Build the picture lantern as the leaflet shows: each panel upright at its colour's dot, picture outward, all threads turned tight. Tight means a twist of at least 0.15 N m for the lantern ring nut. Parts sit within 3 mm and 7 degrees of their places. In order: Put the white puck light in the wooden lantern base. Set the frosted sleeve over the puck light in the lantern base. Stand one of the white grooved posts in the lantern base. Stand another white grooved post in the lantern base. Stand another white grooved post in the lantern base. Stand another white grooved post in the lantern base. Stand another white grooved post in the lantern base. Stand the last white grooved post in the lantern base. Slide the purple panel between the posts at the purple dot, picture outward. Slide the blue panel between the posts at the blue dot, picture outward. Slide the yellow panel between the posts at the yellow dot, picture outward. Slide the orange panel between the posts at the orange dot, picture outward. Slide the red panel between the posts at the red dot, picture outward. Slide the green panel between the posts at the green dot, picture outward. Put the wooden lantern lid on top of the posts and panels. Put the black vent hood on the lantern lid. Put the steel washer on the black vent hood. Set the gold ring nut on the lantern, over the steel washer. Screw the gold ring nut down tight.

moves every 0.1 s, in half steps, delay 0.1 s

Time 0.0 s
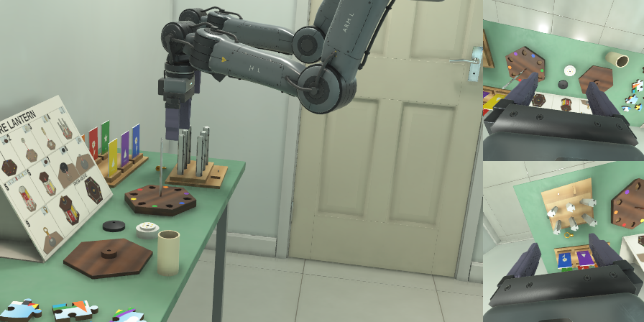C517 R470604737500600500484500401094e552556699 L471603623500600500485500401094e547561576

hold
B500500502
B499499507
B497499515
B496498523
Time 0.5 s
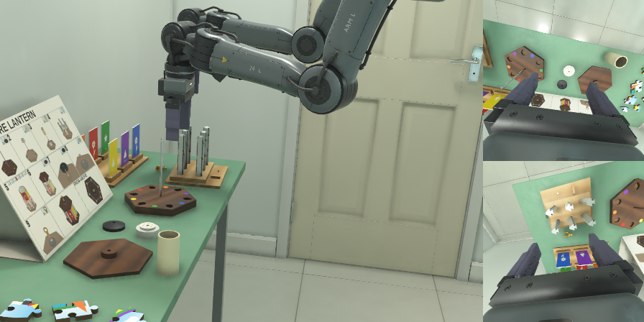C517 R468604735500600500487500401094e551556699 L472603621500600500487500401094e549561575

B495498530
B494497537
B493496544
B492496550
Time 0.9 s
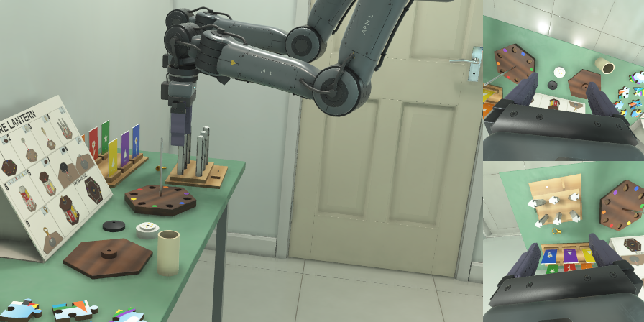C517 R461604724500600500496500400094e547556697 L475603611500600500496500400094e554561573

B491496556
B490495561
B489494566
B488494570
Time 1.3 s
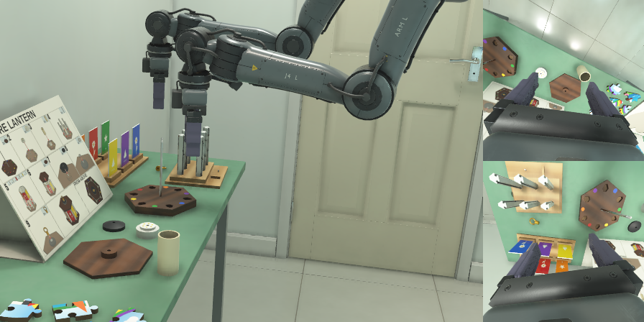C517 R448604698500600500516500401094e537556688 L484603590500600500516500401094e571561569

B488494574
B488494577
B488493579
B487493581
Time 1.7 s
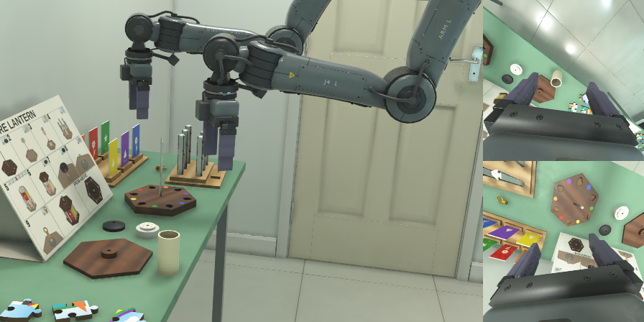C517 R440604665500600500539500408094e529556677 L500602569500600500539500408094e590561569

B487493582
B487493582
B487493582
B487493581
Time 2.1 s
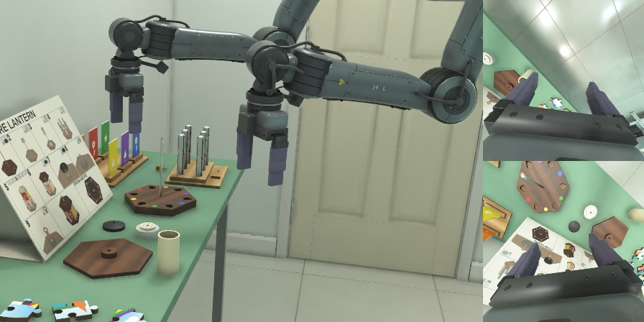C517 R439604634500600500558500419094e524556667 L519603554500600500558500419094e604561572

B487493579
B487493577
B488494573
B489494569
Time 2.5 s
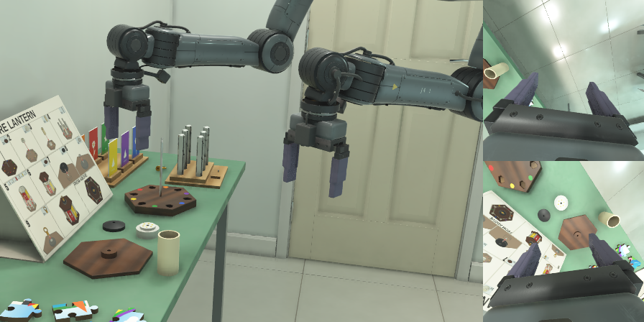C517 R446604601500600501576500435094e521556653 L544603542500600500576500435094e622561581

B490495565
B490495560
B491495555
B492496549
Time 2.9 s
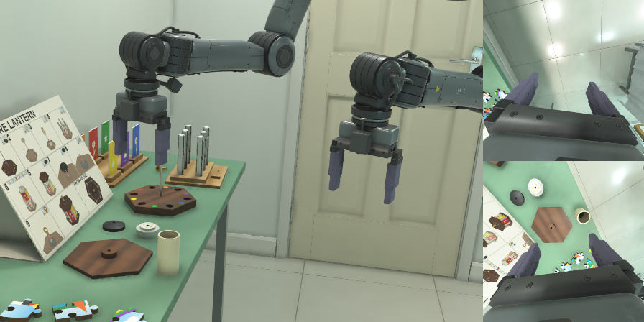C517 R460604573500600501588500453094e522556638 L567603536500600500588500453094e637561593

B493497542
B494497535
B496498528
B497499521
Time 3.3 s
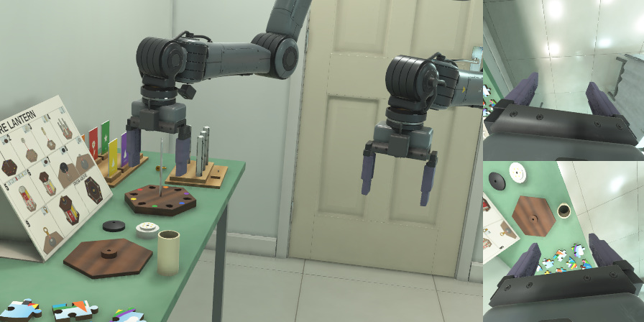C517 R469604560500600501593500463094e523556632 L579603536500600500593500463094e642561599

B498499514
hold
hold
hold
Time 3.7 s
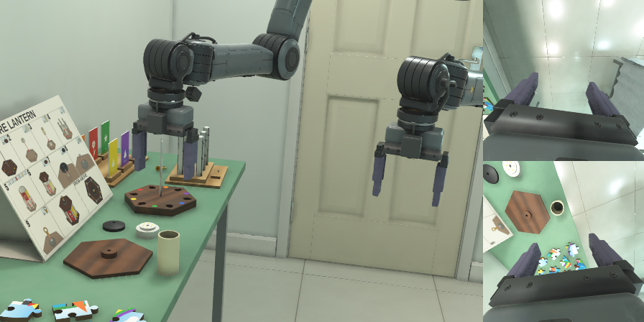C517 R471604557500600500594500465094e524556630 L582603536500600500594500465094e644561601

hold
hold
hold
E496500
E481498
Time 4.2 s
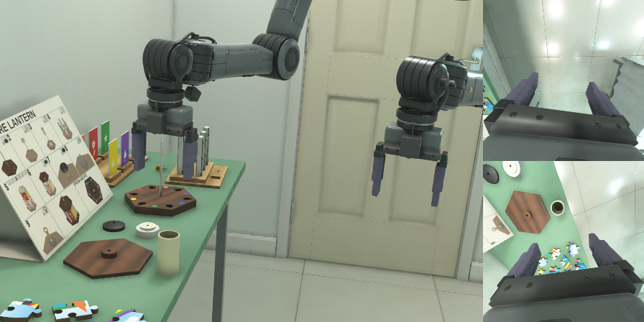C517 R471604557500600500594500465094e524556630 L582603536500600500594500465094e644561601

E455496
E425493
E395490
E370488
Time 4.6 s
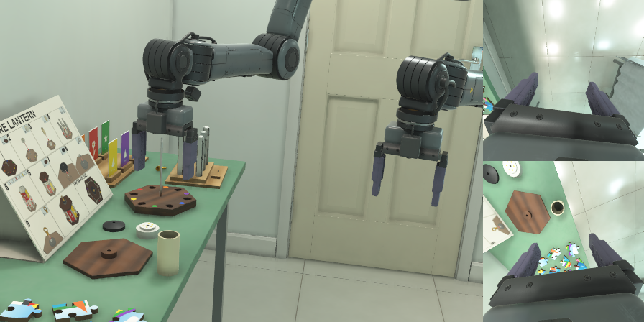C517 R471604557500600500594500465094e524556630 L582603536500600500594500465094e644561601

E352486
E341485
E339485
E345485
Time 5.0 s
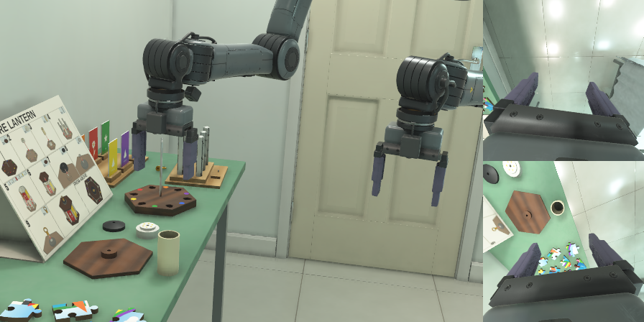C517 R471604557500600500594500465094e524556630 L582603536500600500594500465094e644561601

E358487
E379489
E406491
E438494
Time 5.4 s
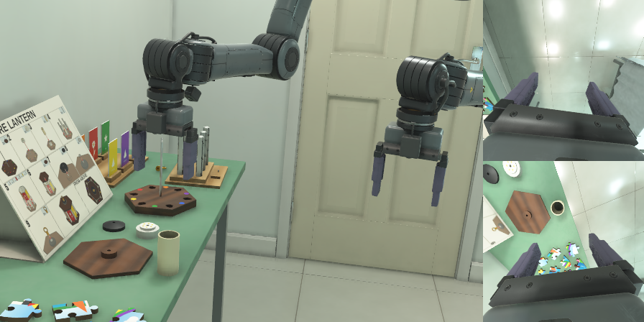C517 R471604557500600500594500465094e524556630 L582603536500600500594500465094e644561601

hold
hold
hold
hold
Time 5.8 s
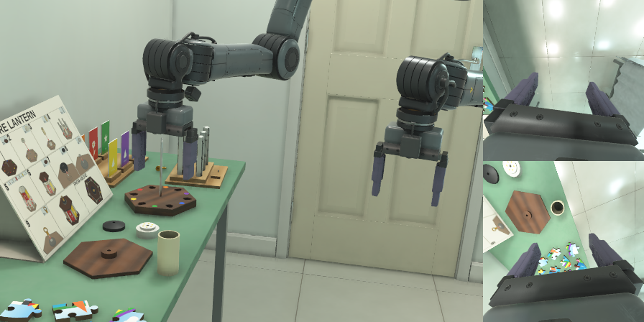C517 R471604557500600500594500465094e524556630 L582603536500600500594500465094e644561601

hold
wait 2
R495516520493514504478
R488534542486530508500
R483554570478546512500
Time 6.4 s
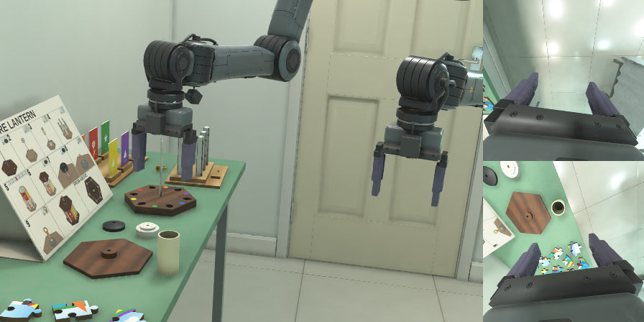C517 R470607560498600497591500458094e525557632 L582602535500600500594500465094e644561601

R474566585473558517500
R471574596475564523500
R470574599476566527500
R468572601479566530500
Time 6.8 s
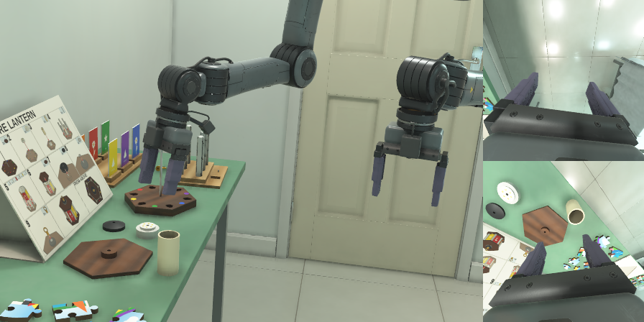C517 R463623582476595483559500419072e539564657 L582603536500600500594500465094e644561601

R469572603482566534500
R468574607486566535500e538500542
R472572606492564535500
R476568593496556532500
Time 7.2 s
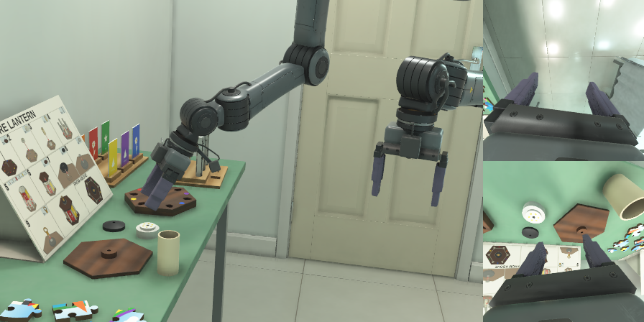C517 R457637602450586490519500402072e545564666 L582603536500600500594500465094e644561601

R482562573498544525500
R490548542502526514500
R497534513501510506500
R498520500
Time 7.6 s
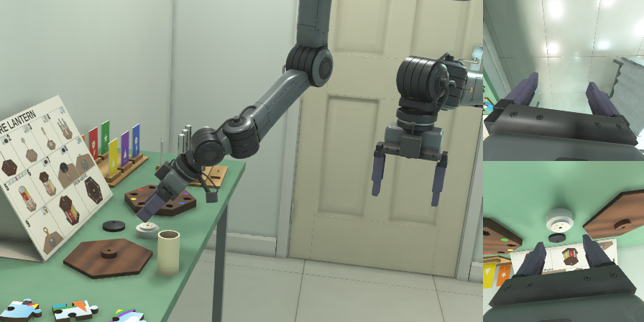C517 R454650616436577505491500400072e547565662 L582603536500600500594500465094e644561601

R500510498
hold
hold
hold
hold
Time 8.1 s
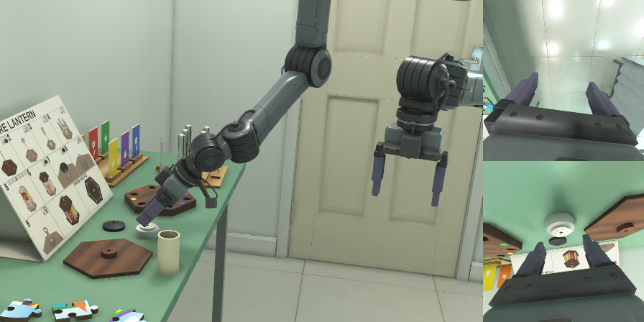C517 R454651615436577505491500400072e546565661 L582603536500600500594500465094e644561601

R502518500
R502536500
R502542500
R500536500
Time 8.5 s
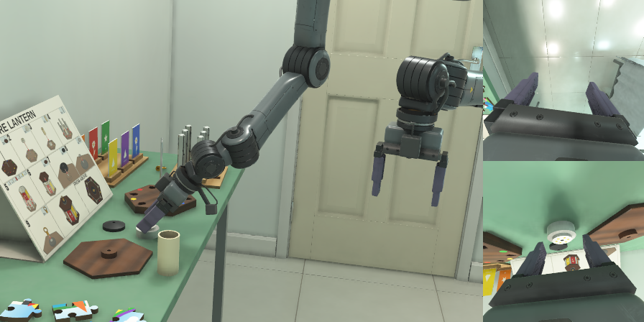C517 R454656616436577506491500400072e545565660 L582603536500600500594500465094e644561601

R500522500
hold
hold
R502500501500500500475
hold
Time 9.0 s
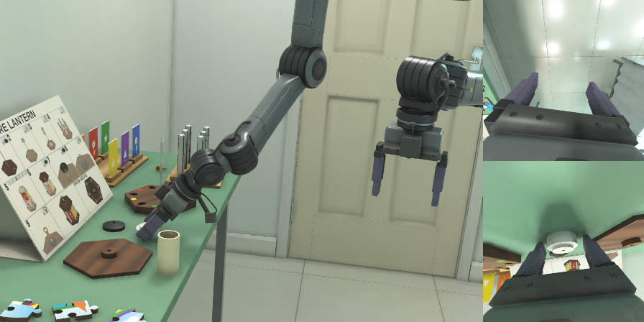C517 R454660615436577505491500400072e543565657 L582603536500600500594500465094e644561601

R500500500
hold
hold
hold
hold
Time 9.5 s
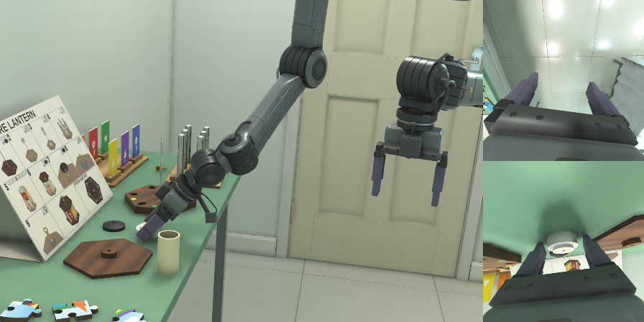C517 R454660615436577506491500400071e543565657 L582603536500600500594500465094e644561601

hold
hold
hold
R500496500500500500493
R500472500500500500504
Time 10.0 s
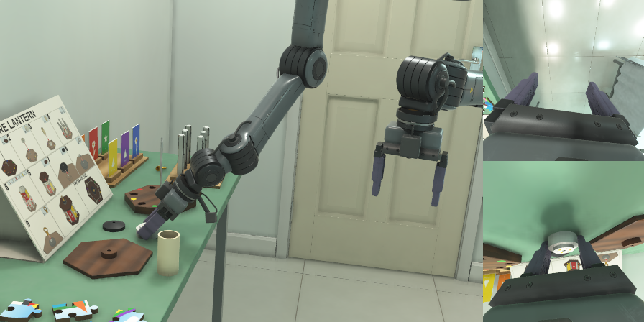C517 R454660616436577506491500400053e543565657 L582603536500600500594500465094e644561601

R500450506500498500500
R502444539500490500500
R501450570500482500500
R501464574500482500500
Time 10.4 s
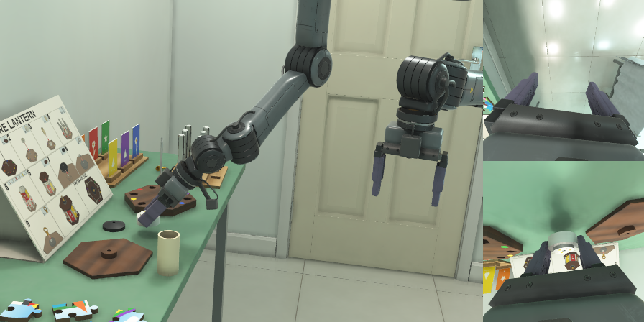C517 R454651618436577503495500400053e548564665 L582602535500600500594500465094e644561601

R499480552500486502500
R498490523
R500498506500498500500
hold
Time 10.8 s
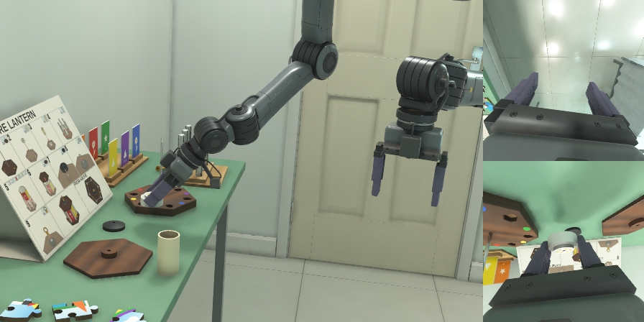C517 R454646630436576497505500400053e552562680 L582603536500600500594500465094e644561601

hold
hold
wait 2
R493480514500496500500
R485458531500492500500e502486547
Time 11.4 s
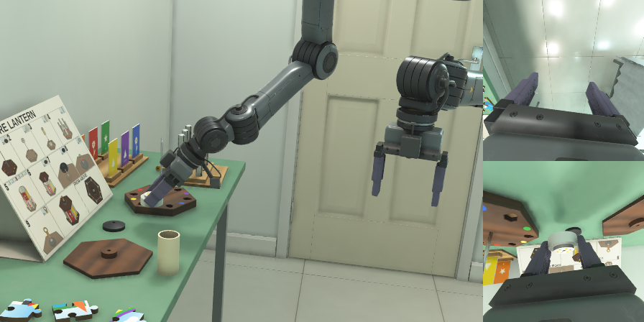C517 R454646630436577497505500400053e552562680 L582603536500600500594500465094e644561601

R476436550500488500500e503478567
R472420561500486500500e505472577
R469410566500484500500
R470406568500482500500
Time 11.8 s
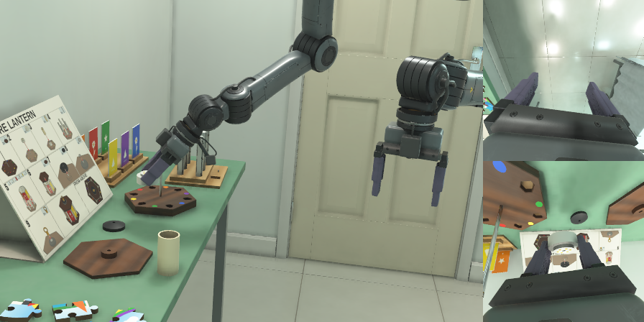C517 R449631642437577491514500401053e554556697 L582603536500600500594500465094e644561601

R480408573500480500500
R497416577498480500500
R533442574498482499500
R560472565500482498500
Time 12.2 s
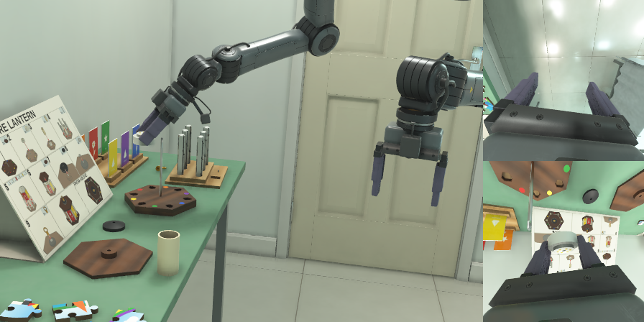C517 R446613656438577483527500404053e556549709 L582603536500600500594500465094e644561601

R550506543500488500500
R524526521
R505522503
hold
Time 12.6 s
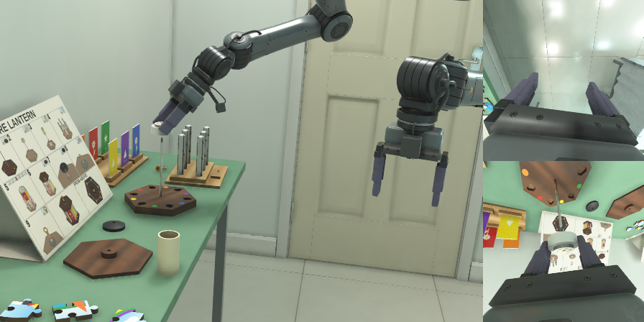C517 R456612666440577478535500406053e565541716 L582603536500600500594500465094e644561601

hold
R500500502
hold
hold
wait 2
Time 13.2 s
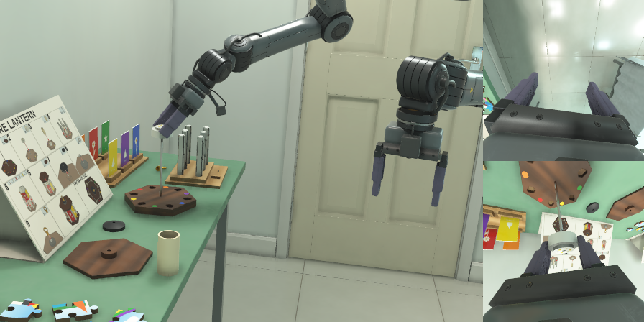C517 R456613666440577478535500406053e565541716 L582603536500600500594500465094e644561601

hold
R500502500
R500504498
R500508498498498500500
R500510500
R500510502
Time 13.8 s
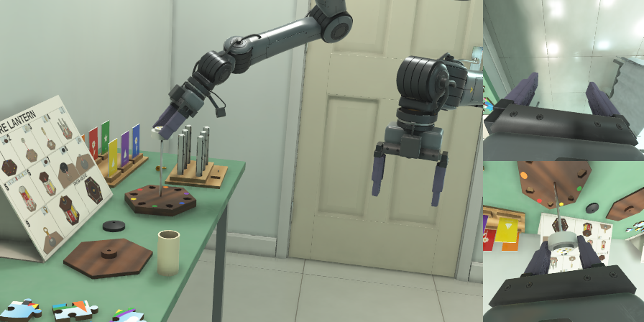C517 R456615665440576477536499407053e565542716 L582603536500600500594500465094e644561601

R500510500
R500510500
hold
hold
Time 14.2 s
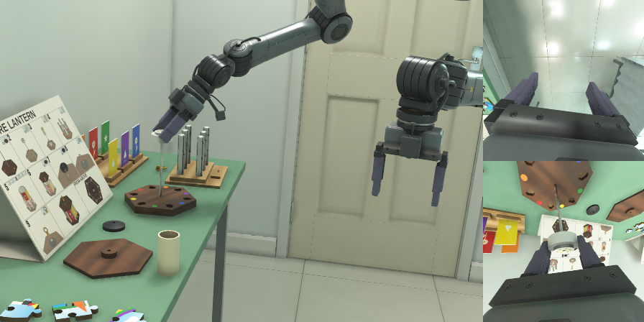C517 R456617666440576477536499407053e564542715 L582603536500600500594500465094e644561601

hold
R500526500
R500554500
R500572498
R500580500
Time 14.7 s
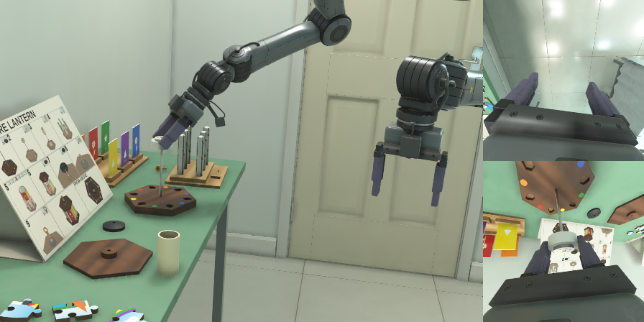C517 R456623666440576476536499407053e563544713 L582603536500600500594500465094e644561601

R502584500
R502584500
R502582500
R500576500
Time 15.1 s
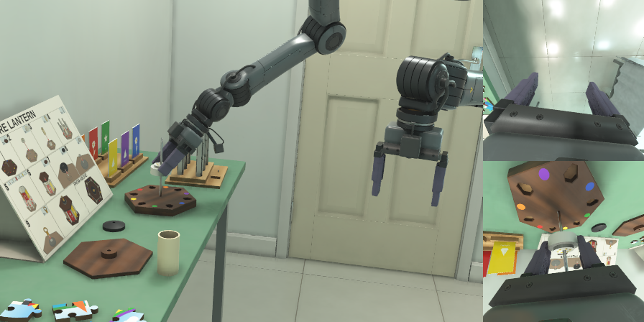C517 R456643665440576476536499407053e557551705 L582603536500600500594500465094e644561601

R500558502
R500538502500500500513
R500518500
hold
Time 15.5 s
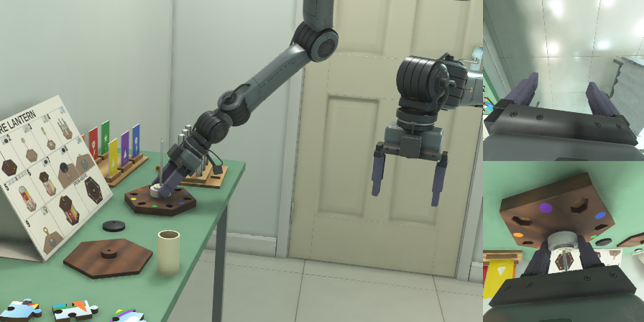C517 R456654666440576476536499407053e554554702 L582603536500600500594500465094e644561601

hold
hold
R500500500
hold
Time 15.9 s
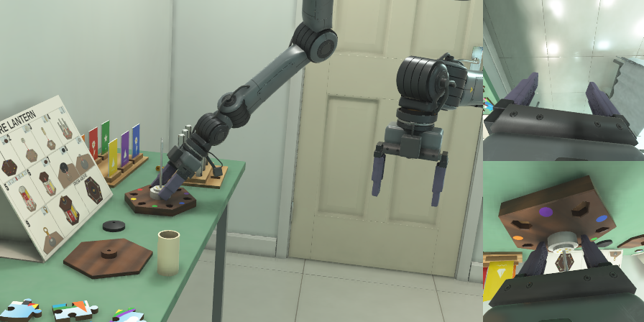C517 R456655665440576476536499407066e554554701 L582603536500600500594500465094e644561601

hold
R500496500 L500496500
R500482500e499482502 L500482500e500482500
R500466502e498464500 L500464500e500464500
R498456500e500456500 L500456498e500456500
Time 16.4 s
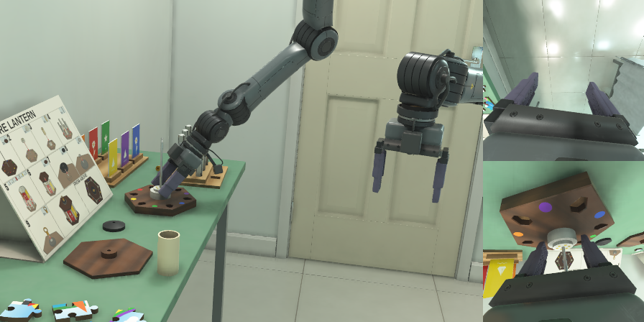C517 R456651666440576476536499407066e554550702 L582598536500600500594500465094e644557601

R500458500e500458500 L500458500e500458500
R502464500e498460499 L500464500e500460500
R500480500e498476499 L500480500e500474500
hold
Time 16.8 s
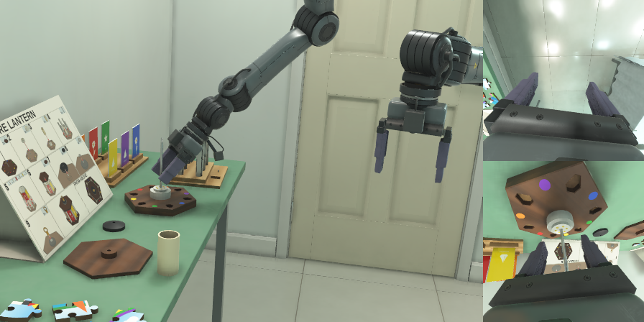C517 R456643666440576476536499407066e553542702 L582591535500600500594500465094e644549601

hold
hold
hold
R500472500
R500442500
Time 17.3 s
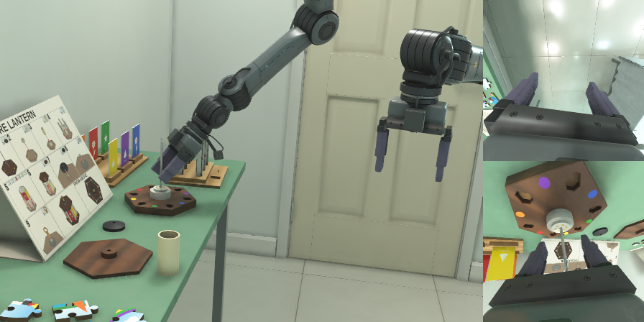C517 R456643665440576476536499407066e554541703 L582591535500600500594500465094e644549601

R500412502
R499390496502502500496
R489384480503506495500
R476394457502512491500
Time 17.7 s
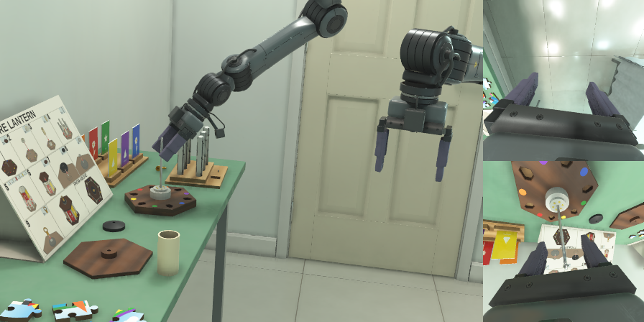C517 R456625665440577477535500406066e560537708 L582591536500600500594500465094e644549601

R460432426503522487500
R452474401504530483500
R457500383505534478500
R473512379504536476500e408546408
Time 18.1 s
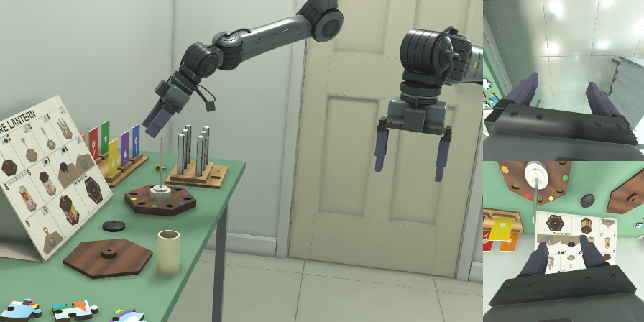C517 R448610651445583488520499402062e554542702 L582591536500600500594500465094e644549601

R498516379502538475500e412530415
R521516379499538473500e422520415
R541516380497538474500
R552514381497538474500
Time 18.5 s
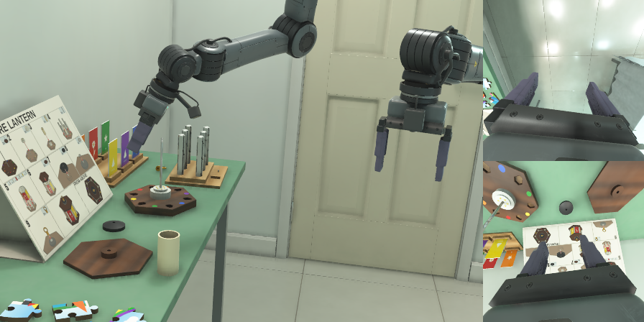C517 R447613624461592502492499400062e536550682 L582591536500600500594500465094e644549601

R559512384495536474500
R558510382492536475500
R558514382490538476500
R558518380490538478500
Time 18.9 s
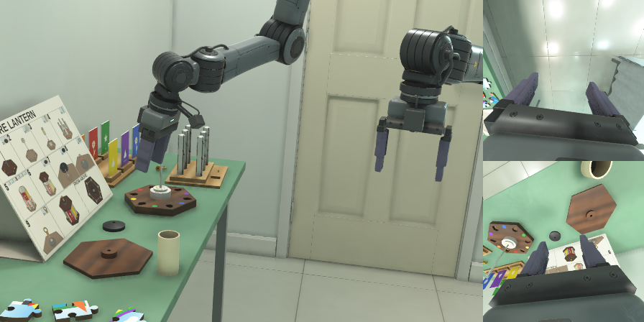C517 R461616595483598507460499408062e529551655 L582591536500600500594500465094e644549601

R552538390489534480500
R545560404489528482500
R533578436493518487500 L500500502
R516582467495510495500
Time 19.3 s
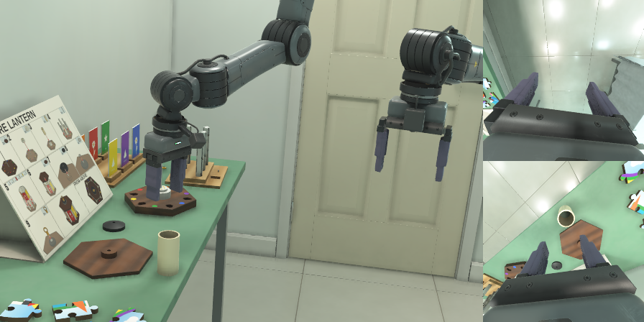C517 R471624574498600503441501419062e530548636 L582591535500600500594500465094e644549601

R506564492
R502540500
R499520502
R498508500
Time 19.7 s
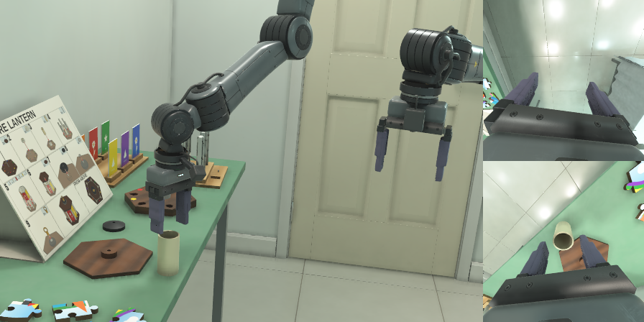C517 R473638570500600501437501422062e529544627 L582591536500600500594500465094e644549601

hold
hold
R498500500
hold
R500502500
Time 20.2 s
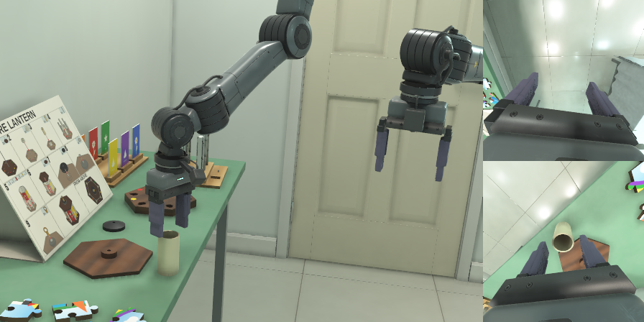C517 R473639570500600500437500422062e529544627 L582591536500600500594500465094e644549601

R499514502
R499528504
R499532504
R500528500500500500477
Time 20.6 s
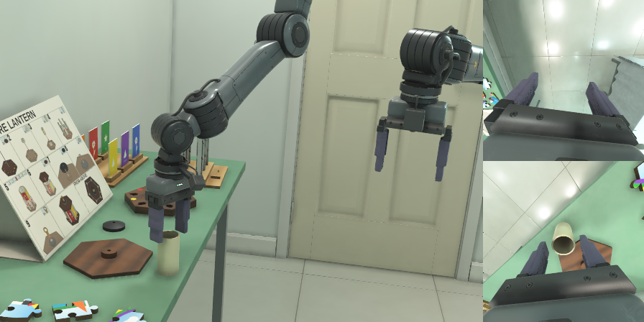C517 R473644570500600500437500422062e526543625 L582591536500600500594500465094e644549601

R500516500
hold
hold
hold
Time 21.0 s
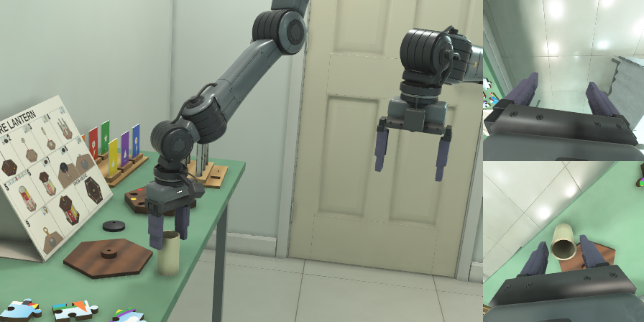C517 R473646570500600500437500422052e525542624 L582591536500600500594500465094e644549601

hold
hold
hold
R500496498500500500495
R500472500
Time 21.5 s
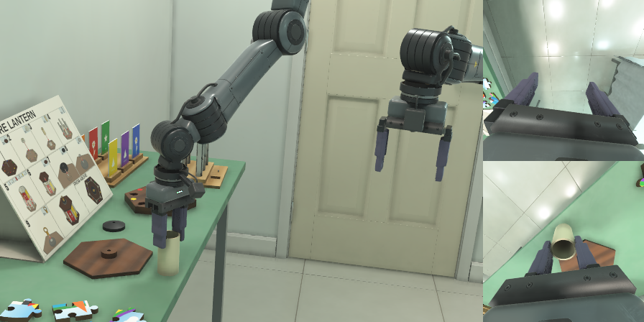C517 R473646570500600500437500422044e525542624 L582591536500600500594500465094e644549601

R498446509500502500500
R493434545500510500500
R487430584500520500500
R483434610502526500500
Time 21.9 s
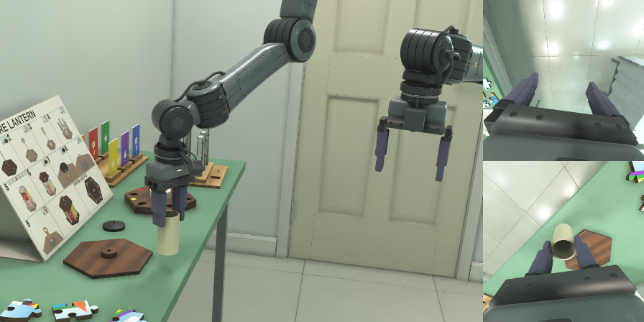C517 R471632579500600500431499427044e534548636 L582591535500600500594500465094e644549601

R481440618502528500500
R479442619502528500500
R479442621502528500500
R480440623500528500500
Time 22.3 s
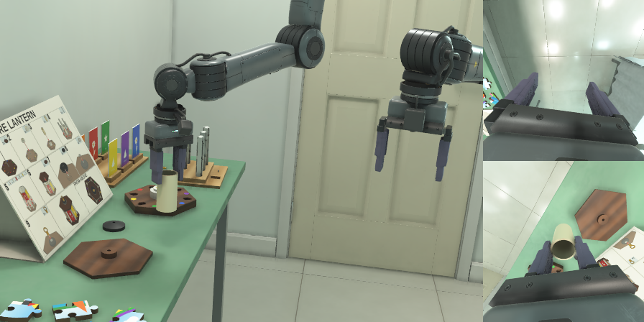C517 R467619605500600500418500443044e540552653 L582591536500600500594500465094e644549601

R480442623500528500500
R480442623502528500500
R478440621501530498500e510498555
R478440621502530500500
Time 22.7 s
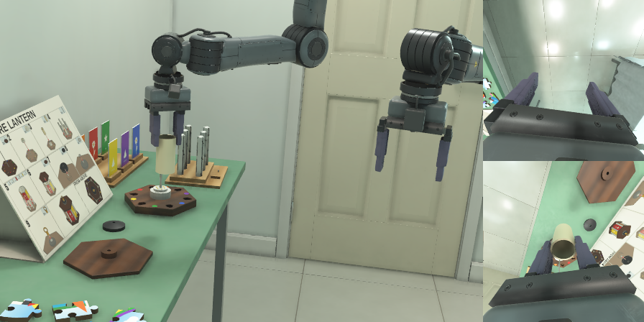C517 R463606631500600500408500462044e544553666 L582591536500600500594500465094e644549601

R480442623502528500500
R482442622500528500500
R480450615500526500500
R485494593502522500500
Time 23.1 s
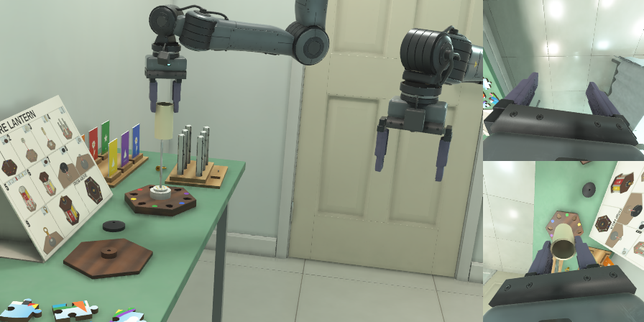C517 R460595654500600499402500480044e545552673 L582591536500600500594500465094e644549601

R488548565502516500500
R494596534
R499622511
R502630500
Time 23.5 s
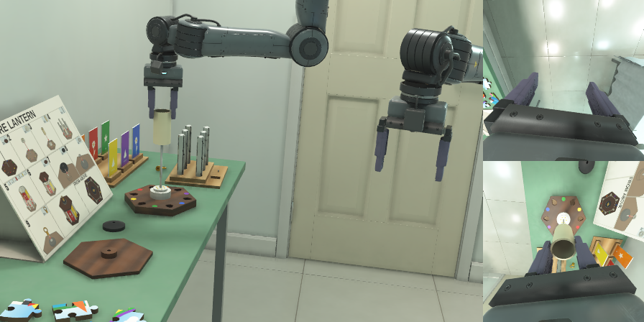C517 R457611667501600500401501489044e544553664 L582591536500600500594500465094e644549601

R501622498
R501596496
R501564496
R500532498
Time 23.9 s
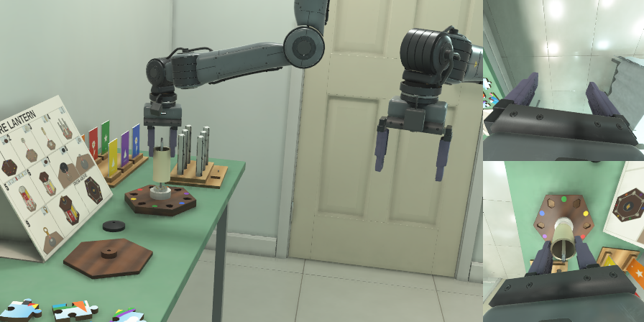C517 R458631666501600500401501489044e542552653 L582591536500600500594500465094e644549601

hold
hold
hold
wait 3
R500502498
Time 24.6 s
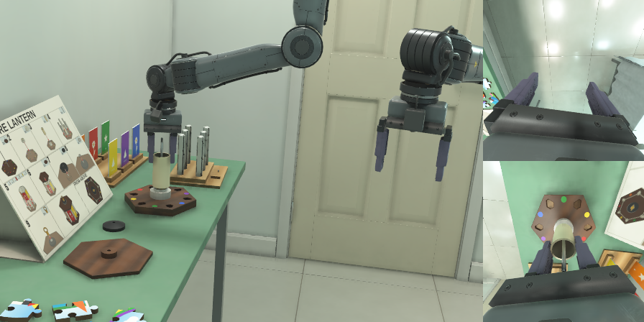C517 R458633666500600500401500489044e541552651 L582591536500600500594500465094e644549601

R499506496
R499508496
R500508498
R500510500
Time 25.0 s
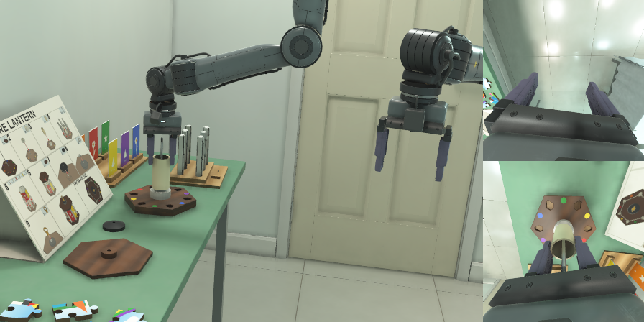C517 R458635666500600500401500489044e540552650 L582591536500600500594500465094e644549601

R500510500
hold
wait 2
R500500500500502500514
hold
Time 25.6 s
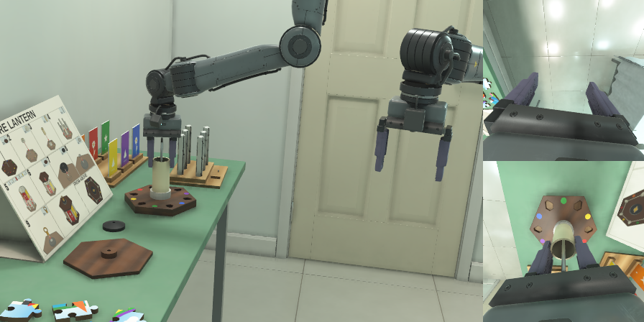C517 R457636666500600500401500489044e540552650 L582591536500600500594500465094e644549601

R500500500500500500500
hold
hold
hold
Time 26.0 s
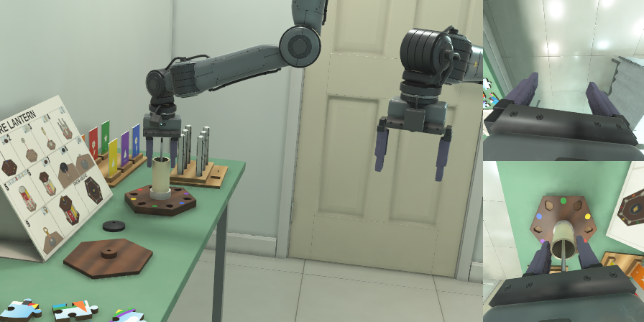C517 R457636666500600500401500489058e540552650 L582591536500600500594500465094e644549601

hold
hold
R500472500
R501442504500504500480
R505432526500526500500
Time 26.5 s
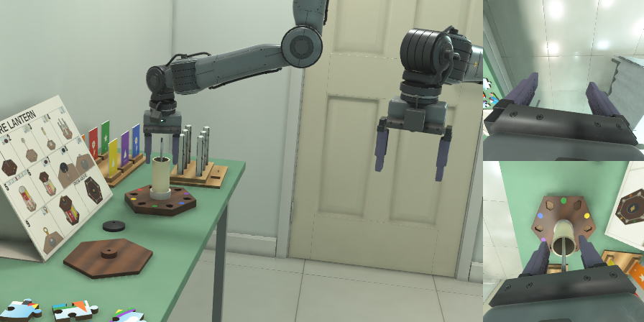C517 R458630666500600500400500491058e542552652 L582591536500600500594500465094e644549601

R509438551500552500500
R514460577500578500500
R516484595500596500500
R518496601500604500500
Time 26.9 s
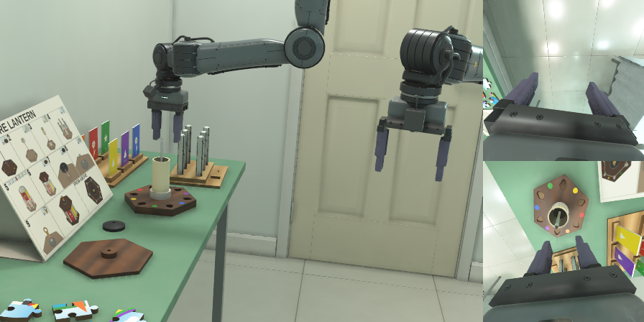C517 R460621682500600500410500544038e541553656 L582591536500600500594500465094e644549601

R518498603500606500500
R518498603500606498500e459496517
R518498601500604498500e454494522
R519502596502596500500e444492516
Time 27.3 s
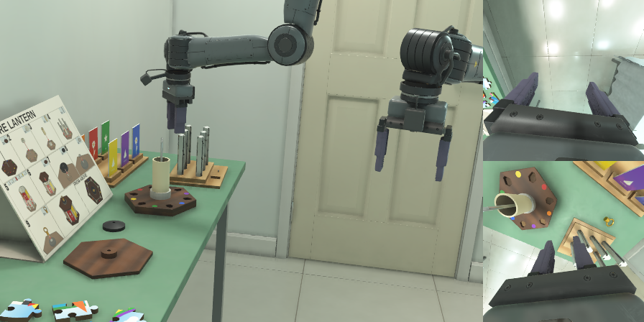C517 R464621701500600499460501592038e534552657 L582591536500600500594500465094e644549601

R515508581502584500500e442490509
R510520547502552500500
R505528519502520500500
R502522501
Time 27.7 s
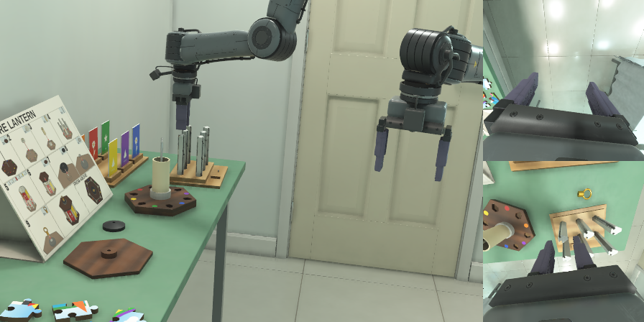C517 R467624715500600500510500599038e523550658 L582591536500600500594500465094e644549601

R500510500
hold
hold
hold
R496522499
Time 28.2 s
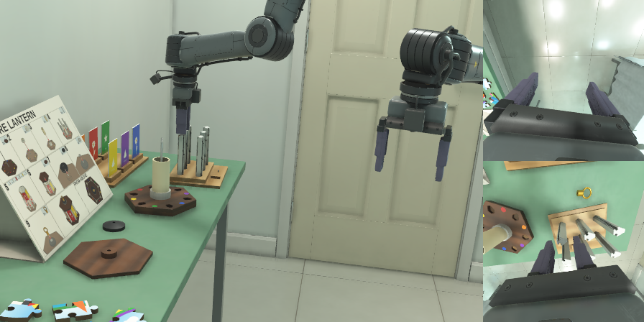C517 R467626715500600500511500599038e521549657 L582591536500600500594500465094e644549601

R494544500
R494550500
R498546499500500500477
R500528500
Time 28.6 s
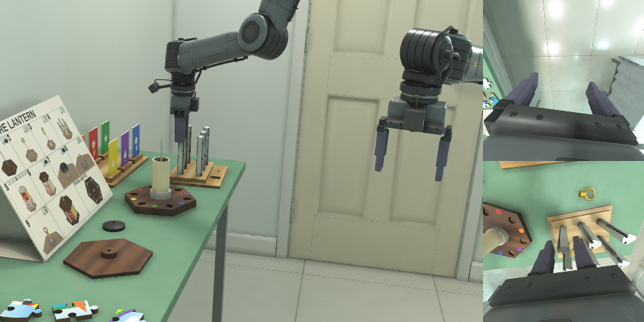C517 R466635715500600500510500599038e516547655 L582591536500600500594500465094e644549601

hold
hold
hold
hold
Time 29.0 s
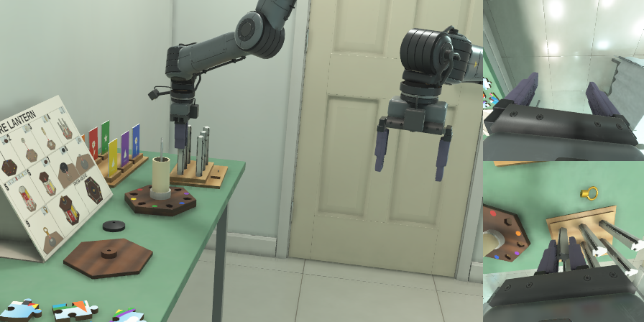C517 R466637715500600500511500599020e515547655 L582591536500600500594500465094e644549601

R500496500
R500472500
R497448497500494500500
R485444475500466500500
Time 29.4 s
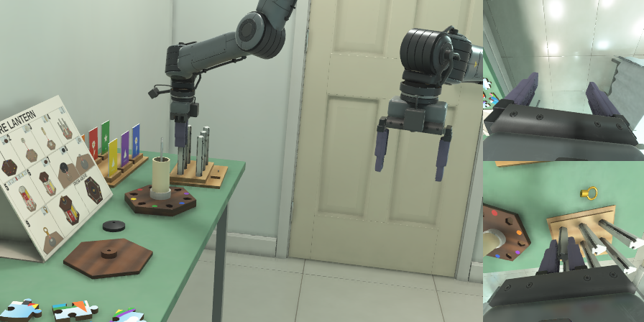C517 R465633715500600500510500599020e518548655 L582591536500600500594500465094e644549601

R471452450500436498500
R459472430500414498500
R453490423498402499500
R452498417498398500500
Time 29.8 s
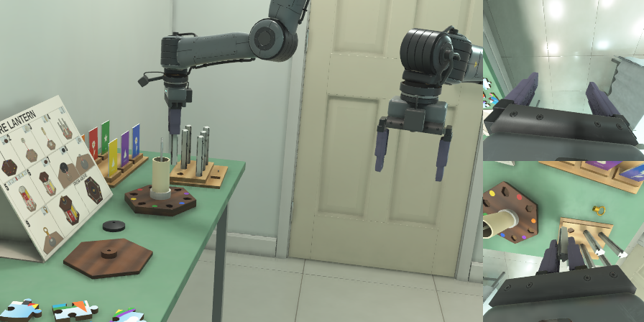C517 R460624706500600501468499595020e525550656 L582591536500600500594500465094e644549601

R452498417498396500500
R452498417498394500500
R452498419498396500500
R462498415498396500500
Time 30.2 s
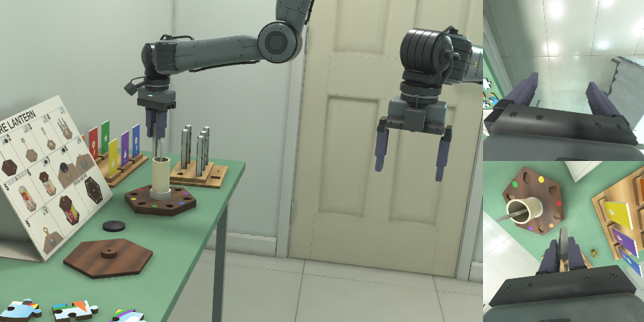C517 R449624688500600500411500545020e528551657 L582591536500600500594500465094e644549601

R471498412500396500500
R491498407500396500500
R506500403498396500500
R519514404498402500500
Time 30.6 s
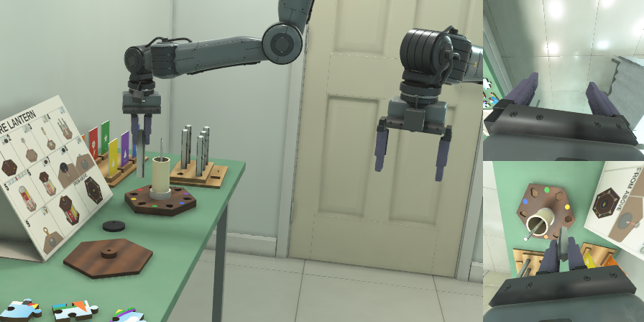C517 R443623669501600501405501468020e530551658 L582591536500600500594500465094e644549601

R523526412498412500500
R516538442498442500500
R507544478500476500500e498500499
R499528496e494500501
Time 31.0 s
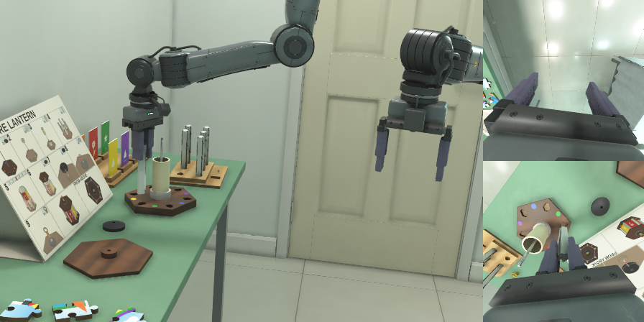C517 R447629651500600500441500419020e535552657 L582591535500600500594500465094e644549601

R498508500e498500500
Re502500500
hold
hold
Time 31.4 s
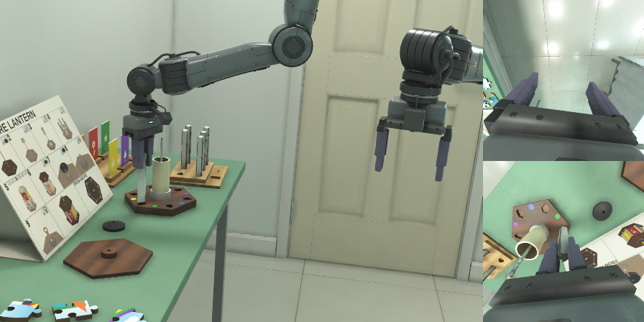C517 R447632650500600500443500418020e534552657 L582591536500600500594500465094e644549601

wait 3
R500502502
R502506501
R502510501498500499500
R500512502
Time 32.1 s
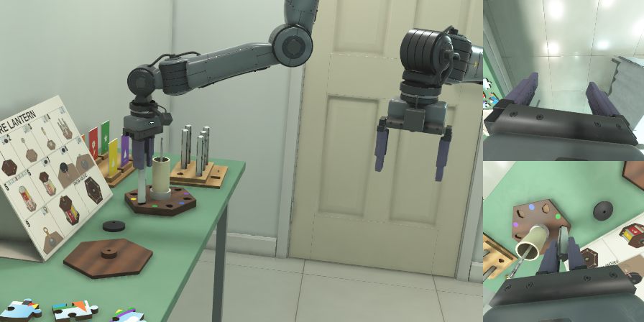C517 R448633651500600500443500418020e534552656 L582591536500600500594500465094e644549601

R498510500500500500500
R500510500
R502510500
R500508500
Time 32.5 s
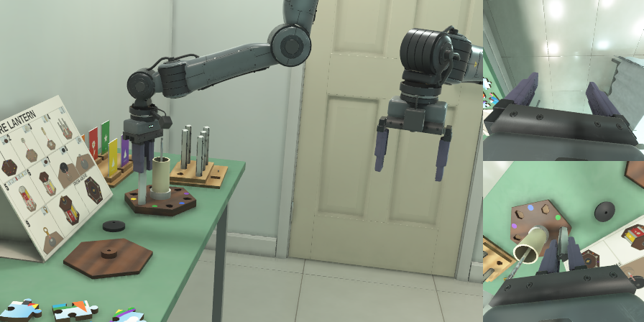C517 R448635651501600500443500418020e533552656 L582591536500600500594500465094e644549601

R500504500500500500512
hold
hold
hold
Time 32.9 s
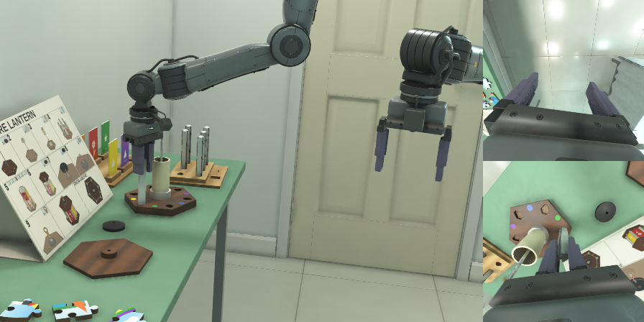C517 R448636651501600500443500418032e533552656 L582591536500600500594500465094e644549601

hold
hold
R500472500
R500440500
R501410504500504500500
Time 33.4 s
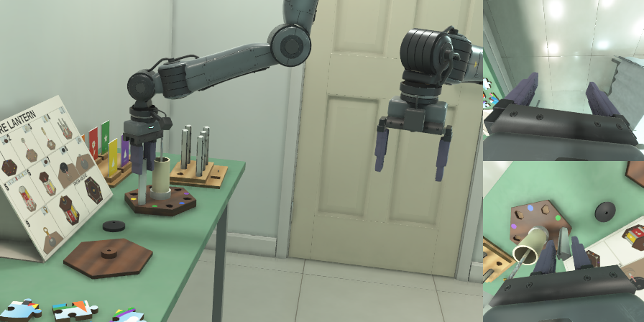C517 R448632651500600500443500418032e535552657 L582591536500600500594500465094e644549601

R505392511500514500506
R518408537500544500500
R532440562500576498500
R541478580500594498500
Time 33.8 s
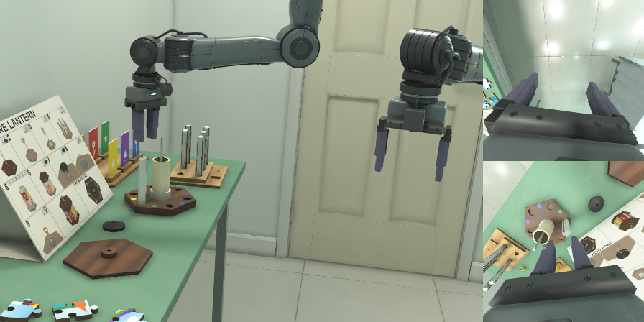C517 R449614655500600500431499428035e539553660 L582591535500600500594500465094e644549601

R543506586500600498500
R542516584502602500500
R542516584502604500500
R543516586502602500500
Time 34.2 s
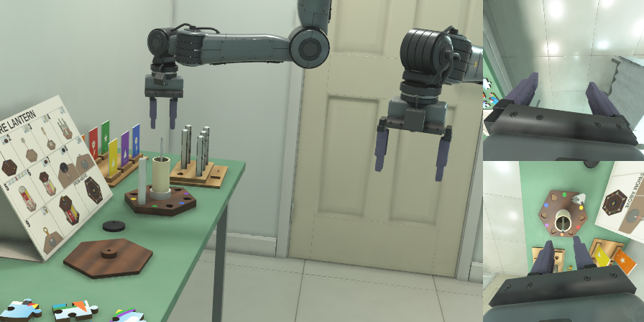C517 R458612672500600499400500493038e546553662 L582591536500600500594500465094e644549601

R543518586500602500500
R542518584500602500500
R542516584502602500500
R543516586501600498500
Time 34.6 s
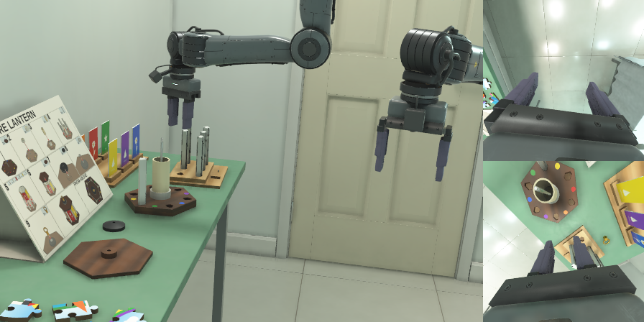C517 R469616693499600499431500573038e546553659 L582591536500600500594500465094e644549601

R542518584501600498500
R538522575502590500500
R531526564502576500500e456496482
R518530539500546500500
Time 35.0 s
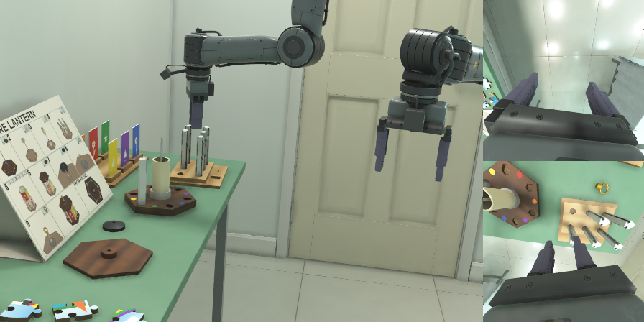C517 R477620709500600500489500599038e539553657 L582591536500600500594500465094e644549601

R508530514502516500500
R500520500502502500500
R498510500
R499502502
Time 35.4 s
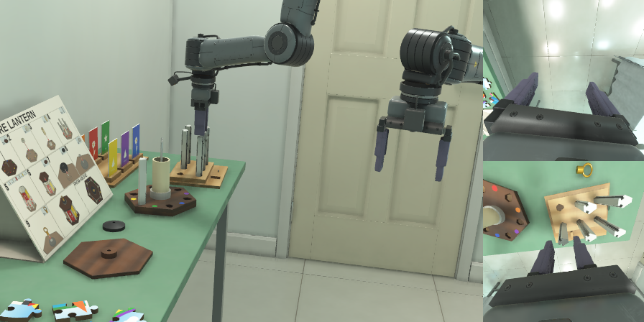C517 R480626714500600500510500600038e533552653 L582591535500600500594500465094e644549601

R500500500500500500500
R500500498
hold
R498504500
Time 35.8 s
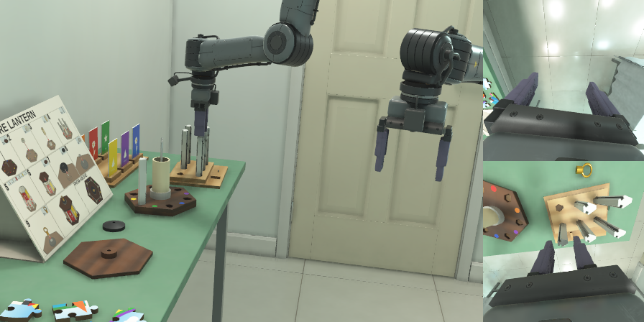C517 R480626714500600500510500600038e532552652 L582591536500600500594500465094e644549601

R500522498
R501540496500502500500
R501548496
R500544500500500500477
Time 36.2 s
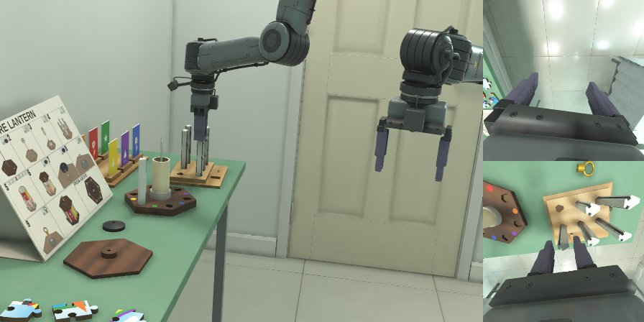C517 R479631713500600500510500599038e529551650 L582591536500600500594500465094e644549601

R500528500
hold
hold
hold
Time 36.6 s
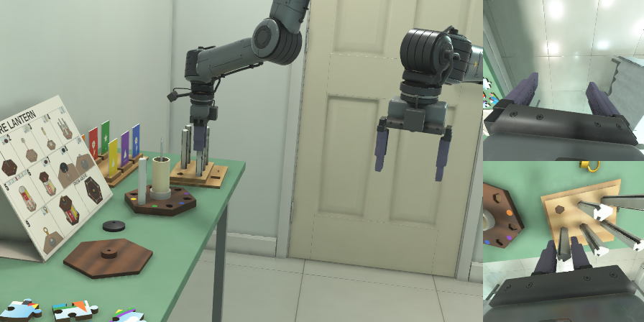C517 R479637713500600500510500599021e525550649 L582591536500600500594500465094e644549601

hold
R500496500
R500472500500500500494
R500450498502496500500
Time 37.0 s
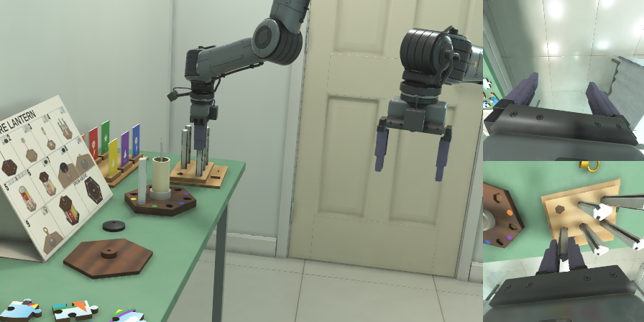C517 R479636713500600500511500599020e526550649 L582591536500600500594500465094e644549601

R496444485500470500500
R491452465498440499500
R489472449500418498500
R489492441500406500500
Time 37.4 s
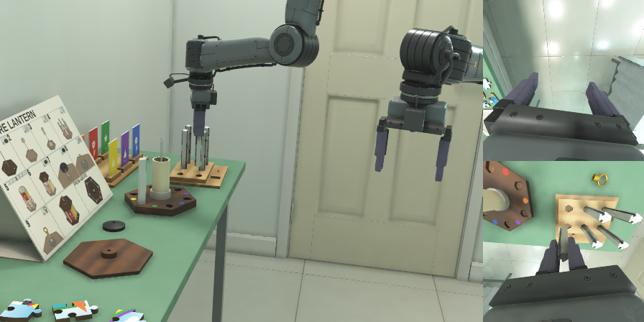C517 R478625708500600501480500598020e536552652 L582591536500600500594500465094e644549601

R488500437498400500500
R486498439498400500500
R485498442498400500500
R486498439498400500500
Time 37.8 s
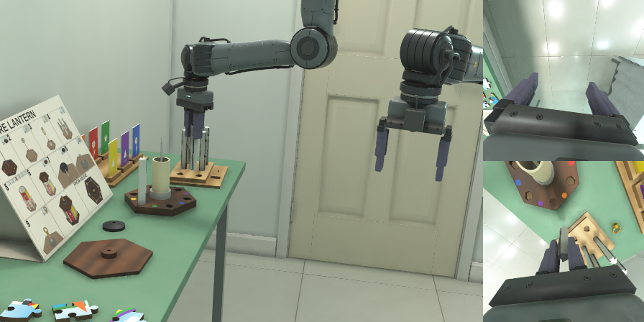C517 R475624695500600500418500557020e548552652 L582591536500600500594500465094e644549601

R486498439500402500500
R486498439500402500500
R486500439498400500500
R486500439498402500500
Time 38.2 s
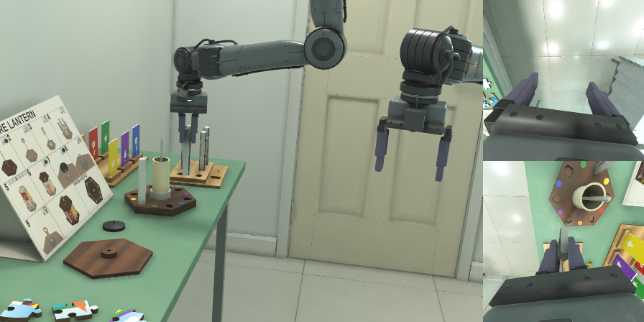C517 R472624682500600501401500484020e555552655 L582591536500600500594500465094e644549601

R487498441500402500500
R487498441500400500500
R487498441498402500500
R486498439498402500500
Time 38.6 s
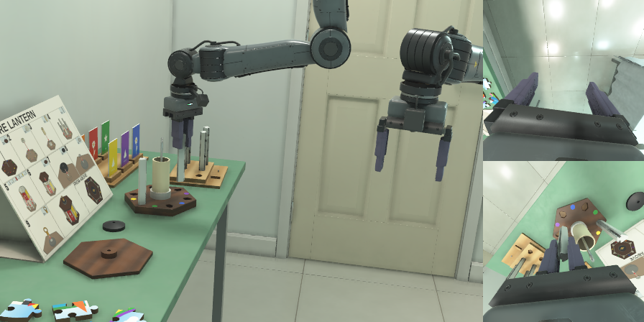C517 R470624669500600501440501420020e558552659 L582591536500600500594500465094e644549601

R486498439500402500500
R487500441500402498500
R487512443498406499500
R487526448498416500500
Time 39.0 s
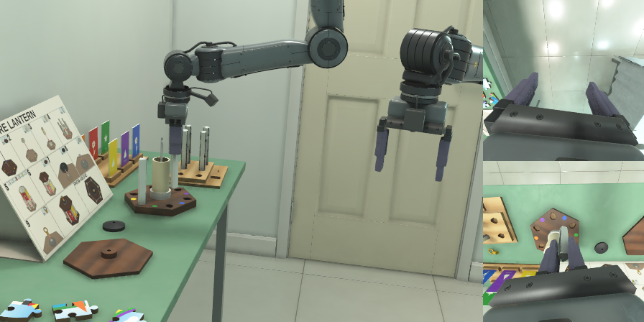C517 R466625654500600500520500402020e555552663 L582591536500600500594500465094e644549601

R494538469500448500500e473500523
R498542490500480500500
R500528500498496500500
hold
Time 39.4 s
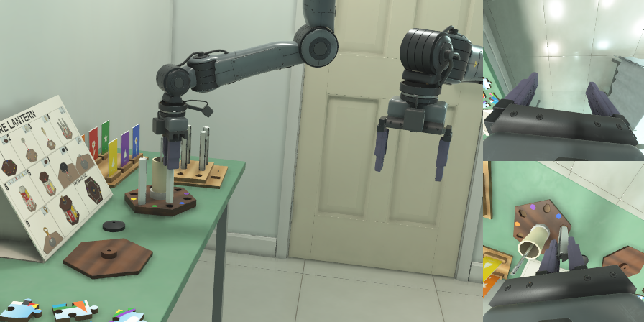C517 R465632650500600500543500410020e550552667 L582591536500600500594500465094e644549601

hold
hold
hold
hold
hold
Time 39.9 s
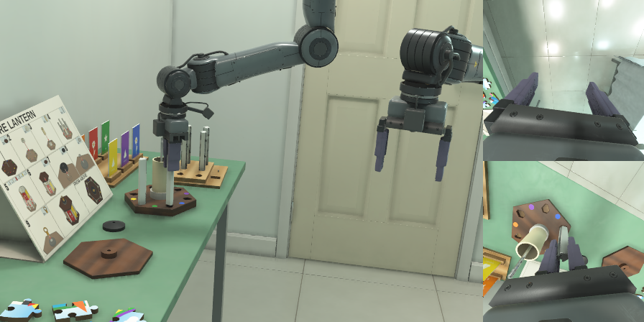C517 R466632650500600500543500410020e550552667 L582591536500600500594500465094e644549601

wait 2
R498502500
R499506502502500500500
R499508502
R500510500
R500512500
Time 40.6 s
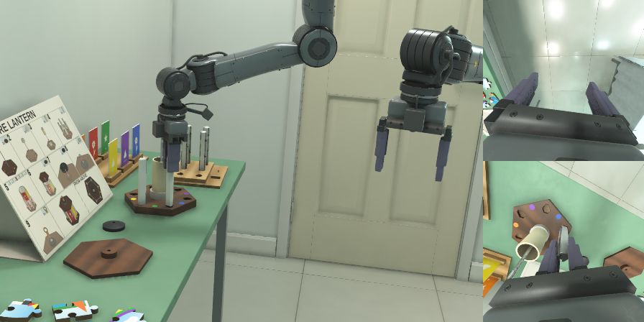C517 R465634650501600501543501410020e549552667 L582591536500600500594500465094e644549601

R500512500
R500510502
R500506500
R500504500500500500512
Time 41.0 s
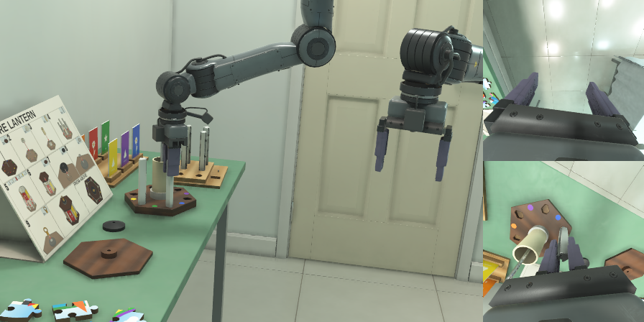C517 R465636650500600500543500410020e549552668 L582591536500600500594500465094e644549601

hold
hold
hold
hold
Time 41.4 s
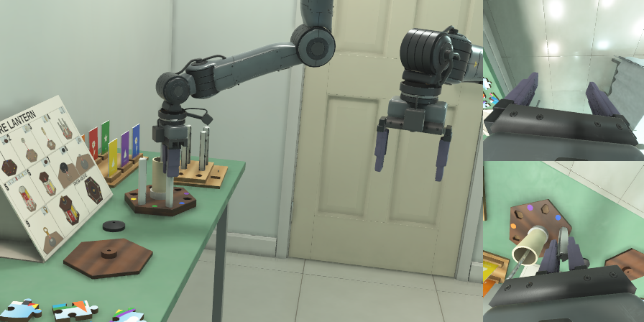C517 R465636650501600500543500410032e548552668 L582591536500600500594500465094e644549601

hold
hold
hold
R500472500
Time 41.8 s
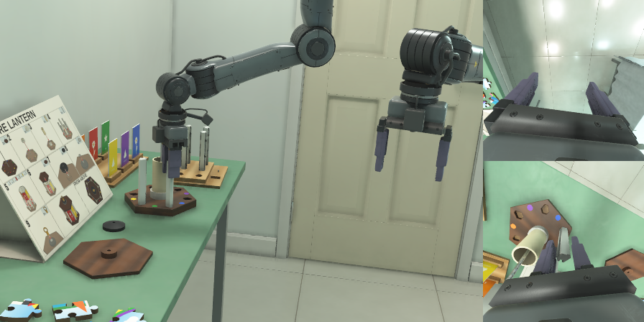C517 R465636650501600501543500410032e548552668 L582591536500600500594500465094e644549601

R500442500
R500412502500502500500
R499394513500504500506
R500408549500510500500
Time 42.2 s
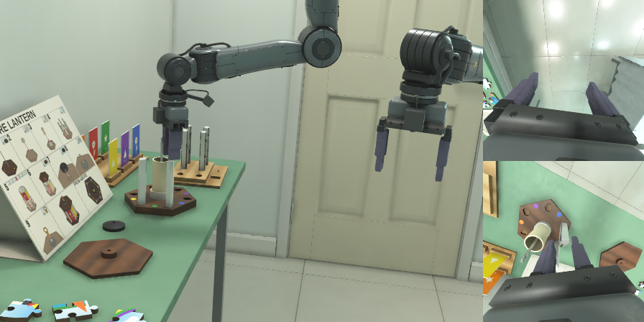C517 R465622651500600500542500409032e552552665 L582591536500600500594500465094e644549601

R503438590500516500500
R505478616501522498500
R503506625501526498500
R502518630500526500500
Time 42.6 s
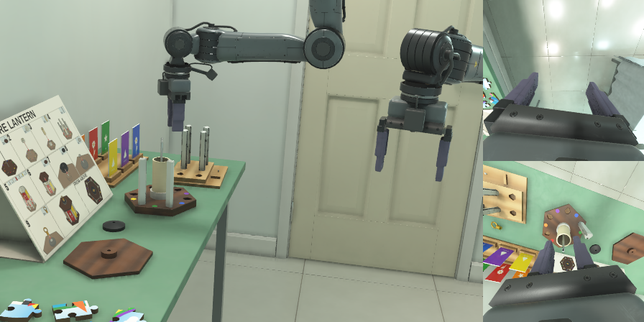C517 R466611670500600500529500404038e555552658 L582591536500600500594500465094e644549601

R502520630500526500500
R504520629502526500500
R502518630502524500500
R503520631502526501500
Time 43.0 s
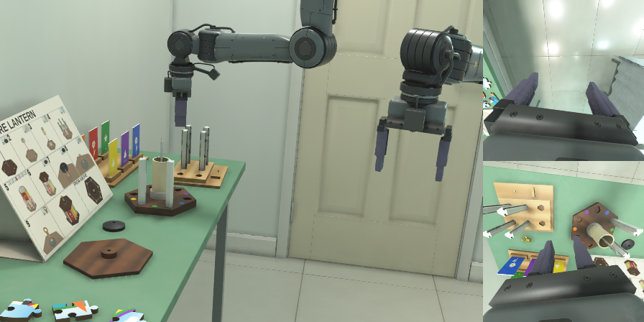C517 R467616702501600500508499400038e545553661 L582591536500600500594500465094e644549601

R502520628500526502500
R504524611500522500500
R502528586502516500500
R500530549502510500500
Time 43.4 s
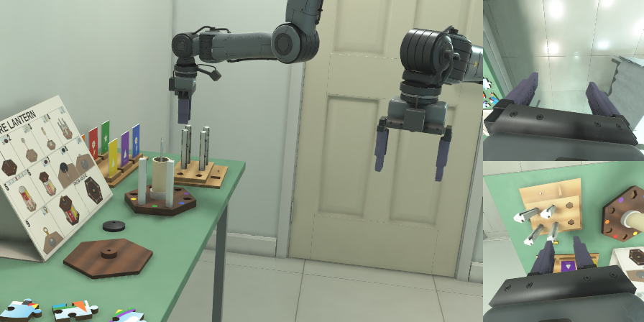C517 R467622726500600499492499400038e536552671 L582591536500600500594500465094e644549601

R501526518
R500518502
R500510500
hold
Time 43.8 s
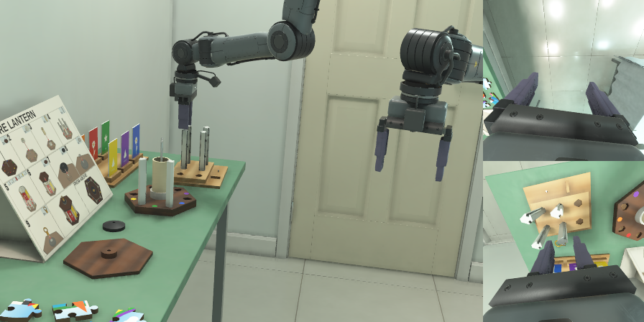C517 R467626729500600500490500401038e536551674 L582591536500600500594500465094e644549601

hold
hold
R504520499
R506542500
R505550503
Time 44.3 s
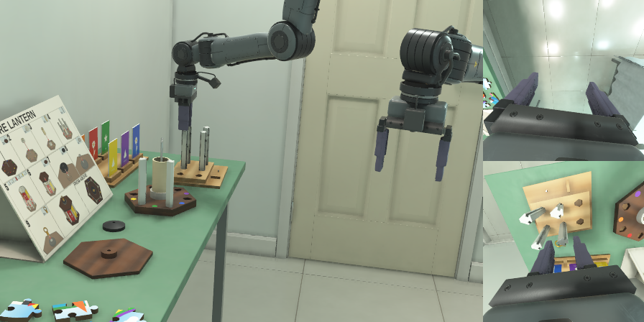C517 R468629728500600500490500401038e536551675 L582591536500600500594500465094e644549601

R501546504500500502477
R500528502
hold
R500500498
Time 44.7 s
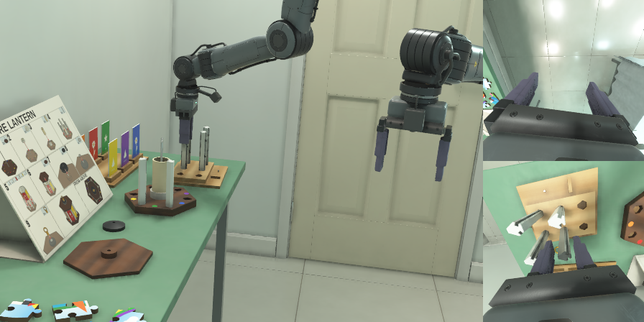C517 R468637729500600500490500401038e535551677 L582591536500600500594500465094e644549601

hold
hold
hold
hold
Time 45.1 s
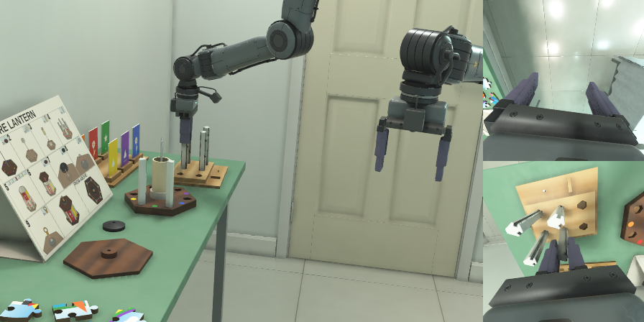C517 R468637729500600500490500401020e535551677 L582591536500600500594500465094e644549601

R500496500500500500494
R500474500
R497450495500496500500
R483446465500474498500
R468456432500450498500
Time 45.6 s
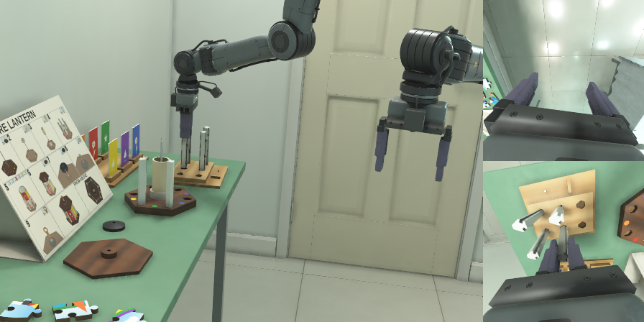C517 R467630728499600500493500400020e537551674 L582591536500600500594500465094e644549601

R456476402500430500500
R448496387500416500500
R445504384500412500500
R445506384498412500500
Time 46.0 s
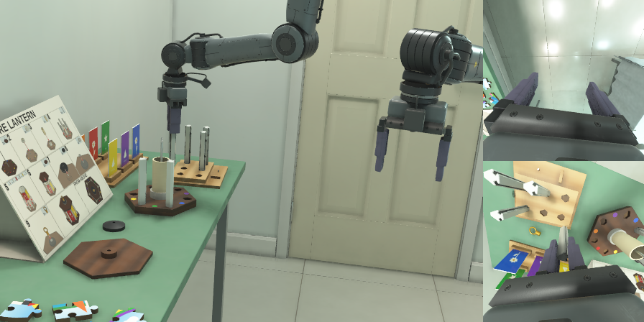C517 R459625709500600501540501408020e538552672 L582591536500600500594500465094e644549601

R445506382498412500500
R443506383498412500500
R446506386498414500500
R451508397500424500500
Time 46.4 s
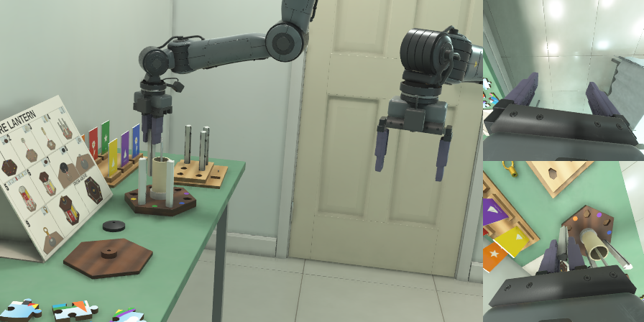C517 R445627680500600500592500461020e529550674 L582591536500600500594500465094e644549601

R468524432500450500500
R484536471498476500500
R497526495
hold
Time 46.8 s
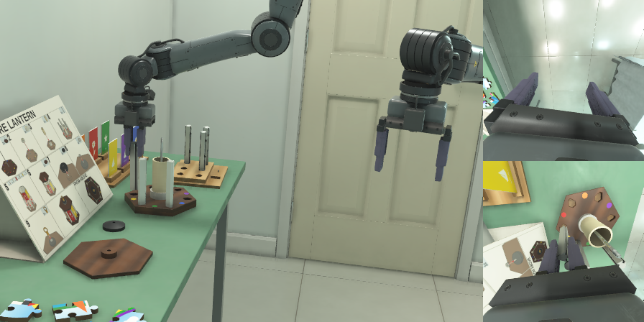C517 R440631668500600500600500491020e522548675 L582591535500600500594500465094e644549601

hold
hold
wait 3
R500502502
R500506502
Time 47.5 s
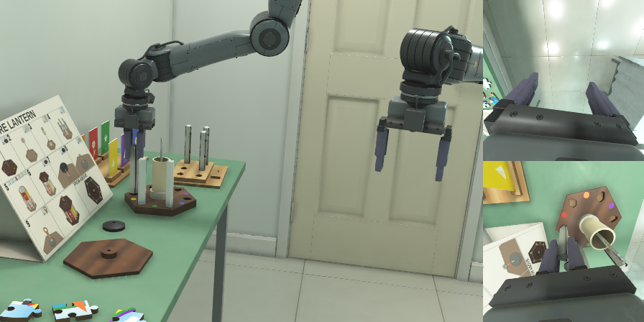C517 R440632668500600500600500492020e522548675 L582591536500600500594500465094e644549601

R499508502
R499508502
R500510500
R502512500502498500500
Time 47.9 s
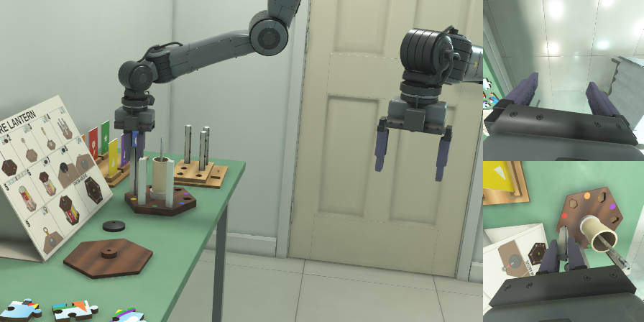C517 R439634668500600500600500492020e521548676 L582591536500600500594500465094e644549601

R500512500
R500506502500500500500
R500502502500500500512
hold
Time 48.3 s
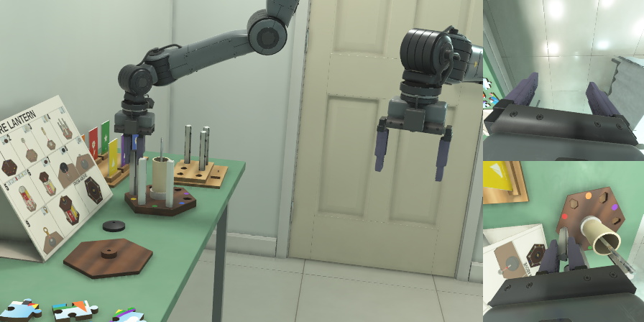C517 R439636668500600500600500492020e520547677 L582591536500600500594500465094e644549601

hold
hold
hold
hold
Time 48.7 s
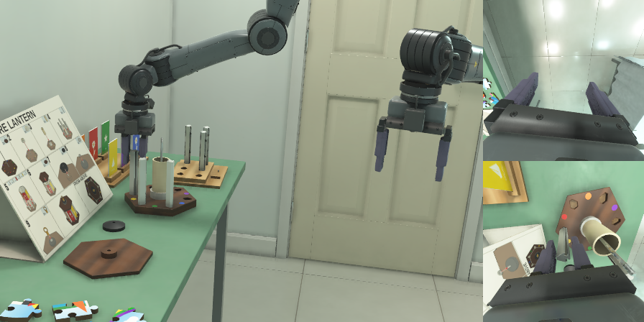C517 R440636668500600500600500493032e520547677 L582591536500600500594500465094e644549601

hold
hold
R500470500
R500436500500502500506
R507410511500510500500
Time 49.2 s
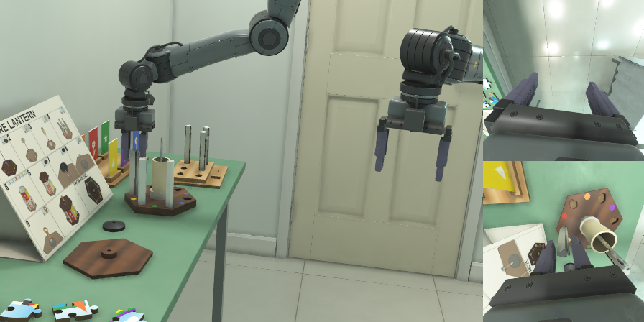C517 R440631668500600500600501492032e521548676 L582591536500600500594500465094e644549601

R520400528500522500500
R546432567500550500500
R571474598500576498500
R585494614500586498500
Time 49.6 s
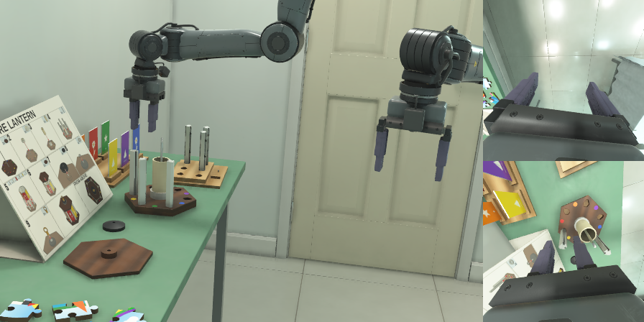C517 R446615678499600500594501466038e530551667 L582591535500600500594500465094e644549601

R583494615500588498500
R581496613500588498500
R579496614502588500500
R581496615502590500500
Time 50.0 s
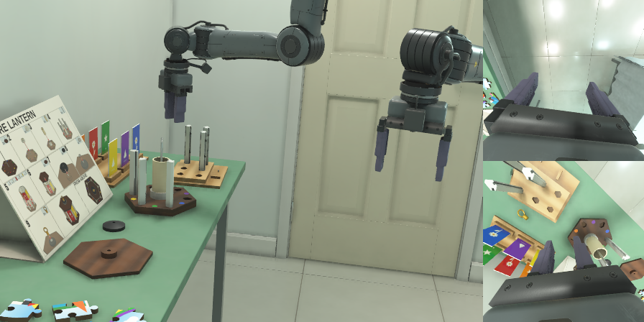C517 R466614706500600500546500411038e542553662 L582591536500600500594500465094e644549601

R578502612500586500500
R565530591500570498500
R548556568501552498500
R528556538502530500500
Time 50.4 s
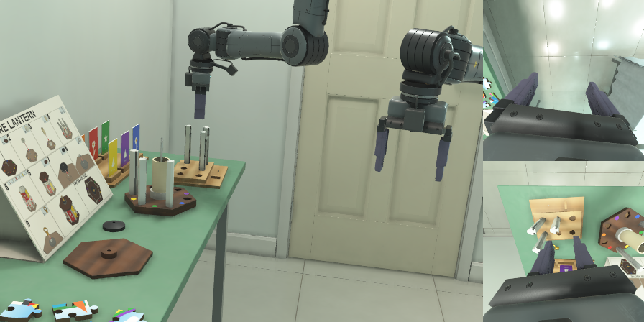C517 R480620726500600500495500400038e544553665 L582591536500600500594500465094e644549601

R512542514
R500524500
R500512500
hold
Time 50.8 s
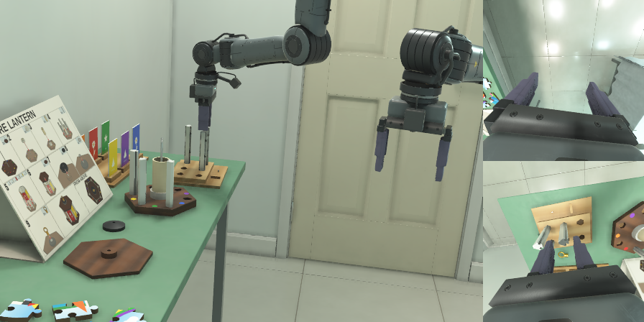C517 R481626727500600500490500400038e545553667 L582591536500600500594500465094e644549601

hold
hold
R500520500500502500500
R502542500
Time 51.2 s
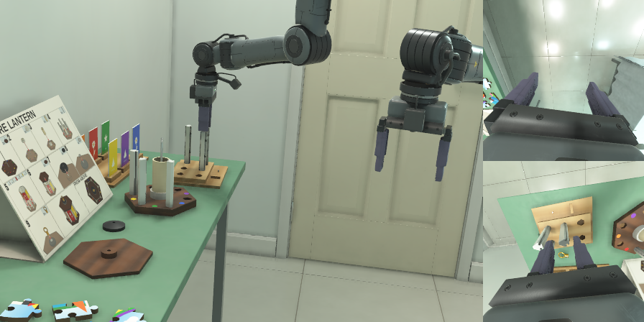C517 R481626728500600500490500401038e545553667 L582591536500600500594500465094e644549601

R502550500
R500546500500500500477
R500528500
hold
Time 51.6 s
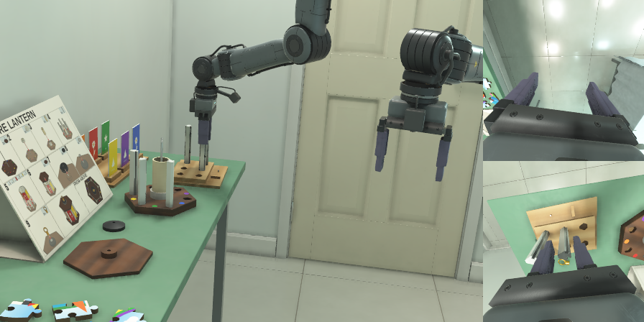C517 R482637728501600500489500401038e545552671 L582591536500600500594500465094e644549601

hold
hold
hold
hold
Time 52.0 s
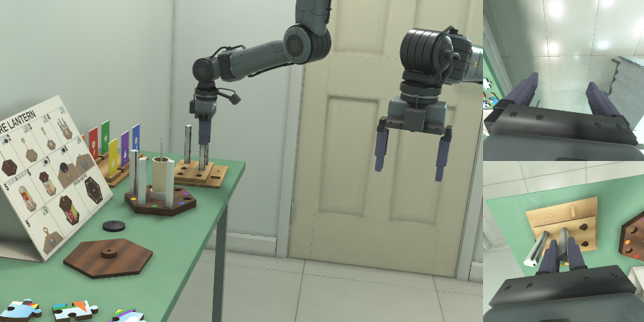C517 R482637727500600500489500401020e545552672 L582591536500600500594500465094e644549601

hold
R500500500500500500494
Re492502486
Re485504475
R498500499e483502473
Re481502476
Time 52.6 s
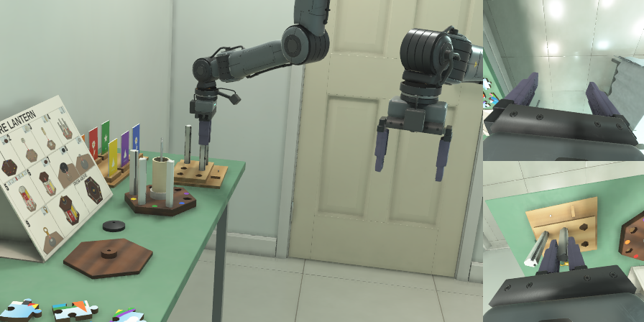C517 R482637727500600500489500401020e544552669 L582591536500600500594500465094e644549601

Re480500478
Re479500481
R500500502e475498482
Re473498484
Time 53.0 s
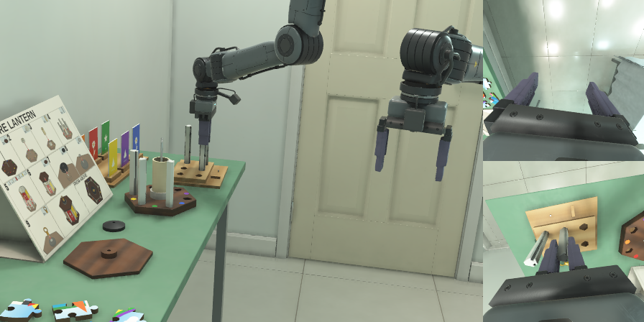C517 R482637727500600500489500401020e539553664 L582591536500600500594500465094e644549601

R500488500e482498486
R500464500e502500491
R498450486500510500500
R496448453500532500500
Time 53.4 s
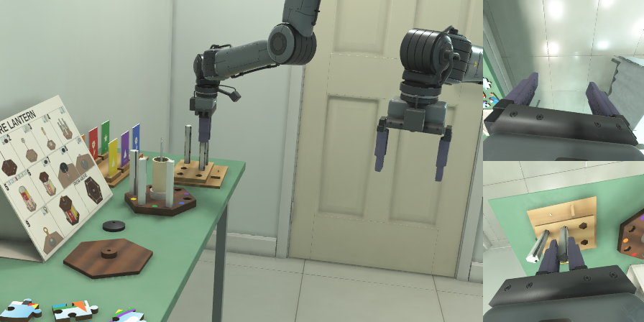C517 R482633727500600500489500401020e536552661 L582591536500600500594500465094e644549601

R491462418500556500500
R489484391500574500500
R488500381500584500500
R487506375498588500500
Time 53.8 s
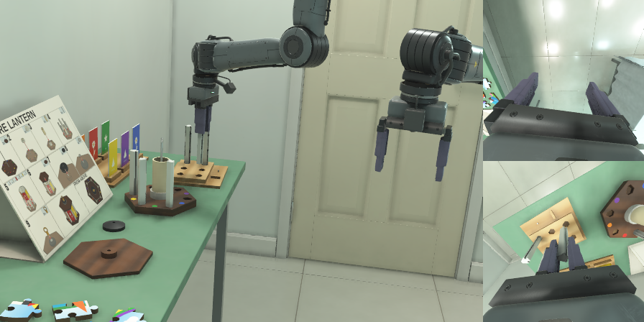C517 R480625712500600501452500412020e543553653 L582591536500600500594500465094e644549601

R487506375498588500500
R487506375500588498500e474480422
R488506379500584498500
R485508386500580500500
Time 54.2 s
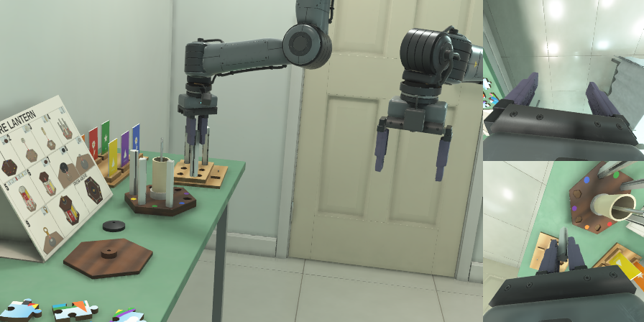C517 R477626681500600500405500469020e539548633 L582591536500600500594500465094e644549601

R492516411500564500500
R495528450500536500500
R498530484500514500500
R500518498
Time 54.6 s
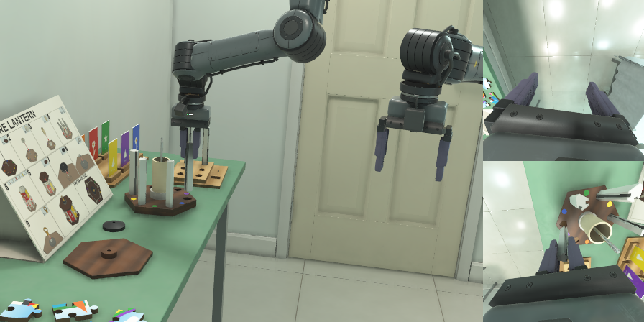C517 R475630665500600500400500506020e536542621 L582591535500600500594500465094e644549601

hold
hold
hold
hold
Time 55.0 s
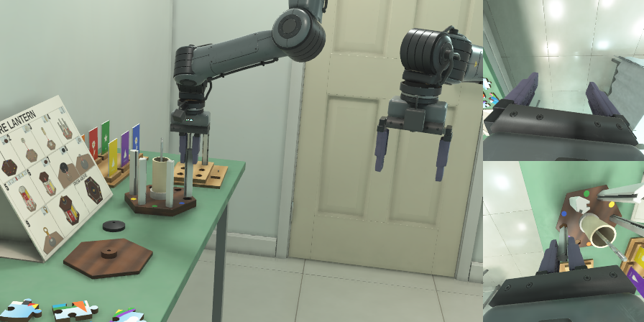C517 R475632665500600500400500508020e535542621 L582591536500600500594500465094e644549601

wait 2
R499500494
R499500490
R500500492
R500500498
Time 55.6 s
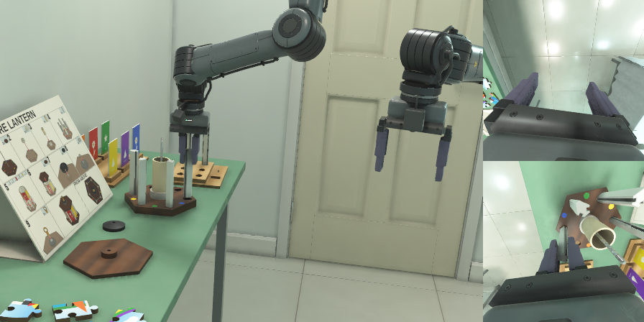C517 R475632663500600500400500508020e536542620 L582591536500600500594500465094e644549601

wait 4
R500500500
hold
hold
R500502500
R500506500
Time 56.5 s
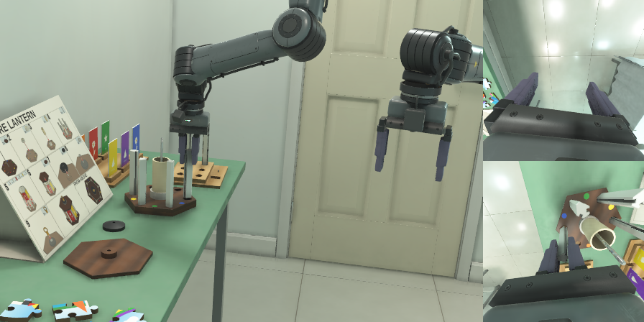C517 R475633663500600500400500508020e536542620 L582591536500600500594500465094e644549601

R500508500
R500510500
R500510500
R500510500
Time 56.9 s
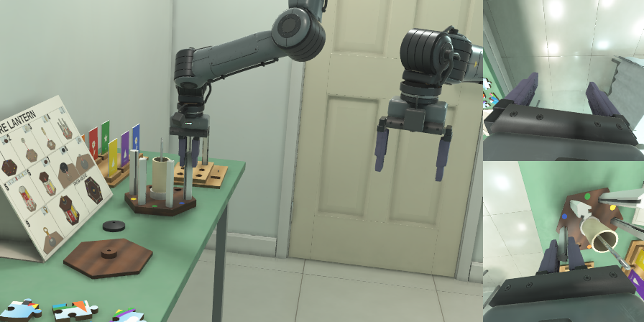C517 R475635663500600500400500508020e535542620 L582591536500600500594500465094e644549601

R500510500
R500508500
R500504500498500500512
R500502500
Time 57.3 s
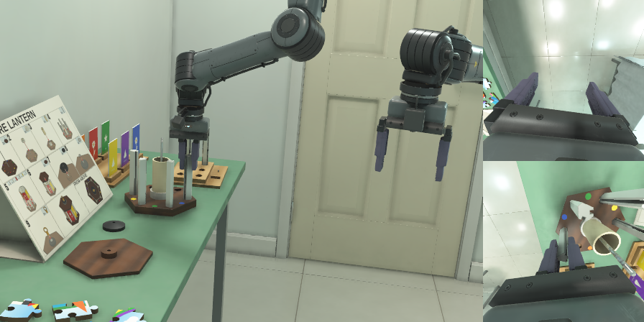C517 R475636663500600500400500508020e535542620 L582591536500600500594500465094e644549601

R500500500500500500500
hold
hold
hold
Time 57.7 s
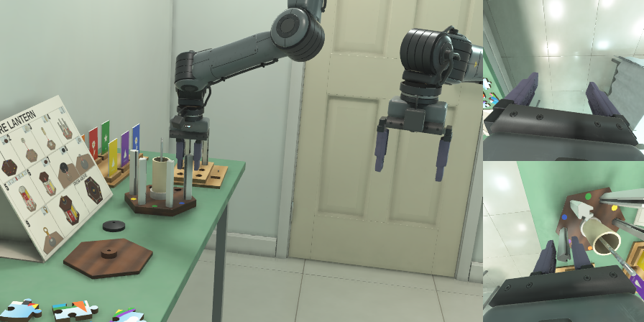C517 R475636663500600500400500508032e535542620 L582591536500600500594500465094e644549601

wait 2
R500496500 L500496500
R500484500e502484500 L500484500e500484500
R500474500e500472500 L500474500e500472500
R500476498e500470498 L500474498e500472500
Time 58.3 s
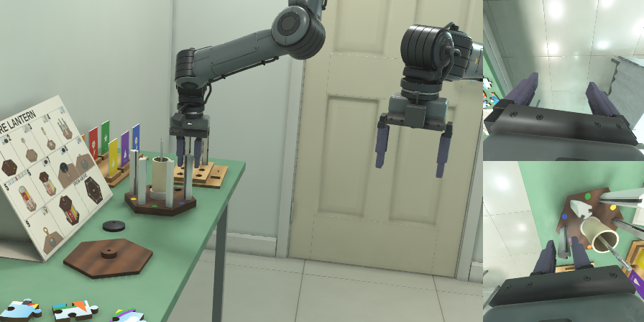C517 R475633663500600500400500508032e535539620 L582587536500600500594500465094e644546601

R500486500e500484498 L500488500e500484500
hold
hold
R500500500
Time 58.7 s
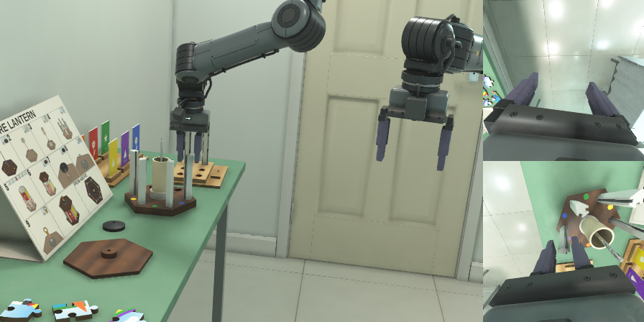C517 R475631663500600500400500508032e535537620 L582586536500600500594500465094e644544601

hold
R500498500
R500478500
R500452502502498500506
R497442530500484500500
R494448566500462500500
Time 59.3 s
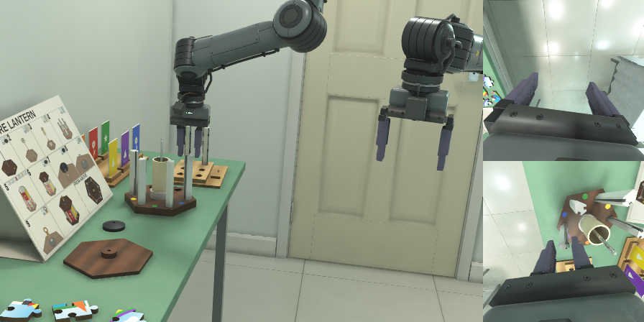C517 R475626664500600500400500507032e536537620 L582586536500600500594500465094e644544601

R491468603500444498500
R491490624500432498500 L500500502
R491500634500426500500
R493504634500426500500
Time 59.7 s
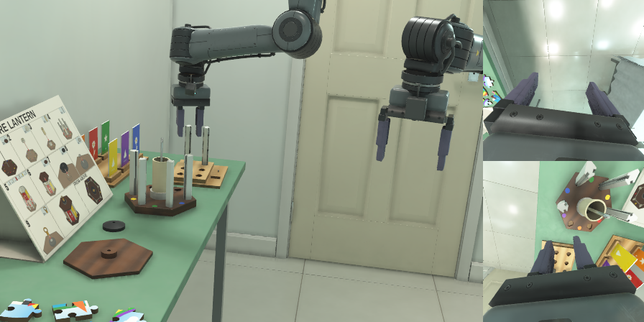C517 R473619684500600500405500469038e536544639 L582586536500600500594500465094e644544601

R491504634500424500500
R489502635500424500500
R489500633500426500500
R490502631500428500500
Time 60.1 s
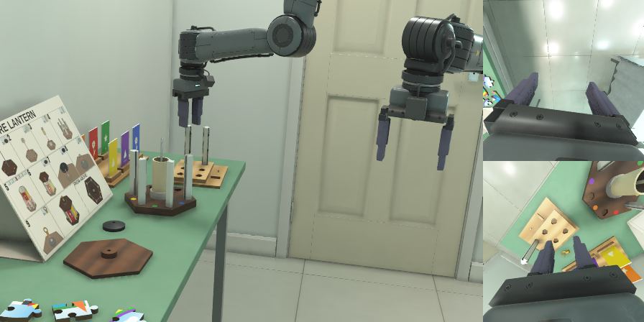C517 R471619717501600500443501418038e532547662 L582586536500600500594500465094e644544601

R492508620500432502500
R491514603500442502500
R494522566500464502500
R496526526500486502500
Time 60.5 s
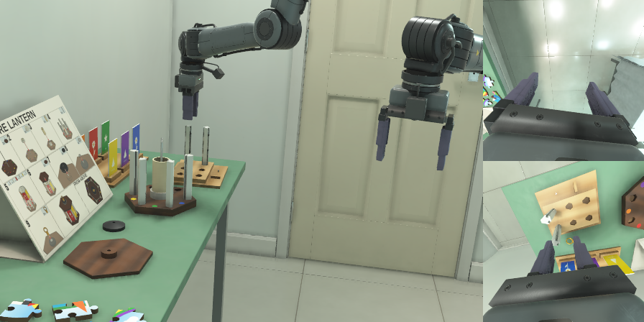C517 R470621739501600500483500401038e525544673 L582586536500600500594500465094e644544601

R500524502
R502514500
hold
hold
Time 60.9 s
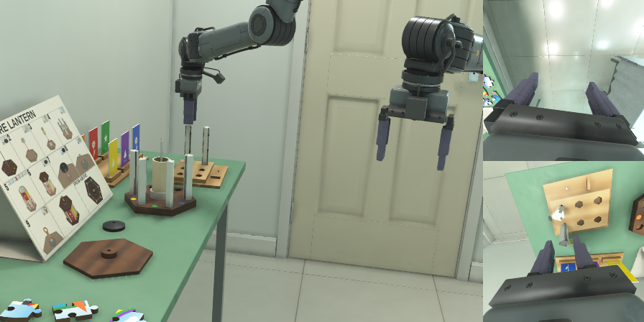C517 R470626743500600500489500401038e523543676 L582586536500600500594500465094e644544601

hold
R498522499
R496544499
R496550499e472490513
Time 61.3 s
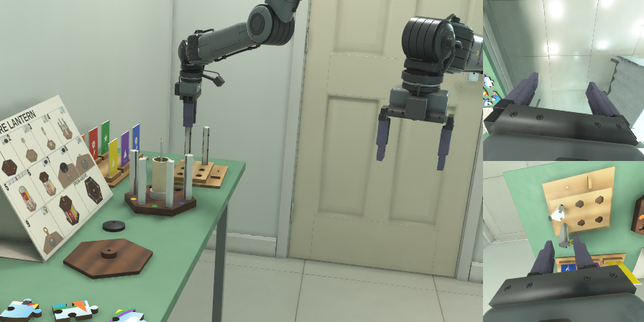C517 R469630742500600500489500401038e521543677 L582586536500600500594500465094e644544601

R500544500500500500477
R500526498
R500510500
hold
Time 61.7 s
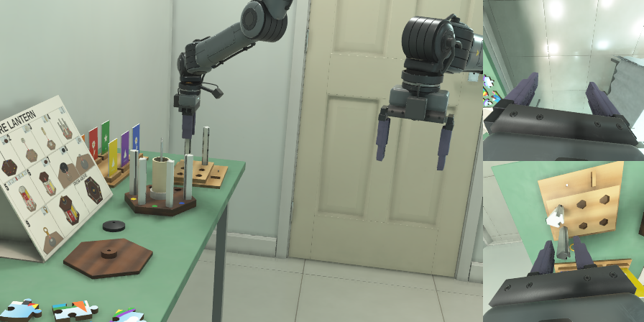C517 R469637742500600500489500401037e518541679 L582586536500600500594500465094e644544601

hold
hold
R502496500
R502474500
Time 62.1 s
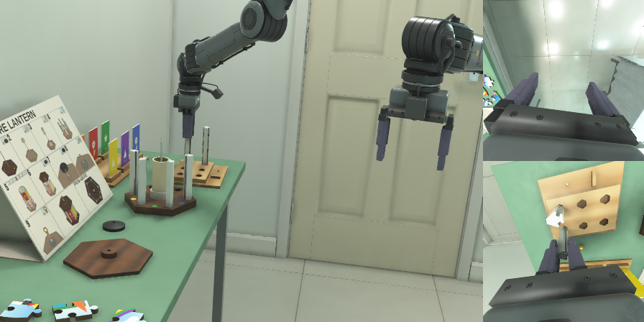C517 R469636742500600500489500401020e518541679 L582586536500600500594500465094e644544601

R499452494500500500494
R490446468500492500500
R479454435500482500500
R469478405500476498500
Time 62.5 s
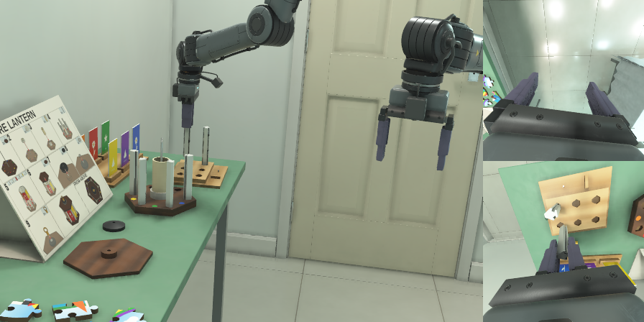C517 R467627738500600501493501400020e522543674 L582586536500600500594500465094e644544601

R465498387500472498500
R463506379500468500500
R462506378498468500500
R461506380498468500500
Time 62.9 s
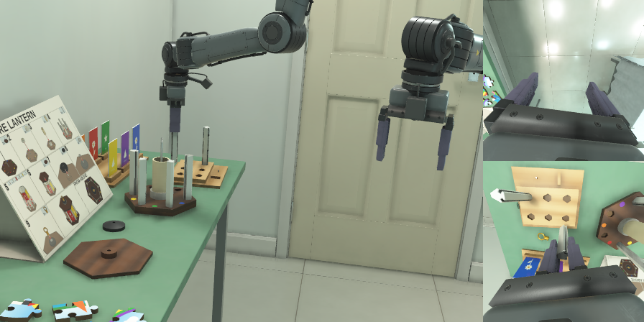C517 R460626713500600501516501401020e529546664 L582586536500600500594500465094e644544601

R461506382500468500500e506500467
R465508387500470500500
R467512397498474500500
R479524435498484500500
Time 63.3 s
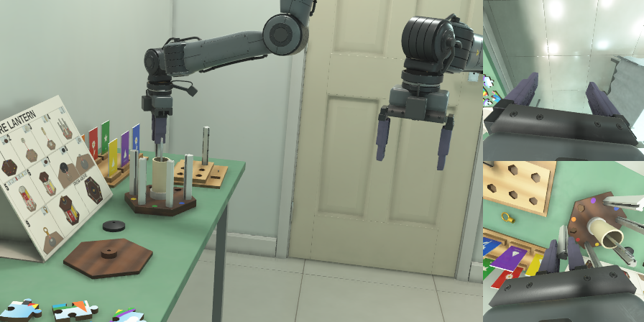C517 R451628685500600501540501408020e531546656 L582586535500600500594500465094e644544601

R491532471498492500500
R498522492
R500508500
hold
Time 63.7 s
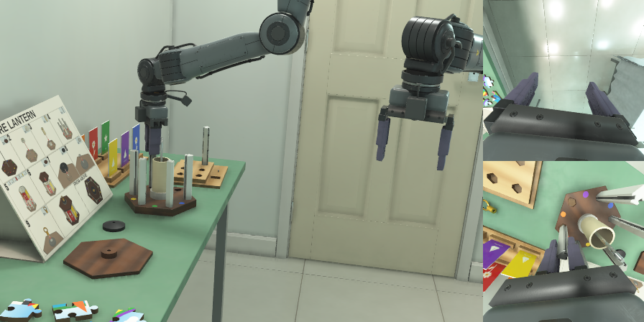C517 R450632681500600500543500410020e529546655 L582586536500600500594500465094e644544601

hold
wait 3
R500500500502500500500
R500502502502502500500
R500506502
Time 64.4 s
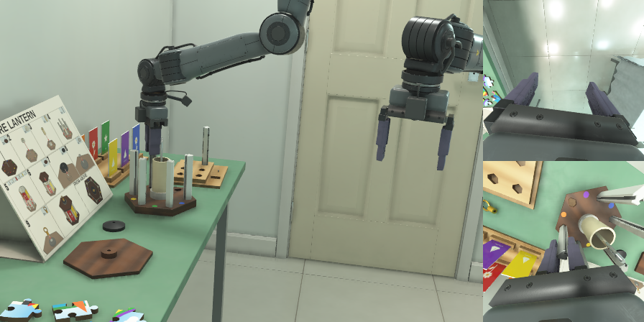C517 R450633682500600501543501410020e529546655 L582586536500600500594500465094e644544601

R499510502
R498510500
R500510500
R500510500
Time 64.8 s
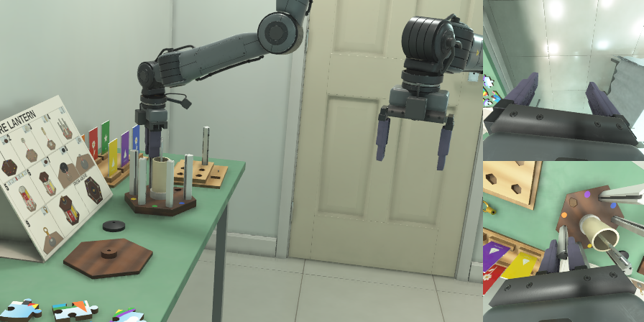C517 R450635682500600501542500409020e527546655 L582586536500600500594500465094e644544601

R500508500
R500502500500500500512
hold
hold
hold
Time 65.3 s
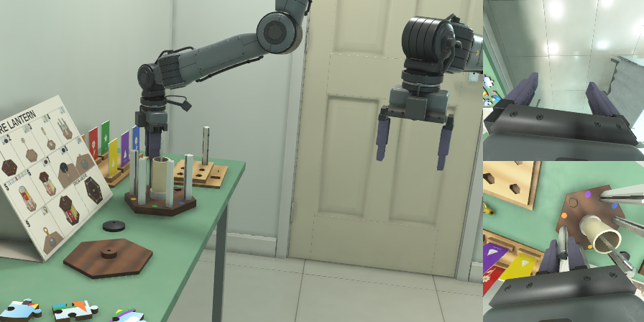C517 R450636682500600500542500409020e527545655 L582586536500600500594500465094e644544601

hold
hold
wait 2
R500472500
R500440500
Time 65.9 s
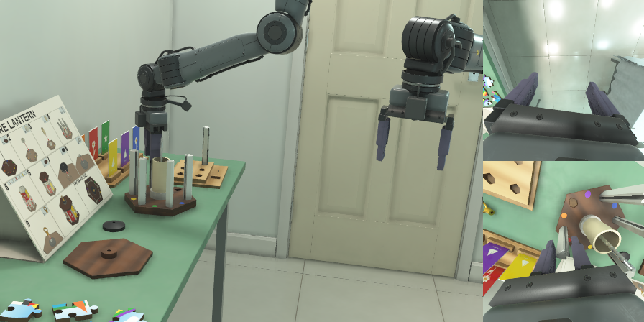C517 R450635682500600500542500409032e528546655 L582586536500600500594500465094e644544601

R501410506
R510394514500504500506
R528412546500512500500
R548446583500522498500
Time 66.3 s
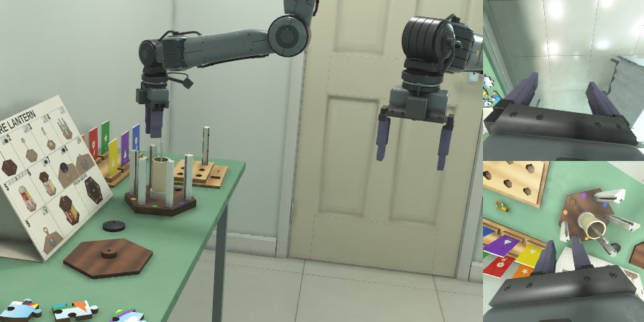C517 R451615684499600501540501408032e537547661 L582586536500600500594500465094e644544601

R560484606500528498500
R562512614500530498500
R564524614500530500500
R565524615500530500500
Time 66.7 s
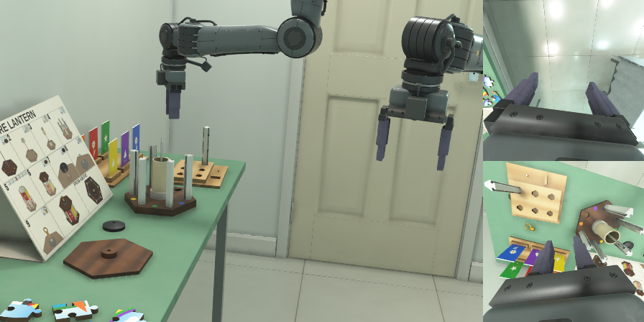C517 R462612704500600500523500403038e540547662 L582586536500600500594500465094e644544601

R565524615500530500500
R562524614502530500500
R557526601502526500500
R546530583500522500500e466494529
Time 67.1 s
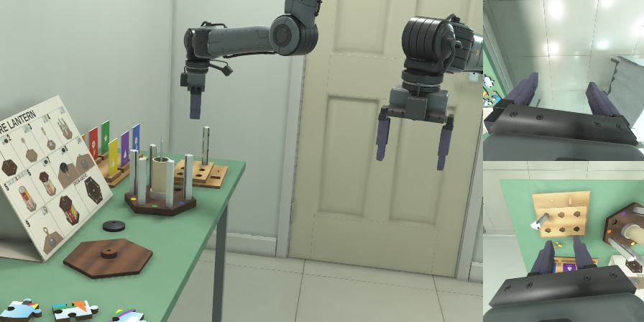C517 R476618729500600500500500400038e535547665 L582586536500600500594500465094e644544601

R527530549500514500500e470494520
R508528516
R502520501
R500512500
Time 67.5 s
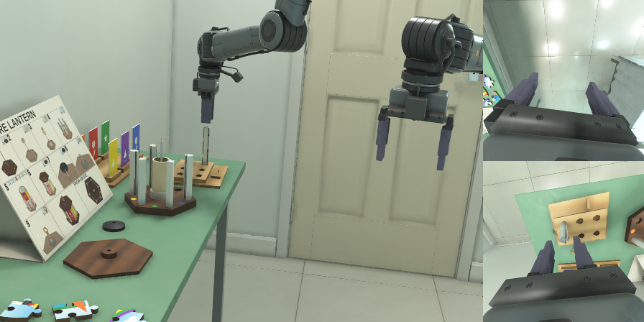C517 R483624741500600500489500401038e529546669 L582586536500600500594500465094e644544601

hold
hold
hold
hold
R500522498
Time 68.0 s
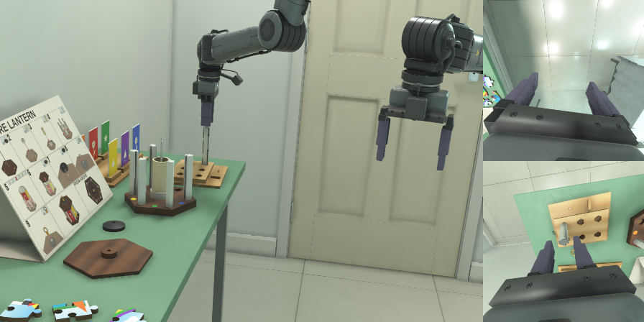C517 R483626741500600500490500401038e529546669 L582586536500600500594500465094e644544601

R501542498
R502550500
R500546502500500500477
R498526500
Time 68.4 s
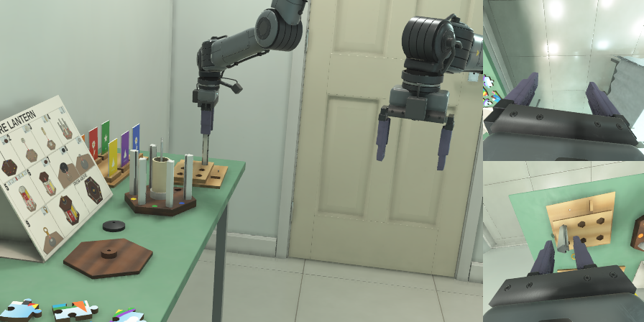C517 R483633741500600500490500401038e527545670 L582586535500600500594500465094e644544601

hold
hold
R502502500
hold
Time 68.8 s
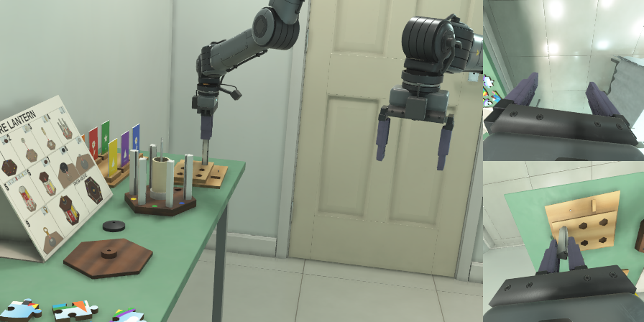C517 R483636741500600500490500401020e525545671 L582586536500600500594500465094e644544601

R502496500500500500494
R502476500
R499454494
R492448469500508500500
R484454438500516500500
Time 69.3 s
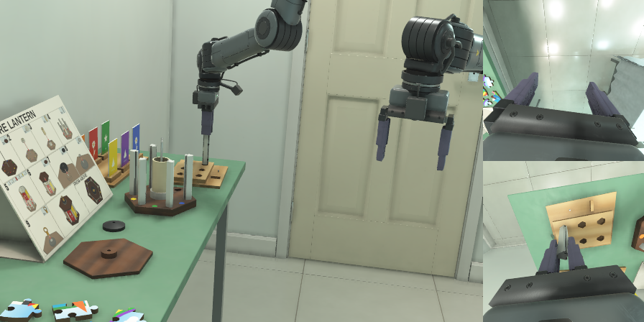C517 R483631740500600500490500401020e528545669 L582586536500600500594500465094e644544601

R476474405500522500500
R471496388500526500500e517502438
R471506379500528500500e509500438
R469506378500528500500e507496440
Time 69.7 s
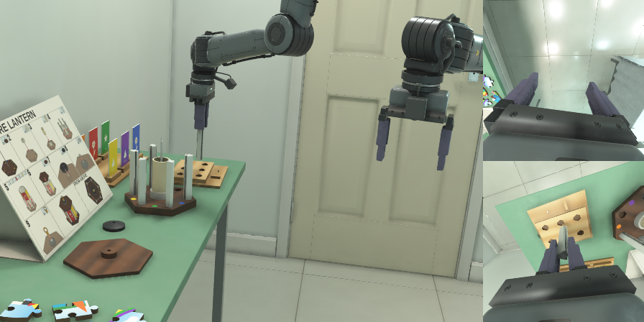C517 R477625719499600501472501404020e533547654 L582586536500600500594500465094e644544601

R471506379498528499500
R472506381498528500500
R471508388500528500500
R476512399500524500500
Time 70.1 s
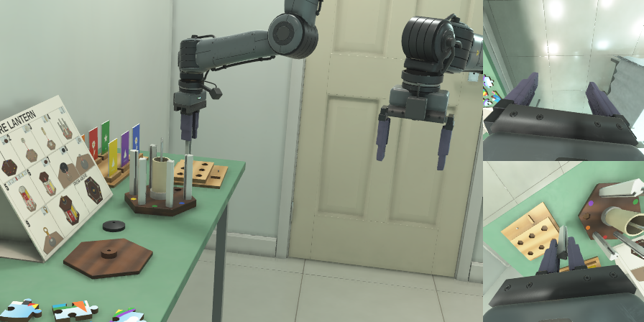C517 R471627692499600500452500412020e534545641 L582586536500600500594500465094e644544601

R484524436500514500500
R493532473500506500500
R497522495
hold
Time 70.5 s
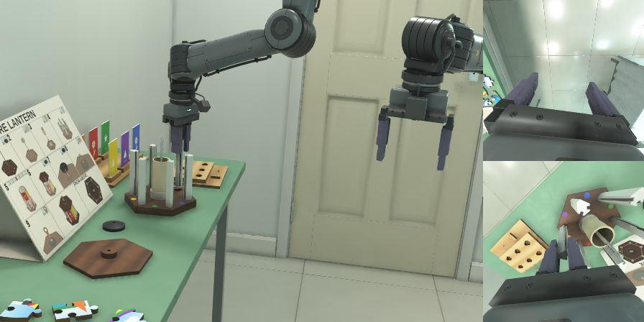C517 R468631681500600500443500418020e532543636 L582586535500600500594500465094e644544601

R500500500
hold
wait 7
R500502500
R498504500500500498500
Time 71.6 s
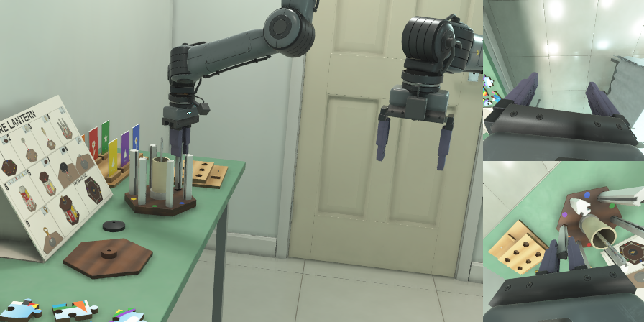C517 R468632681500600500443500418020e531543636 L582586536500600500594500465094e644544601

R498508499
R498510500
R500510500
R500510500
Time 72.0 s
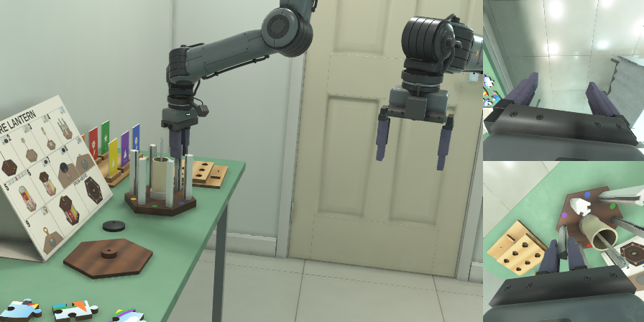C517 R468634680501600500444501417020e530543636 L582586536500600500594500465094e644544601

R500510500
R500508500
R500502500500500500512
hold
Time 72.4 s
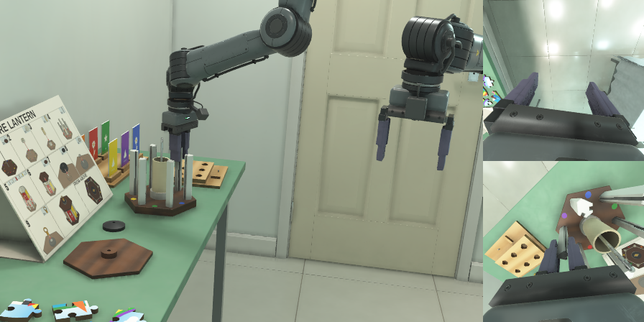C517 R467636680501600500443501418020e529542636 L582586536500600500594500465094e644544601

hold
hold
hold
R500500500
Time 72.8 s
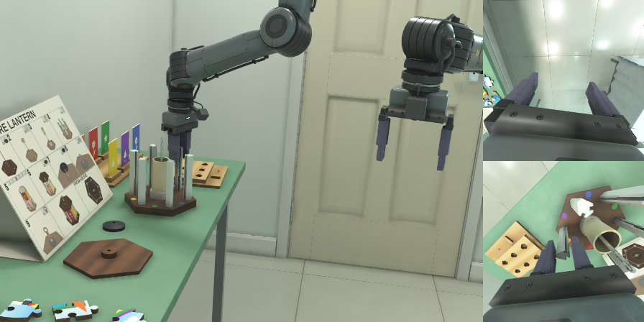C517 R468636680501600500443501418032e529542636 L582586536500600500594500465094e644544601

hold
hold
R500468500e506500499
R500438500
R500430500
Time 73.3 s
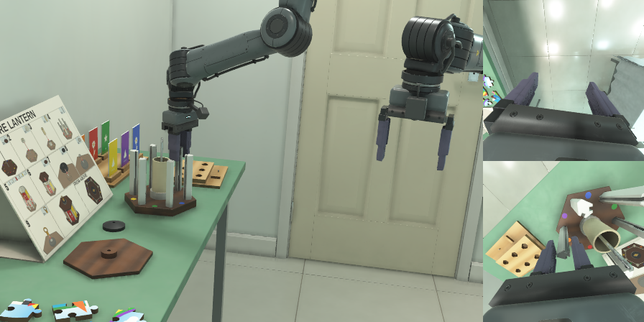C517 R468631681500600500443500418032e531543636 L582586536500600500594500465094e644544601

R502442500
R500466500
hold
R500498500
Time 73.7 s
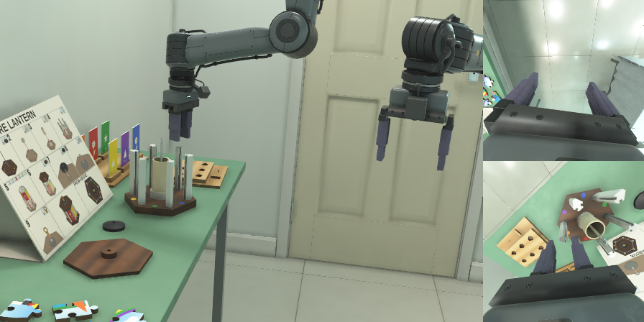C517 R468621680500600500443500418032e534544640 L582586536500600500594500465094e644544601

hold
hold
hold
B494496501
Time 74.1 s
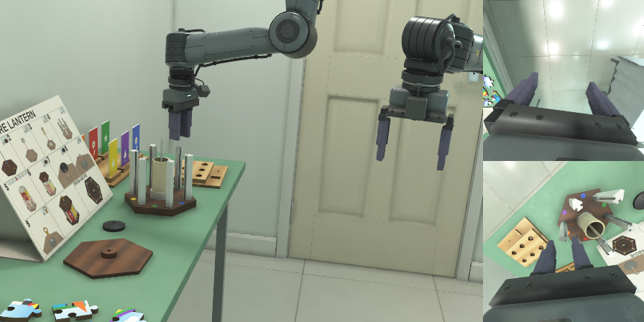C517 R468621680501600500443500418032e534544640 L582586536500600500594500465094e644544601

B484489501
R500500506500500500500 B472482502
B462475503
B455470504
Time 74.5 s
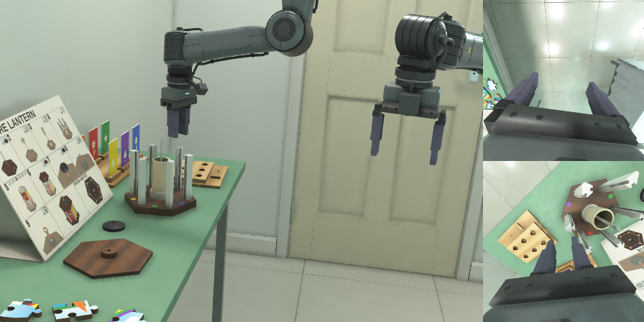C517 R465621689501600500444500417032e532544648 L580586545500600500594500466094e642544608

B451468505
B450467505
R500500500 B451467504
B455470504
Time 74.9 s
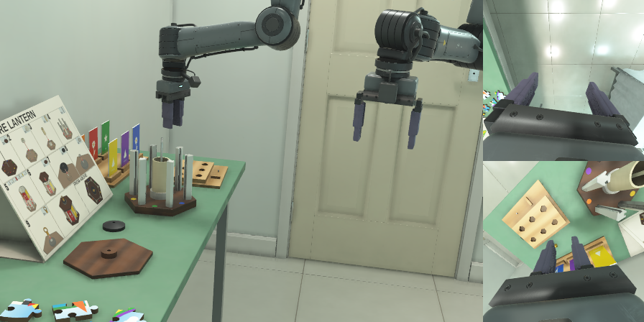C517 R458621716501600500445500416032e525544677 L575586574500600500594500467094e635544640

B461474504
B470480503
B480490501
B491498500
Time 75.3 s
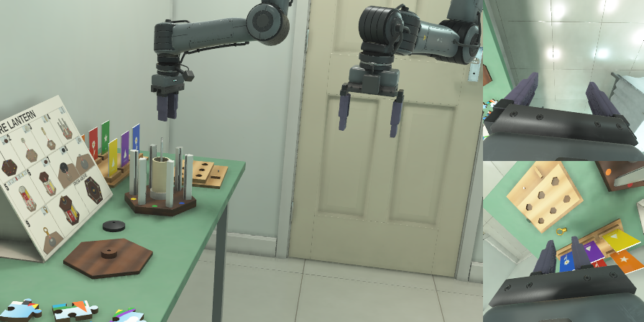C517 R453621731501600500446500416032e521544691 L572586589500600500595500468094e632544654

hold
hold
hold
hold
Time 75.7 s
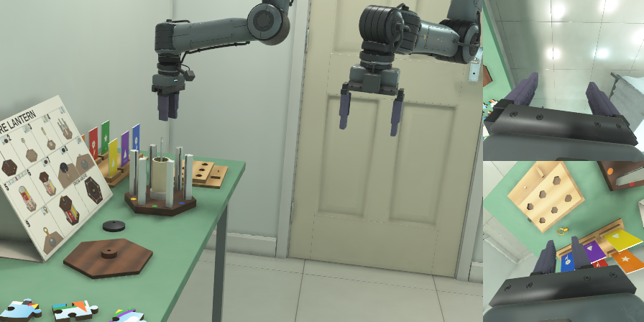C517 R454621731501600500446500416032e522544693 L573586589500600500595500468094e633544656

hold
hold
R487502499500478500490
R475502498500454500500
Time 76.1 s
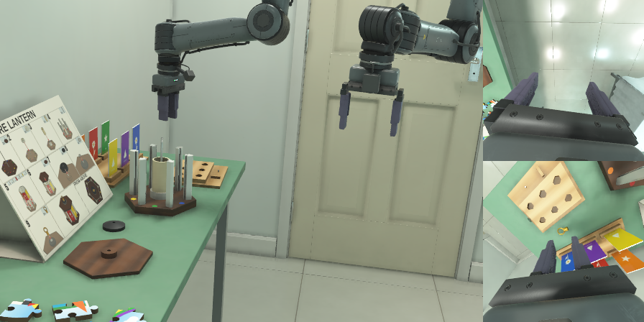C517 R454621731501600500448500415032e522544693 L573586589500600500595500468094e632544656

R462502496500432500500
R452504497500416500500
R447506494500406500500
R447506494498404500500
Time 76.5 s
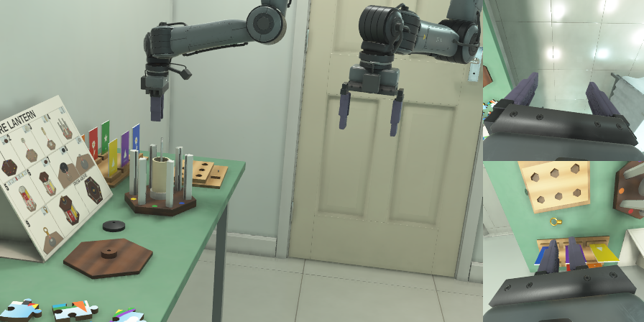C517 R445622730501600501501501400022e521546700 L573586590500600500595500468094e632544656

R447506494498402500500
R445504494498402502500
R445504492498402502500
R447506492498404502500
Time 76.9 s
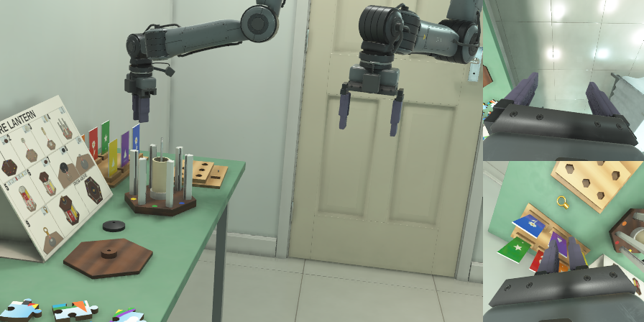C517 R432623729501600500575500434022e515546709 L573586590500600500595500468094e632544656

R452512495498416500500e462492515
R460520497498432500500e461490509
R476524495498460502500
R493524497500486502500
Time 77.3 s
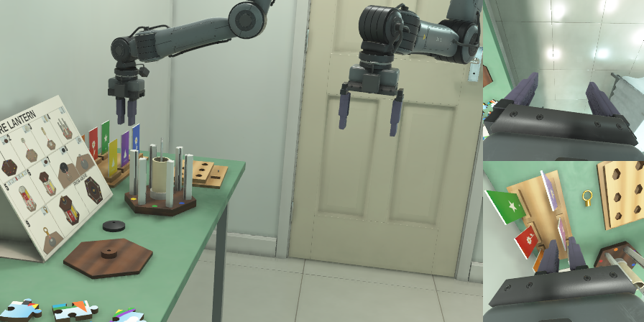C517 R423627728500600500598500478022e507544712 L572586590500600500595500468094e632544656

R502518500
R500508500
hold
hold
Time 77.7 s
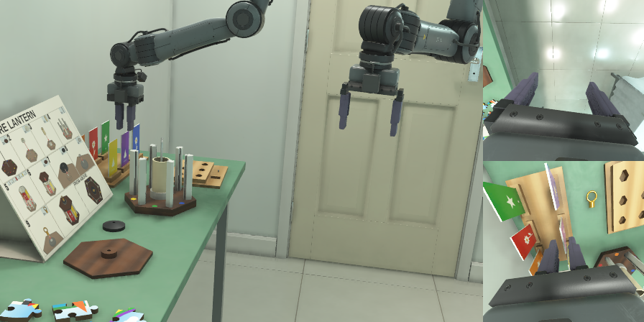C517 R423630728500600500598500479022e507544712 L573586590500600500595500468094e632544656

hold
R498516502500498500500
R498534502
R498538500
R500532498498500500478
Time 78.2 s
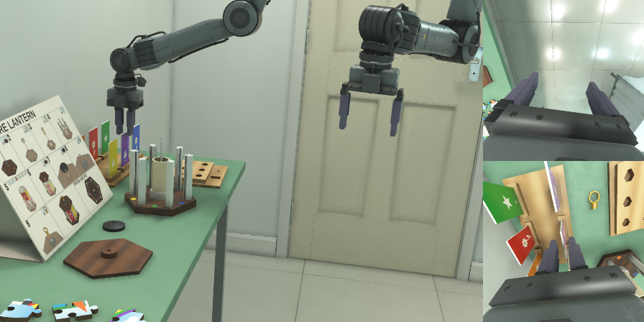C517 R423635728500600500598500480022e505543712 L573586590500600500595500468094e632544656

R500520500
hold
R500500500
hold
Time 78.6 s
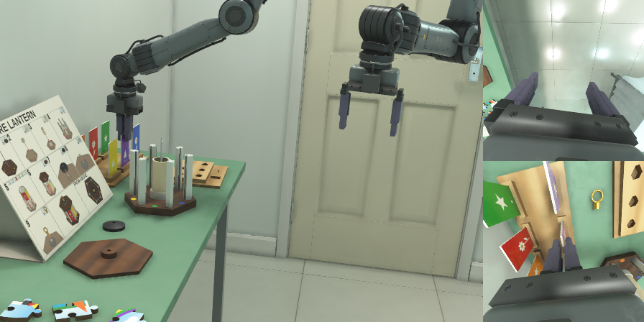C517 R423638728500600499598500480004e502542712 L573586590500600500595500468094e632544656

hold
R500496500
R500474500
R503448497502498500500
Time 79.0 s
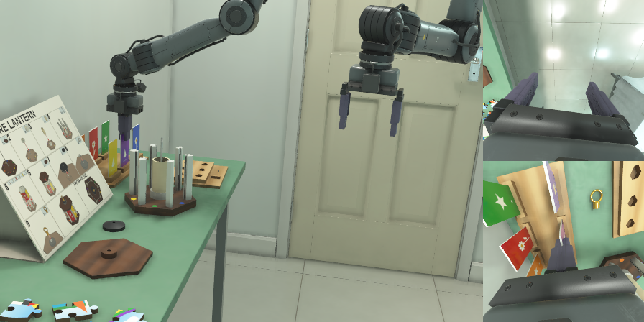C517 R423636728500600499598500480002e504543712 L573586590500600500595500468094e632544656

R520430479502492500500
R540424452500484500500
R562432429500476500500
R575444413500472498500
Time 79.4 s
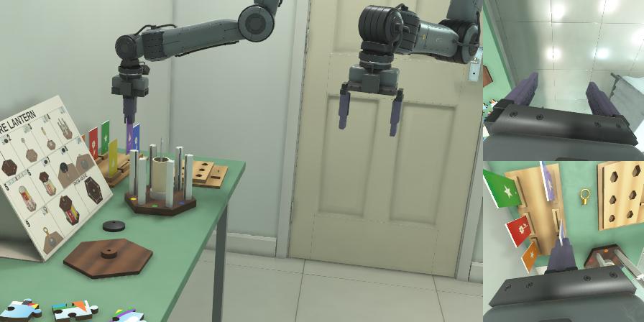C517 R429622721499600500599501488002e514546712 L573586590500600500595500468094e632544656

R580450408500470498500
R580452408498470498500
R580452408498468498500
R580450408500468498500
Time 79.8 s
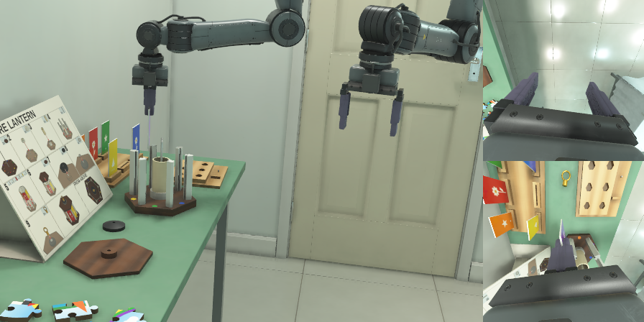C517 R448609699500600500599500514002e537547715 L573586589500600500595500468094e632544656

R580450408500470500500
R580454408498470500500e524494544
R576466411498470498500e510494537
R568482419500472498500e504496526
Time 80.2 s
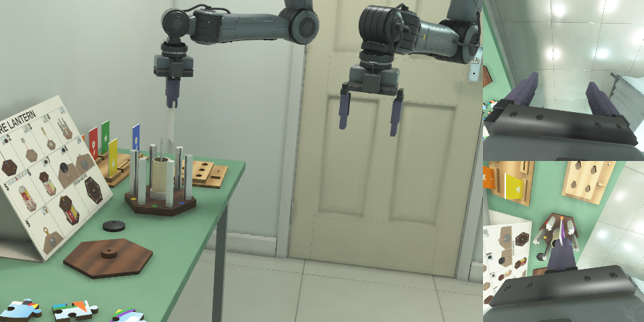C517 R464600681499600500594501533002e543546723 L573586590500600500595500468094e632544656

R544512449500482498500
R520534479
R505528495
hold
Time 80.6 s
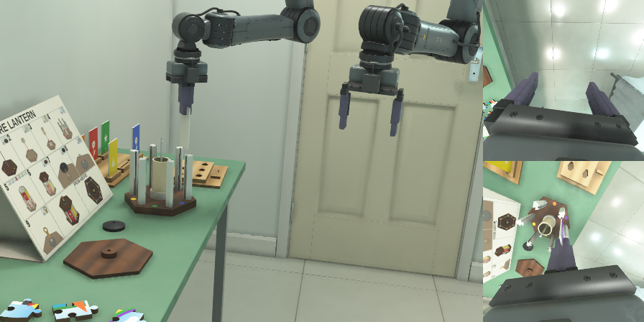C517 R472603672500600500590500543002e544546725 L573586590500600500595500468094e632544656

R498500500
hold
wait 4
R500502502
R499506504
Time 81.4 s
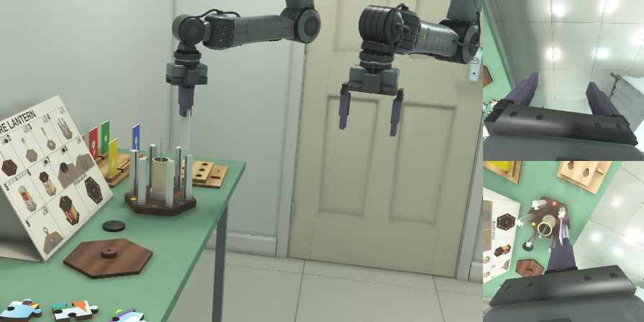C517 R471603672500600500590500543002e544546725 L573586590500600500595500468094e632544656

R497510505502502500500
R498510502
R500510500
R502512500
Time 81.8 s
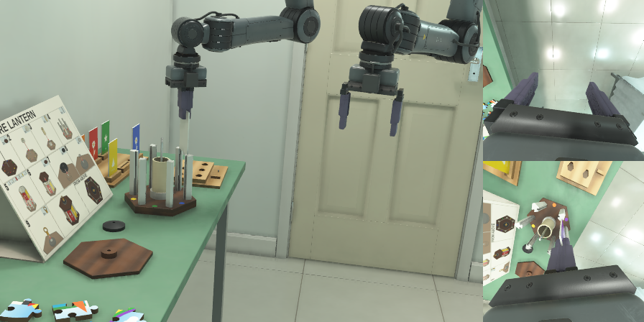C517 R471606673500600500591499542002e544546725 L573586590500600500595500468094e632544656

R500510500
hold
R500502500
hold
hold
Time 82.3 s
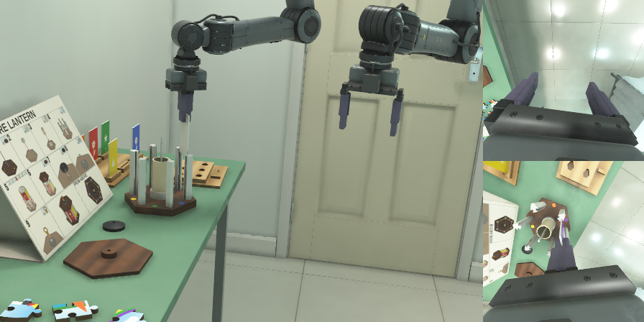C517 R471607673500600500591500542002e545546724 L573586590500600500595500468094e632544656

R500524500
R500552500
R500570500
R500578500
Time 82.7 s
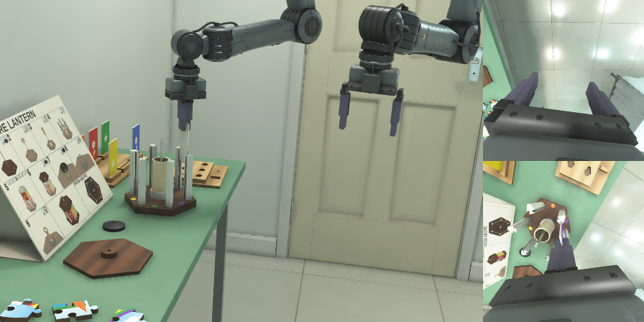C517 R471615673501600500591499542002e545546722 L573586590500600500595500468094e632544656

R500580500
R500574500
R500556500
R500536500500500500514
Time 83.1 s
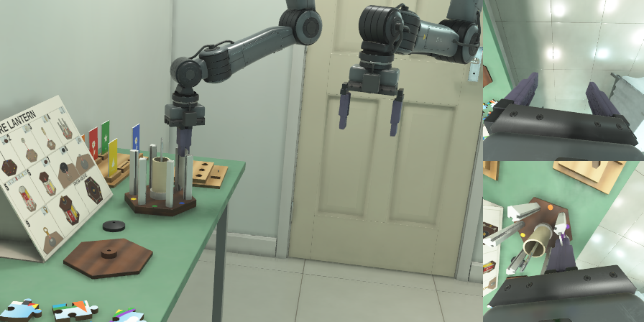C517 R471632673501600500591499542002e544547717 L573586589500600500595500468094e632544656

R500516500
R500504500
hold
hold
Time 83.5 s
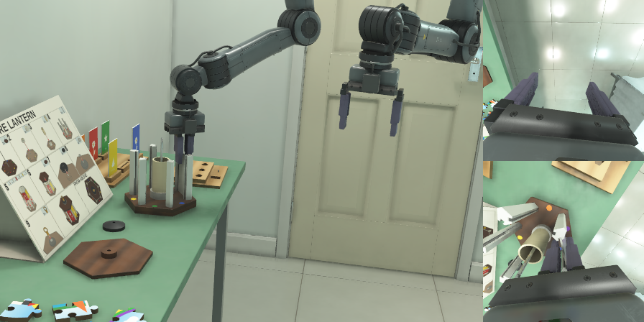C517 R471635673501600500591499542016e543547715 L573586590500600500595500468094e632544656

hold
hold
hold
R500470500
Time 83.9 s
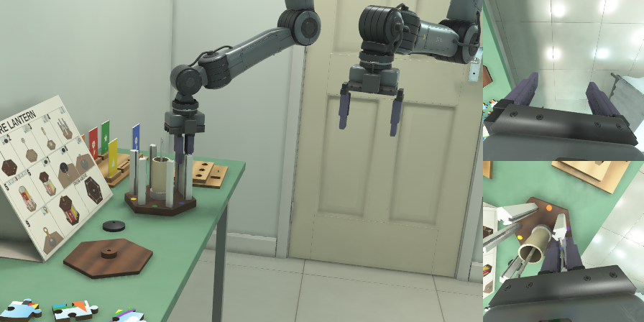C517 R471635673501600500591499542016e543547715 L573586590500600500595500468094e632544656

R498438502
R492408510500502500500
R485394526500506500506
R465424563500514500500
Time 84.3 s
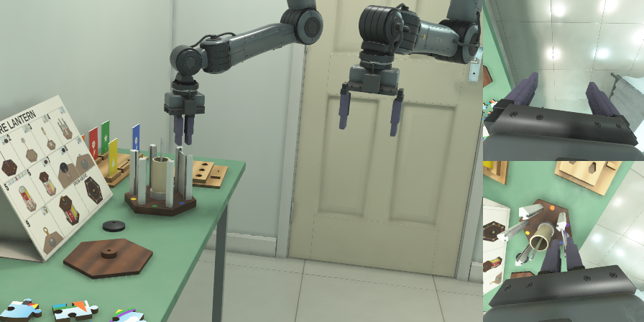C517 R470620674500600500591500541016e545546719 L573586589500600500595500468094e632544656

R446468598500524500500
R438500615500528500500
R434516617500528500500
R434524617500528500500
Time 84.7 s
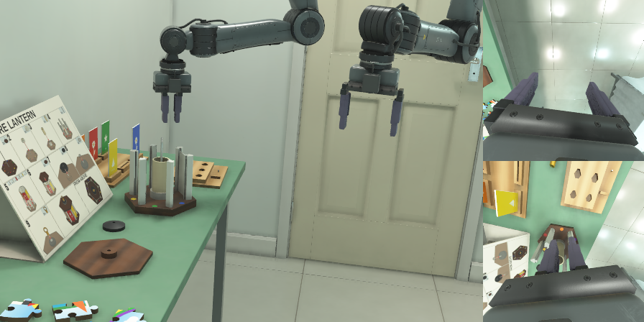C517 R457614699500600500598500522022e545547715 L573586589500600500595500468094e632544656

R433524620502528500500
R433522620502528500500
R433522620500528502500
R433522620500528502500e413496505
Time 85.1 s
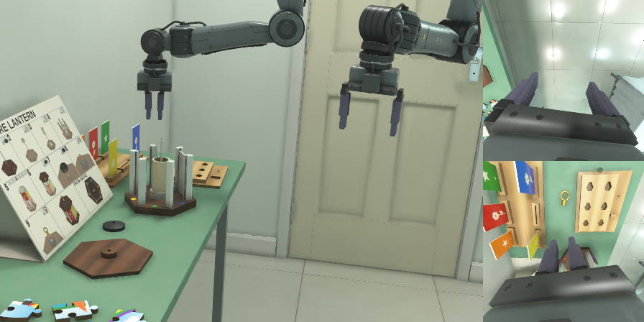C517 R442619725500600499600500501022e530548713 L573586590500600500595500468094e632544656

R434522617502528500500e407490517
R440524606502526502500
R451528589502522502500
R471532554502514500500
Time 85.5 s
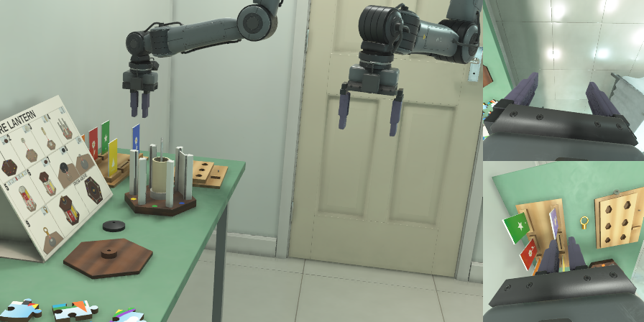C517 R431624745500600499599500483022e515546716 L572586590500600500595500468094e632544656

R486530522
R499524504
R500512502
hold
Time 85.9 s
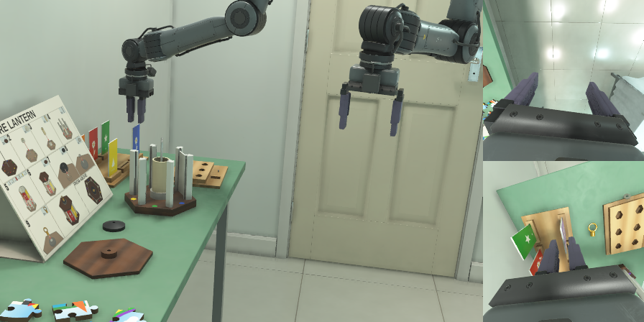C517 R428630750500600500598500479022e507543719 L573586589500600500595500468094e632544656

hold
hold
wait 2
R502516500
R502534500498498500500
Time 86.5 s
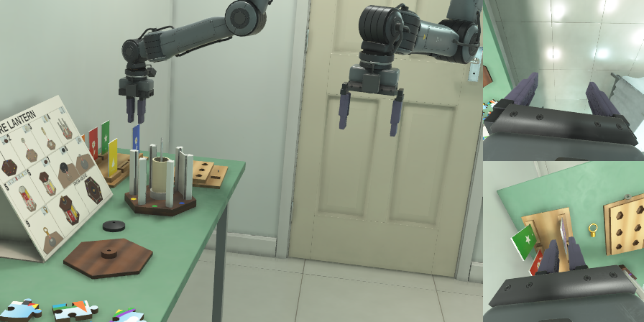C517 R428630750500600500598500479022e506543720 L573586590500600500595500468094e632544656

R502538500
R498530500500500502478
R500518498
hold
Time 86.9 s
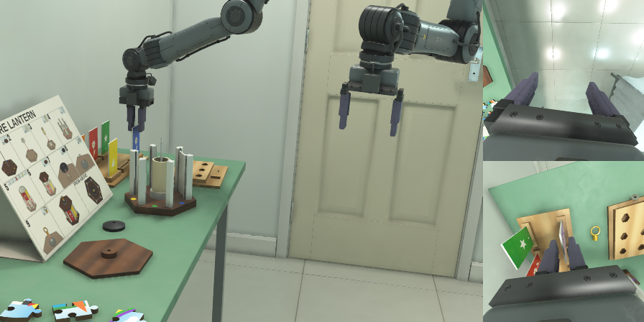C517 R428637750500600500598500480022e504542720 L573586590500600500595500468094e632544656

hold
hold
hold
R500496500
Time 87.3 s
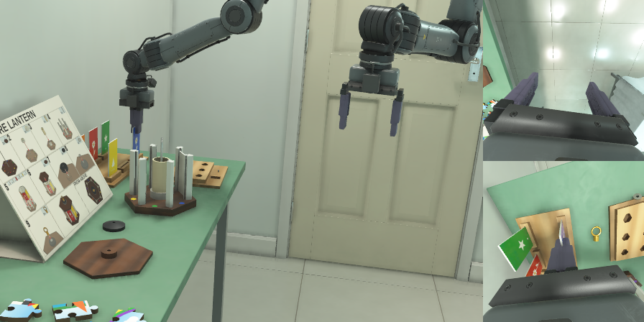C517 R428638750499600500598500480002e504542720 L573586590500600500595500468094e632544656

R500472502
R503446497
R519430473500504498500
R537426446500508498500
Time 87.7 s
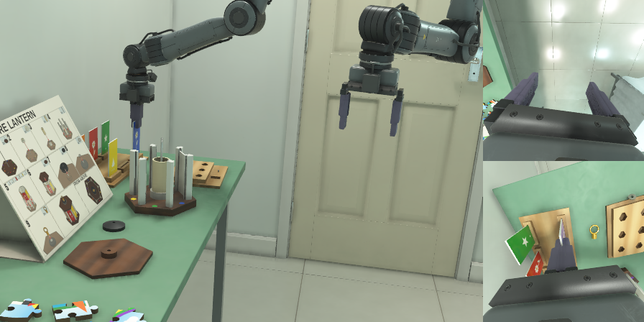C517 R428632750499600500598501480002e507544719 L573586590500600500595500468094e632544656

R555436418500510500500
R566448403500512500500
R571454396500514498500
R571452396498514498500
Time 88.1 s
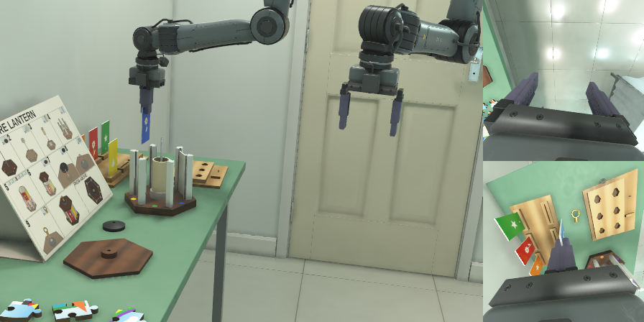C517 R441616731499600501596501471002e531548713 L573586589500600500595500468094e632544656

R571452396498514498500
R569454396500514498500
R569454396500514498500
R566454393498514498500e524490562
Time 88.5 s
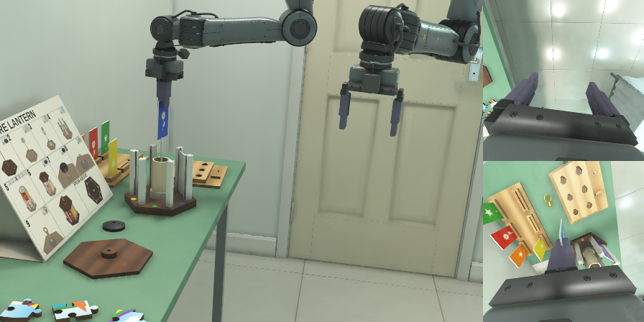C517 R456606709499600501592501461002e546546720 L573586589500600500595500468094e632544656

R558460386498514498500e494494563
R546466379498514498500
R533474376500516498500
R520482372500516498500
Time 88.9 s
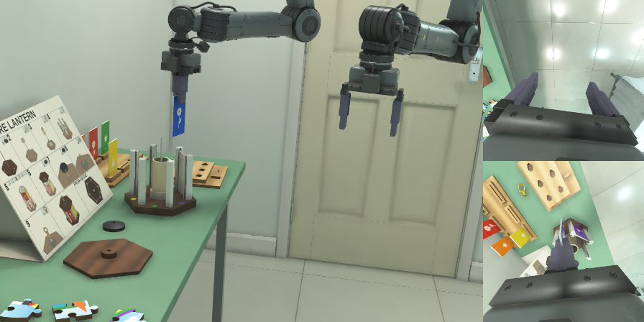C517 R468597684500600500587500451002e539546731 L573586590500600500595500468094e632544656

R511500377498512498500
R505516388498510500500
R502532430500508500500
R500540473
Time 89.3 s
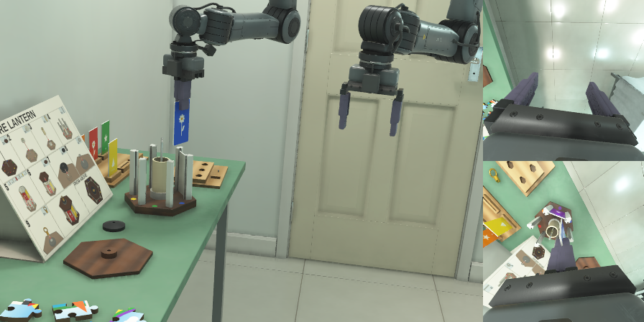C517 R470599659500600500583500444002e529547722 L573586589500600500595500468094e632544656

R501530496
hold
hold
hold
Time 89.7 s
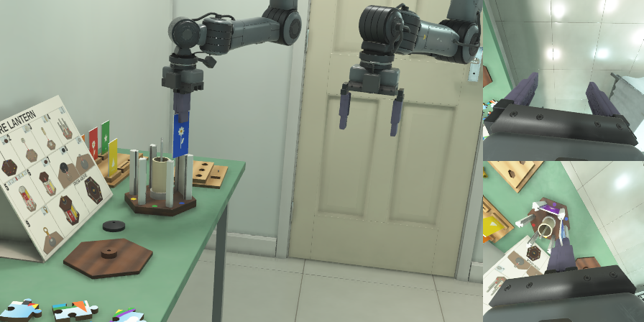C517 R470604657500600500582500443002e531547720 L573586589500600500595500468094e632544656

hold
hold
R500500500
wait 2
R500502500
R500506498
R500508498498498500500
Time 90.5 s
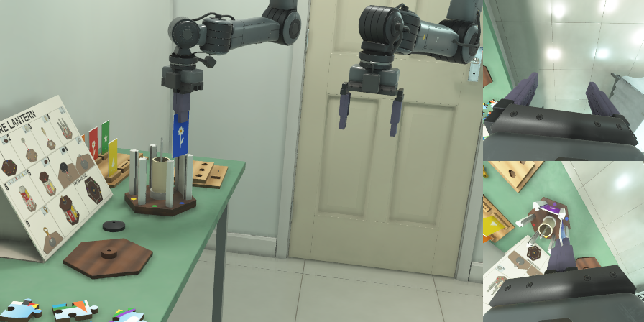C517 R470604658500600500582500443002e531547720 L573586590500600500595500468094e632544656

R500510500
R500512500
R500510500
R502508500
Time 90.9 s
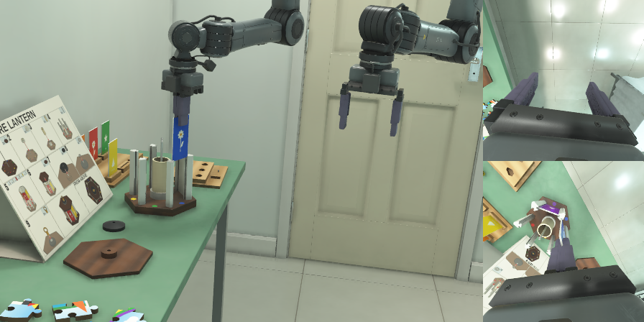C517 R470606657500600499583500444002e533548718 L573586590500600500595500468094e632544656

hold
R500502498
hold
hold
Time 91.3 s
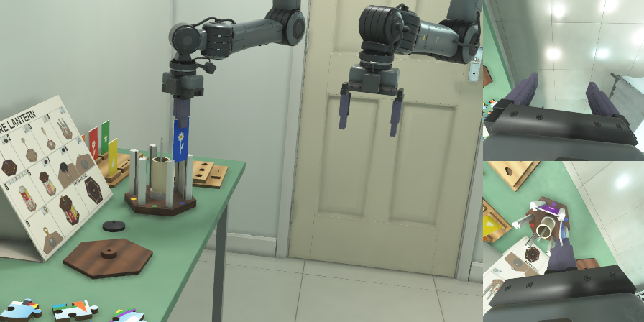C517 R470607657500600499583500444002e534548718 L573586590500600500595500468094e632544656

hold
R500524500
R498552500
R500570500
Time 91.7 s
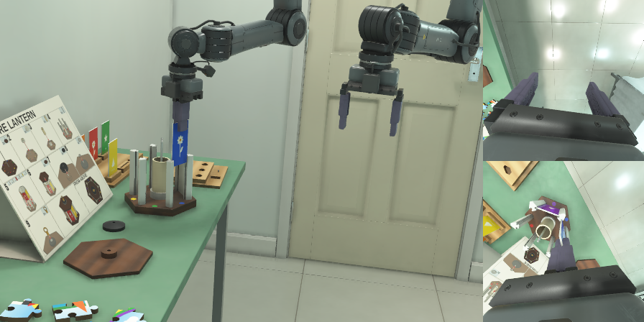C517 R470611657500600499583500444002e534548717 L573586590500600500595500468094e632544656

R500578500
R500580500
R500576500
R500556500
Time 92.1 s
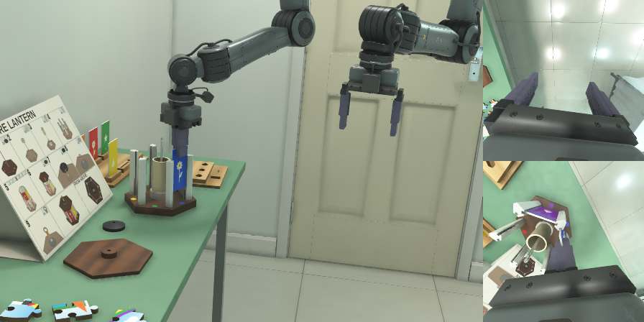C517 R470628657500600500583499444002e539547707 L573586590500600500595500468094e632544656

R500536500500500502514
R500516500
R500504500
hold
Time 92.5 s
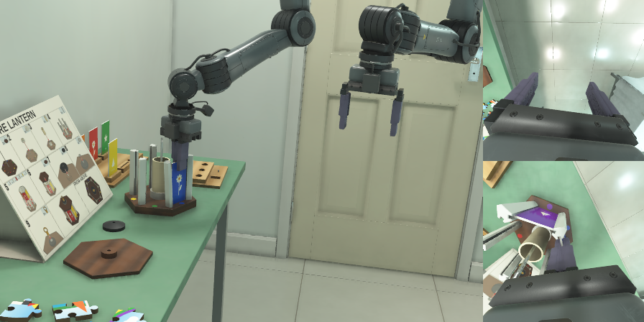C517 R470635657500600500583500444010e539547703 L573586590500600500595500468094e632544656

hold
hold
hold
hold
R500472500
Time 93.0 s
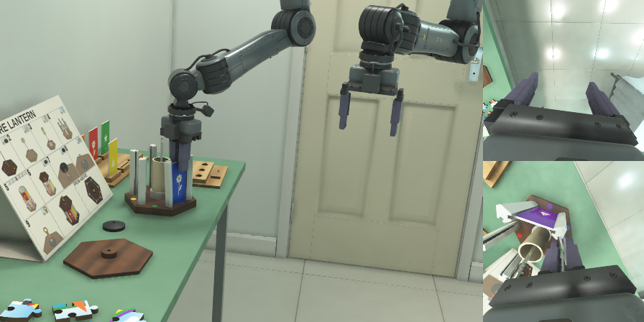C517 R470635657499600500583500444016e539547703 L573586590500600500595500468094e632544656

R498438502500502500500
R492406508500510500500
R483392516500524500506
R462420533500556498500
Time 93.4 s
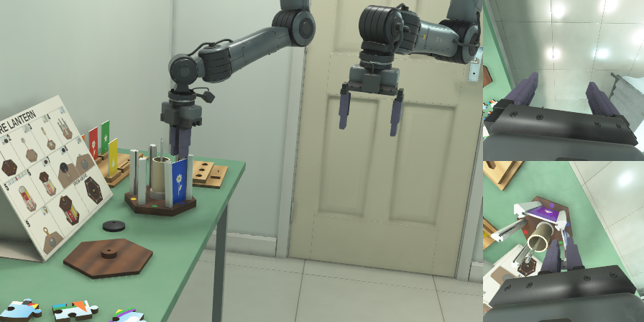C517 R469620658499600500579501439016e537548713 L573586590500600500595500468094e632544656

R444462552500588498500
R434492560500602498500
R431506565500604500500e464498459
R433514565502604500500e460494450
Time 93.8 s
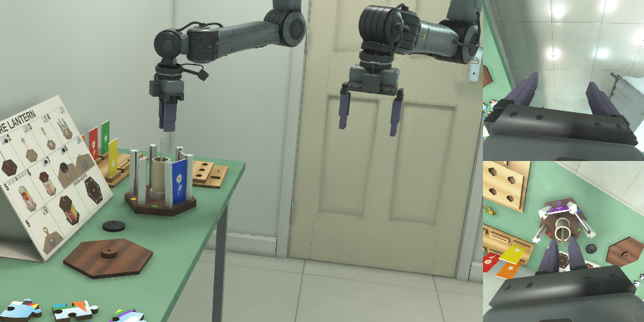C517 R459612668500600499535499407022e532548711 L573586590500600500595500468094e632544656

R432514563502604500500e456490449
R431514565500604500500e449488446
R430514563500604500500
R432514563502604500500
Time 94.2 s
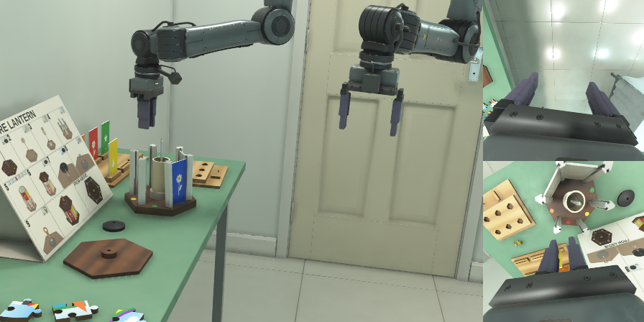C517 R444615682500600499458499409022e523546699 L573586590500600500595500468094e632544656

R433514565502604502500
R431514565502604502500
R432516563500602500500
R439530557500588500500
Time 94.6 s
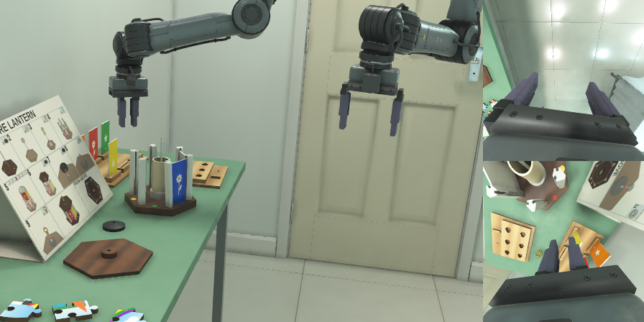C517 R429619696500600500406500467022e506540688 L573586589500600500595500468094e632544656

R453546546502570502500
R475546524502542502500
R489534507
R498522500500502502500
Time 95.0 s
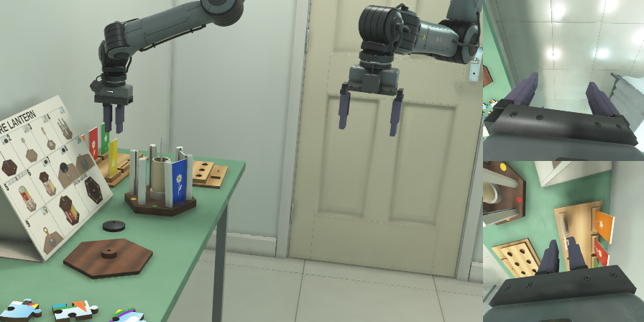C517 R419628705501600500402501520022e490532688 L573586590500600500595500468094e632544656

R500510500
R498504502
hold
hold
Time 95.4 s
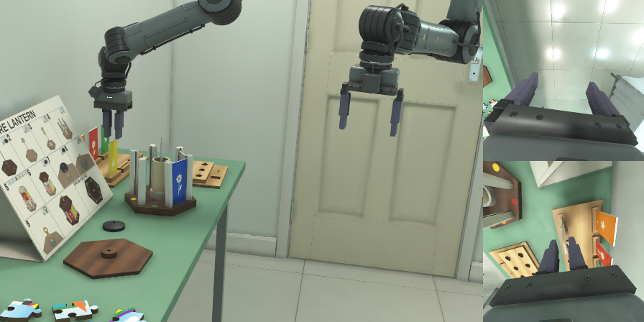C517 R419630705500600500402500521022e489532689 L573586589500600500595500468094e632544656

hold
R500516498
R497532497
R498536498
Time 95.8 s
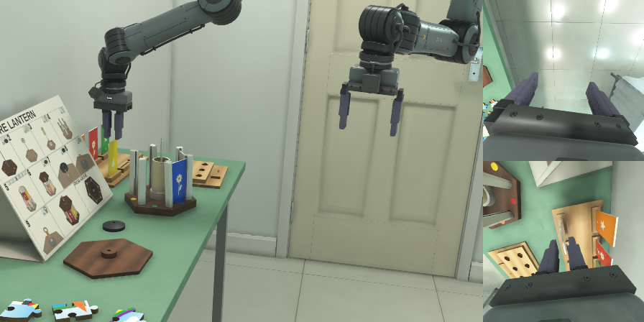C517 R419633705500600500402500520022e488531690 L573586589500600500595500468094e632544656

R500530500500498500478
R500518500
hold
hold
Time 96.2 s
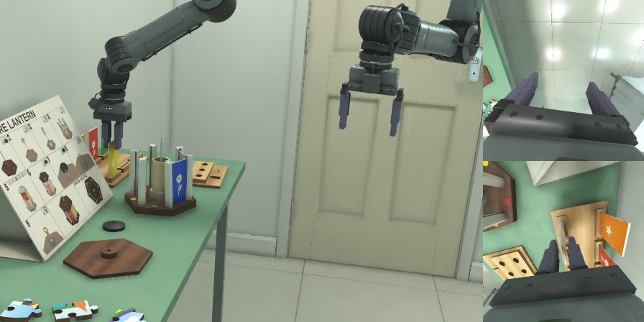C517 R419638705500600500402500520018e486531693 L573586590500600500595500468094e632544656

hold
hold
R500496500
R500472502
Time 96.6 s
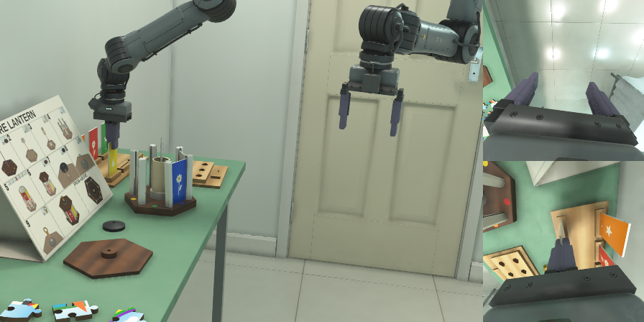C517 R419638705500600500402500520002e486531692 L573586590500600500595500468094e632544656

R500440502500502500500
R503406495502510500500
R509384484502524500500
R520392461500556500500
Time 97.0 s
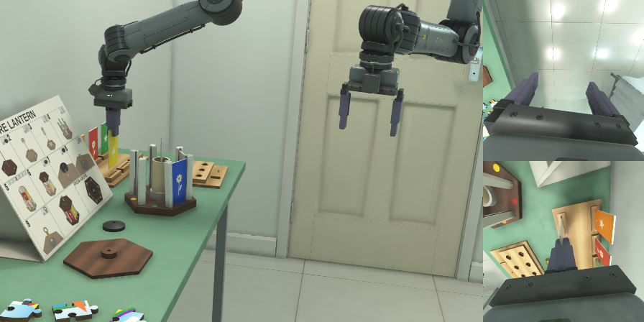C517 R419622704499600500403499525002e493532685 L573586590500600500595500468094e632544656

R530414442498586498500
R536444432498600498500e506456419
R536466432500606498500e503430397
R538476432500608498500e497406388
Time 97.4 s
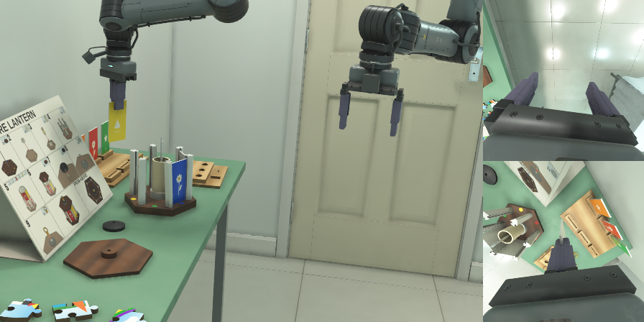C517 R424606694499600499430499572002e495527673 L573586590500600500595500468094e632544656

R540478431502606498500e494388393
R542478433502606498500e501396414
R542478431502606498500
R540478431500606498500
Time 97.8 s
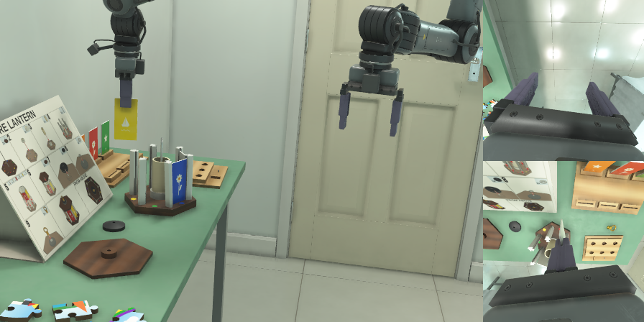C517 R433601680499600499503501600002e495505651 L573586589500600500595500468094e632544656

R538478432500606500500
R536488434500604500500e533454464
R534504441500594500500e529468475
R523526464500562500500e512492491
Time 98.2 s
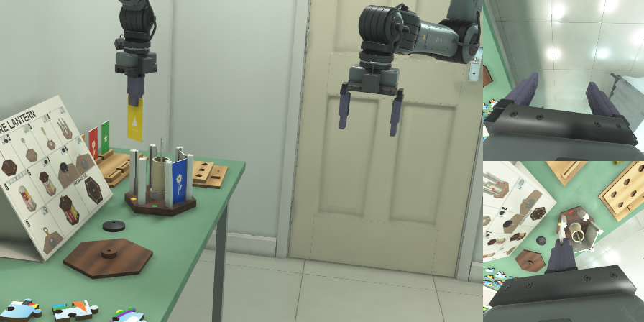C517 R441597665500600499574501567002e501493641 L573586589500600500595500468094e632544656

R509540484500526500500
R502530498500508500500
hold
R500500498
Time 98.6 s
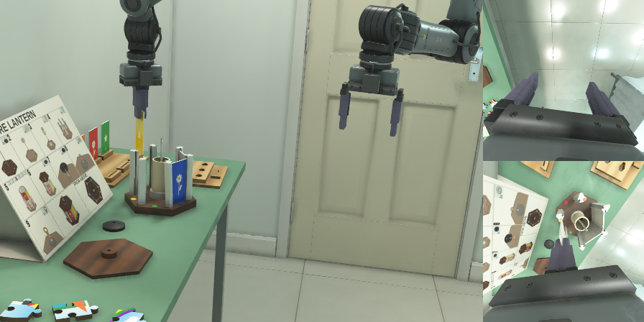C517 R444604660500600500590500543002e502493640 L573586590500600500595500468094e632544656

hold
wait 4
R500502498
R497504497
R498508498
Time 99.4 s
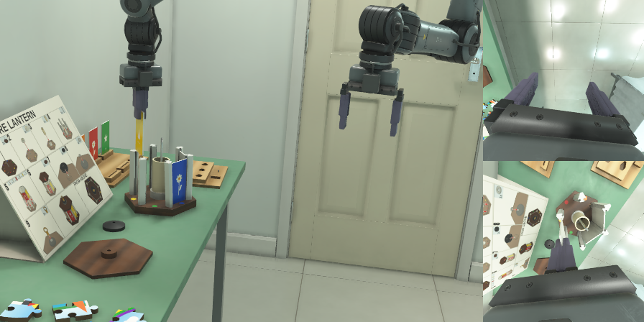C517 R444604660500600500590500543002e502493640 L573586590500600500595500468094e632544656

R498510500
R500510500
R500510500
R500510500
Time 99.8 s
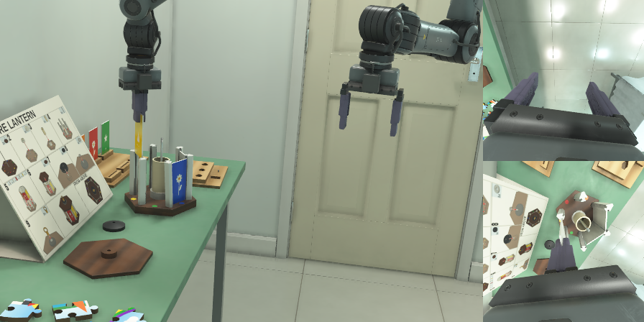C517 R444606659500600500590500543002e502494641 L573586590500600500595500468094e632544656

hold
hold
hold
R500526500
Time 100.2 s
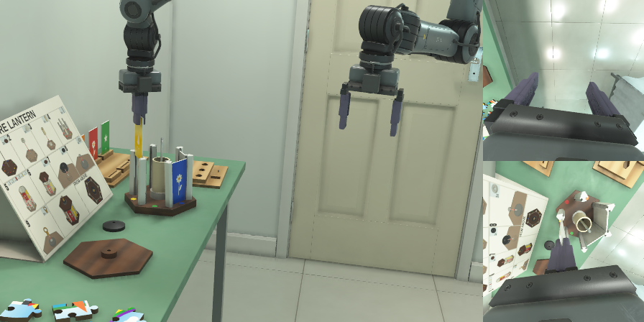C517 R444607659500600500590500543002e502495641 L573586590500600500595500468094e632544656

R500552500
R500570502
R500578500
R500582500
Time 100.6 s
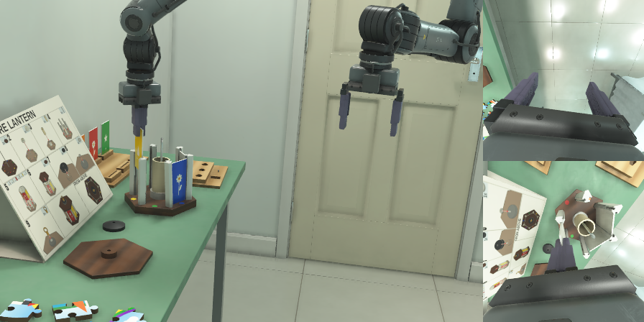C517 R444619659500600500590500543002e499503647 L573586589500600500595500468094e632544656

R500576500
R500556500
R500534500500500500514
R500516498
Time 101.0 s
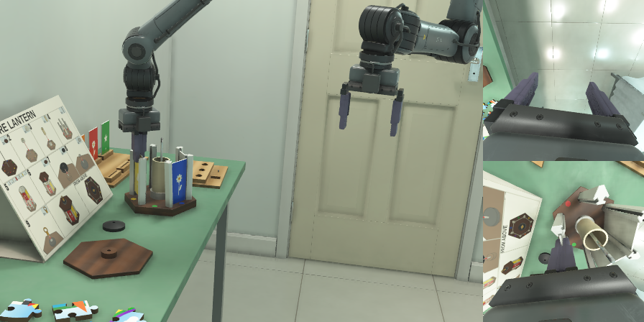C517 R444633659500600500590500543002e496510653 L573586590500600500595500468094e632544656

hold
hold
hold
hold
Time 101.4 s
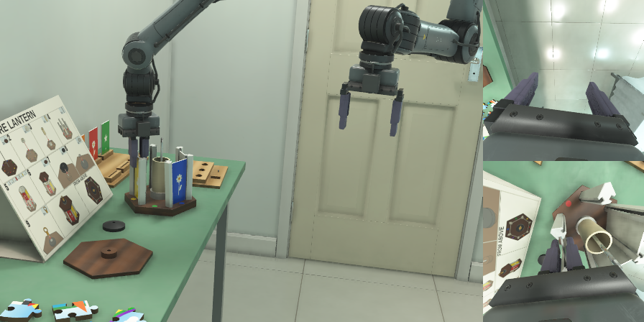C517 R444635659500600500590500543016e495511655 L573586590500600500595500468094e632544656

hold
hold
R500472500
R500440502
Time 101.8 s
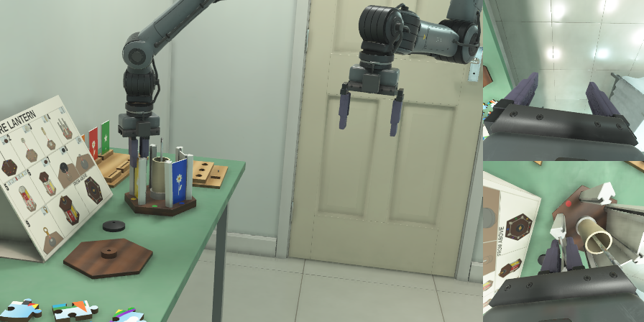C517 R444634659500600500590500543016e496510653 L573586590500600500595500468094e632544656

R497406503500502500500
R488388511500504500506
R468388530500512500500
R447402555500520500500e461456499
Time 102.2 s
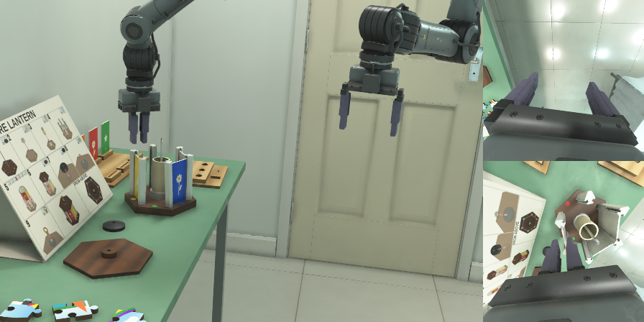C517 R443616660499600500591501542016e499500645 L573586589500600500595500468094e632544656

R427430578500528498500e432474528
R414456589500532498500
R409468595502534500500
R408470593502534500500
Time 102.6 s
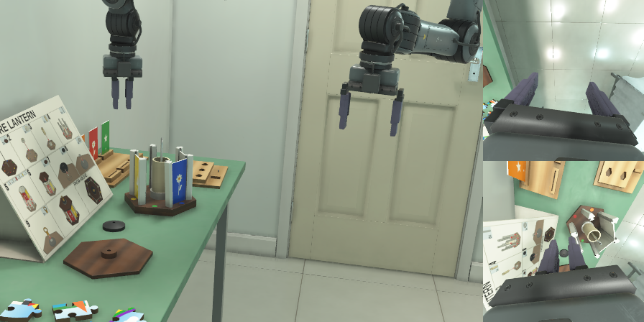C517 R425599678500600500598500520022e480492653 L573586590500600500595500468094e632544656

R408472593500534500500
R409474595500534500500
R412474592500532500500
R418478582500530500500
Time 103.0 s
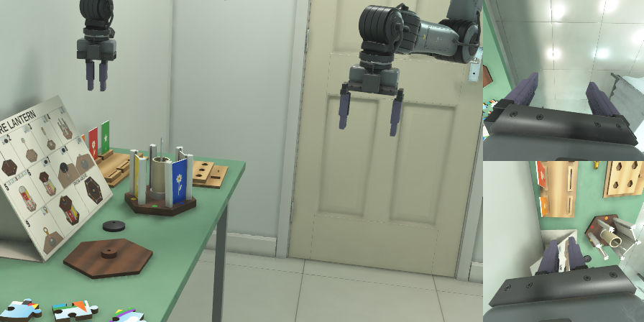C517 R408594696500600500600500497022e466490668 L573586590500600500595500468094e632544656

R441498558500522500500
R469516534498512500500
R488516511
hold
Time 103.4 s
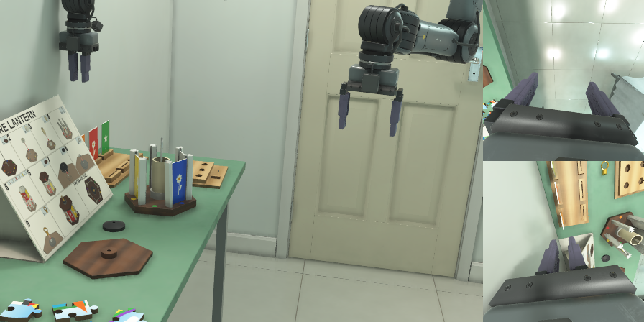C517 R395593709501600500598499481022e456489688 L573586590500600500595500468094e632544656

R498500498500500502500
hold
hold
R502502500
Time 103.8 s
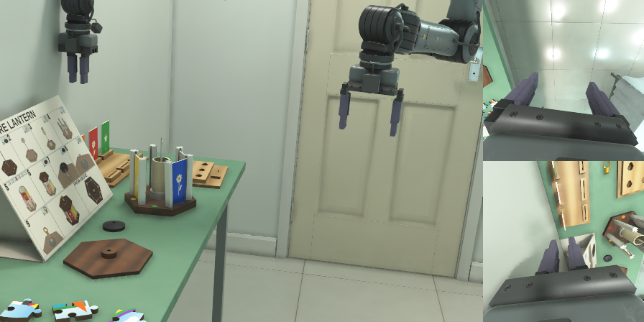C517 R394594710500600500598500480022e455489689 L573586590500600500595500468094e632544656

R502508500e502512498 L500506500e500508500
R500518500e502524500 L500520500e500520500
R500532500e500534500 L500532500e500534500
R500542500e500542502 L500542500e500540500
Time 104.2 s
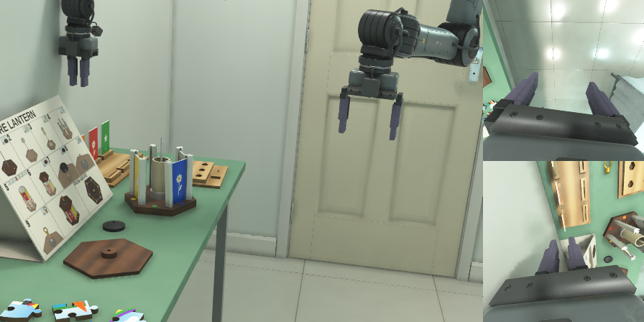C517 R394597710500600500598500480022e456492689 L573589590500600500595500468094e632546656

R500552500e500548508 L500552500e500542502
R500548500e499544506 L500548500e500542502
R500540500e500540500 L500540500e500542500
R500540500e500540500 L500540500e502542500
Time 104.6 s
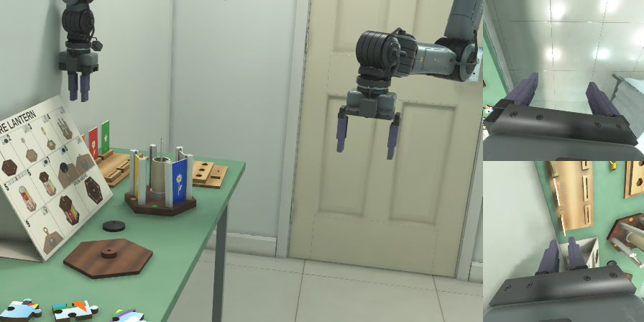C517 R394607710500600500598500480022e456502690 L573599590500600500595500468094e632555657

R500544500e500542502 L500544500e502542500
R500542500e500542502 L500542500e500542500
R500538500e500540500 L500538500e500540500
R500538500e500538500 L500538500e500540500
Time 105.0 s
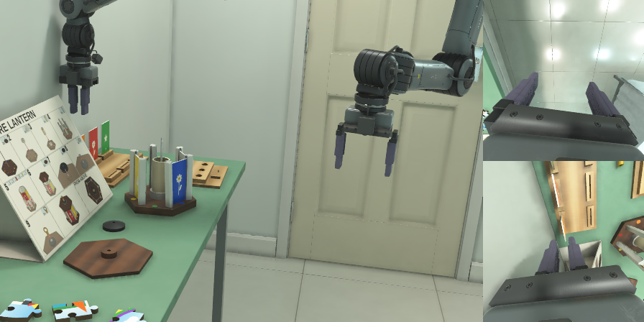C517 R394616710500600500598500480022e456511690 L573609590500600500595500468094e633564656

R500540500e500540500 L500540500e500540500
R500538500e500540500 L500540500e500540500
R500538500e500538500 L500538500e500540500
R500536500e500538498 L500536500e500540500
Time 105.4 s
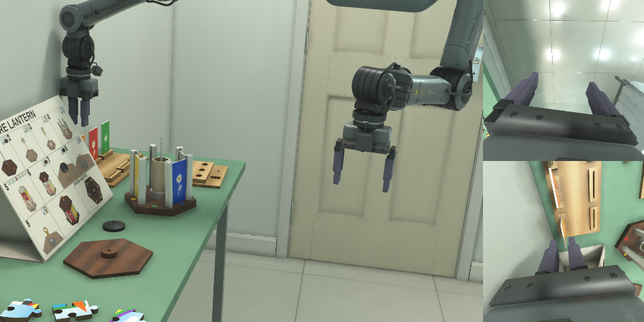C517 R394625710500600500598500480022e456520690 L573617589500600500595500468094e633573656

R500528500e500534492 L500528500e498540500
R500516498e500520492 L500514500e498528498
hold
R500500500
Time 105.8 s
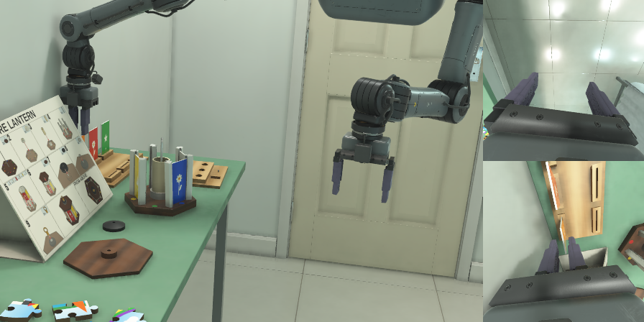C517 R394630710500600500598500480022e456527689 L573622590500600500595500468094e632581656

L500502500
hold
hold
R500516502
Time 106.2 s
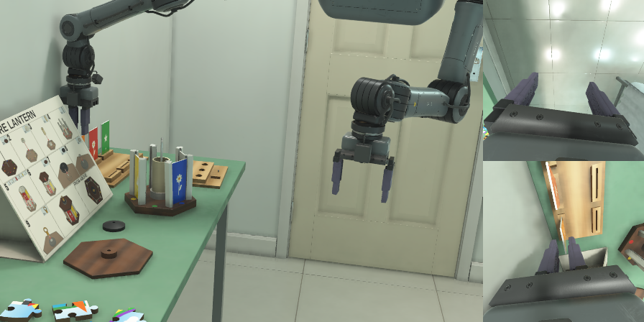C517 R394630710500600500598500480022e456526689 L573622590500600500595500468094e632581656

R501534504
R503538503
R500532502500500500478
R498518500
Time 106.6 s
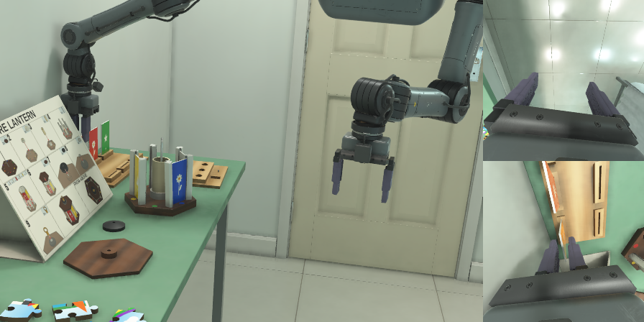C517 R394637710500600500598500480022e456531694 L573622590500600500595500468094e632581656

R500506500
hold
hold
hold
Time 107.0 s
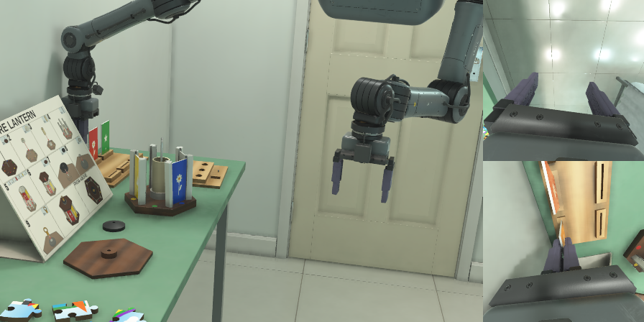C517 R394638710500600500598500480003e456531694 L573622590500600500595500468094e632581656

R500496500
R500474500
R503448497500496500500
R526432488500480498500
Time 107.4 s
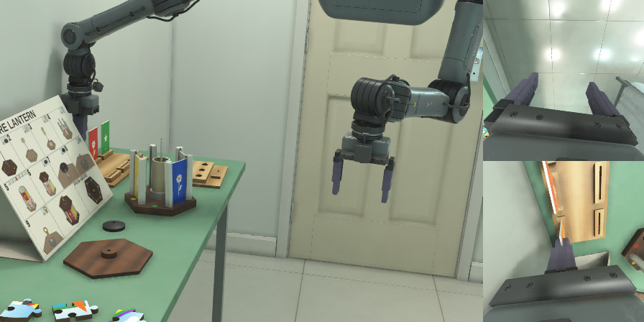C517 R395632710500600500598500481002e456528689 L573622590500600500595500468094e632581656

R554424475502460498500
R579428461502442500500e551474380
R598436453500428500500e563466381
R606442451500420500500e564446393
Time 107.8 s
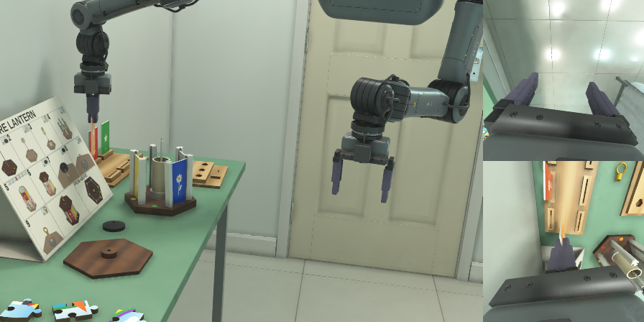C517 R410616703499600499598501522002e466520664 L573622589500600500595500468094e632581656

R608444453502418498500e563428408
R608444453502418498500e568424419
R610446450502418498500e579436425
R612446450502418498500e583434434
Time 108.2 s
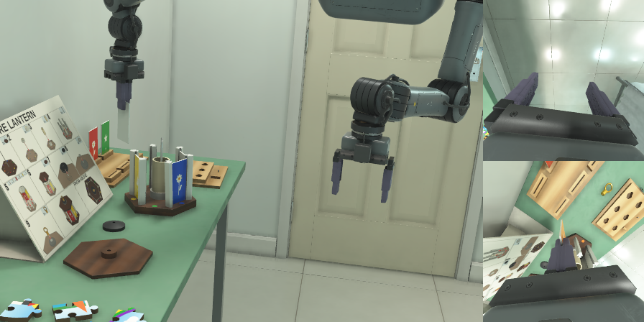C517 R430605693499600499573502569002e477508649 L572622589500600500595500468094e632580656

R610448452502418498500e591444440 Le500500500
R603472456502422498500e595478448
R592504461502430498500e589508459
R560532474502456498500
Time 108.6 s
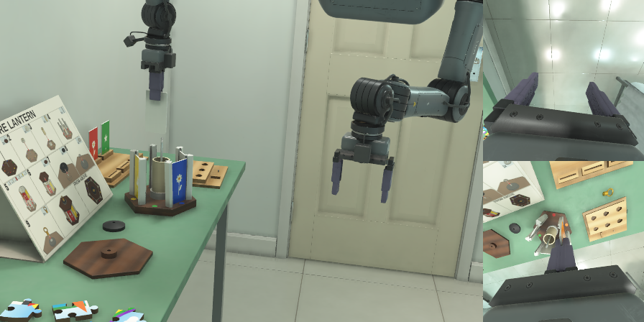C517 R453597683499600500522501598002e497498636 L573622590500600500595500468094e632580656

R524542490502482498500
R504528499
R500512500
hold
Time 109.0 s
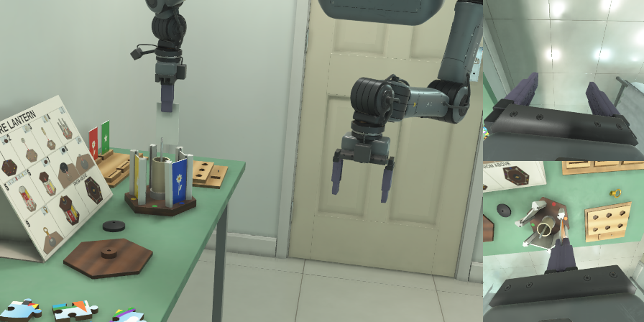C517 R458603681500600500508500600002e505503633 L572622590500600500595500468094e632581656

R500500500
hold
hold
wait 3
R498504498
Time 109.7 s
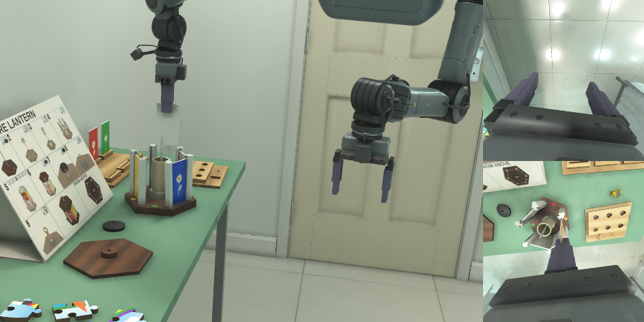C517 R459604681500600500508500600002e505503633 L573622590500600500595500468094e632581656

R496508499
R498510500
R500510500
R500510500
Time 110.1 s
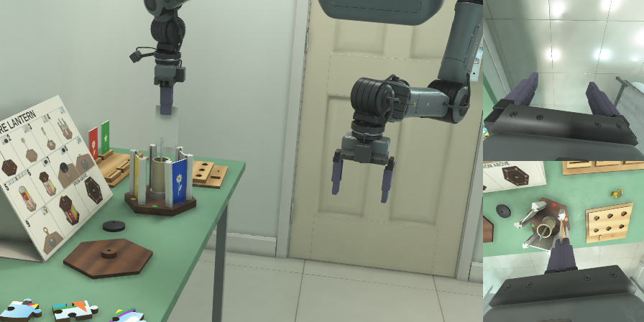C517 R458605681500600500508500600002e504504634 L573622590500600500595500468094e632581656

R500510500
hold
R500502500
hold
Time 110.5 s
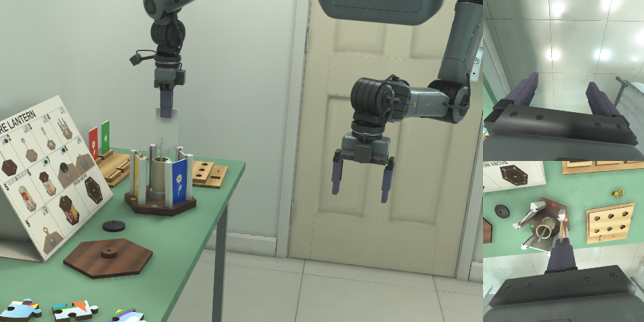C517 R458607681500600500508500600002e504506634 L573622590500600500595500468094e632581656

hold
R500526500
R500552500
R500570502
R500578500
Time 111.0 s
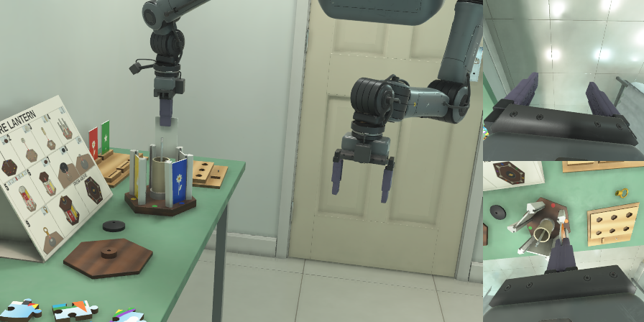C517 R458615681500600500508500600002e504510634 L573622590500600500595500468094e632581656

R500580500
R500574500
R500556500
R500536500498500500514
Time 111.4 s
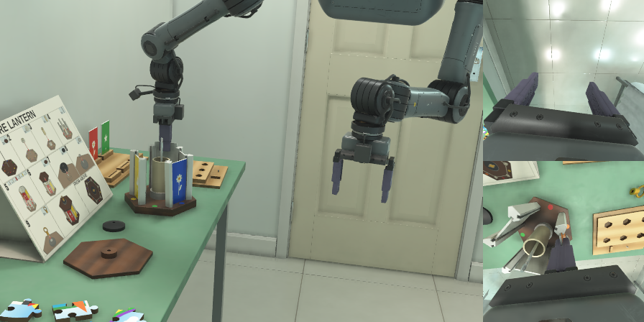C517 R458633681500600500508500600002e503523638 L573622590500600500595500468094e632581656

R500518500
hold
hold
R500500500
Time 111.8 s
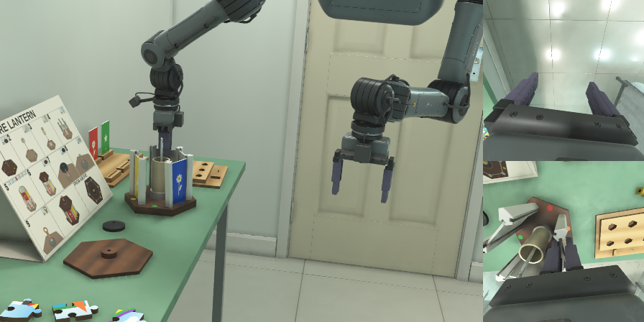C517 R458635681501600499508500600016e502524638 L573622590500600500595500468094e632581656

hold
hold
hold
R500472500
R500440500500502500500
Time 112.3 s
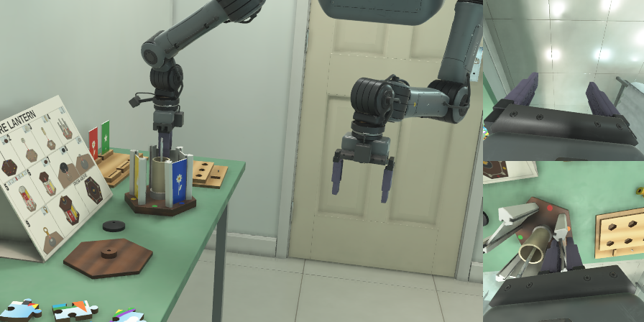C517 R458634681501600500508500600016e502524638 L573622590500600500595500468094e632581656

R495408503500506500500
R483392514500512500506
R454408539500536500500
R427442566500560500500
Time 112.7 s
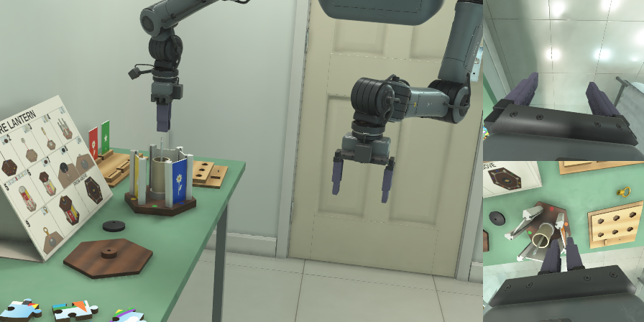C517 R455614683500600499516501599016e501513636 L573622589500600500595500468094e632581656

R408480582502574498500
R401504586500580498500
R401514588500582500500
R403518588500582502500
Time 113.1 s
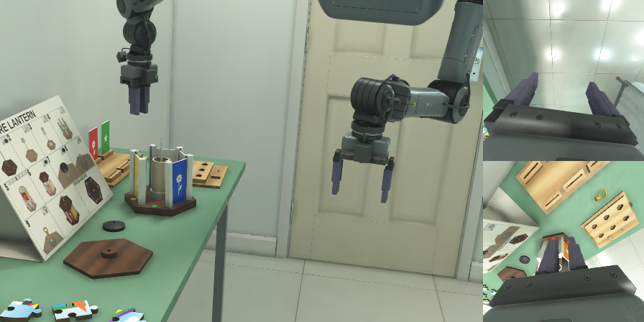C517 R432611703501600499573500569022e473508653 L573622590500600500595500468094e632581656

R401518586500580502500
R401516586500580500500
R401518588502582500500
R406526583502578502500
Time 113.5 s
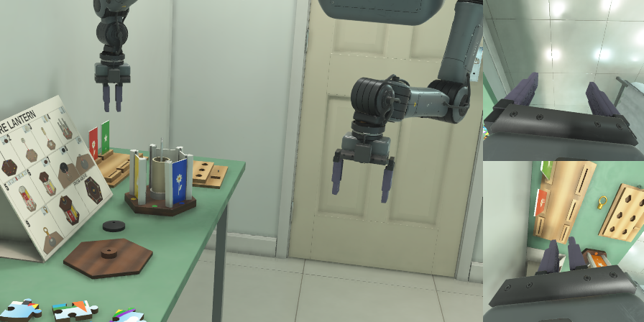C517 R413615720501600500598499521022e459508671 L573622589500600500595500468094e632581656

R428550563500560502500
R454568541500540502500
R478560519500520502500
R493540504
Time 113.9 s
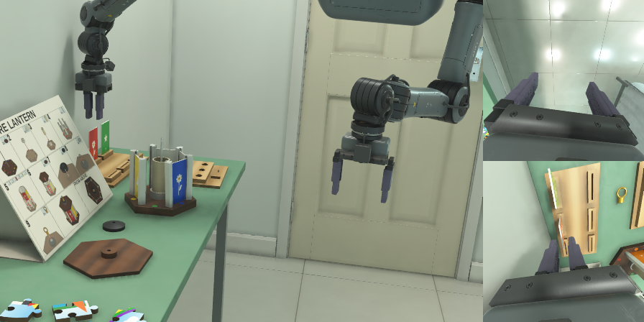C517 R399627733501600500598499480022e450514700 L573622590500600500595500468094e632581656

R499522496
R502510498
R500504500500500500500
R500502500
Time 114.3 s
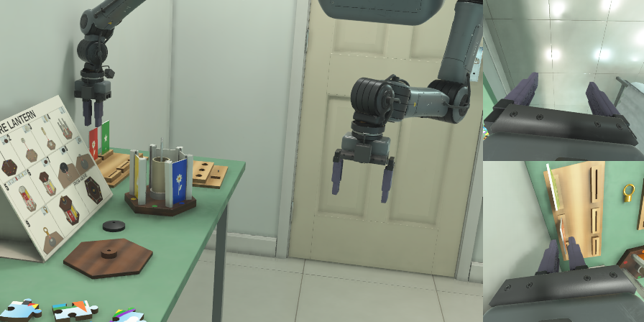C517 R399630733500600500598500481022e450516701 L573622590500600500595500468094e632581656

hold
hold
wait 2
R500516498
R500532498
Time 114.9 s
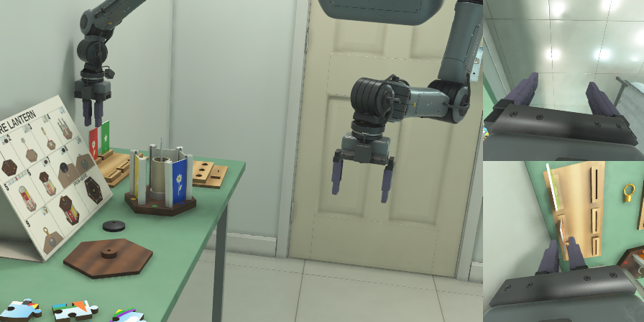C517 R399630733500600500598500480022e450516701 L573622590500600500595500468094e632581656

R500538502e509538514
R500532500500500502478e510546506
R502520498e506530501
Re502512500
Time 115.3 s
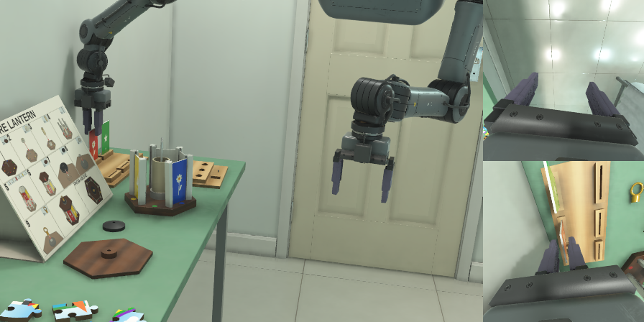C517 R399638732500600500598500480022e452525703 L573622590500600500595500468094e632580656

hold
hold
R500500500
R500496500
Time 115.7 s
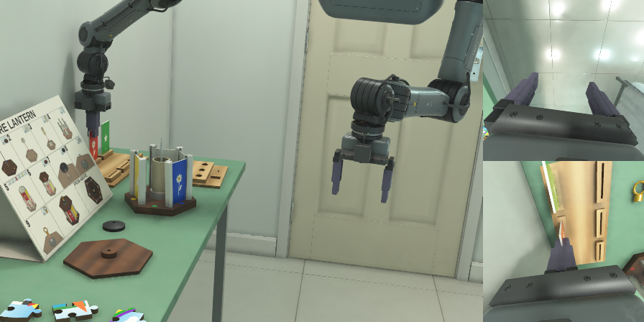C517 R399638732500600500598500480002e452525703 L573622590500600500595500468094e632580656

R500470500
R503444495500494498500
R519430475500468498500
R537428455500438498500
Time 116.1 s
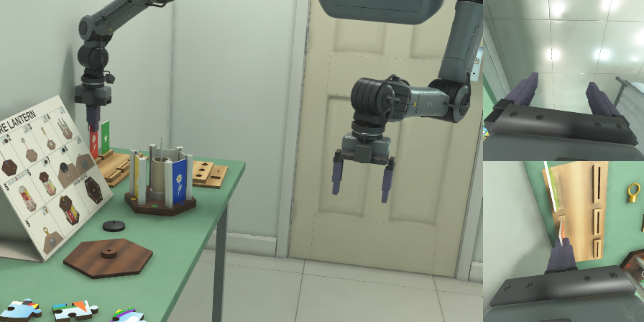C517 R399630732500600500599500485002e452518695 L573622590500600500595500468094e632580656

R550438433500412500500
R558452423500398500500
R564458420500394498500
R564460422500394498500e558494405
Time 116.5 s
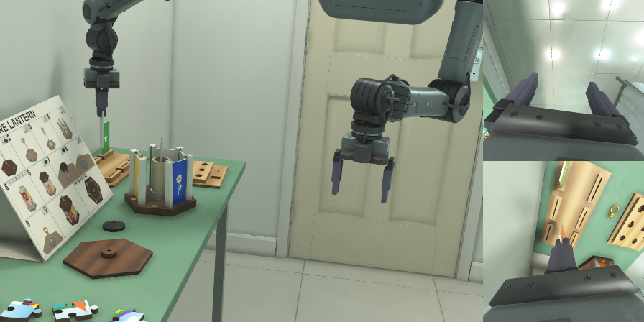C517 R409618719499600500591501541002e458516675 L573622589500600500595500468094e632580656

R562462422500392498500e558472413
R562462420500392498500e561462418
R562460420502394498500e563458426
R564460420502394498500e566448432
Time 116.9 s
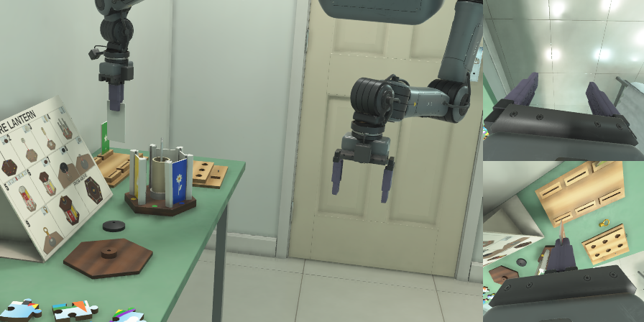C517 R424608700500600500523500597002e475509651 L573622590500600500595500468094e632580656

R562460422500394498500e570454439
R562460422500394498500e573454444
R561470425500396500500e579462449
R556486430500404500500
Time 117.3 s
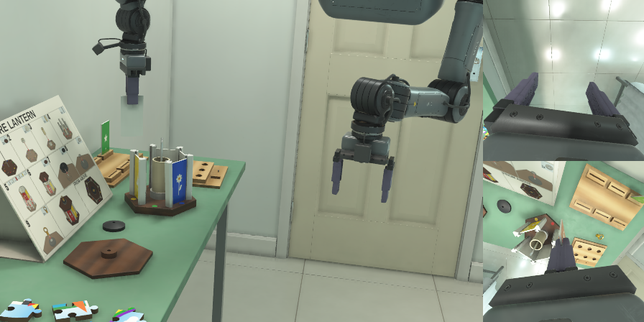C517 R436600684500600500455500589002e487500641 L573622590500600500595500468094e632580656

R537516455500438498500
R516540482500474498500
R502530498500492500500
hold
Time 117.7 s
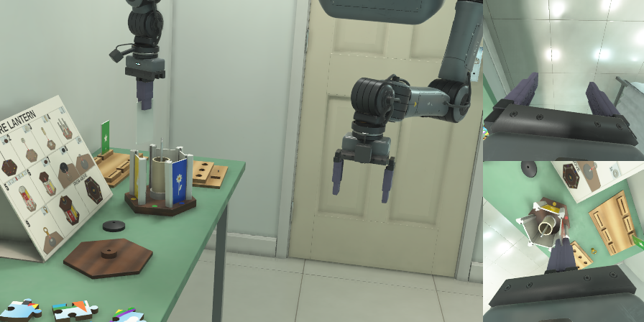C517 R445602674500600500418500558002e498502636 L573622589500600500595500468094e632580656

R500500498
hold
hold
hold
hold
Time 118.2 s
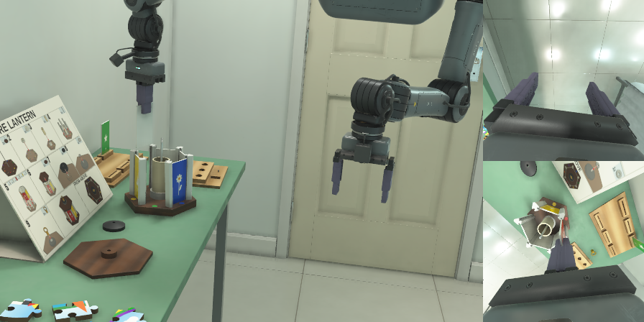C517 R445603674500600500418500557002e499503636 L573622590500600500595500468094e632580656

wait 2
R500502500
R500504500
R502508500
R500510500
R500510500
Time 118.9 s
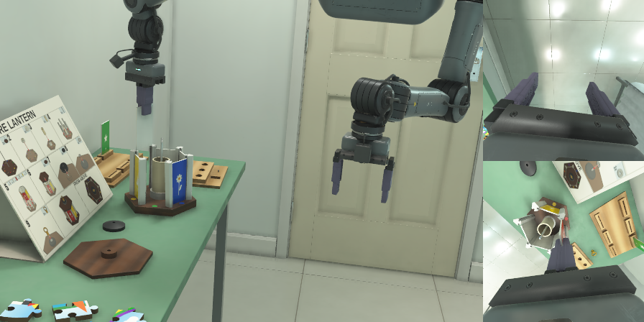C517 R445605674500600500418500557002e498504636 L573622590500600500595500468094e632580656

R500510500
R500510500
hold
hold
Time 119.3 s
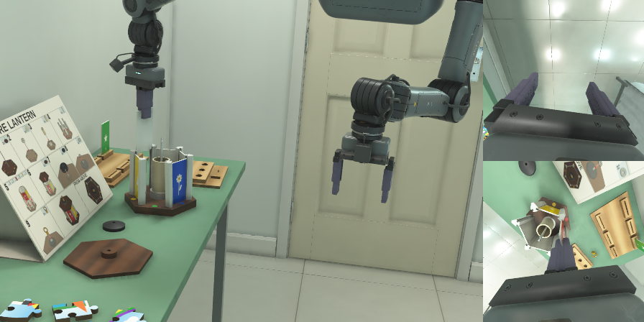C517 R445607674500600500418500557002e498505636 L573622590500600500595500468094e632580656

hold
R500526500
R500552500
R500570500
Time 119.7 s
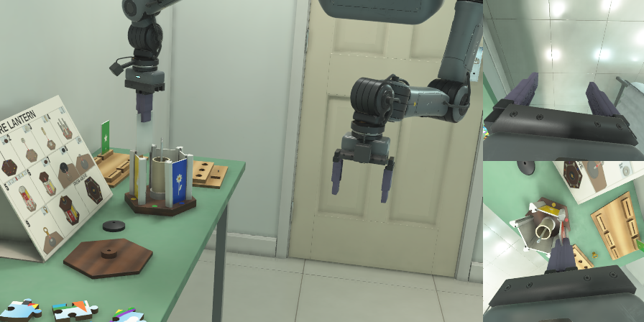C517 R445611674500600500418500557002e498507636 L572622589500600500595500468094e632580656

R500578500
R500582500
R500576500
R500556500
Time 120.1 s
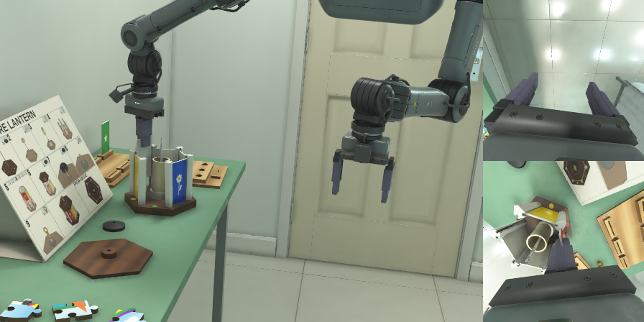C517 R445628674500600500418500557002e496518639 L573622590500600500595500468094e632580656

R500536500500500500514
R500516500
R500504500
hold
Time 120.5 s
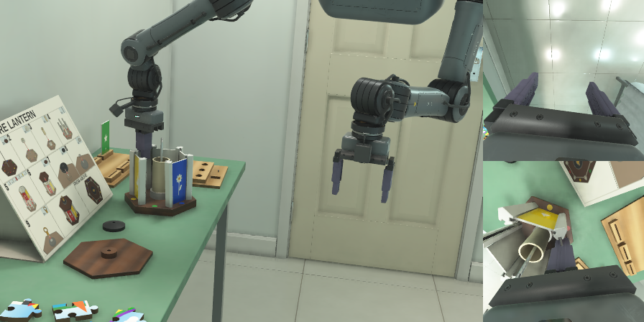C517 R445635674500600500418500557002e496523641 L573622590500600500595500468094e632580656

hold
hold
hold
hold
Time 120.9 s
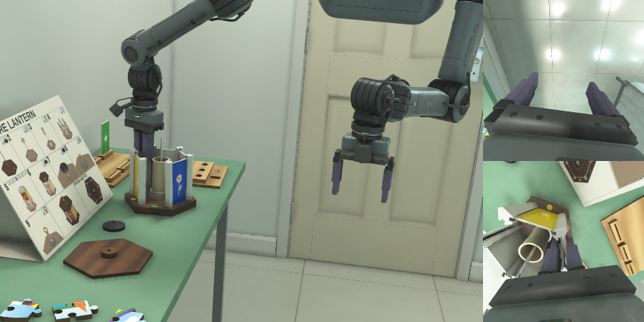C517 R445635674500600500418500557016e496523641 L573622590500600500595500468094e632580656

R500472500
R496442501500500500506e499460488
R481420506498498500500e486450493
R459416519500496500500e468454505
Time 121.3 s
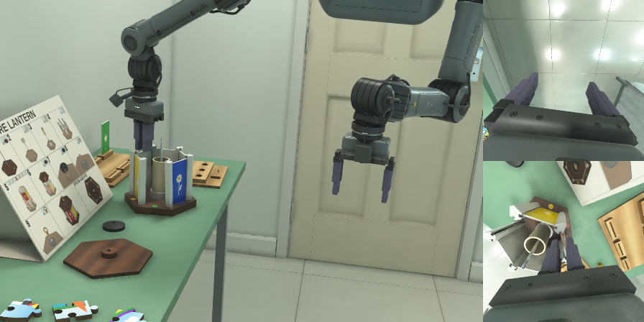C517 R444626674500600500418500557016e496519640 L573622589500600500595500468094e632580656

R425444540500492500500e437478531
R397480554500488500500e412506557
R392498576502486500500e404520575
R403500588500484500500
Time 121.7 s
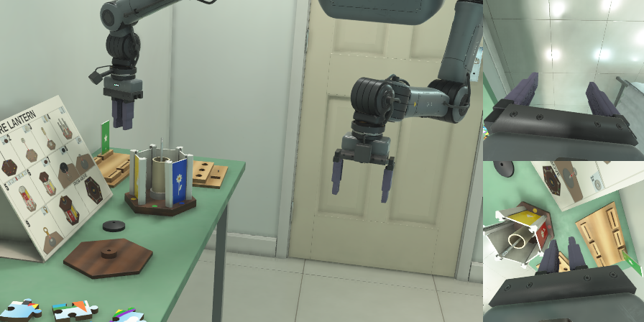C517 R426617684500600500414500551022e484514645 L573622589500600500595500468094e632580656

R425502603500484500500
R448502616500484500500
R465500625498482500500
R473500627498484500500
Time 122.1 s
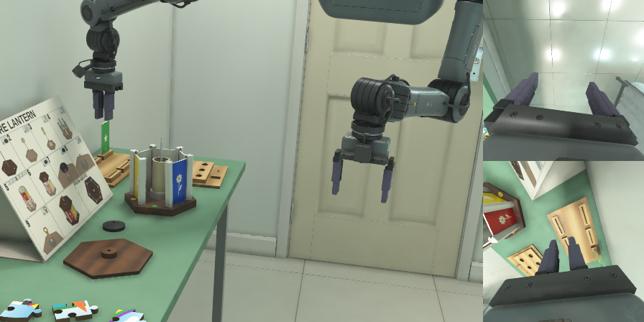C517 R412617707501600500408500539022e466519664 L573622590500600500595500468094e632580656

R478500628500484500500e449500594
R478500628500484500500e453494601
R478502630500484502500e459502610
R479510626500484502500
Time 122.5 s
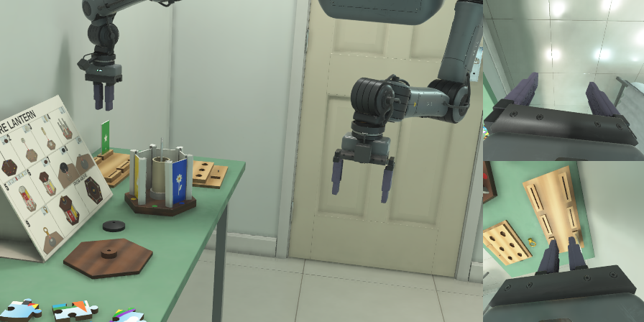C517 R406617736501600500404501527022e455521685 L573622589500600500595500468094e632581656

R485538596500488500500
R489560562500492500500e499536586
R495556530e508536552
R500538508
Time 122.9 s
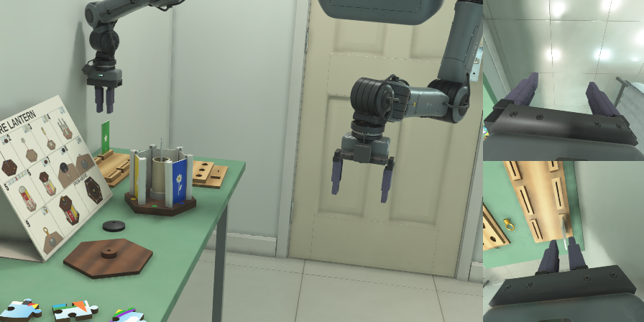C517 R403627755500600500402500519022e452527710 L573622590500600500595500468094e632581656

R500520498
R500510498
hold
hold
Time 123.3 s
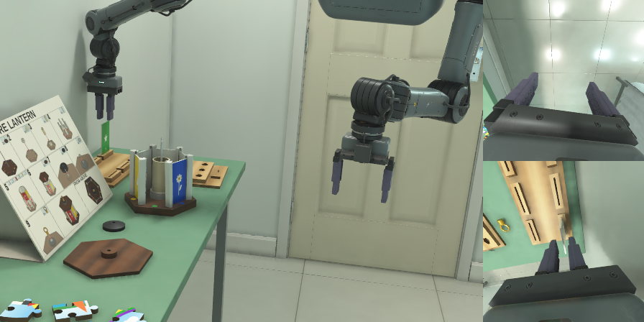C517 R403630755500600500402500520022e452529711 L573622590500600500595500468094e632581656

hold
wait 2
R500516500e508520506
R500532498e513534513
R502538500e516534517
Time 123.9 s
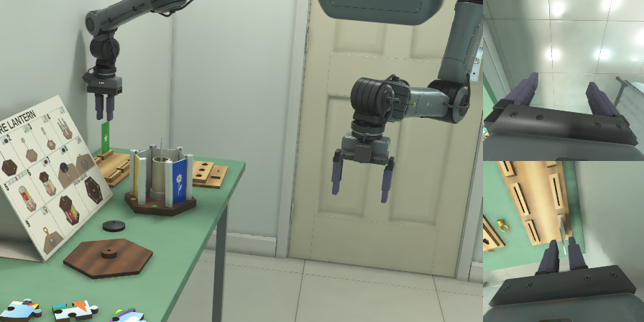C517 R403632755500600500402500519022e454532713 L572622590500600500595500468094e632581656

R500532500500502500478e514528517
R500518500
R500506500
hold
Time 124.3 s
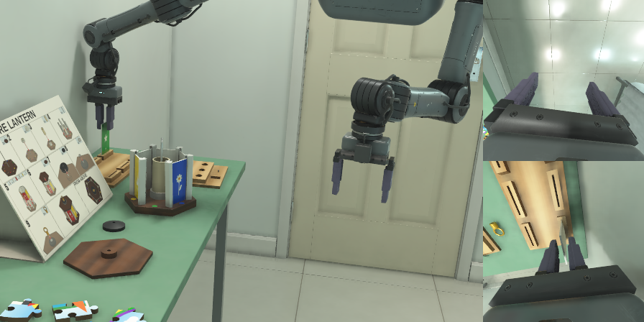C517 R403638754500600500402500520008e456536715 L573622590500600500595500468094e632581656

hold
hold
R500496500
R500474500
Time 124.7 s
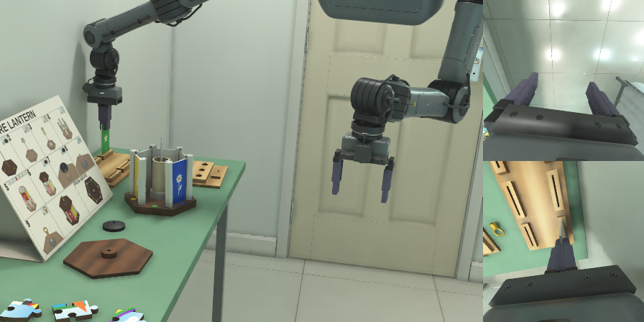C517 R403638754500600500402500520002e456536715 L573622590500600500595500468094e632581656

R501450496e494484464
R509434469500510500500e496480429
R521430438500524500500
R528442406500534500500e506456380
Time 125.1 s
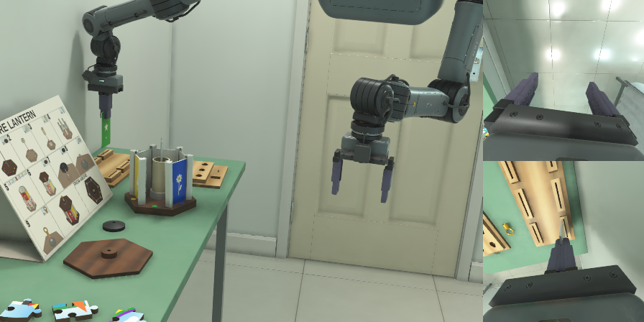C517 R405624748499600500404499529002e455532700 L573622590500600500595500468094e632580656

R536456387500540498500e513442376
R539462382500542498500e519428383
R541464382500544498500e531430391
R541464382500544498500e542440398
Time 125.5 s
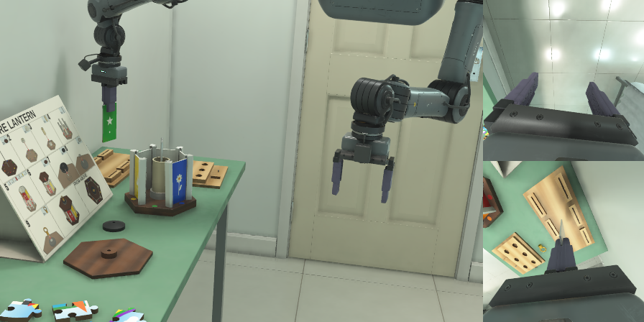C517 R412616726499600500415500553002e457521680 L573622589500600500595500468094e632581656

R541464382502544500500e550446405
R539464382502544500500
R539464382500544500500
R541466384500544498500
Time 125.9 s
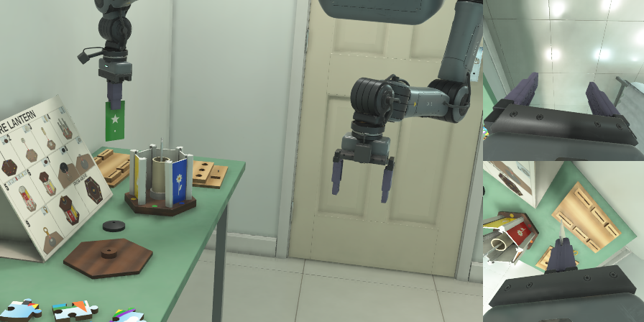C517 R422607697499600500441500581002e472505654 L573622589500600500595500468094e632580656

R546468385500544500500e575454432
R557472389500544500500e585462433
R568476392500544500500
R578484400500544500500
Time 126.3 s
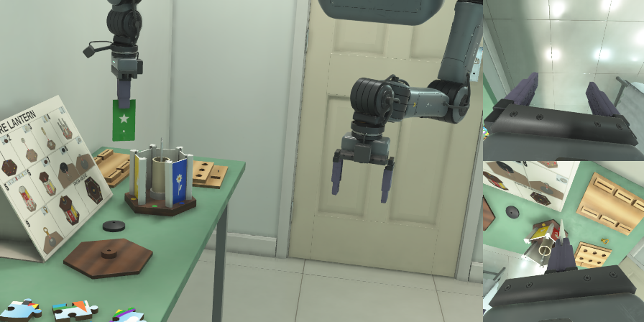C517 R432601675499600500468500595002e485498643 L573622589500600500595500468094e632581656

R585488407500544498500
R587492413500542498500
R579498425500538500500
R552516451500524500500
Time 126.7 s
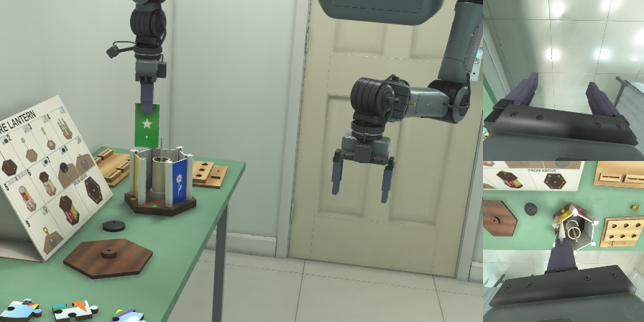C517 R451599655500600500499500600002e506490633 L573622589500600500595500468094e632581656

R525532476500512500500
R507524494
hold
hold
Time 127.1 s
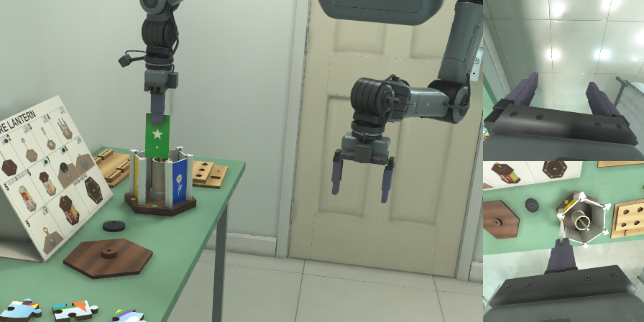C517 R456603650500600500508500600002e513491631 L573622590500600500595500468094e632581656

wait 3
R500502498
R498506500
R498510500
R500512500
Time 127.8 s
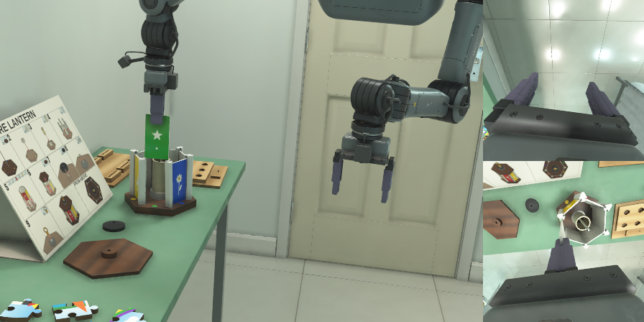C517 R456604650500600500508500600002e513491631 L573622590500600500595500468094e632581656

R500512500
R502500500
hold
hold
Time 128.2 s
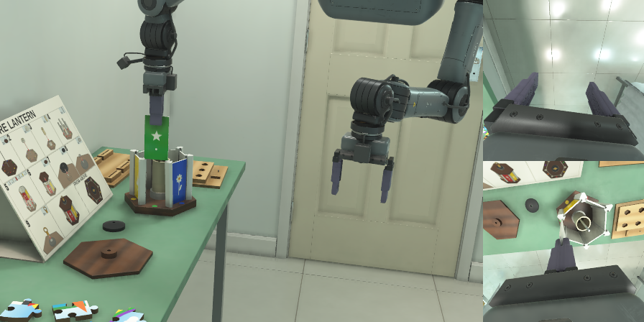C517 R456605650500600500508500600002e513492631 L573622590500600500595500468094e632581656

hold
hold
R500500502
hold
R500498500
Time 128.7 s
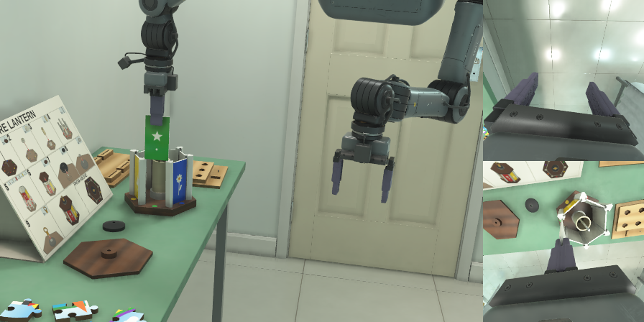C517 R456605650500600500508500600002e513492631 L573622590500600500595500468094e632581656

R500496500
R498498500500500498500
R498504500
R498508500
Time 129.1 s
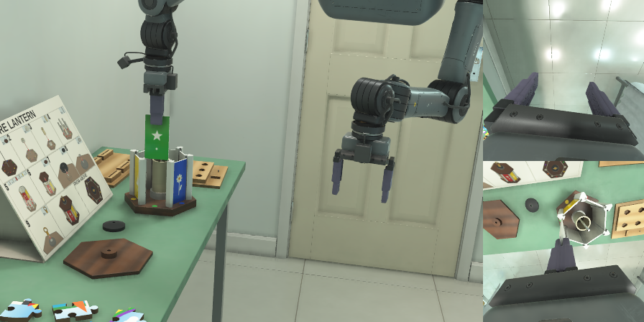C517 R455604650500600500508500600002e512491631 L573622589500600500595500468094e632581656

R502510500
R502512500
R500510500
hold
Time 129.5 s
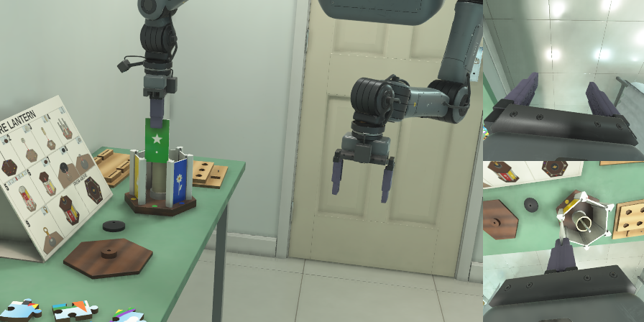C517 R456607650501600500508500600002e512493631 L573622590500600500595500468094e632581656

hold
R500526500
R500554500
R500572500
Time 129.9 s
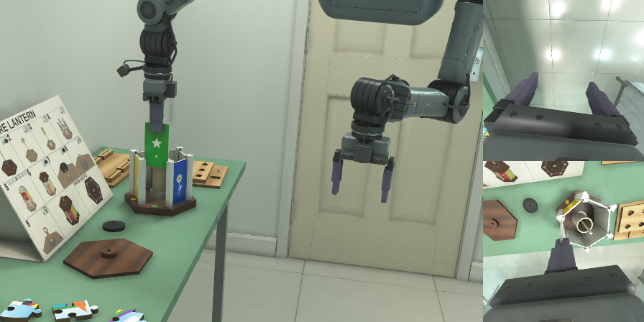C517 R456611650501600500508500600002e511495631 L573622589500600500595500468094e632581656

R500578500
R500580500
R500574500e500572508
R500556500e506560507
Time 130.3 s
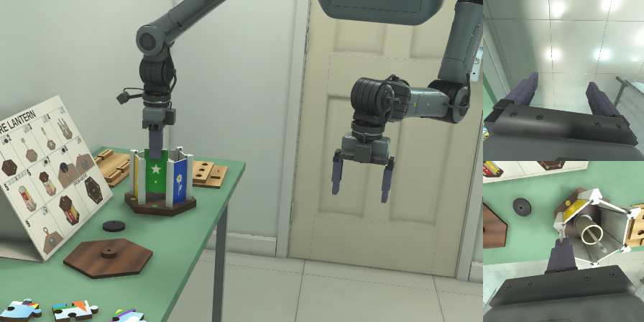C517 R456628650501600500508500600002e508507633 L573622590500600500595500468094e632581656

R502538500500500500514
R498516500
R498504500
hold
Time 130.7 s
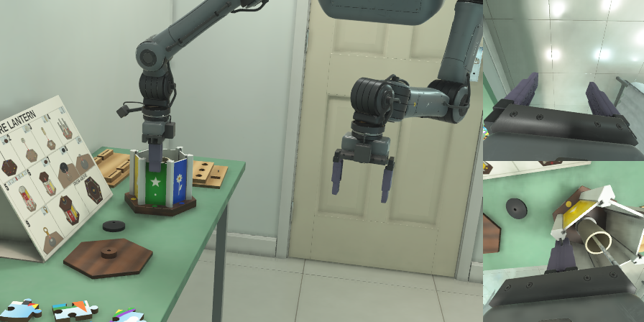C517 R455635650501600500508500600002e508516634 L573622589500600500595500468094e632581656

hold
hold
hold
hold
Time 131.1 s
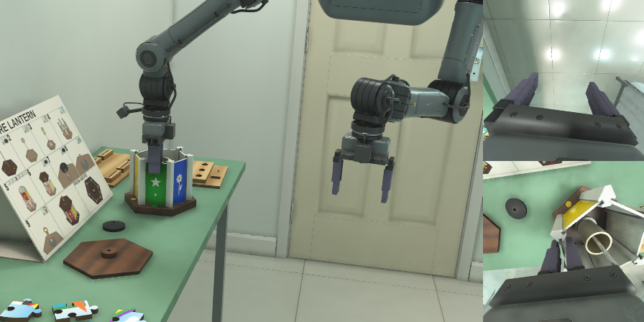C517 R455635650501600500508500600016e508516634 L573622590500600500595500468094e632581656

R500468500
R500436500
R499428496
R502442500
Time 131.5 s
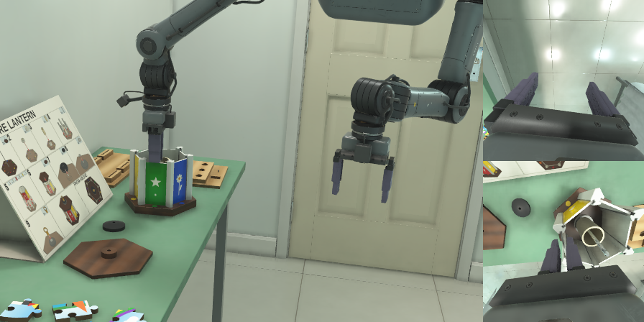C517 R456624650501600500508500600016e510509632 L572622589500600500595500468094e632581656

R500466502
hold
hold
R500500500
B501501500
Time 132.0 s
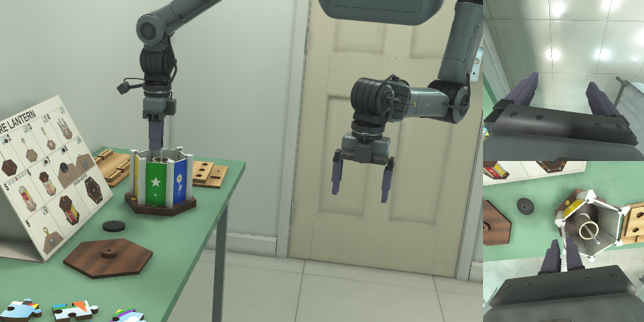C517 R456620650501600500508500600016e511506632 L573622590500600500595500468094e632581656

B506506500
B515516500
B525528500
B533536499
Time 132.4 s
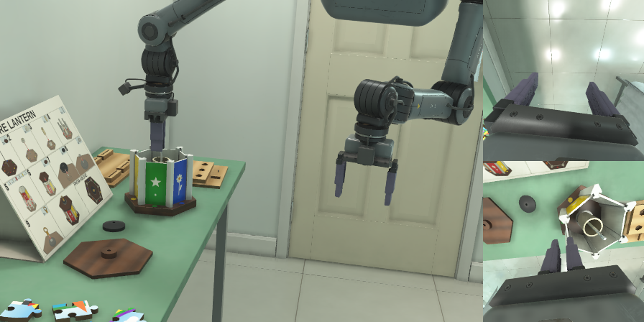C517 R458620646501600500508500600016e513506628 L575623585500600500595500468094e634581653

B538540499
B537540499
B533535500
B526527500
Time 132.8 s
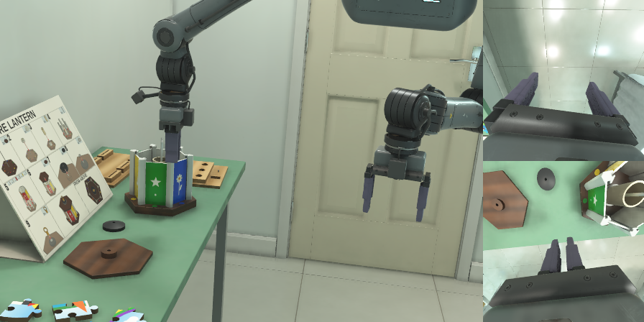C517 R470620624501600500508500600016e524506608 L587622563500600500595500468094e645581632

B516517500
hold
hold
hold
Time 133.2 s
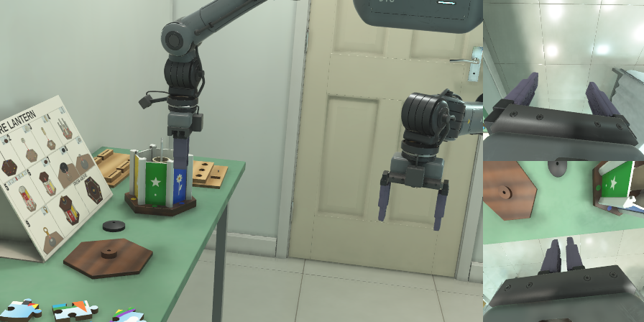C517 R474620617501600500508500600016e529506598 L590622556500600500595500468094e650581623

hold
hold
hold
hold
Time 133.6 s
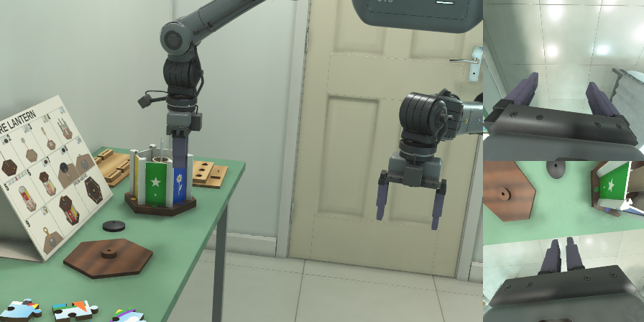C517 R473620617501600500508500600016e529506598 L590622556500600500595500468094e650581623

R483500481500508500536
R464502459500516500500
R442502435500526500500
R428502420500534502500
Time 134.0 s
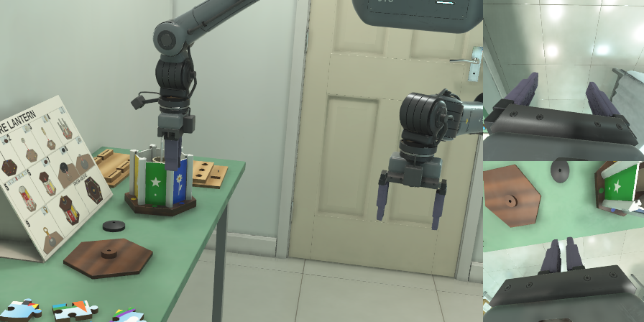C517 R468620611501600500517500599016e526505599 L590622556500600500595500468094e650581623

R422502411500538502500
R419502408500538500500
R423502413498536500500e423530542
R429504422498532502500
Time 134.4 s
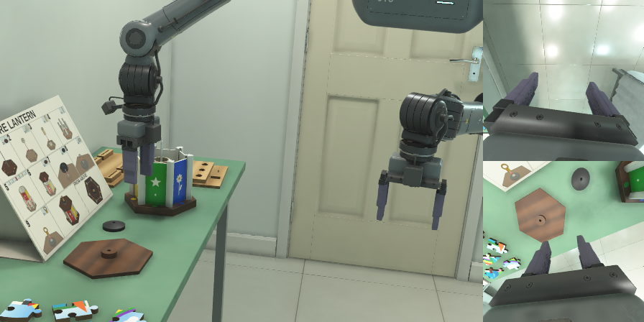C517 R449621589501600500547500588052e507509607 L590622556500600500595500468094e650581623

R449504438500526500500
R462500458498518500500e448540549
R479500478498510502500
hold
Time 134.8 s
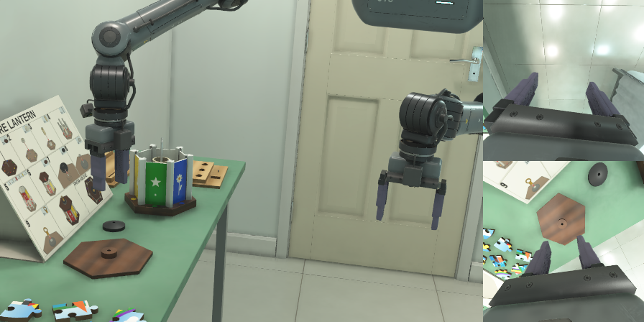C517 R440621580500600501559500581052e496516617 L590622556500600500595500468094e650581623

hold
hold
hold
R500508500e497508503 L500506500e500506500
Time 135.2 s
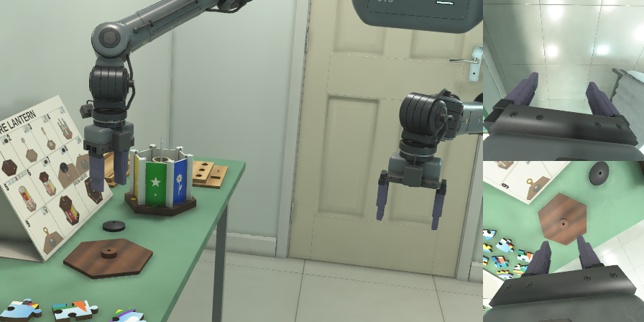C517 R440621580500600500559500581052e496516617 L590622556500600500595500468094e650581623

R500520500e497520503 L500518500e500518500
R500534500e498534502 L500534500e500532500
R502544500e497544503 L500546500e500540500
R502550500e495550507 L500550500e502542502
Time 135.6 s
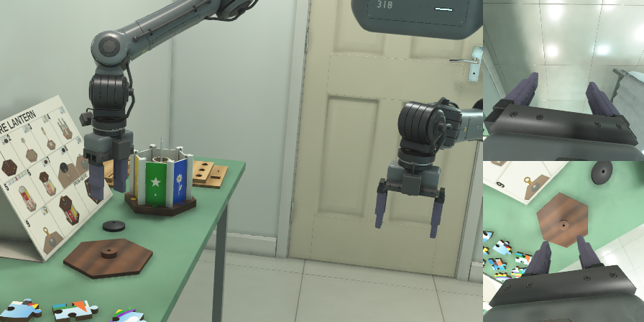C517 R440628580500600500559500581052e496523618 L590629556500600500595500468094e650587623

R500546500e497544505 L500544500e502540502
R500540500e498538500 L500540500e500540500
R500536500e500538500 L500538500e500540500
R500538500e500538500 L500538500e500540500
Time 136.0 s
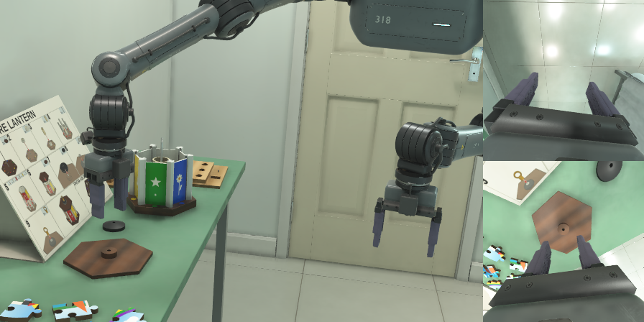C517 R440637580500600500559500581052e495531618 L590638556500600500595500468094e650593623

R500538500e498536500 L500538500e500540500
R500538500e498538500 L500538500e500540500
R500538500e500538500 L500538500e500540500
R500538500e500538500 L500536500e500540500
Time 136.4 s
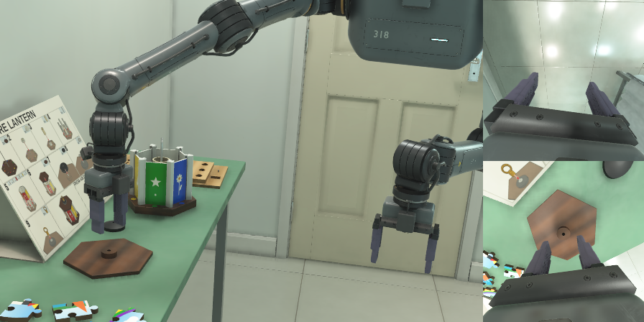C517 R440646580500600500559500581052e495541618 L590647556500600500595500468094e650604623

R500536500e500536498 L500536500e500540500
R500528500e503530495 L500530500e498540500
R500514498e503516493 L500516500e498528500
hold
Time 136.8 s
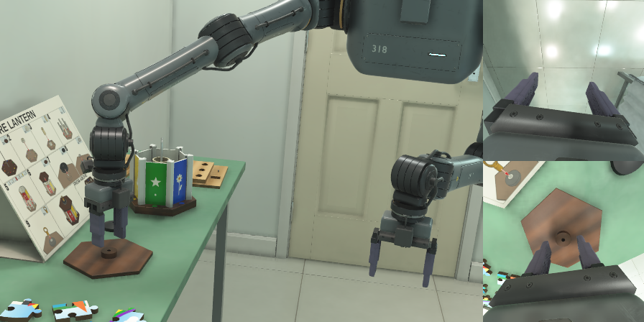C517 R440652580500600500559500581052e496547618 L590653556500600500595500468094e650610623

R500500500
hold
hold
R500504502
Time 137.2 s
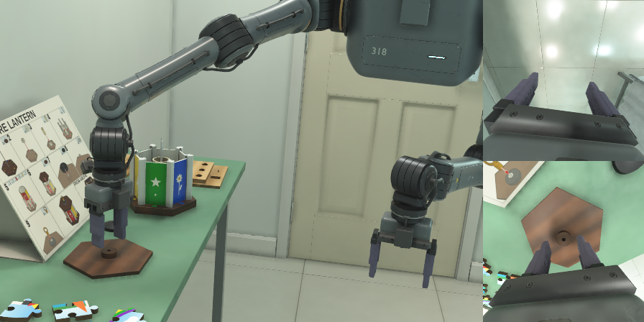C517 R440652579500600500559500581052e496547617 L590653556500600500595500468094e650612623

R498516500500498498500 L500500500
R498530500
R500536502
R502532500500500500472
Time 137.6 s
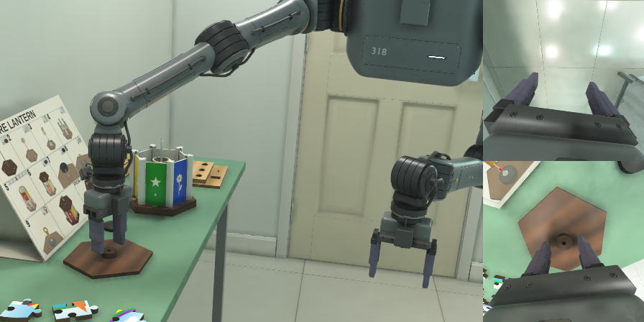C517 R440656580501600500558500581052e494551620 L590653556500600500595500468094e650612623

R500520500
hold
hold
hold
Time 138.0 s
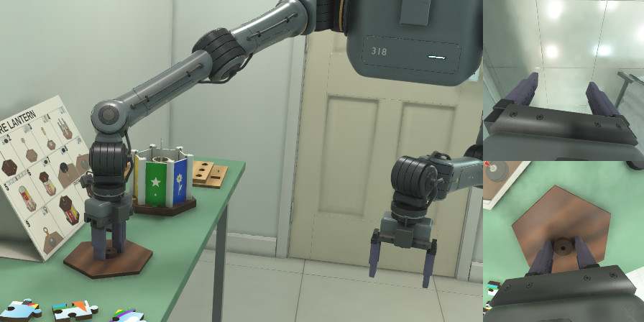C517 R440660580500600500558500581032e492556623 L590653556500600500595500468094e650612623

hold
R500496500
R500474500
R501452504500500500492
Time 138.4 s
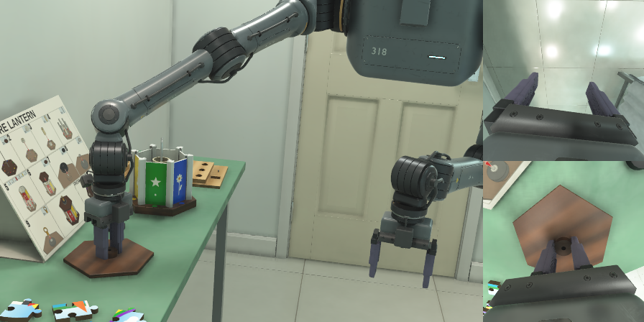C517 R440659580500600500558500581031e492555623 L590653556500600500595500468094e650612623

R507444529500504500500e546442442
R512444563500510500500e559440437
R517446591500514500500e557446446
R519454609502516500500
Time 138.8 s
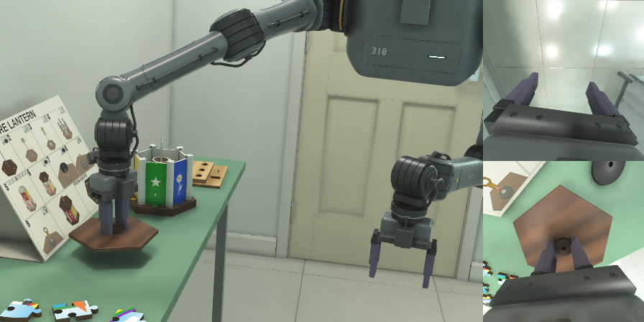C517 R442647589500600499562501578031e502543612 L590653556500600500595500468094e650612623

R520460612502516500500
R521462608502516500500
R518470586502512498500e507468496
R514480560502508498500e496476499
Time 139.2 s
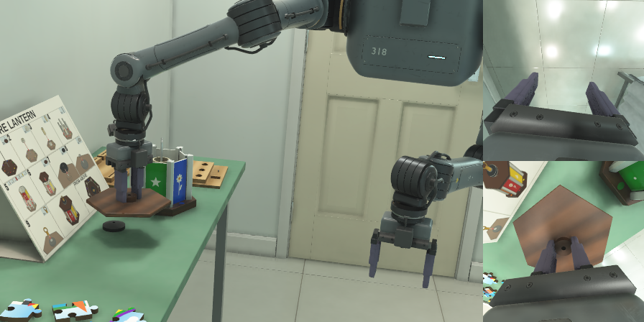C517 R446638612499600499571501570031e511535605 L590653556500600500595500468094e650612623

R508490535e498490500
R503498512502502500500e500498500
R500502502
R500500500
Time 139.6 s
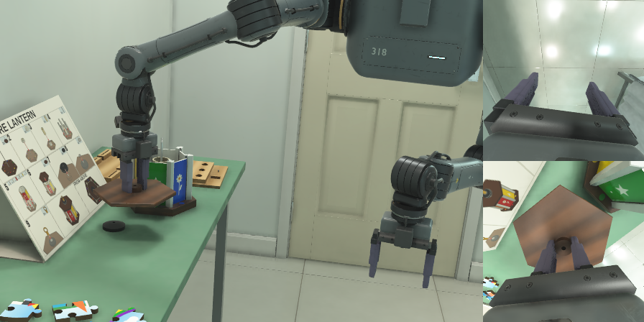C517 R448636618500600500573500568031e510531605 L590653556500600500595500468094e650612623

hold
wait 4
R500470502
R500438510
R503412532500502500500
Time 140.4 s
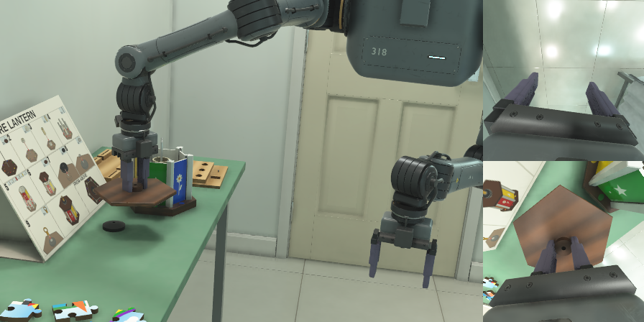C517 R448634619500600500573500568031e511530605 L590653556500600500595500468094e650612623

R510400559500506500500
R517412591500510500500e495424513
R522432612500510498500e482434521
R524444624502510498500e473446527
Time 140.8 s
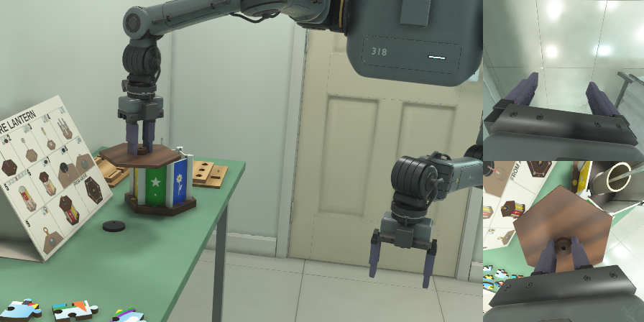C517 R450613634500600499577501564031e511513607 L590653556500600500595500468094e650612623

R525456626502512500500e467448534
R523480620502512500500e457470537
R520508606502510498500e448502534
R513534565
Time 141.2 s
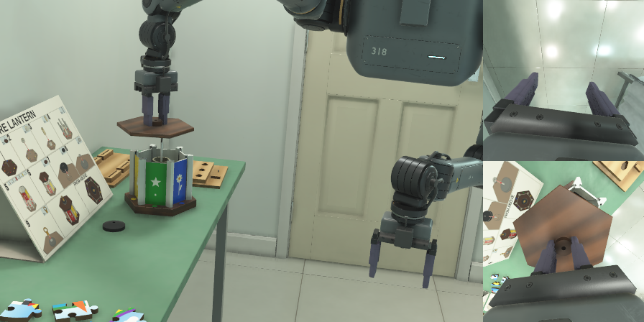C517 R455606657500600500581500559031e505506613 L590653556500600500595500468094e650612623

R506544525
R501530504
hold
hold
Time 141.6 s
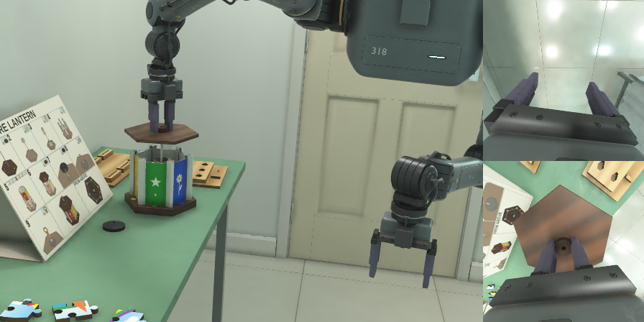C517 R457613666501600500582499557031e499511615 L591653556500600500595500468094e650612623

hold
hold
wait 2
R500500500
R502504498500502502500
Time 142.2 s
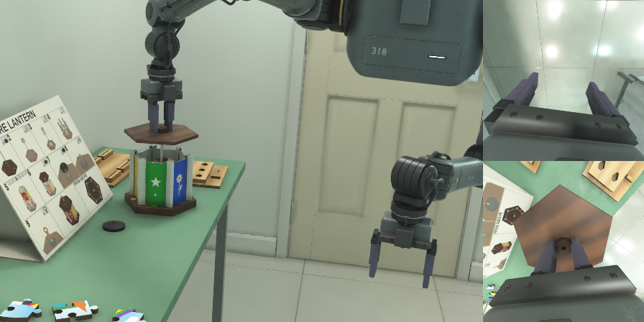C517 R456613666501600500582499557031e499511615 L590653556500600500595500468094e650612623

R502506498
R500508500
R498510502
R498510502
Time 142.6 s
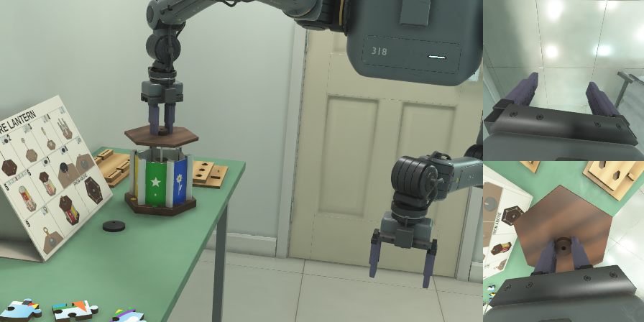C517 R457615666500600500583500556031e499512615 L590653556500600500595500468094e650612623

R500510500
R500510498
R500510498
R500510500
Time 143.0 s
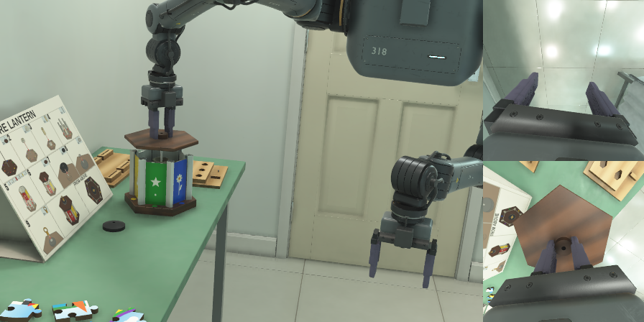C517 R457617666500600500583500556031e498514615 L590653556500600500595500468094e650612623

R500510500
R498510500
R500510500
R500510500
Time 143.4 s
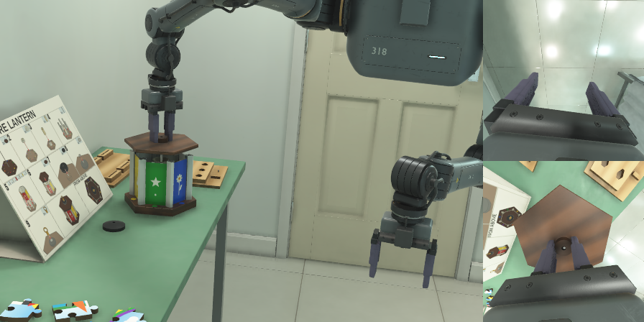C517 R457620666500600500583500556031e498515615 L590653556500600500595500468094e650612623

R500510500
R500510500
R498510500
R498510500
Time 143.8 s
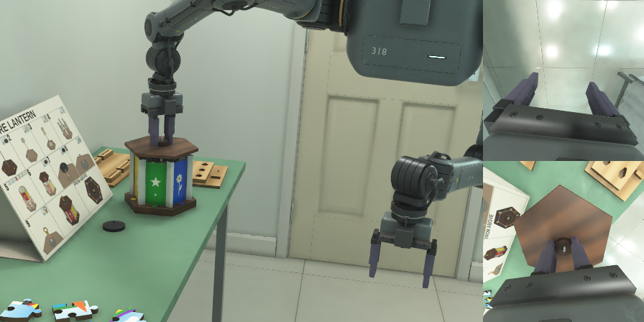C517 R457622666500600500583500556031e497517615 L590653556500600500595500468094e650612623

R500510500
R500510500
R500510500
R500510500
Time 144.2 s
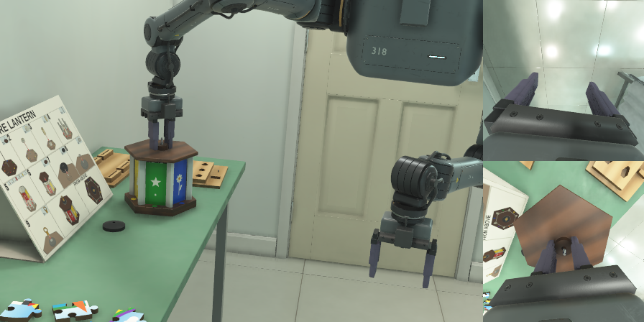C517 R457625666500600501583499556031e496519615 L590653556500600500595500468094e650612623

R500510498
R500498500500500500500
hold
hold
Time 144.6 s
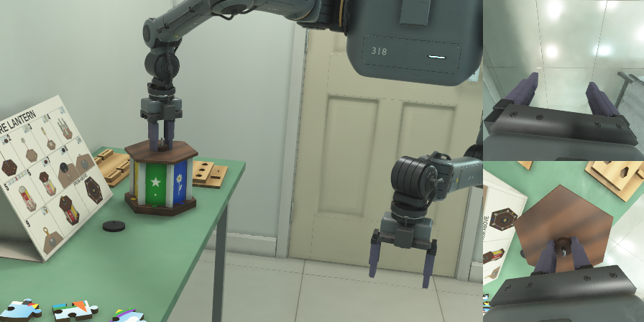C517 R457625666501600501583499556031e496519615 L590653556500600500595500468094e650612623

hold
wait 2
R498484498498498500500
R498468498
R498462500
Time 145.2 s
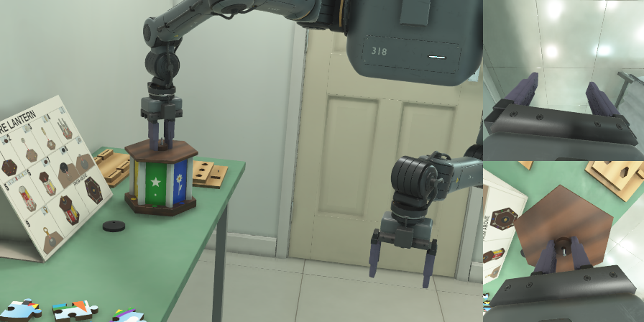C517 R457624666501600501583499556031e497518616 L590653556500600500595500468094e650612623

R500462500
R500462500
R498466500
R500480500
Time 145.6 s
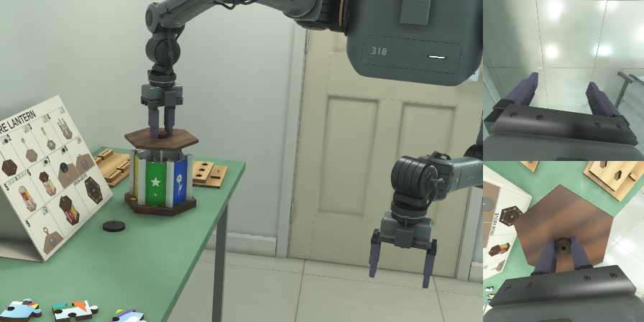C517 R457615666500600500583500556031e499512615 L590653556500600500595500468094e650612623

R500494500
hold
hold
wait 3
R500500500
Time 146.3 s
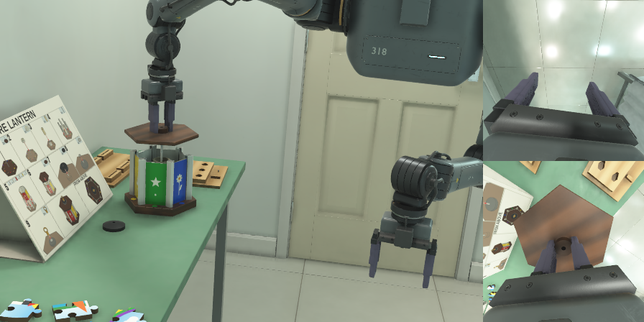C517 R457613666500600500583499556031e499511615 L590653556500600500595500468094e650612623

R500504500497500503500
R500506498
R500508500
R498508500
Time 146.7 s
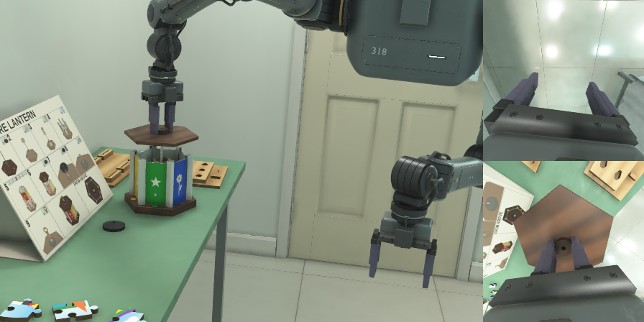C517 R457614666499600499583501556031e498512615 L590653556500600500595500468094e650612623

R498510500
R500510500
R500510500
R500510500
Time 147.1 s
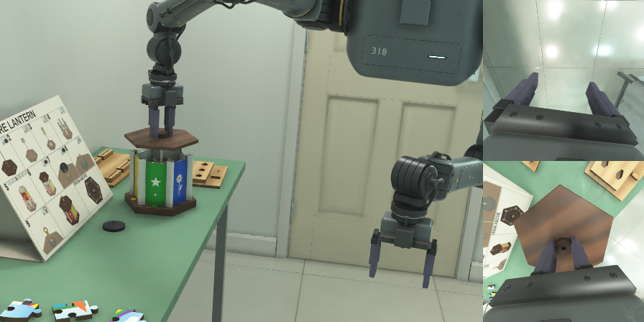C517 R457617666499600499583501556031e498513616 L590653556500600500595500468094e650612623

R500510500
R498510500
R498510500
R500510500
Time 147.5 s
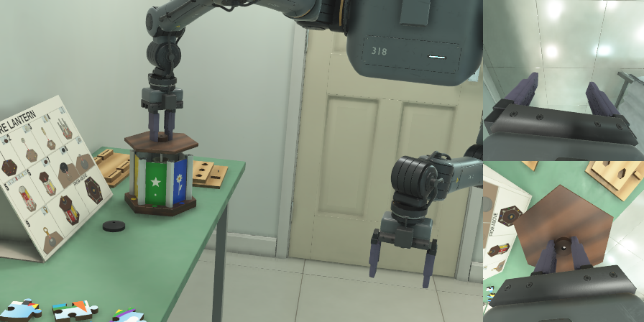C517 R457619666499600499582501557031e497515616 L590653556500600500595500468094e650612623

R500512500
R500512500
R500510500
R500510500
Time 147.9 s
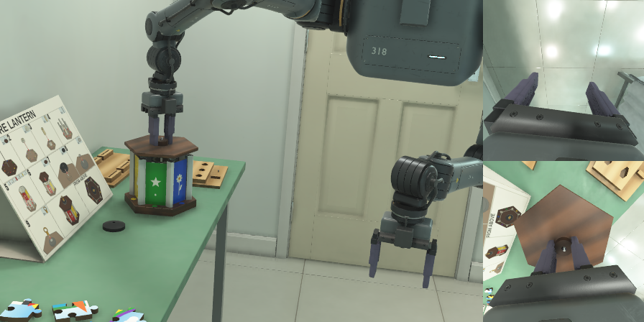C517 R457622666499600499583501556031e496517616 L590653556500600500595500468094e650612623

R498510500
R498510500
R500510500
R500510500
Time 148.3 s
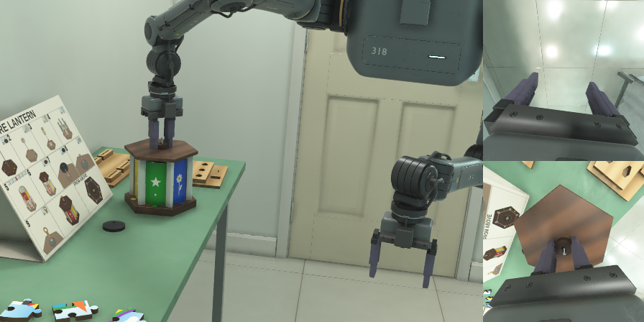C517 R457624666499600499583501556031e496518616 L590653556500600500595500468094e650612623

R500510500
R500498498
hold
hold
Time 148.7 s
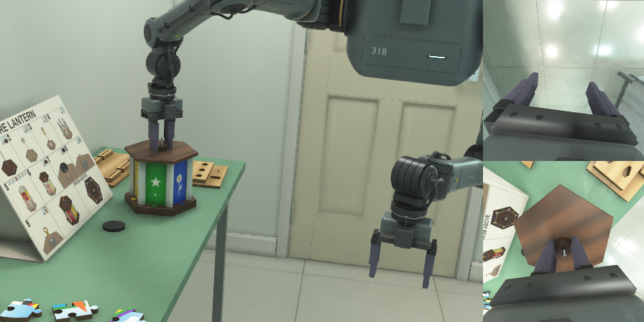C517 R457625666499600499583501556031e496519616 L590653556500600500595500468094e650612623

hold
hold
hold
R498484500
R498468500
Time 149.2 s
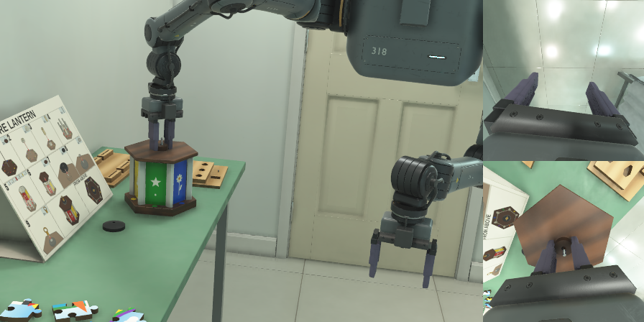C517 R457624666499600499583501556031e496518616 L590653556500600500595500468094e650612623

R500462500
R500462498
R500464500
R498468500
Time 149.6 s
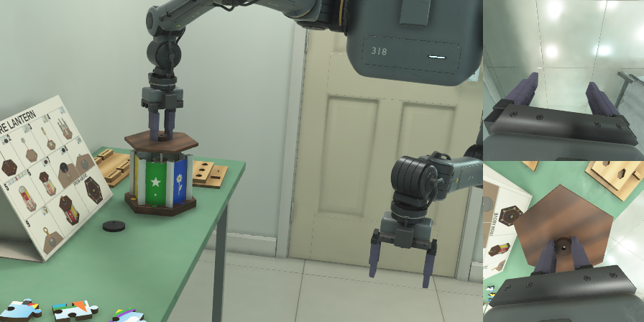C517 R457617666499600499583501556031e498514615 L590653556500600500595500468094e650612623

R498480500
R500492500
hold
hold
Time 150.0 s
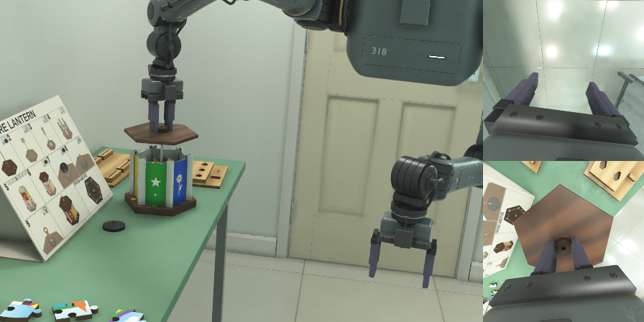C517 R457613666499600499583501556031e499511615 L590653556500600500595500468094e650612623

hold
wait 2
R500502500
R500504500
R500506500
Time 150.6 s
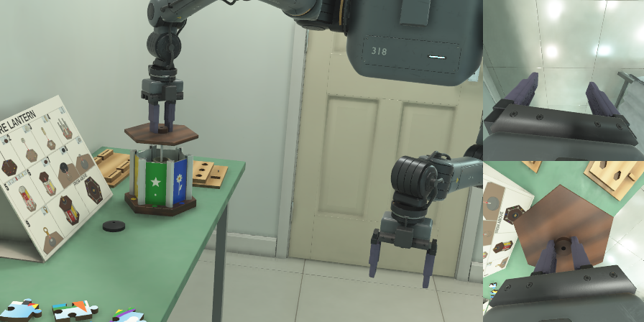C517 R457613666499600499583501556031e499511615 L590653556500600500595500468094e650612623

R500508500
R500510500
R498510500
R498510500
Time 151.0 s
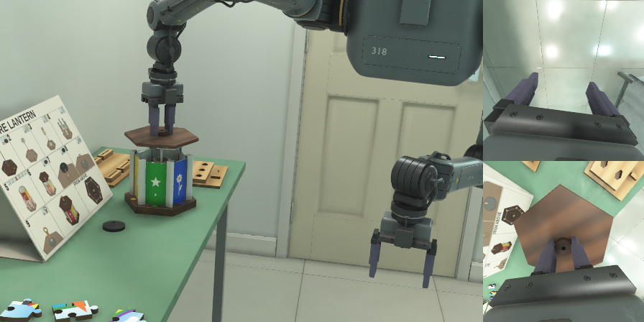C517 R457615666499600499583501556031e498512615 L590653556500600500595500468094e650612623

R500510498498500500500
R500510498
R498510500
R498510500
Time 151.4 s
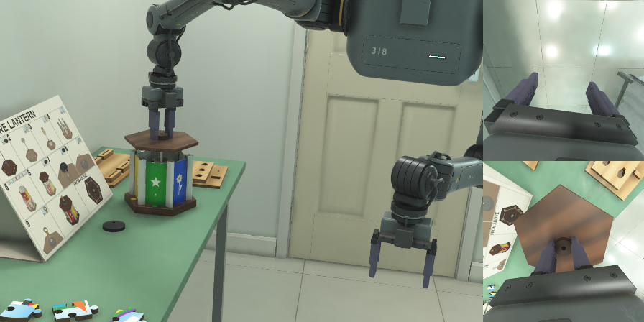C517 R457618666499600498583502556031e497514616 L590653556500600500595500468094e650612623

R498510500
R500510500
R500510498
R500510498
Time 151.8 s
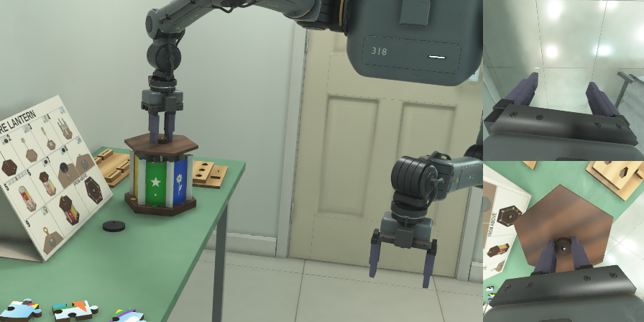C517 R457620666499600498583502556031e497515616 L590653556500600500595500468094e650612623

R498510500
R498510500
R500510498
R500510498
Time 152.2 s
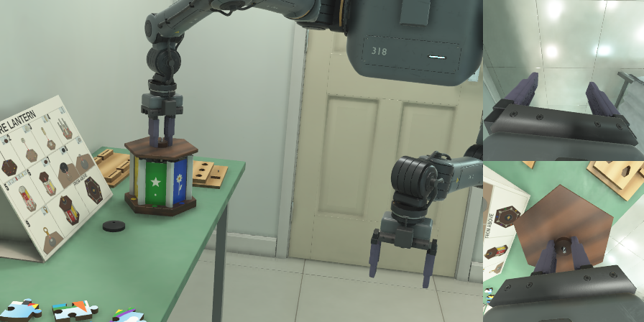C517 R457623666499600498583502556031e496517616 L590653556500600500595500468094e650612623

R498510500
R498510500
R498510500
R500498498
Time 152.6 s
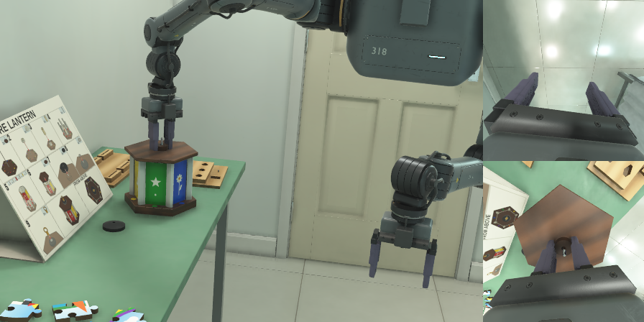C517 R457625666500600499583501556031e496518616 L590653556500600500595500468094e650612623

hold
R498498500
hold
hold
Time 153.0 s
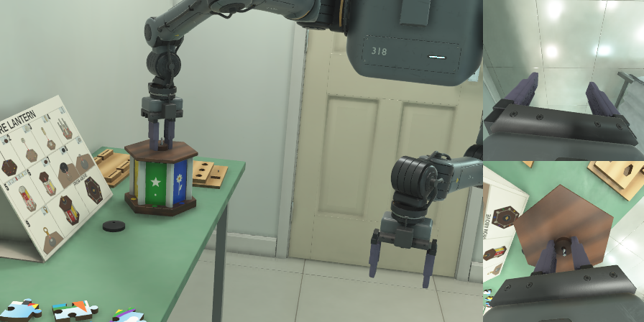C517 R457625666499600498583502556031e496518616 L590653556500600500595500468094e650612623

hold
R498484498
R498468498
R500462498
R500462498
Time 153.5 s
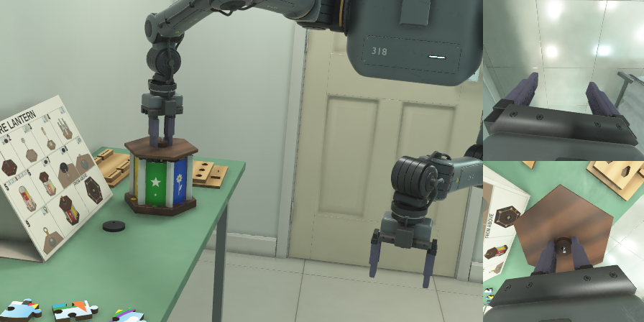C517 R457620666499600498583501556031e497515616 L590653556500600500595500468094e650612623

R498462500
R498466500
R500480498
hold
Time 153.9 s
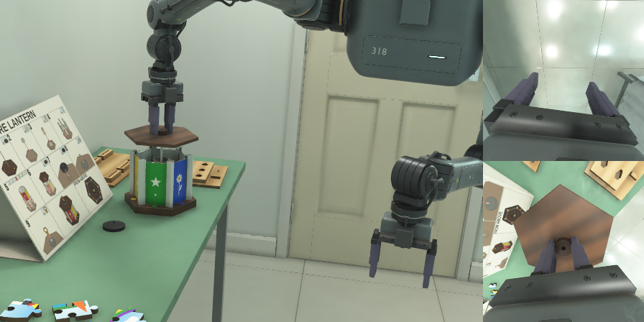C517 R457614666499600498583502556031e498511616 L590653556500600500595500468094e650612623

hold
hold
hold
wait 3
R500502500
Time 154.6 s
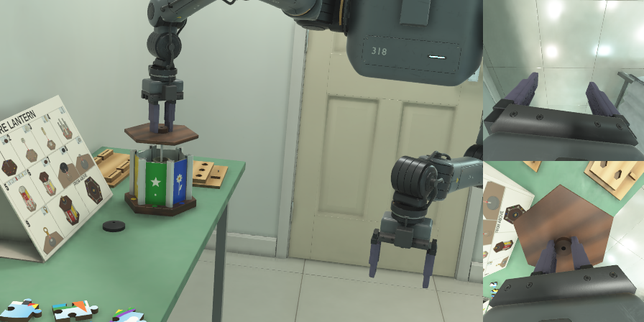C517 R457613666499600498583502556031e498511616 L590653556500600500595500468094e650612623

R500506500
R500508500
R498510500
R498510500
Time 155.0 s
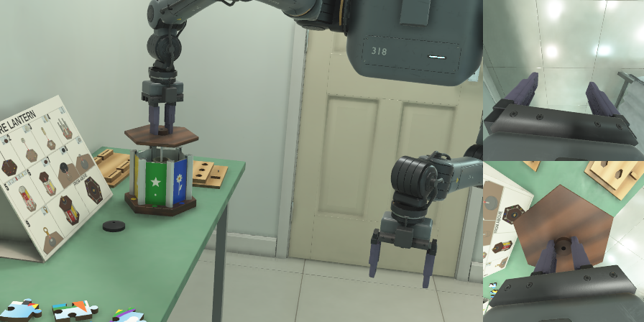C517 R457615666499600498583502556031e498512616 L590653556500600500595500468094e650612623

R500510500
R500496500
hold
hold
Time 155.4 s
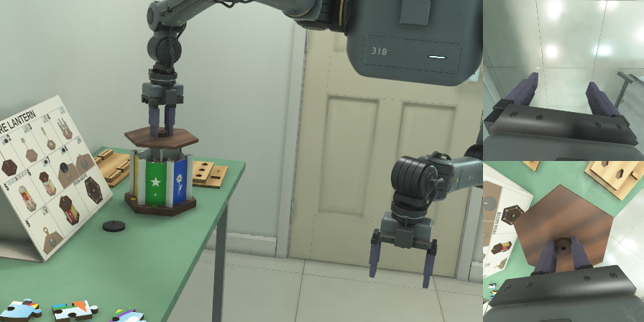C517 R457615666499600498583502556031e498512616 L590653556500600500595500468094e650612623

hold
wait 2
R498490498
R498482498
R500486500
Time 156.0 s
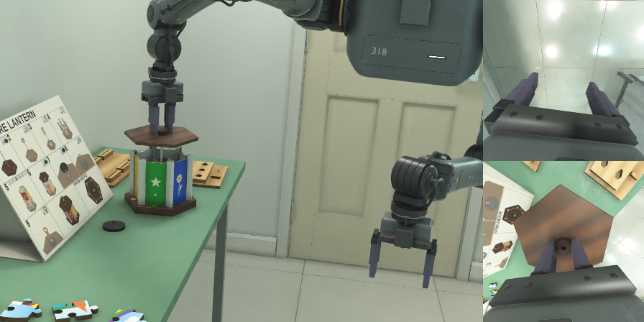C517 R457614666499600498583502556031e498512616 L590653556500600500595500468094e650612623

hold
hold
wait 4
R500502500
R498504500
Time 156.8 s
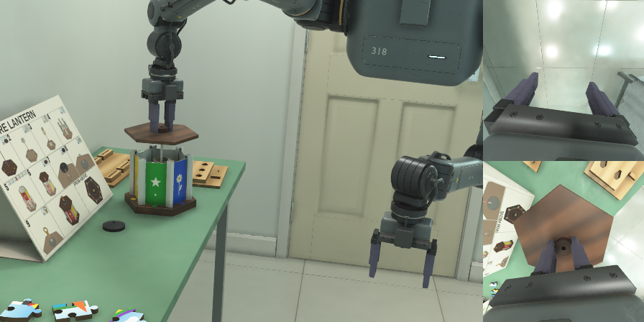C517 R457613666499600498583502556031e498511616 L590653556500600500595500468094e650612623

R498506500
R500508500
R500510500
R500510500
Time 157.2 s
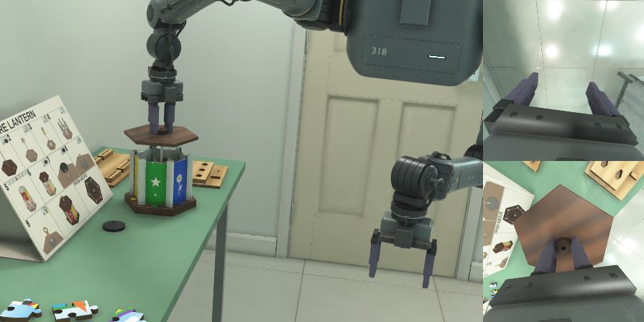C517 R457615666499600498583502556031e498512616 L590653556500600500595500468094e650612623

R498510498
R498494500
R498490500500500500500
hold
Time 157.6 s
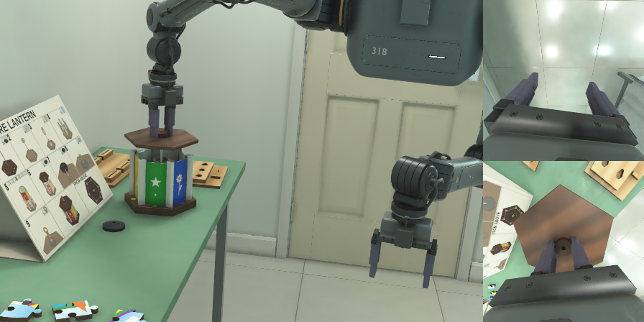C517 R457615666499600498583502556031e498512616 L590653556500600500595500468094e650612623

hold
hold
hold
R498492498
R500484498
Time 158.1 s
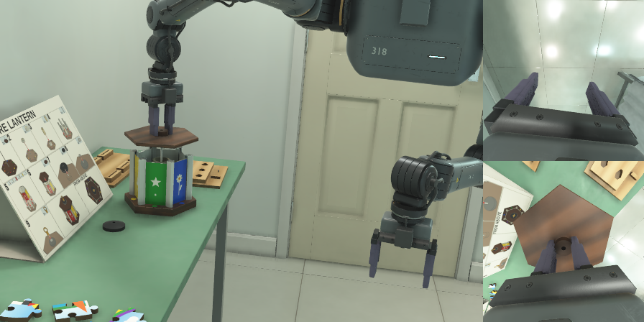C517 R456614666499600498583501556031e498512616 L590653556500600500595500468094e650612623

hold
R500496500
hold
hold
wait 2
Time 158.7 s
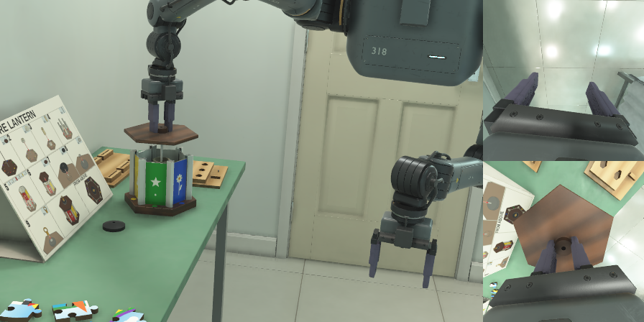C517 R456613666499600498583501556031e498511616 L590653556500600500595500468094e650612623

hold
R500500500
R500504500
R500506500
R500508500
R500510500
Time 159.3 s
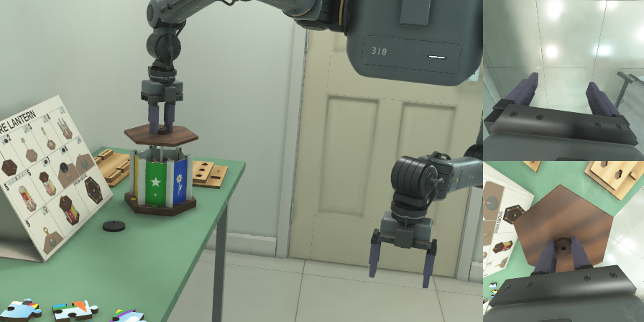C517 R457614666499600498583501556031e498512616 L590653556500600500595500468094e650612623

R500510500
R498510498
R498510498
R498510498
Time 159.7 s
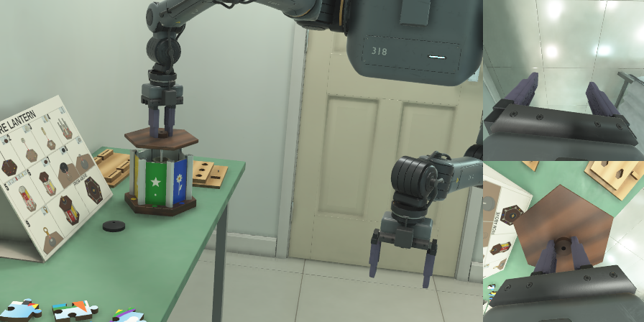C517 R457617666500600498583501556031e497513616 L590653556500600500595500468094e650612623

R498510498
R498510498
R498510498
R498510498
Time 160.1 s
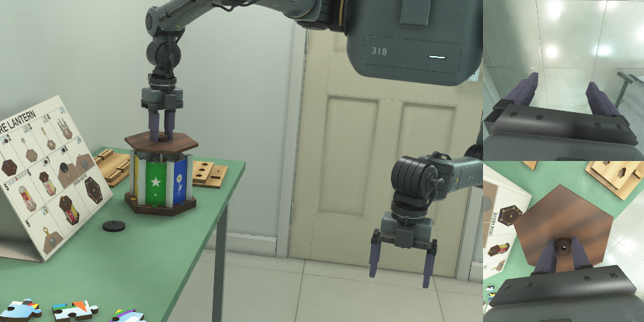C517 R457619666500600498583501556031e497515616 L590653556500600500595500468094e650612623

R498510498
R498510498
R498510498
R498510498
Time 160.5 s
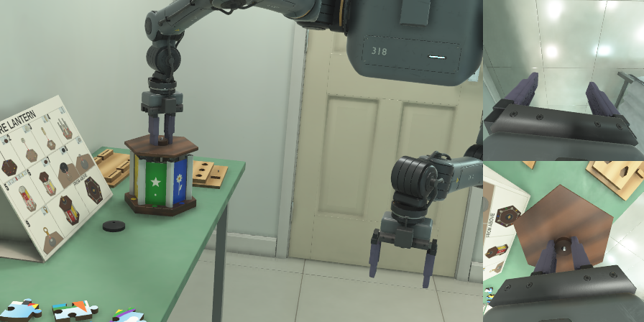C517 R457621666500600498583501556031e496516616 L590653556500600500595500468094e650612623

R498510498
R498510498
R498510498
R498510498
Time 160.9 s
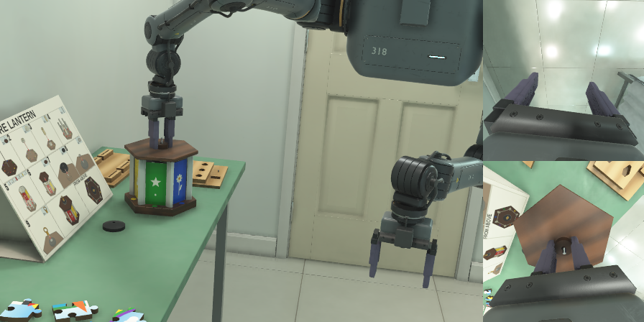C517 R457624666500600498583501556031e496518616 L590653556500600500595500468094e650612623

R498510498
R500498498
hold
R498498498
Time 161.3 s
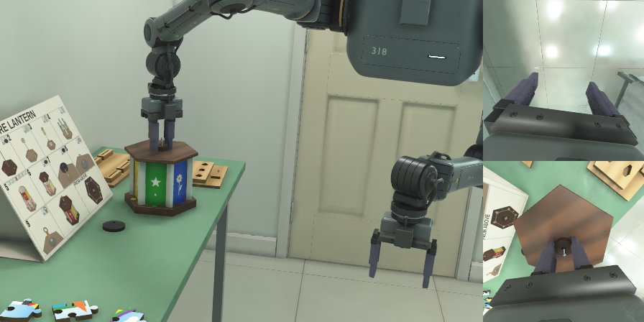C517 R457625666500600499583501556031e496519616 L590653556500600500595500468094e650612623

hold
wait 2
R498484498
R498468498
R498460498
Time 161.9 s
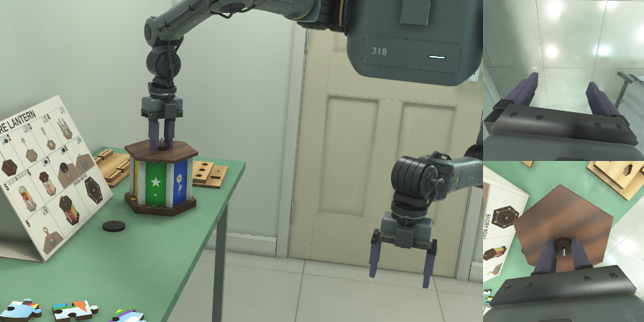C517 R457624666500600498583501556031e496518616 L591653556500600500595500468094e650612623

R498460498
R498462498
R498466498
R498480498
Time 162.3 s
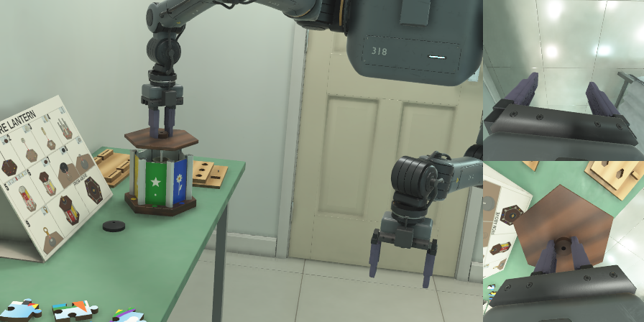C517 R457615666500600499583501556031e498513616 L590653556500600500595500468094e650612623

hold
R500498502
hold
hold
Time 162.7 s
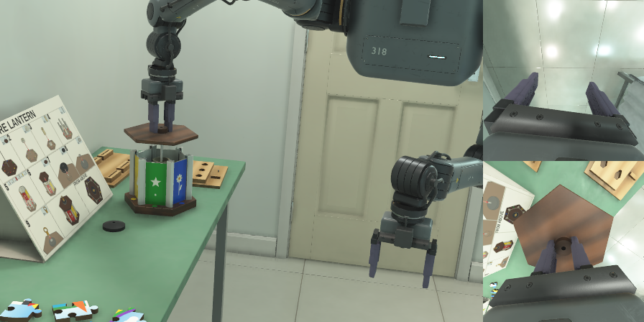C517 R456613666499600498583502556031e498511616 L590653556500600500595500468094e650612623

hold
R502502500500502498500
R502504502500504498500
R503506503500504500500
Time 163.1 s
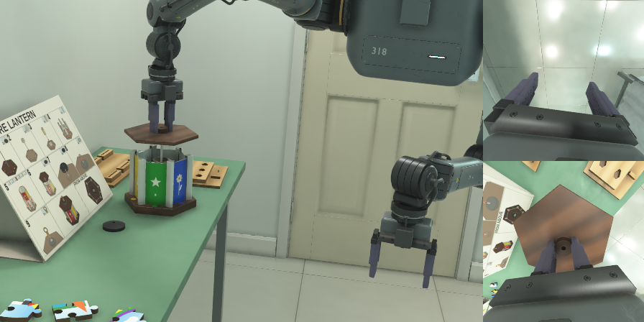C517 R457613666500600498583501556031e498511616 L590653556500600500595500468094e650612623

R500508502
R500510500
R500510500
R500510500
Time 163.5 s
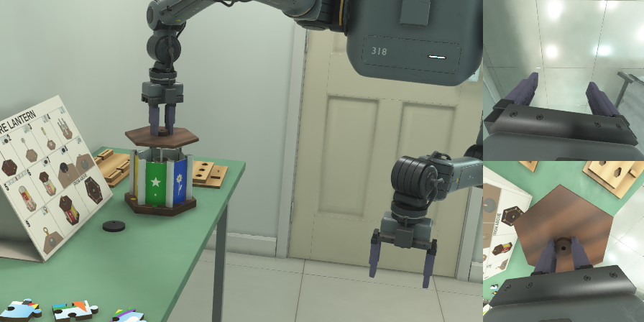C517 R457616666500600498584501554031e497513616 L590653556500600500595500468094e650612623

R500510500
R500510500
R500510500
R500510500
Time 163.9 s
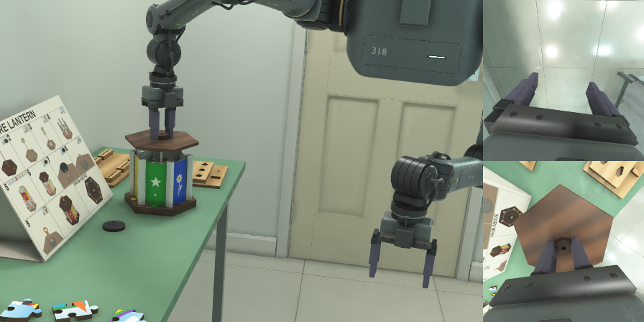C517 R457618666500600498584501554031e497514616 L590653556500600500595500468094e650612623

R500510500
R500510500
R500510500
R498510500
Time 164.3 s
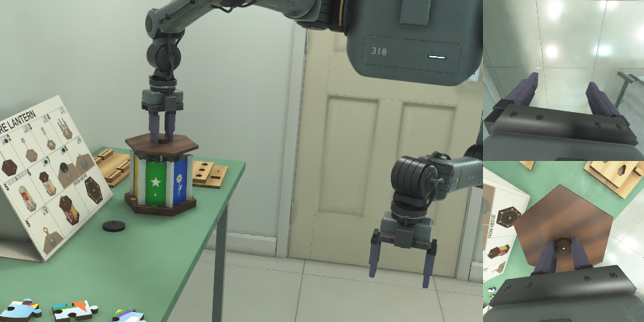C517 R457621666500600498584501554031e496516616 L590653556500600500595500468094e650612623

R498510500
R500510500
R500510500
R500510500
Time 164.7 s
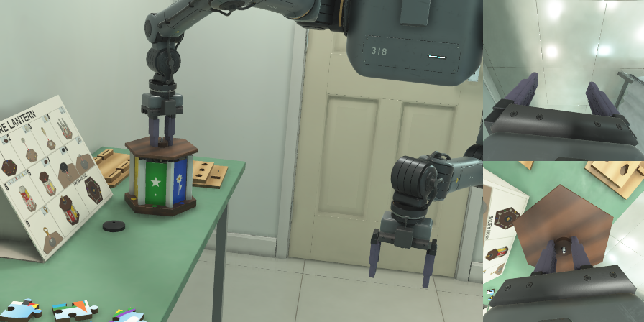C517 R457623666500600498584501554031e496517616 L590653556500600500595500468094e650612623

R500510500
R500510500
R500510500
R500508500
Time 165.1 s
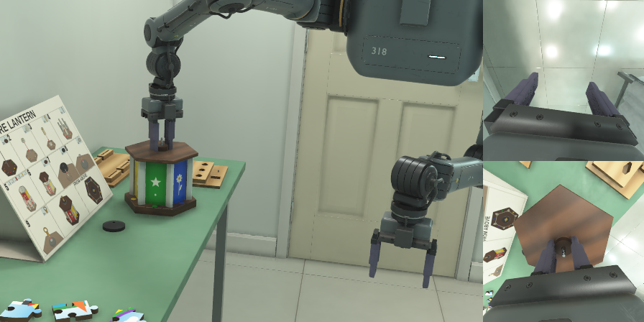C517 R457625666500600498584501554031e495519617 L590653556500600500595500468094e650612623

hold
hold
R500500500500500500517
hold
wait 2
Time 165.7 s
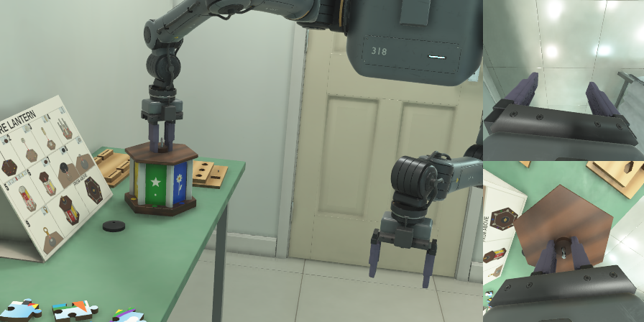C517 R457626666500600498584501554031e495519617 L590653556500600500595500468094e650612623

hold
hold
hold
hold
R500472500
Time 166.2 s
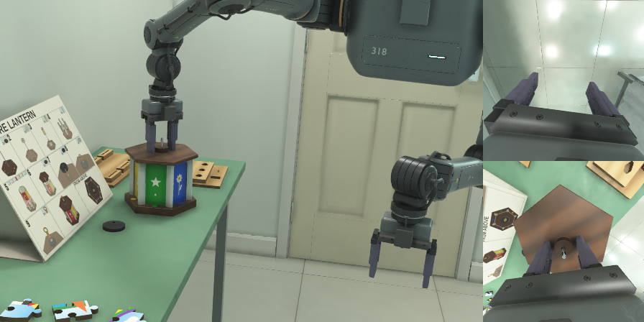C517 R457626666500600498584501554048e495519617 L590653556500600500595500468094e650612623

R499448494500500500522
R493454459500504500500
R489476418502510500500
R487502390502512500500
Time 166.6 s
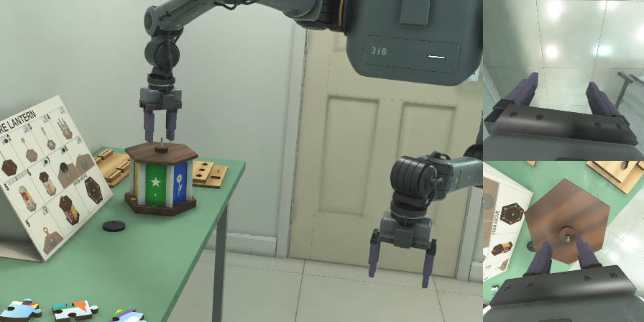C517 R456617657500600499586501551048e502513613 L590653556500600500595500468094e650612623

R482522379502514500500
R469528382502516500500
R450528390500516500500
R422530411500514500500
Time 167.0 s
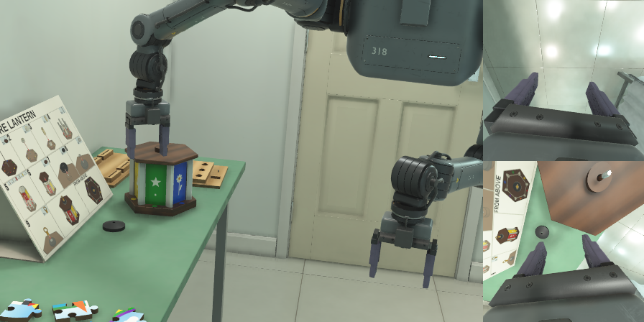C517 R450622634500600500590500543070e508513609 L590653556500600500595500468094e650612623

R406538439500512502500
R432574471
R467608489
R492616500498502500500
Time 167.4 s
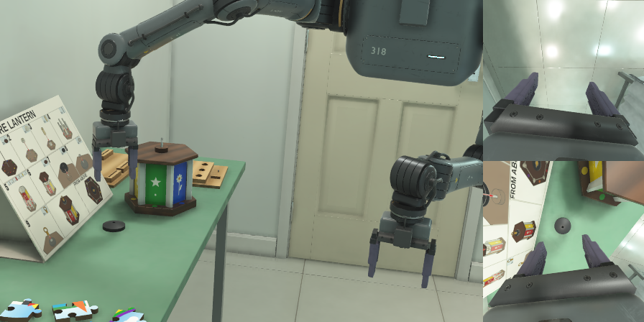C517 R435635623500600500593500536070e498522614 L590653556500600500595500468094e650612623

R498602502
R499570504
R498542502
R500522500
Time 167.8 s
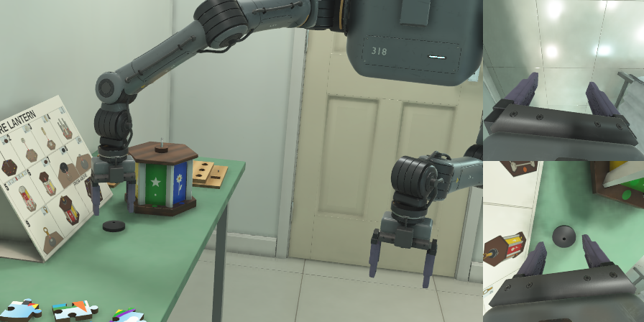C517 R434655622500600500593500536070e492538618 L590653556500600500595500468094e650612623

R500510502
hold
hold
R500514502
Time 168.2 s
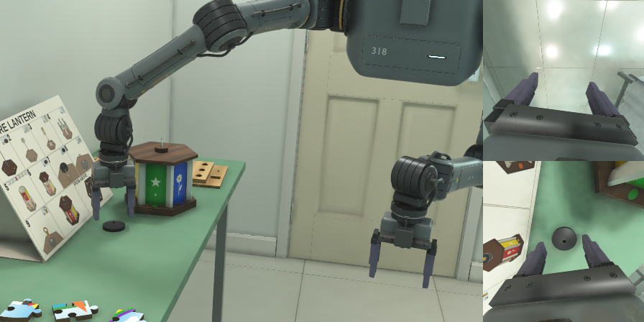C517 R434656623500600500593500536070e492539619 L590653556500600500595500468094e650612623

R502528502
R502532502
R500526500500500500478
R500514500
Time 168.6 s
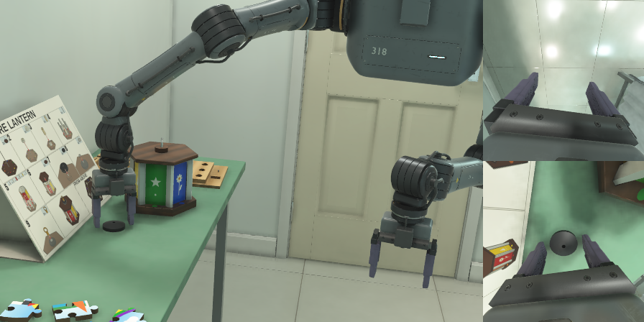C517 R435661623500600500593500536070e492543620 L590653556500600500595500468094e650612623

R500504500
hold
hold
hold
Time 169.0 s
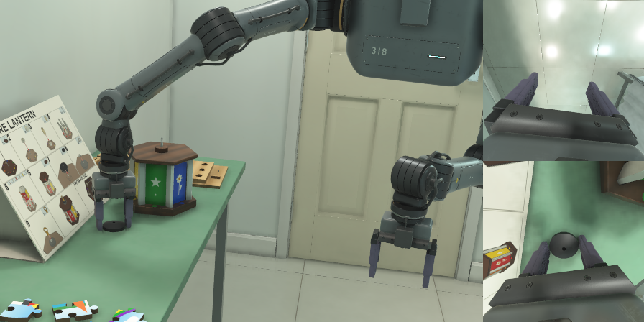C517 R435662623500600500593500536052e491544620 L590653556500600500595500468094e650612623

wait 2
R500496500500500500496
R500476500
R500450500
R500418502
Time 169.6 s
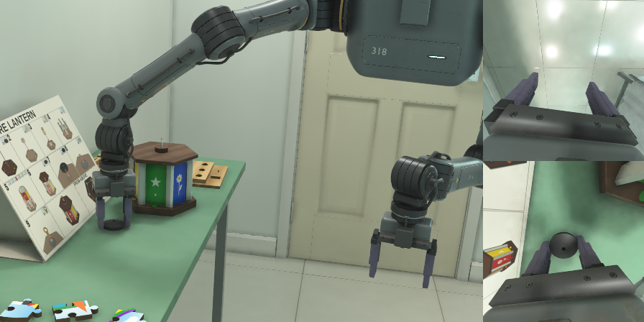C517 R435660623500600500593500536052e492542620 L590653556500600500595500468094e650612623

R500396508502504500500
R501388524502512500500
R506390546502520498500
R509404568500528498500
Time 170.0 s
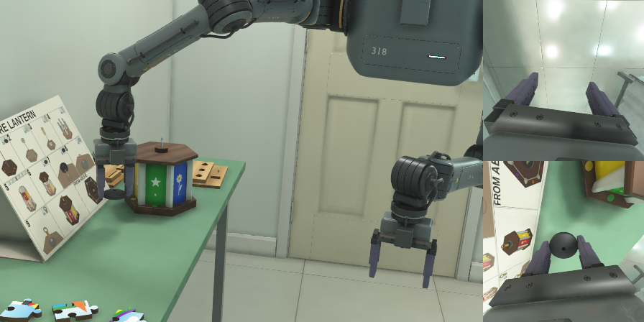C517 R435636627499600500595501530052e496522616 L590653556500600500595500468094e650612623

R511416586500536500500
R513430600502544500500
R517440603502546498500
R535450601500548498500
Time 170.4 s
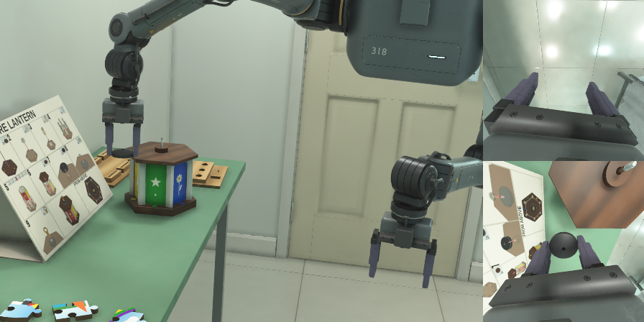C517 R437620643499600500600501506052e496511618 L590653556500600500595500468094e650612623

R556458592500550500500
R578474570502546500500
R584490546502538498500
R559512525500524498500
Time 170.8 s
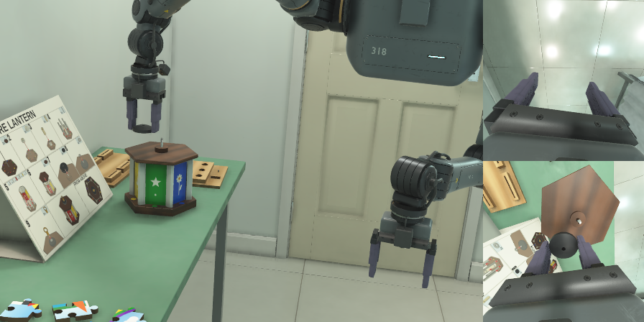C517 R449611662500600500595500470052e496501621 L590653556500600500595500468094e650612623

R527530512500510500500
R507524505
R502508500
hold
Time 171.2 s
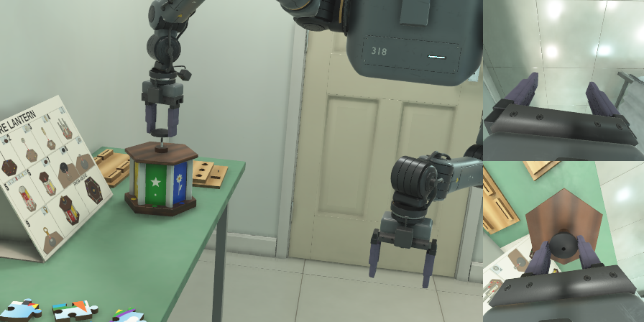C517 R457615666500600500591500459052e497502620 L590653556500600500595500468094e650612623

hold
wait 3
R500502500
R500506502502500500500
R500510502
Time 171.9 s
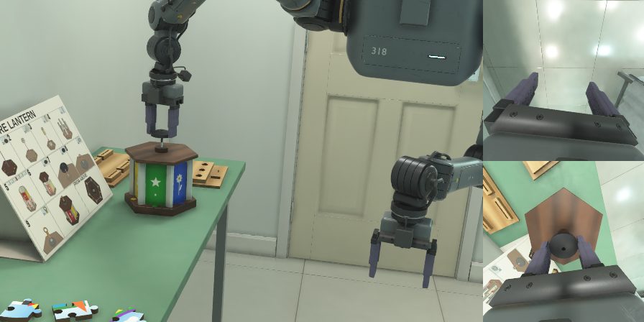C517 R457616666500600500591500460052e497503620 L590653556500600500595500468094e650612623

R500512500
R500512500
R500510500
R500510500
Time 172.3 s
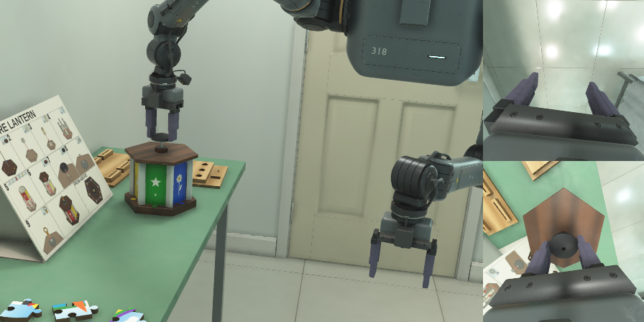C517 R457618666500600501591500460052e496504620 L590653556500600500595500468094e650612623

R500510500
R500512500
R500512500
R500510500
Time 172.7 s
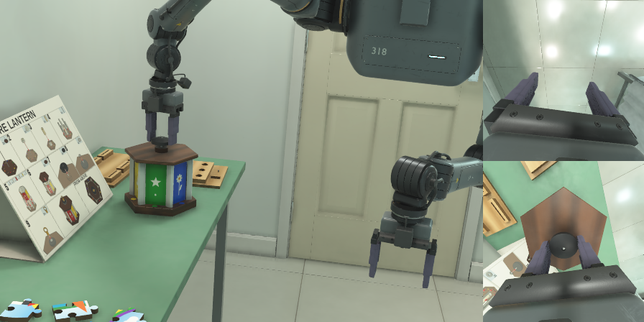C517 R457621666500600501591500459052e495506620 L590653556500600500595500468094e650612623

R500510500
R500512500
R500508500
hold
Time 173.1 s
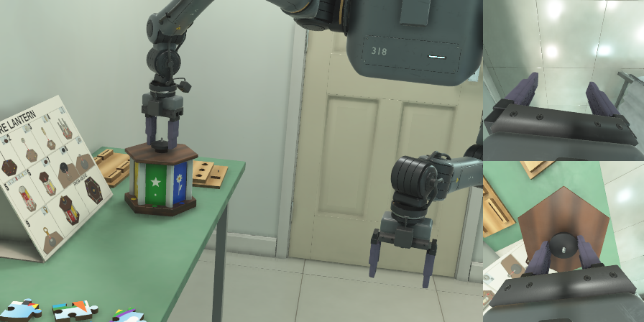C517 R457623666500600501591500459052e494508620 L590653556500600500595500468094e650612623

hold
R500502500500500500514
hold
hold
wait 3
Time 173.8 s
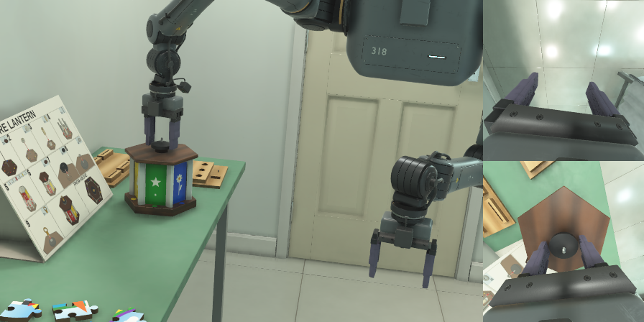C517 R457623666500600501591500460065e494508620 L590653556500600500595500468094e650612623

hold
hold
R500472500
R501448506500500498468
R507456537500496500500
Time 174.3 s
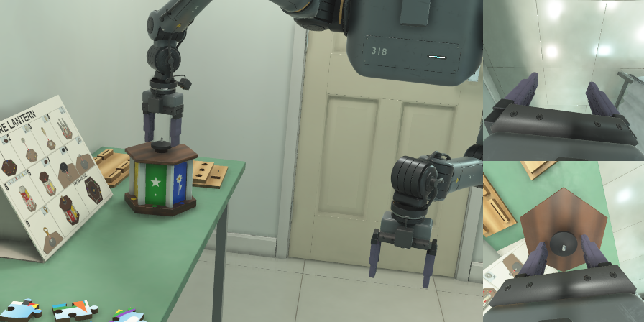C517 R457618666501600500591500460066e496504620 L590653556500600500595500468094e650612623

R517480576500492500500
R524506605500490500500
R527526617500488500500
R528534621500488500500
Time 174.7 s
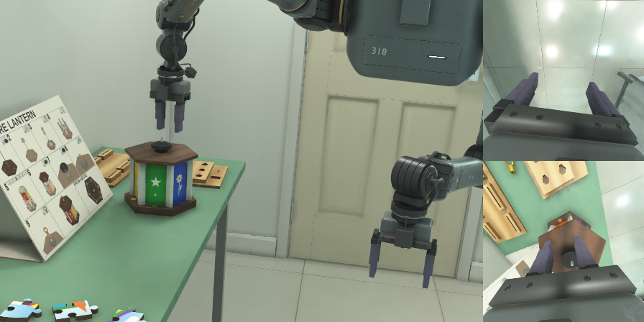C517 R461617684500600501594500465035e490505626 L590653556500600500595500468094e650612623

R528536621500488500500
R528536621500488500500
R528536623500488500500
R528534621500488500500
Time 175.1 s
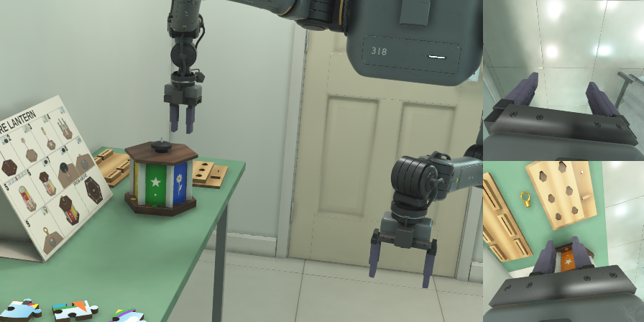C517 R468626714500600500597500475034e471517651 L590653556500600500595500468094e650612623

R528534621500488500500
R528536621500488500500
R527542617500488500500
R525560607500488500500
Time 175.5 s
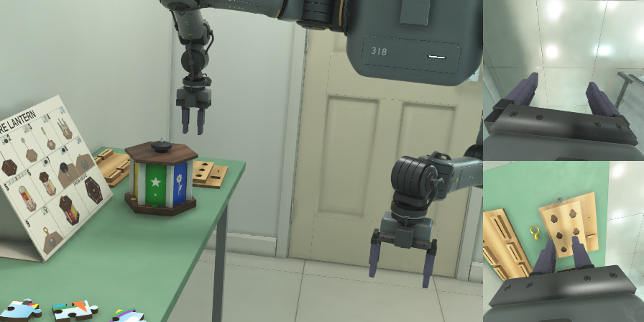C517 R473633737501600500599499484034e466524671 L590653556500600500595500468094e650612623

R521578590500490500500
R513588558500494502500
R506588527
R499566506
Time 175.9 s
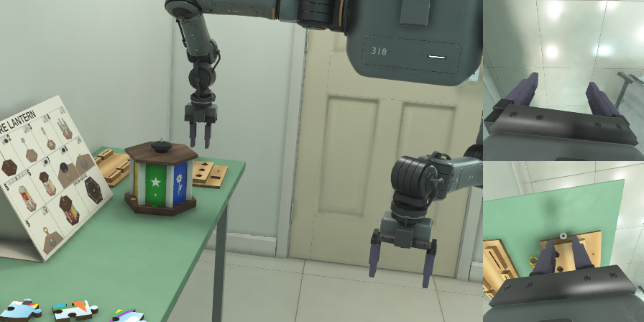C517 R477653755500600499599500490034e468532702 L590653556500600500595500468094e650612623

R498538498502500500500
R497520497
R500510498
hold
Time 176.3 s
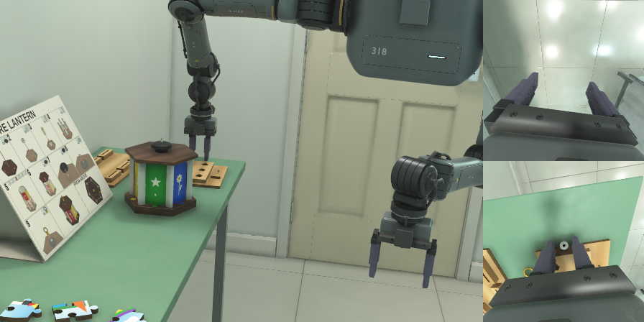C517 R477658755500600500599500490034e469533705 L590653556500600500595500468094e650612623

hold
hold
R498500500
R498504502
R499508504
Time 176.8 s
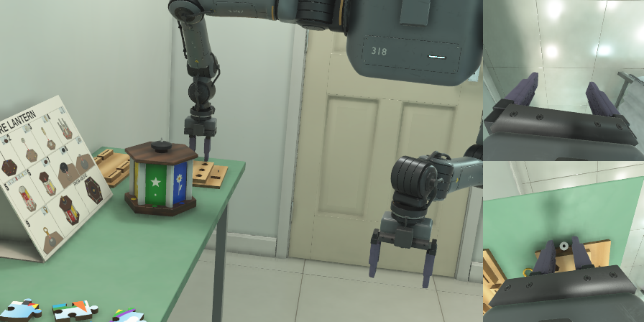C517 R477659755500600500599500490034e469534705 L590653556500600500595500468094e650612623

R501510504
R500510502
R500512500
R500510498
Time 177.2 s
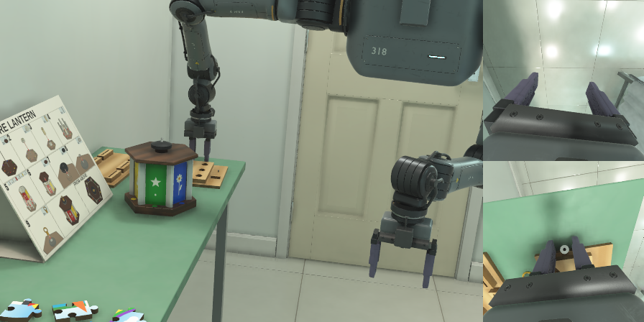C517 R477661755500600500599500490034e470534708 L590653556500600500595500468094e650612623

hold
hold
R500500500500500500479
hold
hold
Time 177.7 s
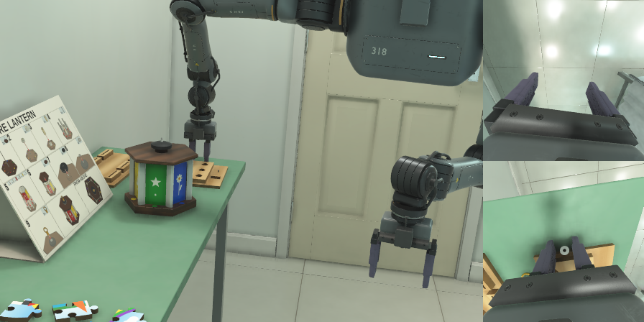C517 R477662755500600500599500490034e470534708 L590653556500600500595500468094e650612623

hold
hold
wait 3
R500470500
R499440494502498500500
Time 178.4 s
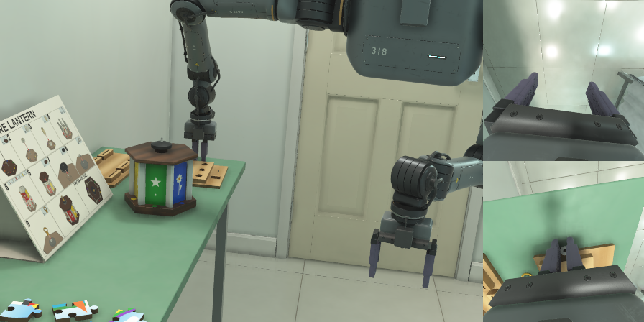C517 R477662755500600500599500490016e470534708 L590653556500600500595500468094e650612623

R489428460508496500500
R480428422516496498500e475472346
R476432395524494497500e492462315
R477440384526494498500e516458303
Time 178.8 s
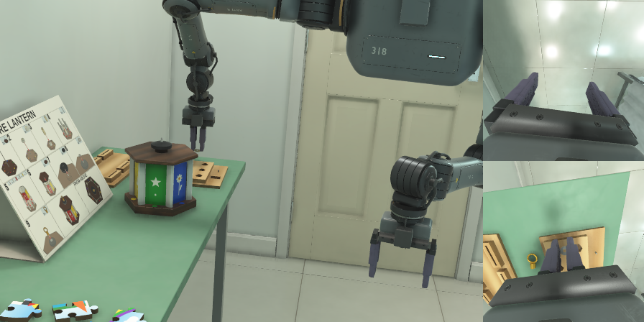C517 R475647747500600507600500492016e465529686 L590653557500600500595500468094e650611623

R473440383529494500500e543452310
R476440385528494498500e567448316
R473440383528494498500e587454334
R474440385528492498500
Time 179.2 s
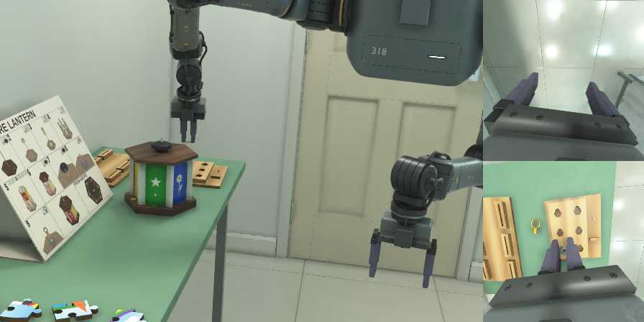C517 R469633722500596527600500497016e474519645 L590653556500600500595500468094e650612623

R474438385529492500500
R473438383527494500500
R471438383529494500500
R472440385529494502500
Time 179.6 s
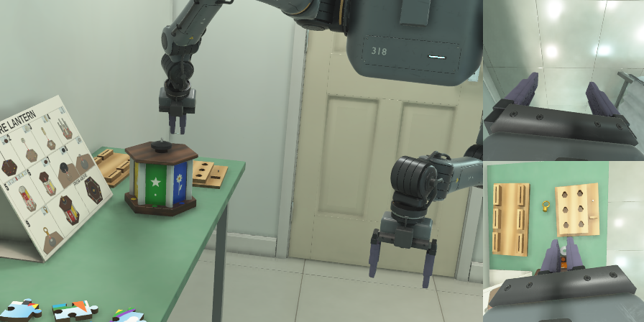C517 R463618693499587549600500503016e505508612 L590653556500600500595500468094e650612623

R472450387527494502500
R476466395525494500500
R484502432516496500500
R493534471
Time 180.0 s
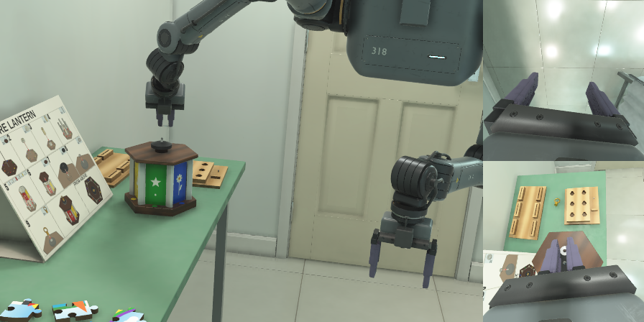C517 R457609670495576564600500508016e520509603 L590653556500600500595500468094e650612623

R497532497
R498512500
R500502498500500500500
hold
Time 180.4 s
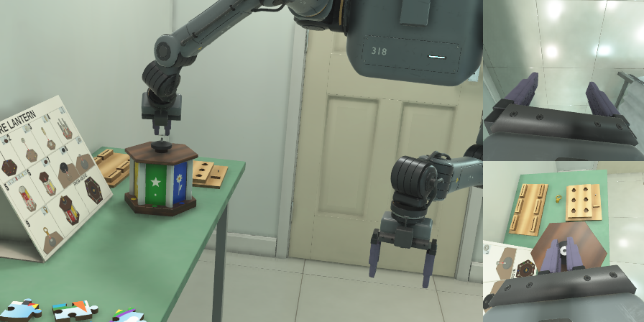C517 R457614669495575565600500508016e519512603 L590653556500600500595500468094e650612623

hold
hold
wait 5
R500502500
R500506500
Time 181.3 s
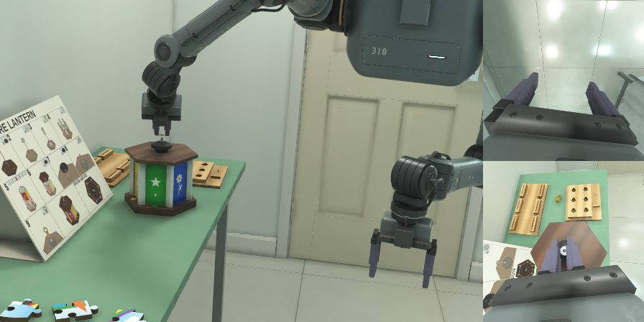C517 R457614668495575566600500508016e519512603 L590653556500600500595500468094e650612623

R500510500
R500512500
R500512500
R500512500
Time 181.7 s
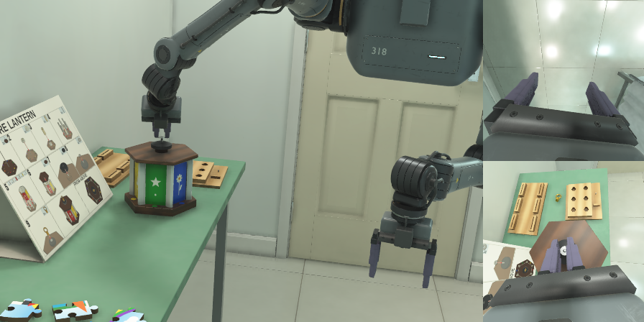C517 R457616668495575566600500508016e518514603 L590653556500600500595500468094e650612623

R500510500
R500506500
hold
hold
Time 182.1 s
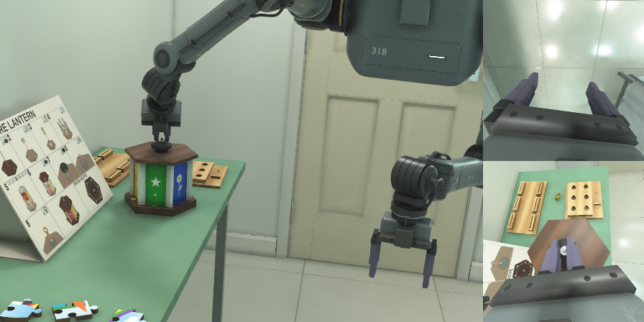C517 R457618668495575566600500508016e518515603 L590653556500600500595500468094e650612623

R500502500500500500514
hold
hold
hold
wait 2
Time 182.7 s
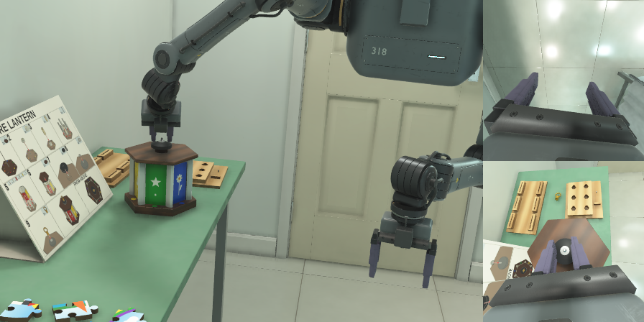C517 R457618668495575566600500508030e518515603 L590653556500600500595500468094e650612623

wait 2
R500474500
R499452504498500498509
R497464530485504499500
R495490561471510498500e440452543
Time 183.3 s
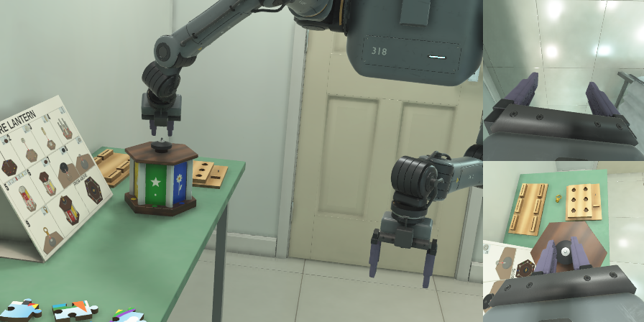C517 R457613669495576565600500508030e519511603 L590653556500600500595500468094e650612623

R494526583461512499500e400464566
R491552596457514500500e373486591
R492564598453514501500
R492564598453514503500
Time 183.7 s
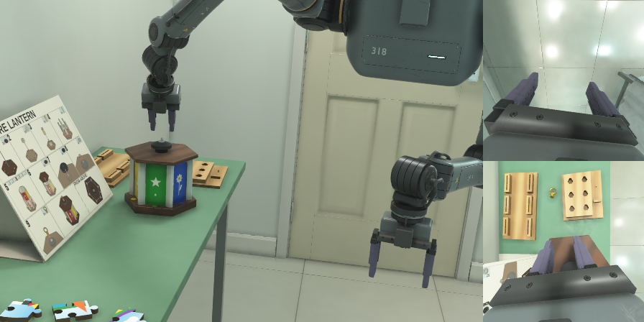C517 R455619688501592539600500497039e492505624 L590653556500600500595500468094e650612623

R490562599454514504500
R488562599452514505500
R487560597452516507500
R489558595455516508500
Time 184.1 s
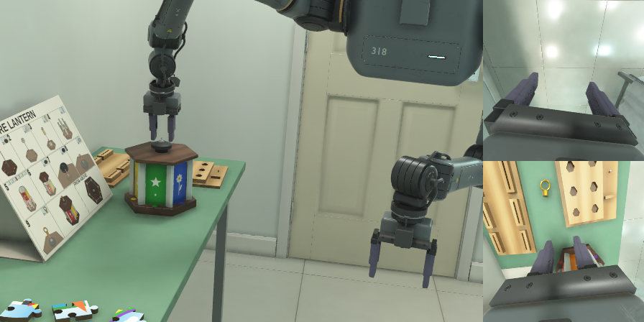C517 R453633710501600504599500486039e469512662 L590653556500600500595500468094e650612623

R488556593455514508500
R488554593455512510500
R490554582461512509500
R492552565469510509500
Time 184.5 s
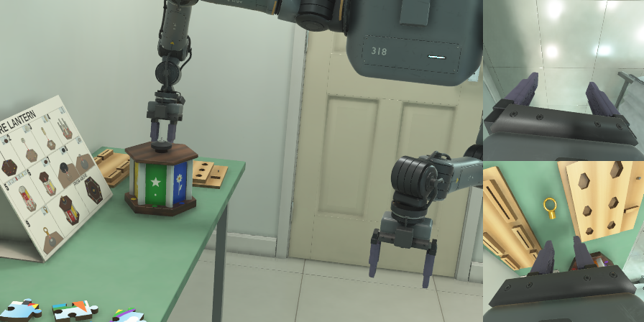C517 R450645730493596471597500476039e468529703 L590653556500600500595500468094e650612623

R494544536481506506500
R497532513
R493518497
R495508497
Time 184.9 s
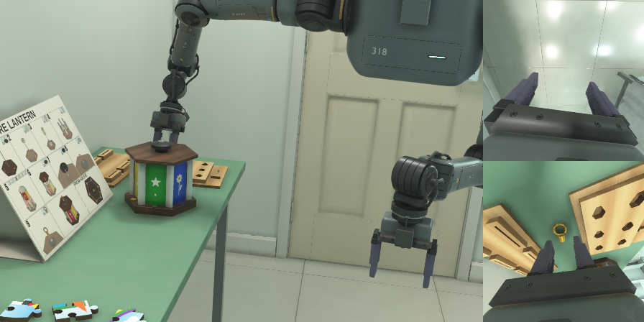C517 R450653737489591461596500472039e473537715 L591653556500600500595500468094e650612623

hold
R500502502
hold
hold
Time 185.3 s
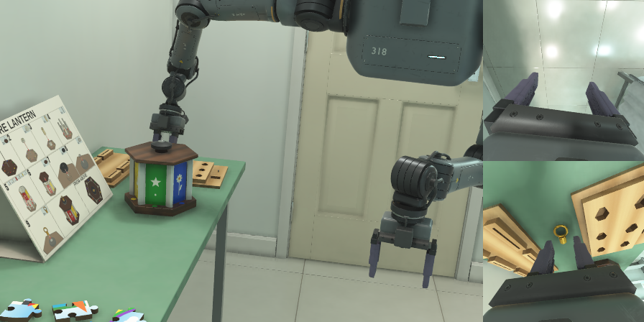C517 R449654737489591461596500472039e473538715 L590653556500600500595500468094e650612623

R498514500
R496528501
R498532500
R498528500500500500485
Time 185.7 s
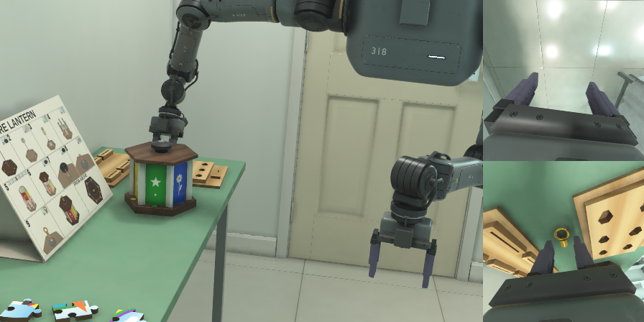C517 R449657737489591461596500472039e474540717 L590653556500600500595500468094e650612623

R500518500
hold
hold
R500500500
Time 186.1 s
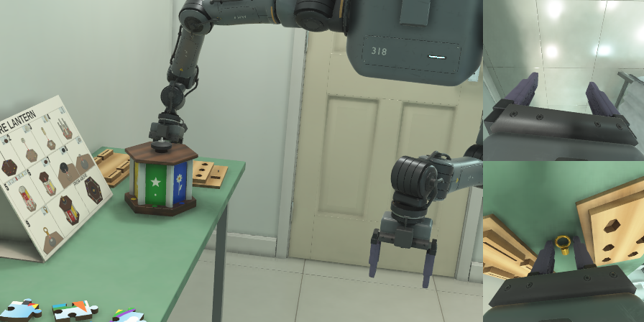C517 R449661737489591461596500473030e475542719 L590653556500600500595500468094e650612623

hold
R500496500500500500493
R500474500500500500504
R501450496504498499500
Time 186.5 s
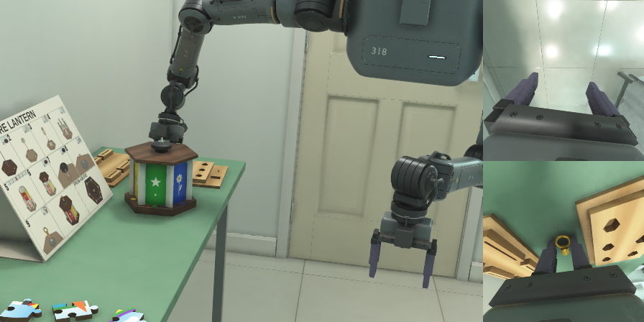C517 R449660737489591461596500472029e475542719 L590653556500600500595500468094e650612623

R509438475518492496500
R518436453531486493500
R526438436543482490500
R533440429553480488500
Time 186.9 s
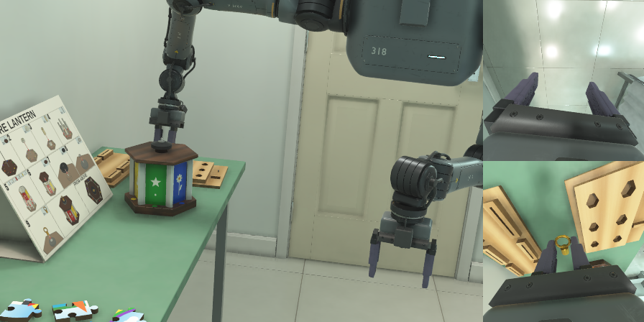C517 R451647731494597476598501479030e468528702 L590653556500600500595500468094e650612623

R536440426557478489500
R538440426557478491500
R536438426558478495500
R534436426559476499500
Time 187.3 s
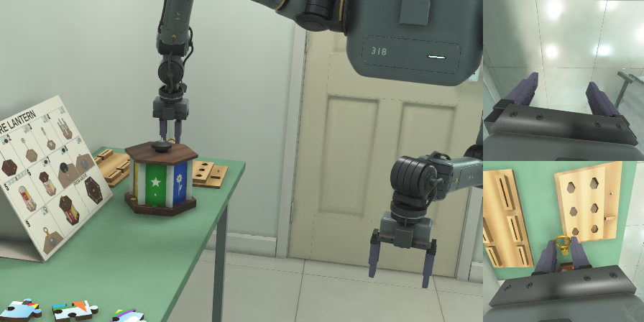C517 R459634714500599517600501495030e470509661 L590653556500600500595500468094e650612623

R532434425560476501500
R525436422560478503500
R519436420561478507500
R507440412564476510500
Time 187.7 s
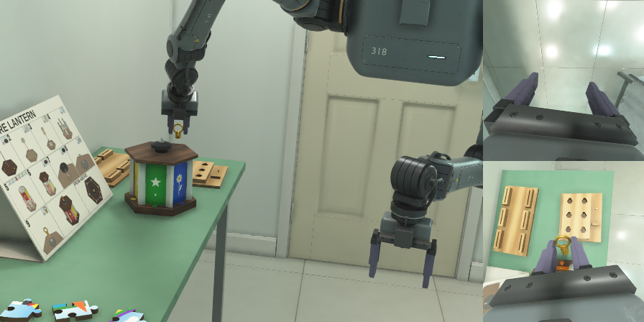C517 R465618695490578561599501516030e504506613 L590653556500600500595500468094e650612623

R487444400569474515500
R471454392570472519500
R460466390566474520500
R464486408552480519500
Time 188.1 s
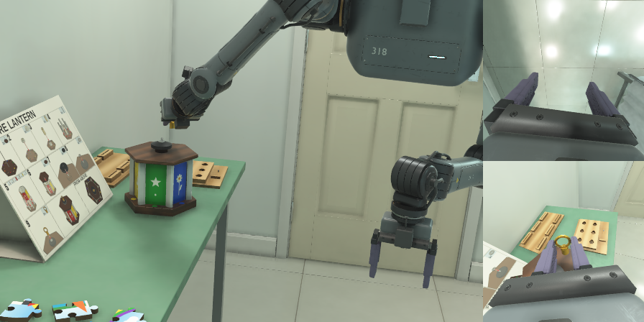C517 R460607673467537587594500535030e537524597 L591653556500600500595500468094e650612623

R479516445530488514500
R491528478512494506500
hold
R498504498
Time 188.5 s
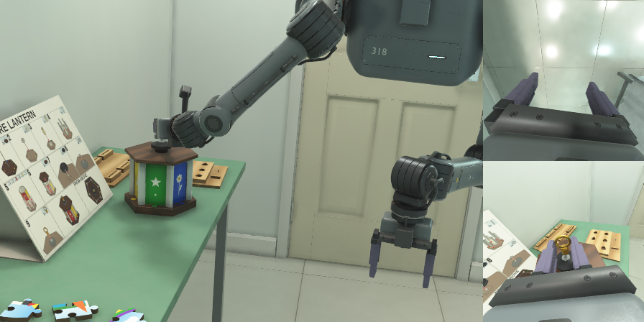C517 R457610666461523589591500541030e541536596 L590653556500600500595500468094e650612623

R498500498500500500500
R500500500
hold
hold
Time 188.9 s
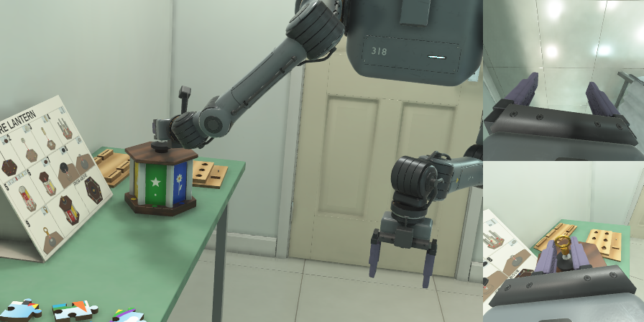C517 R457611666461523589591500541030e541536596 L590653556500600500595500468094e650612623

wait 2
R501496494507500505500
R504492489513500505500
R504494491509500504500
hold
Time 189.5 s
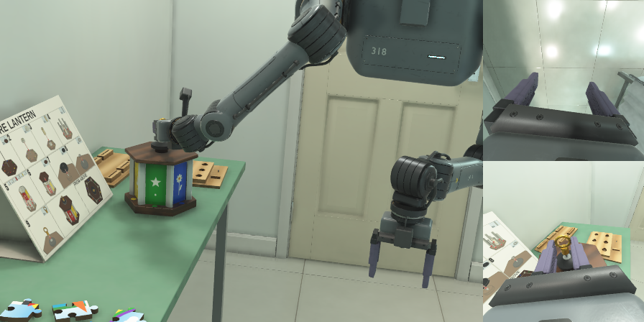C517 R458610665460518590591500541030e543539596 L590653556500600500595500468094e650612623

hold
hold
hold
hold
hold
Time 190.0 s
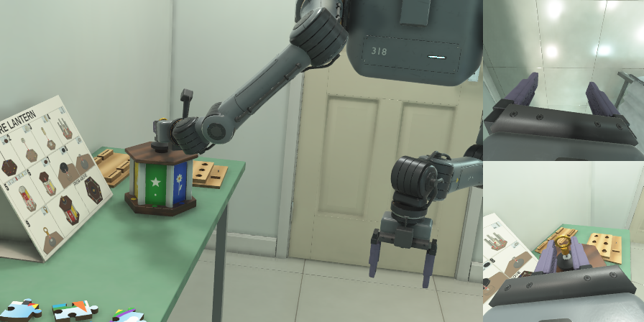C517 R458609664460516590591500541030e543540596 L590653556500600500595500468094e650612623

hold
R500502500499500496500
R500506500499500494500
R500508500499500496500
R500510500
R500512500
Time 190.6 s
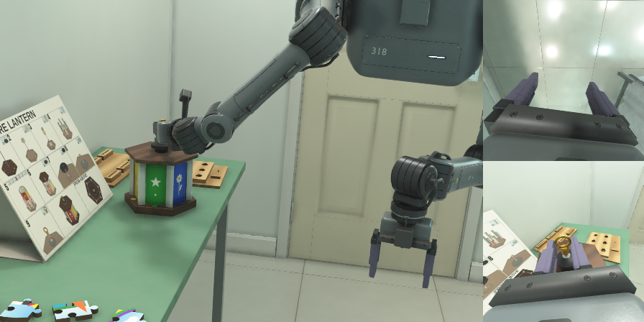C517 R458611664460518590591498541030e543540596 L590653556500600500595500468094e650612623

R500508500
hold
R500502500
hold
R500502500500500500516
hold
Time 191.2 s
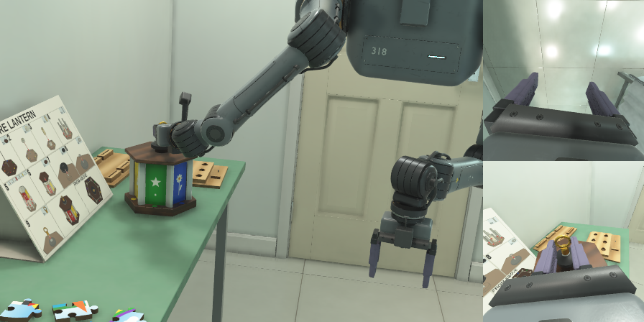C517 R458612664461517590591498540030e543540596 L590653556500600500595500468094e650612623

hold
hold
hold
hold
hold
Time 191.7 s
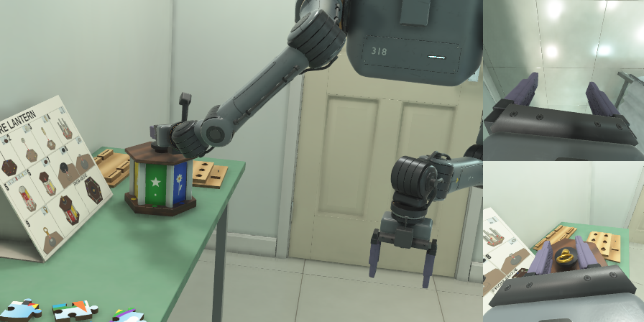C517 R458612664460518590591498540046e542541596 L590653556500600500595500468094e650612623

hold
hold
hold
hold
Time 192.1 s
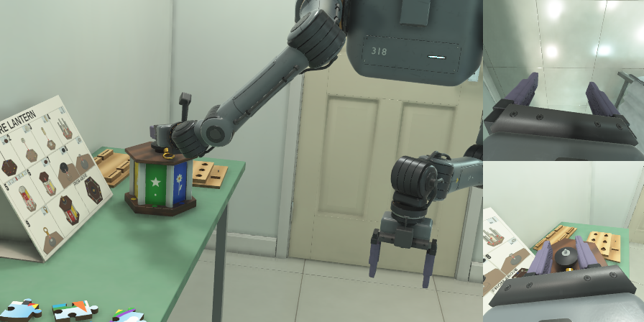C517 R458612664461518590591498540046e542541596 L590653556500600500595500468094e650612623

hold
hold
hold
R500474500e502478498
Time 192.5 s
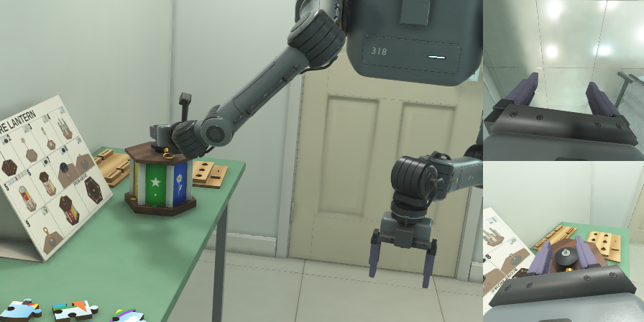C517 R458612664461518590591498540046e542541596 L590653556500600500595500468094e650612623

R500448500497496497503
R497450495480482484500
R495466489461464472500
R496492484449450458500
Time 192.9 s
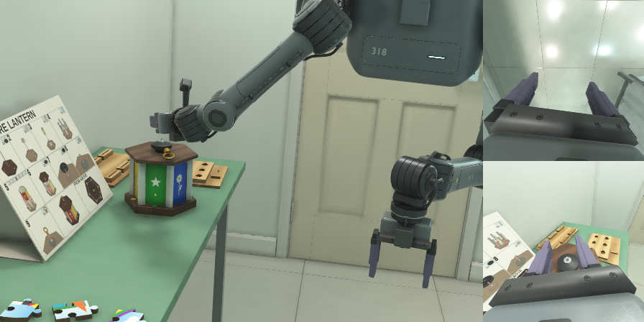C517 R457604664456526586589496546046e545530595 L590653556500600500595500468094e650612623

R499516480444442445500
R505524476447442438500e436378535
R507522476453440437500e397384550
R509520477463436437500e388428550
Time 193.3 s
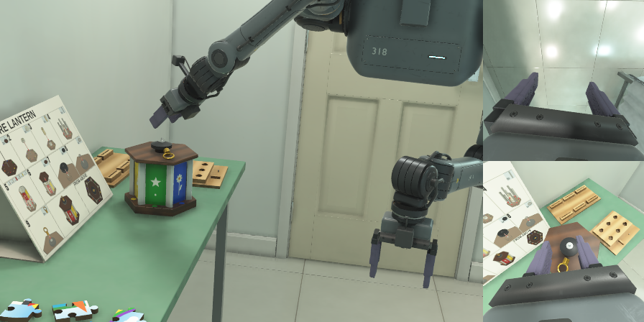C517 R458606660448572546560492580049e542504600 L591653556500600500595500468094e650612623

R512516479474432438500e388464550
R514512482482426440500e388472557
R513510487491418443500
R511508493501412449500
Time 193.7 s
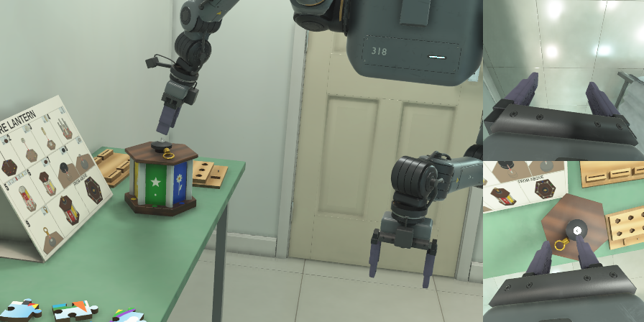C517 R461609655475597508509494599049e519492611 L590653556500600500595500468094e650612623

R512506497509408457500
R510506498513406466500
R506506501515404474500
R503506503518404479500e525542466
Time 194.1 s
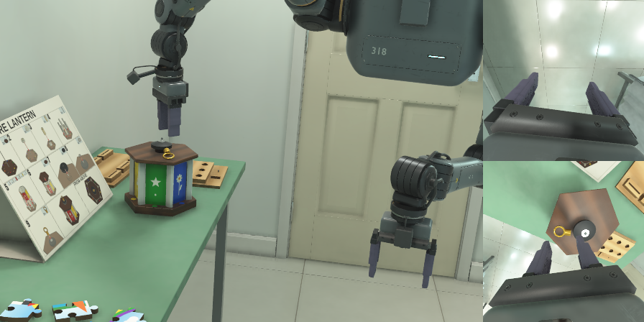C517 R463611654506599508435497576049e510498613 L590653556500600500595500468094e650612623

R502506502521404485500
R500506502524404488500
R498506502525406492500e573556452
R496510501524414497500e573546463
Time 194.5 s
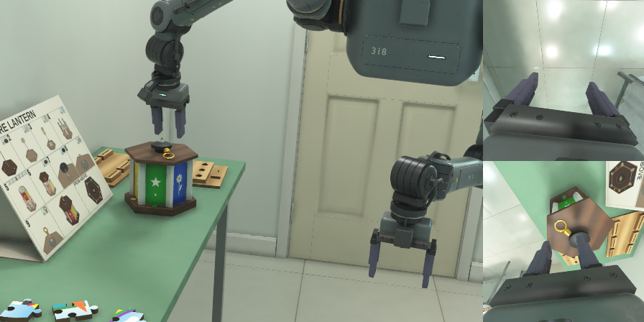C517 R463612654504596526402498521049e518507605 L590653556500600500595500468094e650612623

R494516501521424501500e571548469
R496522501513450501500
R500526500504480501500
R498518498
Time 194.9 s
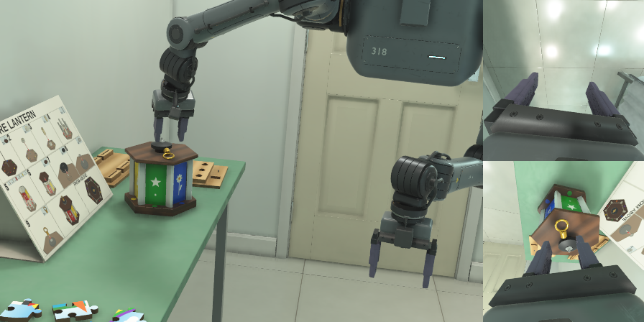C517 R463615655487592538406500467049e532517598 L591653556500600500595500468094e650612623

R498510498
hold
hold
hold
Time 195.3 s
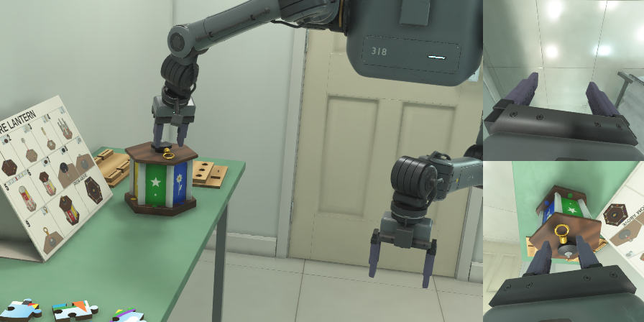C517 R463618654486591538406500465049e532519598 L590653556500600500595500468094e650612623

hold
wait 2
R500516500500502500500
R500530500500506500500
R500534500
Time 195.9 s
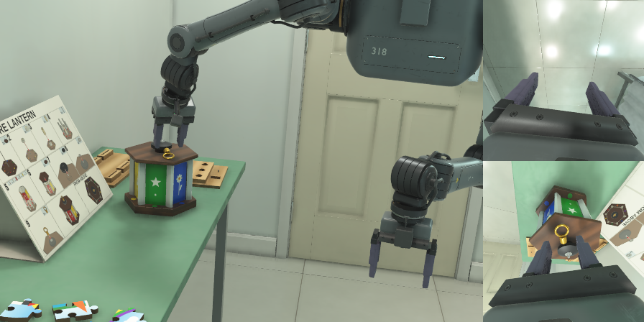C517 R462619654486591538406500466049e532520598 L590653556500600500595500468094e650612623

R500530500
R500518500
R500506500
R500502500500500500500
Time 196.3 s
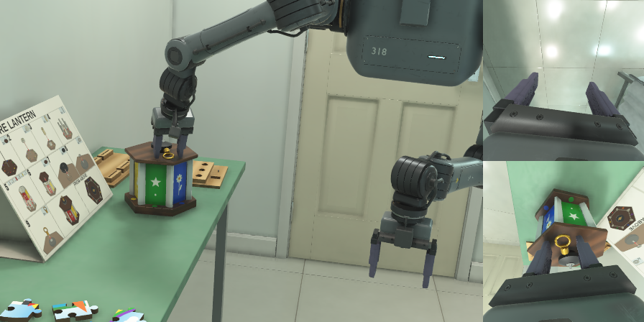C517 R462625654487591539405500468049e530524598 L590653556500600500595500468094e650612623

R502502500500500500475
hold
hold
hold
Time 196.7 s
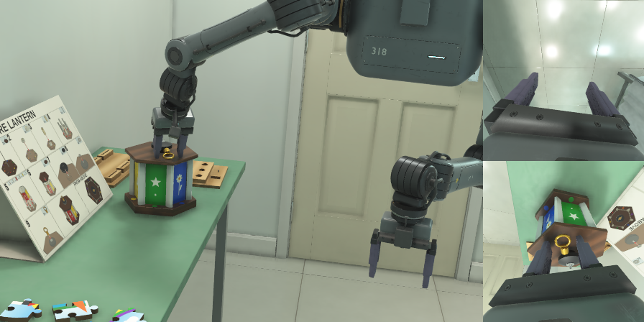C517 R463625654487591539405500468043e530524598 L590653556500600500595500468094e650612623

hold
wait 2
R500502500500500500494
hold
hold
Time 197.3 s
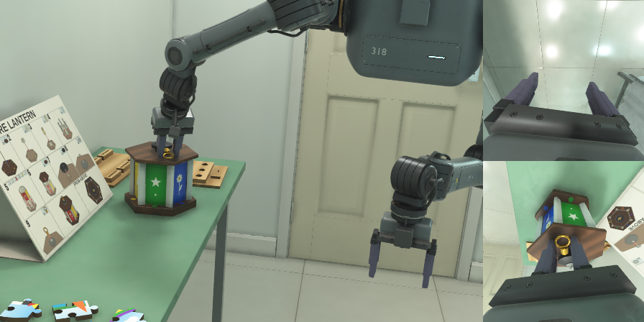C517 R462625654487591539405500468029e530524598 L590653556500600500595500468094e650612623

hold
R502474500
R502446502498506498500
R502448502491540498500e465436518
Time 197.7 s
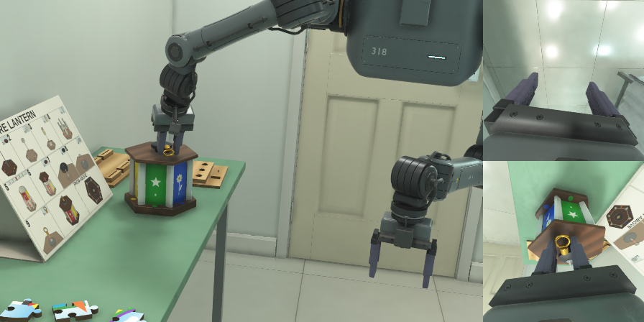C517 R463621654487592538405500469029e530523598 L590653556500600500595500468094e650612623

R504468501483578498500e421426539
R502482502476596501500e405426553
R502494502475600506500e411434559
R504500499476602510500
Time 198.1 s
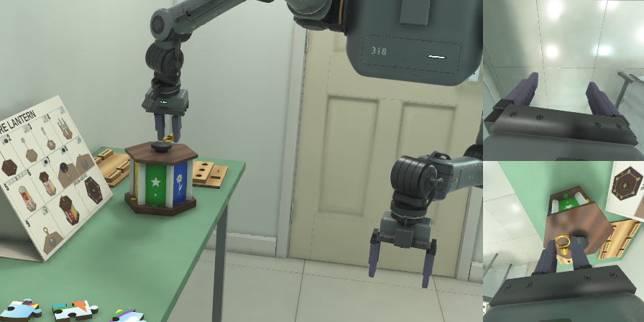C517 R463614655506596526404499527029e517508605 L590653556500600500595500468094e650612623

R500498498478602513500
R496496499482602519500
R492498500485602524500
R490498502489600531500e503462520
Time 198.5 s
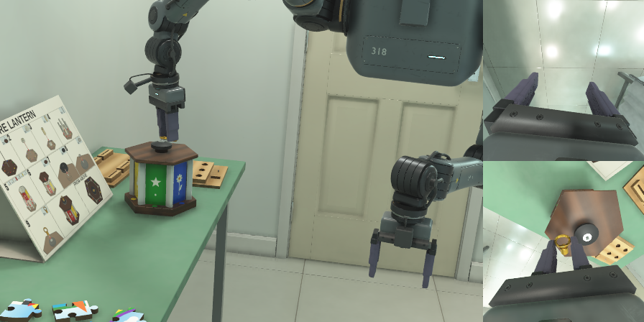C517 R463614654506600504451500587029e505496617 L590653556500600500595500468094e650612623

R489496507493596541500e528470498
R486494511501588549500e558490466
R485492514508580554500
R485490516517572556500
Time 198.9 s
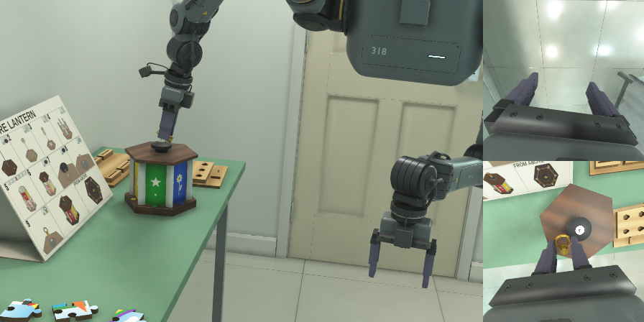C517 R460613656476597506520499598029e510491617 L590653556500600500595500468094e650612623

R486488520526564558500
R489486523536560559500
R489482525549562561500
R494478526561562560500
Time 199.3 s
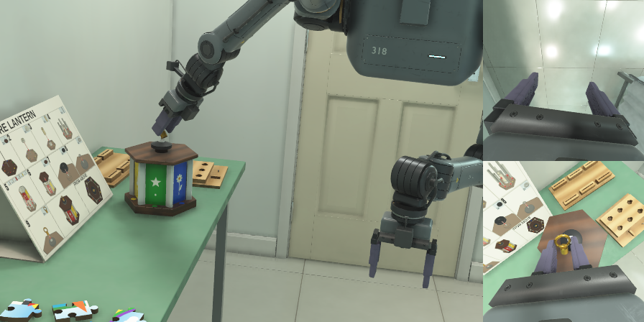C517 R457611661450575543564499576029e536505600 L590653556500600500595500468094e650611623

R499476523568560554500e533618482
R504488518561550543500e492612494 Le500502500
R505514511539532526500e482592500
R503526505519516510500e482560504
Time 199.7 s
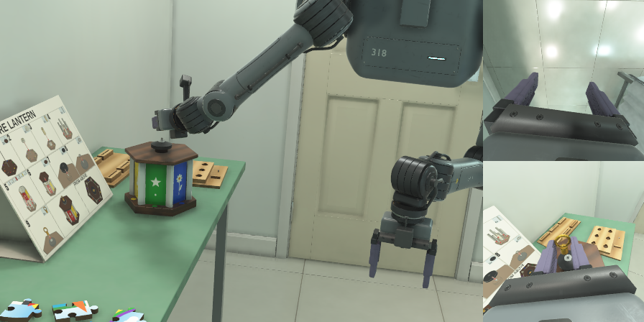C517 R457608666459526587590501543029e543534596 L590653556500600500595500468094e650612623

R502520502509506502500e488528503
Re498508500
hold
hold
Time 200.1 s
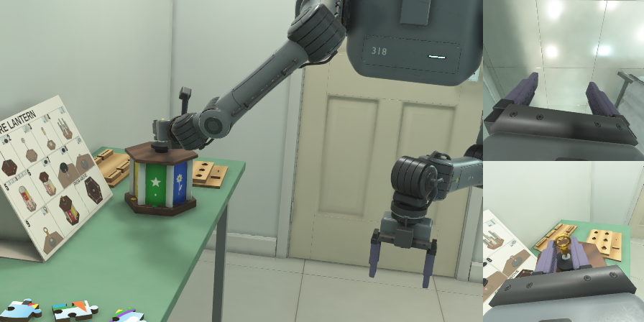C517 R457611666461522589592500540029e542538596 L590653556500600500595500468094e650612623

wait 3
R500502500499500496500
R500504500498500492500
R500504500498500492500
R500504500
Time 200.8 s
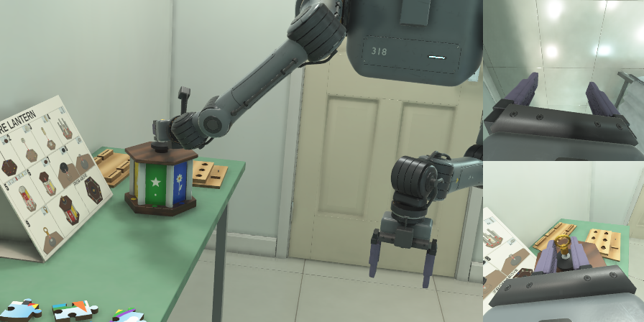C517 R457611666461524589591497540029e542537596 L590653556500600500595500468094e650612623

R500506500
R500510500
R500512500
R500510500
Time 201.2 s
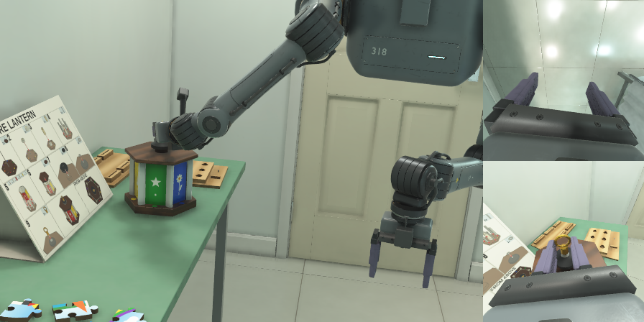C517 R457613666462525589591497540029e541538596 L590653556500600500595500468094e650612623

hold
hold
R500500500500500500500
hold
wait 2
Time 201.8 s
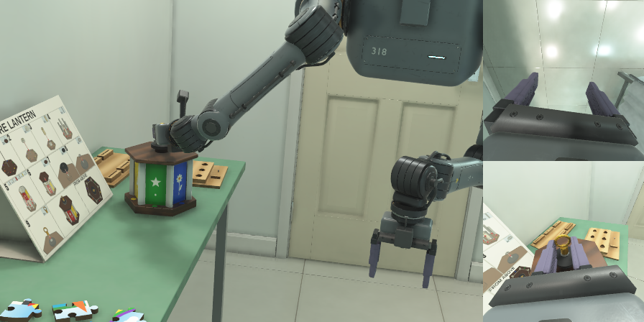C517 R457614666462524589592496540029e541539596 L590653556500600500595500468094e650612623

R500500500500500500516
hold
hold
hold
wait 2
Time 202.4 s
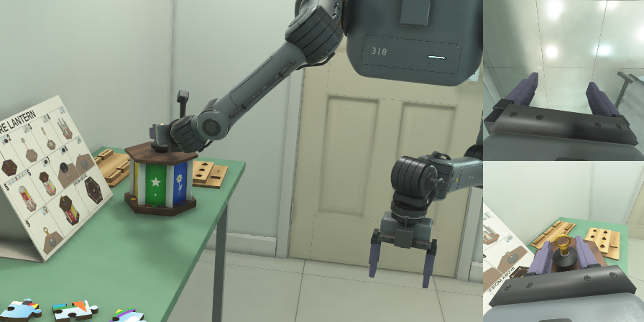C517 R457614666462524589592496540045e541539596 L590653556500600500595500468094e650612623

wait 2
R500502500484492491500
R500502500468484485500
R498498498456478477500
R500498500450472468500
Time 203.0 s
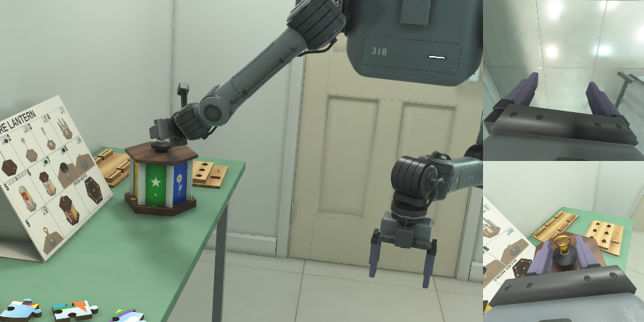C517 R457614666457541581588496548045e541532596 L590653556500600500595500468094e650612623

R500498500448462463500
R500498500450454460500
R500498500455446455500e417416540
R500500500461440454500e405452540
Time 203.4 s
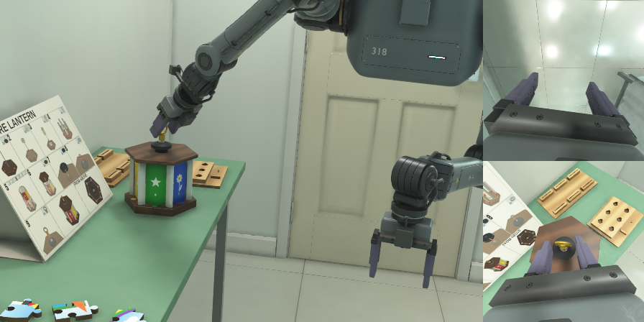C517 R457613666456578544568496574045e535511599 L590653556500600500595500468094e650612623

R498500500468434452500e391480545
R498498500477432452500
R496498499484430458500
R496500501492428467500
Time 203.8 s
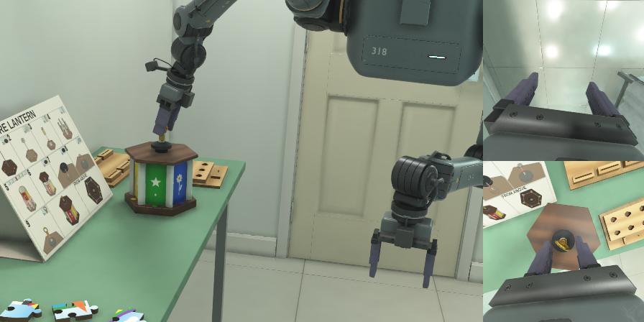C517 R457613666475596508523498597045e512502610 L590653556500600500595500468094e650612623

R500502502498426474500
R502502500500426475495
R500502500503436479500
R498500502506450482500
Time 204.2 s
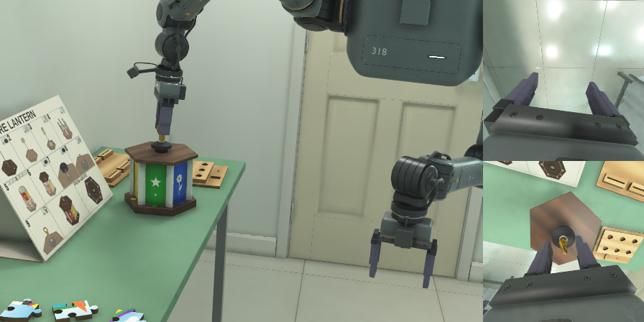C517 R457613666495600499464500593045e499502619 L590653556500600500595500468094e650612623

R500500500504468489500
hold
hold
hold
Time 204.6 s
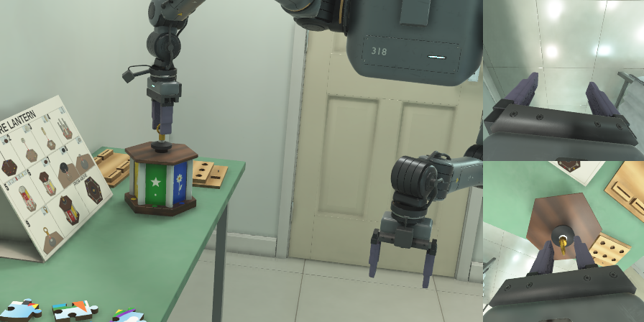C517 R457613666500600500451500587040e498504619 L590653556500600500595500468094e650612623

hold
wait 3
R500500498500506500460
R502502498500512500500
R502502498500518500500
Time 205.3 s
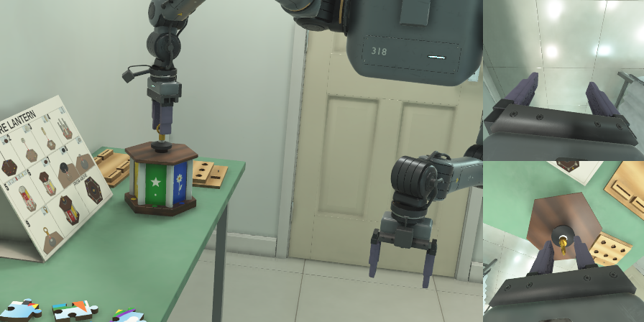C517 R457613666500600500454500589040e498504619 L590653556500600500595500468094e650612623

R500500500500530500500
R498500500502562500500
R500500500502590500500e497472515
R500500500500604502500
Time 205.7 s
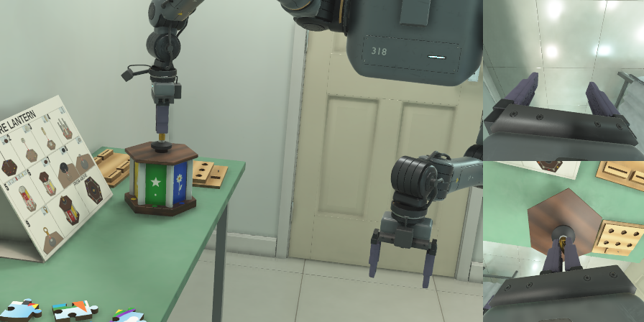C517 R457613666501600500488500599005e498502620 L590653556500600500595500468094e650612623

R500500498500608502500
R500500498500606502500
R500500498500606502500
R500500498500606502500
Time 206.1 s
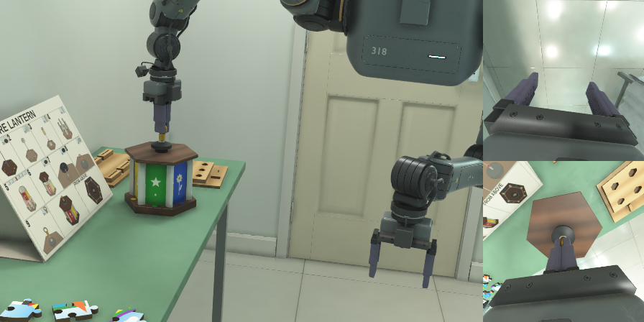C517 R457613666500600500564500577004e496496624 L590653556500600500595500468094e650612623

R500500498502606502500e497470523
R500500498502606502500
R500500498502608502500
R500500498500608500500
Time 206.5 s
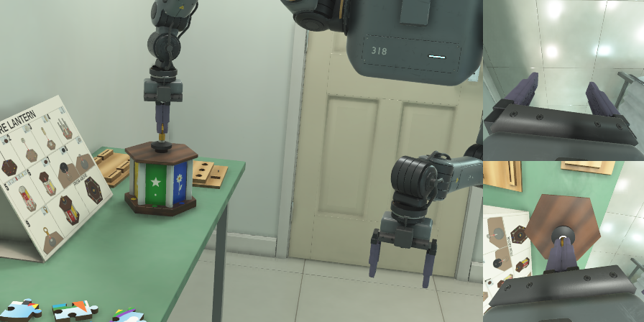C517 R457613666500600500600500507004e495490630 L590653556500600500595500468094e650612623

R499500496500606500500
R499500496502606500500
R497500497500598500536
R498500498500554500500
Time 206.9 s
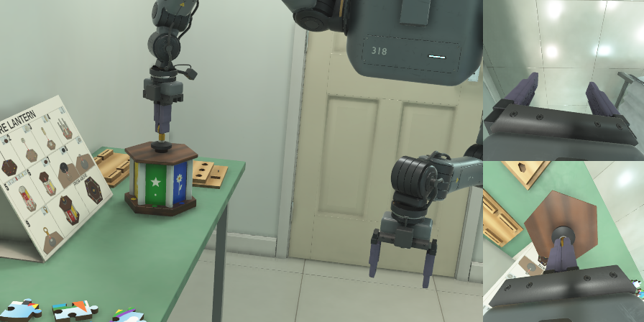C517 R457613666500600500574500433004e494485635 L590653556500600500595500468094e650612623

R498500498500500500500
R498500498500446500500
R500500500500406500500
R502500500500390500500
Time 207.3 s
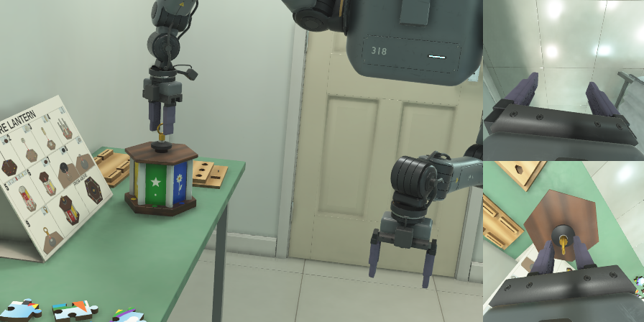C517 R457613665500600500582500443040e494485636 L590653556500600500595500468094e650612623

R500500500500386500500e508522473
R498500500500386500500
R500500500500388500500
R500500500500388500500
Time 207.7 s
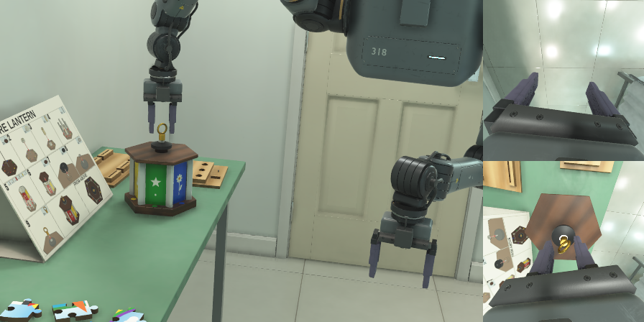C517 R457613666500600500597500525040e495490629 L590653556500600500595500468094e650612623

R500500500500388498500
R500500500500388498500
R500500500500386500500e506524480
R500500500500386500500
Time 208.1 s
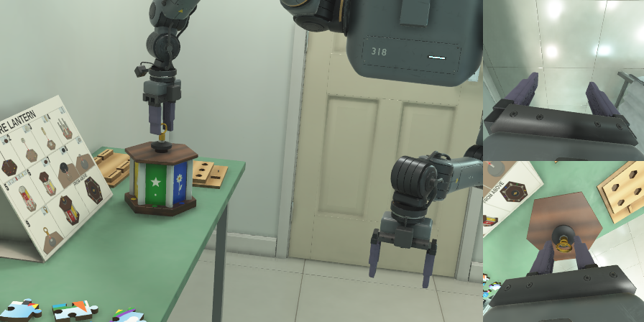C517 R457613665500600500544500590040e497496624 L590653556500600500595500468094e650612623

R500500502500388500500
R500500500500388500500
R500500500498388498500
R500500500500388498500
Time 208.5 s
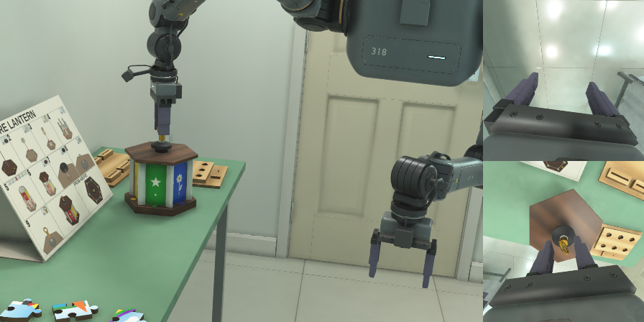C517 R457613665500600500461499592040e498503619 L590653556500600500595500468094e650612623

R500500500500388500500e505522487
R500500500500386500500
R500500500500386498500
R500502500500388498500
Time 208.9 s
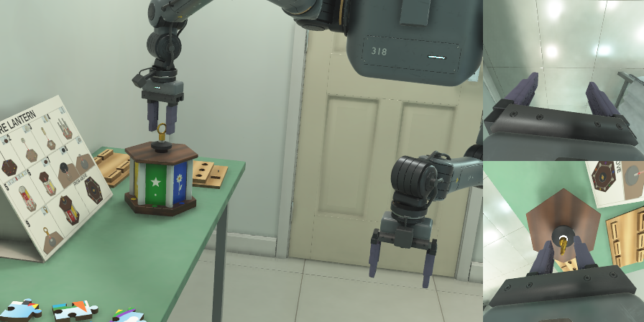C517 R457613665500600501402500519040e500510615 L590653556500600500595500468094e650612623

R500500502500388498500
R500500500500388498500e503516493
R500500500498388498500e497494503
R500500500498386500500e498496502
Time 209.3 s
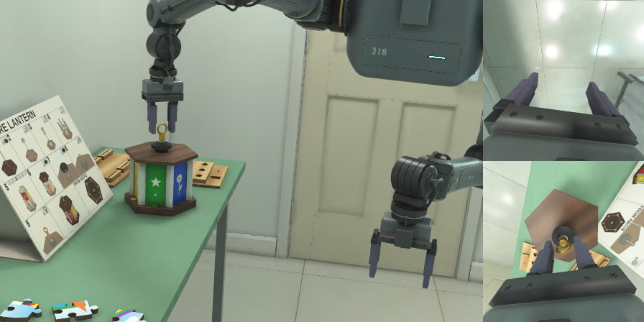C517 R457613665500600500415500448040e500514614 L590653556500600500595500468094e650612623

R500500500500386500500e502506498
R500500500500388498500e500494500
R500500500500396498500
R500500500500436500500
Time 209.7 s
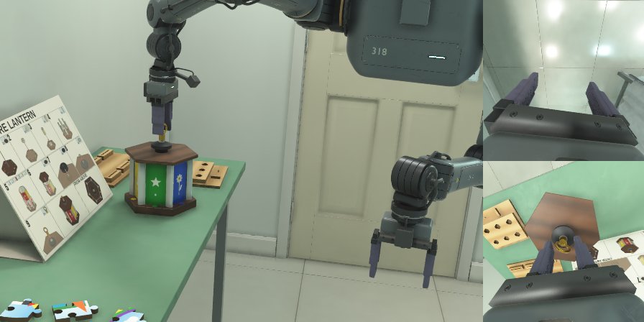C517 R457613666500600500492500400040e500514614 L590653556500600500595500468094e650612623

R500500500500476500500
hold
hold
R500500500500506500460
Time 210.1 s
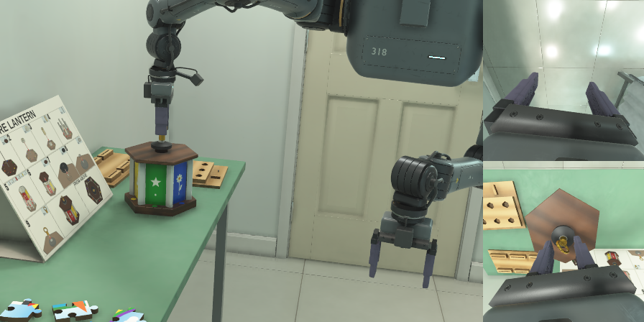C517 R457613666500600500503500400040e500515614 L590653556500600500595500468094e650612623

R500500500500514500500
R500500500500520500500
R500500500500530500500e497488505
R500500500500562502500
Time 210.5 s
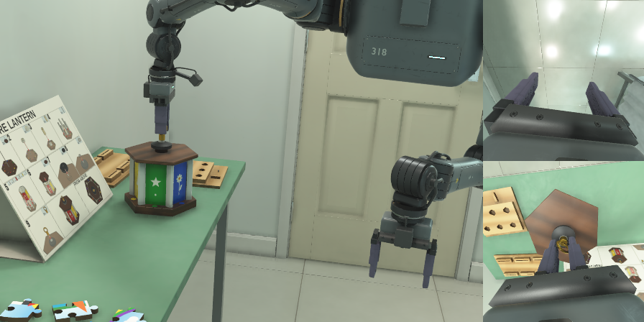C517 R457613666500600500491500400015e500514614 L590653556500600500595500468094e650612623

R498500498500594502500
R498500498500610500500e496470511
R500500498500612502500
R500502498500612502500
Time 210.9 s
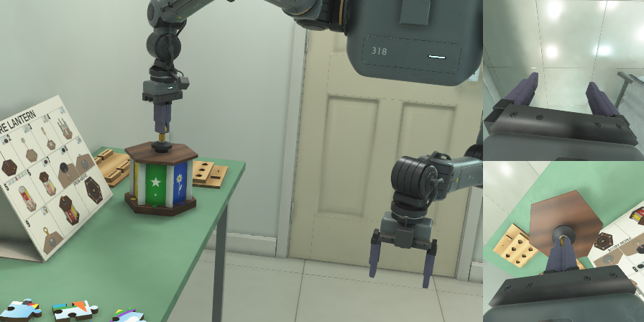C517 R457613666500600500428500430004e499509616 L590653556500600500595500468094e650612623

R500502498500612500500e495470515
R500500498500610500500
R500500498502610500500
R498500498502612500500e496470517
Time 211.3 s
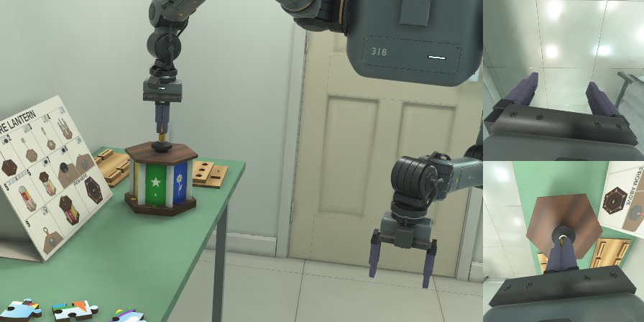C517 R457613666500600500400500507004e498503619 L590653556500600500595500468094e650612623

R498500498502612502500
R500500498502610502500
R500500498500612500500e495468522
R498500498500612500500
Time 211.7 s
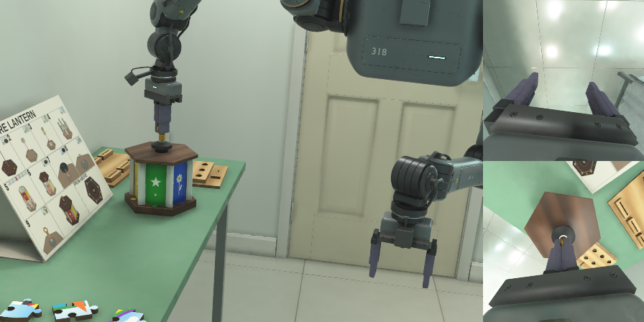C517 R457614666500600500448500585004e497495624 L590653556500600500595500468094e650612623

R498500498500612500500
R498500498500612500500
R498500498500610500500e494472528
R498500498500610500500
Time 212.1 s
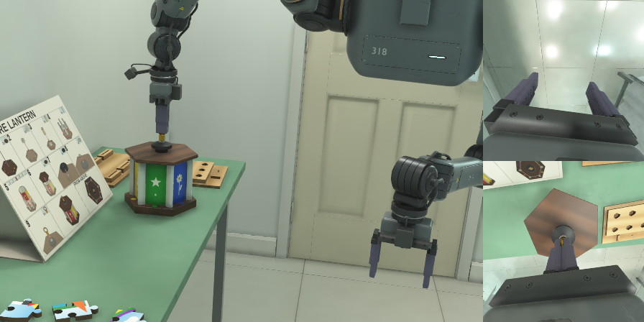C517 R457614666500600500529500596004e495490630 L590653556500600500595500468094e650612623

R498500498500612502500
R498500498502612502500e495474530
R498500498502610500500
R498500498500610502500
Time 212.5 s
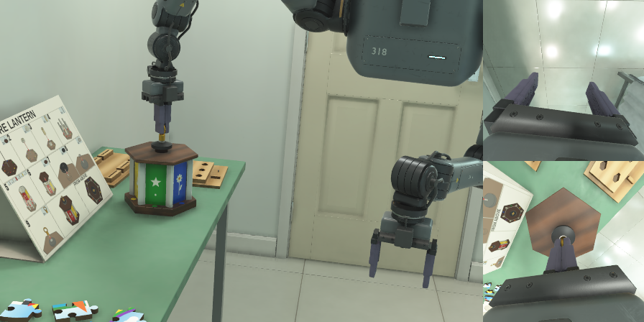C517 R457614666500600500591500542004e494484637 L590653556500600500595500468094e650612623

R498500498500612502500
R500500498502612500500
R500500498502610500500
R500500498502612500500e492480539
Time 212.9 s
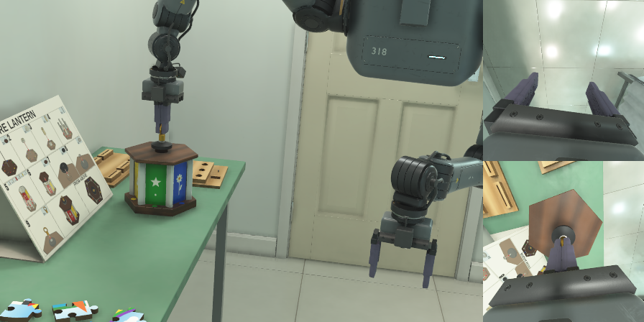C517 R457614666500600500595500469004e493481642 L590653556500600500595500468094e650612623

R500500498500602500536
R500500498500556500500
R500500498502500500500
R500500500500446500500
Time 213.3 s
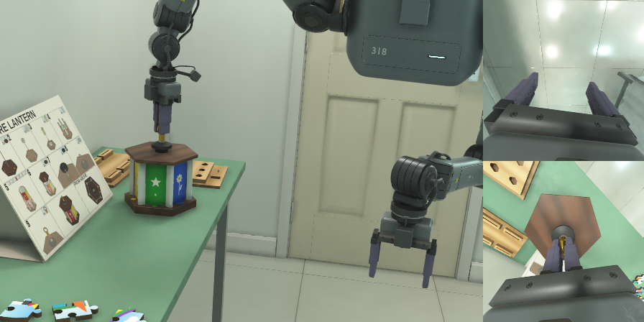C517 R457614665500600500567500425026e492478648 L590653556500600500595500468094e650612623

R500500500500406498500
R500500502500390500500
R500500500500388500500
R500500500500388500500e505518470
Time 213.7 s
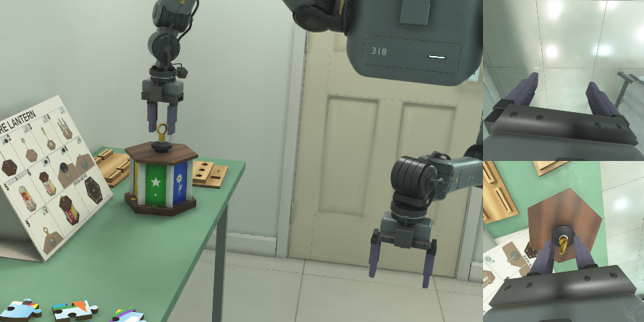C517 R457614666500600500598500482040e493481642 L590653556500600500595500468094e650612623

R500500500500386498500
R500500500500386498500
R500500500500388500500
R500500500500388500500
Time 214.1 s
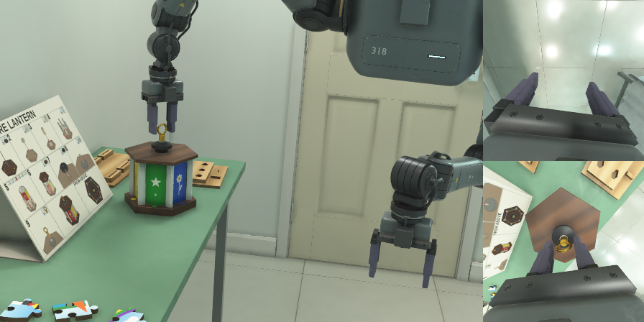C517 R457614665500600500577500563040e494485635 L590653556500600500595500468094e650612623

R500500500500386498500e505522476
R500500500500388498500
R500500500498388500500
R500500500498388500500
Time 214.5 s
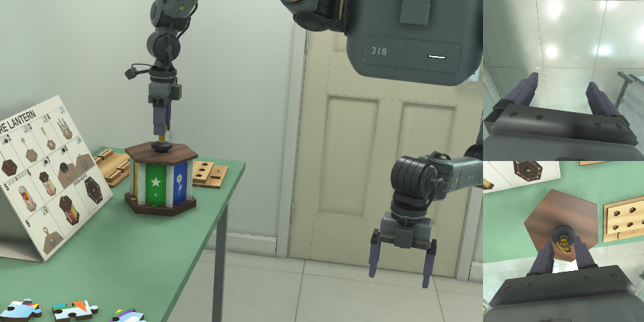C517 R457614665500600500492500600040e496492627 L590653556500600500595500468094e650612623

R500500502500388498500
R498500500500386498500e504526481
R498500500500386500500
R500502500500388500500
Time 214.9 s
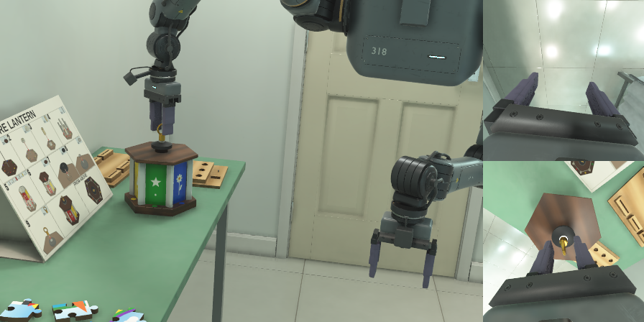C517 R457613665500600500426500567040e497497623 L590653556500600500595500468094e650612623

R502500500500388498500
R500500500498388498500e503524485
R498500500498388500500
R500500502500388500500
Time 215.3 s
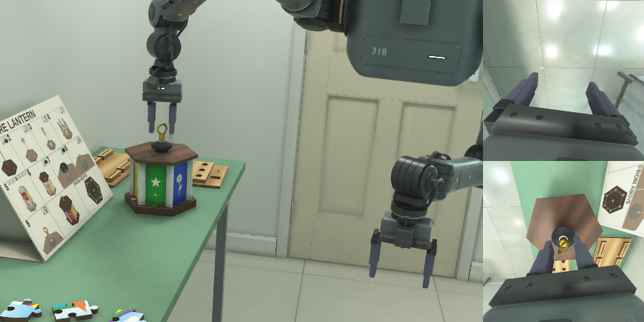C517 R457614666500600500403500478040e498505618 L590653556500600500595500468094e650612623

R502500500500386498500e503526487
R500500500500386498500
R498502500500388500500
R500502500500388500500e506524488
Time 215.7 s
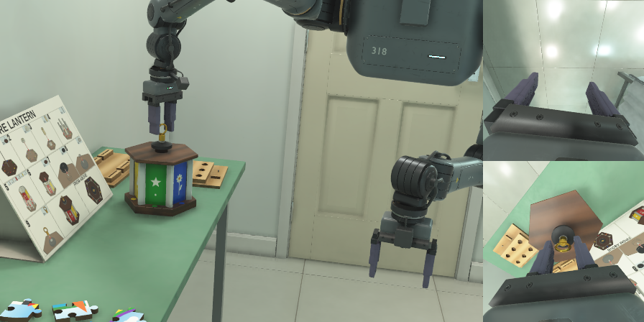C517 R457614666500600500445500417040e499510616 L590653556500600500595500468094e650612623

R500500500500396498500
R500500500500434498500
R500500500500476500500
hold
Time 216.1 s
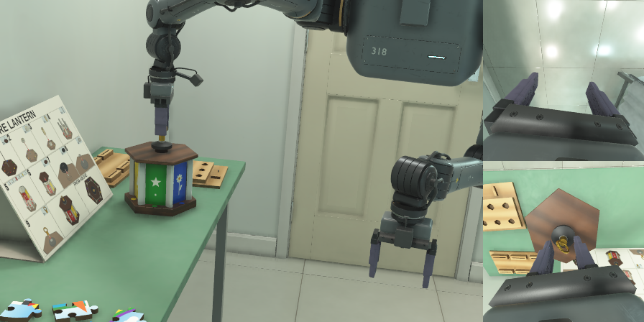C517 R457614666500600500503500400040e500515614 L590653556500600500595500468094e650612623

hold
R500500500500506500460
R500500500500514500500
R500500500500520500500
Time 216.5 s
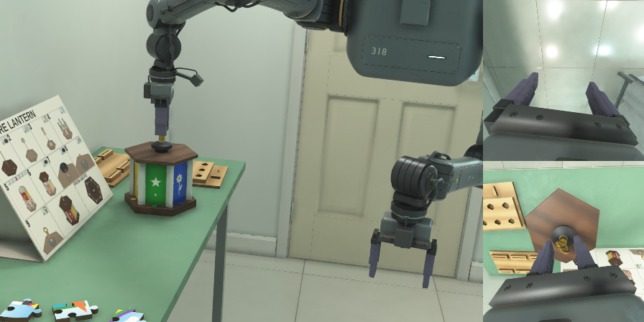C517 R457614666500600500498500400040e500514614 L590653556500600500595500468094e650612623

R500500500500530500500
R500500500500562500500
R500500498500594500500e496474509
R500502498500608502500
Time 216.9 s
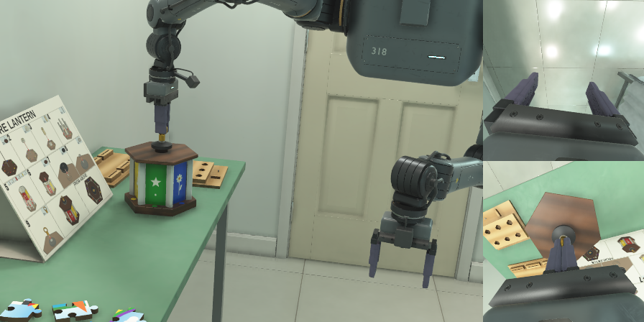C517 R457614666500600500463500407005e499513614 L590653556500600500595500468094e650612623

R500502498500612502500
R500502498500612502500e495470515
R500502498500612502500
R500502498500612500500
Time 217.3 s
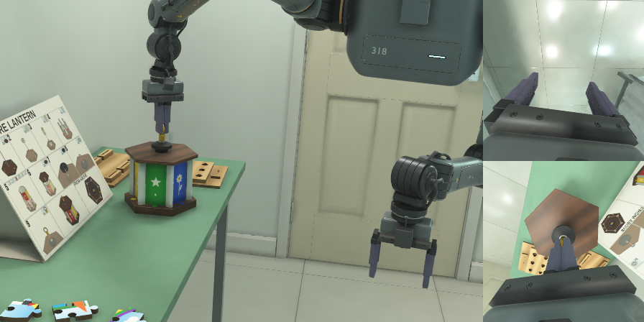C517 R457614666500600500403500476004e498505618 L590653556500600500595500468094e650612623

R500502498500612500500
R500500498502610502500e498470517
R500500498502610500500
R498500498500610500500
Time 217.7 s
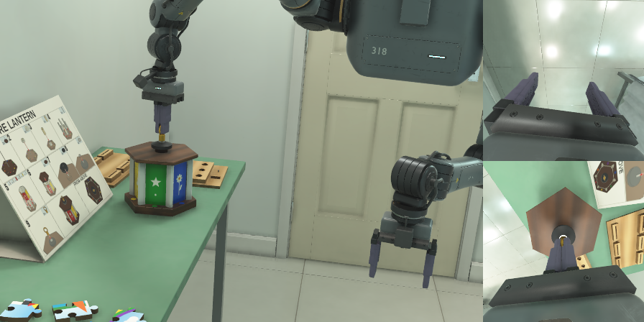C517 R457614666500600500412500547004e497500621 L590653556500600500595500468094e650612623

R498500498500612500500
R498500498502612502500
R498500498502612500500e496470526
R498500498500610500500
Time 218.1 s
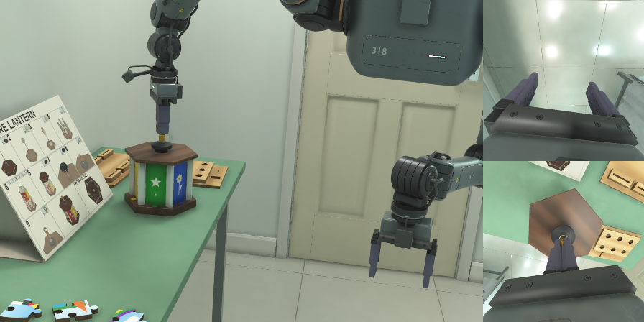C517 R457614666500600500477500597004e496495625 L590653556500600500595500468094e650612623

R498500498500610502500
R498500498500610502500
R498500498500612502500e493474530
R498500498500612502500
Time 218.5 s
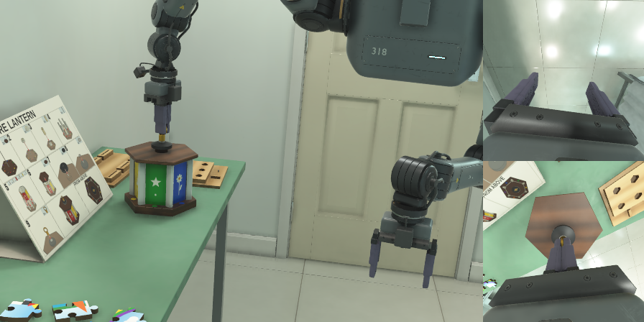C517 R457614666500600500557500582004e495489631 L590653556500600500595500468094e650612623

R498500500502612502500
R498500500502612500500
R498500500502612500500e494478534
R498500500502610502500
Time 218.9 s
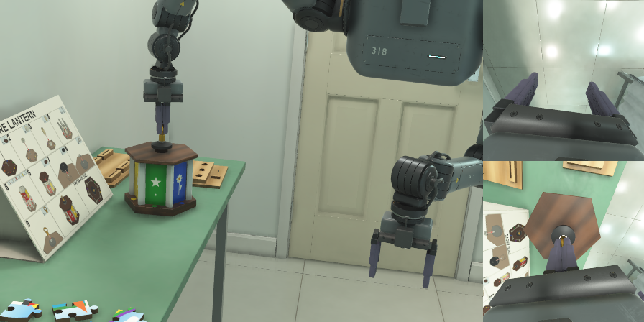C517 R457614666500600500599500511004e493483638 L590653556500600500595500468094e650612623

R498500500502610502500
R500500500502612500500
R500500500502602500536e492484537
R500500500500556500500
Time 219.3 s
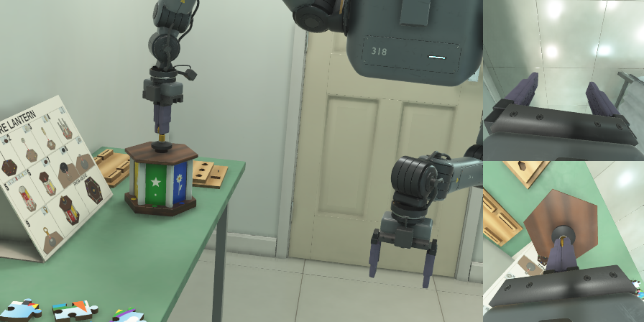C517 R457614666500600500569500427004e491478648 L590653556500600500595500468094e650612623

R500500500500502500500
R500500500500446500500
R500500500500406500500
R500500500500390498500
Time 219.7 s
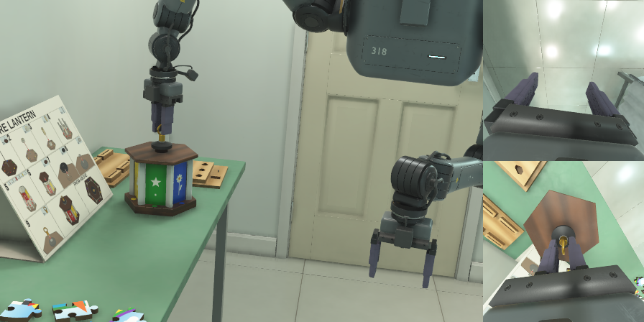C517 R457614666500600500588500452037e492480645 L590653556500600500595500468094e650612623

R500500498500388498500
R500500500500386500500
R500500500500386500500e507520468
R500500500500388500500
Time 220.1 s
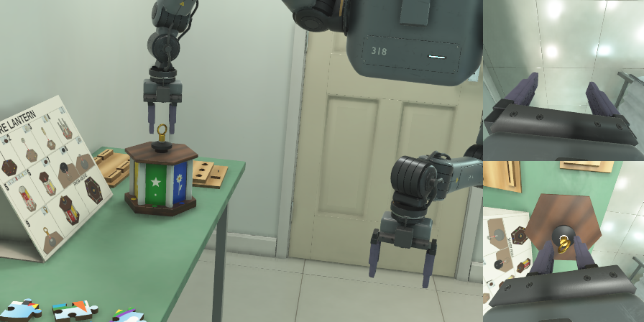C517 R457614666500600500597500526040e493483638 L590653556500600500595500468094e650612623

R500500500500388500500
R500500500500388498500
R500500500500388498500e505524476
R500500502498388500500
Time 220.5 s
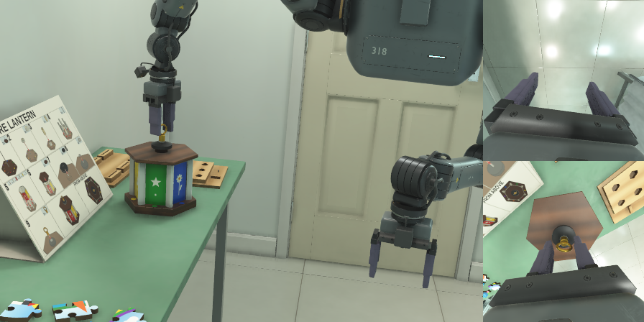C517 R457614665500600501544499590040e495488631 L590653556500600500595500468094e650612623

R500500500498386500500
R500500500500386500500
R500502500500388500500e505526478
R500500500500388498500
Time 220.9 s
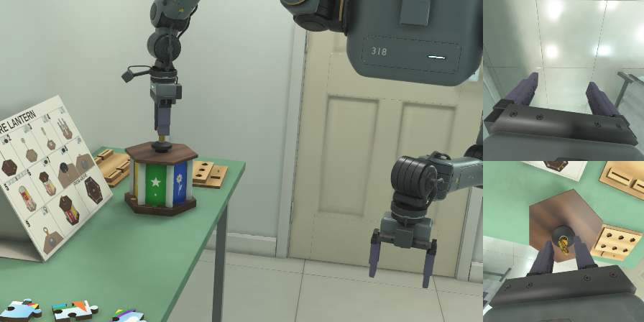C517 R457614666500600500460500592040e496494625 L590653556500600500595500468094e650612623

R500500500500388498500
R500500500500388500500
R500500500500388500500e504526483
R500500500500388498500
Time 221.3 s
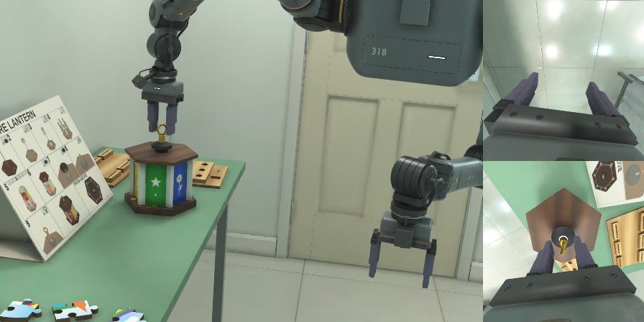C517 R457614665500600500402500520040e498502619 L590653556500600500595500468094e650612623

R498500500500386498500
R500500500500386498500
R502502500498388498500e502526489
R500502500498388500500
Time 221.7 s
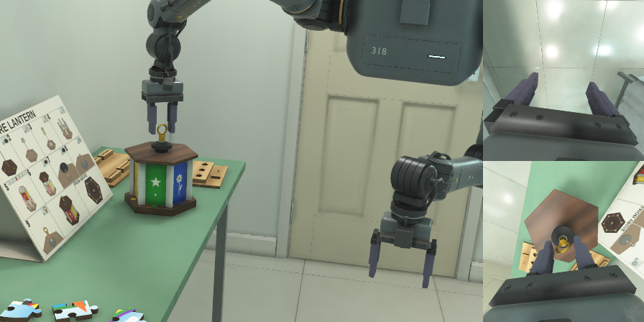C517 R457614665500600500415501447040e499507617 L590653556500600500595500468094e650612623

R500500500500388500500
R500500500500386500500e506522488
R500500500500394498500
R500500502500436498500
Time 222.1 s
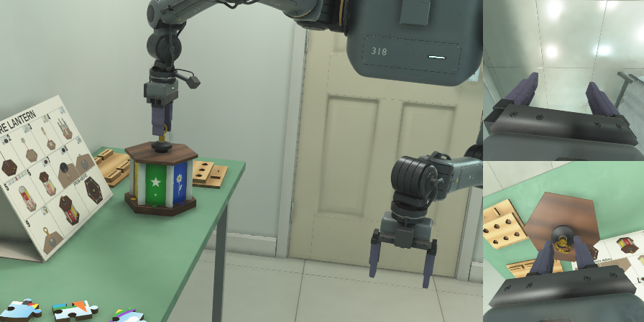C517 R457614665500600500484500401040e500513614 L590653556500600500595500468094e650612623

R500500500500478500500
hold
hold
R500500500500506500460
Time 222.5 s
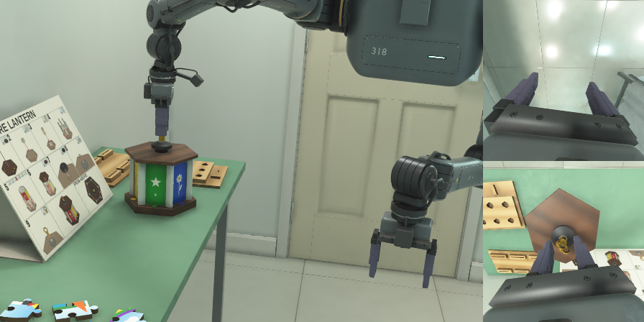C517 R457614665500600500503500400040e500515614 L590653556500600500595500468094e650612623

R500500500500514500500
R500500500500520500500
R500500500500530500500
R500502500500562500500
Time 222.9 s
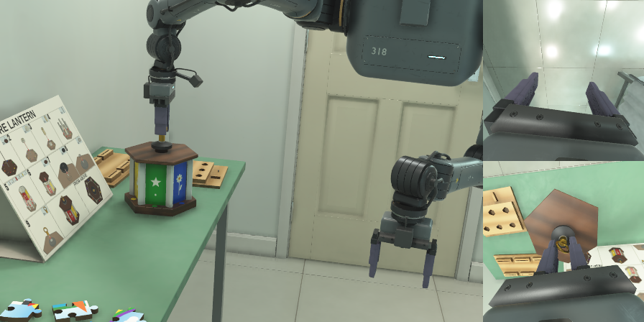C517 R457614666500600500487500401011e500514614 L590653556500600500595500468094e650612623

R500504498500594500500
R500506498500610500500e494472512
R500508498500612502500
R500508498500612502500
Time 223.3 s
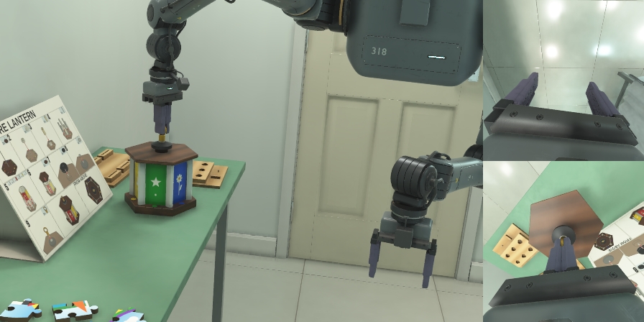C517 R457614666500600500429500430004e499510616 L590653556500600500595500468094e650612623

R500508498500612502500e493474516
R500508498500612502500e492472518
R500508498500612500500e493476516
R500510498502612500500e492478518
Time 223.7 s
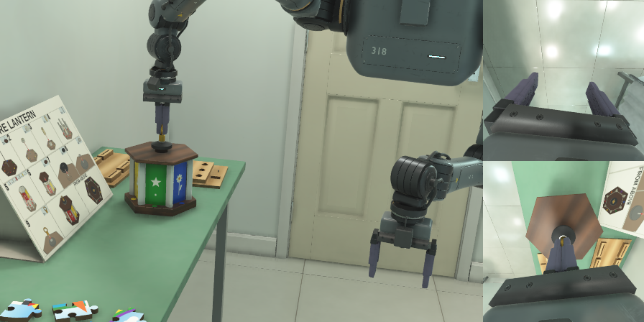C517 R457614666500600500401500517004e497502620 L590653556500600500595500468094e650612623

R500508498502612500500
R500510498500612502500
R498508498500612502500
R498508498500612500500e489476525
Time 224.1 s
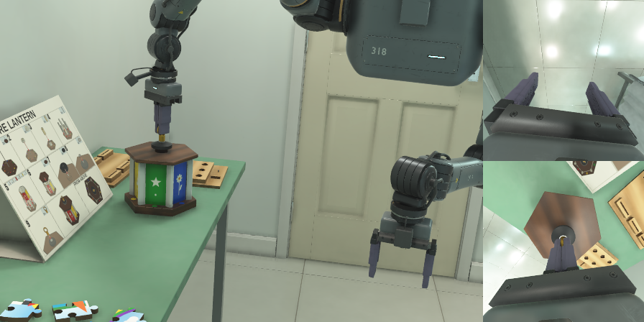C517 R457614666500600500439500579004e497498623 L590653556500600500595500468094e650612623

R498510498500612500500e490474527
R498510498500612502500e490476527
R498510498500612502500e490478527
R498510498500612502500e490480527
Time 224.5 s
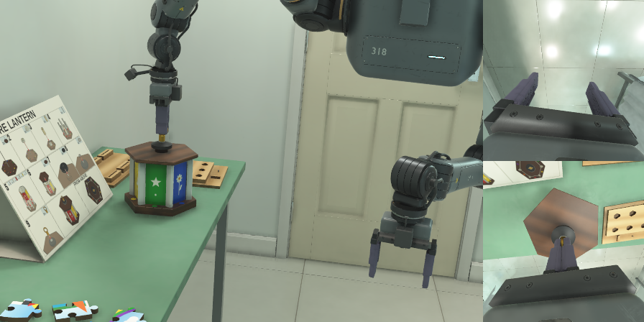C517 R457614666500600500519500598004e495491629 L590653556500600500595500468094e650612623

R498510498500612502500e490482529
R498510498500612502500e490482529
R498510498502612502500e489482531
R498510498502612502500e489484531
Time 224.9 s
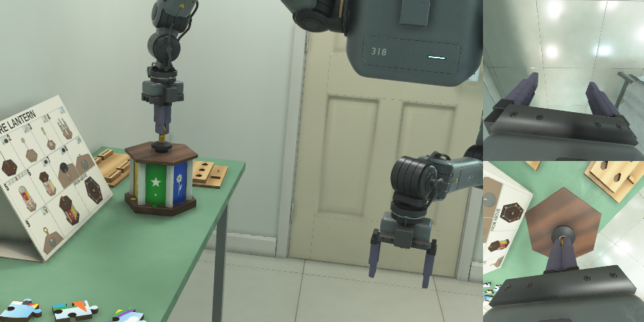C517 R457614666500600500586500551004e494486635 L590653556500600500595500468094e650612623

R498510500502612502500
R500510500500612502500
R500510498500612500500
R500510498500610500500
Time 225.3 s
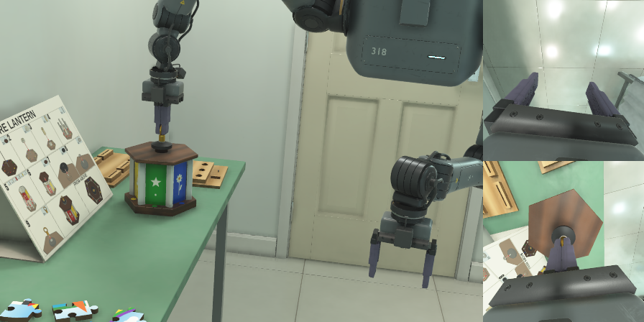C517 R457614666500600500591500459004e492480644 L590653556500600500595500468094e650612623

R500510498500602500536
R500508498500558500500
R500508498500502500500
R500508500500446500500
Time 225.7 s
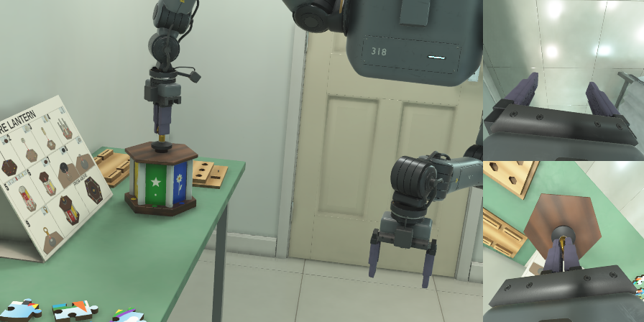C517 R457615665500600500565500424017e491478648 L590653556500600500595500468094e650612623

R498502500500406500500e504512472
R498498500500390500500
R500496500500388500500
R502496500500388500500
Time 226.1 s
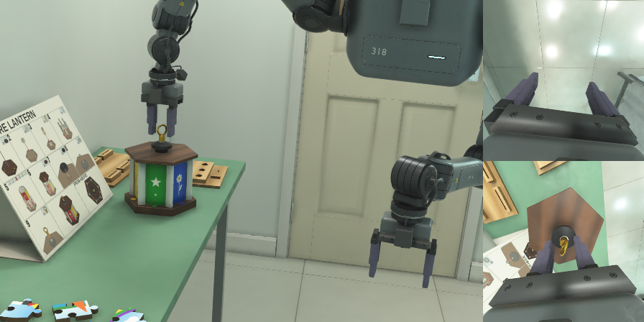C517 R457615665500600500599500483040e492481643 L590653556500600500595500468094e650612623

R502496500500388498500
R500498500500388498500e506518472
R498500502500388500500
R500500502500386500500
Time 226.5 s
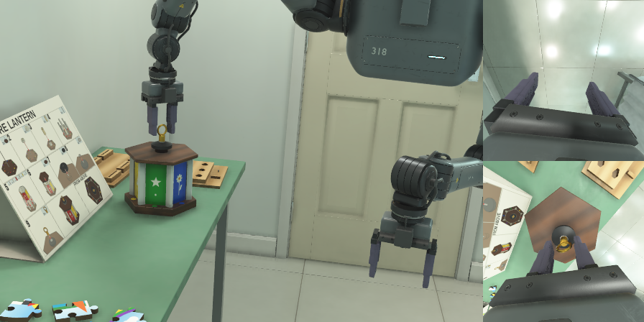C517 R457614665500600500577500563040e494486635 L590653556500600500595500468094e650612623

R500500500500386500500
R500500498500388500500e506524474
R500500500500388498500
R500500500500388498500
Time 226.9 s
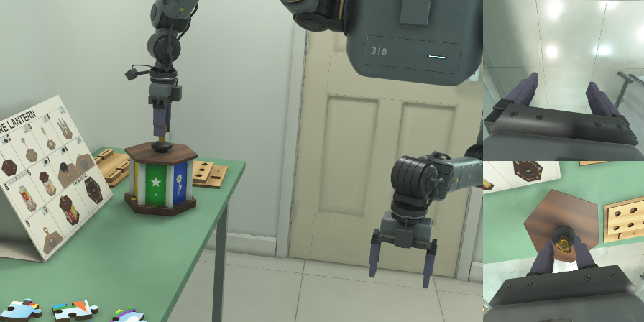C517 R457614666500600501492499600040e496493627 L590653556500600500595500468094e650612623

R500500500498388500500
R500500500498386500500e504526481
R500500500500388498500
R500502500500388498500
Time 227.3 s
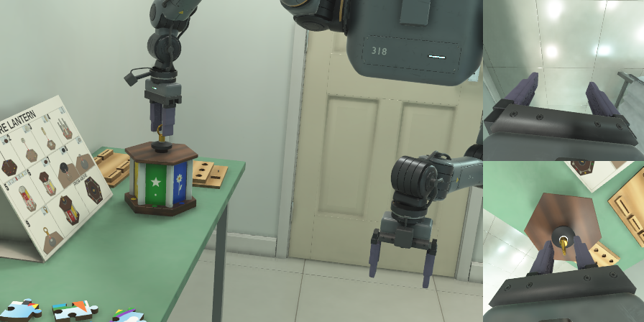C517 R457614666500600500419500559040e497499622 L590653556500600500595500468094e650612623

R500502500500386500500e506526482
R500500500500386500500
R500500500500388498500
R500500500500388498500
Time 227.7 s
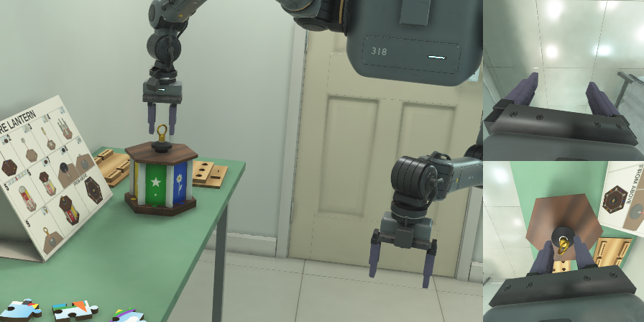C517 R457614665500600500401500488040e498503619 L590653556500600500595500468094e650612623

R500500500500388500500
R500500500498386500500e504524489
R500500500500386498500
R500500502500388498500
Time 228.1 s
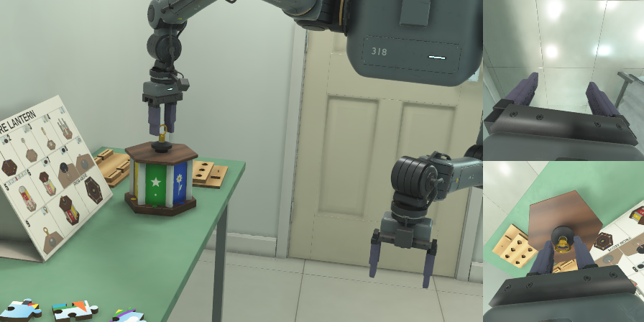C517 R457614665500600500445500417040e499510615 L590653556500600500595500468094e650612623

R500500500500396498500
R500500500500434500500e501514496
hold
hold
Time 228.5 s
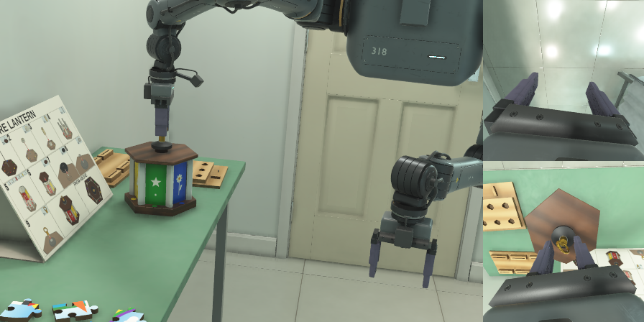C517 R457614666500600500503500400040e500515614 L590653556500600500595500468094e650611623

R500500500500500500500
R500500500
R500500500500502500460
R500500500500506500500
R500500500500512500500
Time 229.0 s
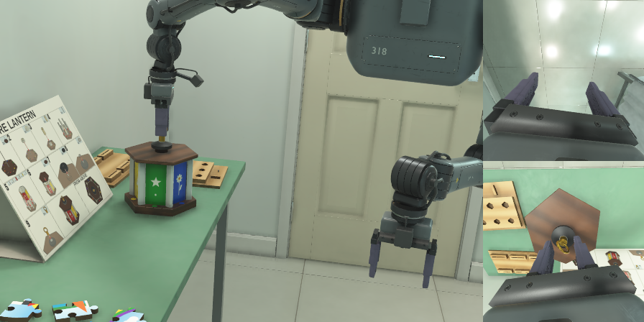C517 R457614666500600500502500400040e500515614 L590653556500600500595500468094e650612623

R500500500500520500500
R500502500500530500500
R500502500500560500500
R500504498500592500500e496476509
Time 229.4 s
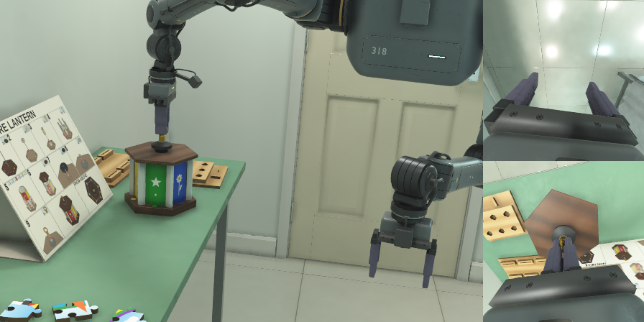C517 R457614666500600500481500402005e499514614 L590653556500600500595500468094e650612623

R500506498500604500500
R500508498500606500500
R500508498500608502500e495474513
R500508498500608502500e493474516
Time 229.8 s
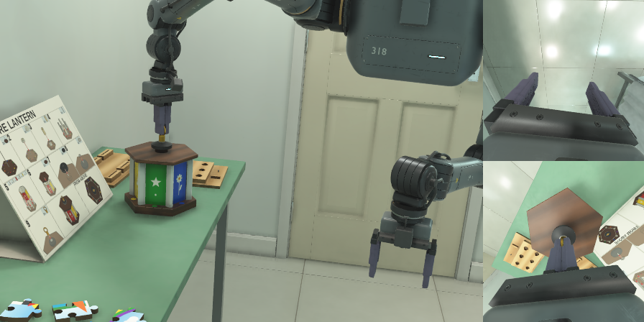C517 R457614666500600500412500453004e498507617 L590653556500600500595500468094e650612623

R500508498500608502500e495476513
R500508498502606500500e493478516
R500508498502606500500e493478516
R500508498502608502500e494478518
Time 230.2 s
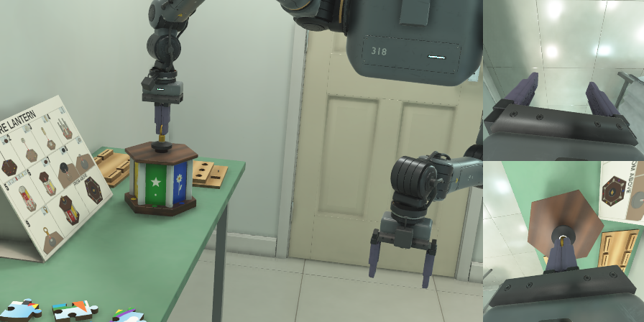C517 R457614666500600500402500522004e497502620 L590653556500600500595500468094e650612623

R500508498500608502500
R498508498500606500500
R498508498500606500500
R498508498500608502500
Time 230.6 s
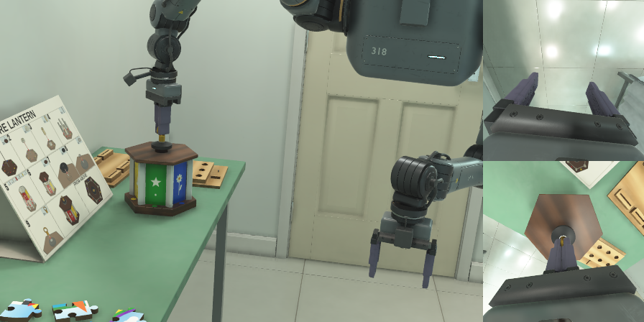C517 R457614666500600500449500586004e496497624 L590653556500600500595500468094e650612623

R498508498502608502500e491476525
R498508498500608502500
R498508498500608502500
R498508498500610502500
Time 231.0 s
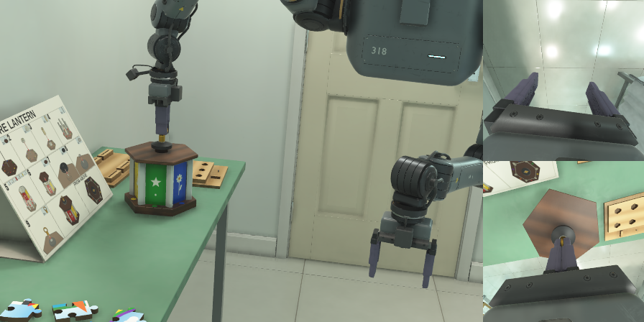C517 R457614666500600500537500593004e494489631 L590653556500600500595500468094e650612623

R498508498500610502500
R498508498502602502500e491482531
R498508500502564502500e493490522
R498508500500526502500e495500507
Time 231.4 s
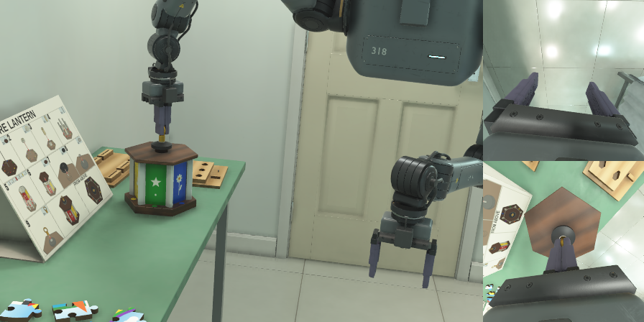C517 R457614666501600500585500553004e493486635 L590653556500600500595500468094e650612623

hold
hold
R500500500500500500500
hold
hold
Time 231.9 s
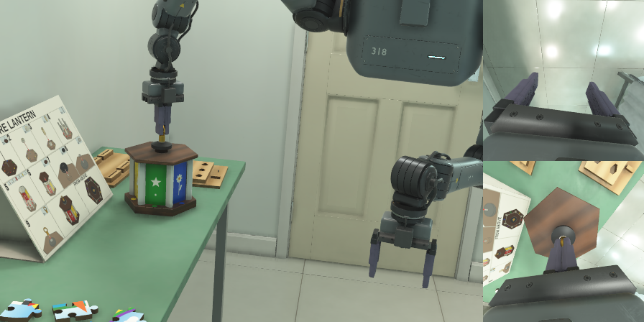C517 R457614666500600499587500550004e493485636 L590653556500600500595500468094e650612623

hold
R500500500500502500536
hold
hold
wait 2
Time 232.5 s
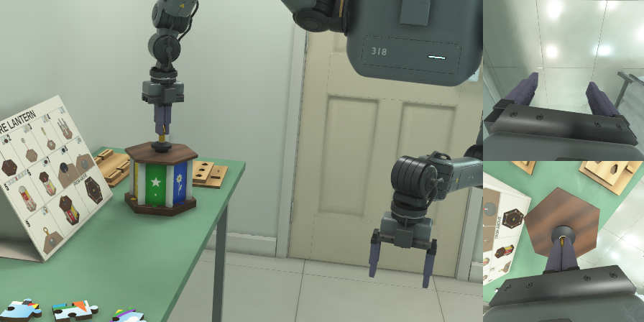C517 R457614666500600499587500550020e493485636 L590653556500600500595500468094e650612623

hold
R500498500500500500519
R500484500502502500500
R500462500502504500500
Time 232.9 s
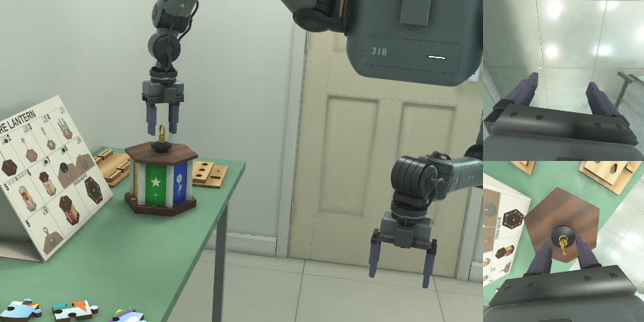C517 R457614666500600499587500549054e493485636 L590653556500600500595500468094e650612623

R515436501
R536416506
R558426509
R572452510
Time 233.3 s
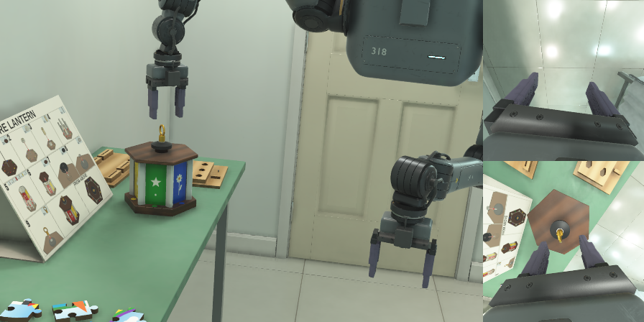C517 R461601666500600500588500548059e503475636 L590653556500600500595500468094e650612623

R562474510
R538486506
R517492504e513488505
R509496502
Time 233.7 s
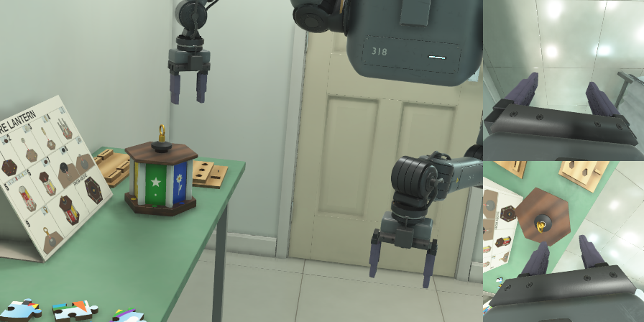C517 R473594668500600500588500548059e514469634 L590653556500600500595500468094e650612623

hold
hold
hold
hold
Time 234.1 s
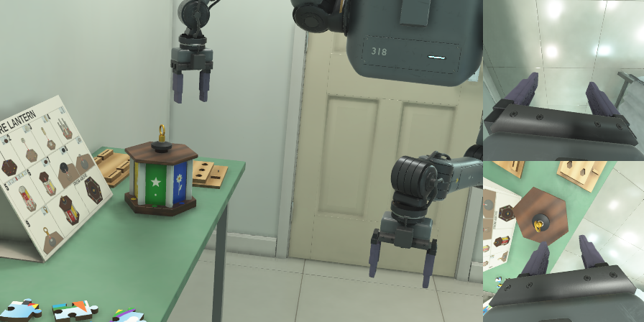C517 R474593668500600500588500548059e515468635 L590653556500600500595500468094e650612623

hold
hold
hold
hold
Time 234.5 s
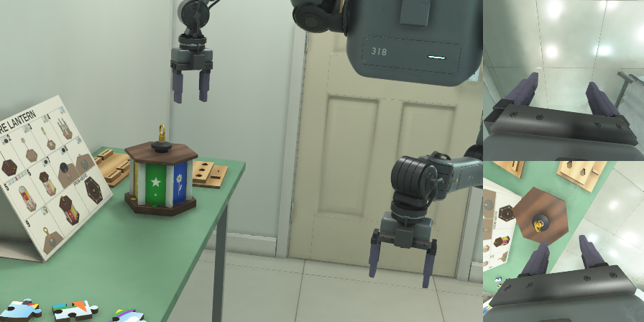C517 R474593668500600500588500548059e515468635 L590653556500600500595500468094e650612623

hold
hold
hold
hold
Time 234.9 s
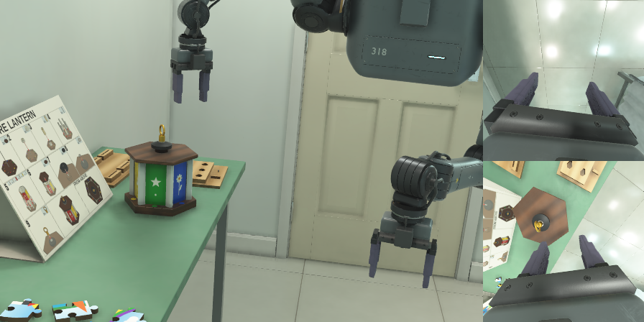C517 R474593668500600500588500548059e515468635 L590653556500600500595500468094e650612623

done
